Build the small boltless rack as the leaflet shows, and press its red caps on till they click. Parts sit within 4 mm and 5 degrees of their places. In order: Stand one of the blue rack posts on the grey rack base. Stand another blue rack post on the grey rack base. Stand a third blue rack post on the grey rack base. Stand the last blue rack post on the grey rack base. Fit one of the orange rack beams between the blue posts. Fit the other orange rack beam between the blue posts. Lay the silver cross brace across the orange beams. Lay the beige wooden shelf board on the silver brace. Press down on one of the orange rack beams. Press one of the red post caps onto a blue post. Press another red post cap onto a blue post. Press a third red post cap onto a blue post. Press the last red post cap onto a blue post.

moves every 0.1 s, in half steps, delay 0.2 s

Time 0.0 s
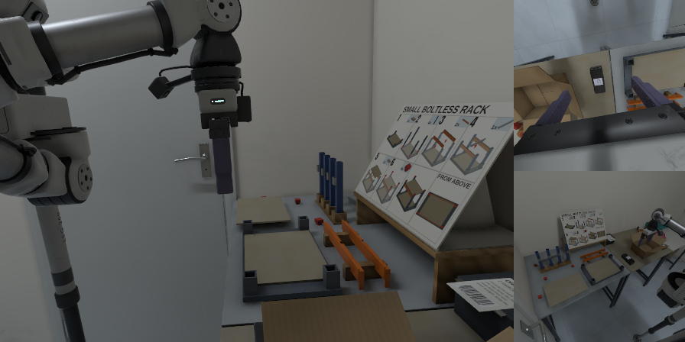C511 R486523363500600501490499599110e407492328

hold
R500494500
R500480500e500482500
R500464500e500464500
R500452500e500452500
R500454500e500454500
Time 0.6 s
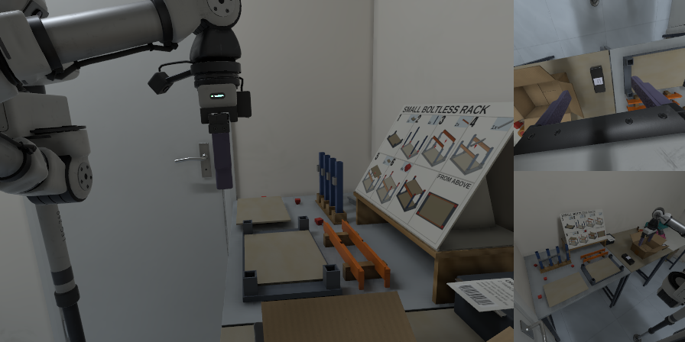C511 R486519363500600501490499599110e407488328

R500460500e500458500
R500476500e499472498
R500492500
hold
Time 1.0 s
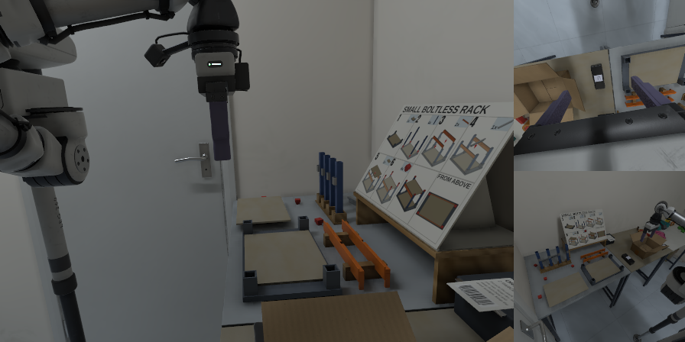C511 R486511363500600501490499599110e407480328

hold
hold
hold
Re505510497
Re512524493
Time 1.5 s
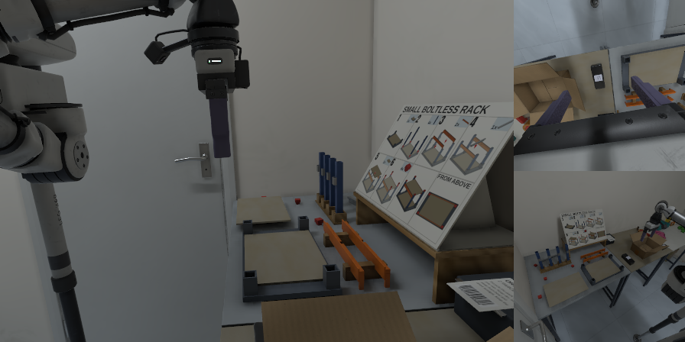C511 R486511363500600501490499599110e407480328

hold
hold
Re502506499
hold
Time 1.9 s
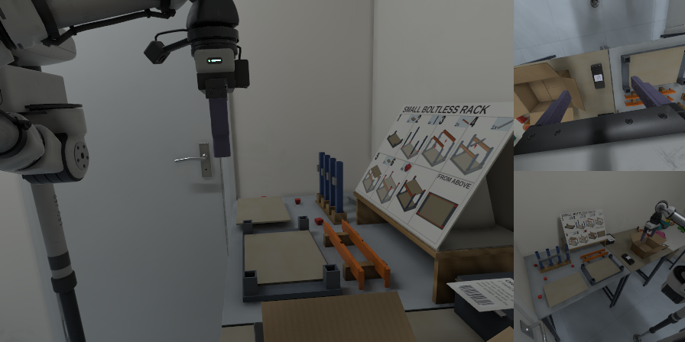C511 R486511363500600501490499599110e408483327

hold
hold
hold
B501502500
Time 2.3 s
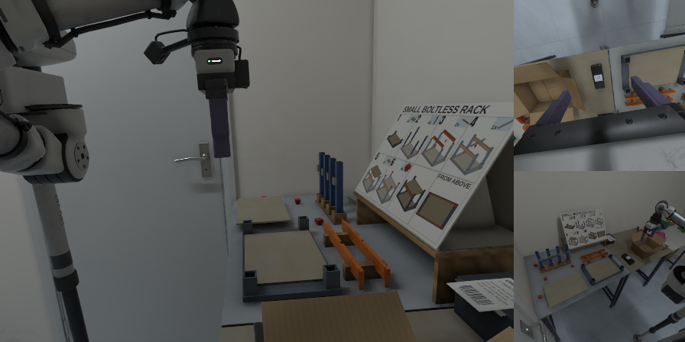C511 R486511363500600501490499599110e409484326

B502507500
B504514500
B506521500
B508527500
B510531500
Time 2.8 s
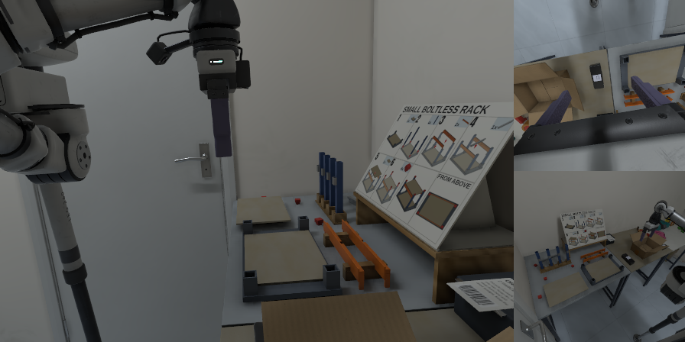C511 R486511366500600501490499599110e410484332

B511535500
B512539500
B513542500
B514543500
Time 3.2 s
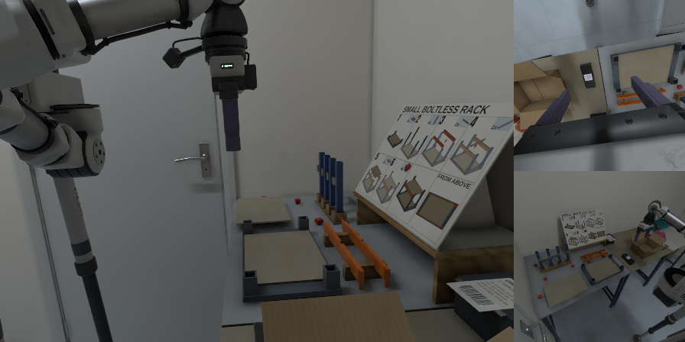C511 R489511380500600501490499599110e413484346

B514543500
B514543500
B513542500
B512540500
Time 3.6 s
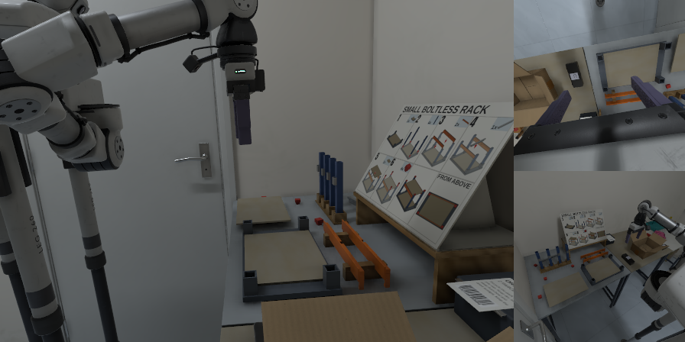C511 R493511398500600501490499599110e416484364

B511536500
B510532500
B508527500
B507522500
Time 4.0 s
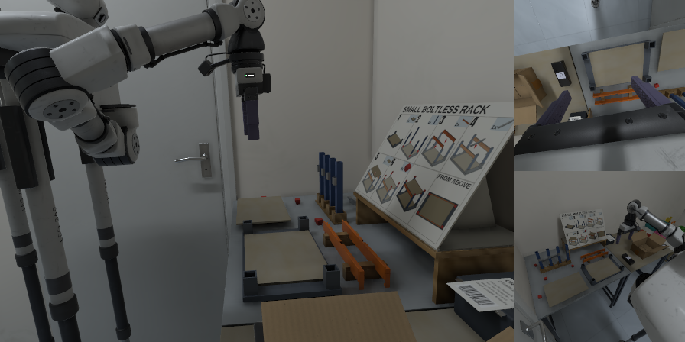C511 R496511415500600501490499599110e420484380

B505515500
B503509500
hold
hold
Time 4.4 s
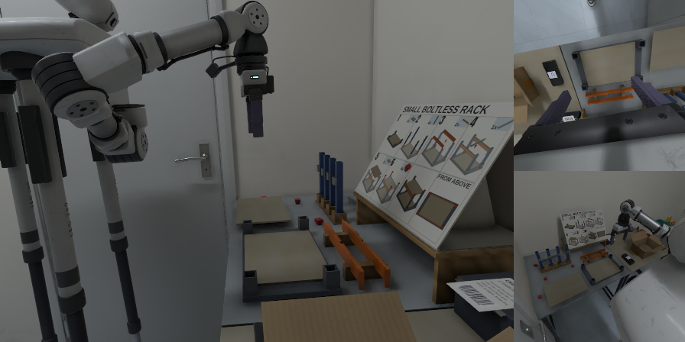C511 R498511423500600501490499599110e421484387

hold
hold
hold
R514504516500500500460
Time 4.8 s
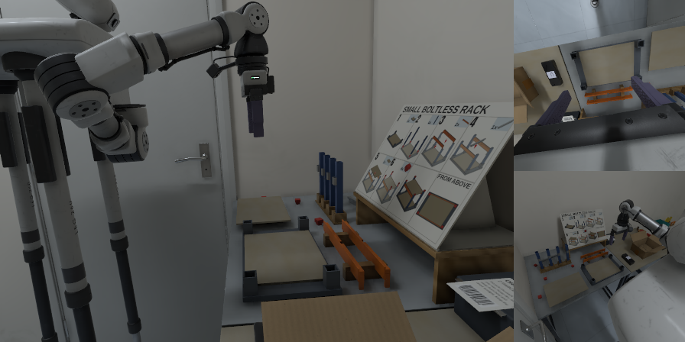C511 R498511423500600501490499599110e421484387

R531508533500500500460
R549512550500500500460
R560514562500502500460
R571518575500502500460
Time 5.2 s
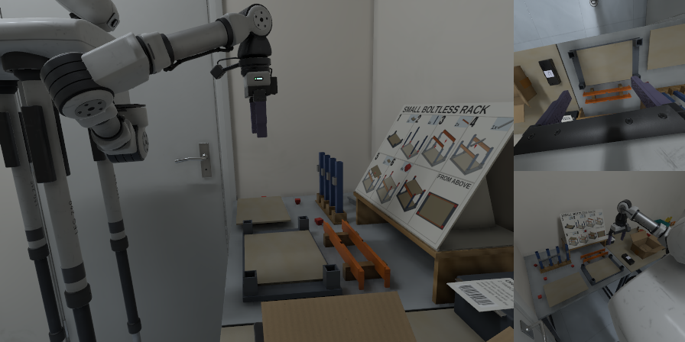C511 R502512428500600501490499599097e428483389

R579520585500502500471
R584522589
R584520589
R586520589501502498500e590494566
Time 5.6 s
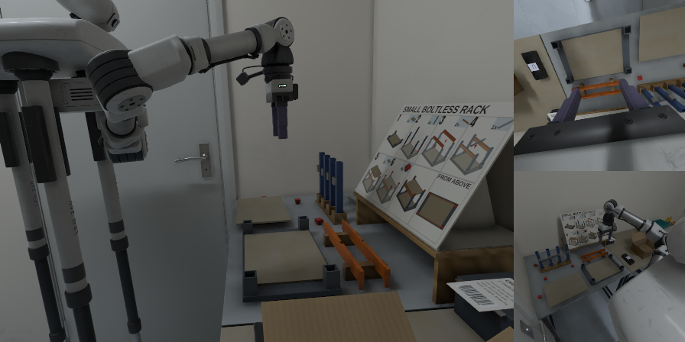C511 R517516443499600501491499600062e447482398

R585520591
R583522591499502498500
R584522589
R584522589501502498500
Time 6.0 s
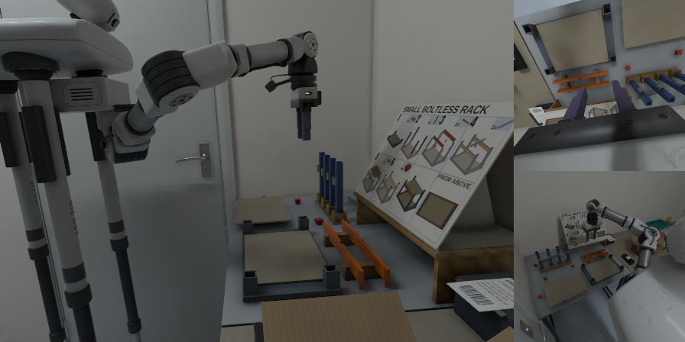C511 R534520462499600501492499600046e465481412

R586522589
R584522589500502500500
R581522584
R570528572
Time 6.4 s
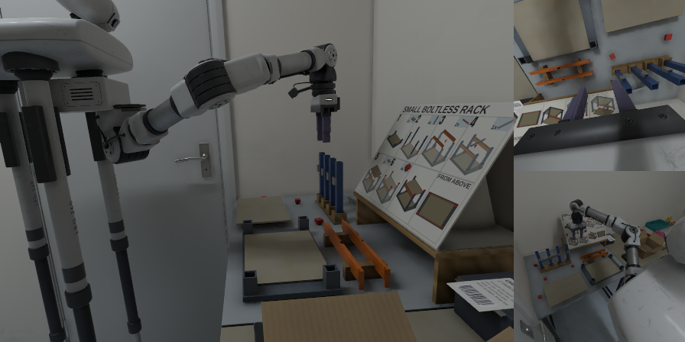C511 R552524480499600500494499600046e481485433

R555534556
R531536531501502498500
R512536509
R502532499
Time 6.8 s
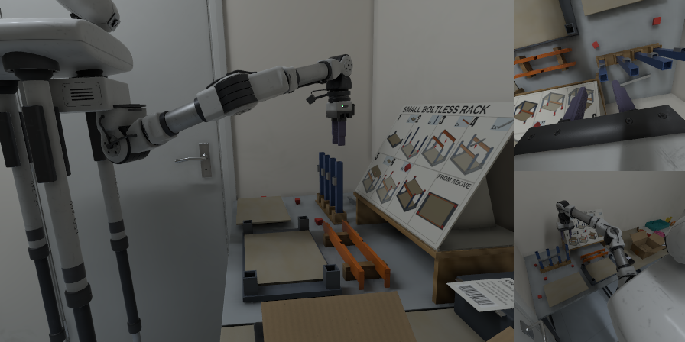C511 R564530494499600500494500600046e489490450

R501526498
R500516500
hold
hold
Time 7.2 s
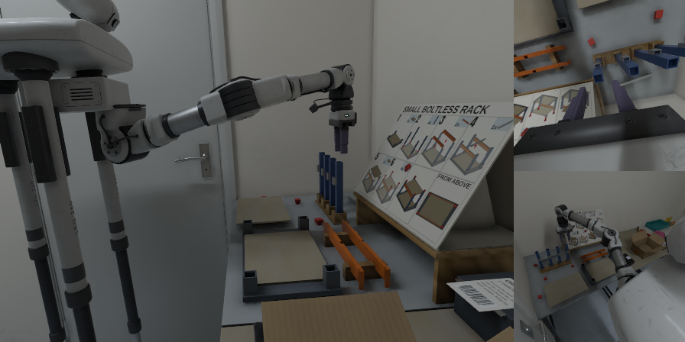C511 R565536494500600500495500600046e489492448

hold
hold
R496512499
R494526498
R494538498498502499500
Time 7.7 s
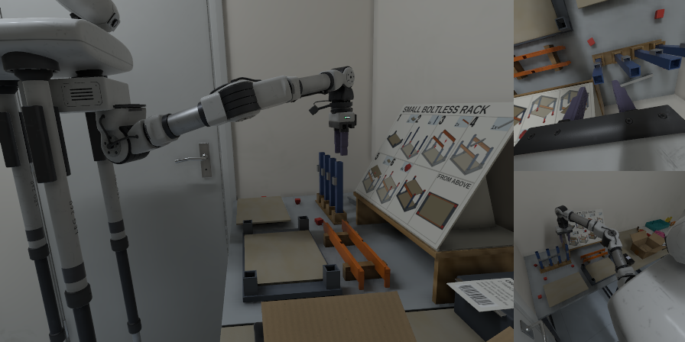C511 R565537494500600500495500600046e489493447

R494540500
R496544501
R498544499
R498542499
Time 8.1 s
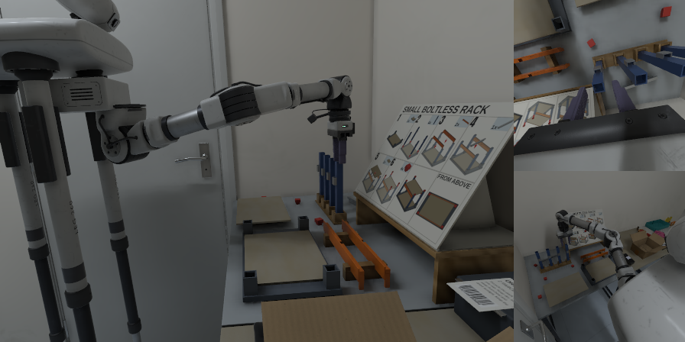C511 R564545494500600499496501600046e489496445

R500534500
R500520500
hold
hold
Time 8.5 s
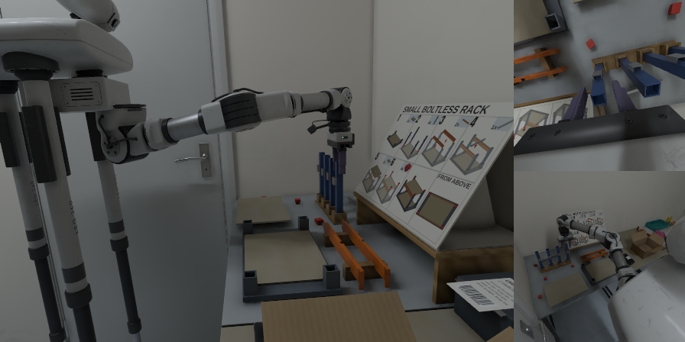C511 R564552494500600499496501600046e489499443

hold
R499500502502500501460
R499500502502500501460
R500500500500500500460
hold
R500500500500500500460
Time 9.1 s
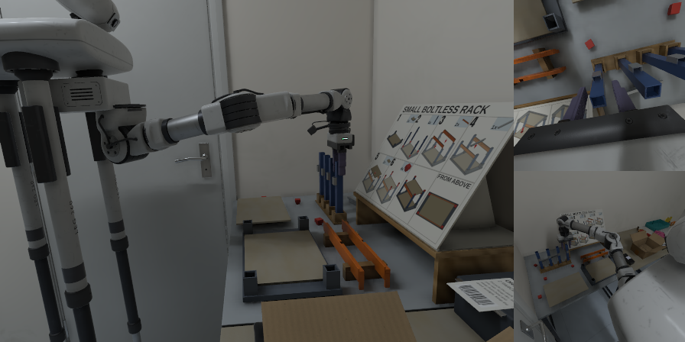C511 R564552494500600500496500600046e489499443

R500500500500500500471
hold
hold
hold
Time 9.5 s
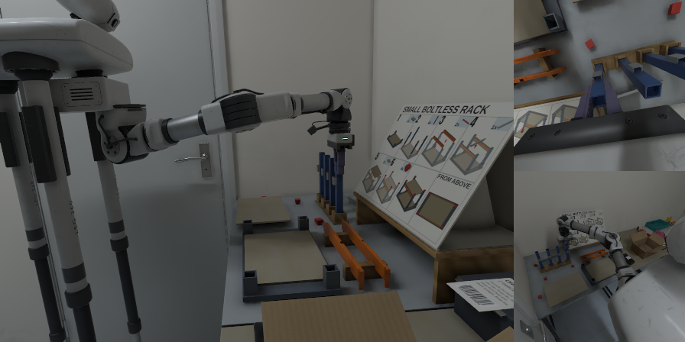C511 R564552494500600500496500600020e489499443

hold
R500480500
R500458500
R500434500
R498428493500504500500
R490436466500516500500
R481450433501530498500
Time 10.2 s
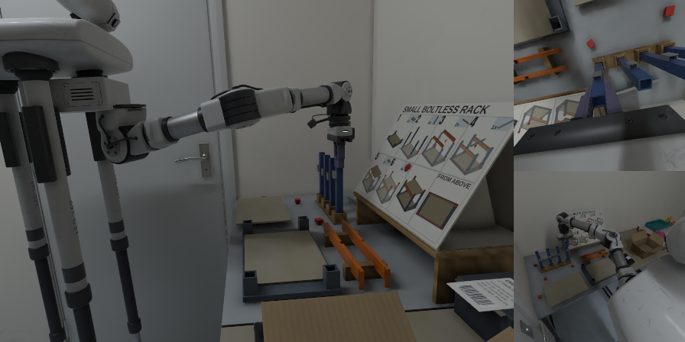C511 R564543494500600500496500600020e489494445

R471466399500544500500
R465480383500554500500
R463488376500558500500
R461490374500558500500
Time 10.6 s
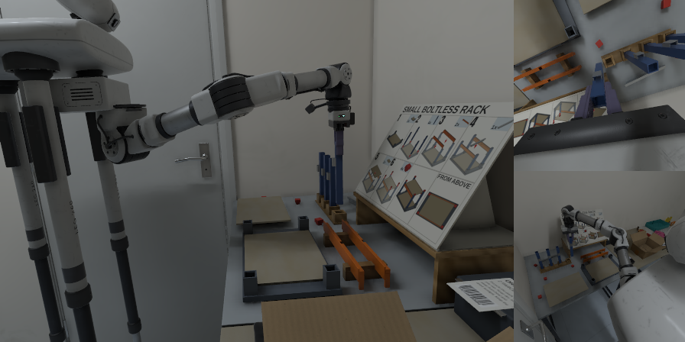C511 R559534479500600500520500598020e481489430

R460490371499558502500e436480423
R462490372499558502500e434480431
R462490372500558500500e434484437
R462490372500558500500e434486443
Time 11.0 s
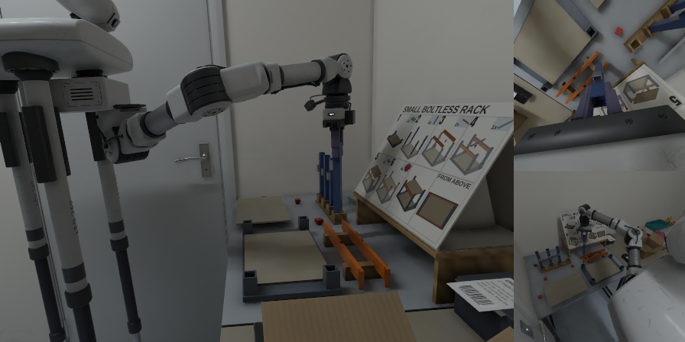C511 R551532453500600500558500581020e468485414

R462490370500558500500
R462490372500558500500
R462492372500558500500
R463492374500558500500
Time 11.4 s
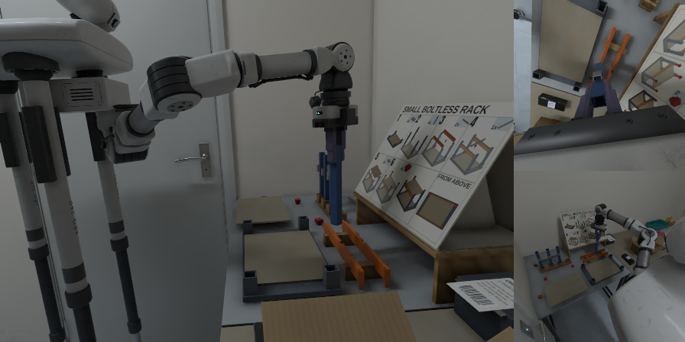C511 R543530426500600500586500551020e455483403

R466498385500554500500
R470506403500544500500
R483520442499528502500
R492532475
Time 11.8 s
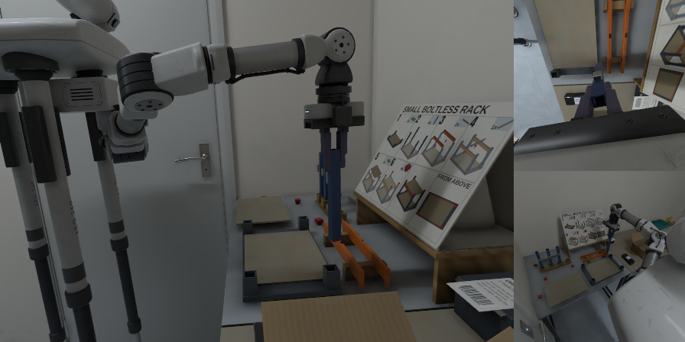C511 R536530402501600500599499514020e446483397

R499536496498502499500
R500528500
R499514502
hold
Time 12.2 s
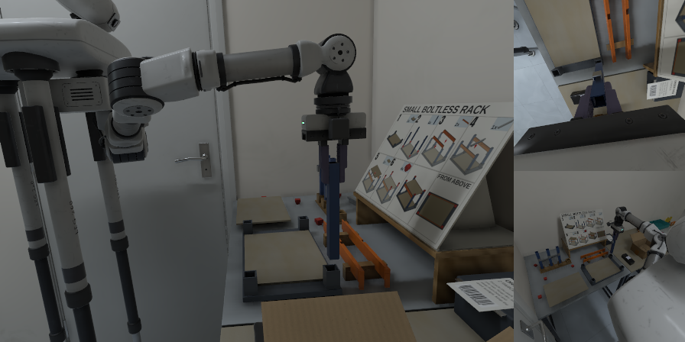C511 R534536396500600500600500505020e444486395

hold
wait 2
R500502500
R498506501
R496510501502502501500
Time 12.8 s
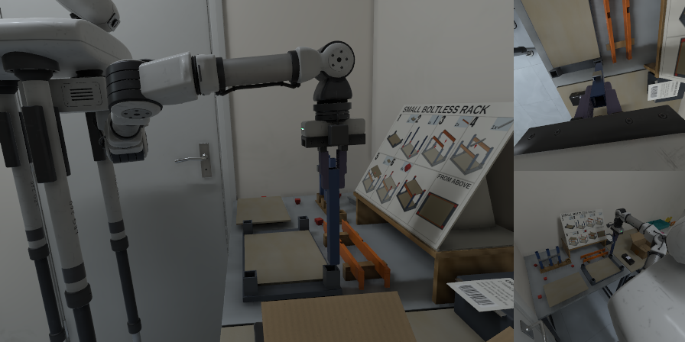C511 R534537396500600500600500505020e444486394

R496510501
R498510501
R498510501
R498510499
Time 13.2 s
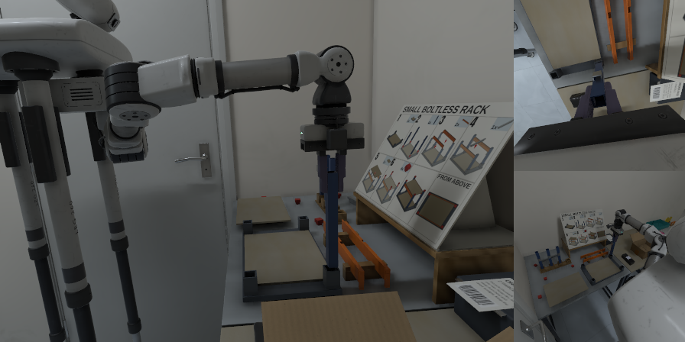C511 R534539396500600501600500504020e444487394

R500510500
R500510500
R500512500
R500512500
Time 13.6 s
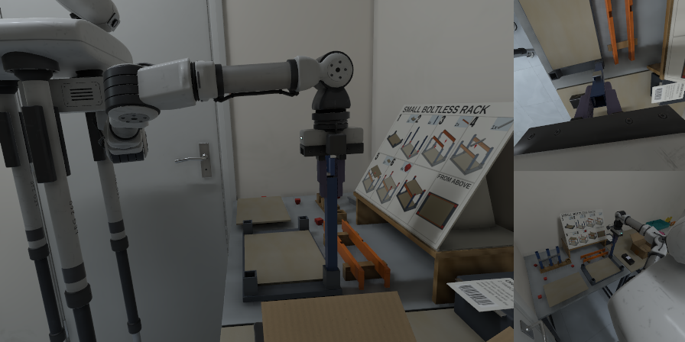C511 R533542396500600500600500504020e443488393

R500512500
R500512500
R500512500
R500510500
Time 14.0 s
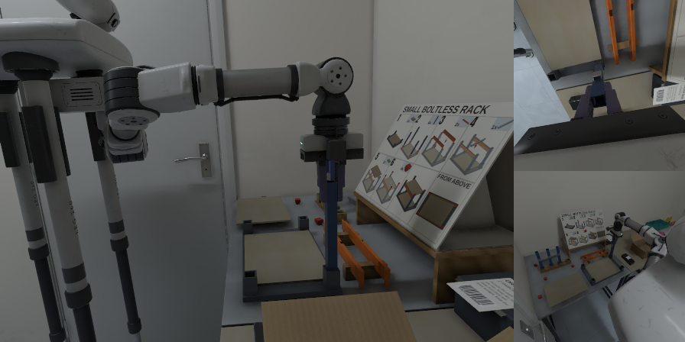C511 R533544396500600500600500504020e443489393

R501510502
R501510502
R500512500
R500512500
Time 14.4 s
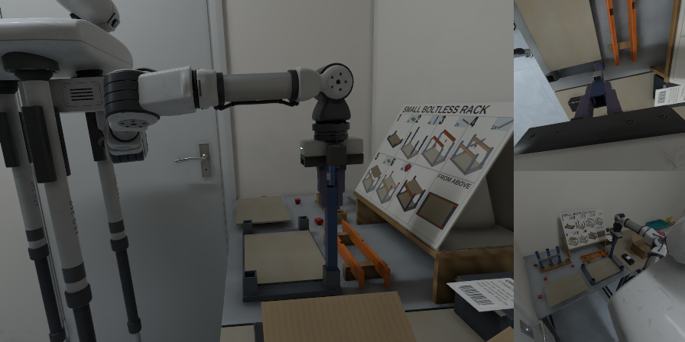C511 R534547396500600500600500504020e444490393

R500510500
R500510500
R500510500
R500508500
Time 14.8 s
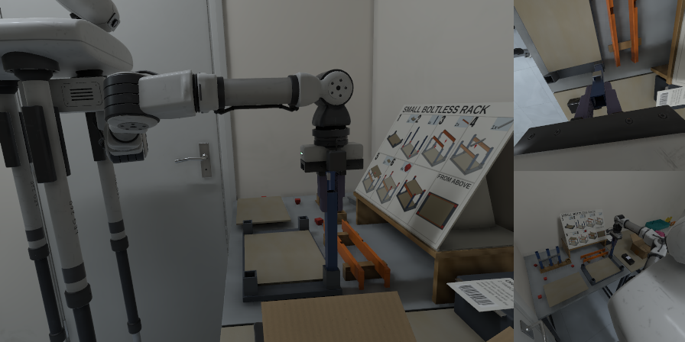C511 R533549396500600500600500504020e443491392

R502504501
hold
hold
hold
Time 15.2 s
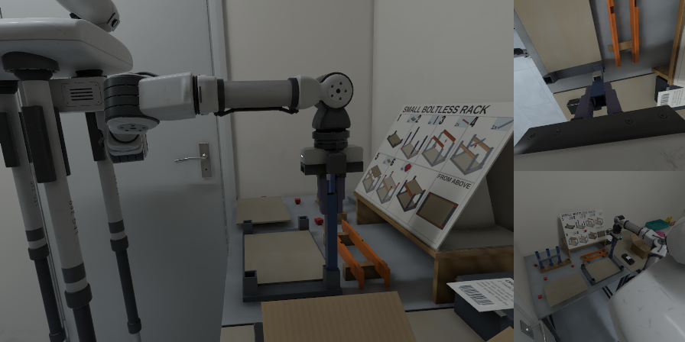C511 R534550396500600500600500504020e444492392

R500500500
hold
hold
hold
R502500501500500500526
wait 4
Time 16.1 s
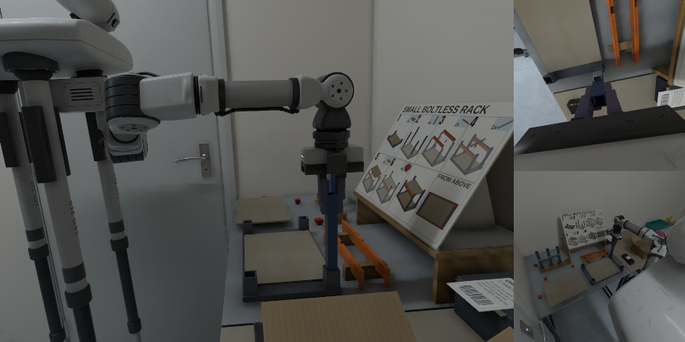C511 R534550396499600500600501504020e444492392

hold
hold
hold
hold
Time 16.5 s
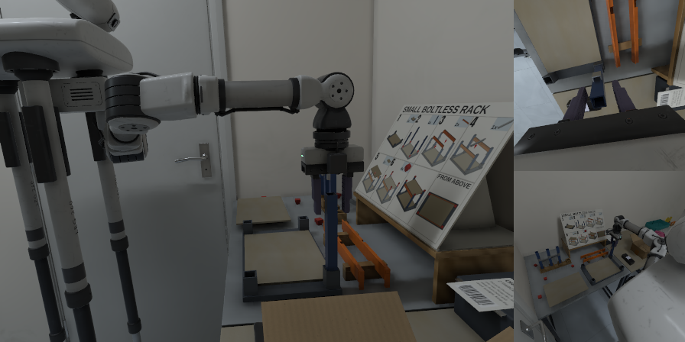C511 R534550396500600500600500504046e444492392

hold
hold
R498482499
R499460502
R502434509
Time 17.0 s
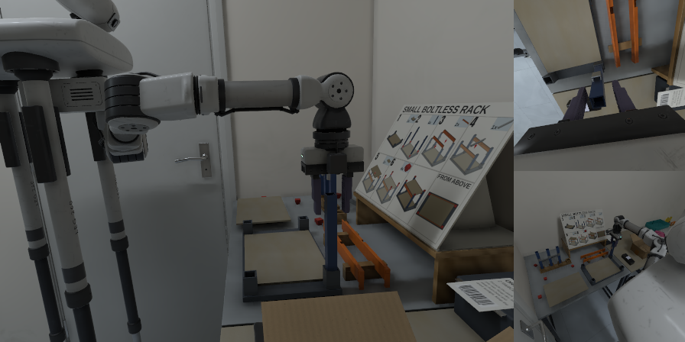C511 R534550396500600500600500504046e443491392

R506424524
R515438560
R524462595
R529482617
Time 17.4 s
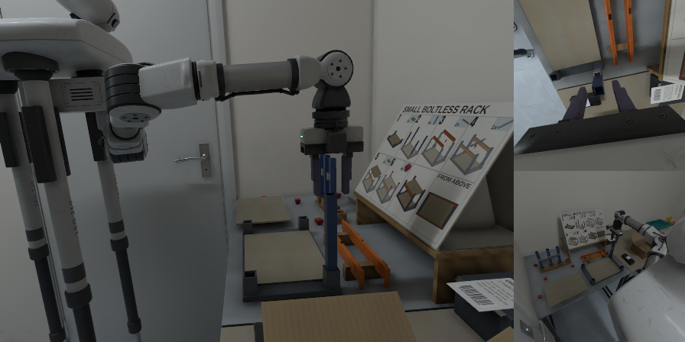C511 R534537400500600500600500504046e445485395

R531490624
R532494627
R532496629
R532496629e560506547
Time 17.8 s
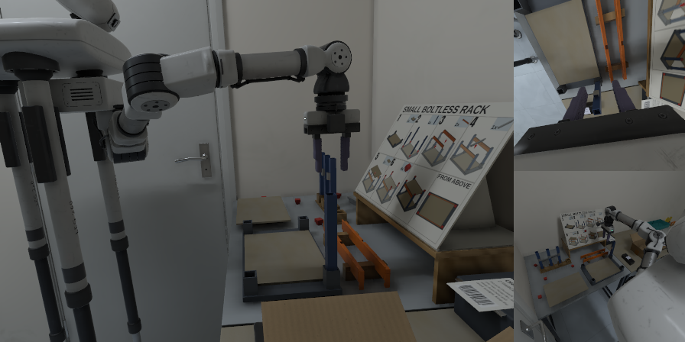C511 R540533424500600500600500504046e455482403

R532494627e563514550
R532494627501498498500e563510558
R532496627
R530496626
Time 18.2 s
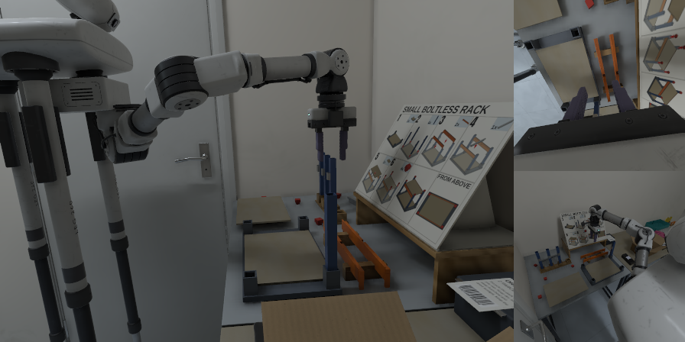C511 R547532450500600500600500504046e467484414

R532494627500500500500
R532496627
R532496627
R532496627
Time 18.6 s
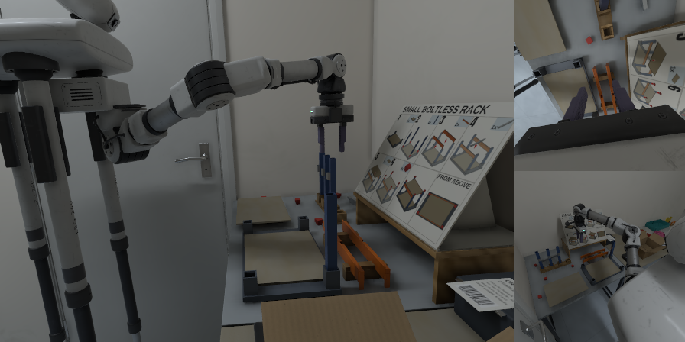C511 R554530476500600500600500505046e479484431

R531496624
R528502613
R522512595
R514526556
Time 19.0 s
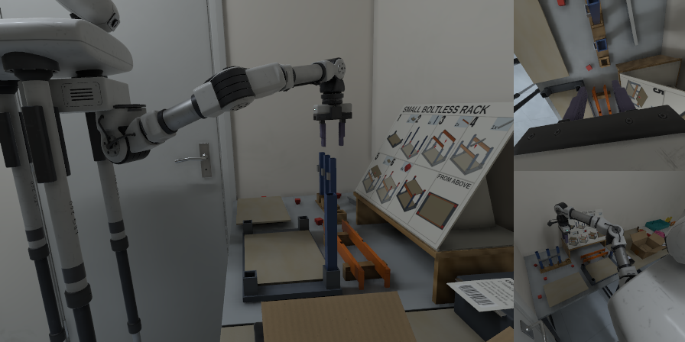C511 R560530502499600500600501505046e488486453

R507534520
R502532501
R500528500
R500518500
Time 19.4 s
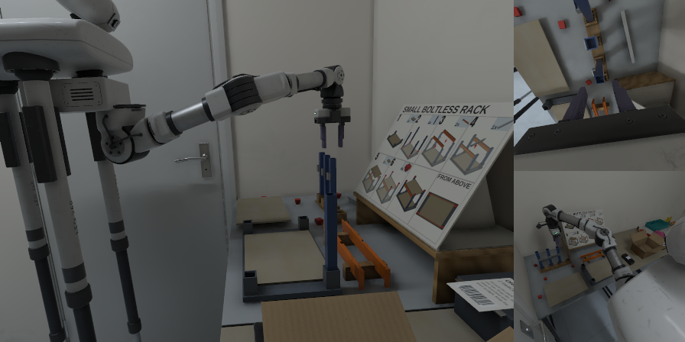C511 R563535512500600500600500505046e490490459

hold
hold
hold
hold
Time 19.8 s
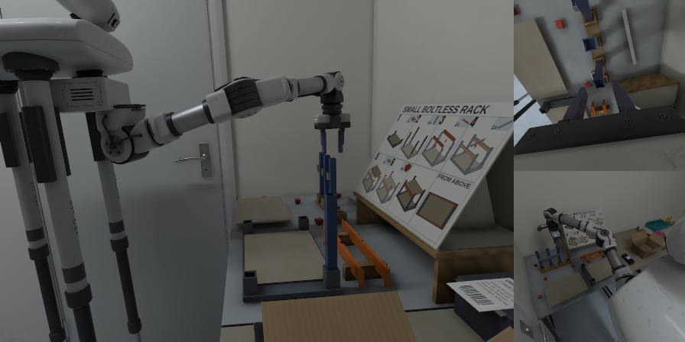C511 R563538512500600500600500505046e491491458

R500516500
R501534498
R501548498
R500552500500502500500
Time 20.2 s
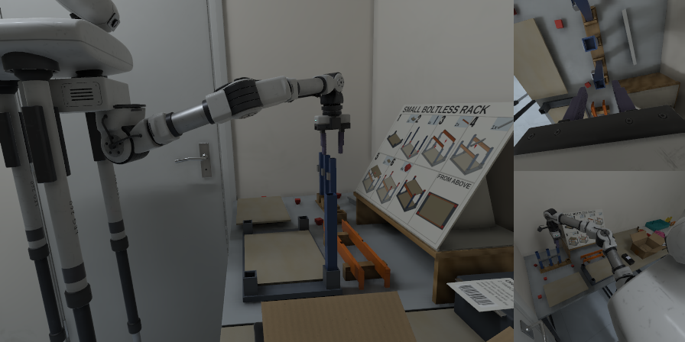C511 R562541512500600500600500505046e491492458

R499550502
R500542500
R501524498
hold
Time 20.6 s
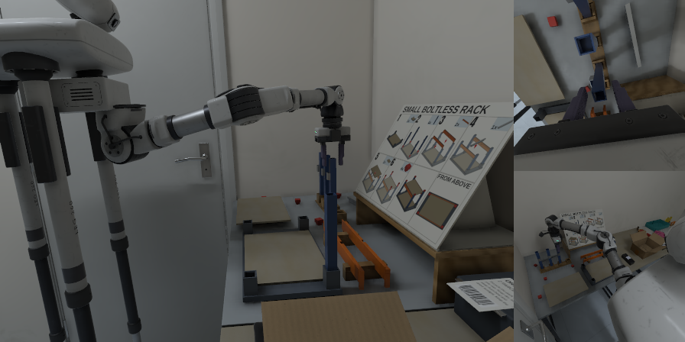C511 R563551512500600500600500504046e492496456

R500500500
hold
R500500500500500500460
R500500500500500500460
R500500500500500500460
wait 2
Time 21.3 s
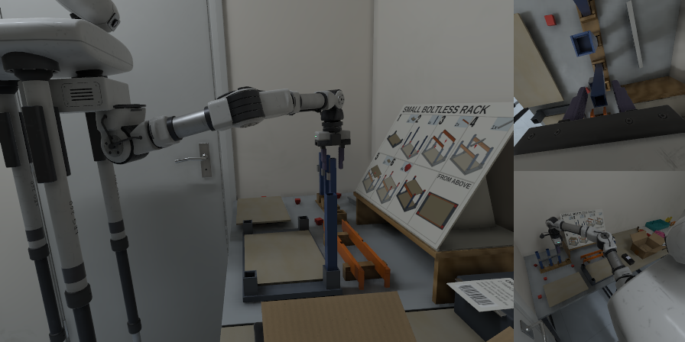C511 R563552512500600500600500504046e492497456

R500500500500500500469
hold
hold
hold
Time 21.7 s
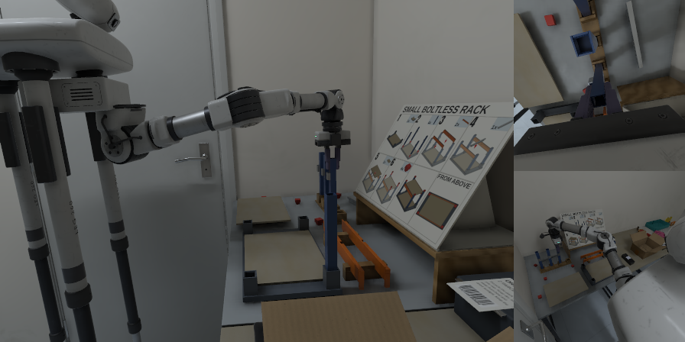C511 R563552512500600500600500504020e492497456

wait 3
R500480500
R500458500
R500438500
R497430495500502500500
R484436475500510500500
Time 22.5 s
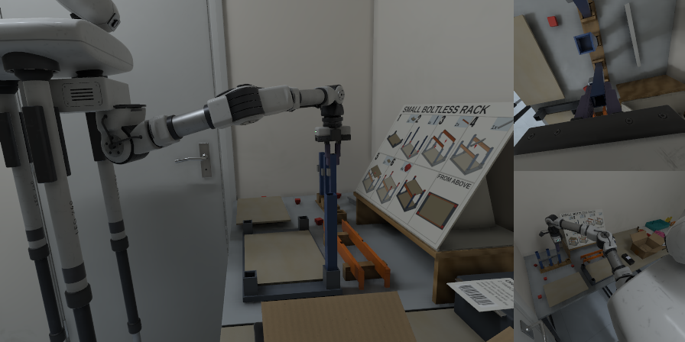C511 R563545511500600500600500504020e491494457

R466450448500520500500
R452468417500530500500
R441480402500538500500
R434490391500542500500
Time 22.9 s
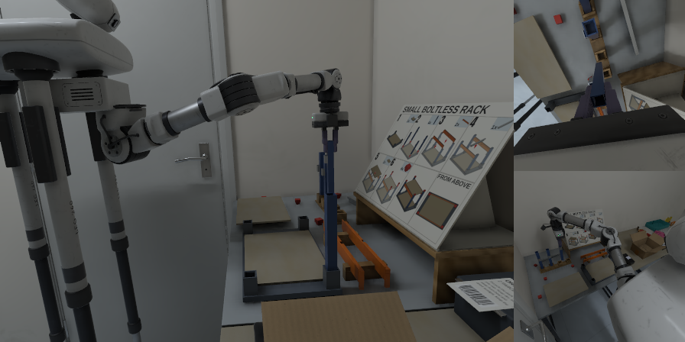C511 R557535502500600500600500492020e487487446

R430492390499542502500e436488384
R430492388499544502500e432496391
R432494389499544502500
R433494387500544500500e420498406
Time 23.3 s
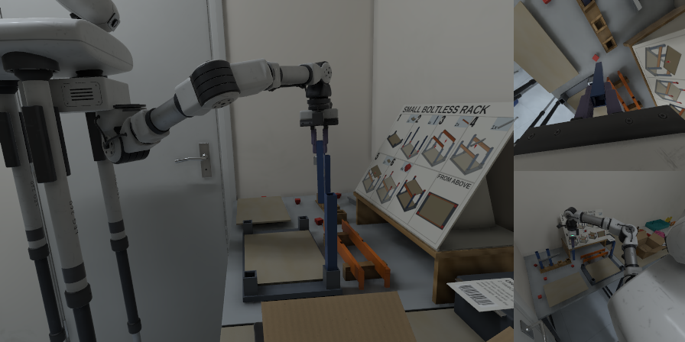C511 R543533480501600500593499463020e474483422

R430494388500542500500e419512410
R430494388502542501500e413512417
R433494387501544502500e408502428
R433492387499544502500
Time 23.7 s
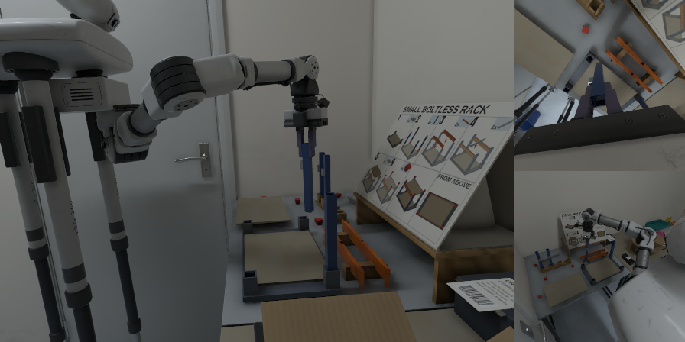C511 R529532457501600500577499437020e457484404

R430494388499544502500
R430494388500544500500
R432494389500542500500
R432492389500542500500
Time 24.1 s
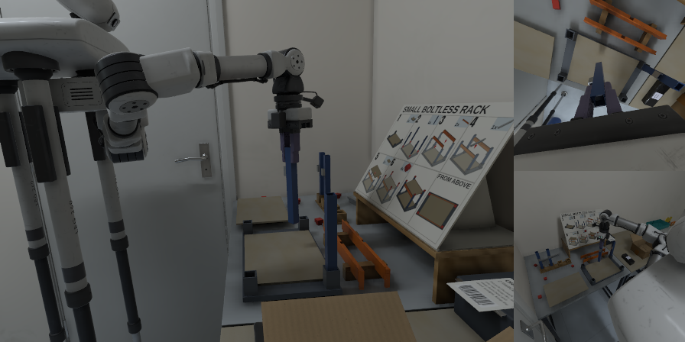C511 R515531434500600500554500416020e436483392

R432492391500542500500
R432494391499542502500
R435496394499542502500
R441502403500538500500
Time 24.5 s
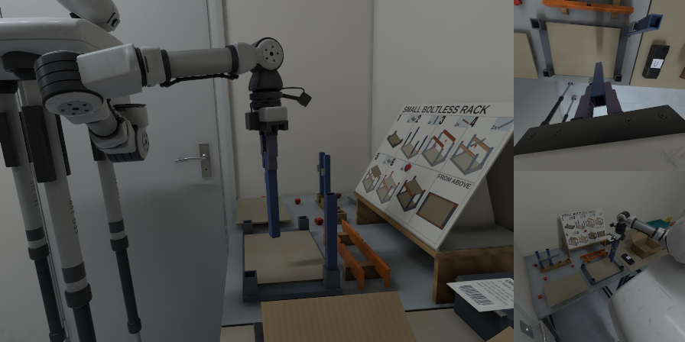C511 R501529411500600500527500404020e415482387

R451510419500532500500
R470524451500518500500
R489532480
R500534500
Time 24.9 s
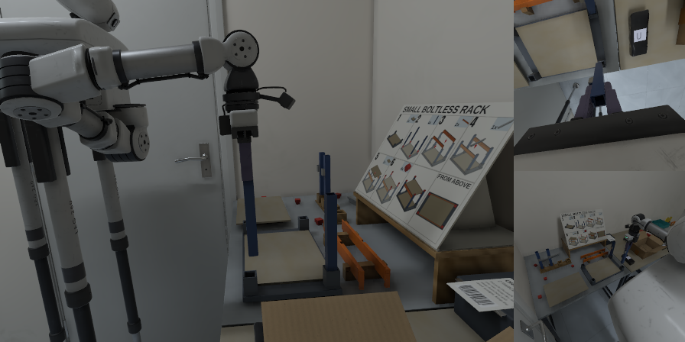C511 R491532395500600501505501400020e402484385

R501526502
R500514500
R500504500
hold
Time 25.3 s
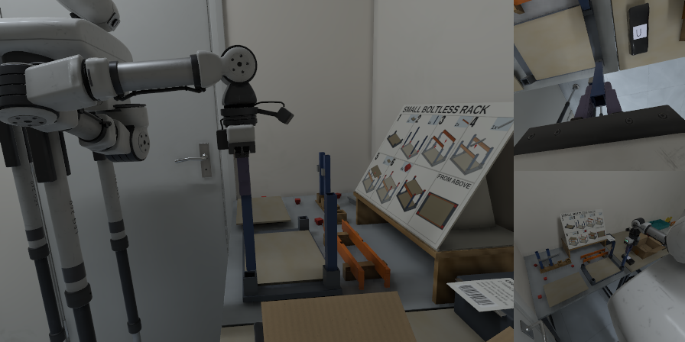C511 R491537395500600500505500400020e401487385

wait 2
R500502500
R498506499499502502500
R498510499
R498510501
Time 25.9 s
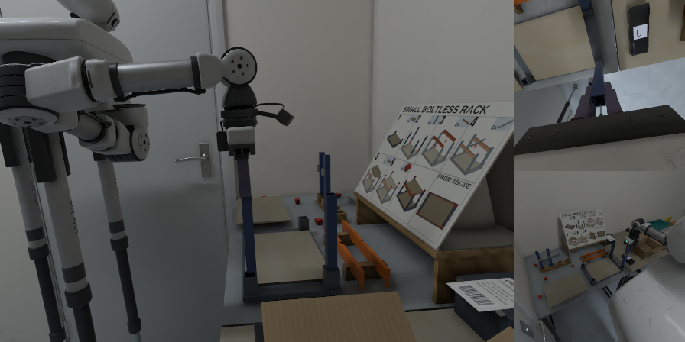C511 R491538395500600500504500400020e402487384

R498510501
R498510499
R500510500
R500510500
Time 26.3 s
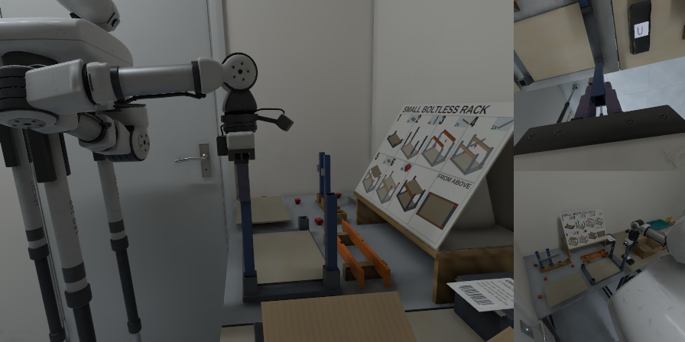C511 R491540395499600500504500400020e401488384

R500510500
R500510500
R500510500
R500510500
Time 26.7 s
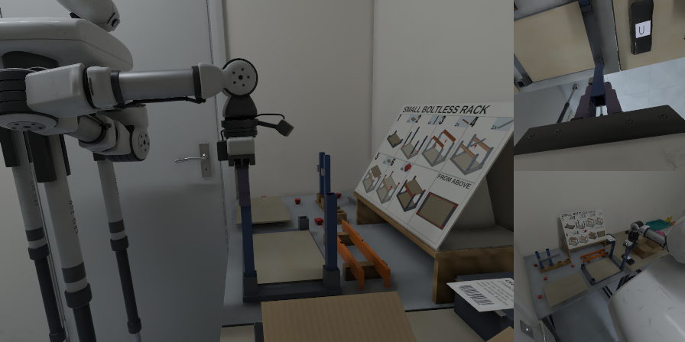C511 R491543395499600500504500400020e401489384

R500512500
R500512500
R500510500
R500510500
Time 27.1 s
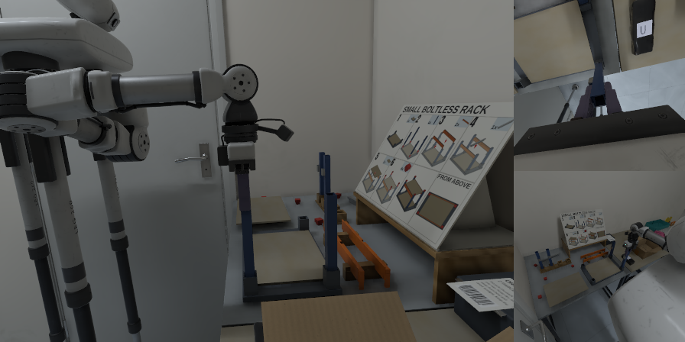C511 R491545395499600500504500400020e401490384

R500510500
R500510500
R502510501
R500510500
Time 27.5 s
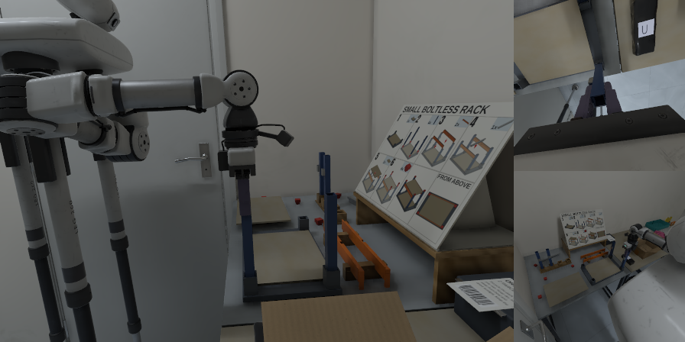C511 R491547395499600500504500400020e401491383

R500510500
R500510500501500498500
R500508500
hold
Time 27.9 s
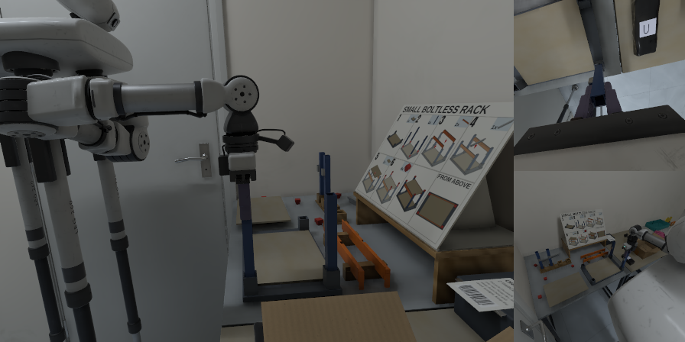C511 R491550395499600500504500400020e401492383

hold
R502502501500500500526
hold
hold
hold
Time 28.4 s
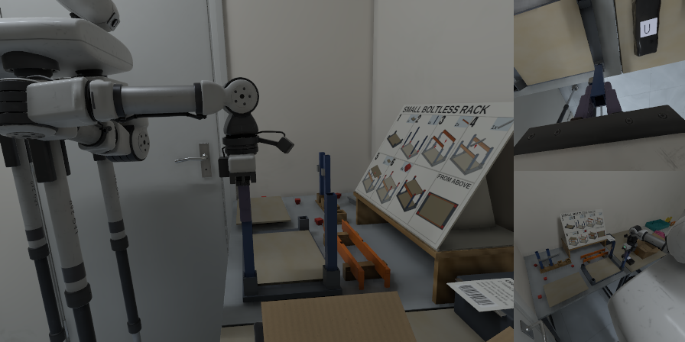C511 R491550395499600500504500400020e402492383

hold
hold
hold
hold
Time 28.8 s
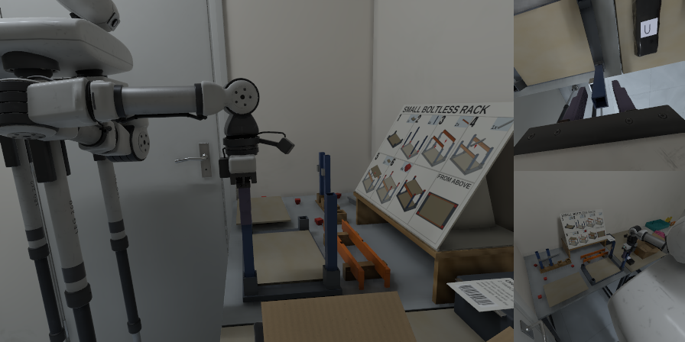C511 R491550395499600500504500400046e402492383

R501482498
R500458500
R505434503
R517424513
R547438533
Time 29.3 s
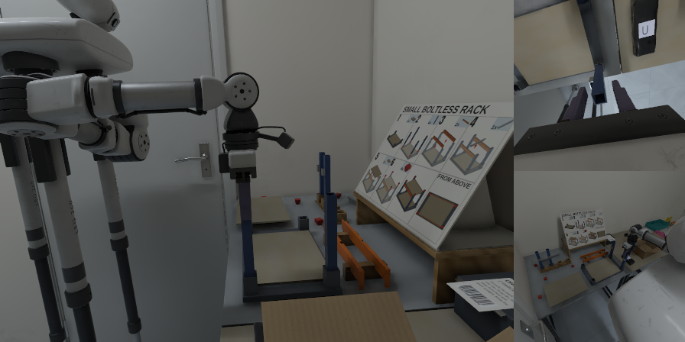C511 R491545395500600500504500400046e402489384

R576462558
R592484574
R593492585
R584496595
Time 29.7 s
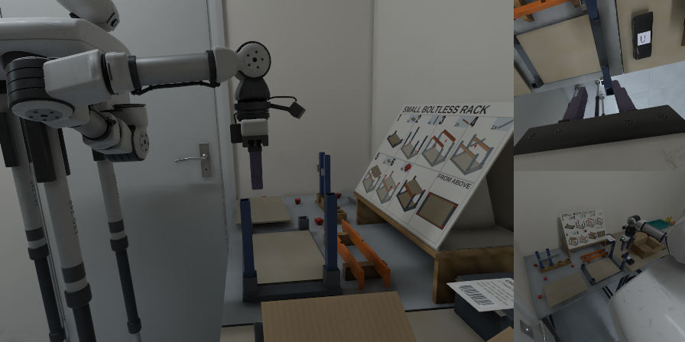C511 R502534403500600500504500400046e417483387

R574496605e596496530
R566498611e594518527
R561496614501498498500e593518533
R556496614e588506542
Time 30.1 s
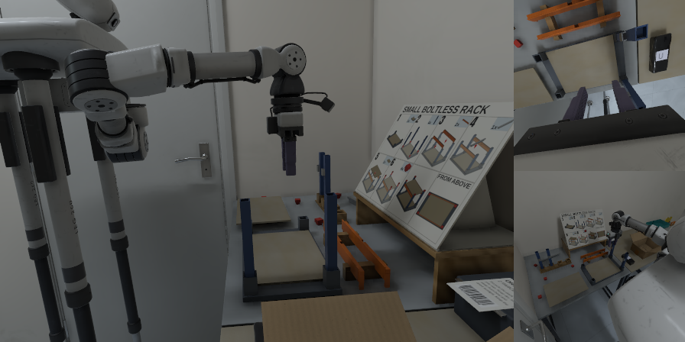C511 R519533423499600500504500400046e437483393

R552496615e586496552
R549496619
R549496619
R548496621
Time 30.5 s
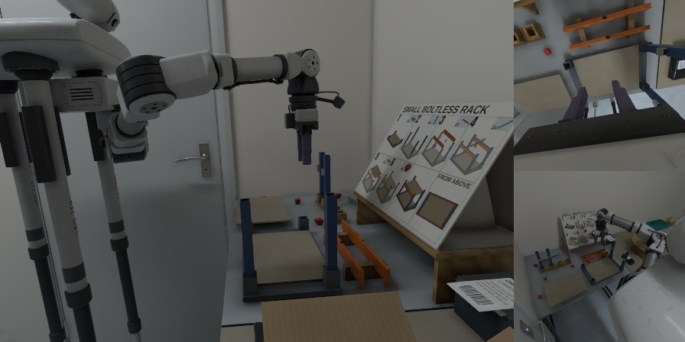C511 R530532447499600500505500400046e455483403

R547496620
R545496620
R545496620
R545498620
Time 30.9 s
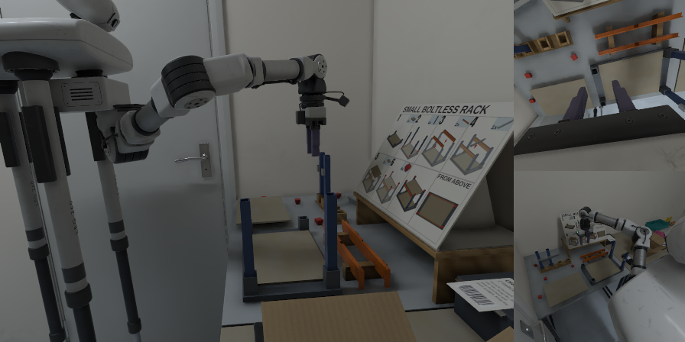C511 R540531472499600500505500400046e471482419

R547498620499498498500
R547498620
R547496620
R545496618
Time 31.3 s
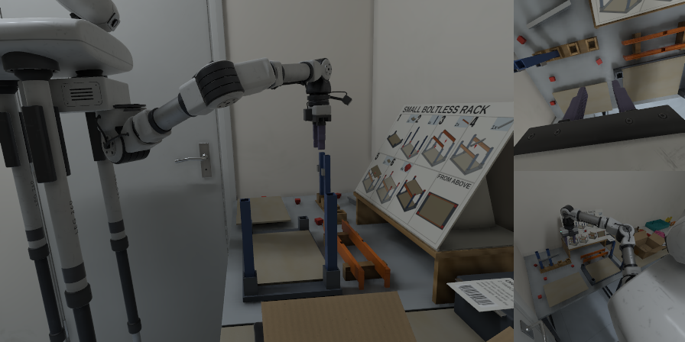C511 R549530496500600500505500400046e484483440

R544498615
R541506604
R535514586
R521526551
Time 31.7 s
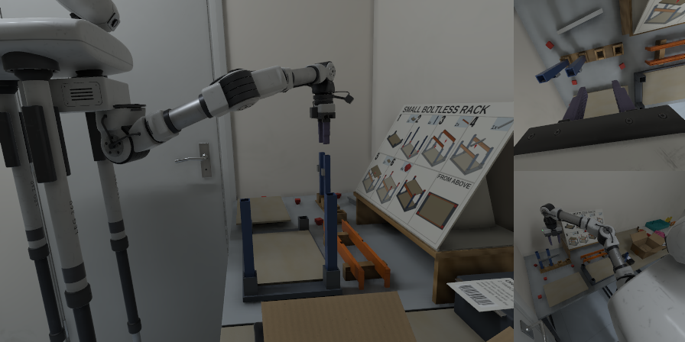C511 R558530520500600500505500400046e490487467

R508534517
R503534497
R501528496
R500516500
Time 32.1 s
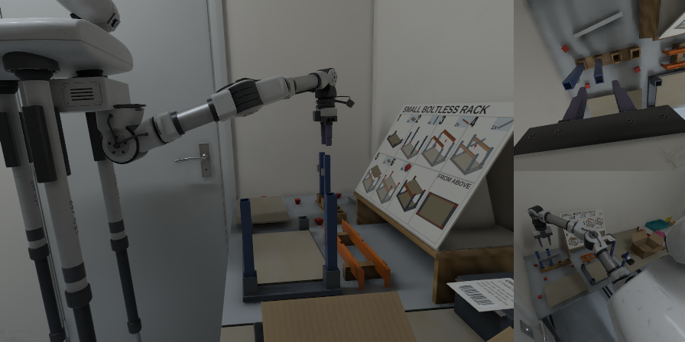C511 R562535530500600500505500400046e491491475

hold
hold
hold
hold
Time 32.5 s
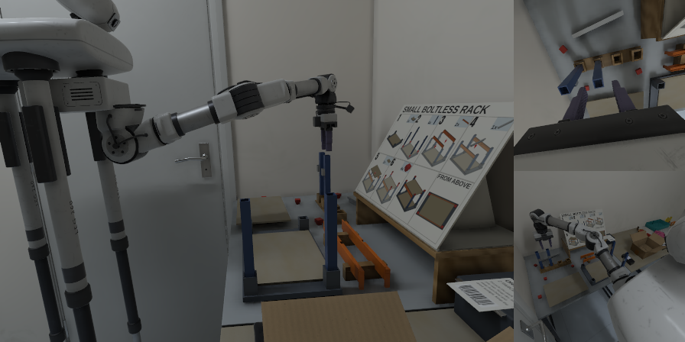C511 R562538529500600500505500400046e492492474

R499518502
R499534502500502500500
R499550502
R499552502
R500552500
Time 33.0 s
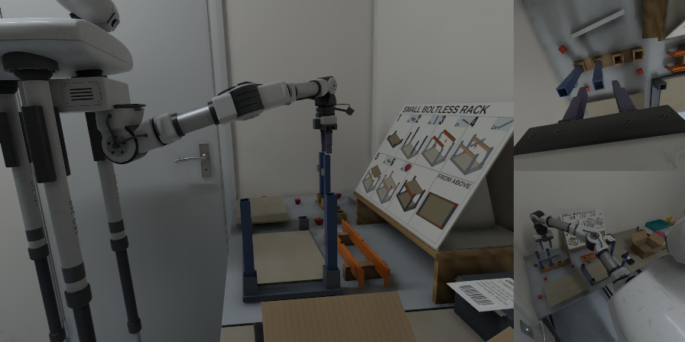C511 R562542530500600500505500400046e492494473

R500544500
R500526500
hold
hold
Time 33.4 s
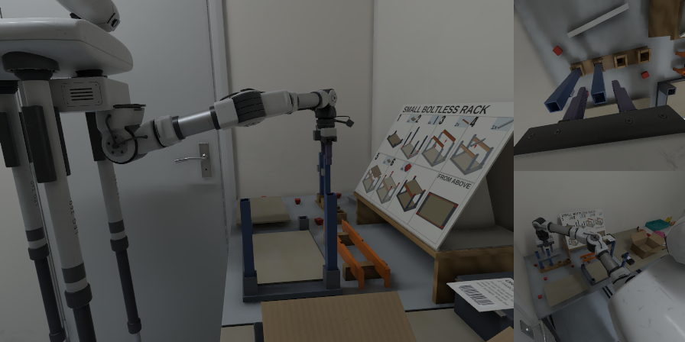C511 R562552530500600500504500400046e493498471

R500500500
R500500500502500501460
R500500500502500501460
R500500500500500500460
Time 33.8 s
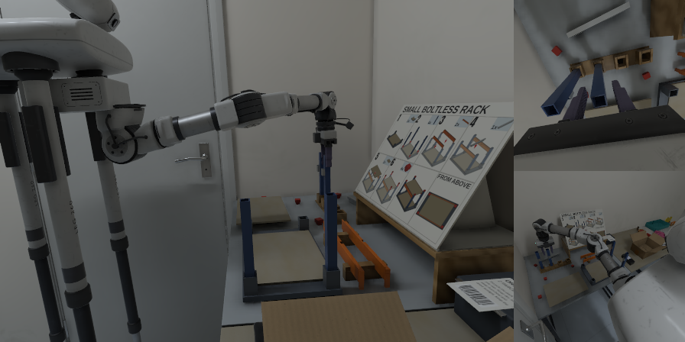C511 R562553530500600500504500400046e493498471

hold
hold
R500500500500500500468
hold
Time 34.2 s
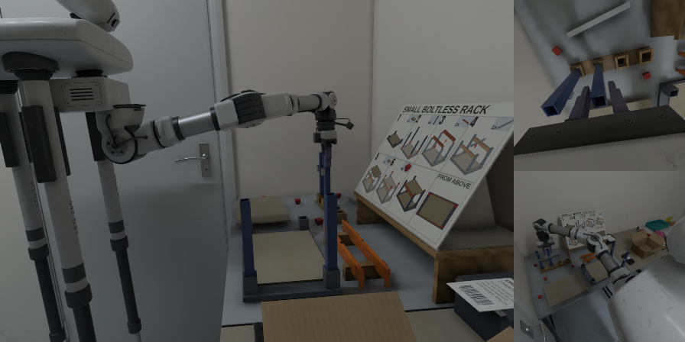C511 R562553530500600500504500400020e493498471

hold
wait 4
R500480500
R500460500
R500438500
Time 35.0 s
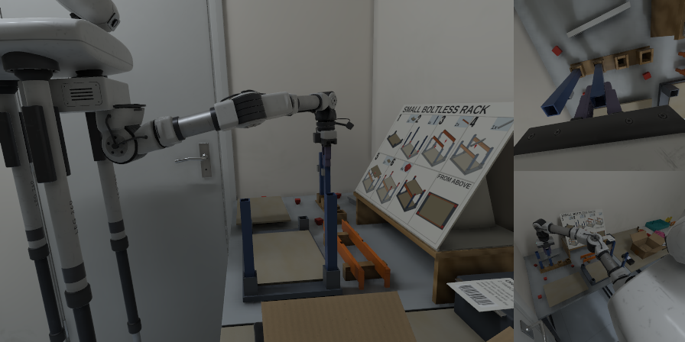C511 R562552530500600500504500400020e493498471

R497430497500498500500
R478434480500486500500
R455448461500472500500
R429464440500458500500
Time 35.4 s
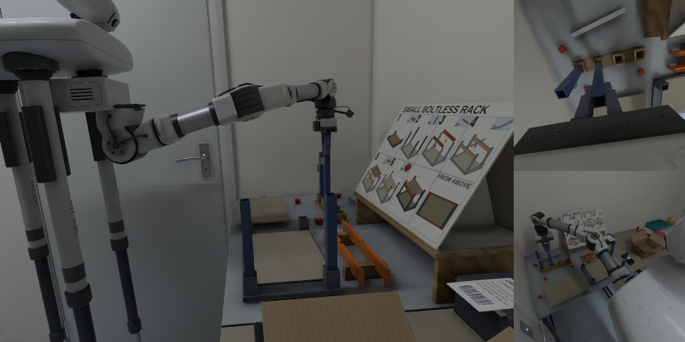C511 R560539529500600500508500400020e492492470

R413476429499448502500
R403486420499442502500
R400490417499440502500
R398490417499438502500
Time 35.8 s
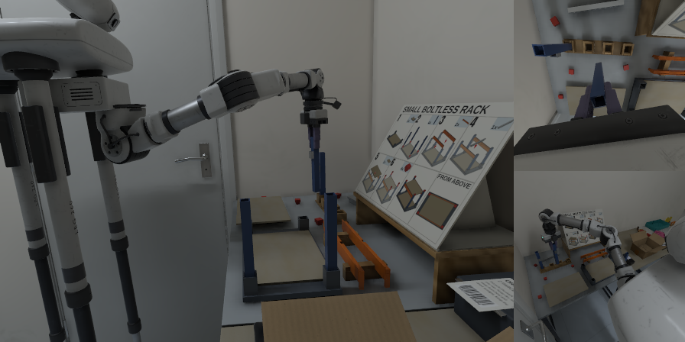C511 R544533515501600500541500409020e486485446

R400490417499438502500
R400490417499438502500
R400492417499438502500
R398492417499438502500
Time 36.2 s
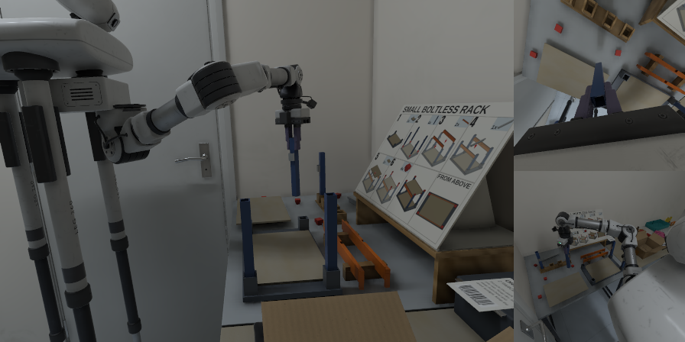C511 R523532499501600500576499435020e475484423

R398492417499438504500
R399490419499440504500e426536414
R403492420499442502500e422538421
R413500429499446502500e413516431
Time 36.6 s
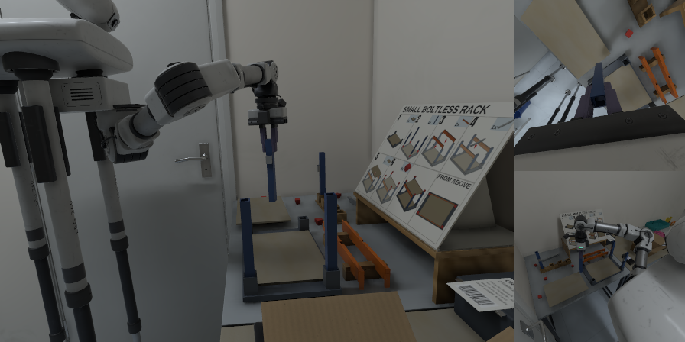C511 R503530482500600500596499473020e460488404

R427510441499454502500e417506445
R455524465499472502500
R483532487
R499534498
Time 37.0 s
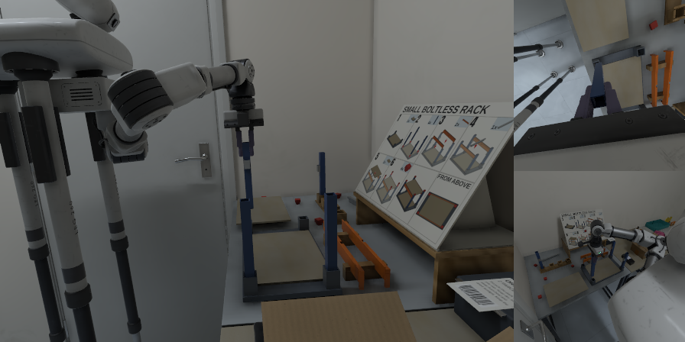C511 R488532470501600500600499503020e445492393

R500526500
R498514499
hold
hold
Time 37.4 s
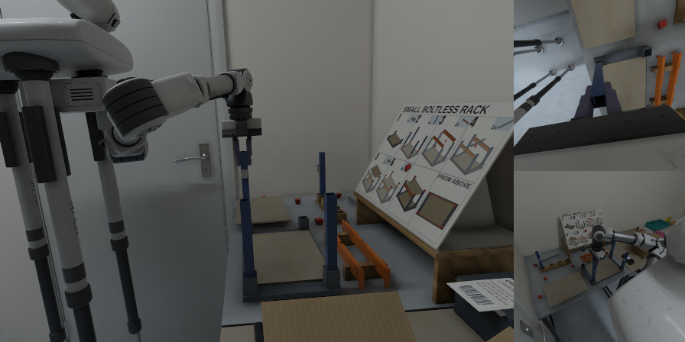C511 R488537470500600500600500504020e445494392

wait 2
R500502500
R500506500
R498510499
R498512499
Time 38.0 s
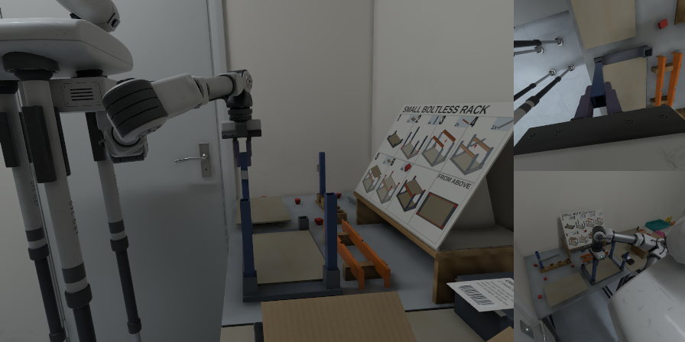C511 R488538470500600500600500504020e445495392

R498512499
R500510500
R500510500
R500510500
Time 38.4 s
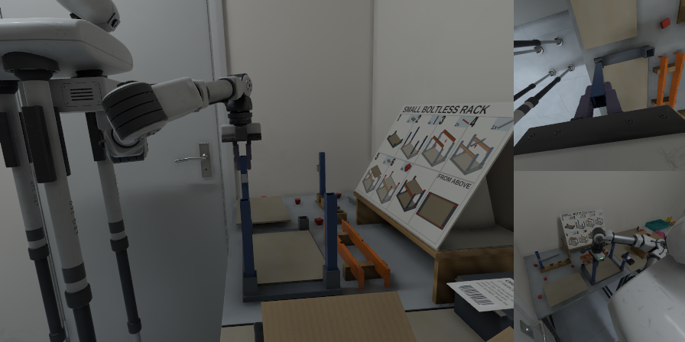C511 R488541470500600500600500504020e445496391

R500512500
R500512500
R500510500
R500510500
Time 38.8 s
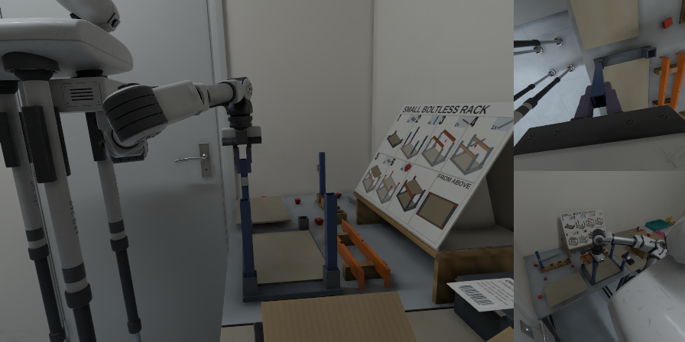C511 R488543470500600500600500504020e445497391

R500510500
R500512500
R500510500
R500510500
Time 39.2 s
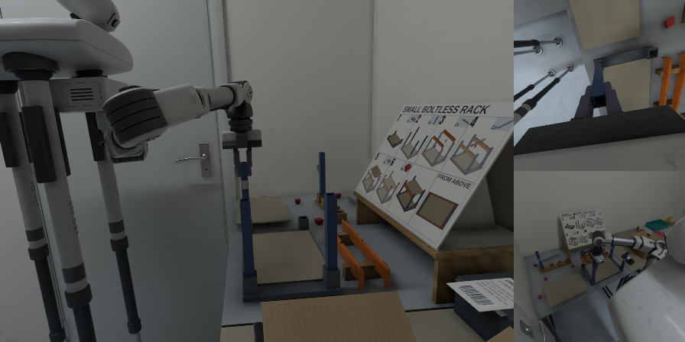C511 R488545470500600500600500504020e445498391

R500510500
R498512499
R498512499
R500510500
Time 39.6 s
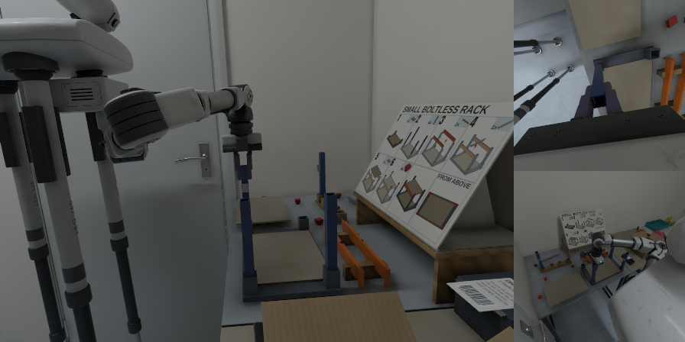C511 R488548470500600500600500504020e445499391

R500510500502500501500
R500510500
R500508500
R500504500
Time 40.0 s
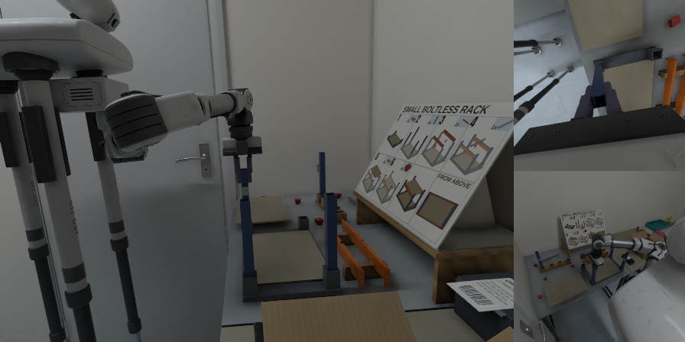C511 R488550470500600500600500504020e445501390

hold
hold
R500500500
hold
hold
hold
R500500500500500500526
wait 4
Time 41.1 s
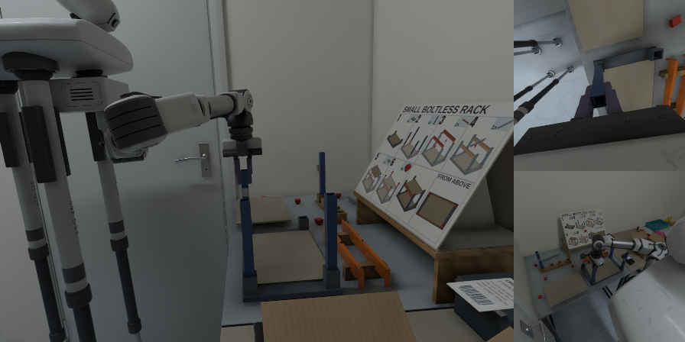C511 R488551469500600500600500504022e445501390

hold
hold
hold
R500482500
R501460502
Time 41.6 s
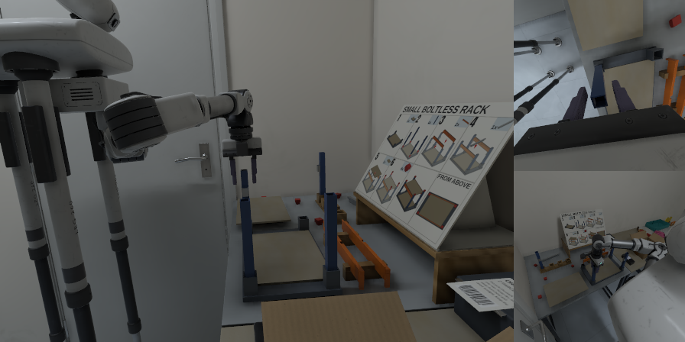C511 R488551469500600500600500504046e445501390

R506434510500504500500
R512422524500512500500
R530436558500526500500
R546464591500540500500
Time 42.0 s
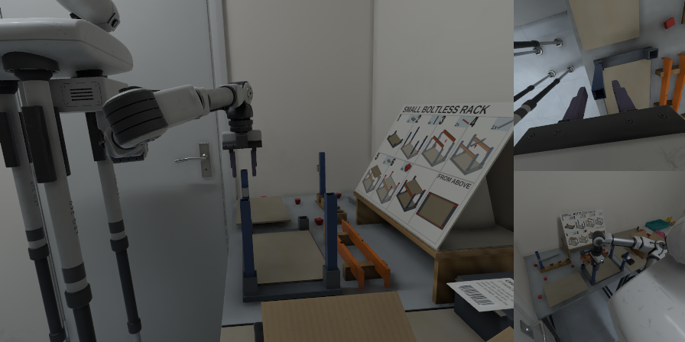C511 R488541471500600501600500502046e446494393

R557484612500550500500
R562490618500554500500e591454601
R566492617500556500500e596488604
R570496616501556498500e588498606
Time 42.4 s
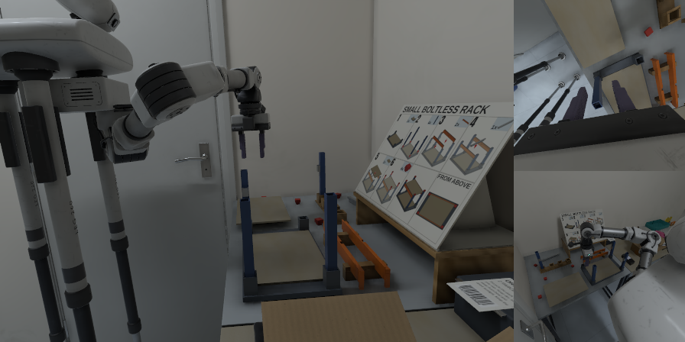C511 R498533490500600500596500473046e464483410

R578498610501556498500
R586494606501556498500e566502611
R592494597501556498500e563520612
R600498591501556498500e552518615
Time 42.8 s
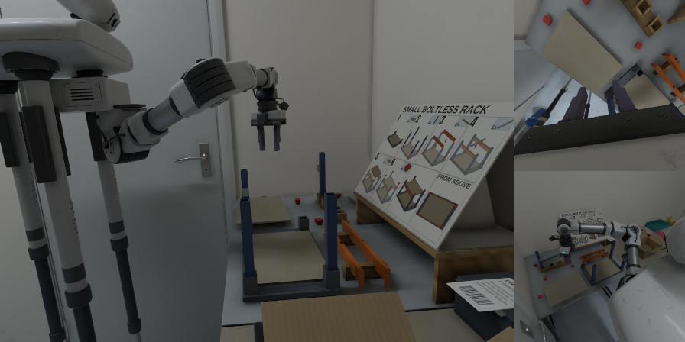C511 R513532513500600500578500438046e480482433

R606498582501556498500e539510618
R610496577501556498500
R608496570501552498500
R605498563501548498500
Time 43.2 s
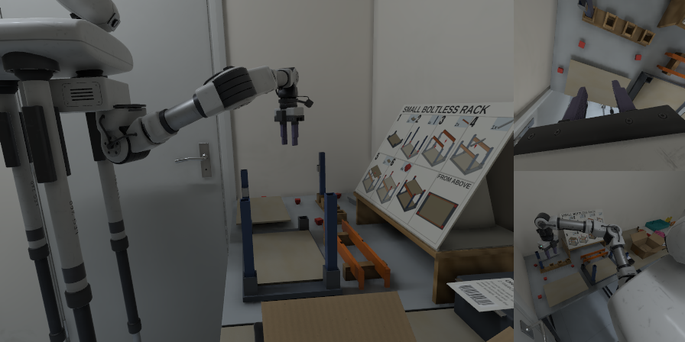C511 R533530531499600500548500412046e489485457

R590502551499542498500
R570506539499534498500
R560508533499526498500
R547516525501520498500
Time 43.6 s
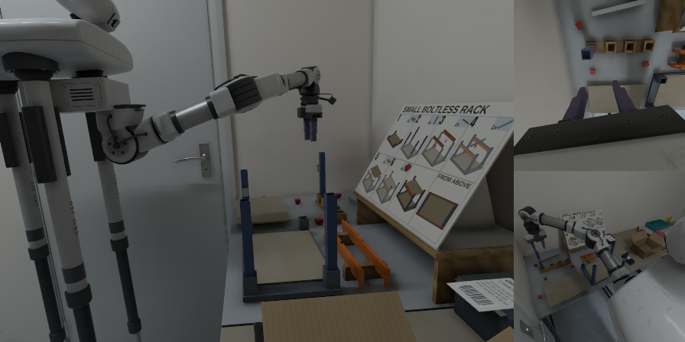C511 R552530543499600500518500402046e490489483

R527532514501512498500
R512538503
R505536497
R502526499
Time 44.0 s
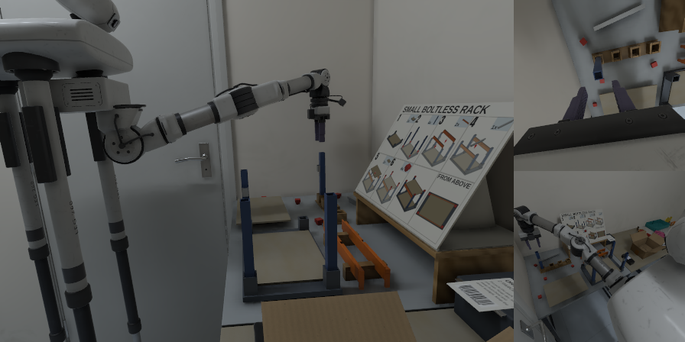C511 R560534548500600501506501400046e488494495

hold
hold
hold
hold
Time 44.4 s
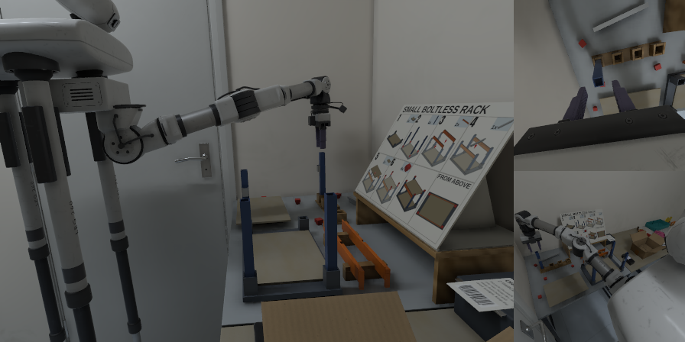C511 R560538548500600500506500400046e489495493

hold
R502518501500502500500
R504534501
R504550501498502499500
R501552502
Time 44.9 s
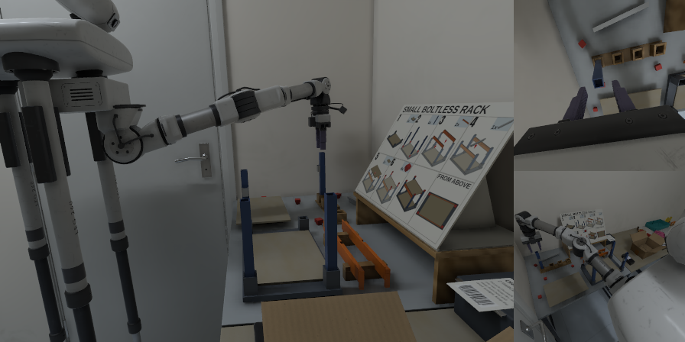C511 R561541548500600501505501400046e490496493

R499550502500502500500
R500542500
R501524498
R500510500
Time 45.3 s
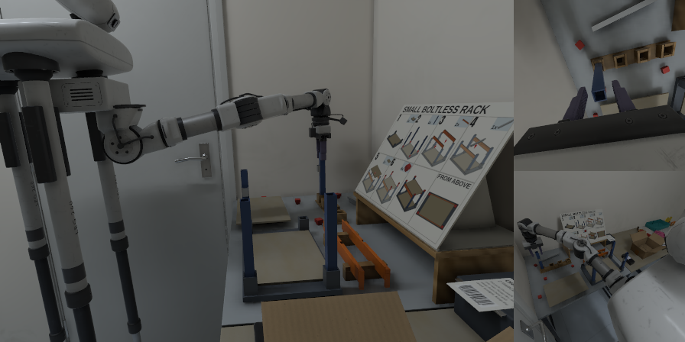C511 R561551548500600500504500400046e491501491

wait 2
R500500500500500500460
R500500500500500500460
R500498500500500500460
R500498500500500500460
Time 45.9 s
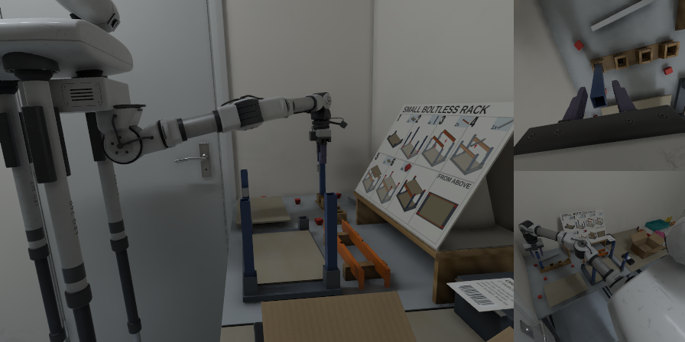C511 R561553548500600500504500400046e491501490

hold
R500500500
hold
hold
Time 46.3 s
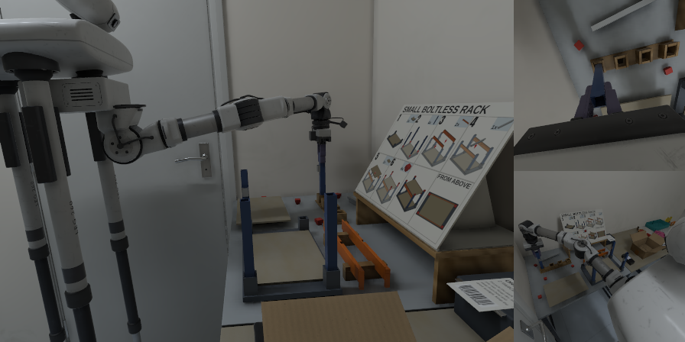C511 R561552548500600500504500400020e491501490

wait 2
R500480500
R500458500
R500436500
R497428495500496500500
R487434470500482500500
R477448438500464500500e507454405
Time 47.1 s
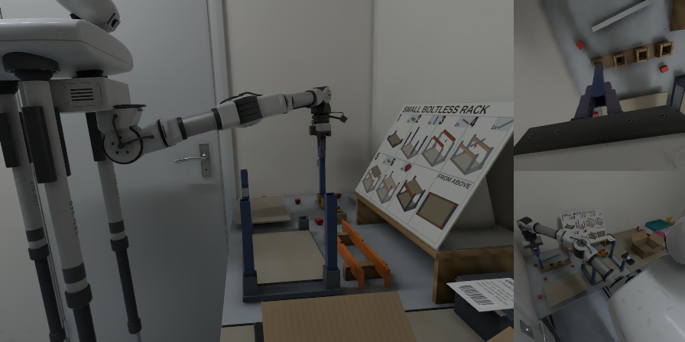C511 R561543548500600500504500400020e490496493

R467466406500448500500
R457480391499438502500
R452488384499432502500
R452490384499432502500
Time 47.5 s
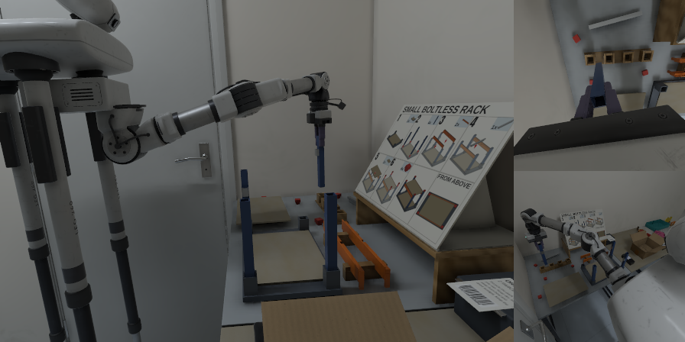C511 R556534534501600500531500405020e491488469

R452490384501432502500
R450490383501430502500
R453490382499430502500
R453492382499432502500
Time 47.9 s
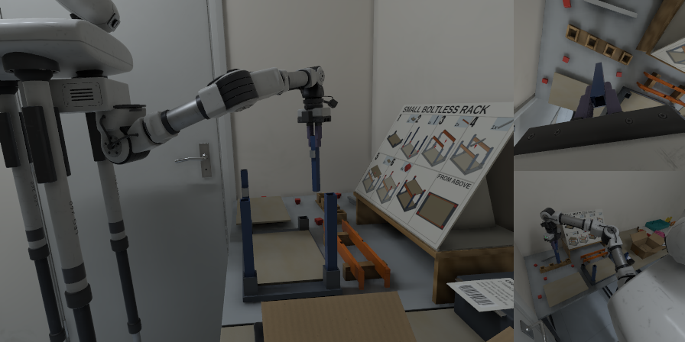C511 R546532511501600500572500430020e485486441

R452492384499432502500
R452494384499432502500
R456498393499436502500
R463508407499446502500
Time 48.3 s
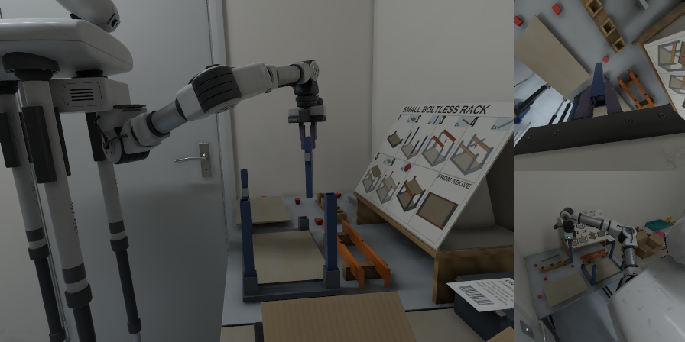C511 R536530487501600500596499472020e474487420

R476522442499466502500
R490534477
R499534498500496500500
R500528500
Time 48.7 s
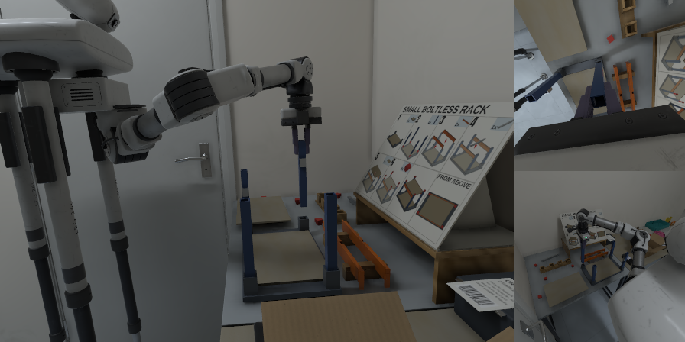C511 R530533471500600500600500503020e467491409

R498514499
hold
R500500500
hold
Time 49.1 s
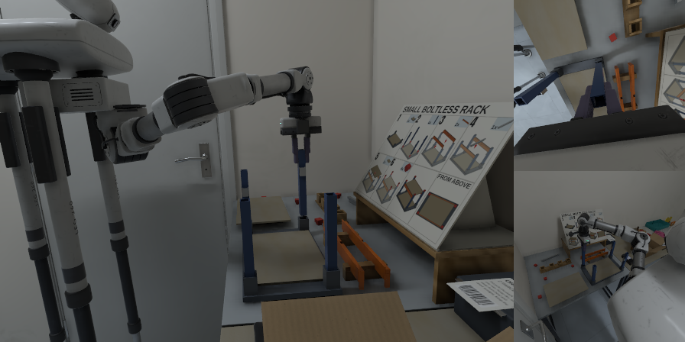C511 R530538471500600500600500504020e466493408

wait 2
R500500500
R502506501
R502510501
R502510501
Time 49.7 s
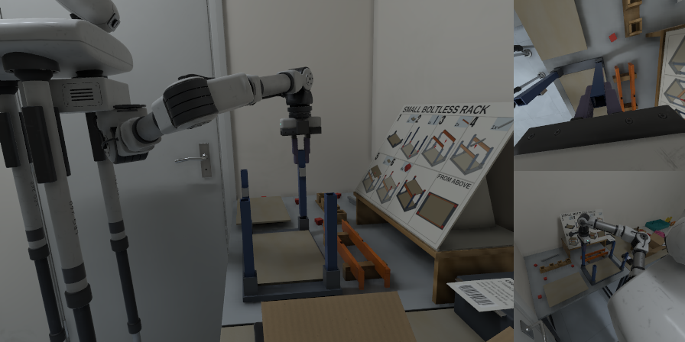C511 R530539471500600500600500504020e467493408

R502510501
R500510500
R499510502
R500510500
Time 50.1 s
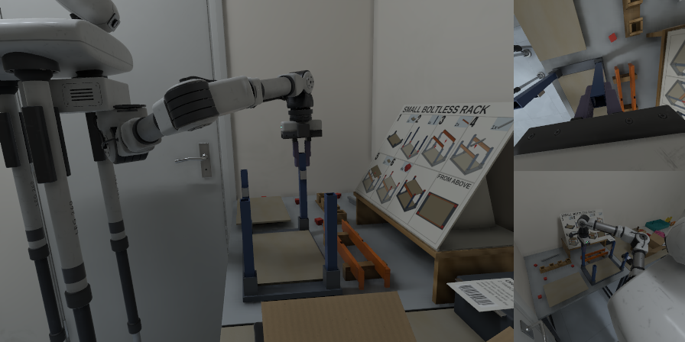C511 R530541471500600500600500504020e467494408

R500510500
R500510500
R500510500
R500510500
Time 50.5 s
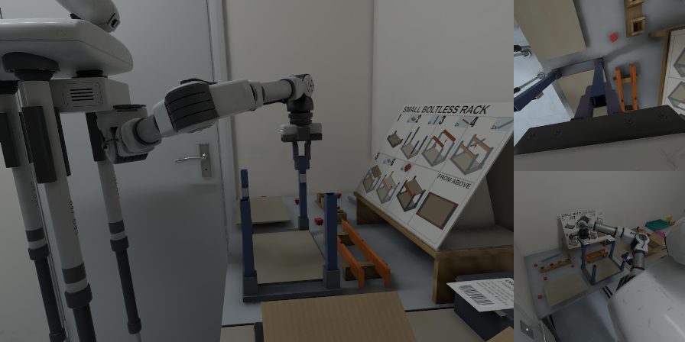C511 R530543471500600500600500504020e467495408

R500510500
R500510500
R500510500
R500510500
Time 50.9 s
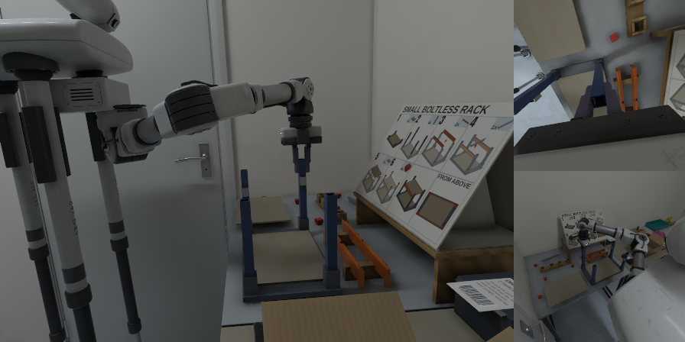C511 R530545472500600500600500504020e467496408

R500510500
R500510500
R500510500
R500510500
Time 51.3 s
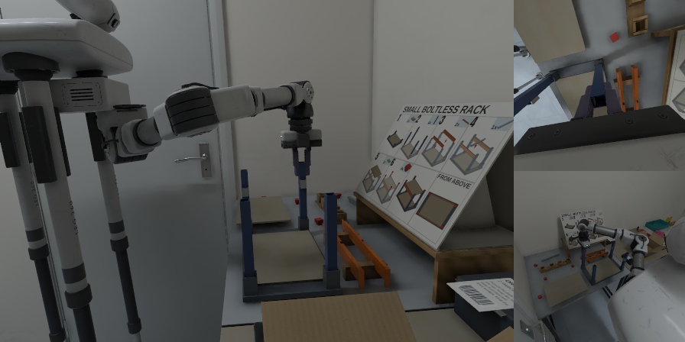C511 R530548471500600500600500504020e467497407

R500510500
R500510500
R500508500
hold
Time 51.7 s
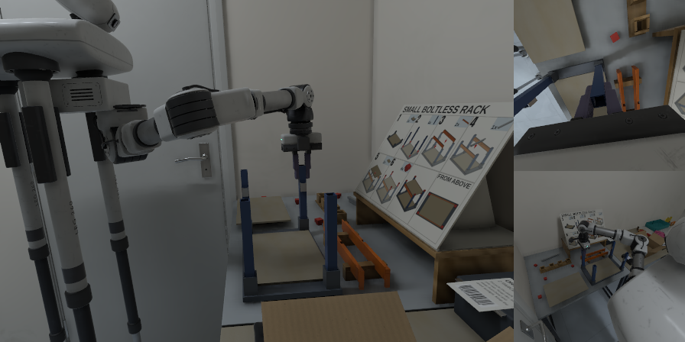C511 R530550471500600500600500504020e467498407

hold
R502502501500500500526
hold
hold
hold
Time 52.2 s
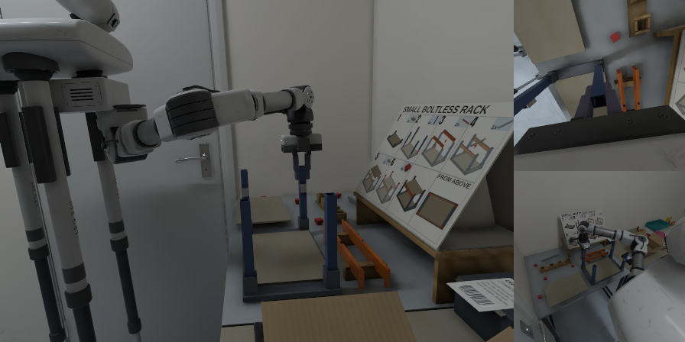C511 R530550471500600500600500504020e467499407

R500502500
hold
hold
hold
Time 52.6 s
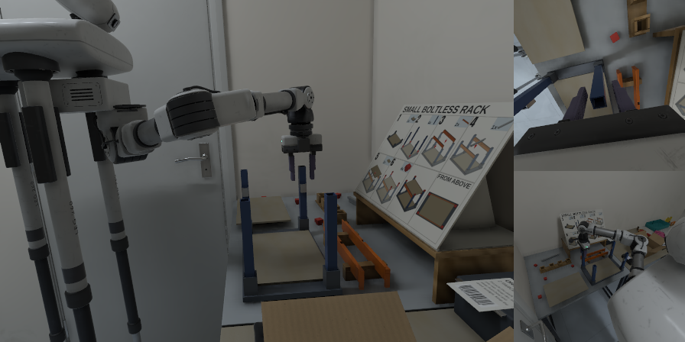C511 R530551472500600500600500504046e467499407

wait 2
R500480500
R500458500
R501430498
R503420490
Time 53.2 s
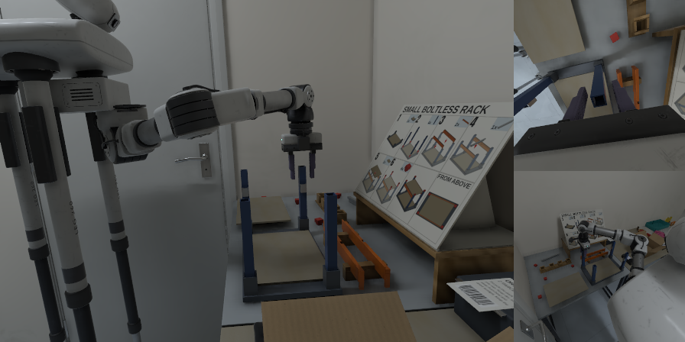C511 R530547471500600500600500504046e467497408

R515440460
R528478427500500500494
R538522405
R539552401
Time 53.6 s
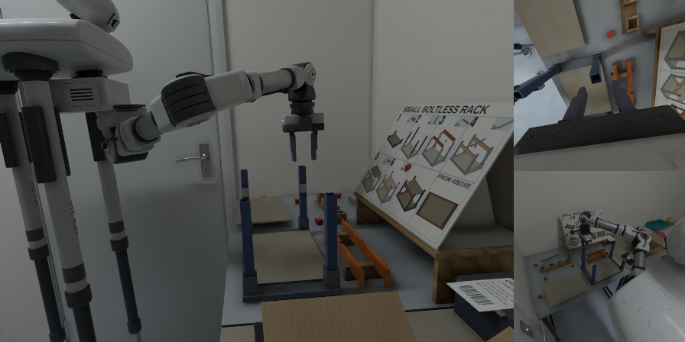C511 R533535464500600500600500504046e465492407

R539568401499498502500
R539572401
R539570401
R536568404
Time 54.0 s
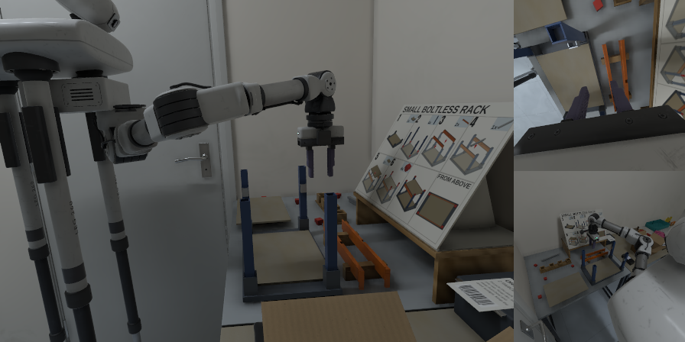C511 R541547443499600500600501505040e462500402

R532566418
R526562434
R514552464499498498500
R506542487
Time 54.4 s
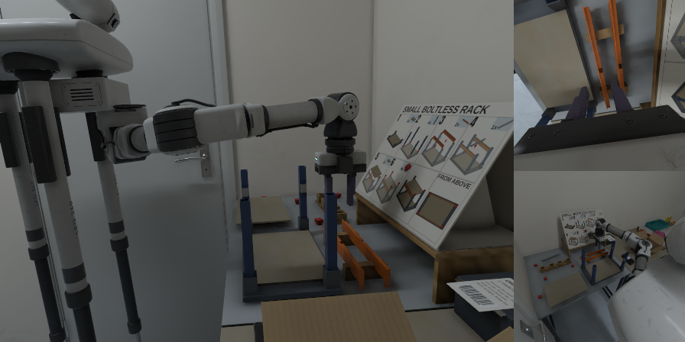C511 R548561426499600500600501505040e462507401

R501534498
R500528500500500500500
R500516500
hold
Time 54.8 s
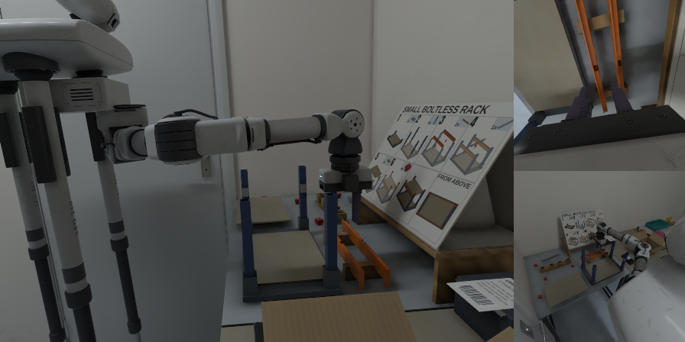C511 R548569424500600500600500506040e462511400

hold
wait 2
R496514499500502500500
R494528498
R492540498500502500500
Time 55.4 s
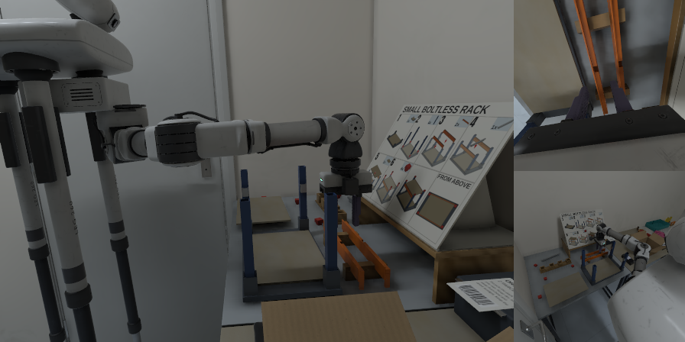C511 R548570424500600500600500505040e461512400

R494542498500502500500
R496548501
R498548501
R500544500
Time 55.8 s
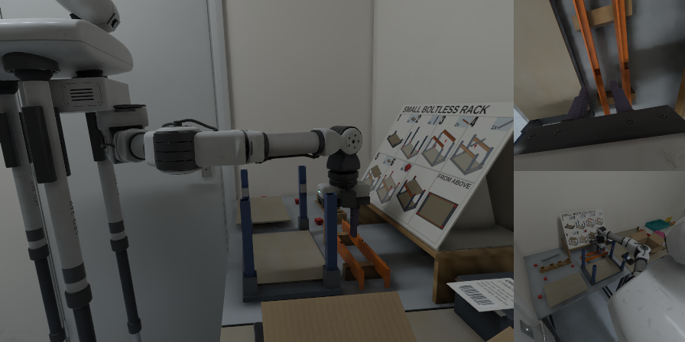C511 R547579424500600500600500504040e461516399

R500536500
R500522500
hold
hold
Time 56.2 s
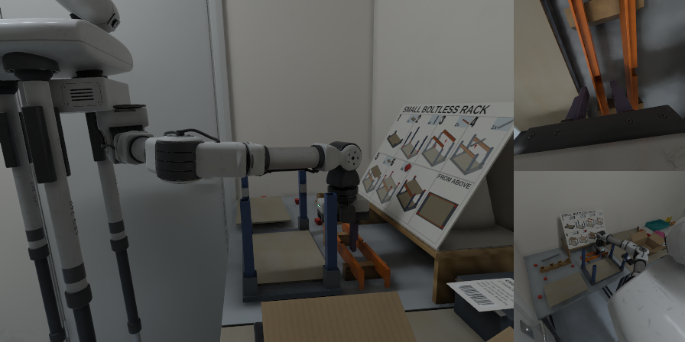C511 R547586424500600500600500504040e461519399

hold
R500500500500500500460
hold
hold
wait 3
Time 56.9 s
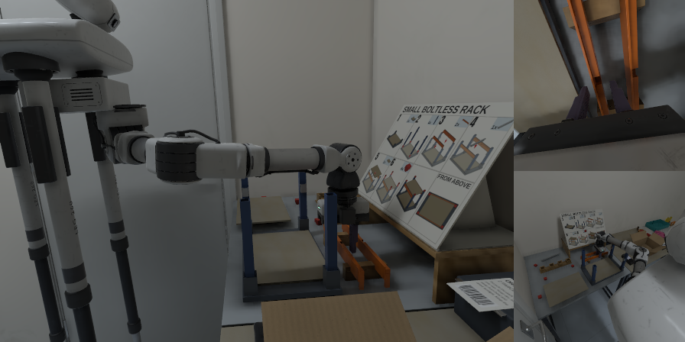C511 R547586424500600500600500504024e461519399

hold
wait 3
R500480500
R500456500
R500434500
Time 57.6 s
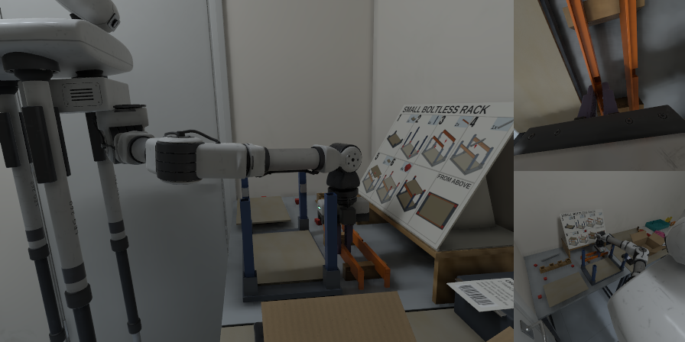C511 R547586424500600500600500504013e461519399

R500426500
R500422500e496470499
R500418500
R499418498
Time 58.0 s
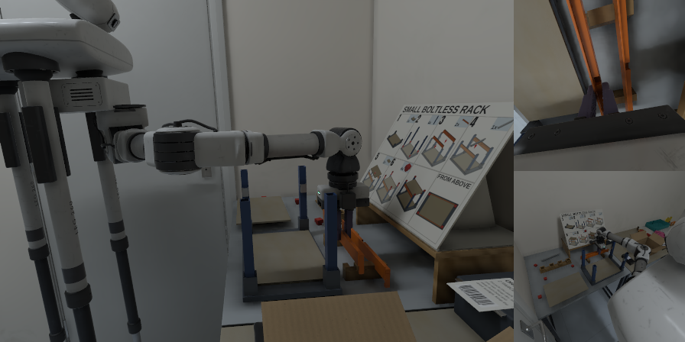C511 R547573424500600500600500504013e460512399

R499416498
R497412495
R496406493
R490402489
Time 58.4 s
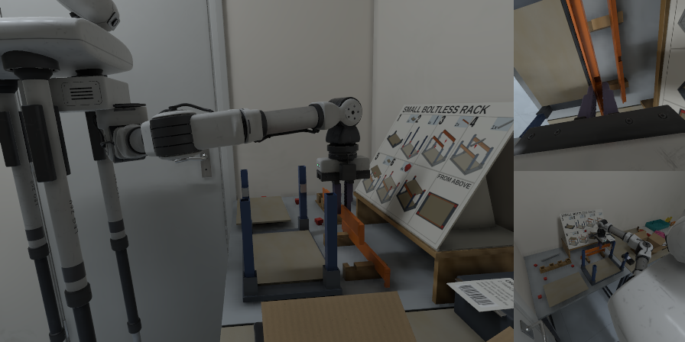C511 R547556424500600500600500504013e460504400

R484402483
R468410466
R445426452
R411448460
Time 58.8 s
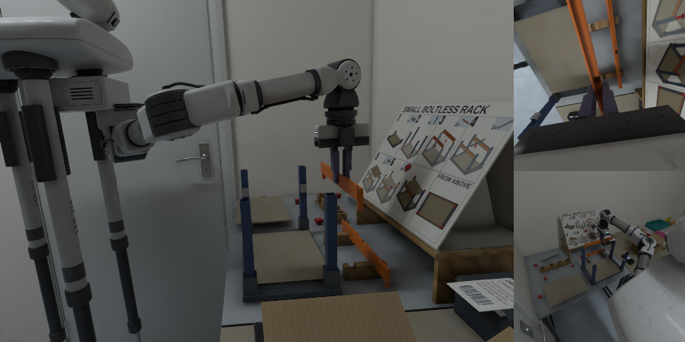C511 R544536421500600500600500504013e457494399

R385468482
R373480512
R372482530
R373482543
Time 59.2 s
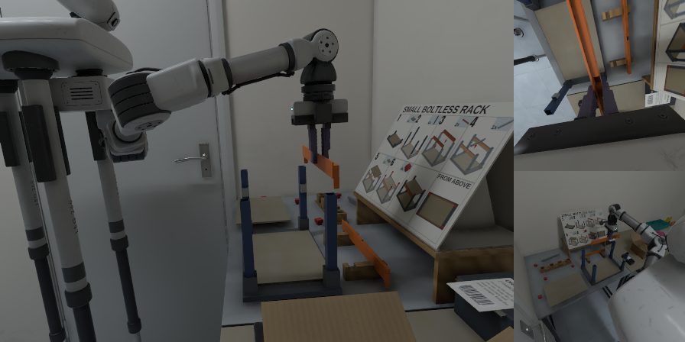C511 R525527415501600500600499504013e438491390

R376484546
R387490544e411476491
R405500539e416468498
R439516525e444484500
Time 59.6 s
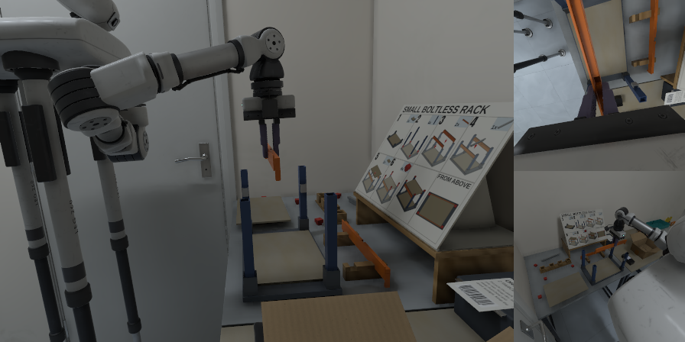C511 R500523423500600500600500504013e419488385

R474530512
R495536503
R499530502
R499516502
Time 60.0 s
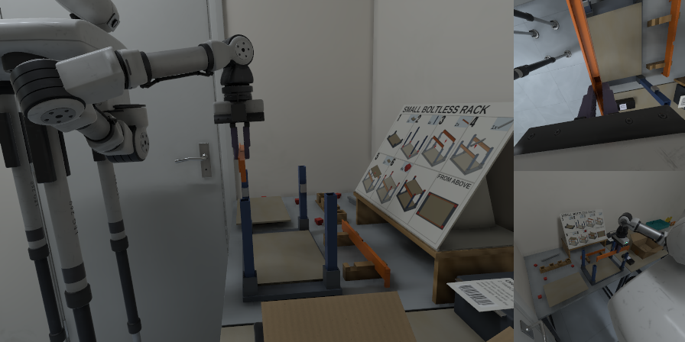C511 R489527427500600500600500504013e412487385

hold
hold
hold
hold
R500502500
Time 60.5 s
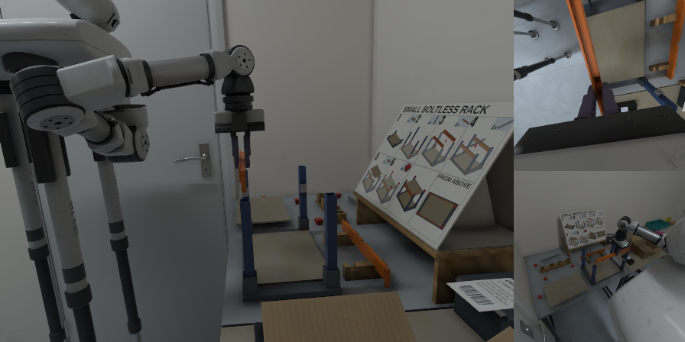C511 R489530427500600500600500504013e412488384

R501506498
R501510498
R499510498
R499510498
R500510500
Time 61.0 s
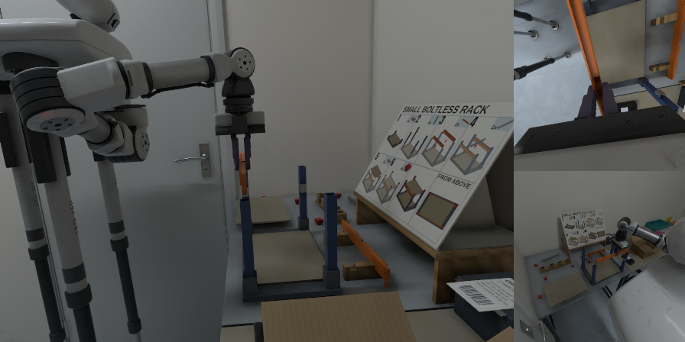C511 R489532427500600500600500504013e411489384

R500510500
R500510500
R500510500
R500510500
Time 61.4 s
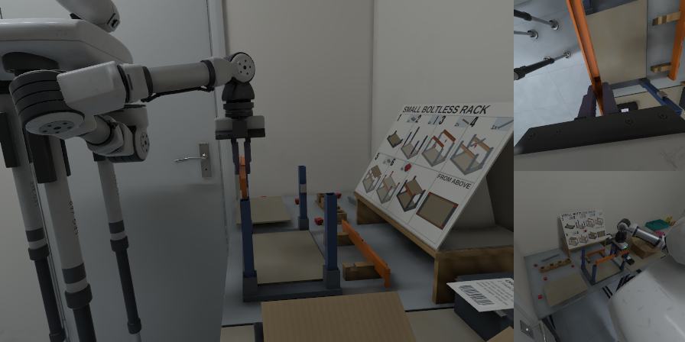C511 R489535427500600500600500504013e411490384

R500510500
R500512500
R500512500
R499510502
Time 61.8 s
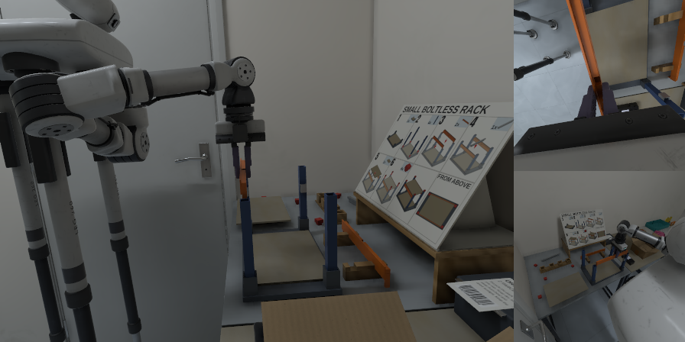C511 R489537427500600500600500504013e411491383

R499510502502500499500
R500510500
R501510498
R500510500
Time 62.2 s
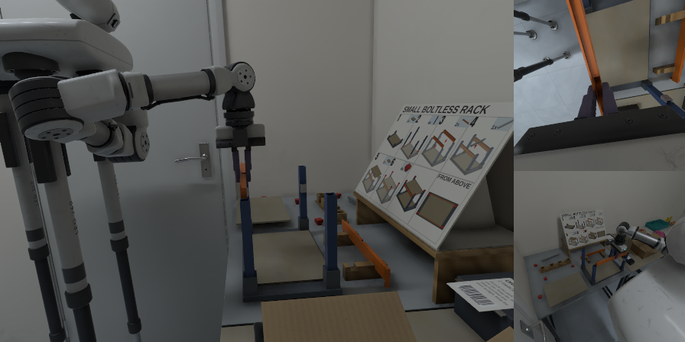C511 R489539427500600501600500504013e411493383

R499510502
R500510500
R500510500
R500512500
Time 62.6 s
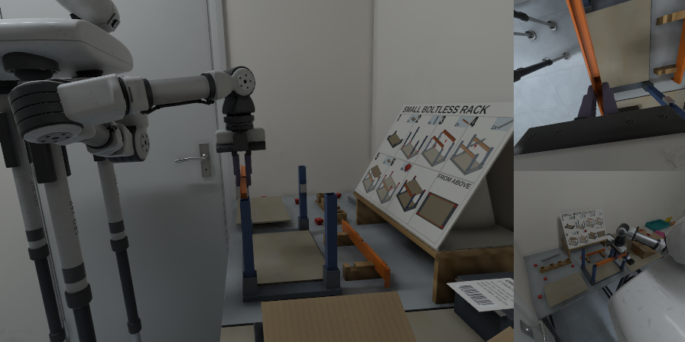C511 R489542427500600501600500504013e411494383

R500512500
R500510500
R500510500
R499510502
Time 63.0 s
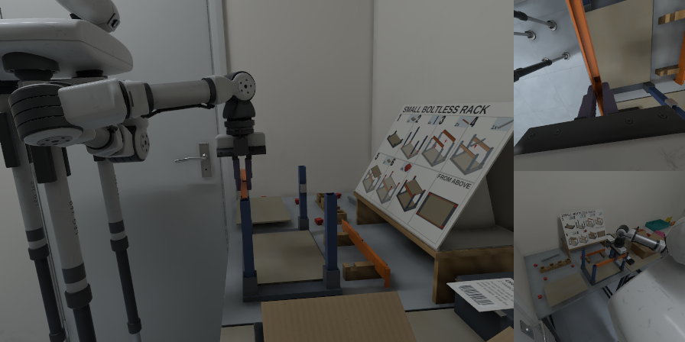C511 R489544427500600501600500504013e411495382

R499510502
R500510500
R500510500
R500510500
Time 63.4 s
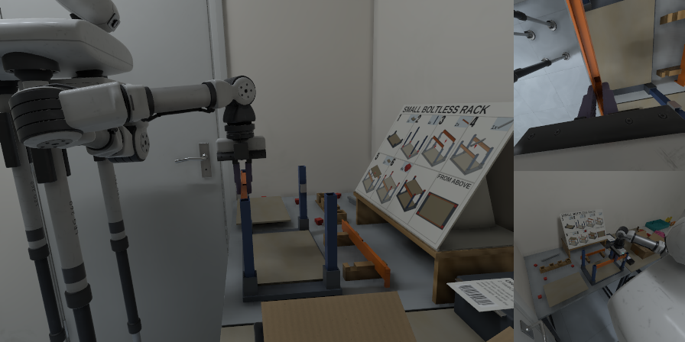C511 R489547427500600501600500504013e411496382

R500510500
R498512499
R498512499
R500510500
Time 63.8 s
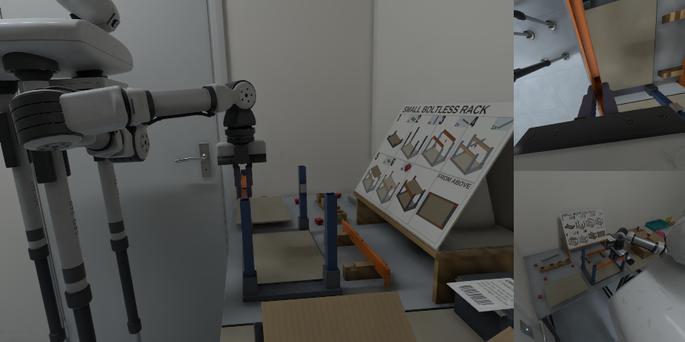C511 R489549427500600501600500504013e411498382

R502506501
hold
R500500500
hold
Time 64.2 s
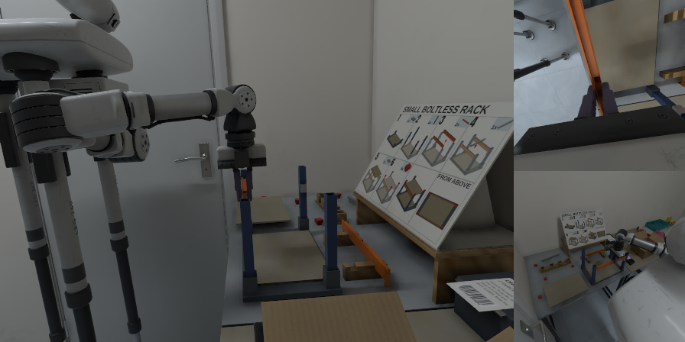C511 R489551427500600501600500504013e411498382

hold
R499502502500500500527
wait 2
R500500500
hold
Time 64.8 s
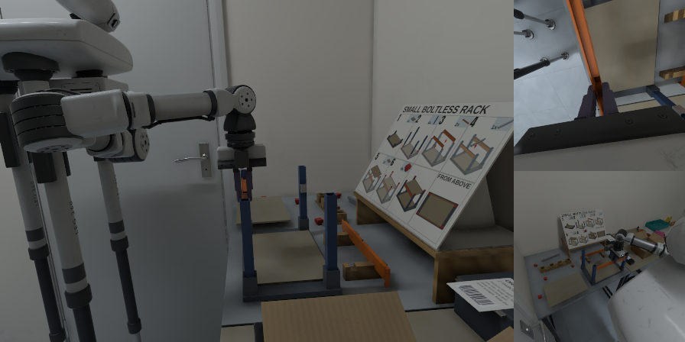C511 R489551427500600500600500504022e411498382

hold
hold
hold
R500480500
R502458499
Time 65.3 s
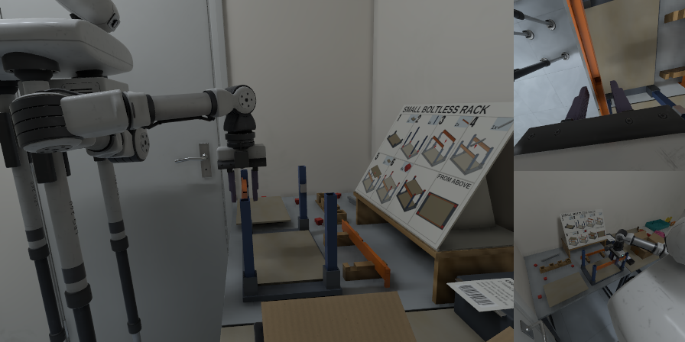C511 R489551427500600501600500504040e411498382

R513436497
R532430498
R566456499
R598494497
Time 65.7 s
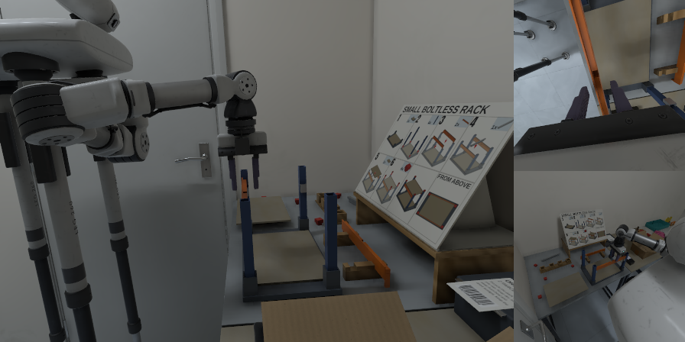C511 R492539427500600501600500504040e413493383

R617528496
R621542497500498500500
R621548497
R621550495
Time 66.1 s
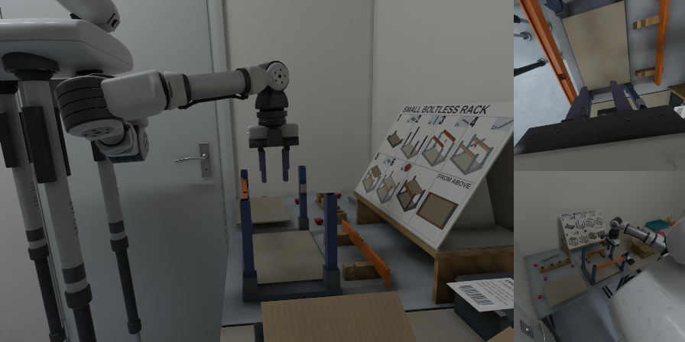C511 R514542426499600501600500504040e433494387

R621552495
R621552495
R619552497
R615552496496498499500
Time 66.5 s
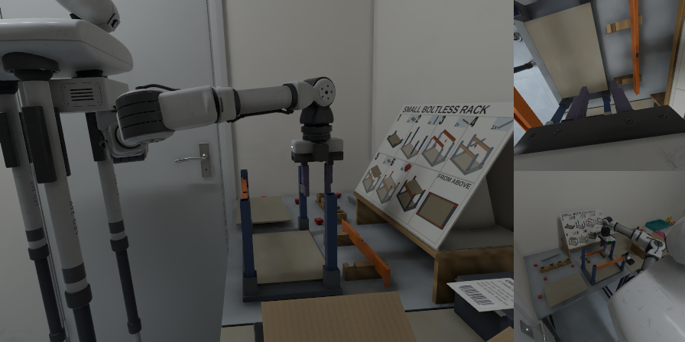C511 R538552425499600501600501505040e453500396

R600552496
R582552497
R548548498
R519542499
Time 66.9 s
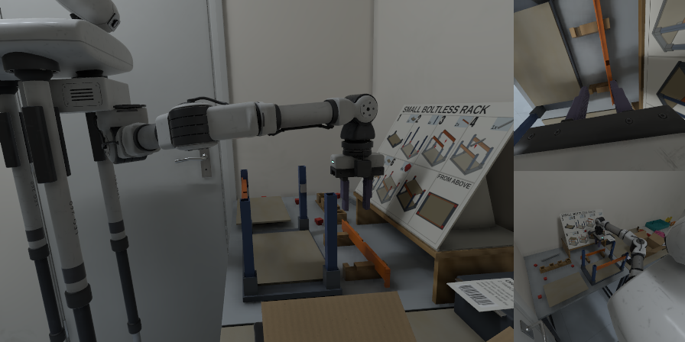C511 R559562425499600500600501506040e470506409

R503536497
R501528498
R500518500
hold
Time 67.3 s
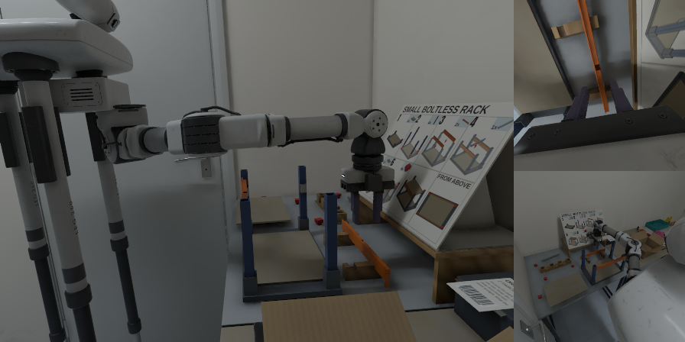C511 R561569424500600500600500506040e472510410

hold
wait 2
R498514499
R498526499500502500500
R498538499
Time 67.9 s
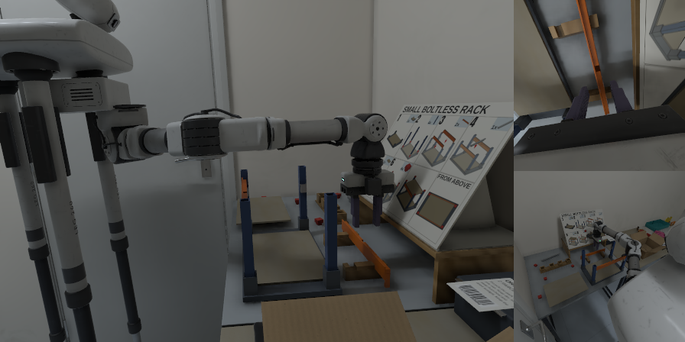C511 R561570425500600500600500506040e472511410

R499542502500502500500
R499546502
R500544500
R500542500
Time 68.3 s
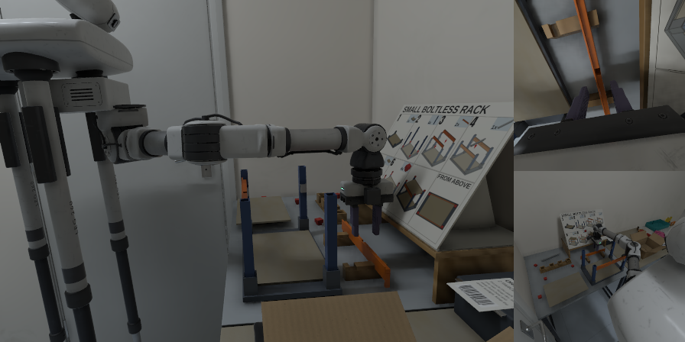C511 R561578425500600500600500504040e472515410

R500534500
R500520500
hold
R500500500
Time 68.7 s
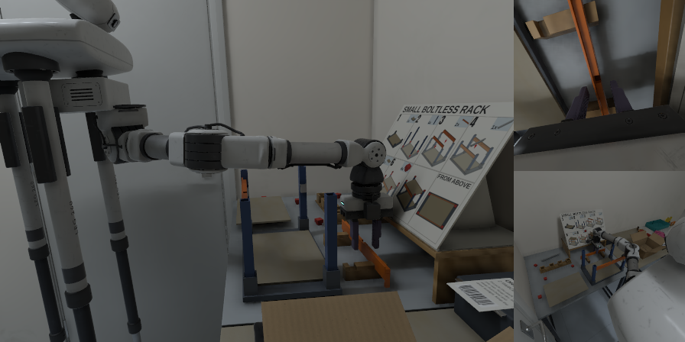C511 R561586425500600500600500504040e472518410

hold
R500498500500500500460
hold
R500500500
hold
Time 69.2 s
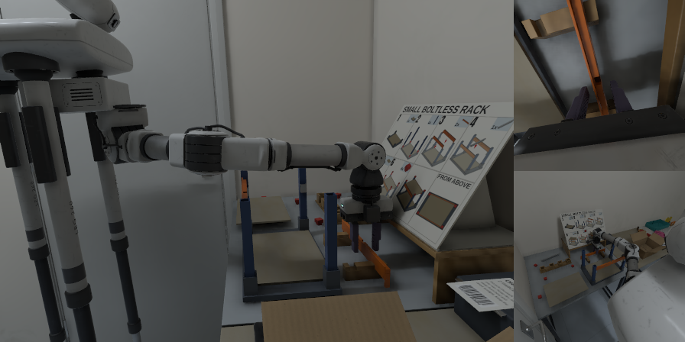C511 R561586425500600500600500504032e472518410

hold
hold
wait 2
R500480500
R500458500
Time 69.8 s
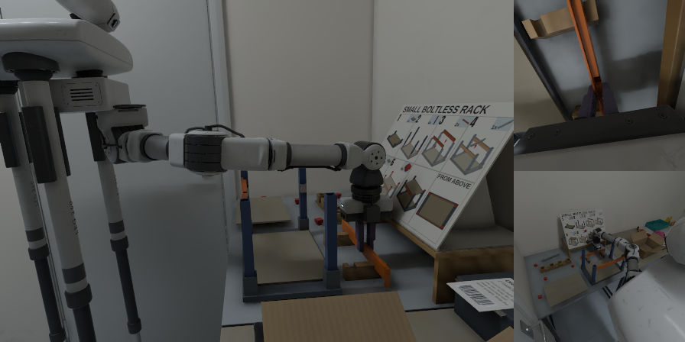C511 R561586425500600500600500504013e472518410

R500436500
R500428500
R500422500502502501500
R500420500
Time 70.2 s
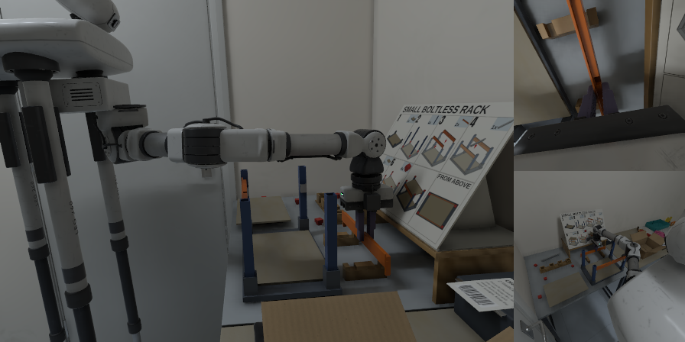C511 R561575425500600499600500504013e472513410

R498418499500504500500
R498416499500508500500
R498414501500512500500
R493410502500518500500
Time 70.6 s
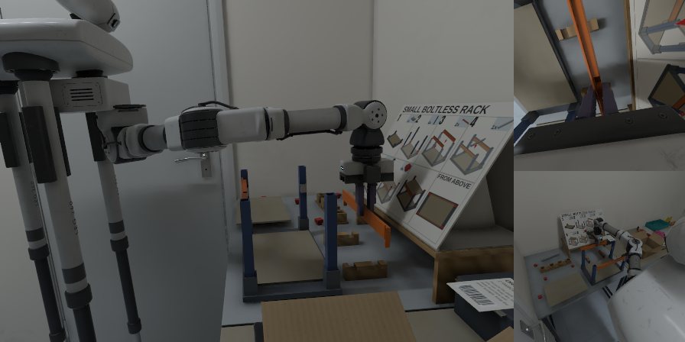C511 R561558425500600500600500501013e472504410

R490406506500528500500
R486404507500540500500
R483414508500552500500
R481428509500562500500
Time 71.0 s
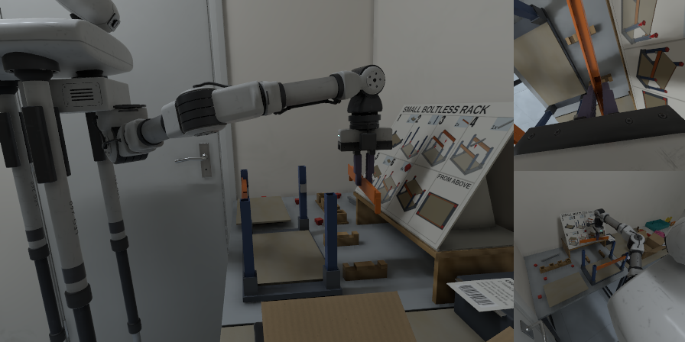C511 R559540426500600500598500482013e470495412

R478450511500566500500
R478468511500566500500
R478482511500566500500
R478490511500568500500
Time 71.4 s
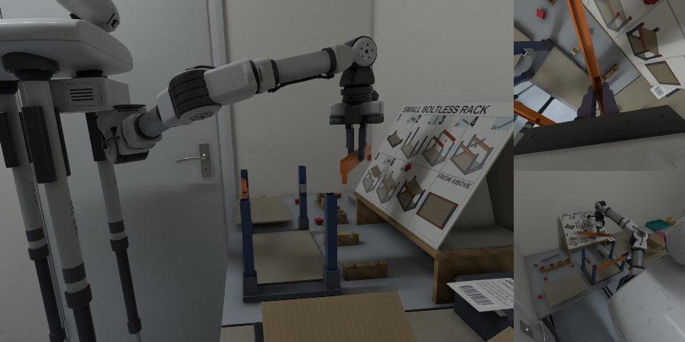C511 R555528428500600500580500440013e467488412

R477492510500568500500
R477492510500568500500
R478492511500568500500
R478494511501568498500
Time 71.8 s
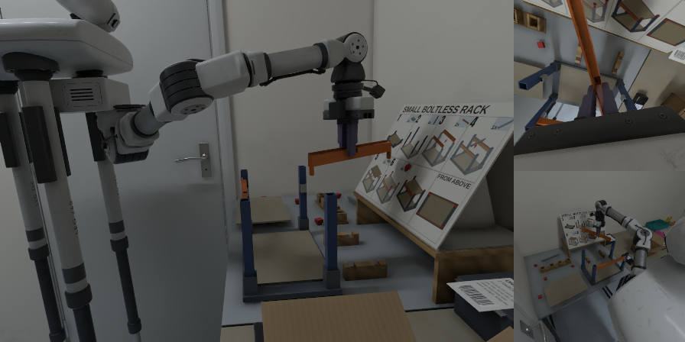C511 R550527430500600500543500410013e464485409

R478494511501566498500
R477492510500566500500
R478492511500568500500
R478492511500568500500e484490491
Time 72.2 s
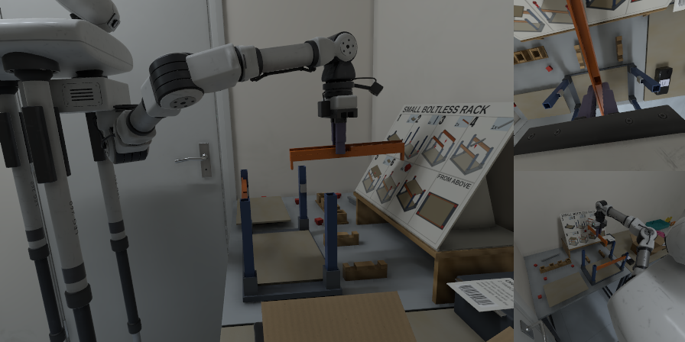C511 R546525432500600500497500400013e460481408

R478492511500568500500e489502489
R478492511500568500500e486498490
R477494510500568500500e484492491
R477492510500566500500e487502488
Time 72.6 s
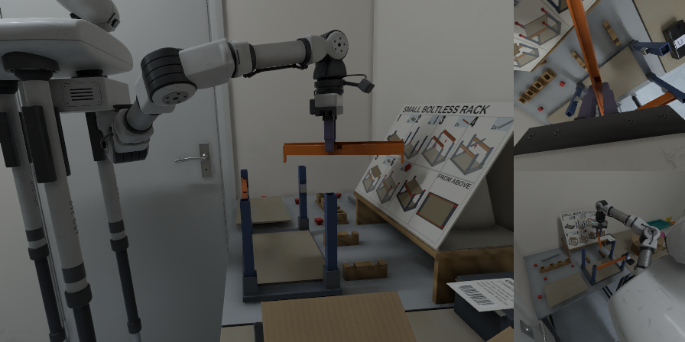C511 R541524434500600500450500413013e457480406

R478490513501566498500e487502488
R478492511500568500500e486494492
R478492511500568500500e488502491
R478494511500568500500e488502491
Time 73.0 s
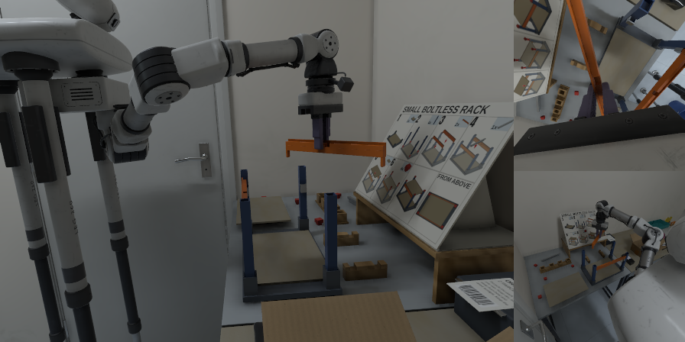C511 R536523437500600500416500446013e454479404

R478502511500564500500
R481508509500556500500
R488522507500536500500
R496532501500516500500
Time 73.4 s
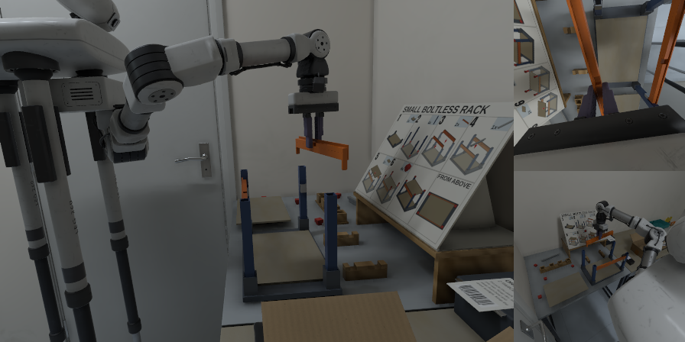C511 R532523439500600500401500489013e451478402

R500534500
R500526500
R500514500
hold
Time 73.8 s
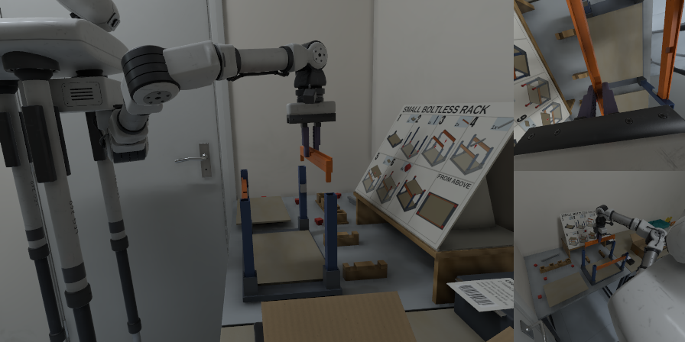C511 R532529439500600500400500496013e450480401

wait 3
R499502502
R499506502
R502510501
R502510501502500499500
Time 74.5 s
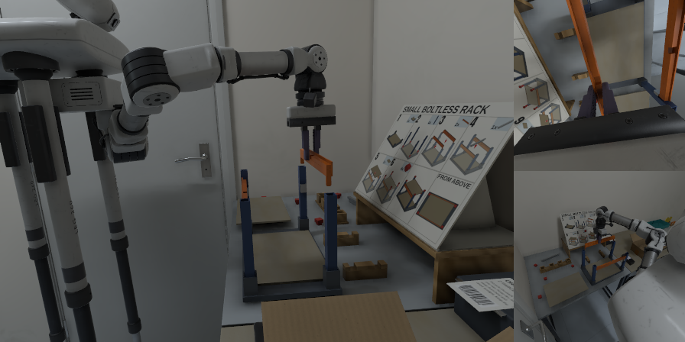C511 R532530439500600500400500496013e450480401

R502510501
R500510500
R500510500
R500510500
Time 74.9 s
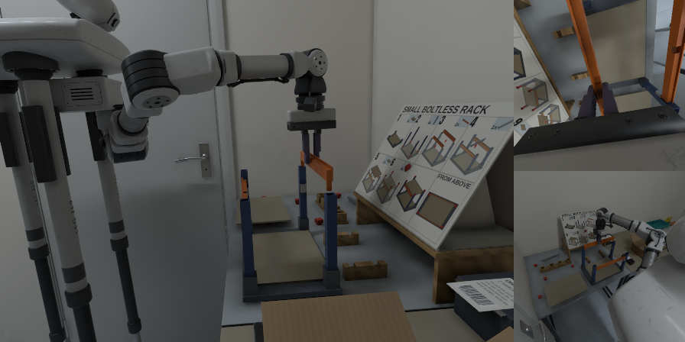C511 R532533439500600501400501496013e450482400

R500510500
R500512500
R500512500
R500510500
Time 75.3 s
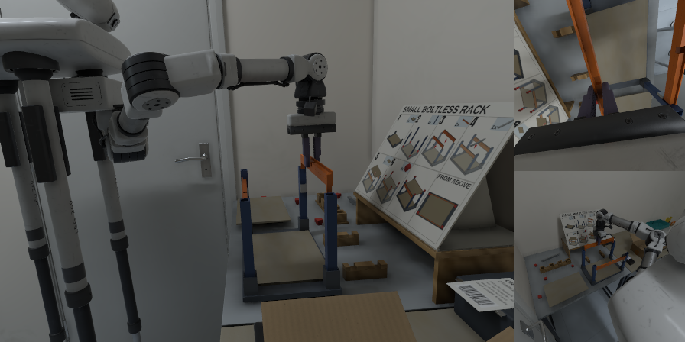C511 R532535439501600501400501496013e451483400

R498510499
R498510501
R499510502
R502510501
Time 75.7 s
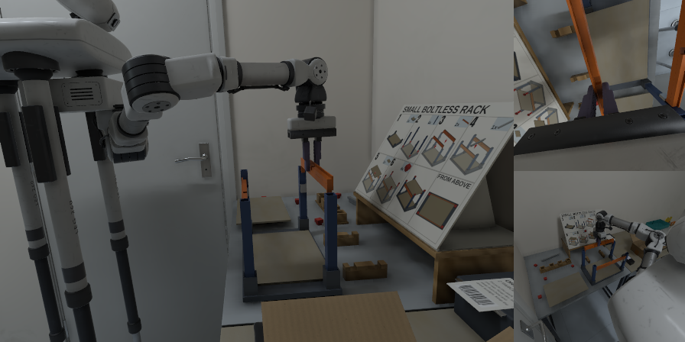C511 R532538439500600501400500496013e450484399

R500510500
R500510500
R500510500
R500512500
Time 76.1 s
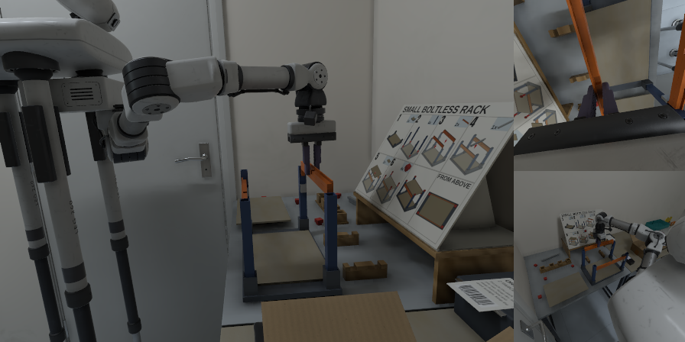C511 R532540440500600501400501496013e451485399

R500512500
R500510500
R500510500
R500510500
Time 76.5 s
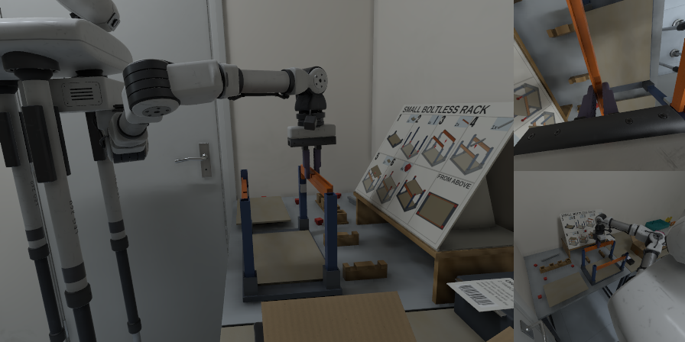C511 R532543439500600501400501496013e451486399

R500510500
R500510500
R498510499
R498510499
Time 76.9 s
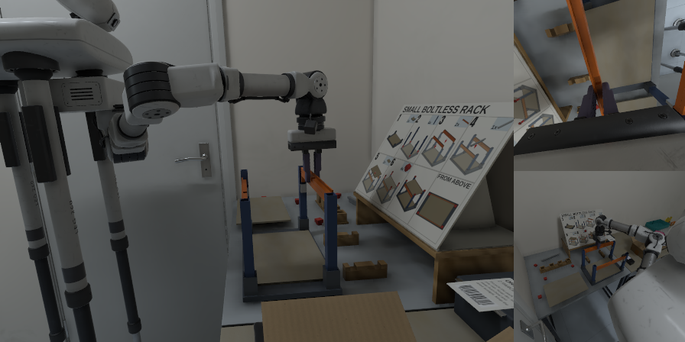C511 R532545440500600501400501496013e451487398

R500510500
R500510500
R500512500
R500512500
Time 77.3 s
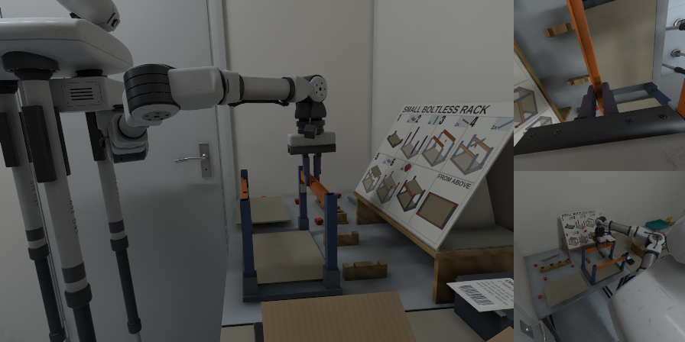C511 R532547440500600501400500496013e451488398

R500510500
R499510502
R500508500
hold
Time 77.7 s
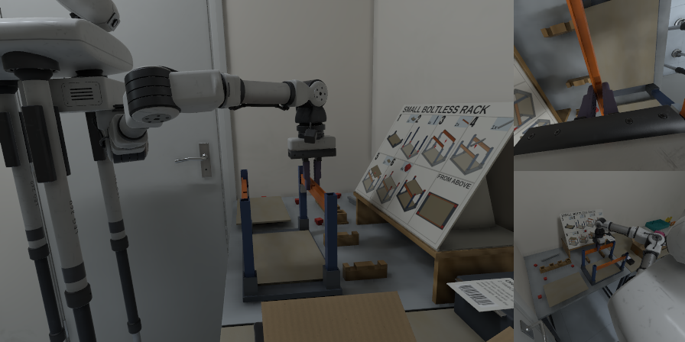C511 R532550439500600501400501496013e451489398

R500500500
hold
hold
R500502500500500500527
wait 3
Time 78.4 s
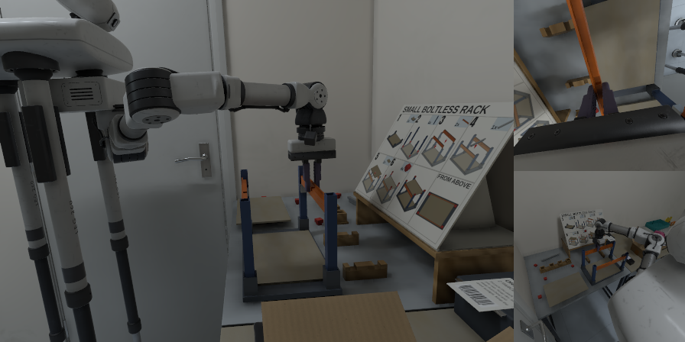C511 R532550440500600501400501496013e452489398

hold
hold
hold
hold
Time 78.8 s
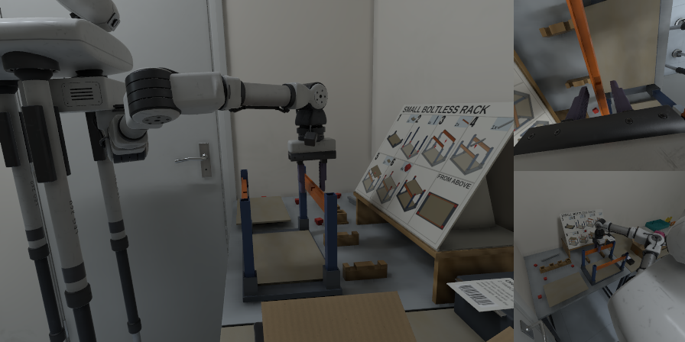C511 R532551440500600501400500496040e452489398

R500482500
R502462501
R507436506
R517428515
R542446538500498500500
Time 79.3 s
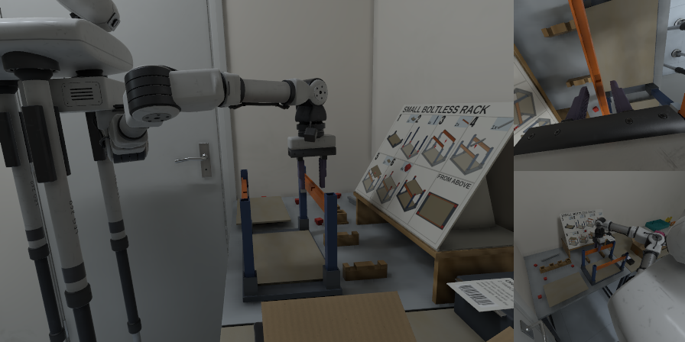C511 R532546440500600501400500496040e451486399

R567476557500496500488
R580510573499494502500
R580528581498494499500
R571538589498494499500
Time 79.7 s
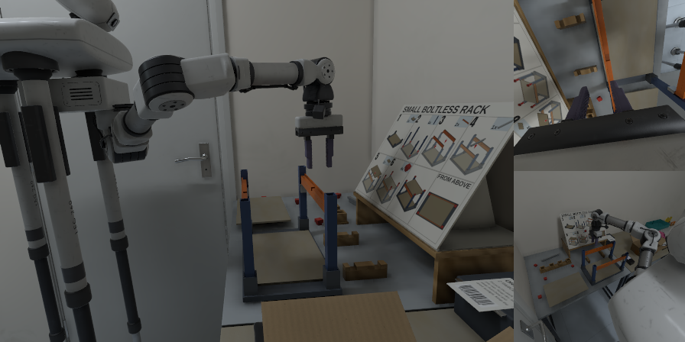C511 R542536448500600501400500494039e464484409

R559540597498494499500
R547542604500494500500e563532575
R538542607501494498500e555532573
R528540611499494498500e547530573
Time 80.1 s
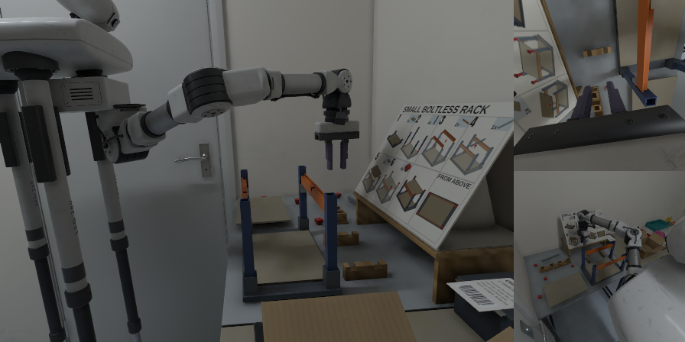C511 R556544467499600500401499490028e479490425

R520538611499494498500
R512534603501494498500
R508530587500494500500
R505522568
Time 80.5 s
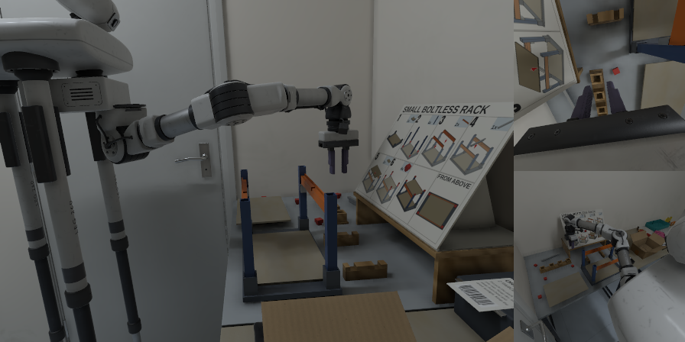C511 R561552490500600500401500485028e487496440

R504516549
R502508525501498498500
hold
hold
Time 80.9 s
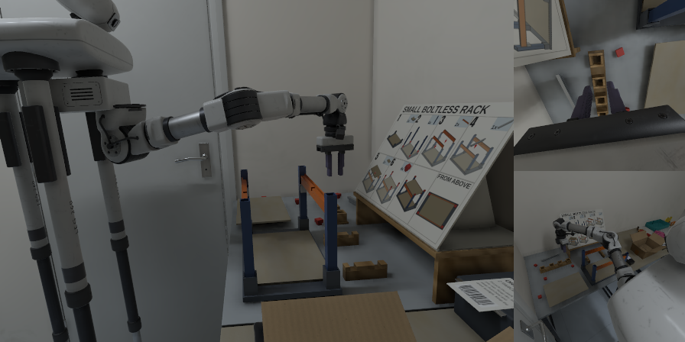C511 R562556502500600500401500483028e490498448

hold
B501500500
B510499500
B525499500
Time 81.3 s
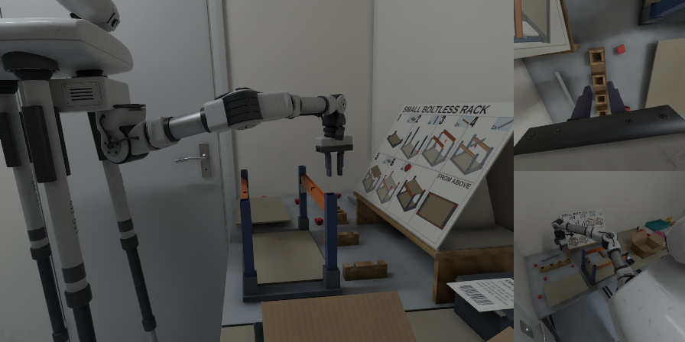C511 R562556503500600500402500482028e490498448

B540498501
B547498501
B543498501
B528498500
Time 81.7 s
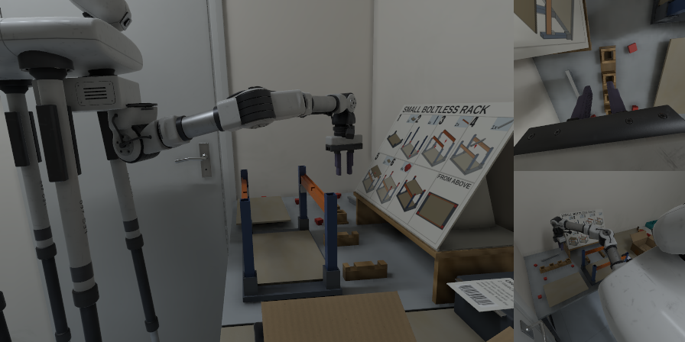C511 R576557504500600500402500482028e504498449

hold
hold
hold
hold
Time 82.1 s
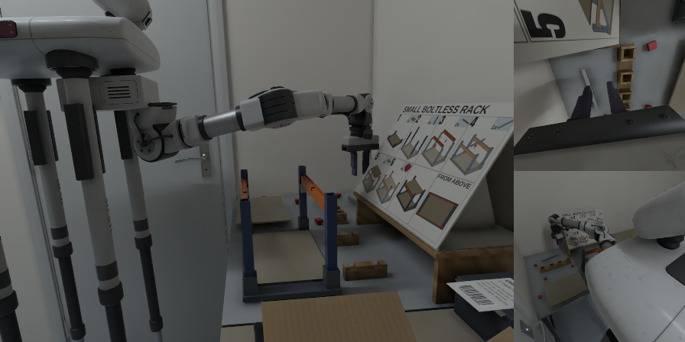C511 R583556504500600500402500482028e511498449

hold
hold
hold
hold
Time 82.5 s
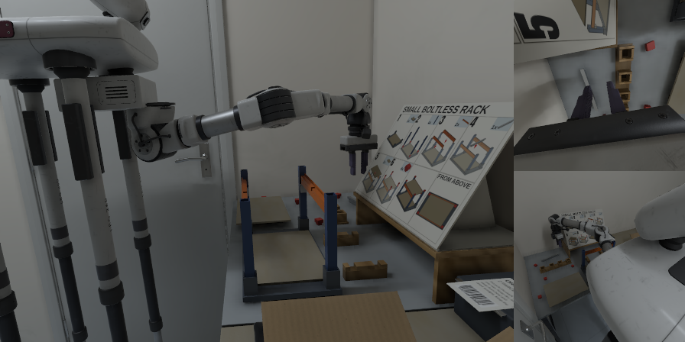C511 R583556504500600500402500482028e511498449

hold
R508510515496500499500
R518522532490498497500
R530538558482496497500
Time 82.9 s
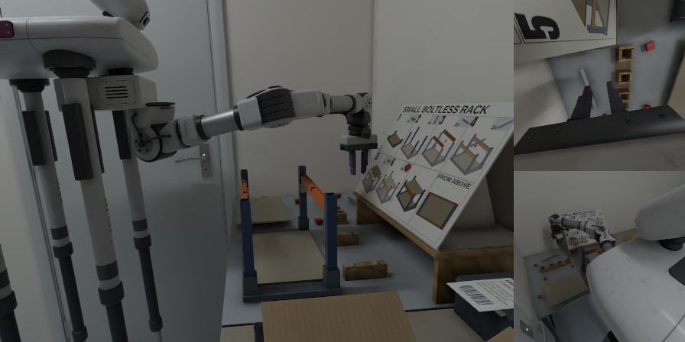C511 R583557505501600499402500482028e511498450

R541550571478496496500
R541556577476496496500
R538556568479496494500
R523550544486496496500
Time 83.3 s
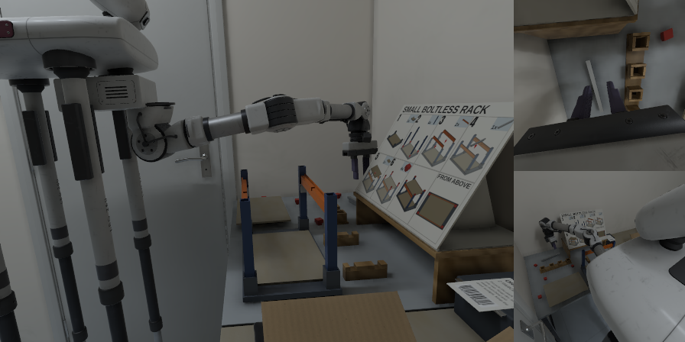C511 R590566518502599486402499480028e515505475

R512544518
R504536499499500498500
R502528501
R500514500
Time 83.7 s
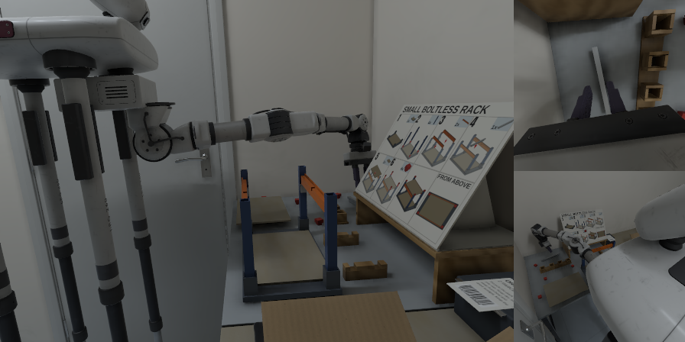C511 R593575523504598480402499478028e514512489

R499506502
hold
hold
hold
R498512501
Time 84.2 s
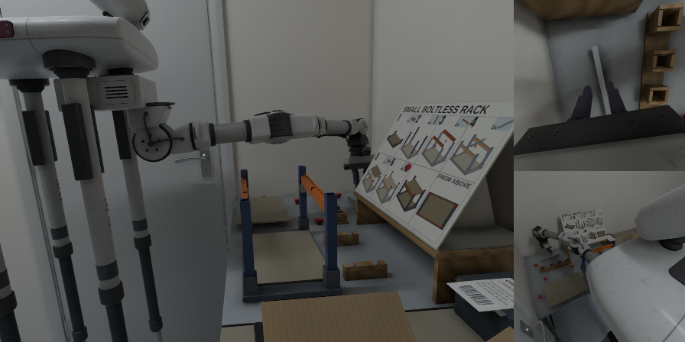C511 R594577523505598480402500478028e514513488

R496526501500502500500
R496536501
R498540501
R498542501
R498544501
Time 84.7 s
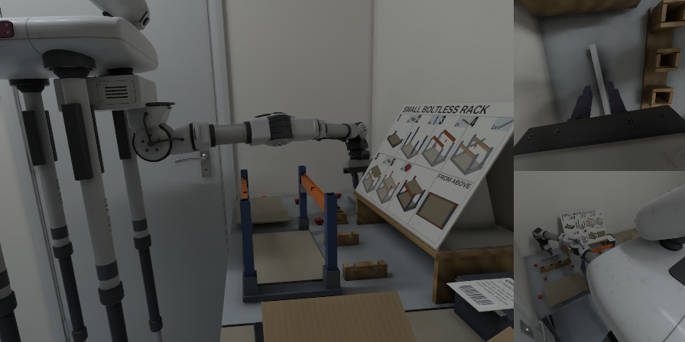C511 R593583524504598480402500479028e514516488

R500538500
R500530500
R500518500
hold
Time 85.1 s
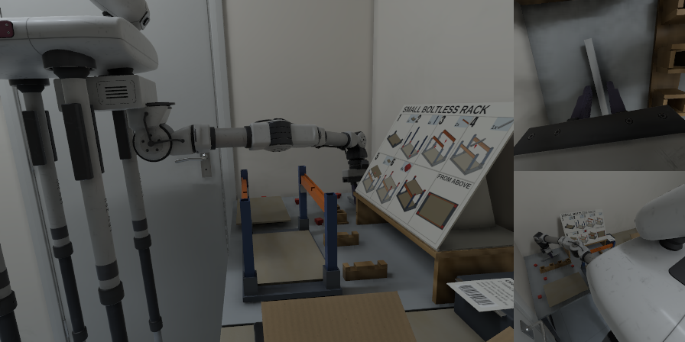C511 R593591524504598480402500479028e514520489

hold
hold
R500500500500502500472
hold
R500500500500500500500
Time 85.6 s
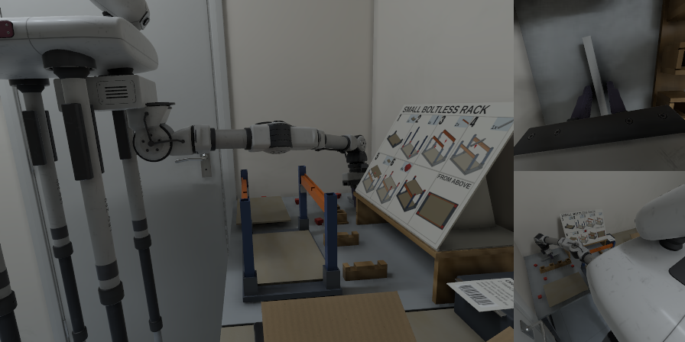C511 R593593524504598480402500480028e514521490

hold
hold
hold
hold
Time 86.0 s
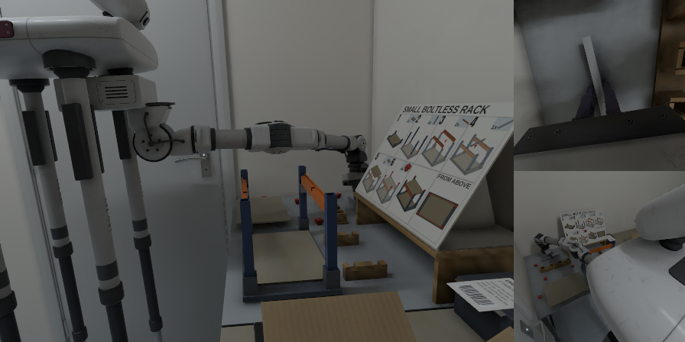C511 R593593524504598480402500480012e514521490

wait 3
R500480500
R500456500
R500434500
R498426499
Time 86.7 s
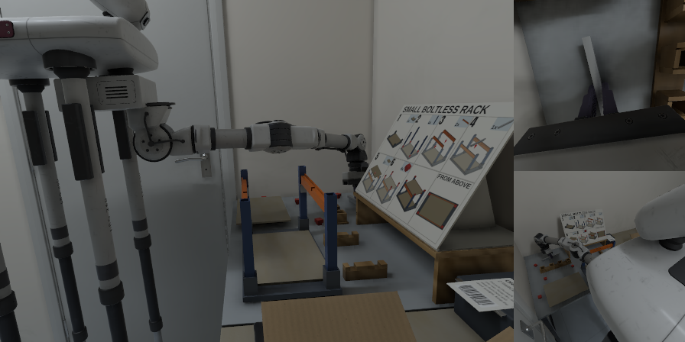C511 R593589524504598480402500480012e514519489

R499420498
R499418498
R495416495499498502500
R492414492499496502500
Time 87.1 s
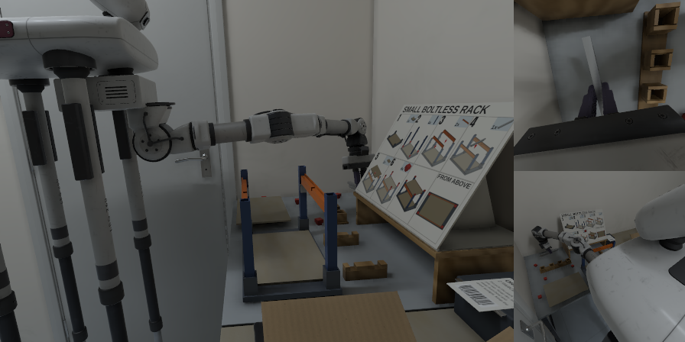C511 R592573523504598480402500480012e514510486

R488412484499492502500
R481410478498490501500
R473410468497486503500
R464412457497482505500
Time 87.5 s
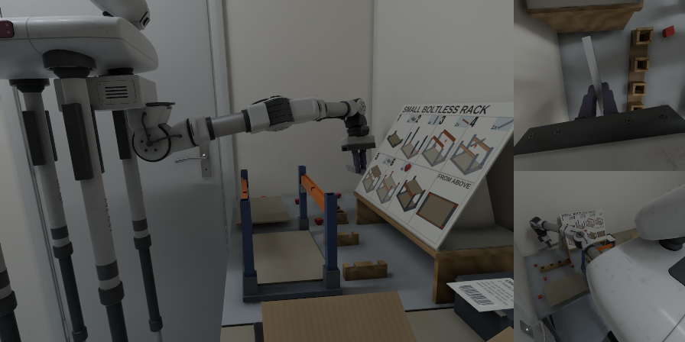C511 R590555521505598479403499475012e514500480

R451422443496476507500
R438432430496470507500
R426452414495464509500
R416468403493460511500
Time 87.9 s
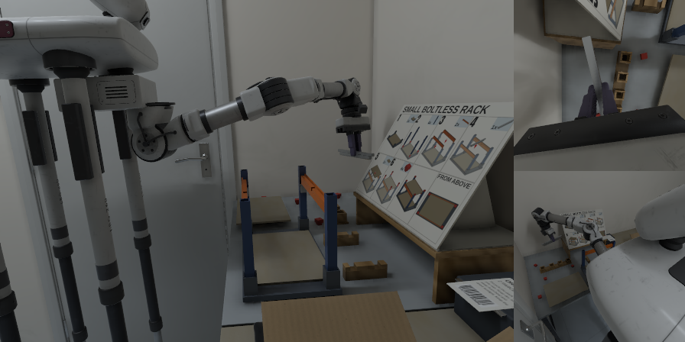C511 R580539510505597477409495459012e510487463

R412482397493456511500
R412486397493454511500
R412488397491454510500e440498378
R412488397491456510500e434506385
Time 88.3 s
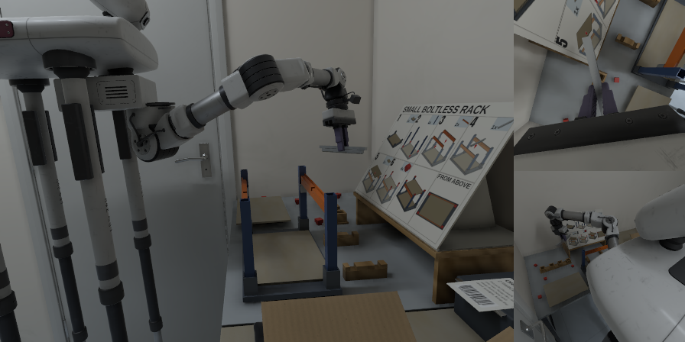C511 R563534490507596474426488434012e500478437

R412490397492456508500e422500390
R412488396490456508500e407490398
R412488397488454505500
R412490397488454505500
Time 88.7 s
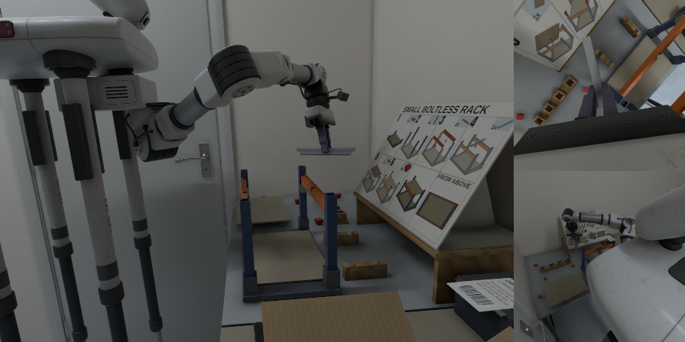C511 R545531469511595471451480415012e484477414

R414488398488454505500
R414488398488456505500
R417494401489458503500
R425502409491460504500
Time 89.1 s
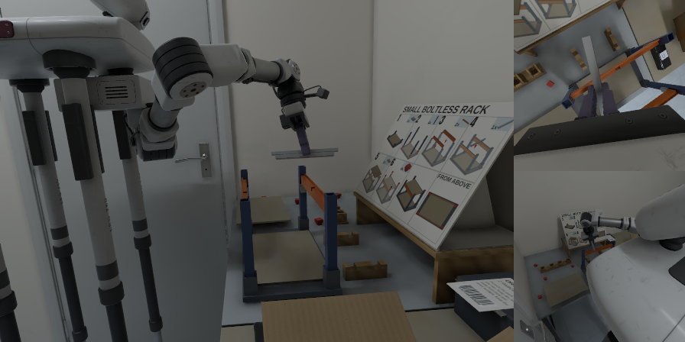C511 R527529448519593468481471406012e459478396

R445524434493470502500
R467544460496482501500e436528477
R486554484498492501500e470516488
R495546495
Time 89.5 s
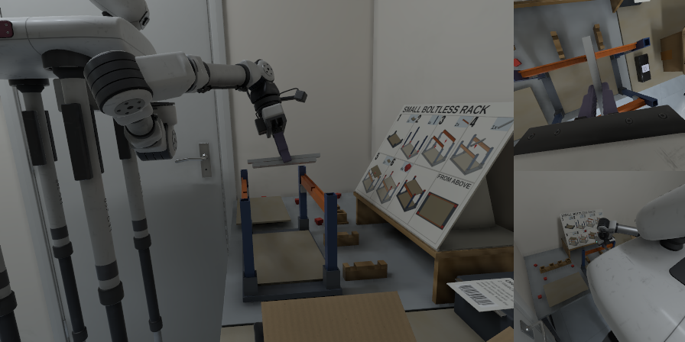C511 R515533434525591468502466406012e438485387

R498538499
R499528502
R499516502
hold
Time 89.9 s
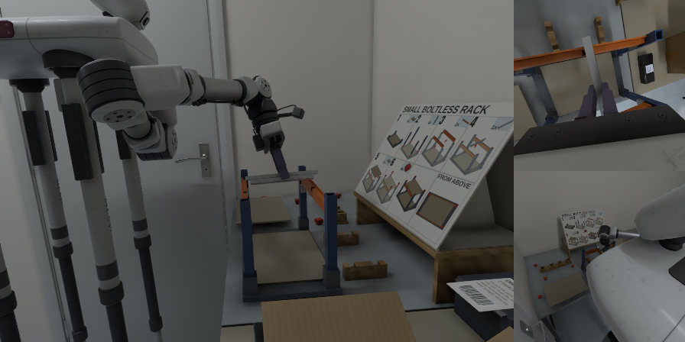C511 R514542433525591467503466406012e438487386

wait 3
R500500500
R499504498
R497508497
R495508497
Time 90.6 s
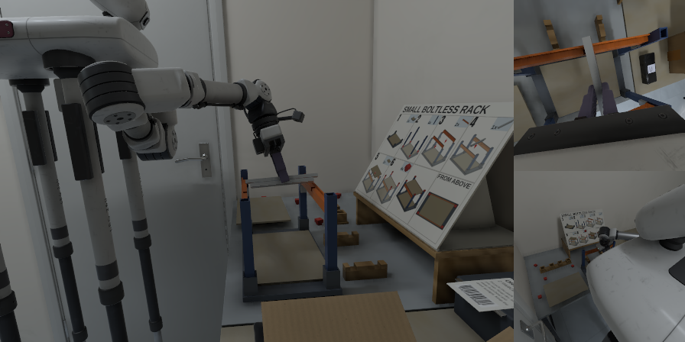C511 R514542433525591467503466406012e438488386

R495508497
R498508499
R500510500
R500510500
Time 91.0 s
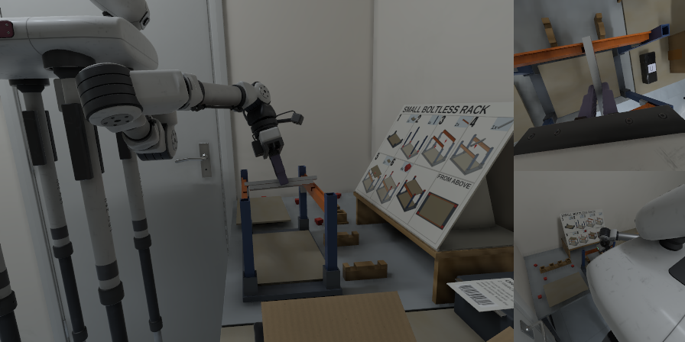C511 R513544432525591467503466406012e437489386

R500508500
R498504501
R496502501
R494500500
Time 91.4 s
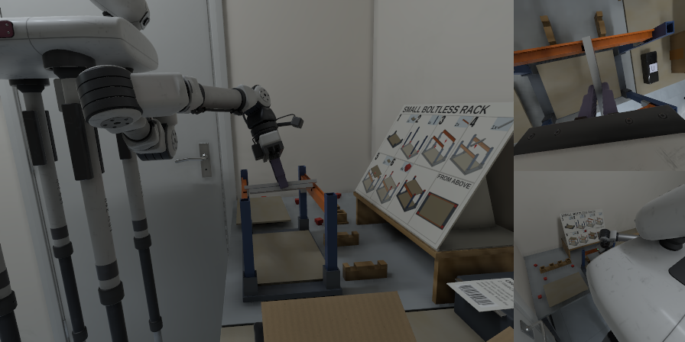C511 R513546432525591467503466406012e437489386

R494500498
R496500499
R498502499501500502500
R500506500500500506500
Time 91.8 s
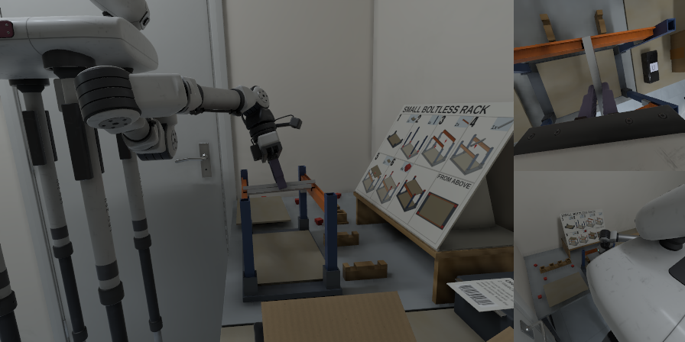C511 R512546432525591467503466406012e436489385

R502508501500500506500
R504508501
hold
R501502502
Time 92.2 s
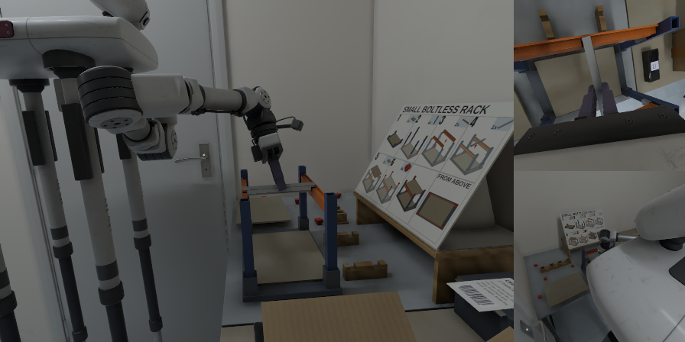C511 R512548432522592468504466406012e438490386

hold
R501502504
R498502506502500501500
R499502504504500501500
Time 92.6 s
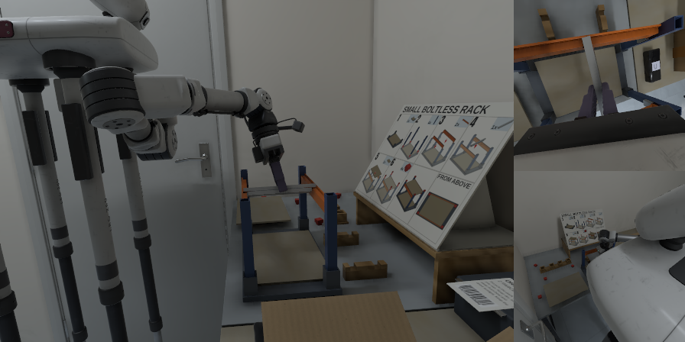C511 R513548433522592468504466406012e438490386

R499502502512500501500
R499506502523500500500
R499506502529500500500
R500508500533500501500
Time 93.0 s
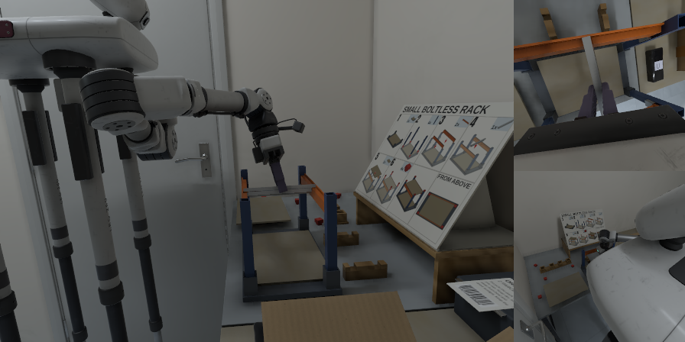C511 R513549433522594473504472404012e435493384

R500506500531500502500
R500506500529500501500
R500506500520500501500
hold
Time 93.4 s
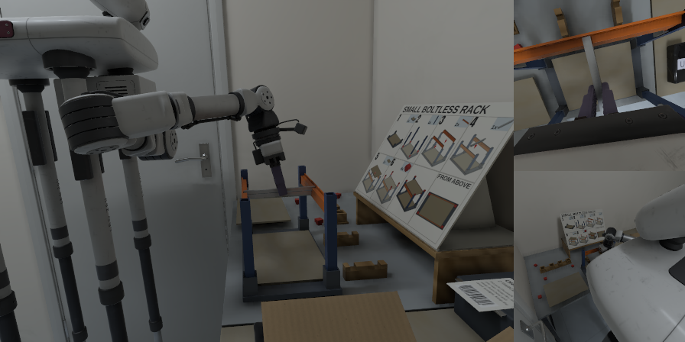C511 R513550433521598495504494400012e428503382

R500504500
hold
hold
hold
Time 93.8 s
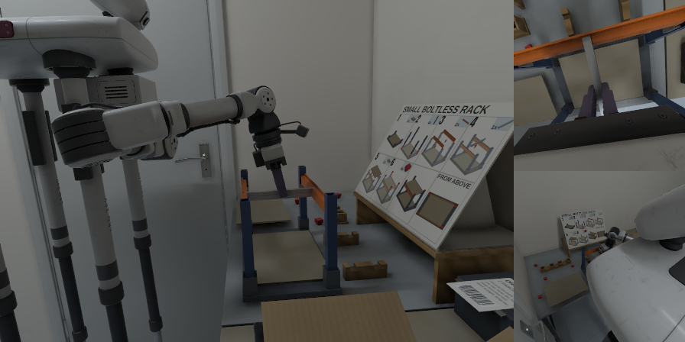C511 R513551433521598501504500400012e427505381

R500502500499500502518
hold
hold
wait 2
R500500500500500500500
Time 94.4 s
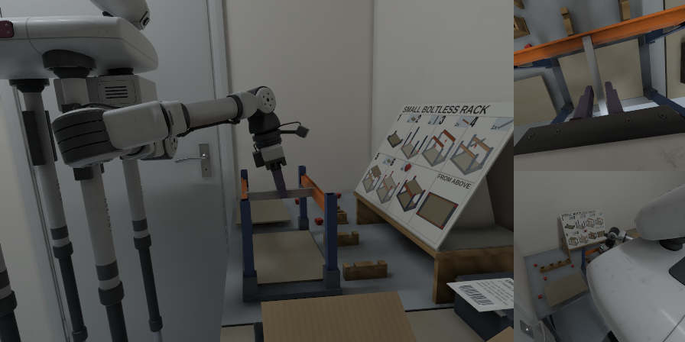C511 R513551433521598501504500400030e427505381

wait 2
R500484500500500500492
R500464500
R500442500
R500432500
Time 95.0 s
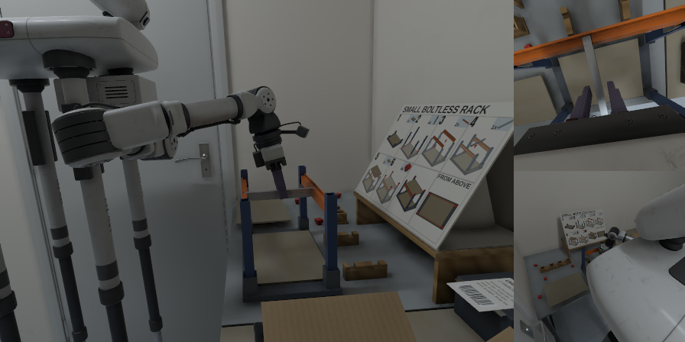C511 R513549433521598501504500400030e427504381

R501440498
R501456498
R500476500
hold
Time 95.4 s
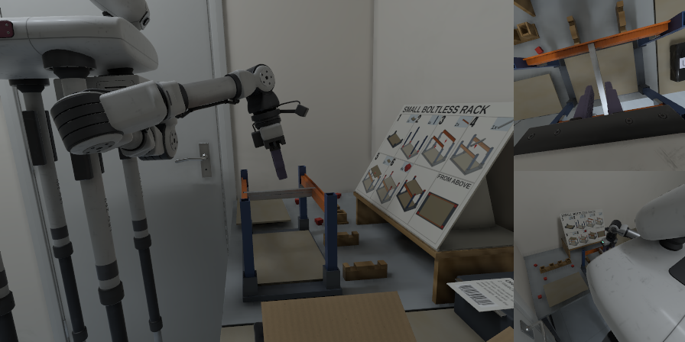C511 R513537433521598501504500400022e428498383

hold
hold
B498500500
B491500500
B481500500
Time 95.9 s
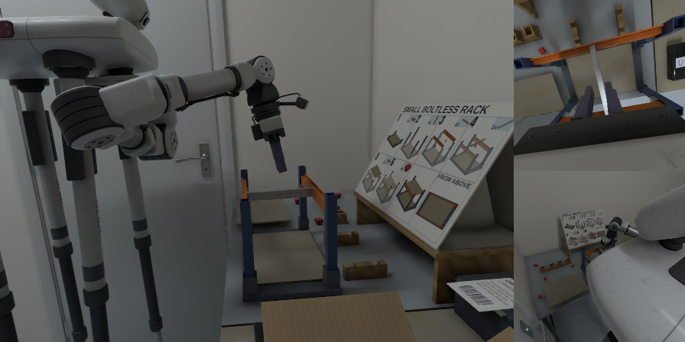C511 R513535433521598501504500400022e428497383

B471499499
B461499499
B453499499
B445499499
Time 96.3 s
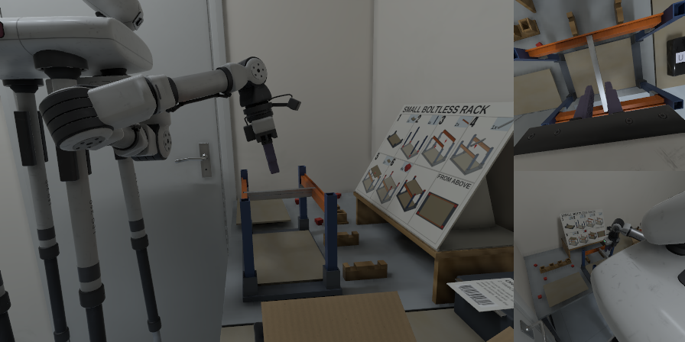C511 R504535432521598501504500400022e417497381

B439499499
B434499499
B431498499
B428498499
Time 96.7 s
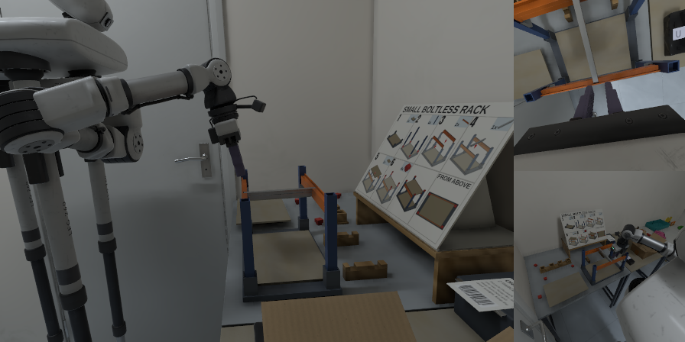C511 R481535429521598501504500400022e393497378

B427498499
B427499499
B430499499
B433499499
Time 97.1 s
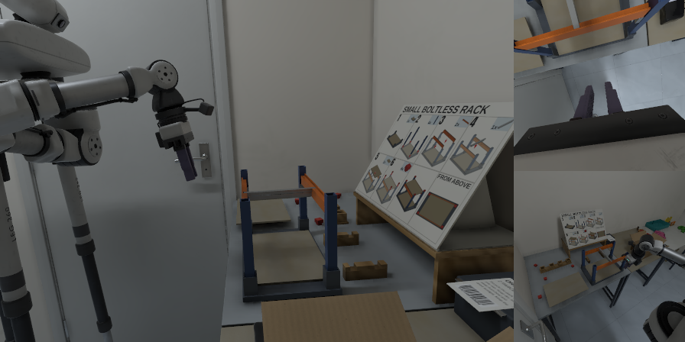C511 R452535425521598501504500400022e363497374

B438499499
B444499499
B452499499
B460499499
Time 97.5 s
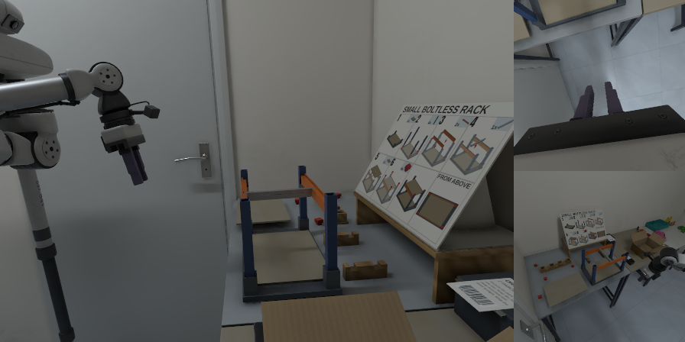C511 R424535421521598501503500400022e337497371

B469499500
B479499500
B489500500
hold
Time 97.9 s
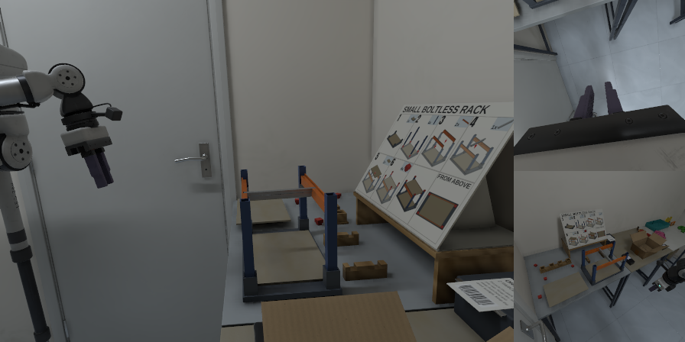C511 R409535419521598501503500400022e323497369

hold
hold
hold
hold
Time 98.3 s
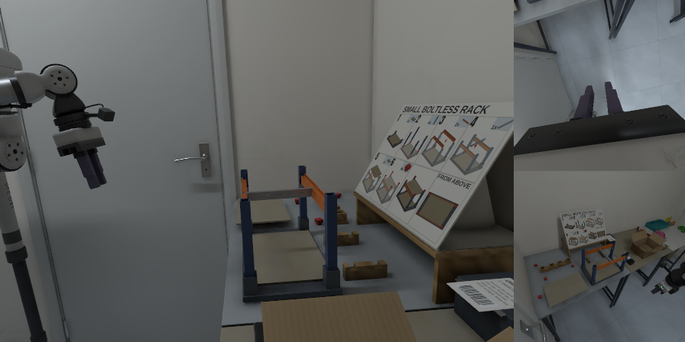C511 R408535419521598501503500400022e322497369

R501500502
R504502507502498499500
R510504517507496498500e508504500
R517508531511494497500e513504499
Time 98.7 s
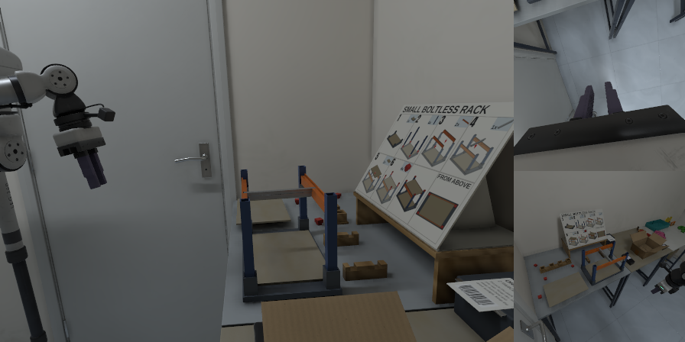C511 R408535419521598501503500400022e323497369

R526508544516494496500e521504499
R531510557520492495500e527508499
R535510571527490492500e531506502
R539510582531488491500e533512500
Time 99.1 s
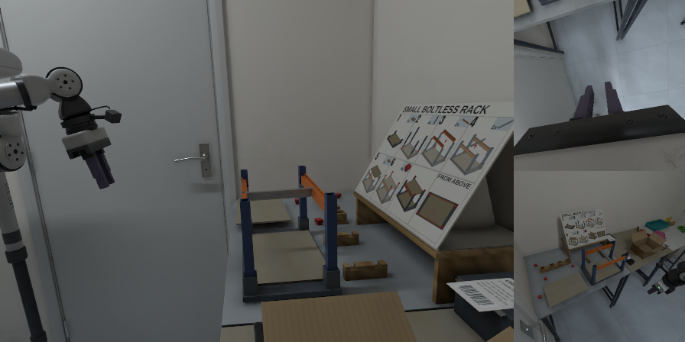C511 R412536426523597510507509401022e327498369

R542506593535488491500e541514502
R545504605539488492500e550516505
R545500615544490491500e552514507
R545494623546492491500e556518508
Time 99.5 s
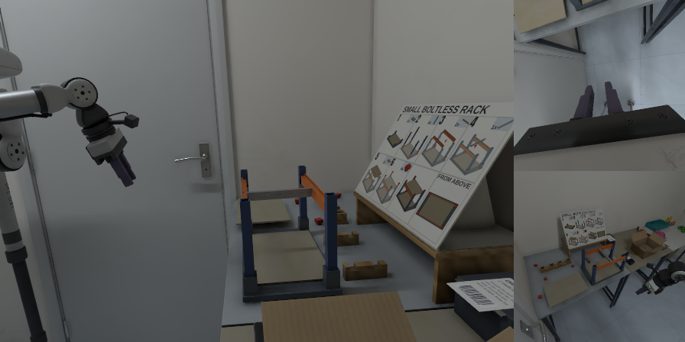C511 R420538444527590533516530406022e335500370

R544486627550494492500e559518511
R545482631553494493500e564522514
R545478629555498494500e564524516
R544474627557502496500e567526521
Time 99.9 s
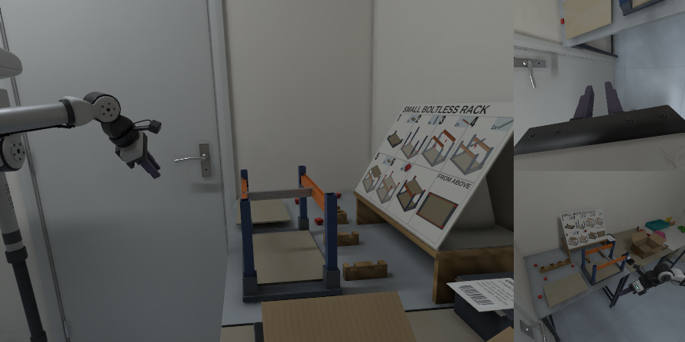C511 R429537469529573562523557421022e348503373

R545470621556506498500e566524523
R547470613556510500500e572524533
R552474604555516502500e570526534
R554480594555520504500e569524538
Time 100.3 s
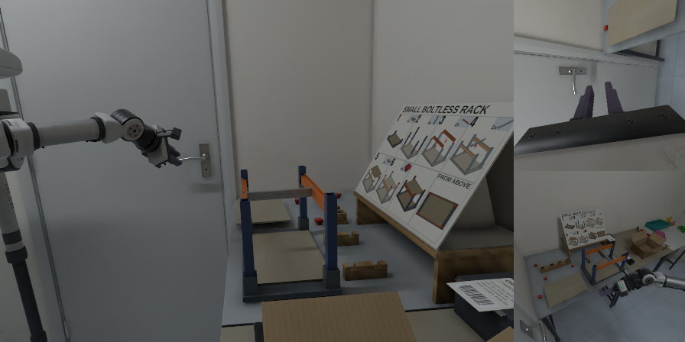C511 R439531494531544584524582448022e363508378

R555488584550524505500
R558498573546528508500
R558510562543530511500
R557522552538534512500e563532553
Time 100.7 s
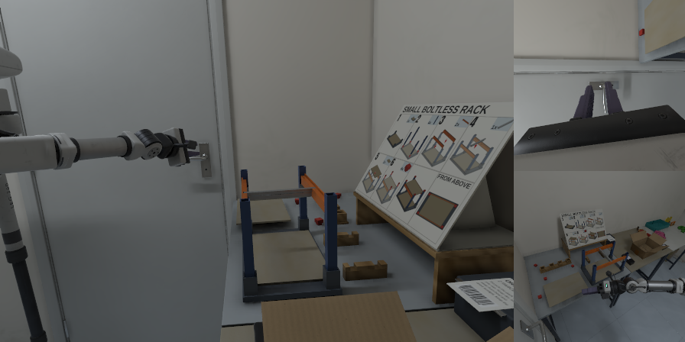C511 R450528513543514589516596478022e377512387

R554536541532536512500e558532556
R550550529526538513500e555524560
R544560522522540512500e552516561
R536568513517542513500e550516564
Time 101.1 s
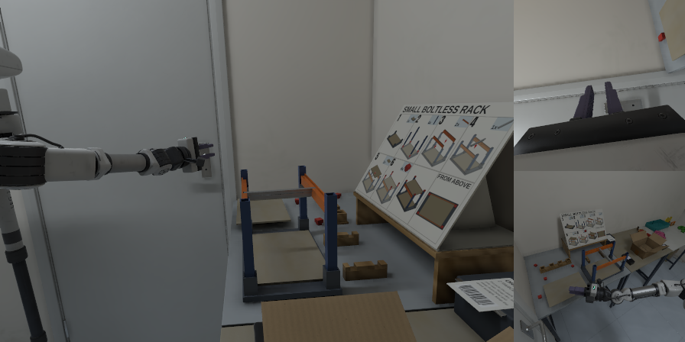C511 R461534523562497578505600500022e389518398

R527572507512542511500e545518565
R518574501506540510500e539522564
R512576495502540509500e535522563
R505574487500538506500e532518562
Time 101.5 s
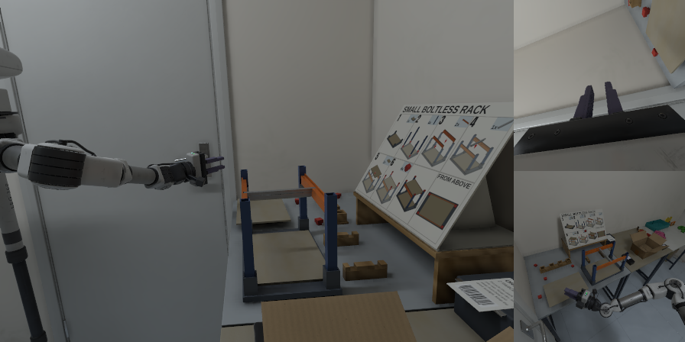C511 R468547526582495557499599510022e398522411

R496568484497536505500e527514556
R490564481495534505500e523512554
R487556480493530502500e520514553
R484550481492528500500e517512546
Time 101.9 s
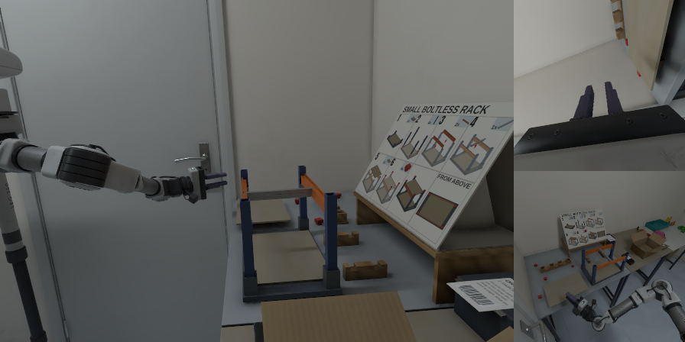C511 R468562523594499535498599510022e404525423

R482542481492524500500e513514545
R484536483492522500500e511512538
R484528483494518500500e508510533
R485522486494516500500e507508529
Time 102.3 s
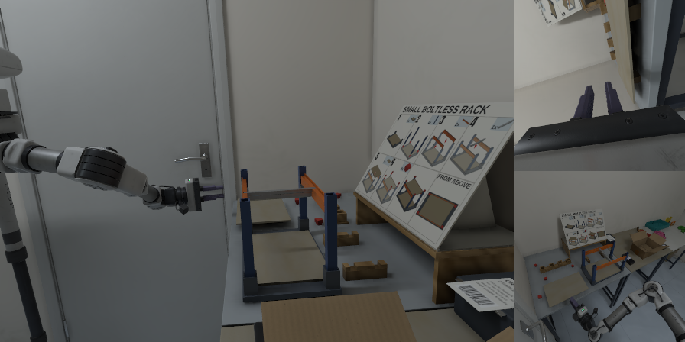C511 R465572519599500517499600505022e406528431

R488516489494512499500e505508522
R492510492496508499500e502508515
R495506495498504500500e501502504
Re501500504
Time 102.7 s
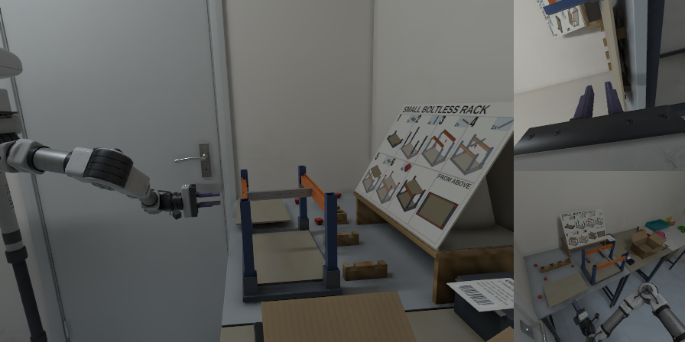C511 R462576517600500507500600500022e407529436

hold
hold
R500500500
R500502500
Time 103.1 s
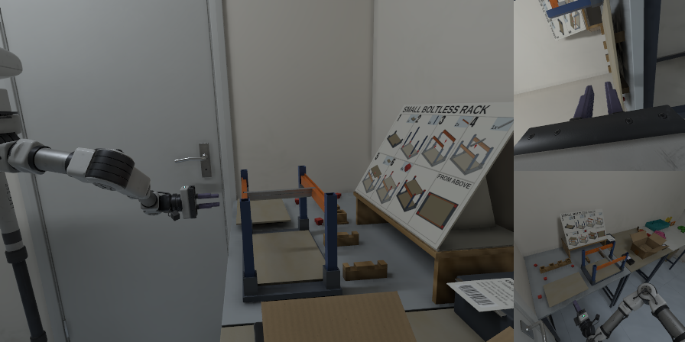C511 R462576516600500506500600500022e408529436

R504512501
R511524505
R517536506
R521540507500502500500
R525532506
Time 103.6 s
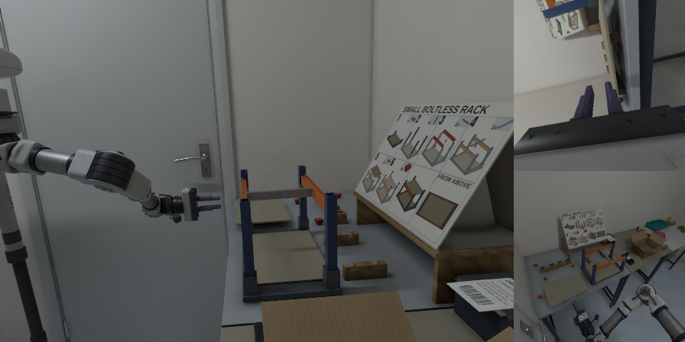C511 R464581517600500506500600500022e407532438

R526522505
R525510500
R522504502e502494507
R514500502
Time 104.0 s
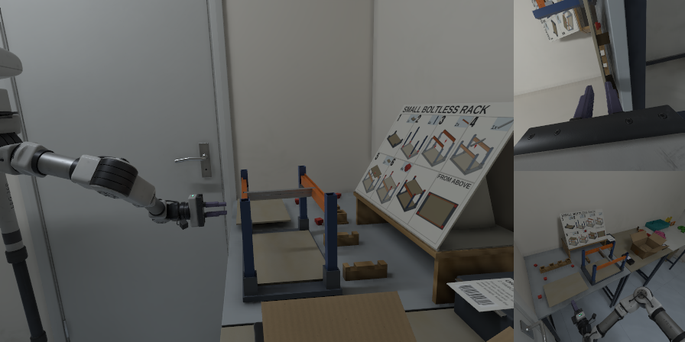C511 R469586518600500505500600500022e407536440

hold
hold
hold
hold
R510502501
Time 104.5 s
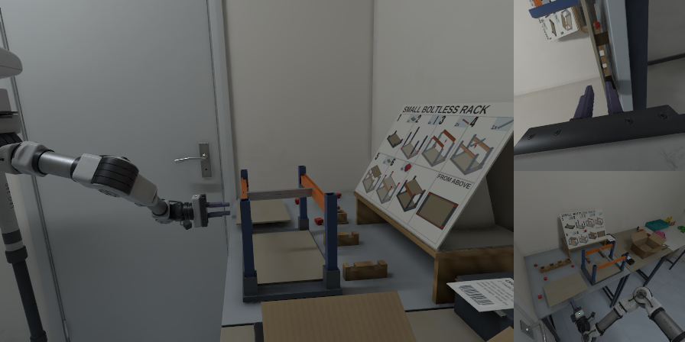C511 R471586518600500505500600500022e408535441

R520506501498500500500
R527508501
R529506501
R531504502
R529502501
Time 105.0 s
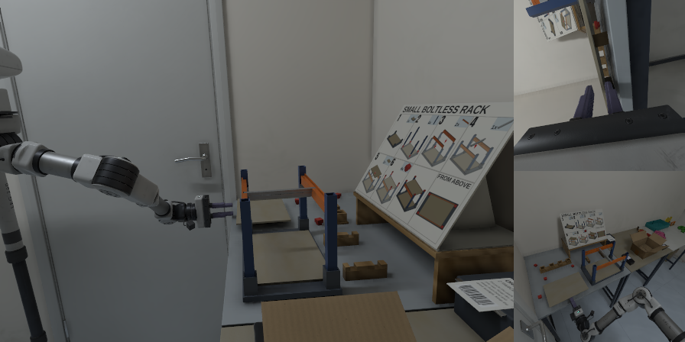C511 R475587518600500505500600499022e408535442

R526500503
R524500502
R516500502
hold
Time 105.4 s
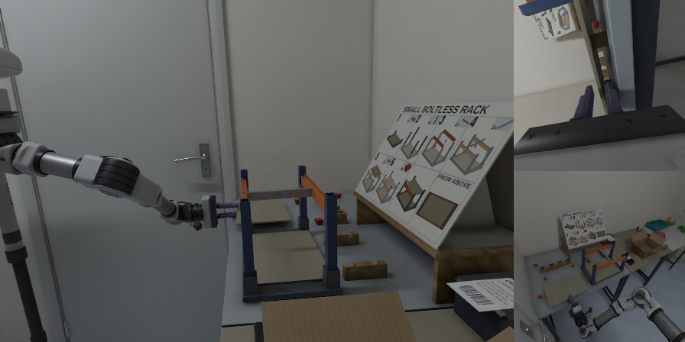C511 R481587518600500505500600499022e408536443

hold
hold
R500502498500500500478
R500506498
hold
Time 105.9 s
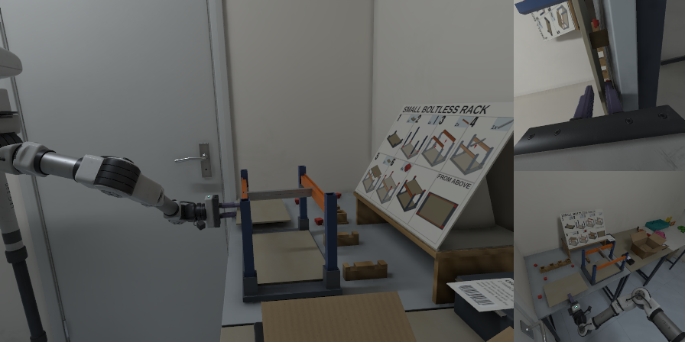C511 R482587518600500505500600499022e408536443

hold
hold
hold
hold
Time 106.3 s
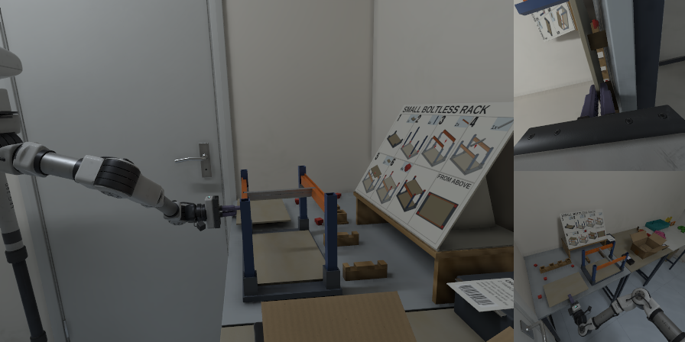C511 R482587518600500505500600499006e408536443

hold
R500482502e504484501
R500462502e506466493
R500436500
R500426498
R502418499
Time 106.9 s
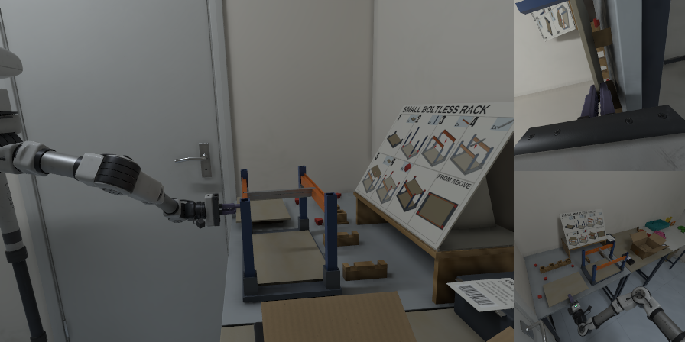C511 R482583518600501505499600499006e408531442

R502418499e502446484
R502416499
R505414497
R505412495
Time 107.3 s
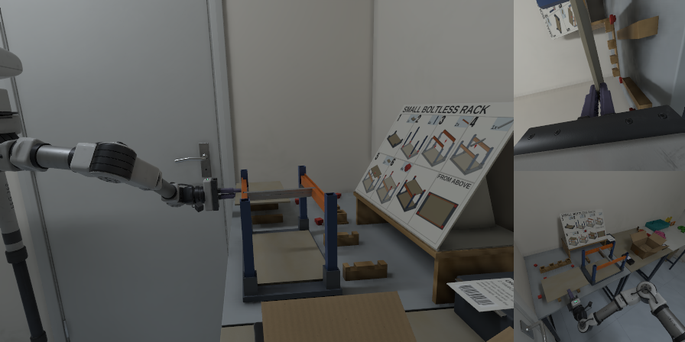C511 R482567518600501505499600499006e409520438

R505410495e494442482
R508408494e492440482
R511404490e490440483
R516400486e486440476
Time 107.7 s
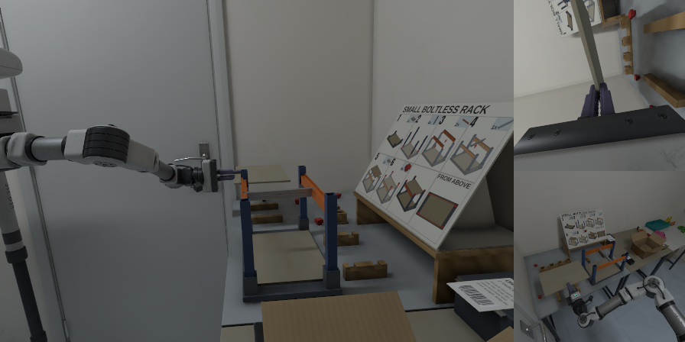C511 R483549517600501505499600499006e408509434

R524402477e482440473
R542420455500500500500
R557446430500500502500
R554472402499500504500e465472435
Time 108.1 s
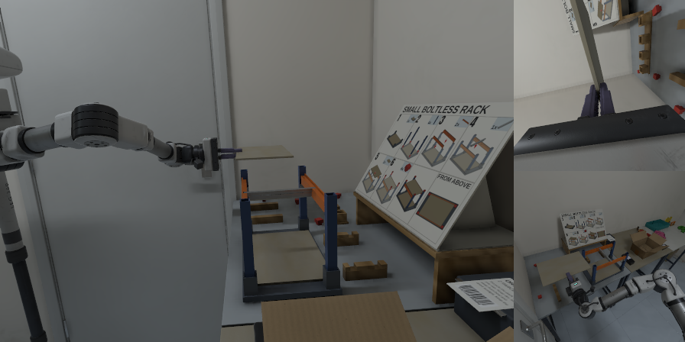C511 R487529514600501505499600500006e404498428

R536486383499502506500e456474423
R518492374500502506500e446476414
R506492371500502506500e439478414
R500494372500502506500e434478419
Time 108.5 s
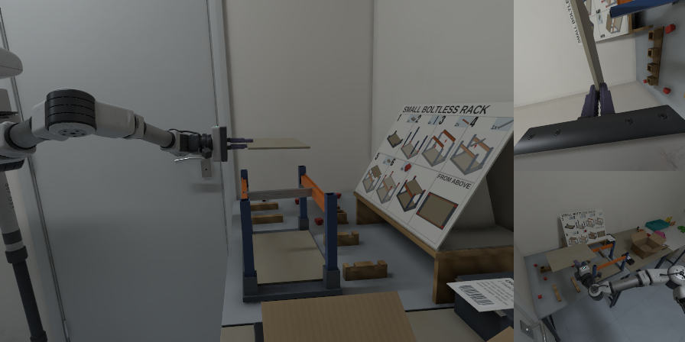C511 R496524493600506505494600499006e395492413

R495494373499502506500e429496416
R492494372499502506500e426510417
R490494371500502506500e422504424
R489494373500500506500
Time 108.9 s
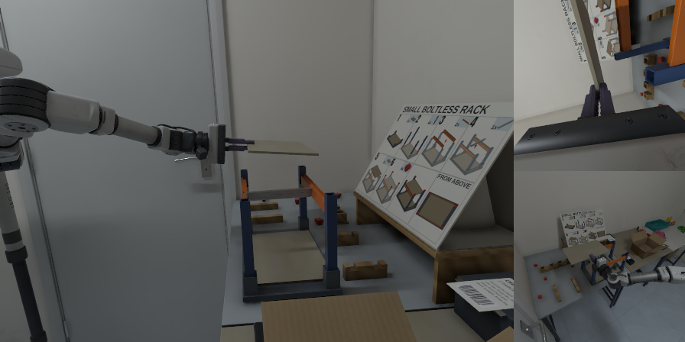C511 R496523467599512504488599499006e381490396

R490496380500500506500
R491506397500502506500
R494516418499502504500
R497526454
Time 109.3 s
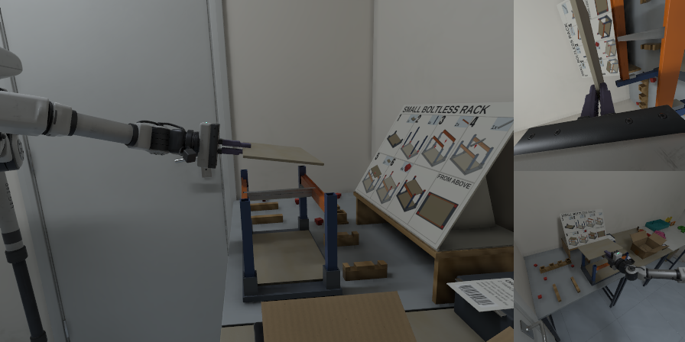C511 R494522441598517505483598500006e366489385

R498528483
R500518500
hold
R500498500
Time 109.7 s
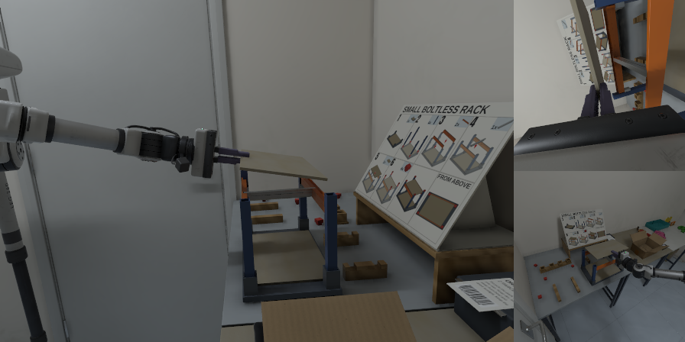C511 R493528433598519504481598499006e364493382

hold
hold
R500500500502500499500
R501504496506498500500
R501506494509498498500
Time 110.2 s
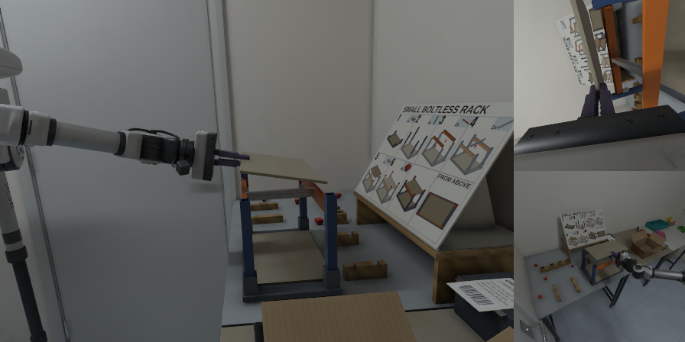C511 R493528433598519504481598499006e364493382

R501508494507500498500
R500508498
R500508500
R498508500
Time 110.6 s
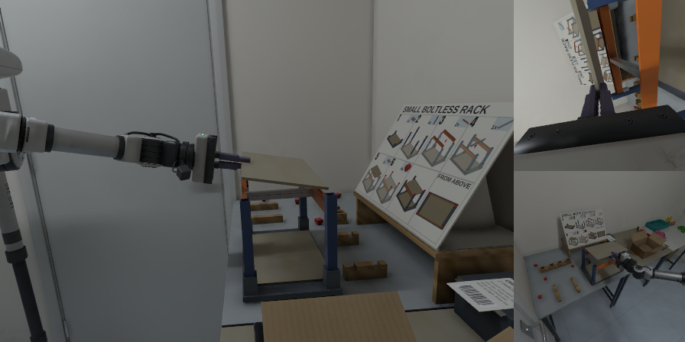C511 R494530432598519505481598504006e363497380

R499510496
R500510494e500502500
R501510496e500500500
R500508498e499506498
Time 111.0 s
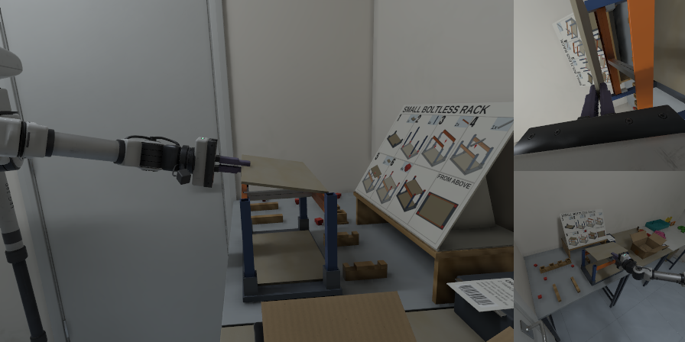C511 R493532431598519505481598504006e363498380

R500510498e499516496
R500510498e499514496
R500510502496500499500e500508498
R499508504494500499500e504504501
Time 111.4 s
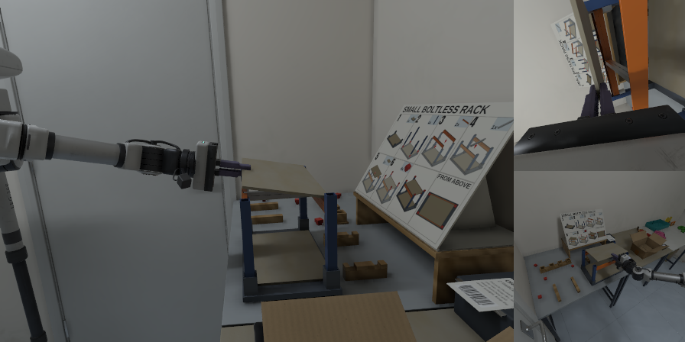C511 R494534431598519505481598504006e363499380

R499508506494500499500e504506501
R499508504494500499500e504506501
R500510502e500510498
R500510500
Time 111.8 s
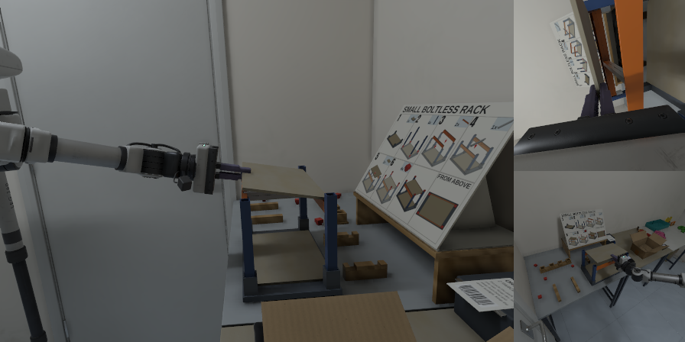C511 R493537432598519505481598500006e364500380

R500510500
R500508500
hold
hold
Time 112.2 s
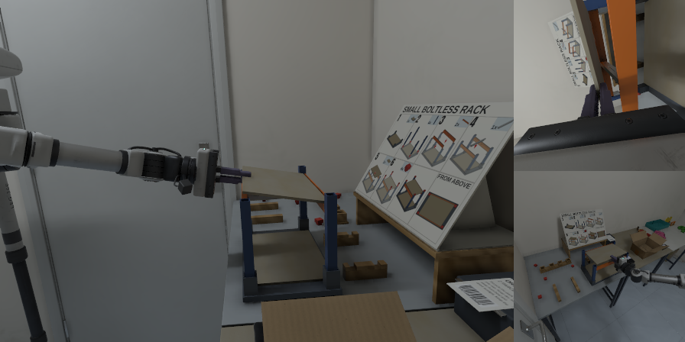C511 R493539432598519505481598499006e365502380

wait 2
R502498500
R504498501
R504498501500500500520
hold
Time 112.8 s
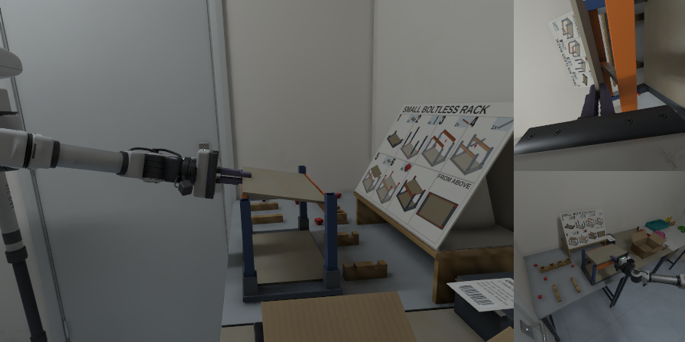C511 R494539432598519505481598499006e365502380

hold
R500500500
hold
hold
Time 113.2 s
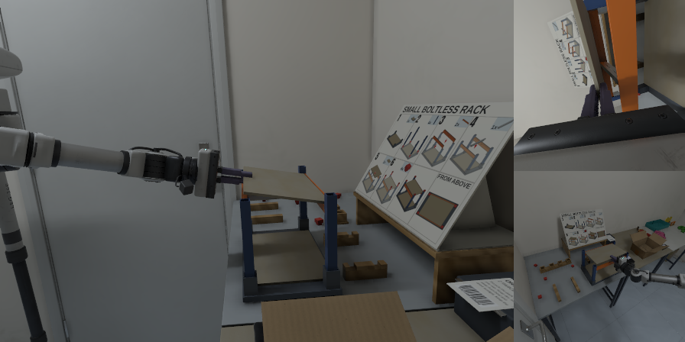C511 R494539432598519505481598499017e365502380

R500500500500500502500
R502504500498502514500
R502506499497504526500
R502506500497502534500e516396543
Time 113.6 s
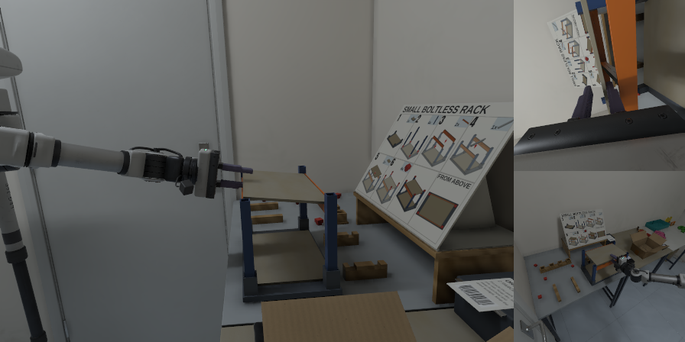C511 R494539432597522504478597499026e366499381

R500508498497502536500e514402549
R500508498499500537500e515408555
R500508500499500537500e517412562
R500506498499502537500e518428560
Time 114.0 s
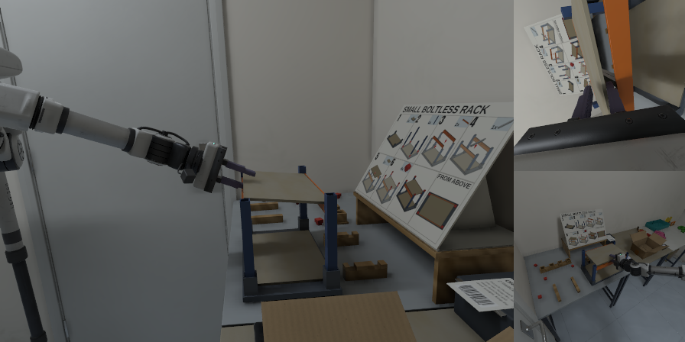C511 R495541432589545503455589498026e369480391

R500504498497502534500e517456546
R499506498498502531500e514484524
R498506500499500529500e515506508
R496502501500500525500
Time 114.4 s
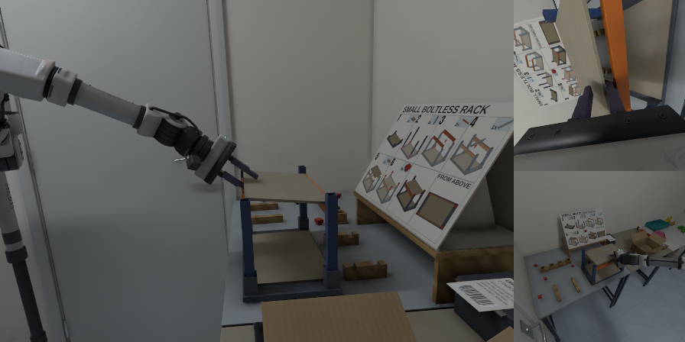C511 R495542432576565501435576497026e372470400

R492498500500500523500e508518494
R490496499499500518500e506520491
R492500500500500516500e508522492
R494502500498500514500e510522494
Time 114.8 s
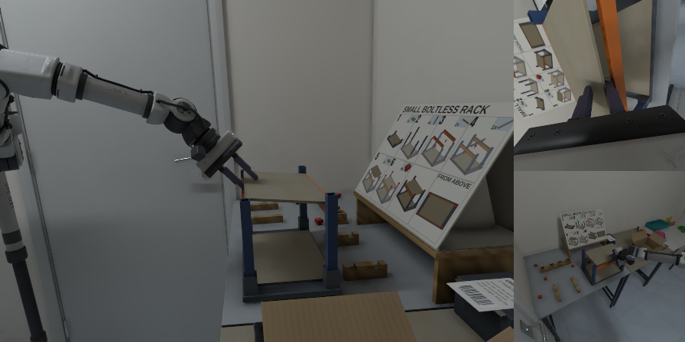C511 R493542432565576501424565497026e374473399

R496504501498500514500
R496504501499500510500e510520494
R496504499500500506500
R494504499e501516490
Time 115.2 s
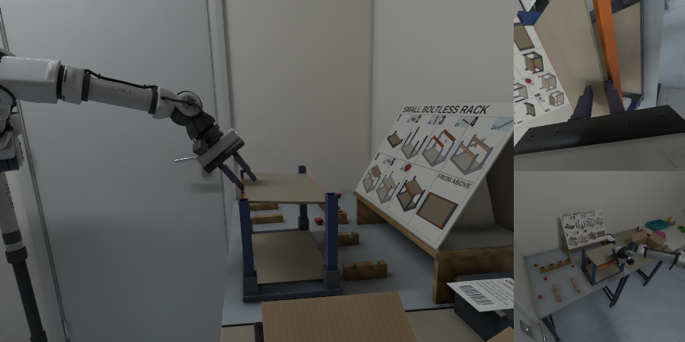C511 R492542432557582501418557497025e376477398

R494504499e499520487
R494504500e499520487
R494504500500500502500e499516489
R492500500500500506500e500514492
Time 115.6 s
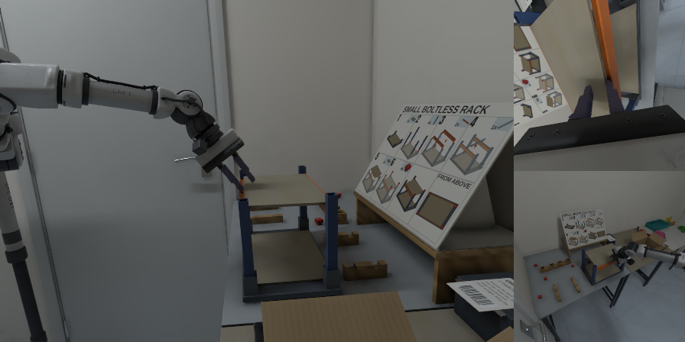C511 R491542432556583501418556497025e376480396

R490496499500500508500e505512497
R490494499500500506500e500506498
Re500500500
hold
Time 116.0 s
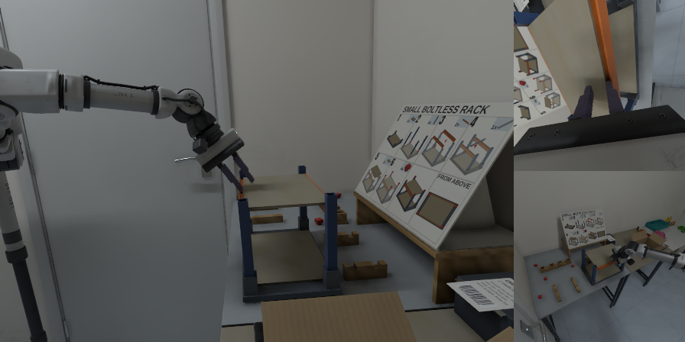C511 R490542432553585501416553497026e376483395

hold
hold
hold
hold
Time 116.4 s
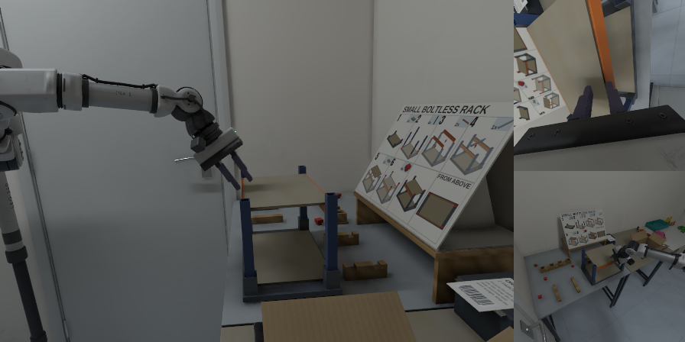C511 R490542432553585501415553497026e376483395

R502500500
hold
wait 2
R500480502e501508496
R500460508500496502500e503516495
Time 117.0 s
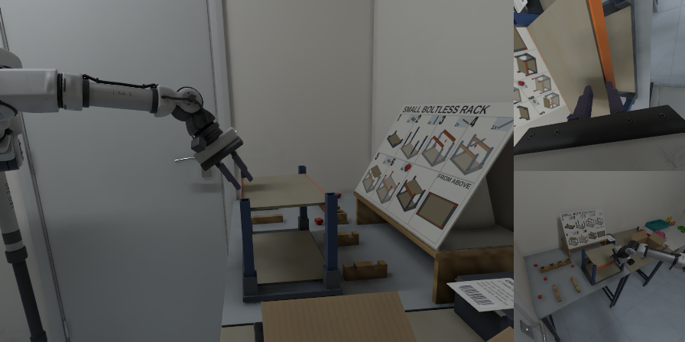C511 R490542432553585501415553497026e377483395

R494452540498486508500e518526503
R486460579494472515520
R480474610493460521500
R476484624492454525500
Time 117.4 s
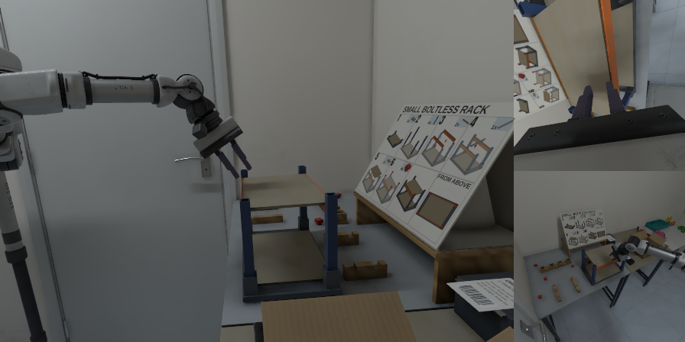C511 R488534440548587505413548488026e380486396

R475490630492452525500e558496571
R475490630490452524500e556492580
R475492628486452523500e555494591
R475492628484452523500e556498603
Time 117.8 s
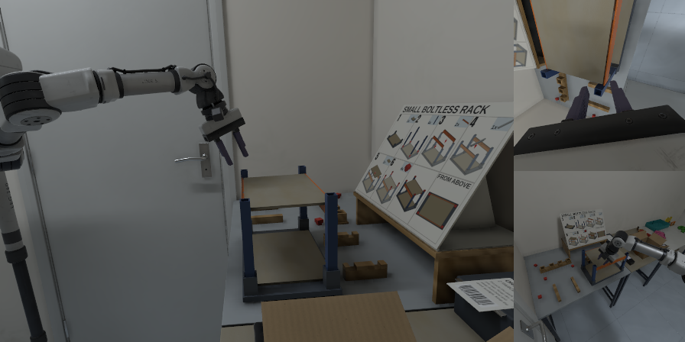C511 R483531466529595512416532456046e391486410

R475492628484452521500e554498613
R476490626484454521500e545500621
R477490614483458518500e535502621
R480492600486462515500e528504617
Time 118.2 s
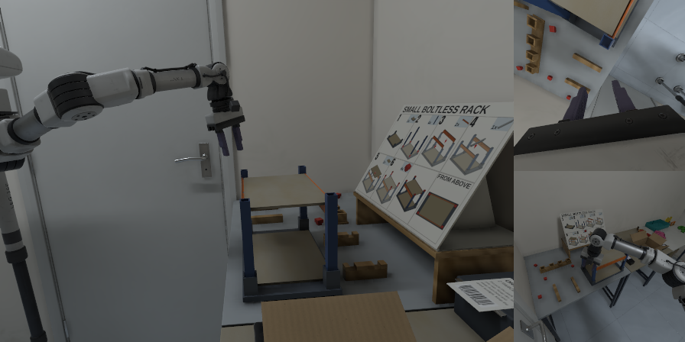C511 R478529492511599508433513427046e402485433

R484494578489470512500e517504595
R490496555492478508500
R495498528495488503500
R498500510
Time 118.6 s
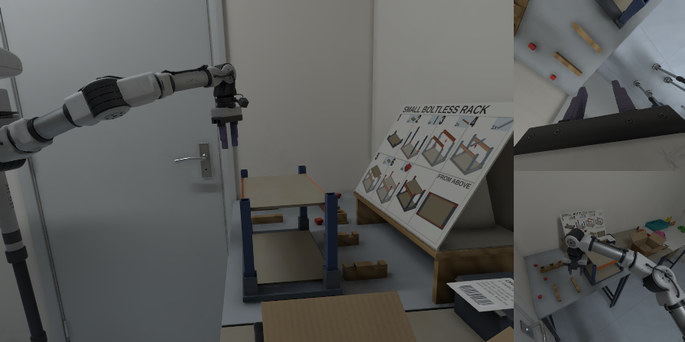C511 R475527509500600501450501413046e406486453

R500500500500500500500
hold
hold
B501500500
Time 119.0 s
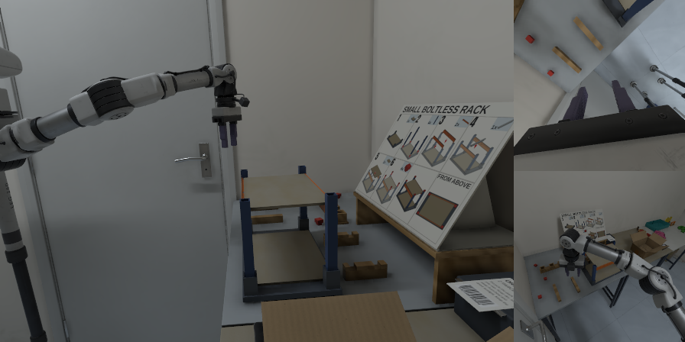C511 R475527510500600500452500412046e406486455

B505499500
B512496500
B521492500
B529489500
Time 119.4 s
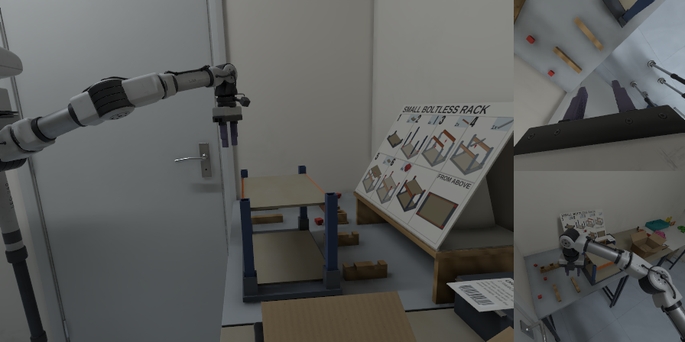C511 R476527510500600500452500412046e408486454

B538486500
B545484501
B552481501
B557479500
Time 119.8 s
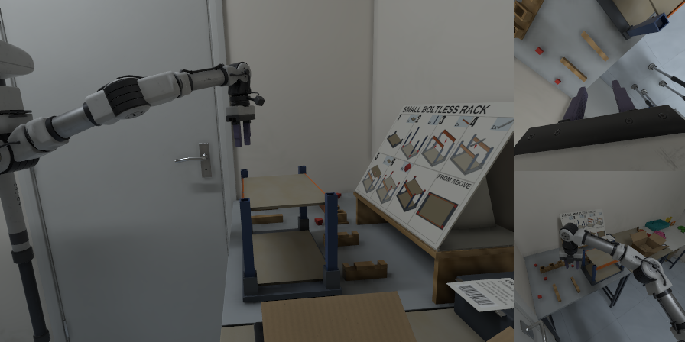C511 R491527506500600500452500412046e423486450

B562478500
B565477500
B568475501
B569475501
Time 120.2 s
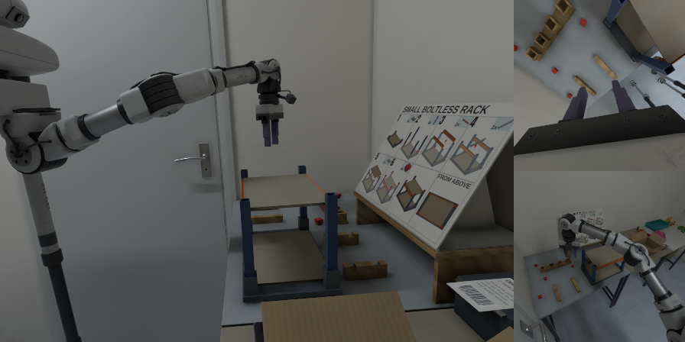C511 R517527500500600500452500412046e449486444

B570475501
B569475500
B567475500
B563477500
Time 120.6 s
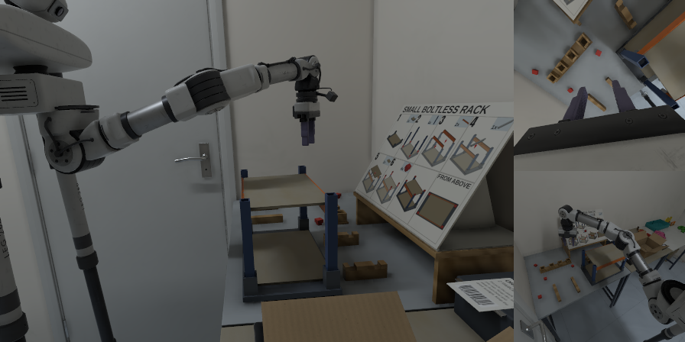C511 R547527493500600500452500412046e478486437

B559479500
B554481501
B547483501
B540485500
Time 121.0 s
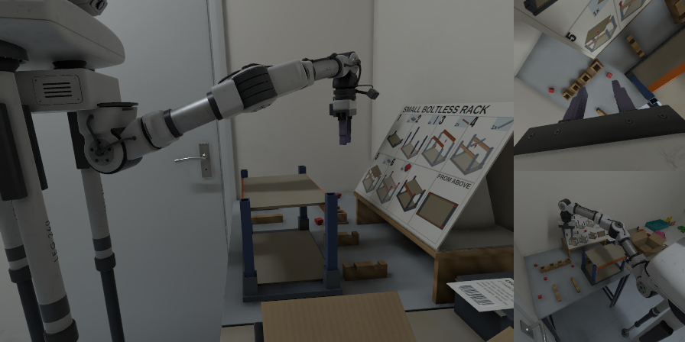C511 R572527486500600500452500412046e504486430

B533488500
B525491500
B516494500
hold
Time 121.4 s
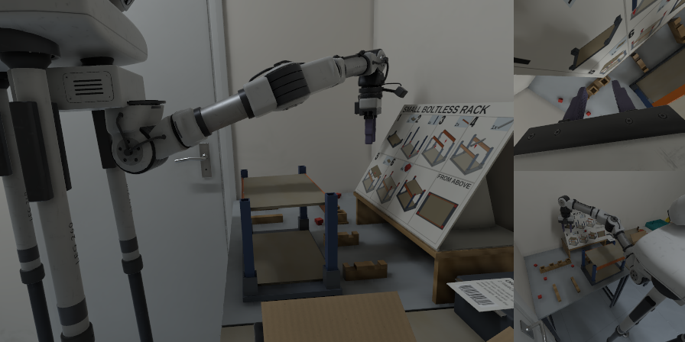C511 R587528483500600500452500412046e518486426

hold
hold
hold
hold
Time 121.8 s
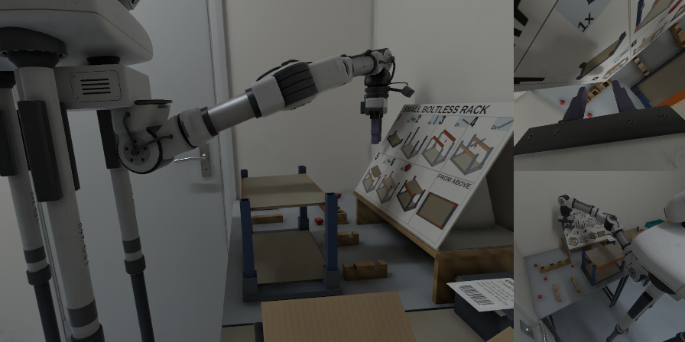C511 R588527482500600500452500412046e520486426

hold
hold
R497510518499494498500
R496524538499484496500
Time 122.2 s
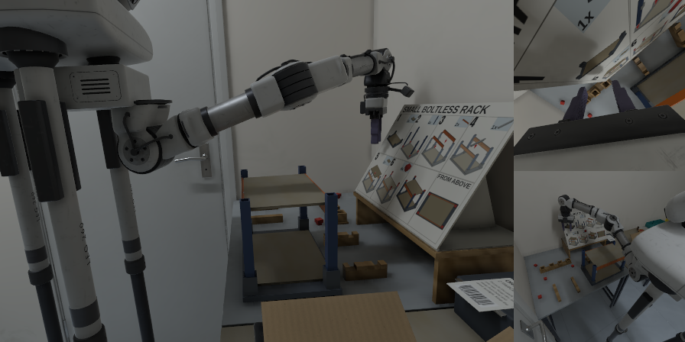C511 R588527482500600500452500412046e520486426

R493538564498476491500
R491546580499470489500
R490554594497464487500e504520547
R489560605497458487500e502522556
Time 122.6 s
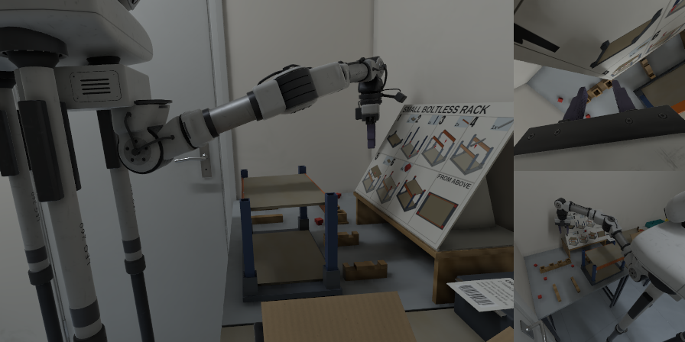C511 R587534494505600499466501406046e521490431

R488562610498456485500e500524562
R490564611500458485500e499532566
R490564611500458485500e495536567
R490564611502458486500e492538568
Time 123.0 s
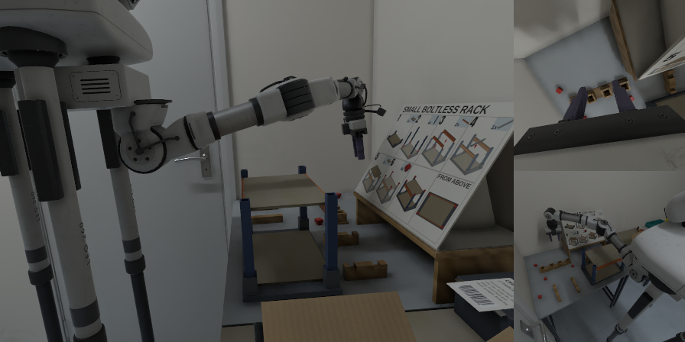C511 R585547516515599501496501400046e521495444

R487564612502458484500e490540570
R487562612504458485500e486542571
R487562612504458485500e479544571
R491562607504460485500e474546574
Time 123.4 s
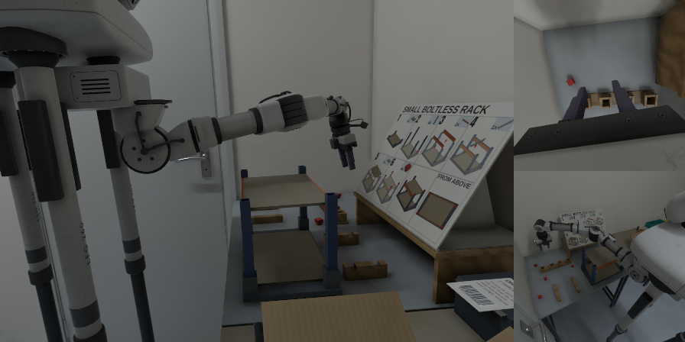C511 R582560539524597507525501403046e519504459

R490560593504466486500e474544570
R493556573504472491500e474540553
R497548543503484495500
R500542515
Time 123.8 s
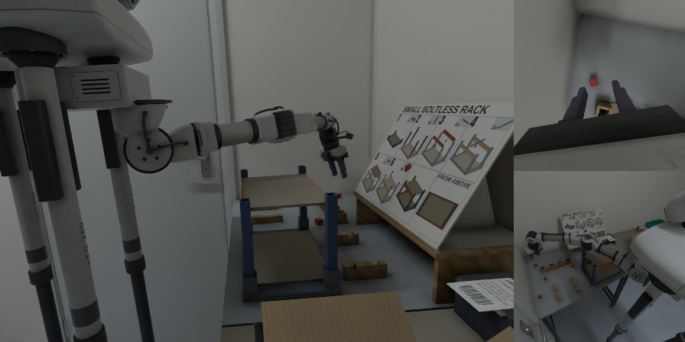C511 R580572558529594516549500413046e513513473

R502534501
R501526498
R500514500
hold
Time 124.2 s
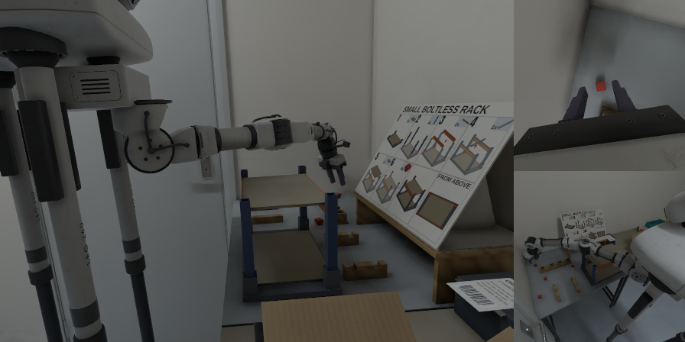C511 R580580559529594517551500414046e512517475

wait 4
R500500500
hold
R498500499
hold
R500500500
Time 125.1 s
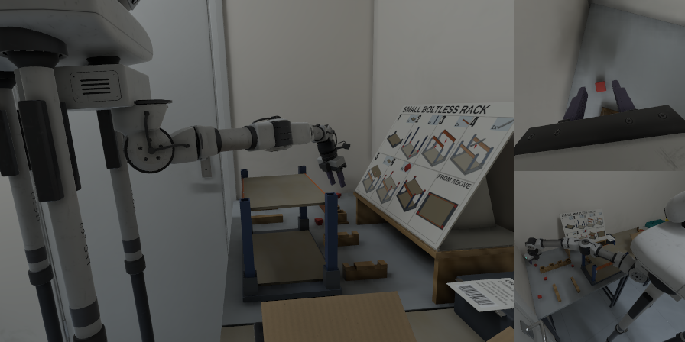C511 R580580560529594517551500414046e512517475

hold
R499502502
R498514499
R496528499
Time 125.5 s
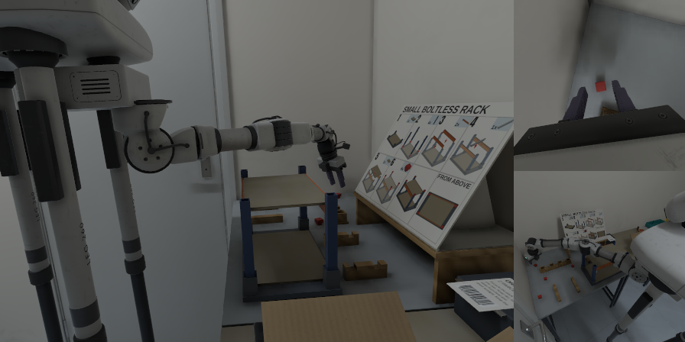C511 R580580560529594517551500414046e512517475

R496540499
R498544501500502500500
R498542499
R500538500
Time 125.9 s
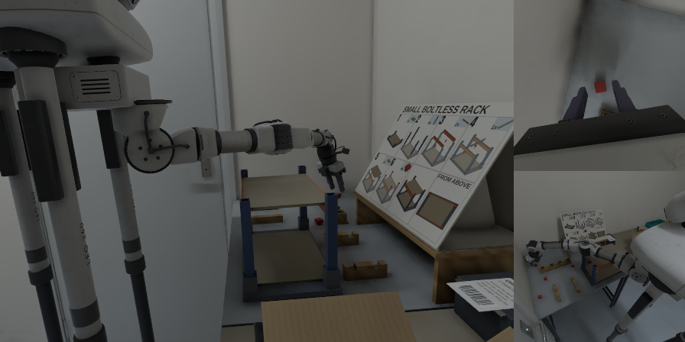C511 R580587560529594517550500414046e512521475

R502522499
R500508500
hold
hold
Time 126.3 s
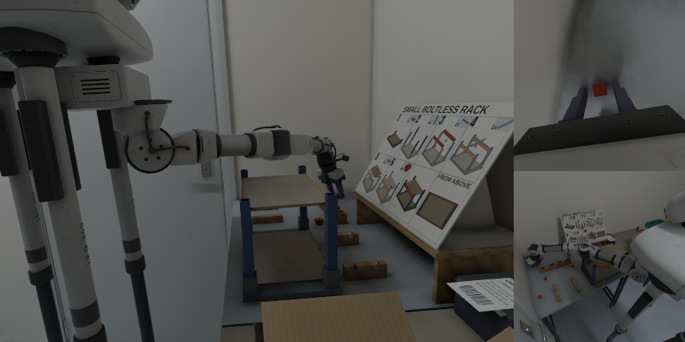C511 R580592560530594517550500413046e511524476

R500500500500500500460
R500500500500500500460
R500500500500500500460
hold
R500500500500500500461
hold
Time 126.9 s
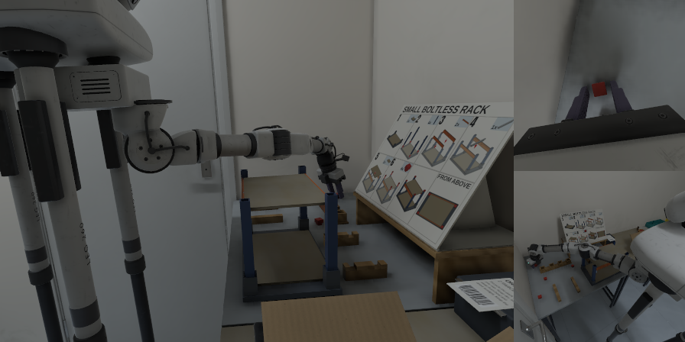C511 R580592559530594517550500413025e511524476

hold
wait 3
R500480500
R500460500
R500438500e507460496
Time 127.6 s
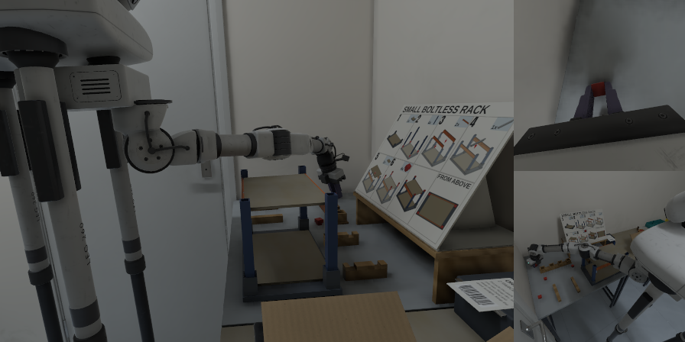C511 R580591560530594517550500413021e512523476

R499430498
R492430475500502500500
R483438446500504500500
R477446415500506500500e545442382
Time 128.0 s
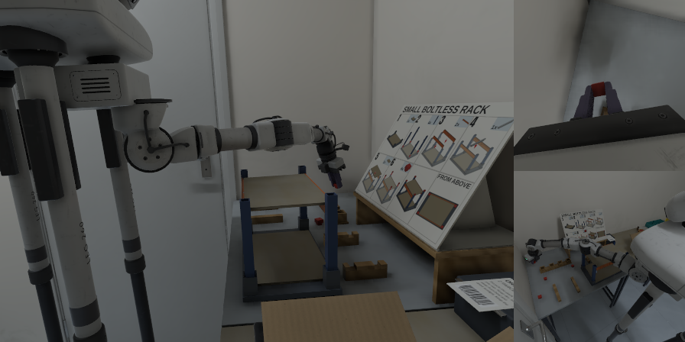C511 R579578558530594517549500413021e515515471

R469454397499508502500e537440373
R464462383499510502500e528448369
R461464380499510502500e516450370
R462464378499510502500e504452373
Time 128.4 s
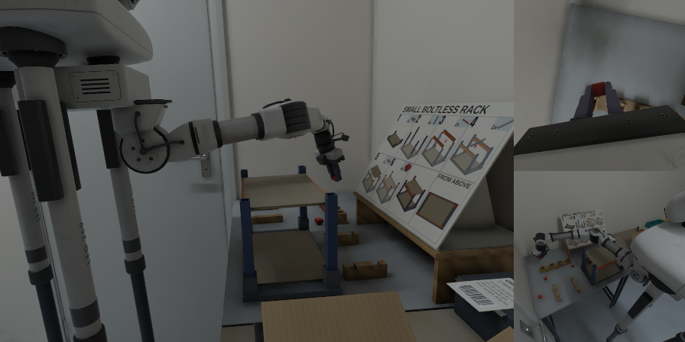C511 R573568538532594516545500411021e522503446

R462462378499510502500e493450378
R462462378499512502500e483454382
R464462379499512502500e476460386
R464464379499510502500e468462386
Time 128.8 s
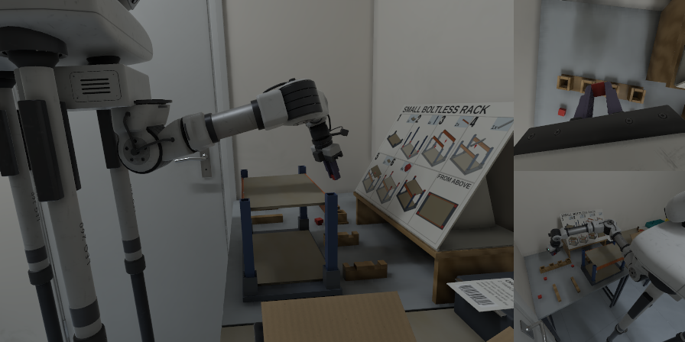C511 R565560514533594513538500407021e522493420

R464464379499510502500e466490384
R464462379499510502500e460498386
R464464377499510502500e448492389
R464462377499510502500e437478395
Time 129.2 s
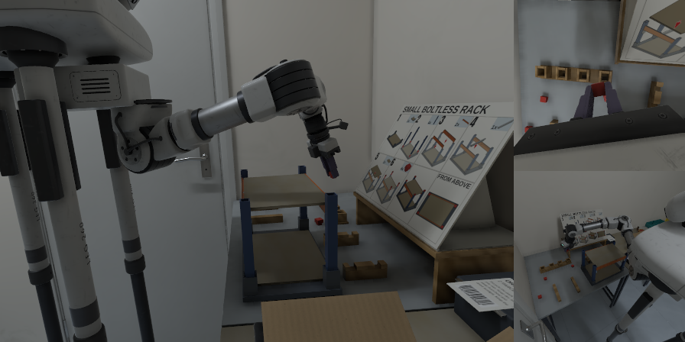C511 R558553489533594511531500405021e514489396

R462462378499510502500e435502394
R464462379500512500500e432520397
R464464379500512500500
R464464379498510499500
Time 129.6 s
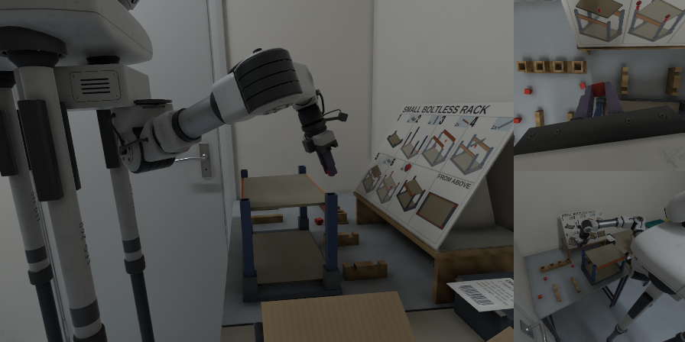C511 R550545464534594509524500403021e501489374

R464462379498510501500e402498416
R464462379499510502500e394500423
R465462379499510502500e392506430
R464462379500510500500e386512437
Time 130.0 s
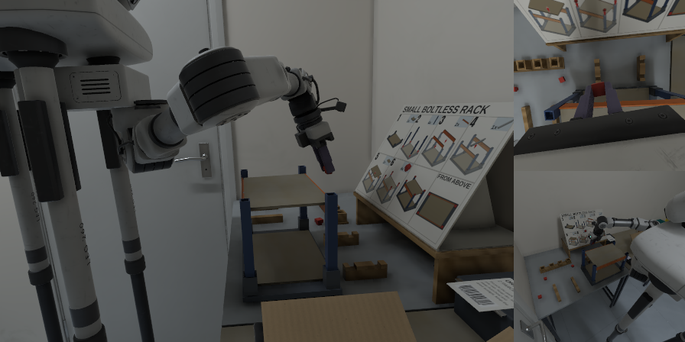C511 R542538440534594506517500401021e481489356

R464464379500512500500e386516447
R464464379500512500500e387520456
R465464381499510502500e394524464
R469472391499508502500e404524473
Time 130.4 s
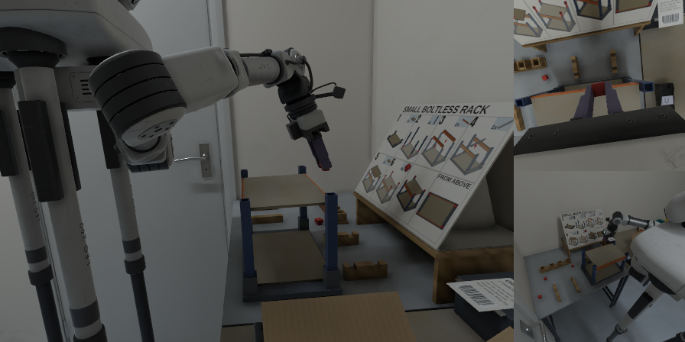C511 R535530415535594503509500400021e458493345

R473488406500508500500e420524483
R484510442
R493526478
R501532498
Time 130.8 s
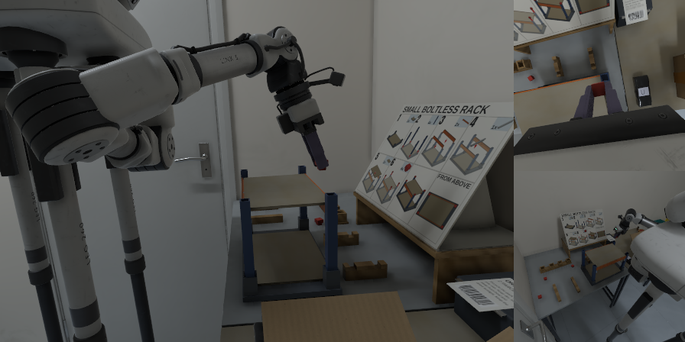C511 R529527397535594502505500400021e442498340

R500528500
R500516500
hold
hold
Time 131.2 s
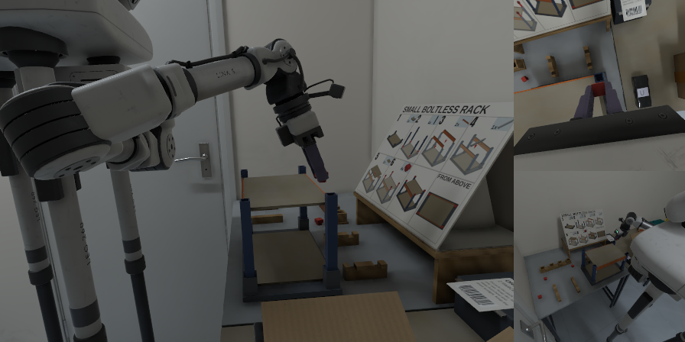C511 R529533396535594502505500400021e441501340

R500500500
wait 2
R502502501
R506504500
R508506500
R510506501
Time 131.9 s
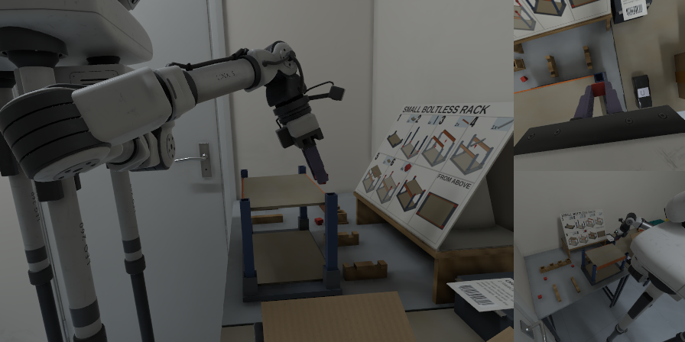C511 R529533396534594502505500400021e442501340

R510506501
R510506501
R510506501e507490504
R510506501500502500500e506494502
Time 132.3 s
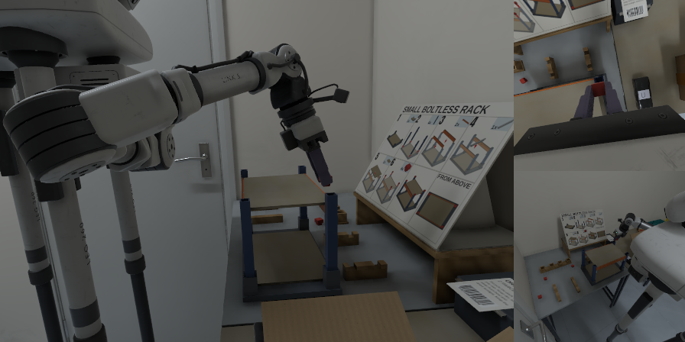C511 R531535396534594502505500400021e443502340

R508506500
R508508500
R506510500
R502512501
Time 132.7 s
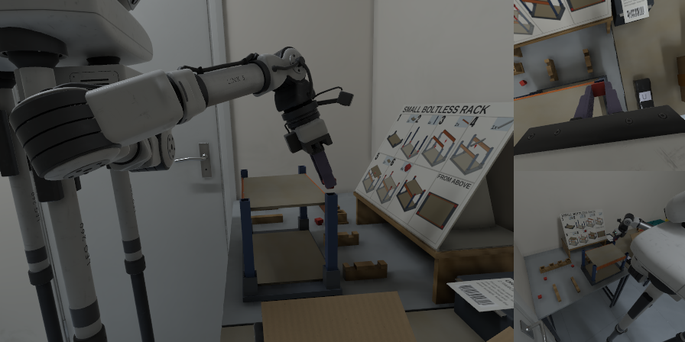C511 R533536396534594501504500400021e445501340

R499512502
R500512500
R500512500
R500512500
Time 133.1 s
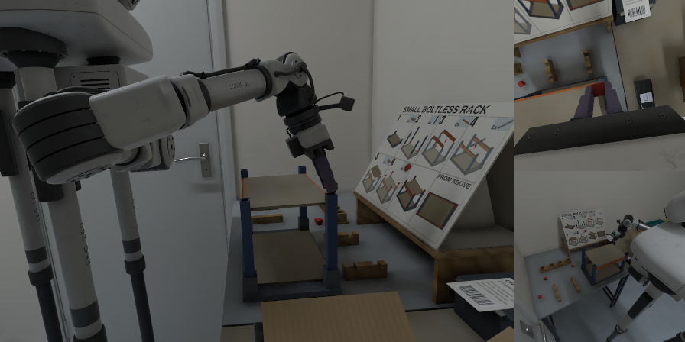C511 R534539397534594501504500400021e445503340

R500512500
R498512499
R498512499
R498514499
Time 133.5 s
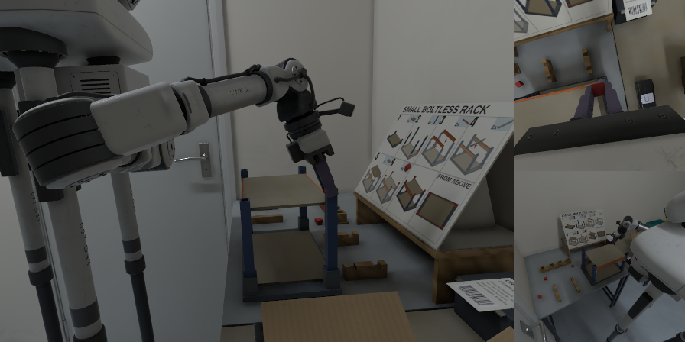C511 R533541396535594501504500400021e445504340

R500516500
hold
hold
R500510500499500502525
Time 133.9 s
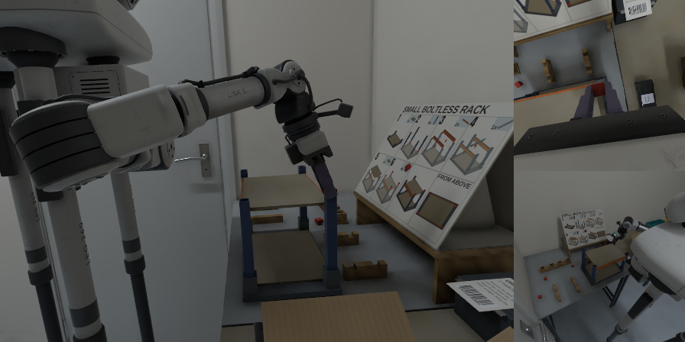C511 R533541396535594501504500400021e444505340

R500506500
hold
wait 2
R499498502
hold
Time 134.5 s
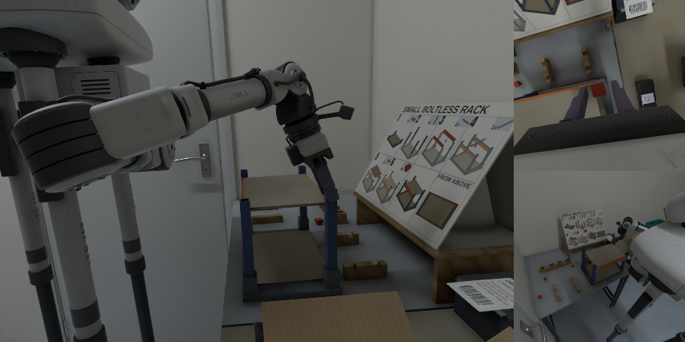C511 R533542396535594501504500400046e445505340

hold
hold
R501478498e498484501
R499456502e503472505
R494434521501506504500e520450511
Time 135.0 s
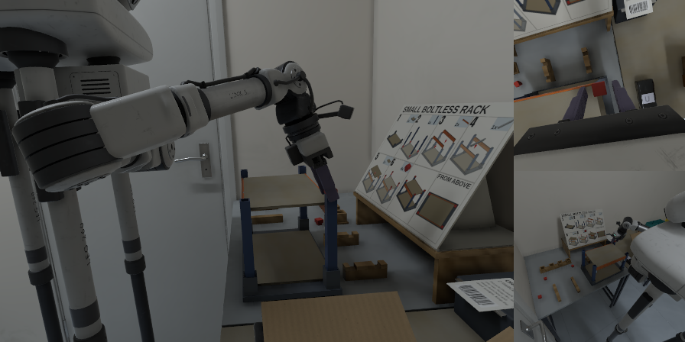C511 R533541397534594501504500400046e445504340

R490430547502514507500e539438518
R485452583504522509500e559428528
R477484612505530514500e577426539
R473506627506534516500e591432549
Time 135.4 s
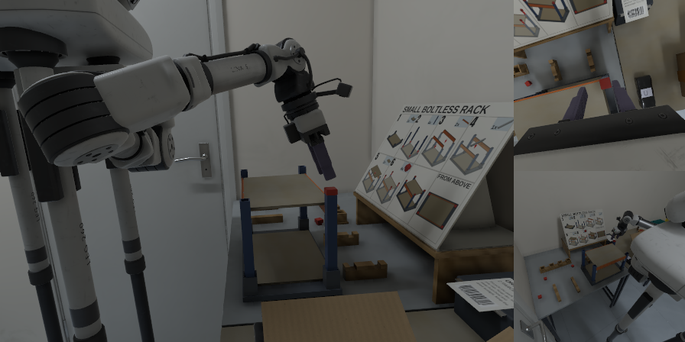C511 R532528403532595500497501400046e451492343

R472516629506536516500e611464552
R472518629509538515500e625490560
R472520631509538515500e629502569
R472520631508536517500e621500581
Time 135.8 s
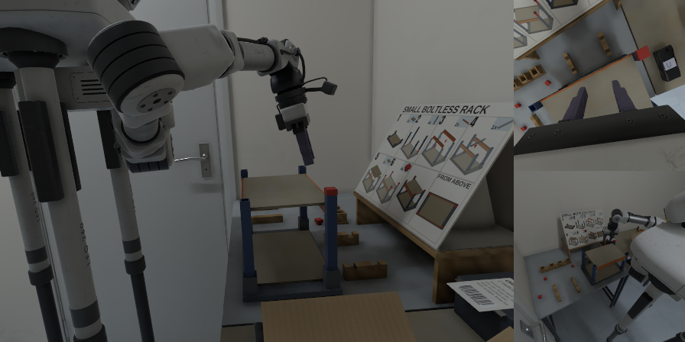C511 R526529429521598497473503404046e473483354

R471520633508536517500e617506591
R471518633509536515500e603500597
R473518634509538513500e598518598
R473518634512538511500e585518603
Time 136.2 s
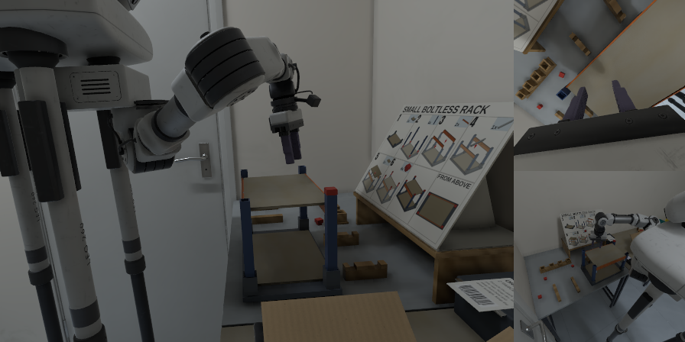C511 R521533456509600498449503414046e497483372

R473518634513536512500e568508605
R473516634513536512500e558508604
R475516634514536510500e557530608
R475518634514536510500e548530608
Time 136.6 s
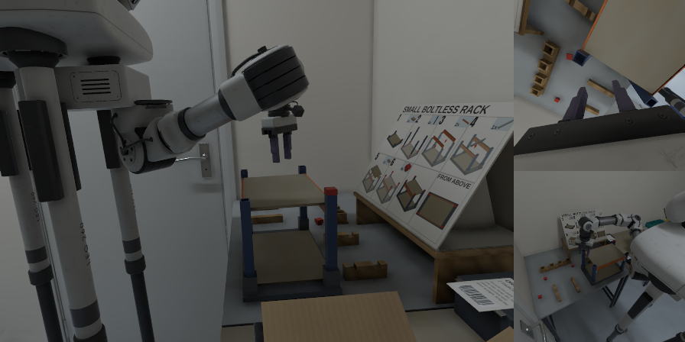C511 R515537483501600503428503431046e512485394

R477518637514536508500e534514608
R477516637517538506500e521502603
R477516637517538506500e515506601
R478516633517536506500e509506600
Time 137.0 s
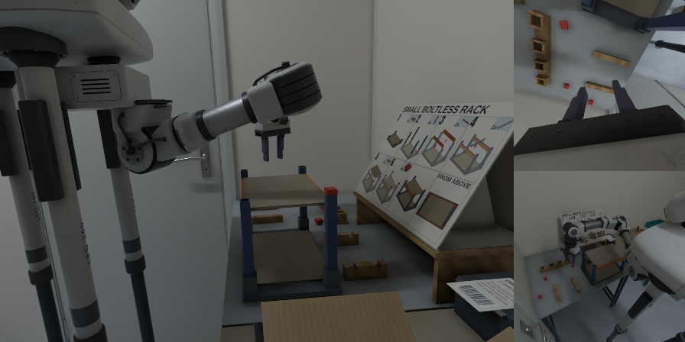C511 R510541511497599512412503452046e520489417

R480518631517536506500e503508598
R482522624517534505500e497508590
R483528613515532504500e495514583
R486538600514528504500e495522575
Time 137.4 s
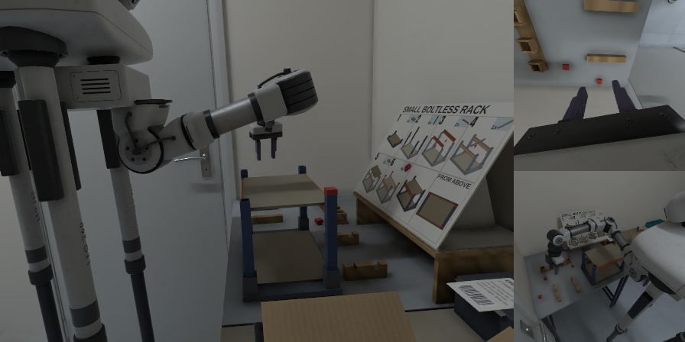C511 R505544539496597524403502476046e521490438

R490546586512524503500e493524564
R493556564510516503500e496528548
R497562545508512502500e500534533
R500566523e502532517
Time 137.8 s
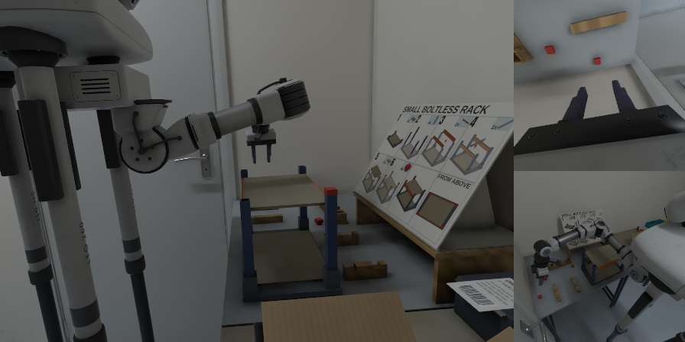C511 R501553558499595531400501495046e519495452

R502566509
R502566501
R500564500
R500558500e503526503
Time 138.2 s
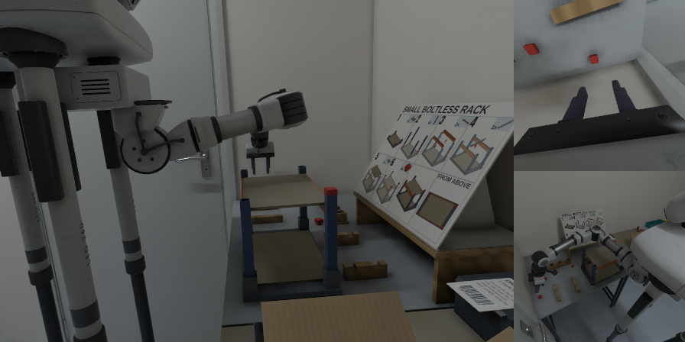C511 R501566563499594534400500499046e520502455

R501550498e501518502
R501536498
R500530500
R499514502
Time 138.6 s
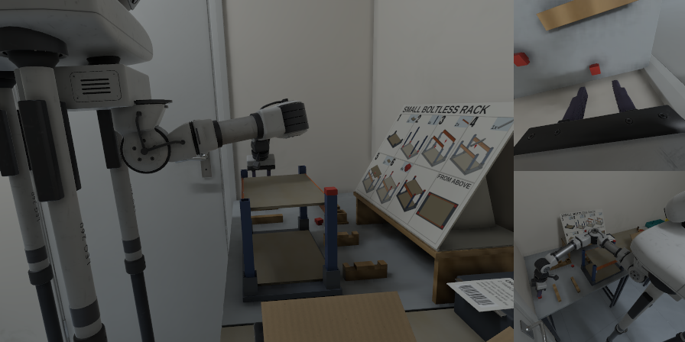C511 R501578563500594534400500499046e520507456

R500506500
hold
hold
hold
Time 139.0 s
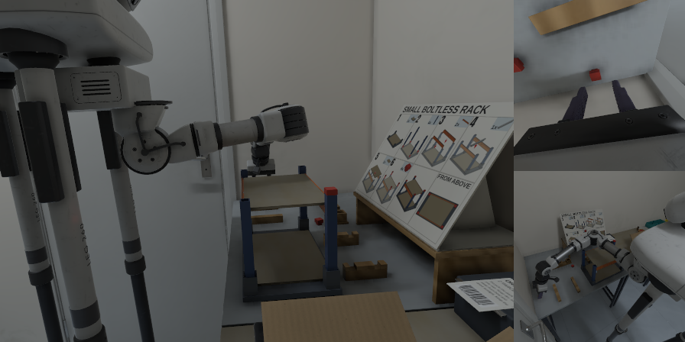C511 R501581563500594534400500499046e520508456

R503514503500502500500
R506528508
R506540508
R507542506502502501500
R503540503e499518504
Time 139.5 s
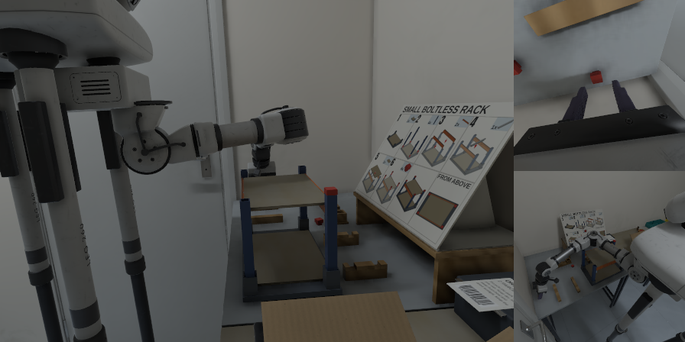C511 R502585564500594534400500500046e520511457

R502534501
R500520500
hold
R500502500
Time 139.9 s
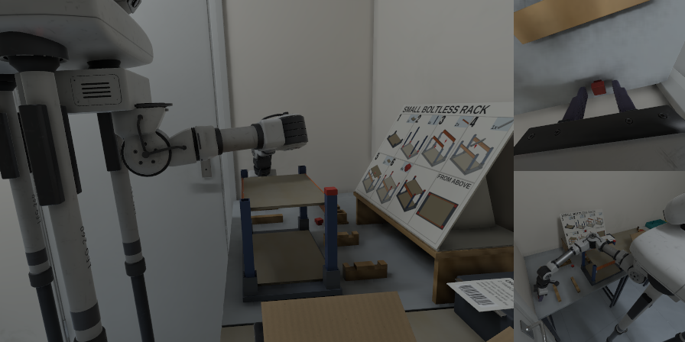C511 R503592564500594534400500500046e520515458

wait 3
R500500500500500500460
R500500500500500500460
R500500500500500500460
hold
hold
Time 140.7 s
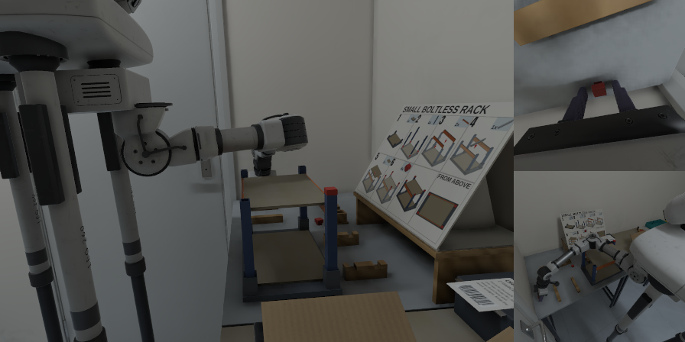C511 R503592564500594535400500501046e520515458

R500500500500500500468
hold
hold
hold
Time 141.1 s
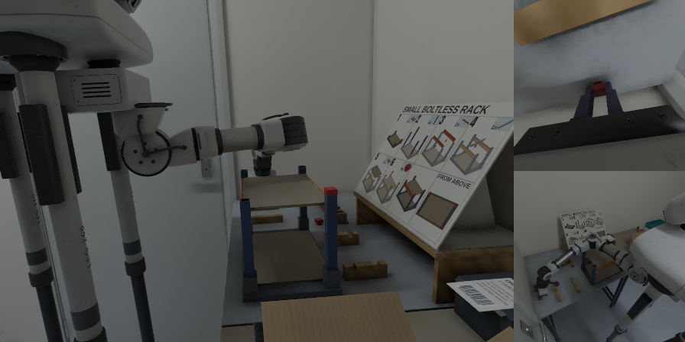C511 R503592564500594535400500501021e520515458

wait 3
R500480500
R500460500
R500440500
R499434496498498499500e500464492
R497430481498490499500e504460476
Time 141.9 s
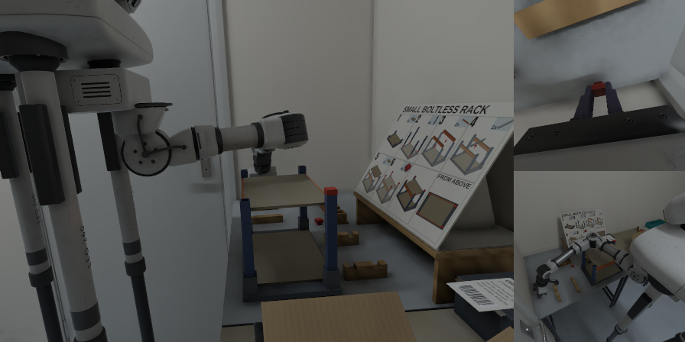C511 R503586564500594535400500501021e520512457

R492430459500478500500e508460454
R487432430500466500500
R484436411500456500500
R481438398500448500500
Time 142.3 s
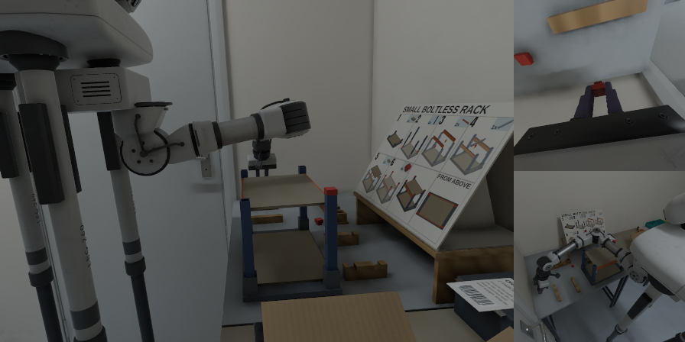C511 R501571556496594534401500487021e522504448

R479440389499444502500e508490399
R480440387498444501500e503492402
R480440385498444499500e498496406
R478442385498442499500e493500407
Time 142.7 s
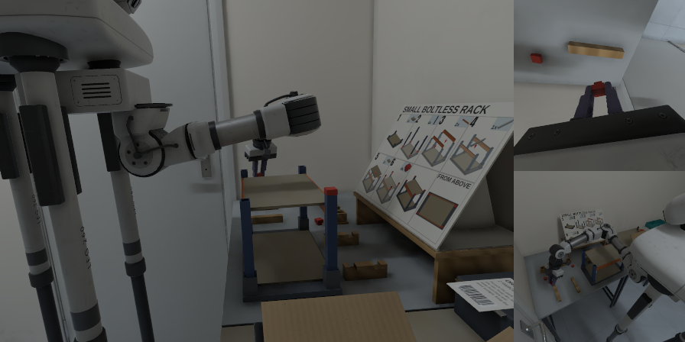C511 R497558534484594531413500451021e524502428

R478440385498442501500e489502415
R480440385498442501500e487508422
R480440385498444501500e485508424
R480440385498444501500e483508429
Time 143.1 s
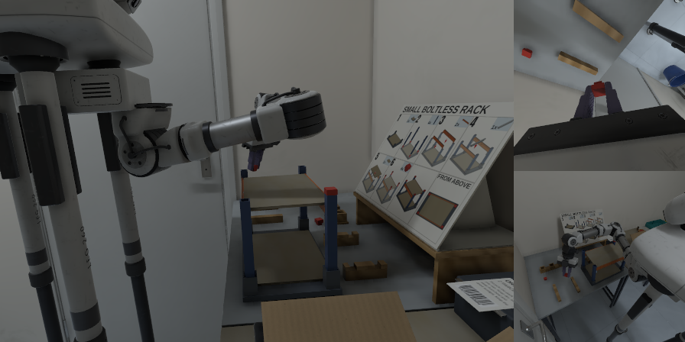C511 R493546511473594521439501421021e522502410

R482440386498444499500e482510435
R482440386498442499500e481510439
R484444386498444501500e479508445
R486454395498448501500e477500446
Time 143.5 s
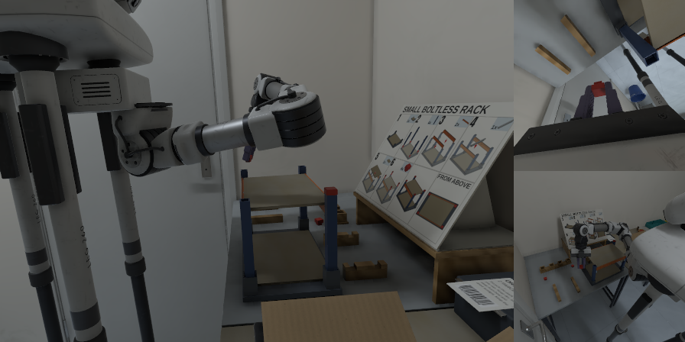C511 R489534488468594510474501404021e518504396

R488472412498456501500e472486447
R491500446498472501500e479490461
R497522479e491502481
R501532498
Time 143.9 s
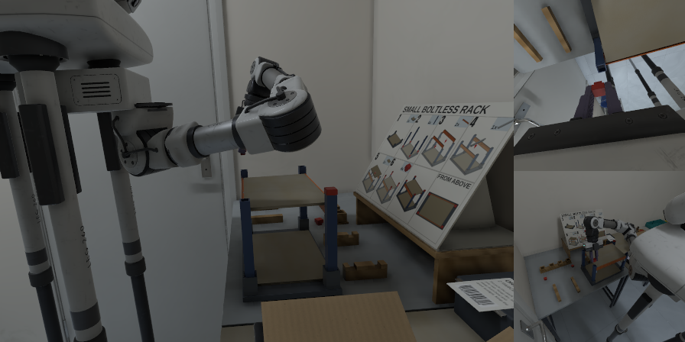C511 R486528470466594499503500400021e513503386

R499526502
R498516499
hold
hold
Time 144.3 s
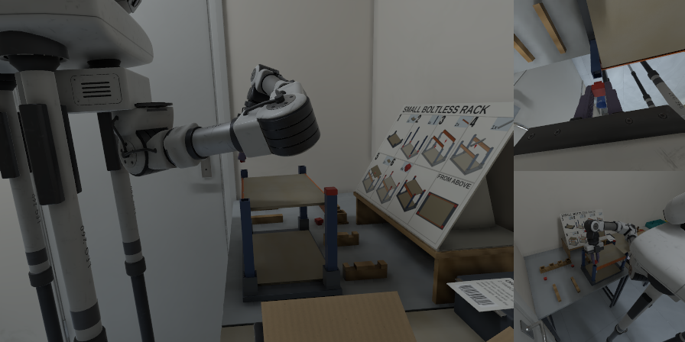C511 R486533470466594498504500400021e513505385

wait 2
R502502501
R502506501
R502510501
R502512501
R502512501
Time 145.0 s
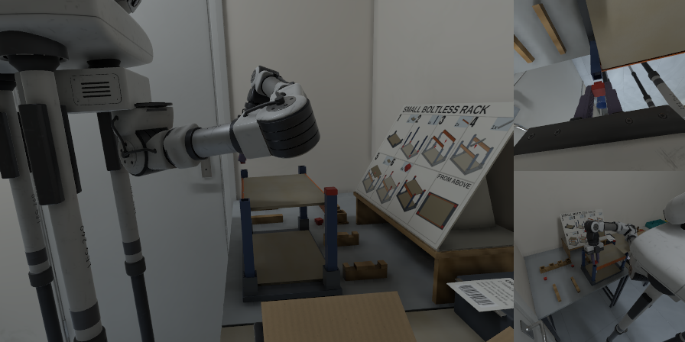C511 R486534470466594498504500400021e513506385

R502512501
R500512500
R500512500
R500512500
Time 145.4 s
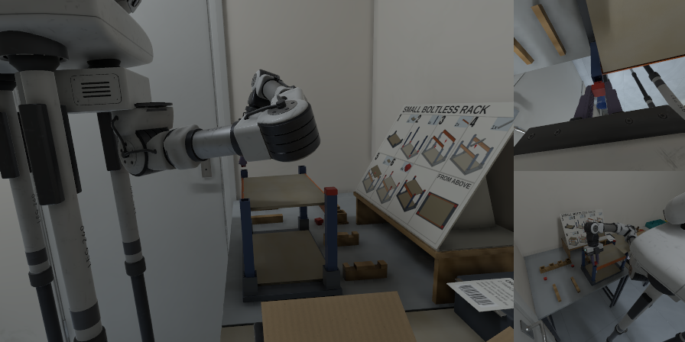C511 R487536470466594498504500400021e513508385

R500512500
R500512500
R500512500
R500512500
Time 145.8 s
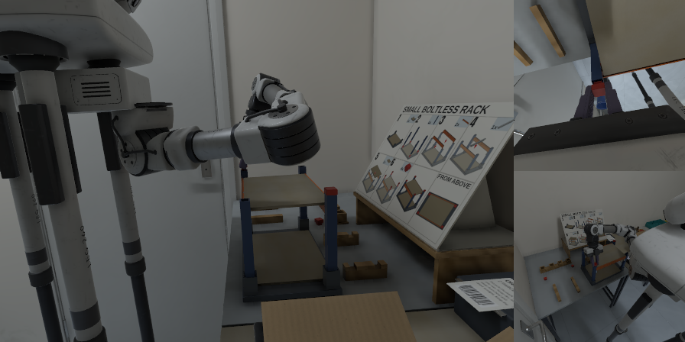C511 R487539470466594498504500400021e513510384

R500512500e499502498
R500512500502500499500e496502493
R500516500
R500518500
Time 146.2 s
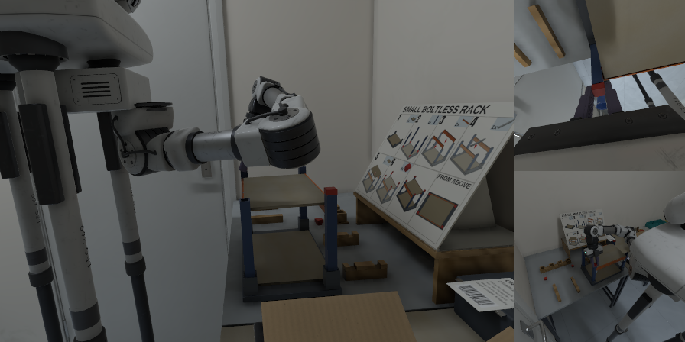C511 R487540470465594498504500400021e513510384

hold
hold
R500510500498500499525
R500504500
hold
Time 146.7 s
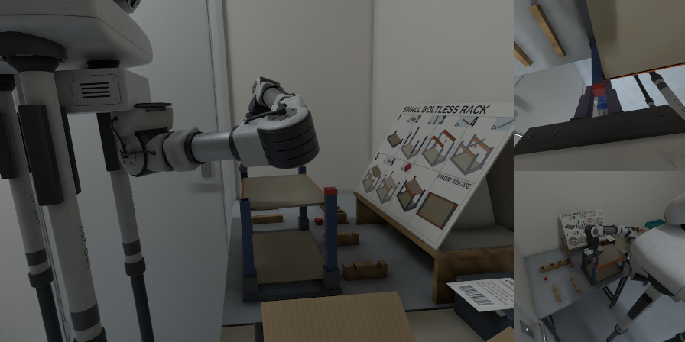C511 R487541470465594499504500400021e513510384

hold
hold
hold
hold
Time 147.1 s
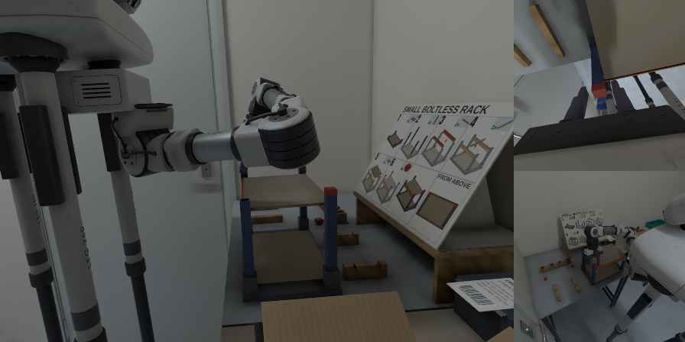C511 R487541470466594499504500400046e513510384

hold
R500480500
R503460503
R512444518501500498500e507458522
R523444537501500496500e511446538
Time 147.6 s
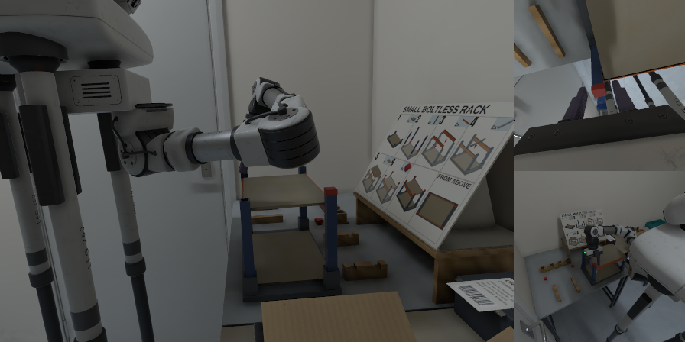C511 R487538470466594499504500400046e513508385

R539476564500502492500e512432551
R552516586501504490500e518448567
R561544597501504488500e527478579
R563556597501504488500e530502582
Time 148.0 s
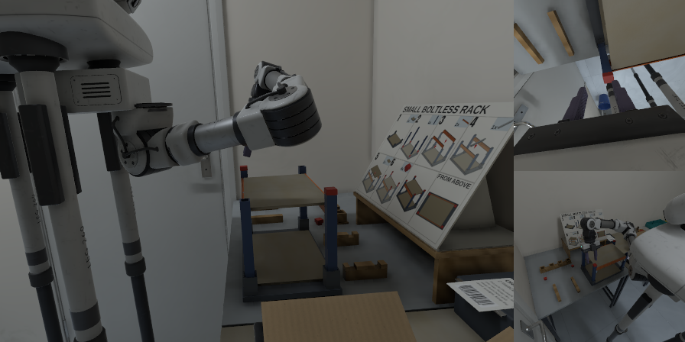C511 R493531479470595499503500400046e516497394

R561560597502504486500e527508586
R561560597502504486500e523512587
R559560598502502486500e519514592
R561562597502502486500e515518591
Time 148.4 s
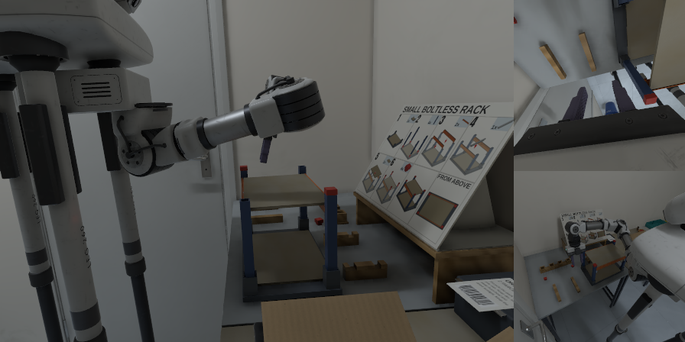C511 R505542499478597500500500400046e521498412

R562560597502504486500e511518594
R561560597502504486500e505520590
R561560597502504486500e502534594
R561560597500504485500
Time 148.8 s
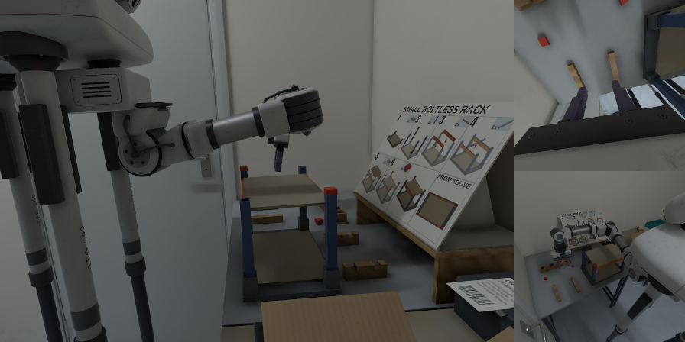C511 R518554519486599500498500400046e523501431

R560562596499504487500
R557560591501504488500
R548560577501502488500
R538556560501502490500
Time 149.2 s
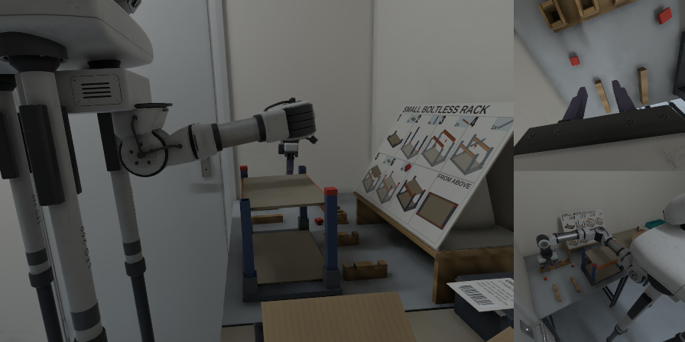C511 R530565538494600499496499400046e522509451

R522552535e488524536
R509544515e496518515
R502536501e501516498
R500528500e501510498
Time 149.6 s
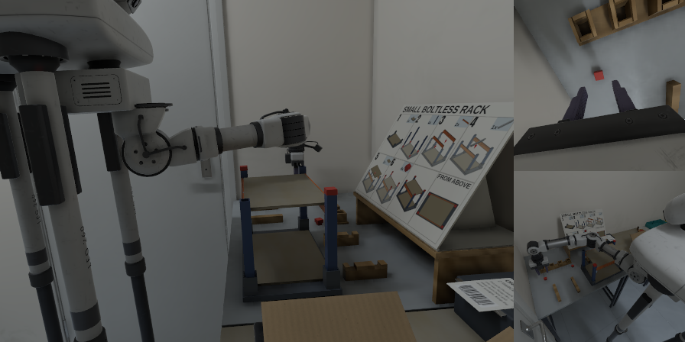C511 R537576549499600500494499400046e519514461

R500516500e501508498
Re500504500
hold
hold
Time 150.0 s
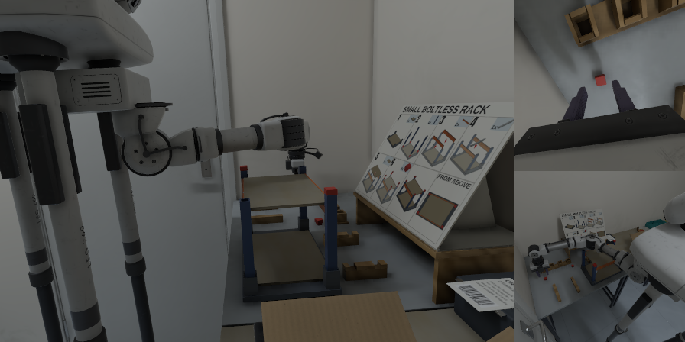C511 R537580549500600500494500400046e519515461

hold
R497514497
R495530497
R495542497500502500500
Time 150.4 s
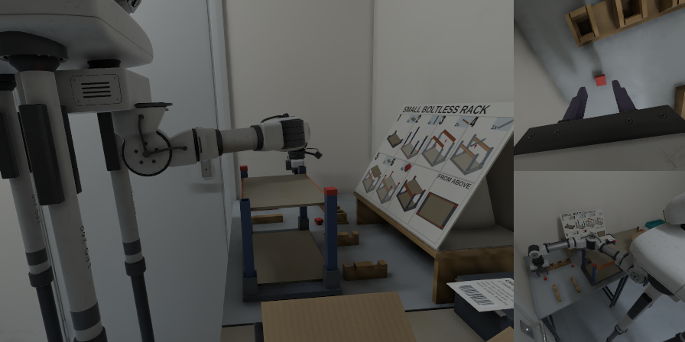C511 R537581549500600500494500400046e519516460

R496542499
R498540499e499514498
R500534500
R500520500
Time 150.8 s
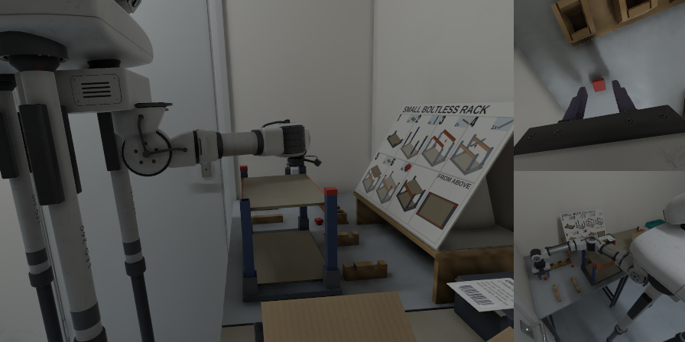C511 R536590548500600500493500400046e519520460

R498510499
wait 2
R500500500500500500460
R500500500500500500460
R500500500500500500460
hold
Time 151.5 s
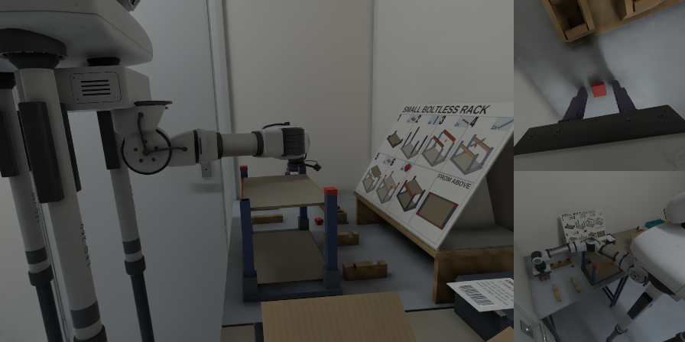C511 R536592548500600500493500400046e519521460

R500500500500500500468
hold
hold
hold
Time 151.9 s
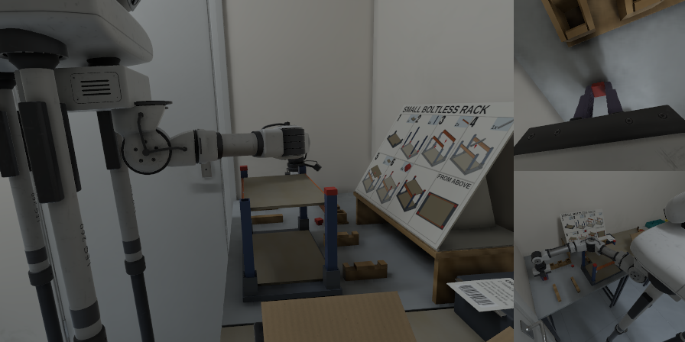C511 R536592548500600500493500400021e519521460

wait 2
R500482500
R500460500
R502440501
R501432496
R499428481e507456475
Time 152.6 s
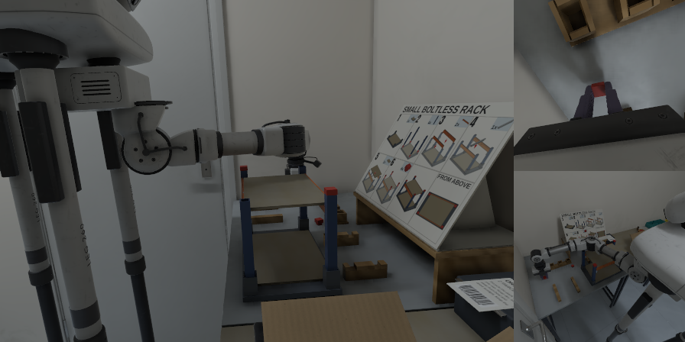C511 R536586548500600500493500400021e520518460

R496428462500498500500
R494428436
R493430417500496500500
R492432403499496502500e514456400
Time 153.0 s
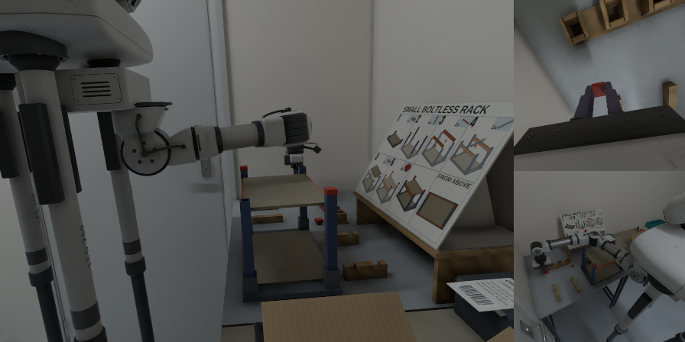C511 R535571541501600500494500400021e522510451

R490432396499496502500
R489430394499496502500
R489430394498496501500
R491430394498496501500e487464399
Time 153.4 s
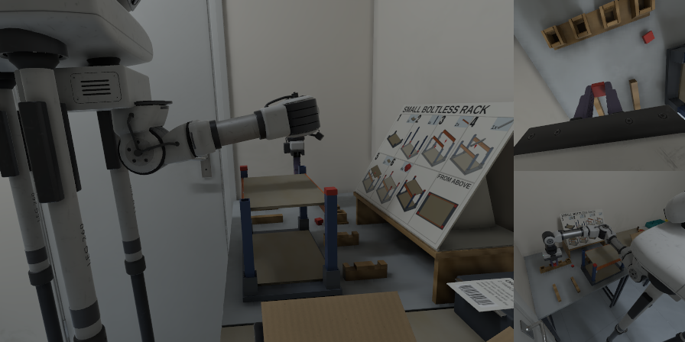C511 R533557520501600501497501400021e524502430

R491430394500496500500e481464400
R489430392499496502500e474466400
R491430394499494502500e470472403
R491432394e464474408
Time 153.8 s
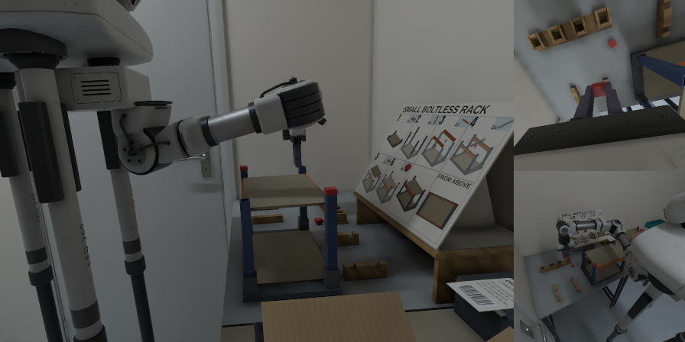C511 R531542499501600501500501400021e520495409

R490434396498496501500e461480411
R490446404498496501500e461486420
R492464419e466496433
R496496451500498500500e480508458
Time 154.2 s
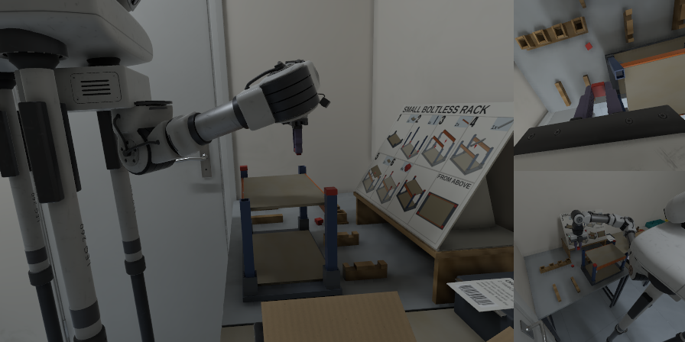C511 R529529478500600501503501400021e512491391

R501522482e494514482
R501532498
R500528500
R500516500
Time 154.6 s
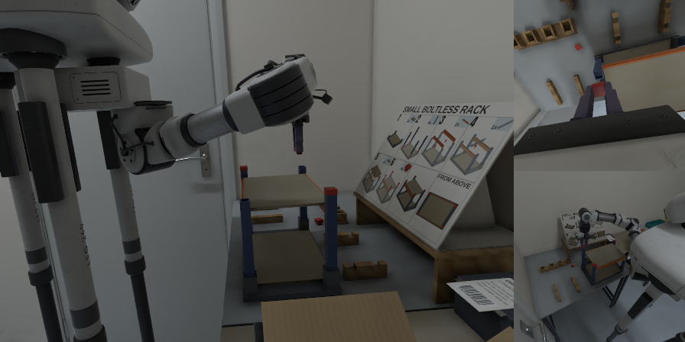C511 R528531472500600500504500400021e510493385

hold
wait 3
R502502501
R504506501
R504508499
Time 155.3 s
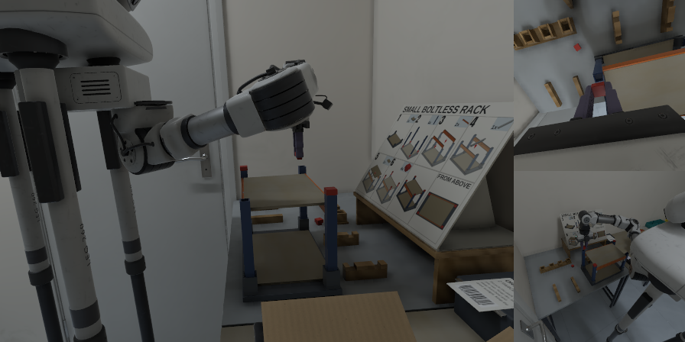C511 R528533471500600500504500400021e510494385

R504510499
R506510500
R506510502
R504510501
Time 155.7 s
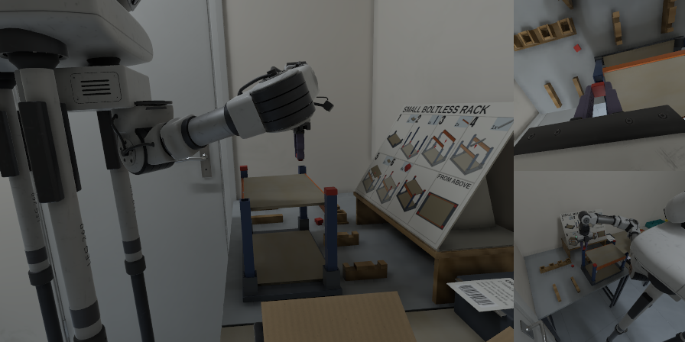C511 R529535471500600501504500400021e511495385

R502510501
R502510501
R500510500
R500512500
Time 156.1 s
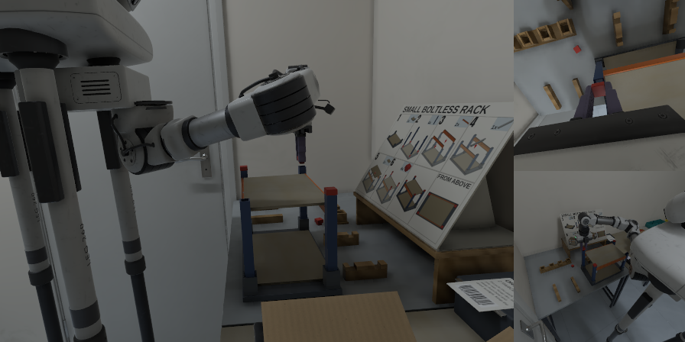C511 R530537472500600500504500400021e511496385

R500512500
R500510500
R500510500
R500512500e498496499
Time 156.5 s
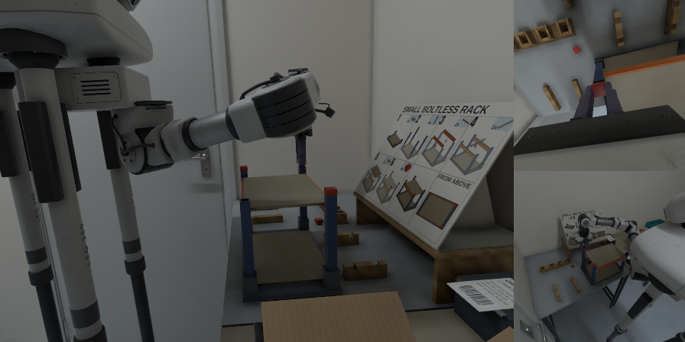C511 R530539472500600500504500400021e511498385

R498512499e498498499
R498512499
R498516499
R500518500
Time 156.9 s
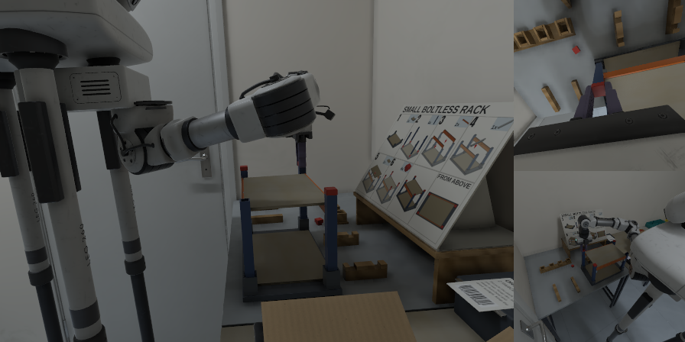C511 R530540472501600500504500400021e511497384

hold
hold
R500512500499500502525
R500508500
R500506500
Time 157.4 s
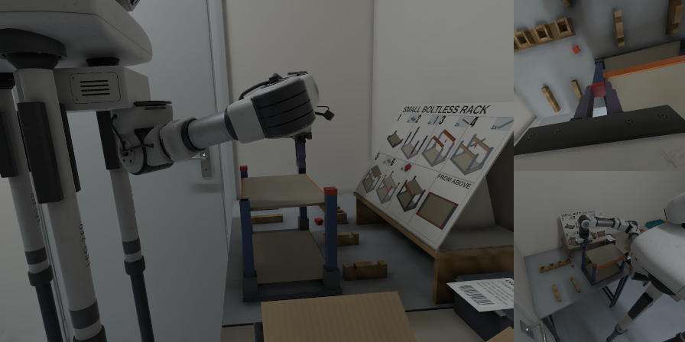C511 R530541472501600501504501400021e511498384

hold
hold
hold
hold
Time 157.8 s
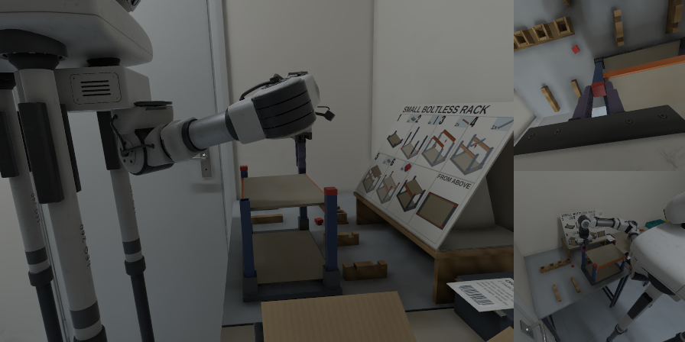C511 R530542471500600500504500400039e511498384

hold
hold
R500480500
R501460502498502499500
R505452505499522498500e496460514
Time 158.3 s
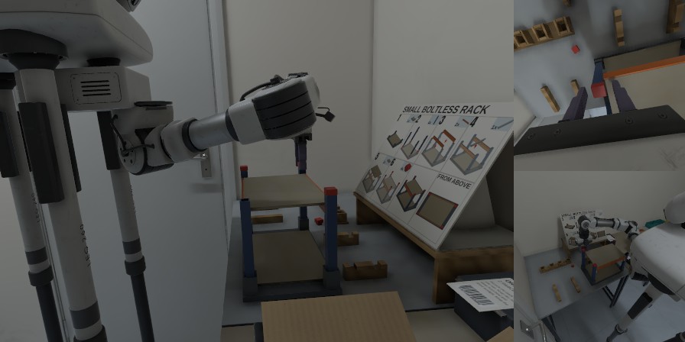C511 R530541471500600500504500400046e511498384

R510458509499542498500
R513474512497558497500
R515490514497564497500e500466523
R514500516497566495500e498466522
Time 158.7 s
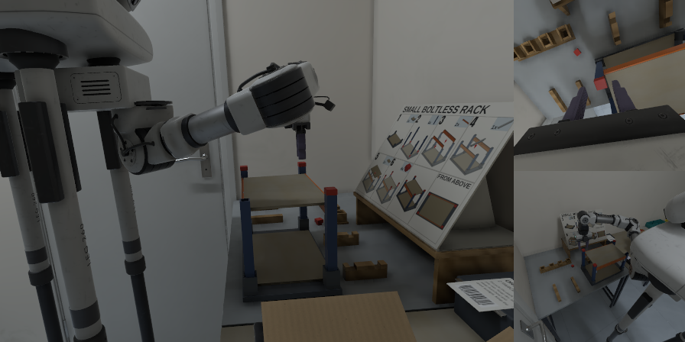C511 R531532473501600499484499401046e511490387

R515502514497566495500e498468522
R515502514497566495500e500472523
R515504514497568495500e500472525
R515504514497568497500e504480526
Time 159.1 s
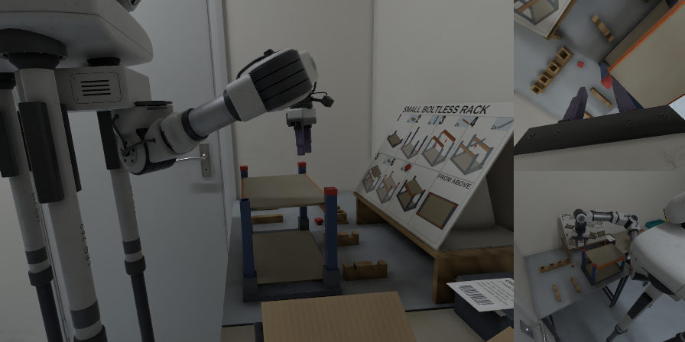C511 R534532476503600495441498419046e510484392

R515502514497566497500e514504526
R513502514497566497500e516510527
R513504514496566499500e509498527
R513504514494568498500e503484530
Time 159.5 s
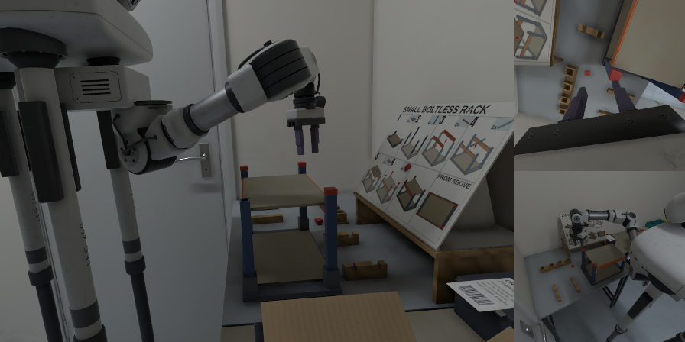C511 R537532479502600492411498455046e512483398

R512504516494568498500e503482530
R513502514496566499500e505490528
R512502516496566501500e514514524
R513504514496566501500e516520525
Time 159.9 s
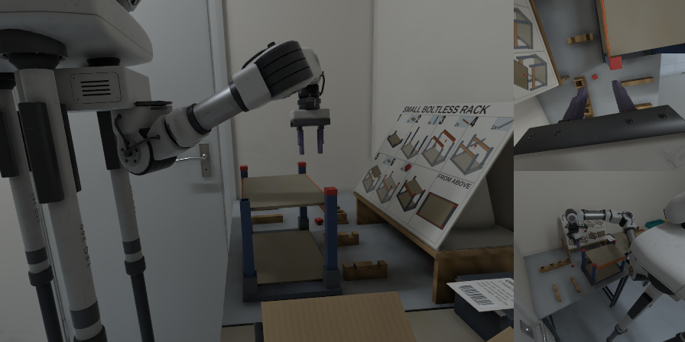C511 R540533482498599488400498502046e513480404

R512504516496566501500e510508525
R511506515496568501500e504494524
R510510517495568503500e504496524
R512522518495566503500e505502520
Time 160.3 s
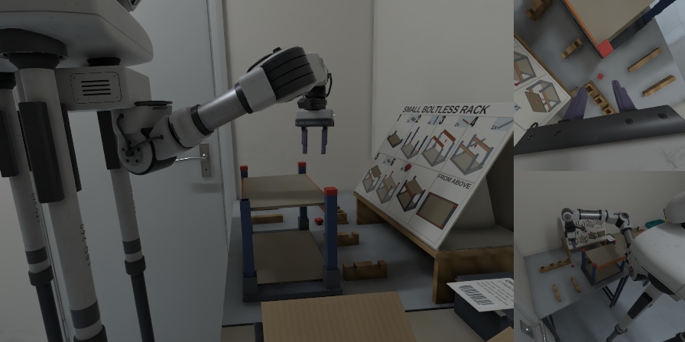C511 R542534485491599487412498548046e515482409

R512536518495564503500e508508519
R511552515496558501500
R507566512498548501500
R506572508499532502500
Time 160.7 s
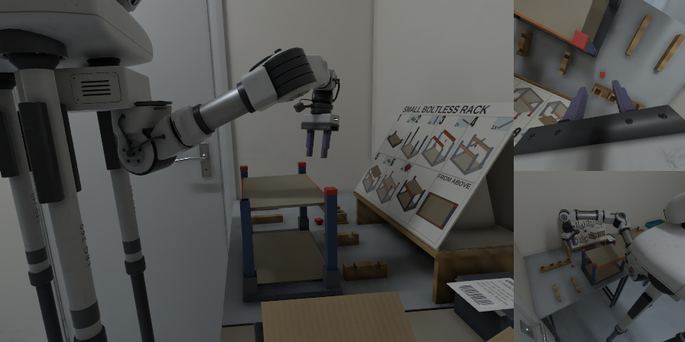C511 R544539488483598489443499582046e517483413

R503572505500518500500e510528501
R501568502500508500500e508524500
R500566500
R500564500
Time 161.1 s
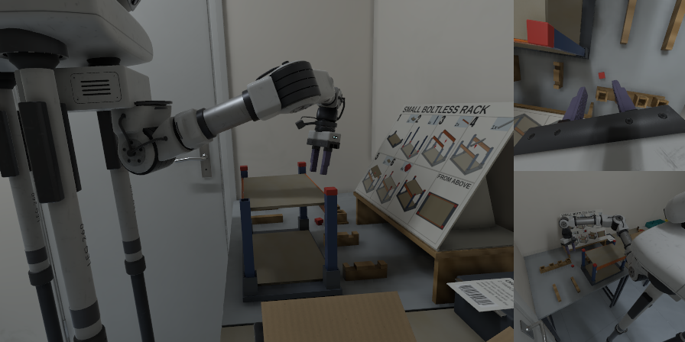C511 R546554490481598492462500592046e519489413

R498564499
R500564500e508530502
R500564500e506526502
R499556502
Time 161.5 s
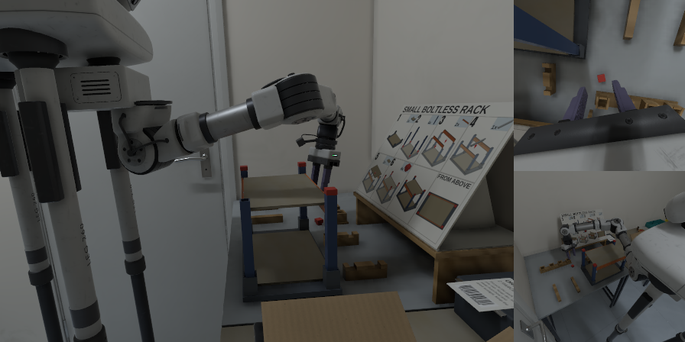C511 R545567490480598492462500593046e521496413

R500544500
R500534500
R500526500
R500516500
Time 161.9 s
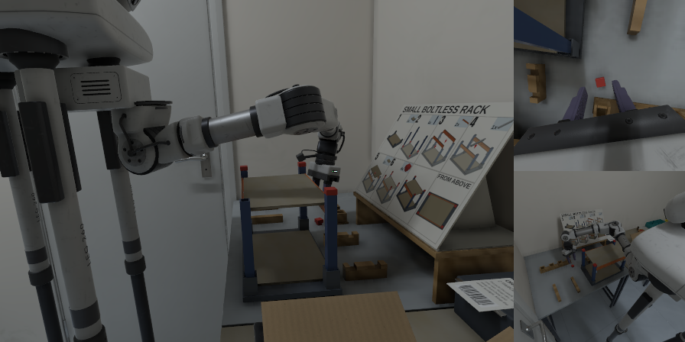C511 R546578490480598492462500593046e522501414

hold
hold
hold
hold
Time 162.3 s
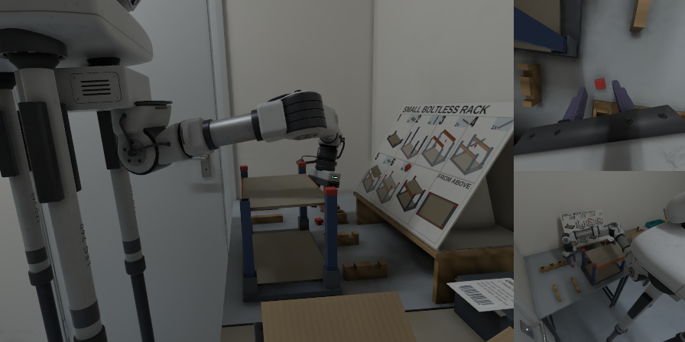C511 R545581490480598492462500593046e523502414

R502514501500502500500
R502528501
R502540501500502500500e503516505
R502542501e503516505
R500542500e503518505
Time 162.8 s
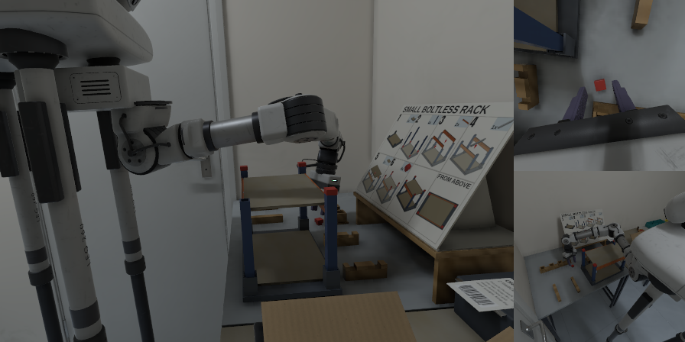C511 R546586490480598492463500593046e523505414

R500536500
R500522500
hold
hold
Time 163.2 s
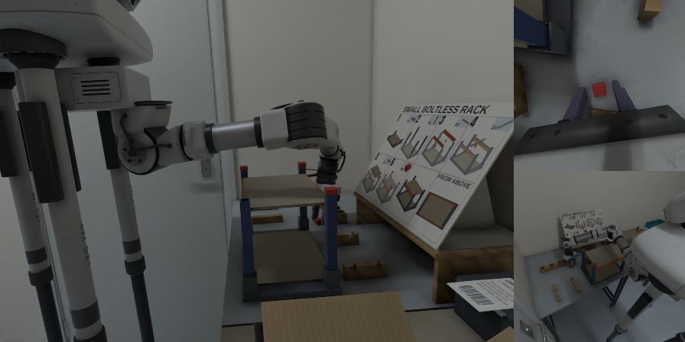C511 R546593490480598492463500593046e524508415

hold
R500500500500500500460
R500500500500500500460
R500500500500500500460
hold
R500500500500500500466
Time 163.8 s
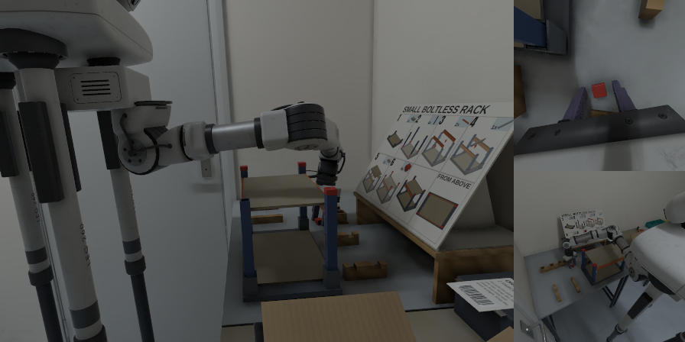C511 R546593490480598492463500593034e524508415

hold
hold
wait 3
R500480500
R500458500
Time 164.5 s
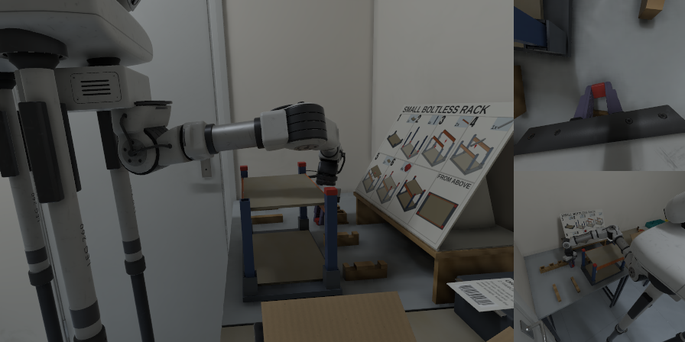C511 R546593490480598492463500593021e524508415

R500438500
R500428500e493460494
R501422498e491454494
R501418496e488454489
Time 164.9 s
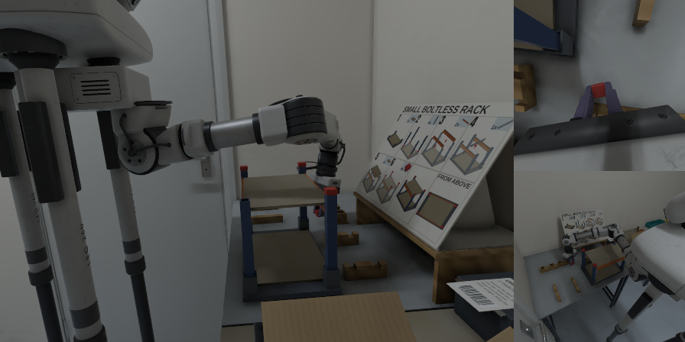C511 R546582490481598493463500593021e523503414

R500416492500502500500e488456489
R502412486e485454486
R502408476e483454479
R504408460500502500500e478454467
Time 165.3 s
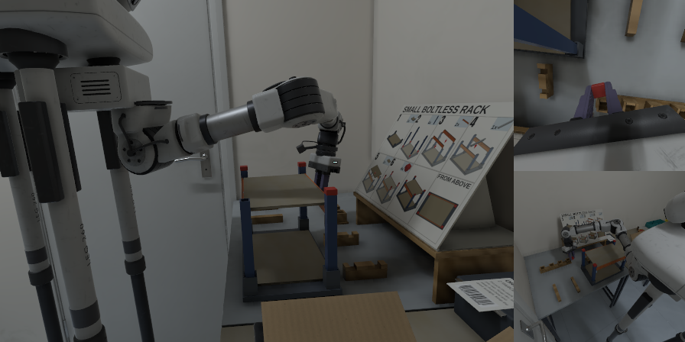C511 R546564488481598493464500593021e520493411

R505420433500506500500
R502434407499508502500e471488422
R488448389499510502500e462496401
R469458382498510501500e447490393
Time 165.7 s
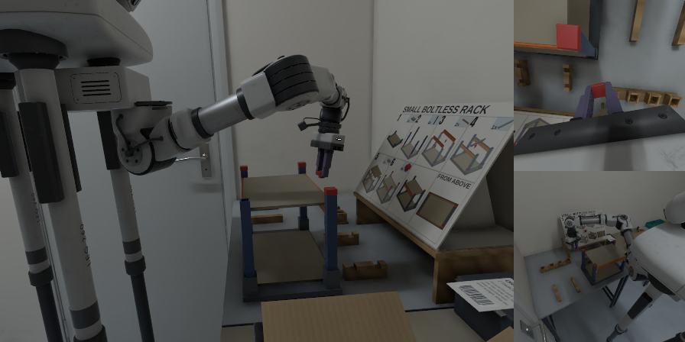C511 R547547476481598494467500594021e515486400

R448462383498512499500e431476393
R436462388500512500500e419474398
R431462393499512502500e411474404
R426464394499510502500e403480411
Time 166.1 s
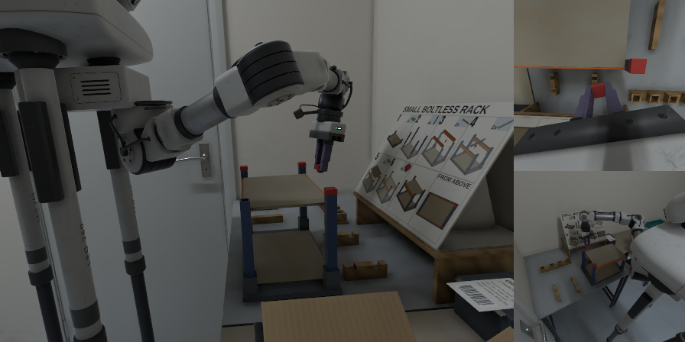C511 R538539452481598495475500597021e501482378

R424464397499510502500e396482415
R422462397499512502500e388488421
R421462399499512502500e384494430
R421464401499512502500e378502437
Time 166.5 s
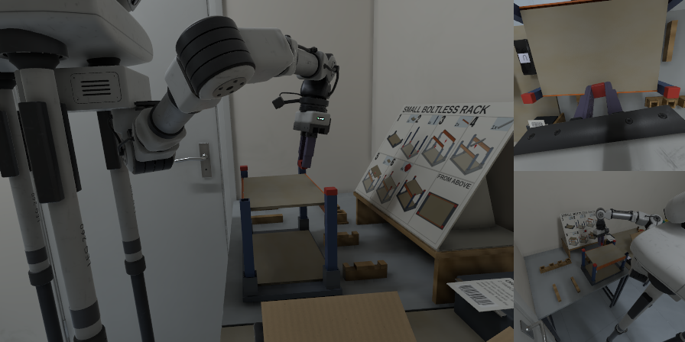C511 R522531431480598497482500598021e480479360

R419464400499512502500e376508445
R419462400499512502500e374516453
R423468401499510502500e368506467
R428478411499510502500e375506480
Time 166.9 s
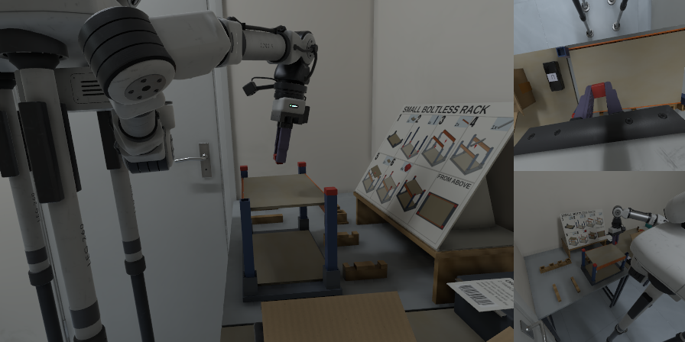C511 R506524410480598499491500600021e454480348

R447508434e410516487
R467536458499504502500
R487550480
R497544495
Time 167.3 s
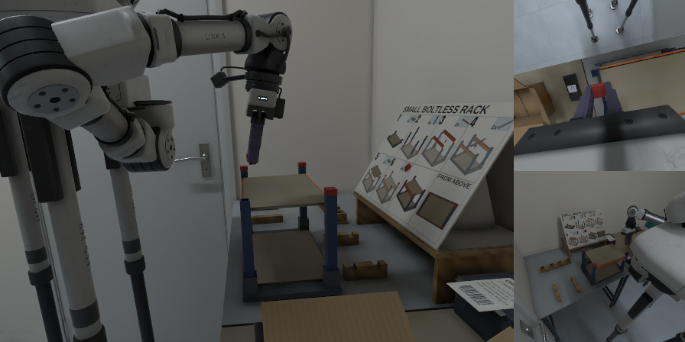C511 R494524396479598499496500600021e434484345

R500536500
R500528500
R500518500
hold
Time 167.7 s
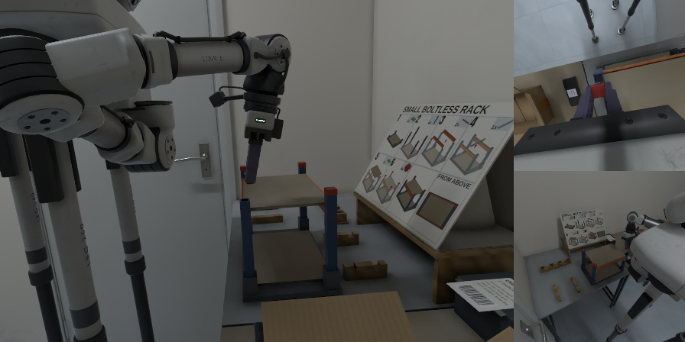C511 R494532395479598499496500600021e434488343

hold
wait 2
R498502499
R496504499
R494508500
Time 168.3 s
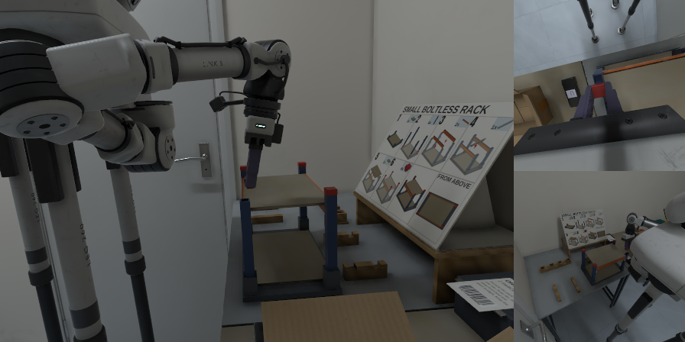C511 R494533395479598499496500600021e434489343

R492510500
R492510500
R492508498
R492508498
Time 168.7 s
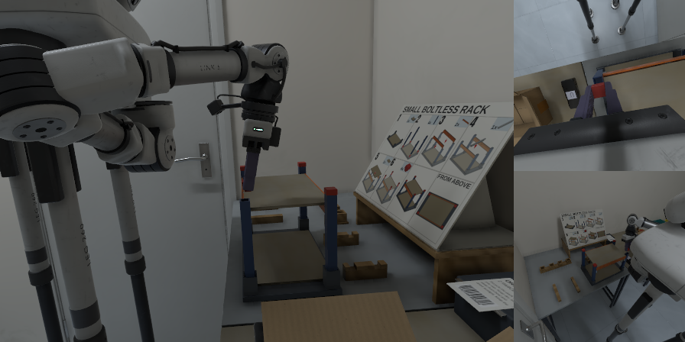C511 R492535395479598499496500600021e432490342

R492510500
R494512500
R498512499
R500512500
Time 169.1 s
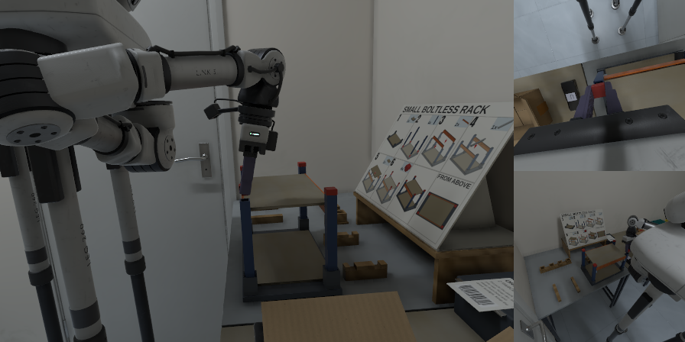C511 R491537395479598499496500600021e431491342

R500512500
R500512500
R500510500
R500510500e498496501
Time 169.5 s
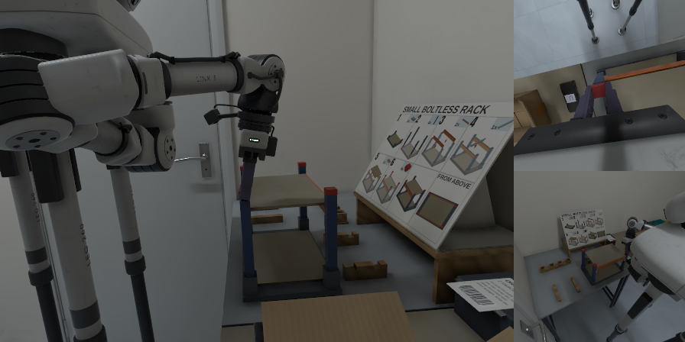C511 R491539395479598499496500600021e431492342

R500512500e498498501
R500512500
R500516500
R500518500
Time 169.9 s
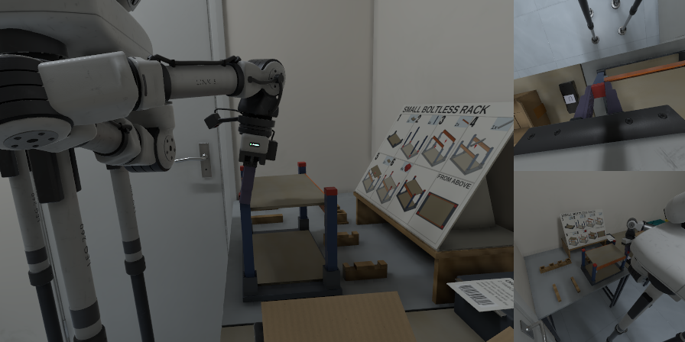C511 R491541395479598499496500600021e431492342

hold
hold
R500510500500500500525
R500504500
R499502502
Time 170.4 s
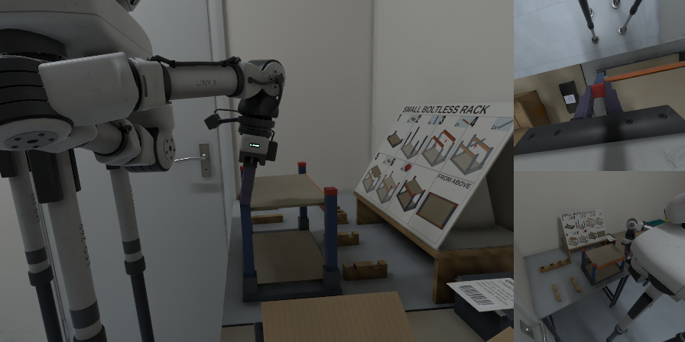C511 R491541395479598499496500600021e431492342

hold
hold
hold
hold
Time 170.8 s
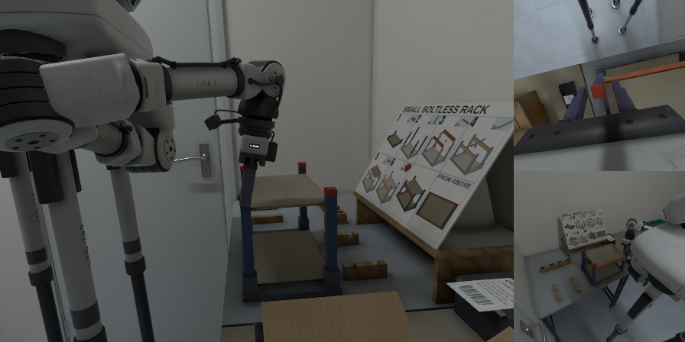C511 R491541395479598499496500600046e431492342

hold
R501484498
R500464500
R499442502
R500430508500500500534
R498426522e509454515
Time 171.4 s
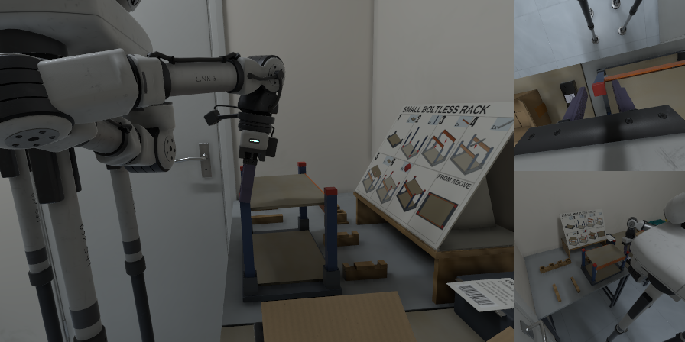C511 R491537395479598499496500600046e431490343

R499428535e516448519
R499430545500500500500e528456518
R500432548e538470512
R498434547e552486507
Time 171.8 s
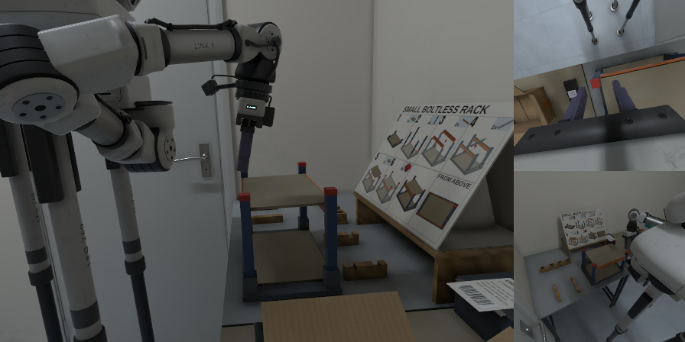C511 R490521400479598499496500600061e434481346

R499438545e561498506
R499450537e552498507
R499466527e540498506
R498482514e522500502
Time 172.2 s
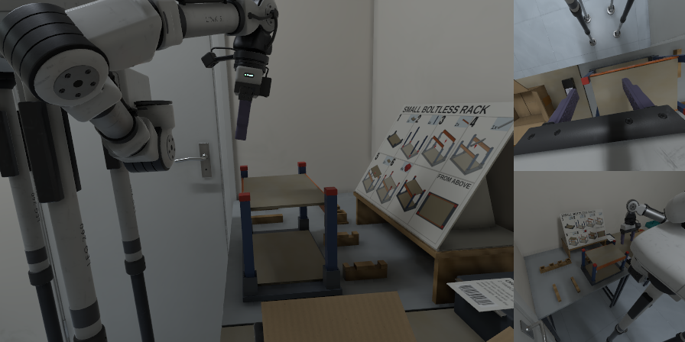C511 R490508410480598499496500600080e445478348

Re510502501
R500500500
hold
hold
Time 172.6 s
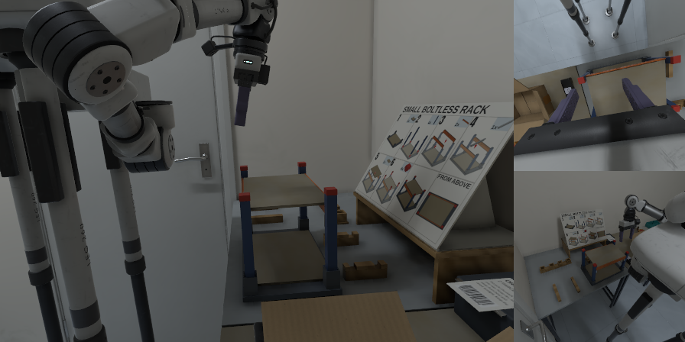C511 R490505413479598499496500600080e448478348

hold
hold
hold
hold
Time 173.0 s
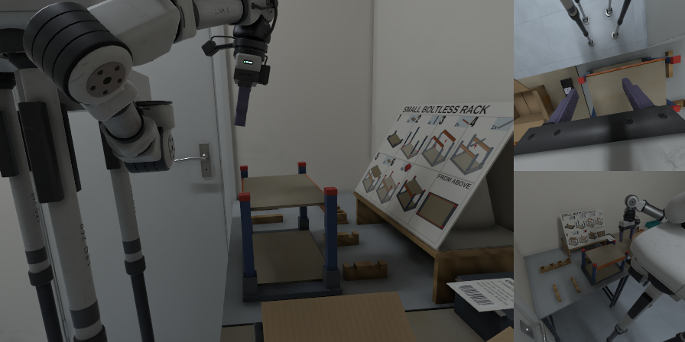C511 R490505413479598499496500600080e448478348

hold
hold
hold
hold
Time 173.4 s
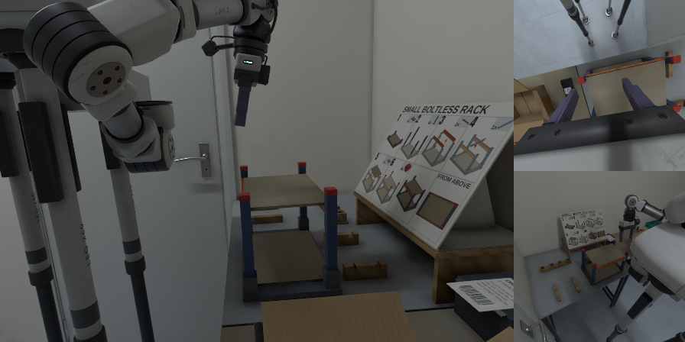C511 R490505413479598499496500600080e448478348

done
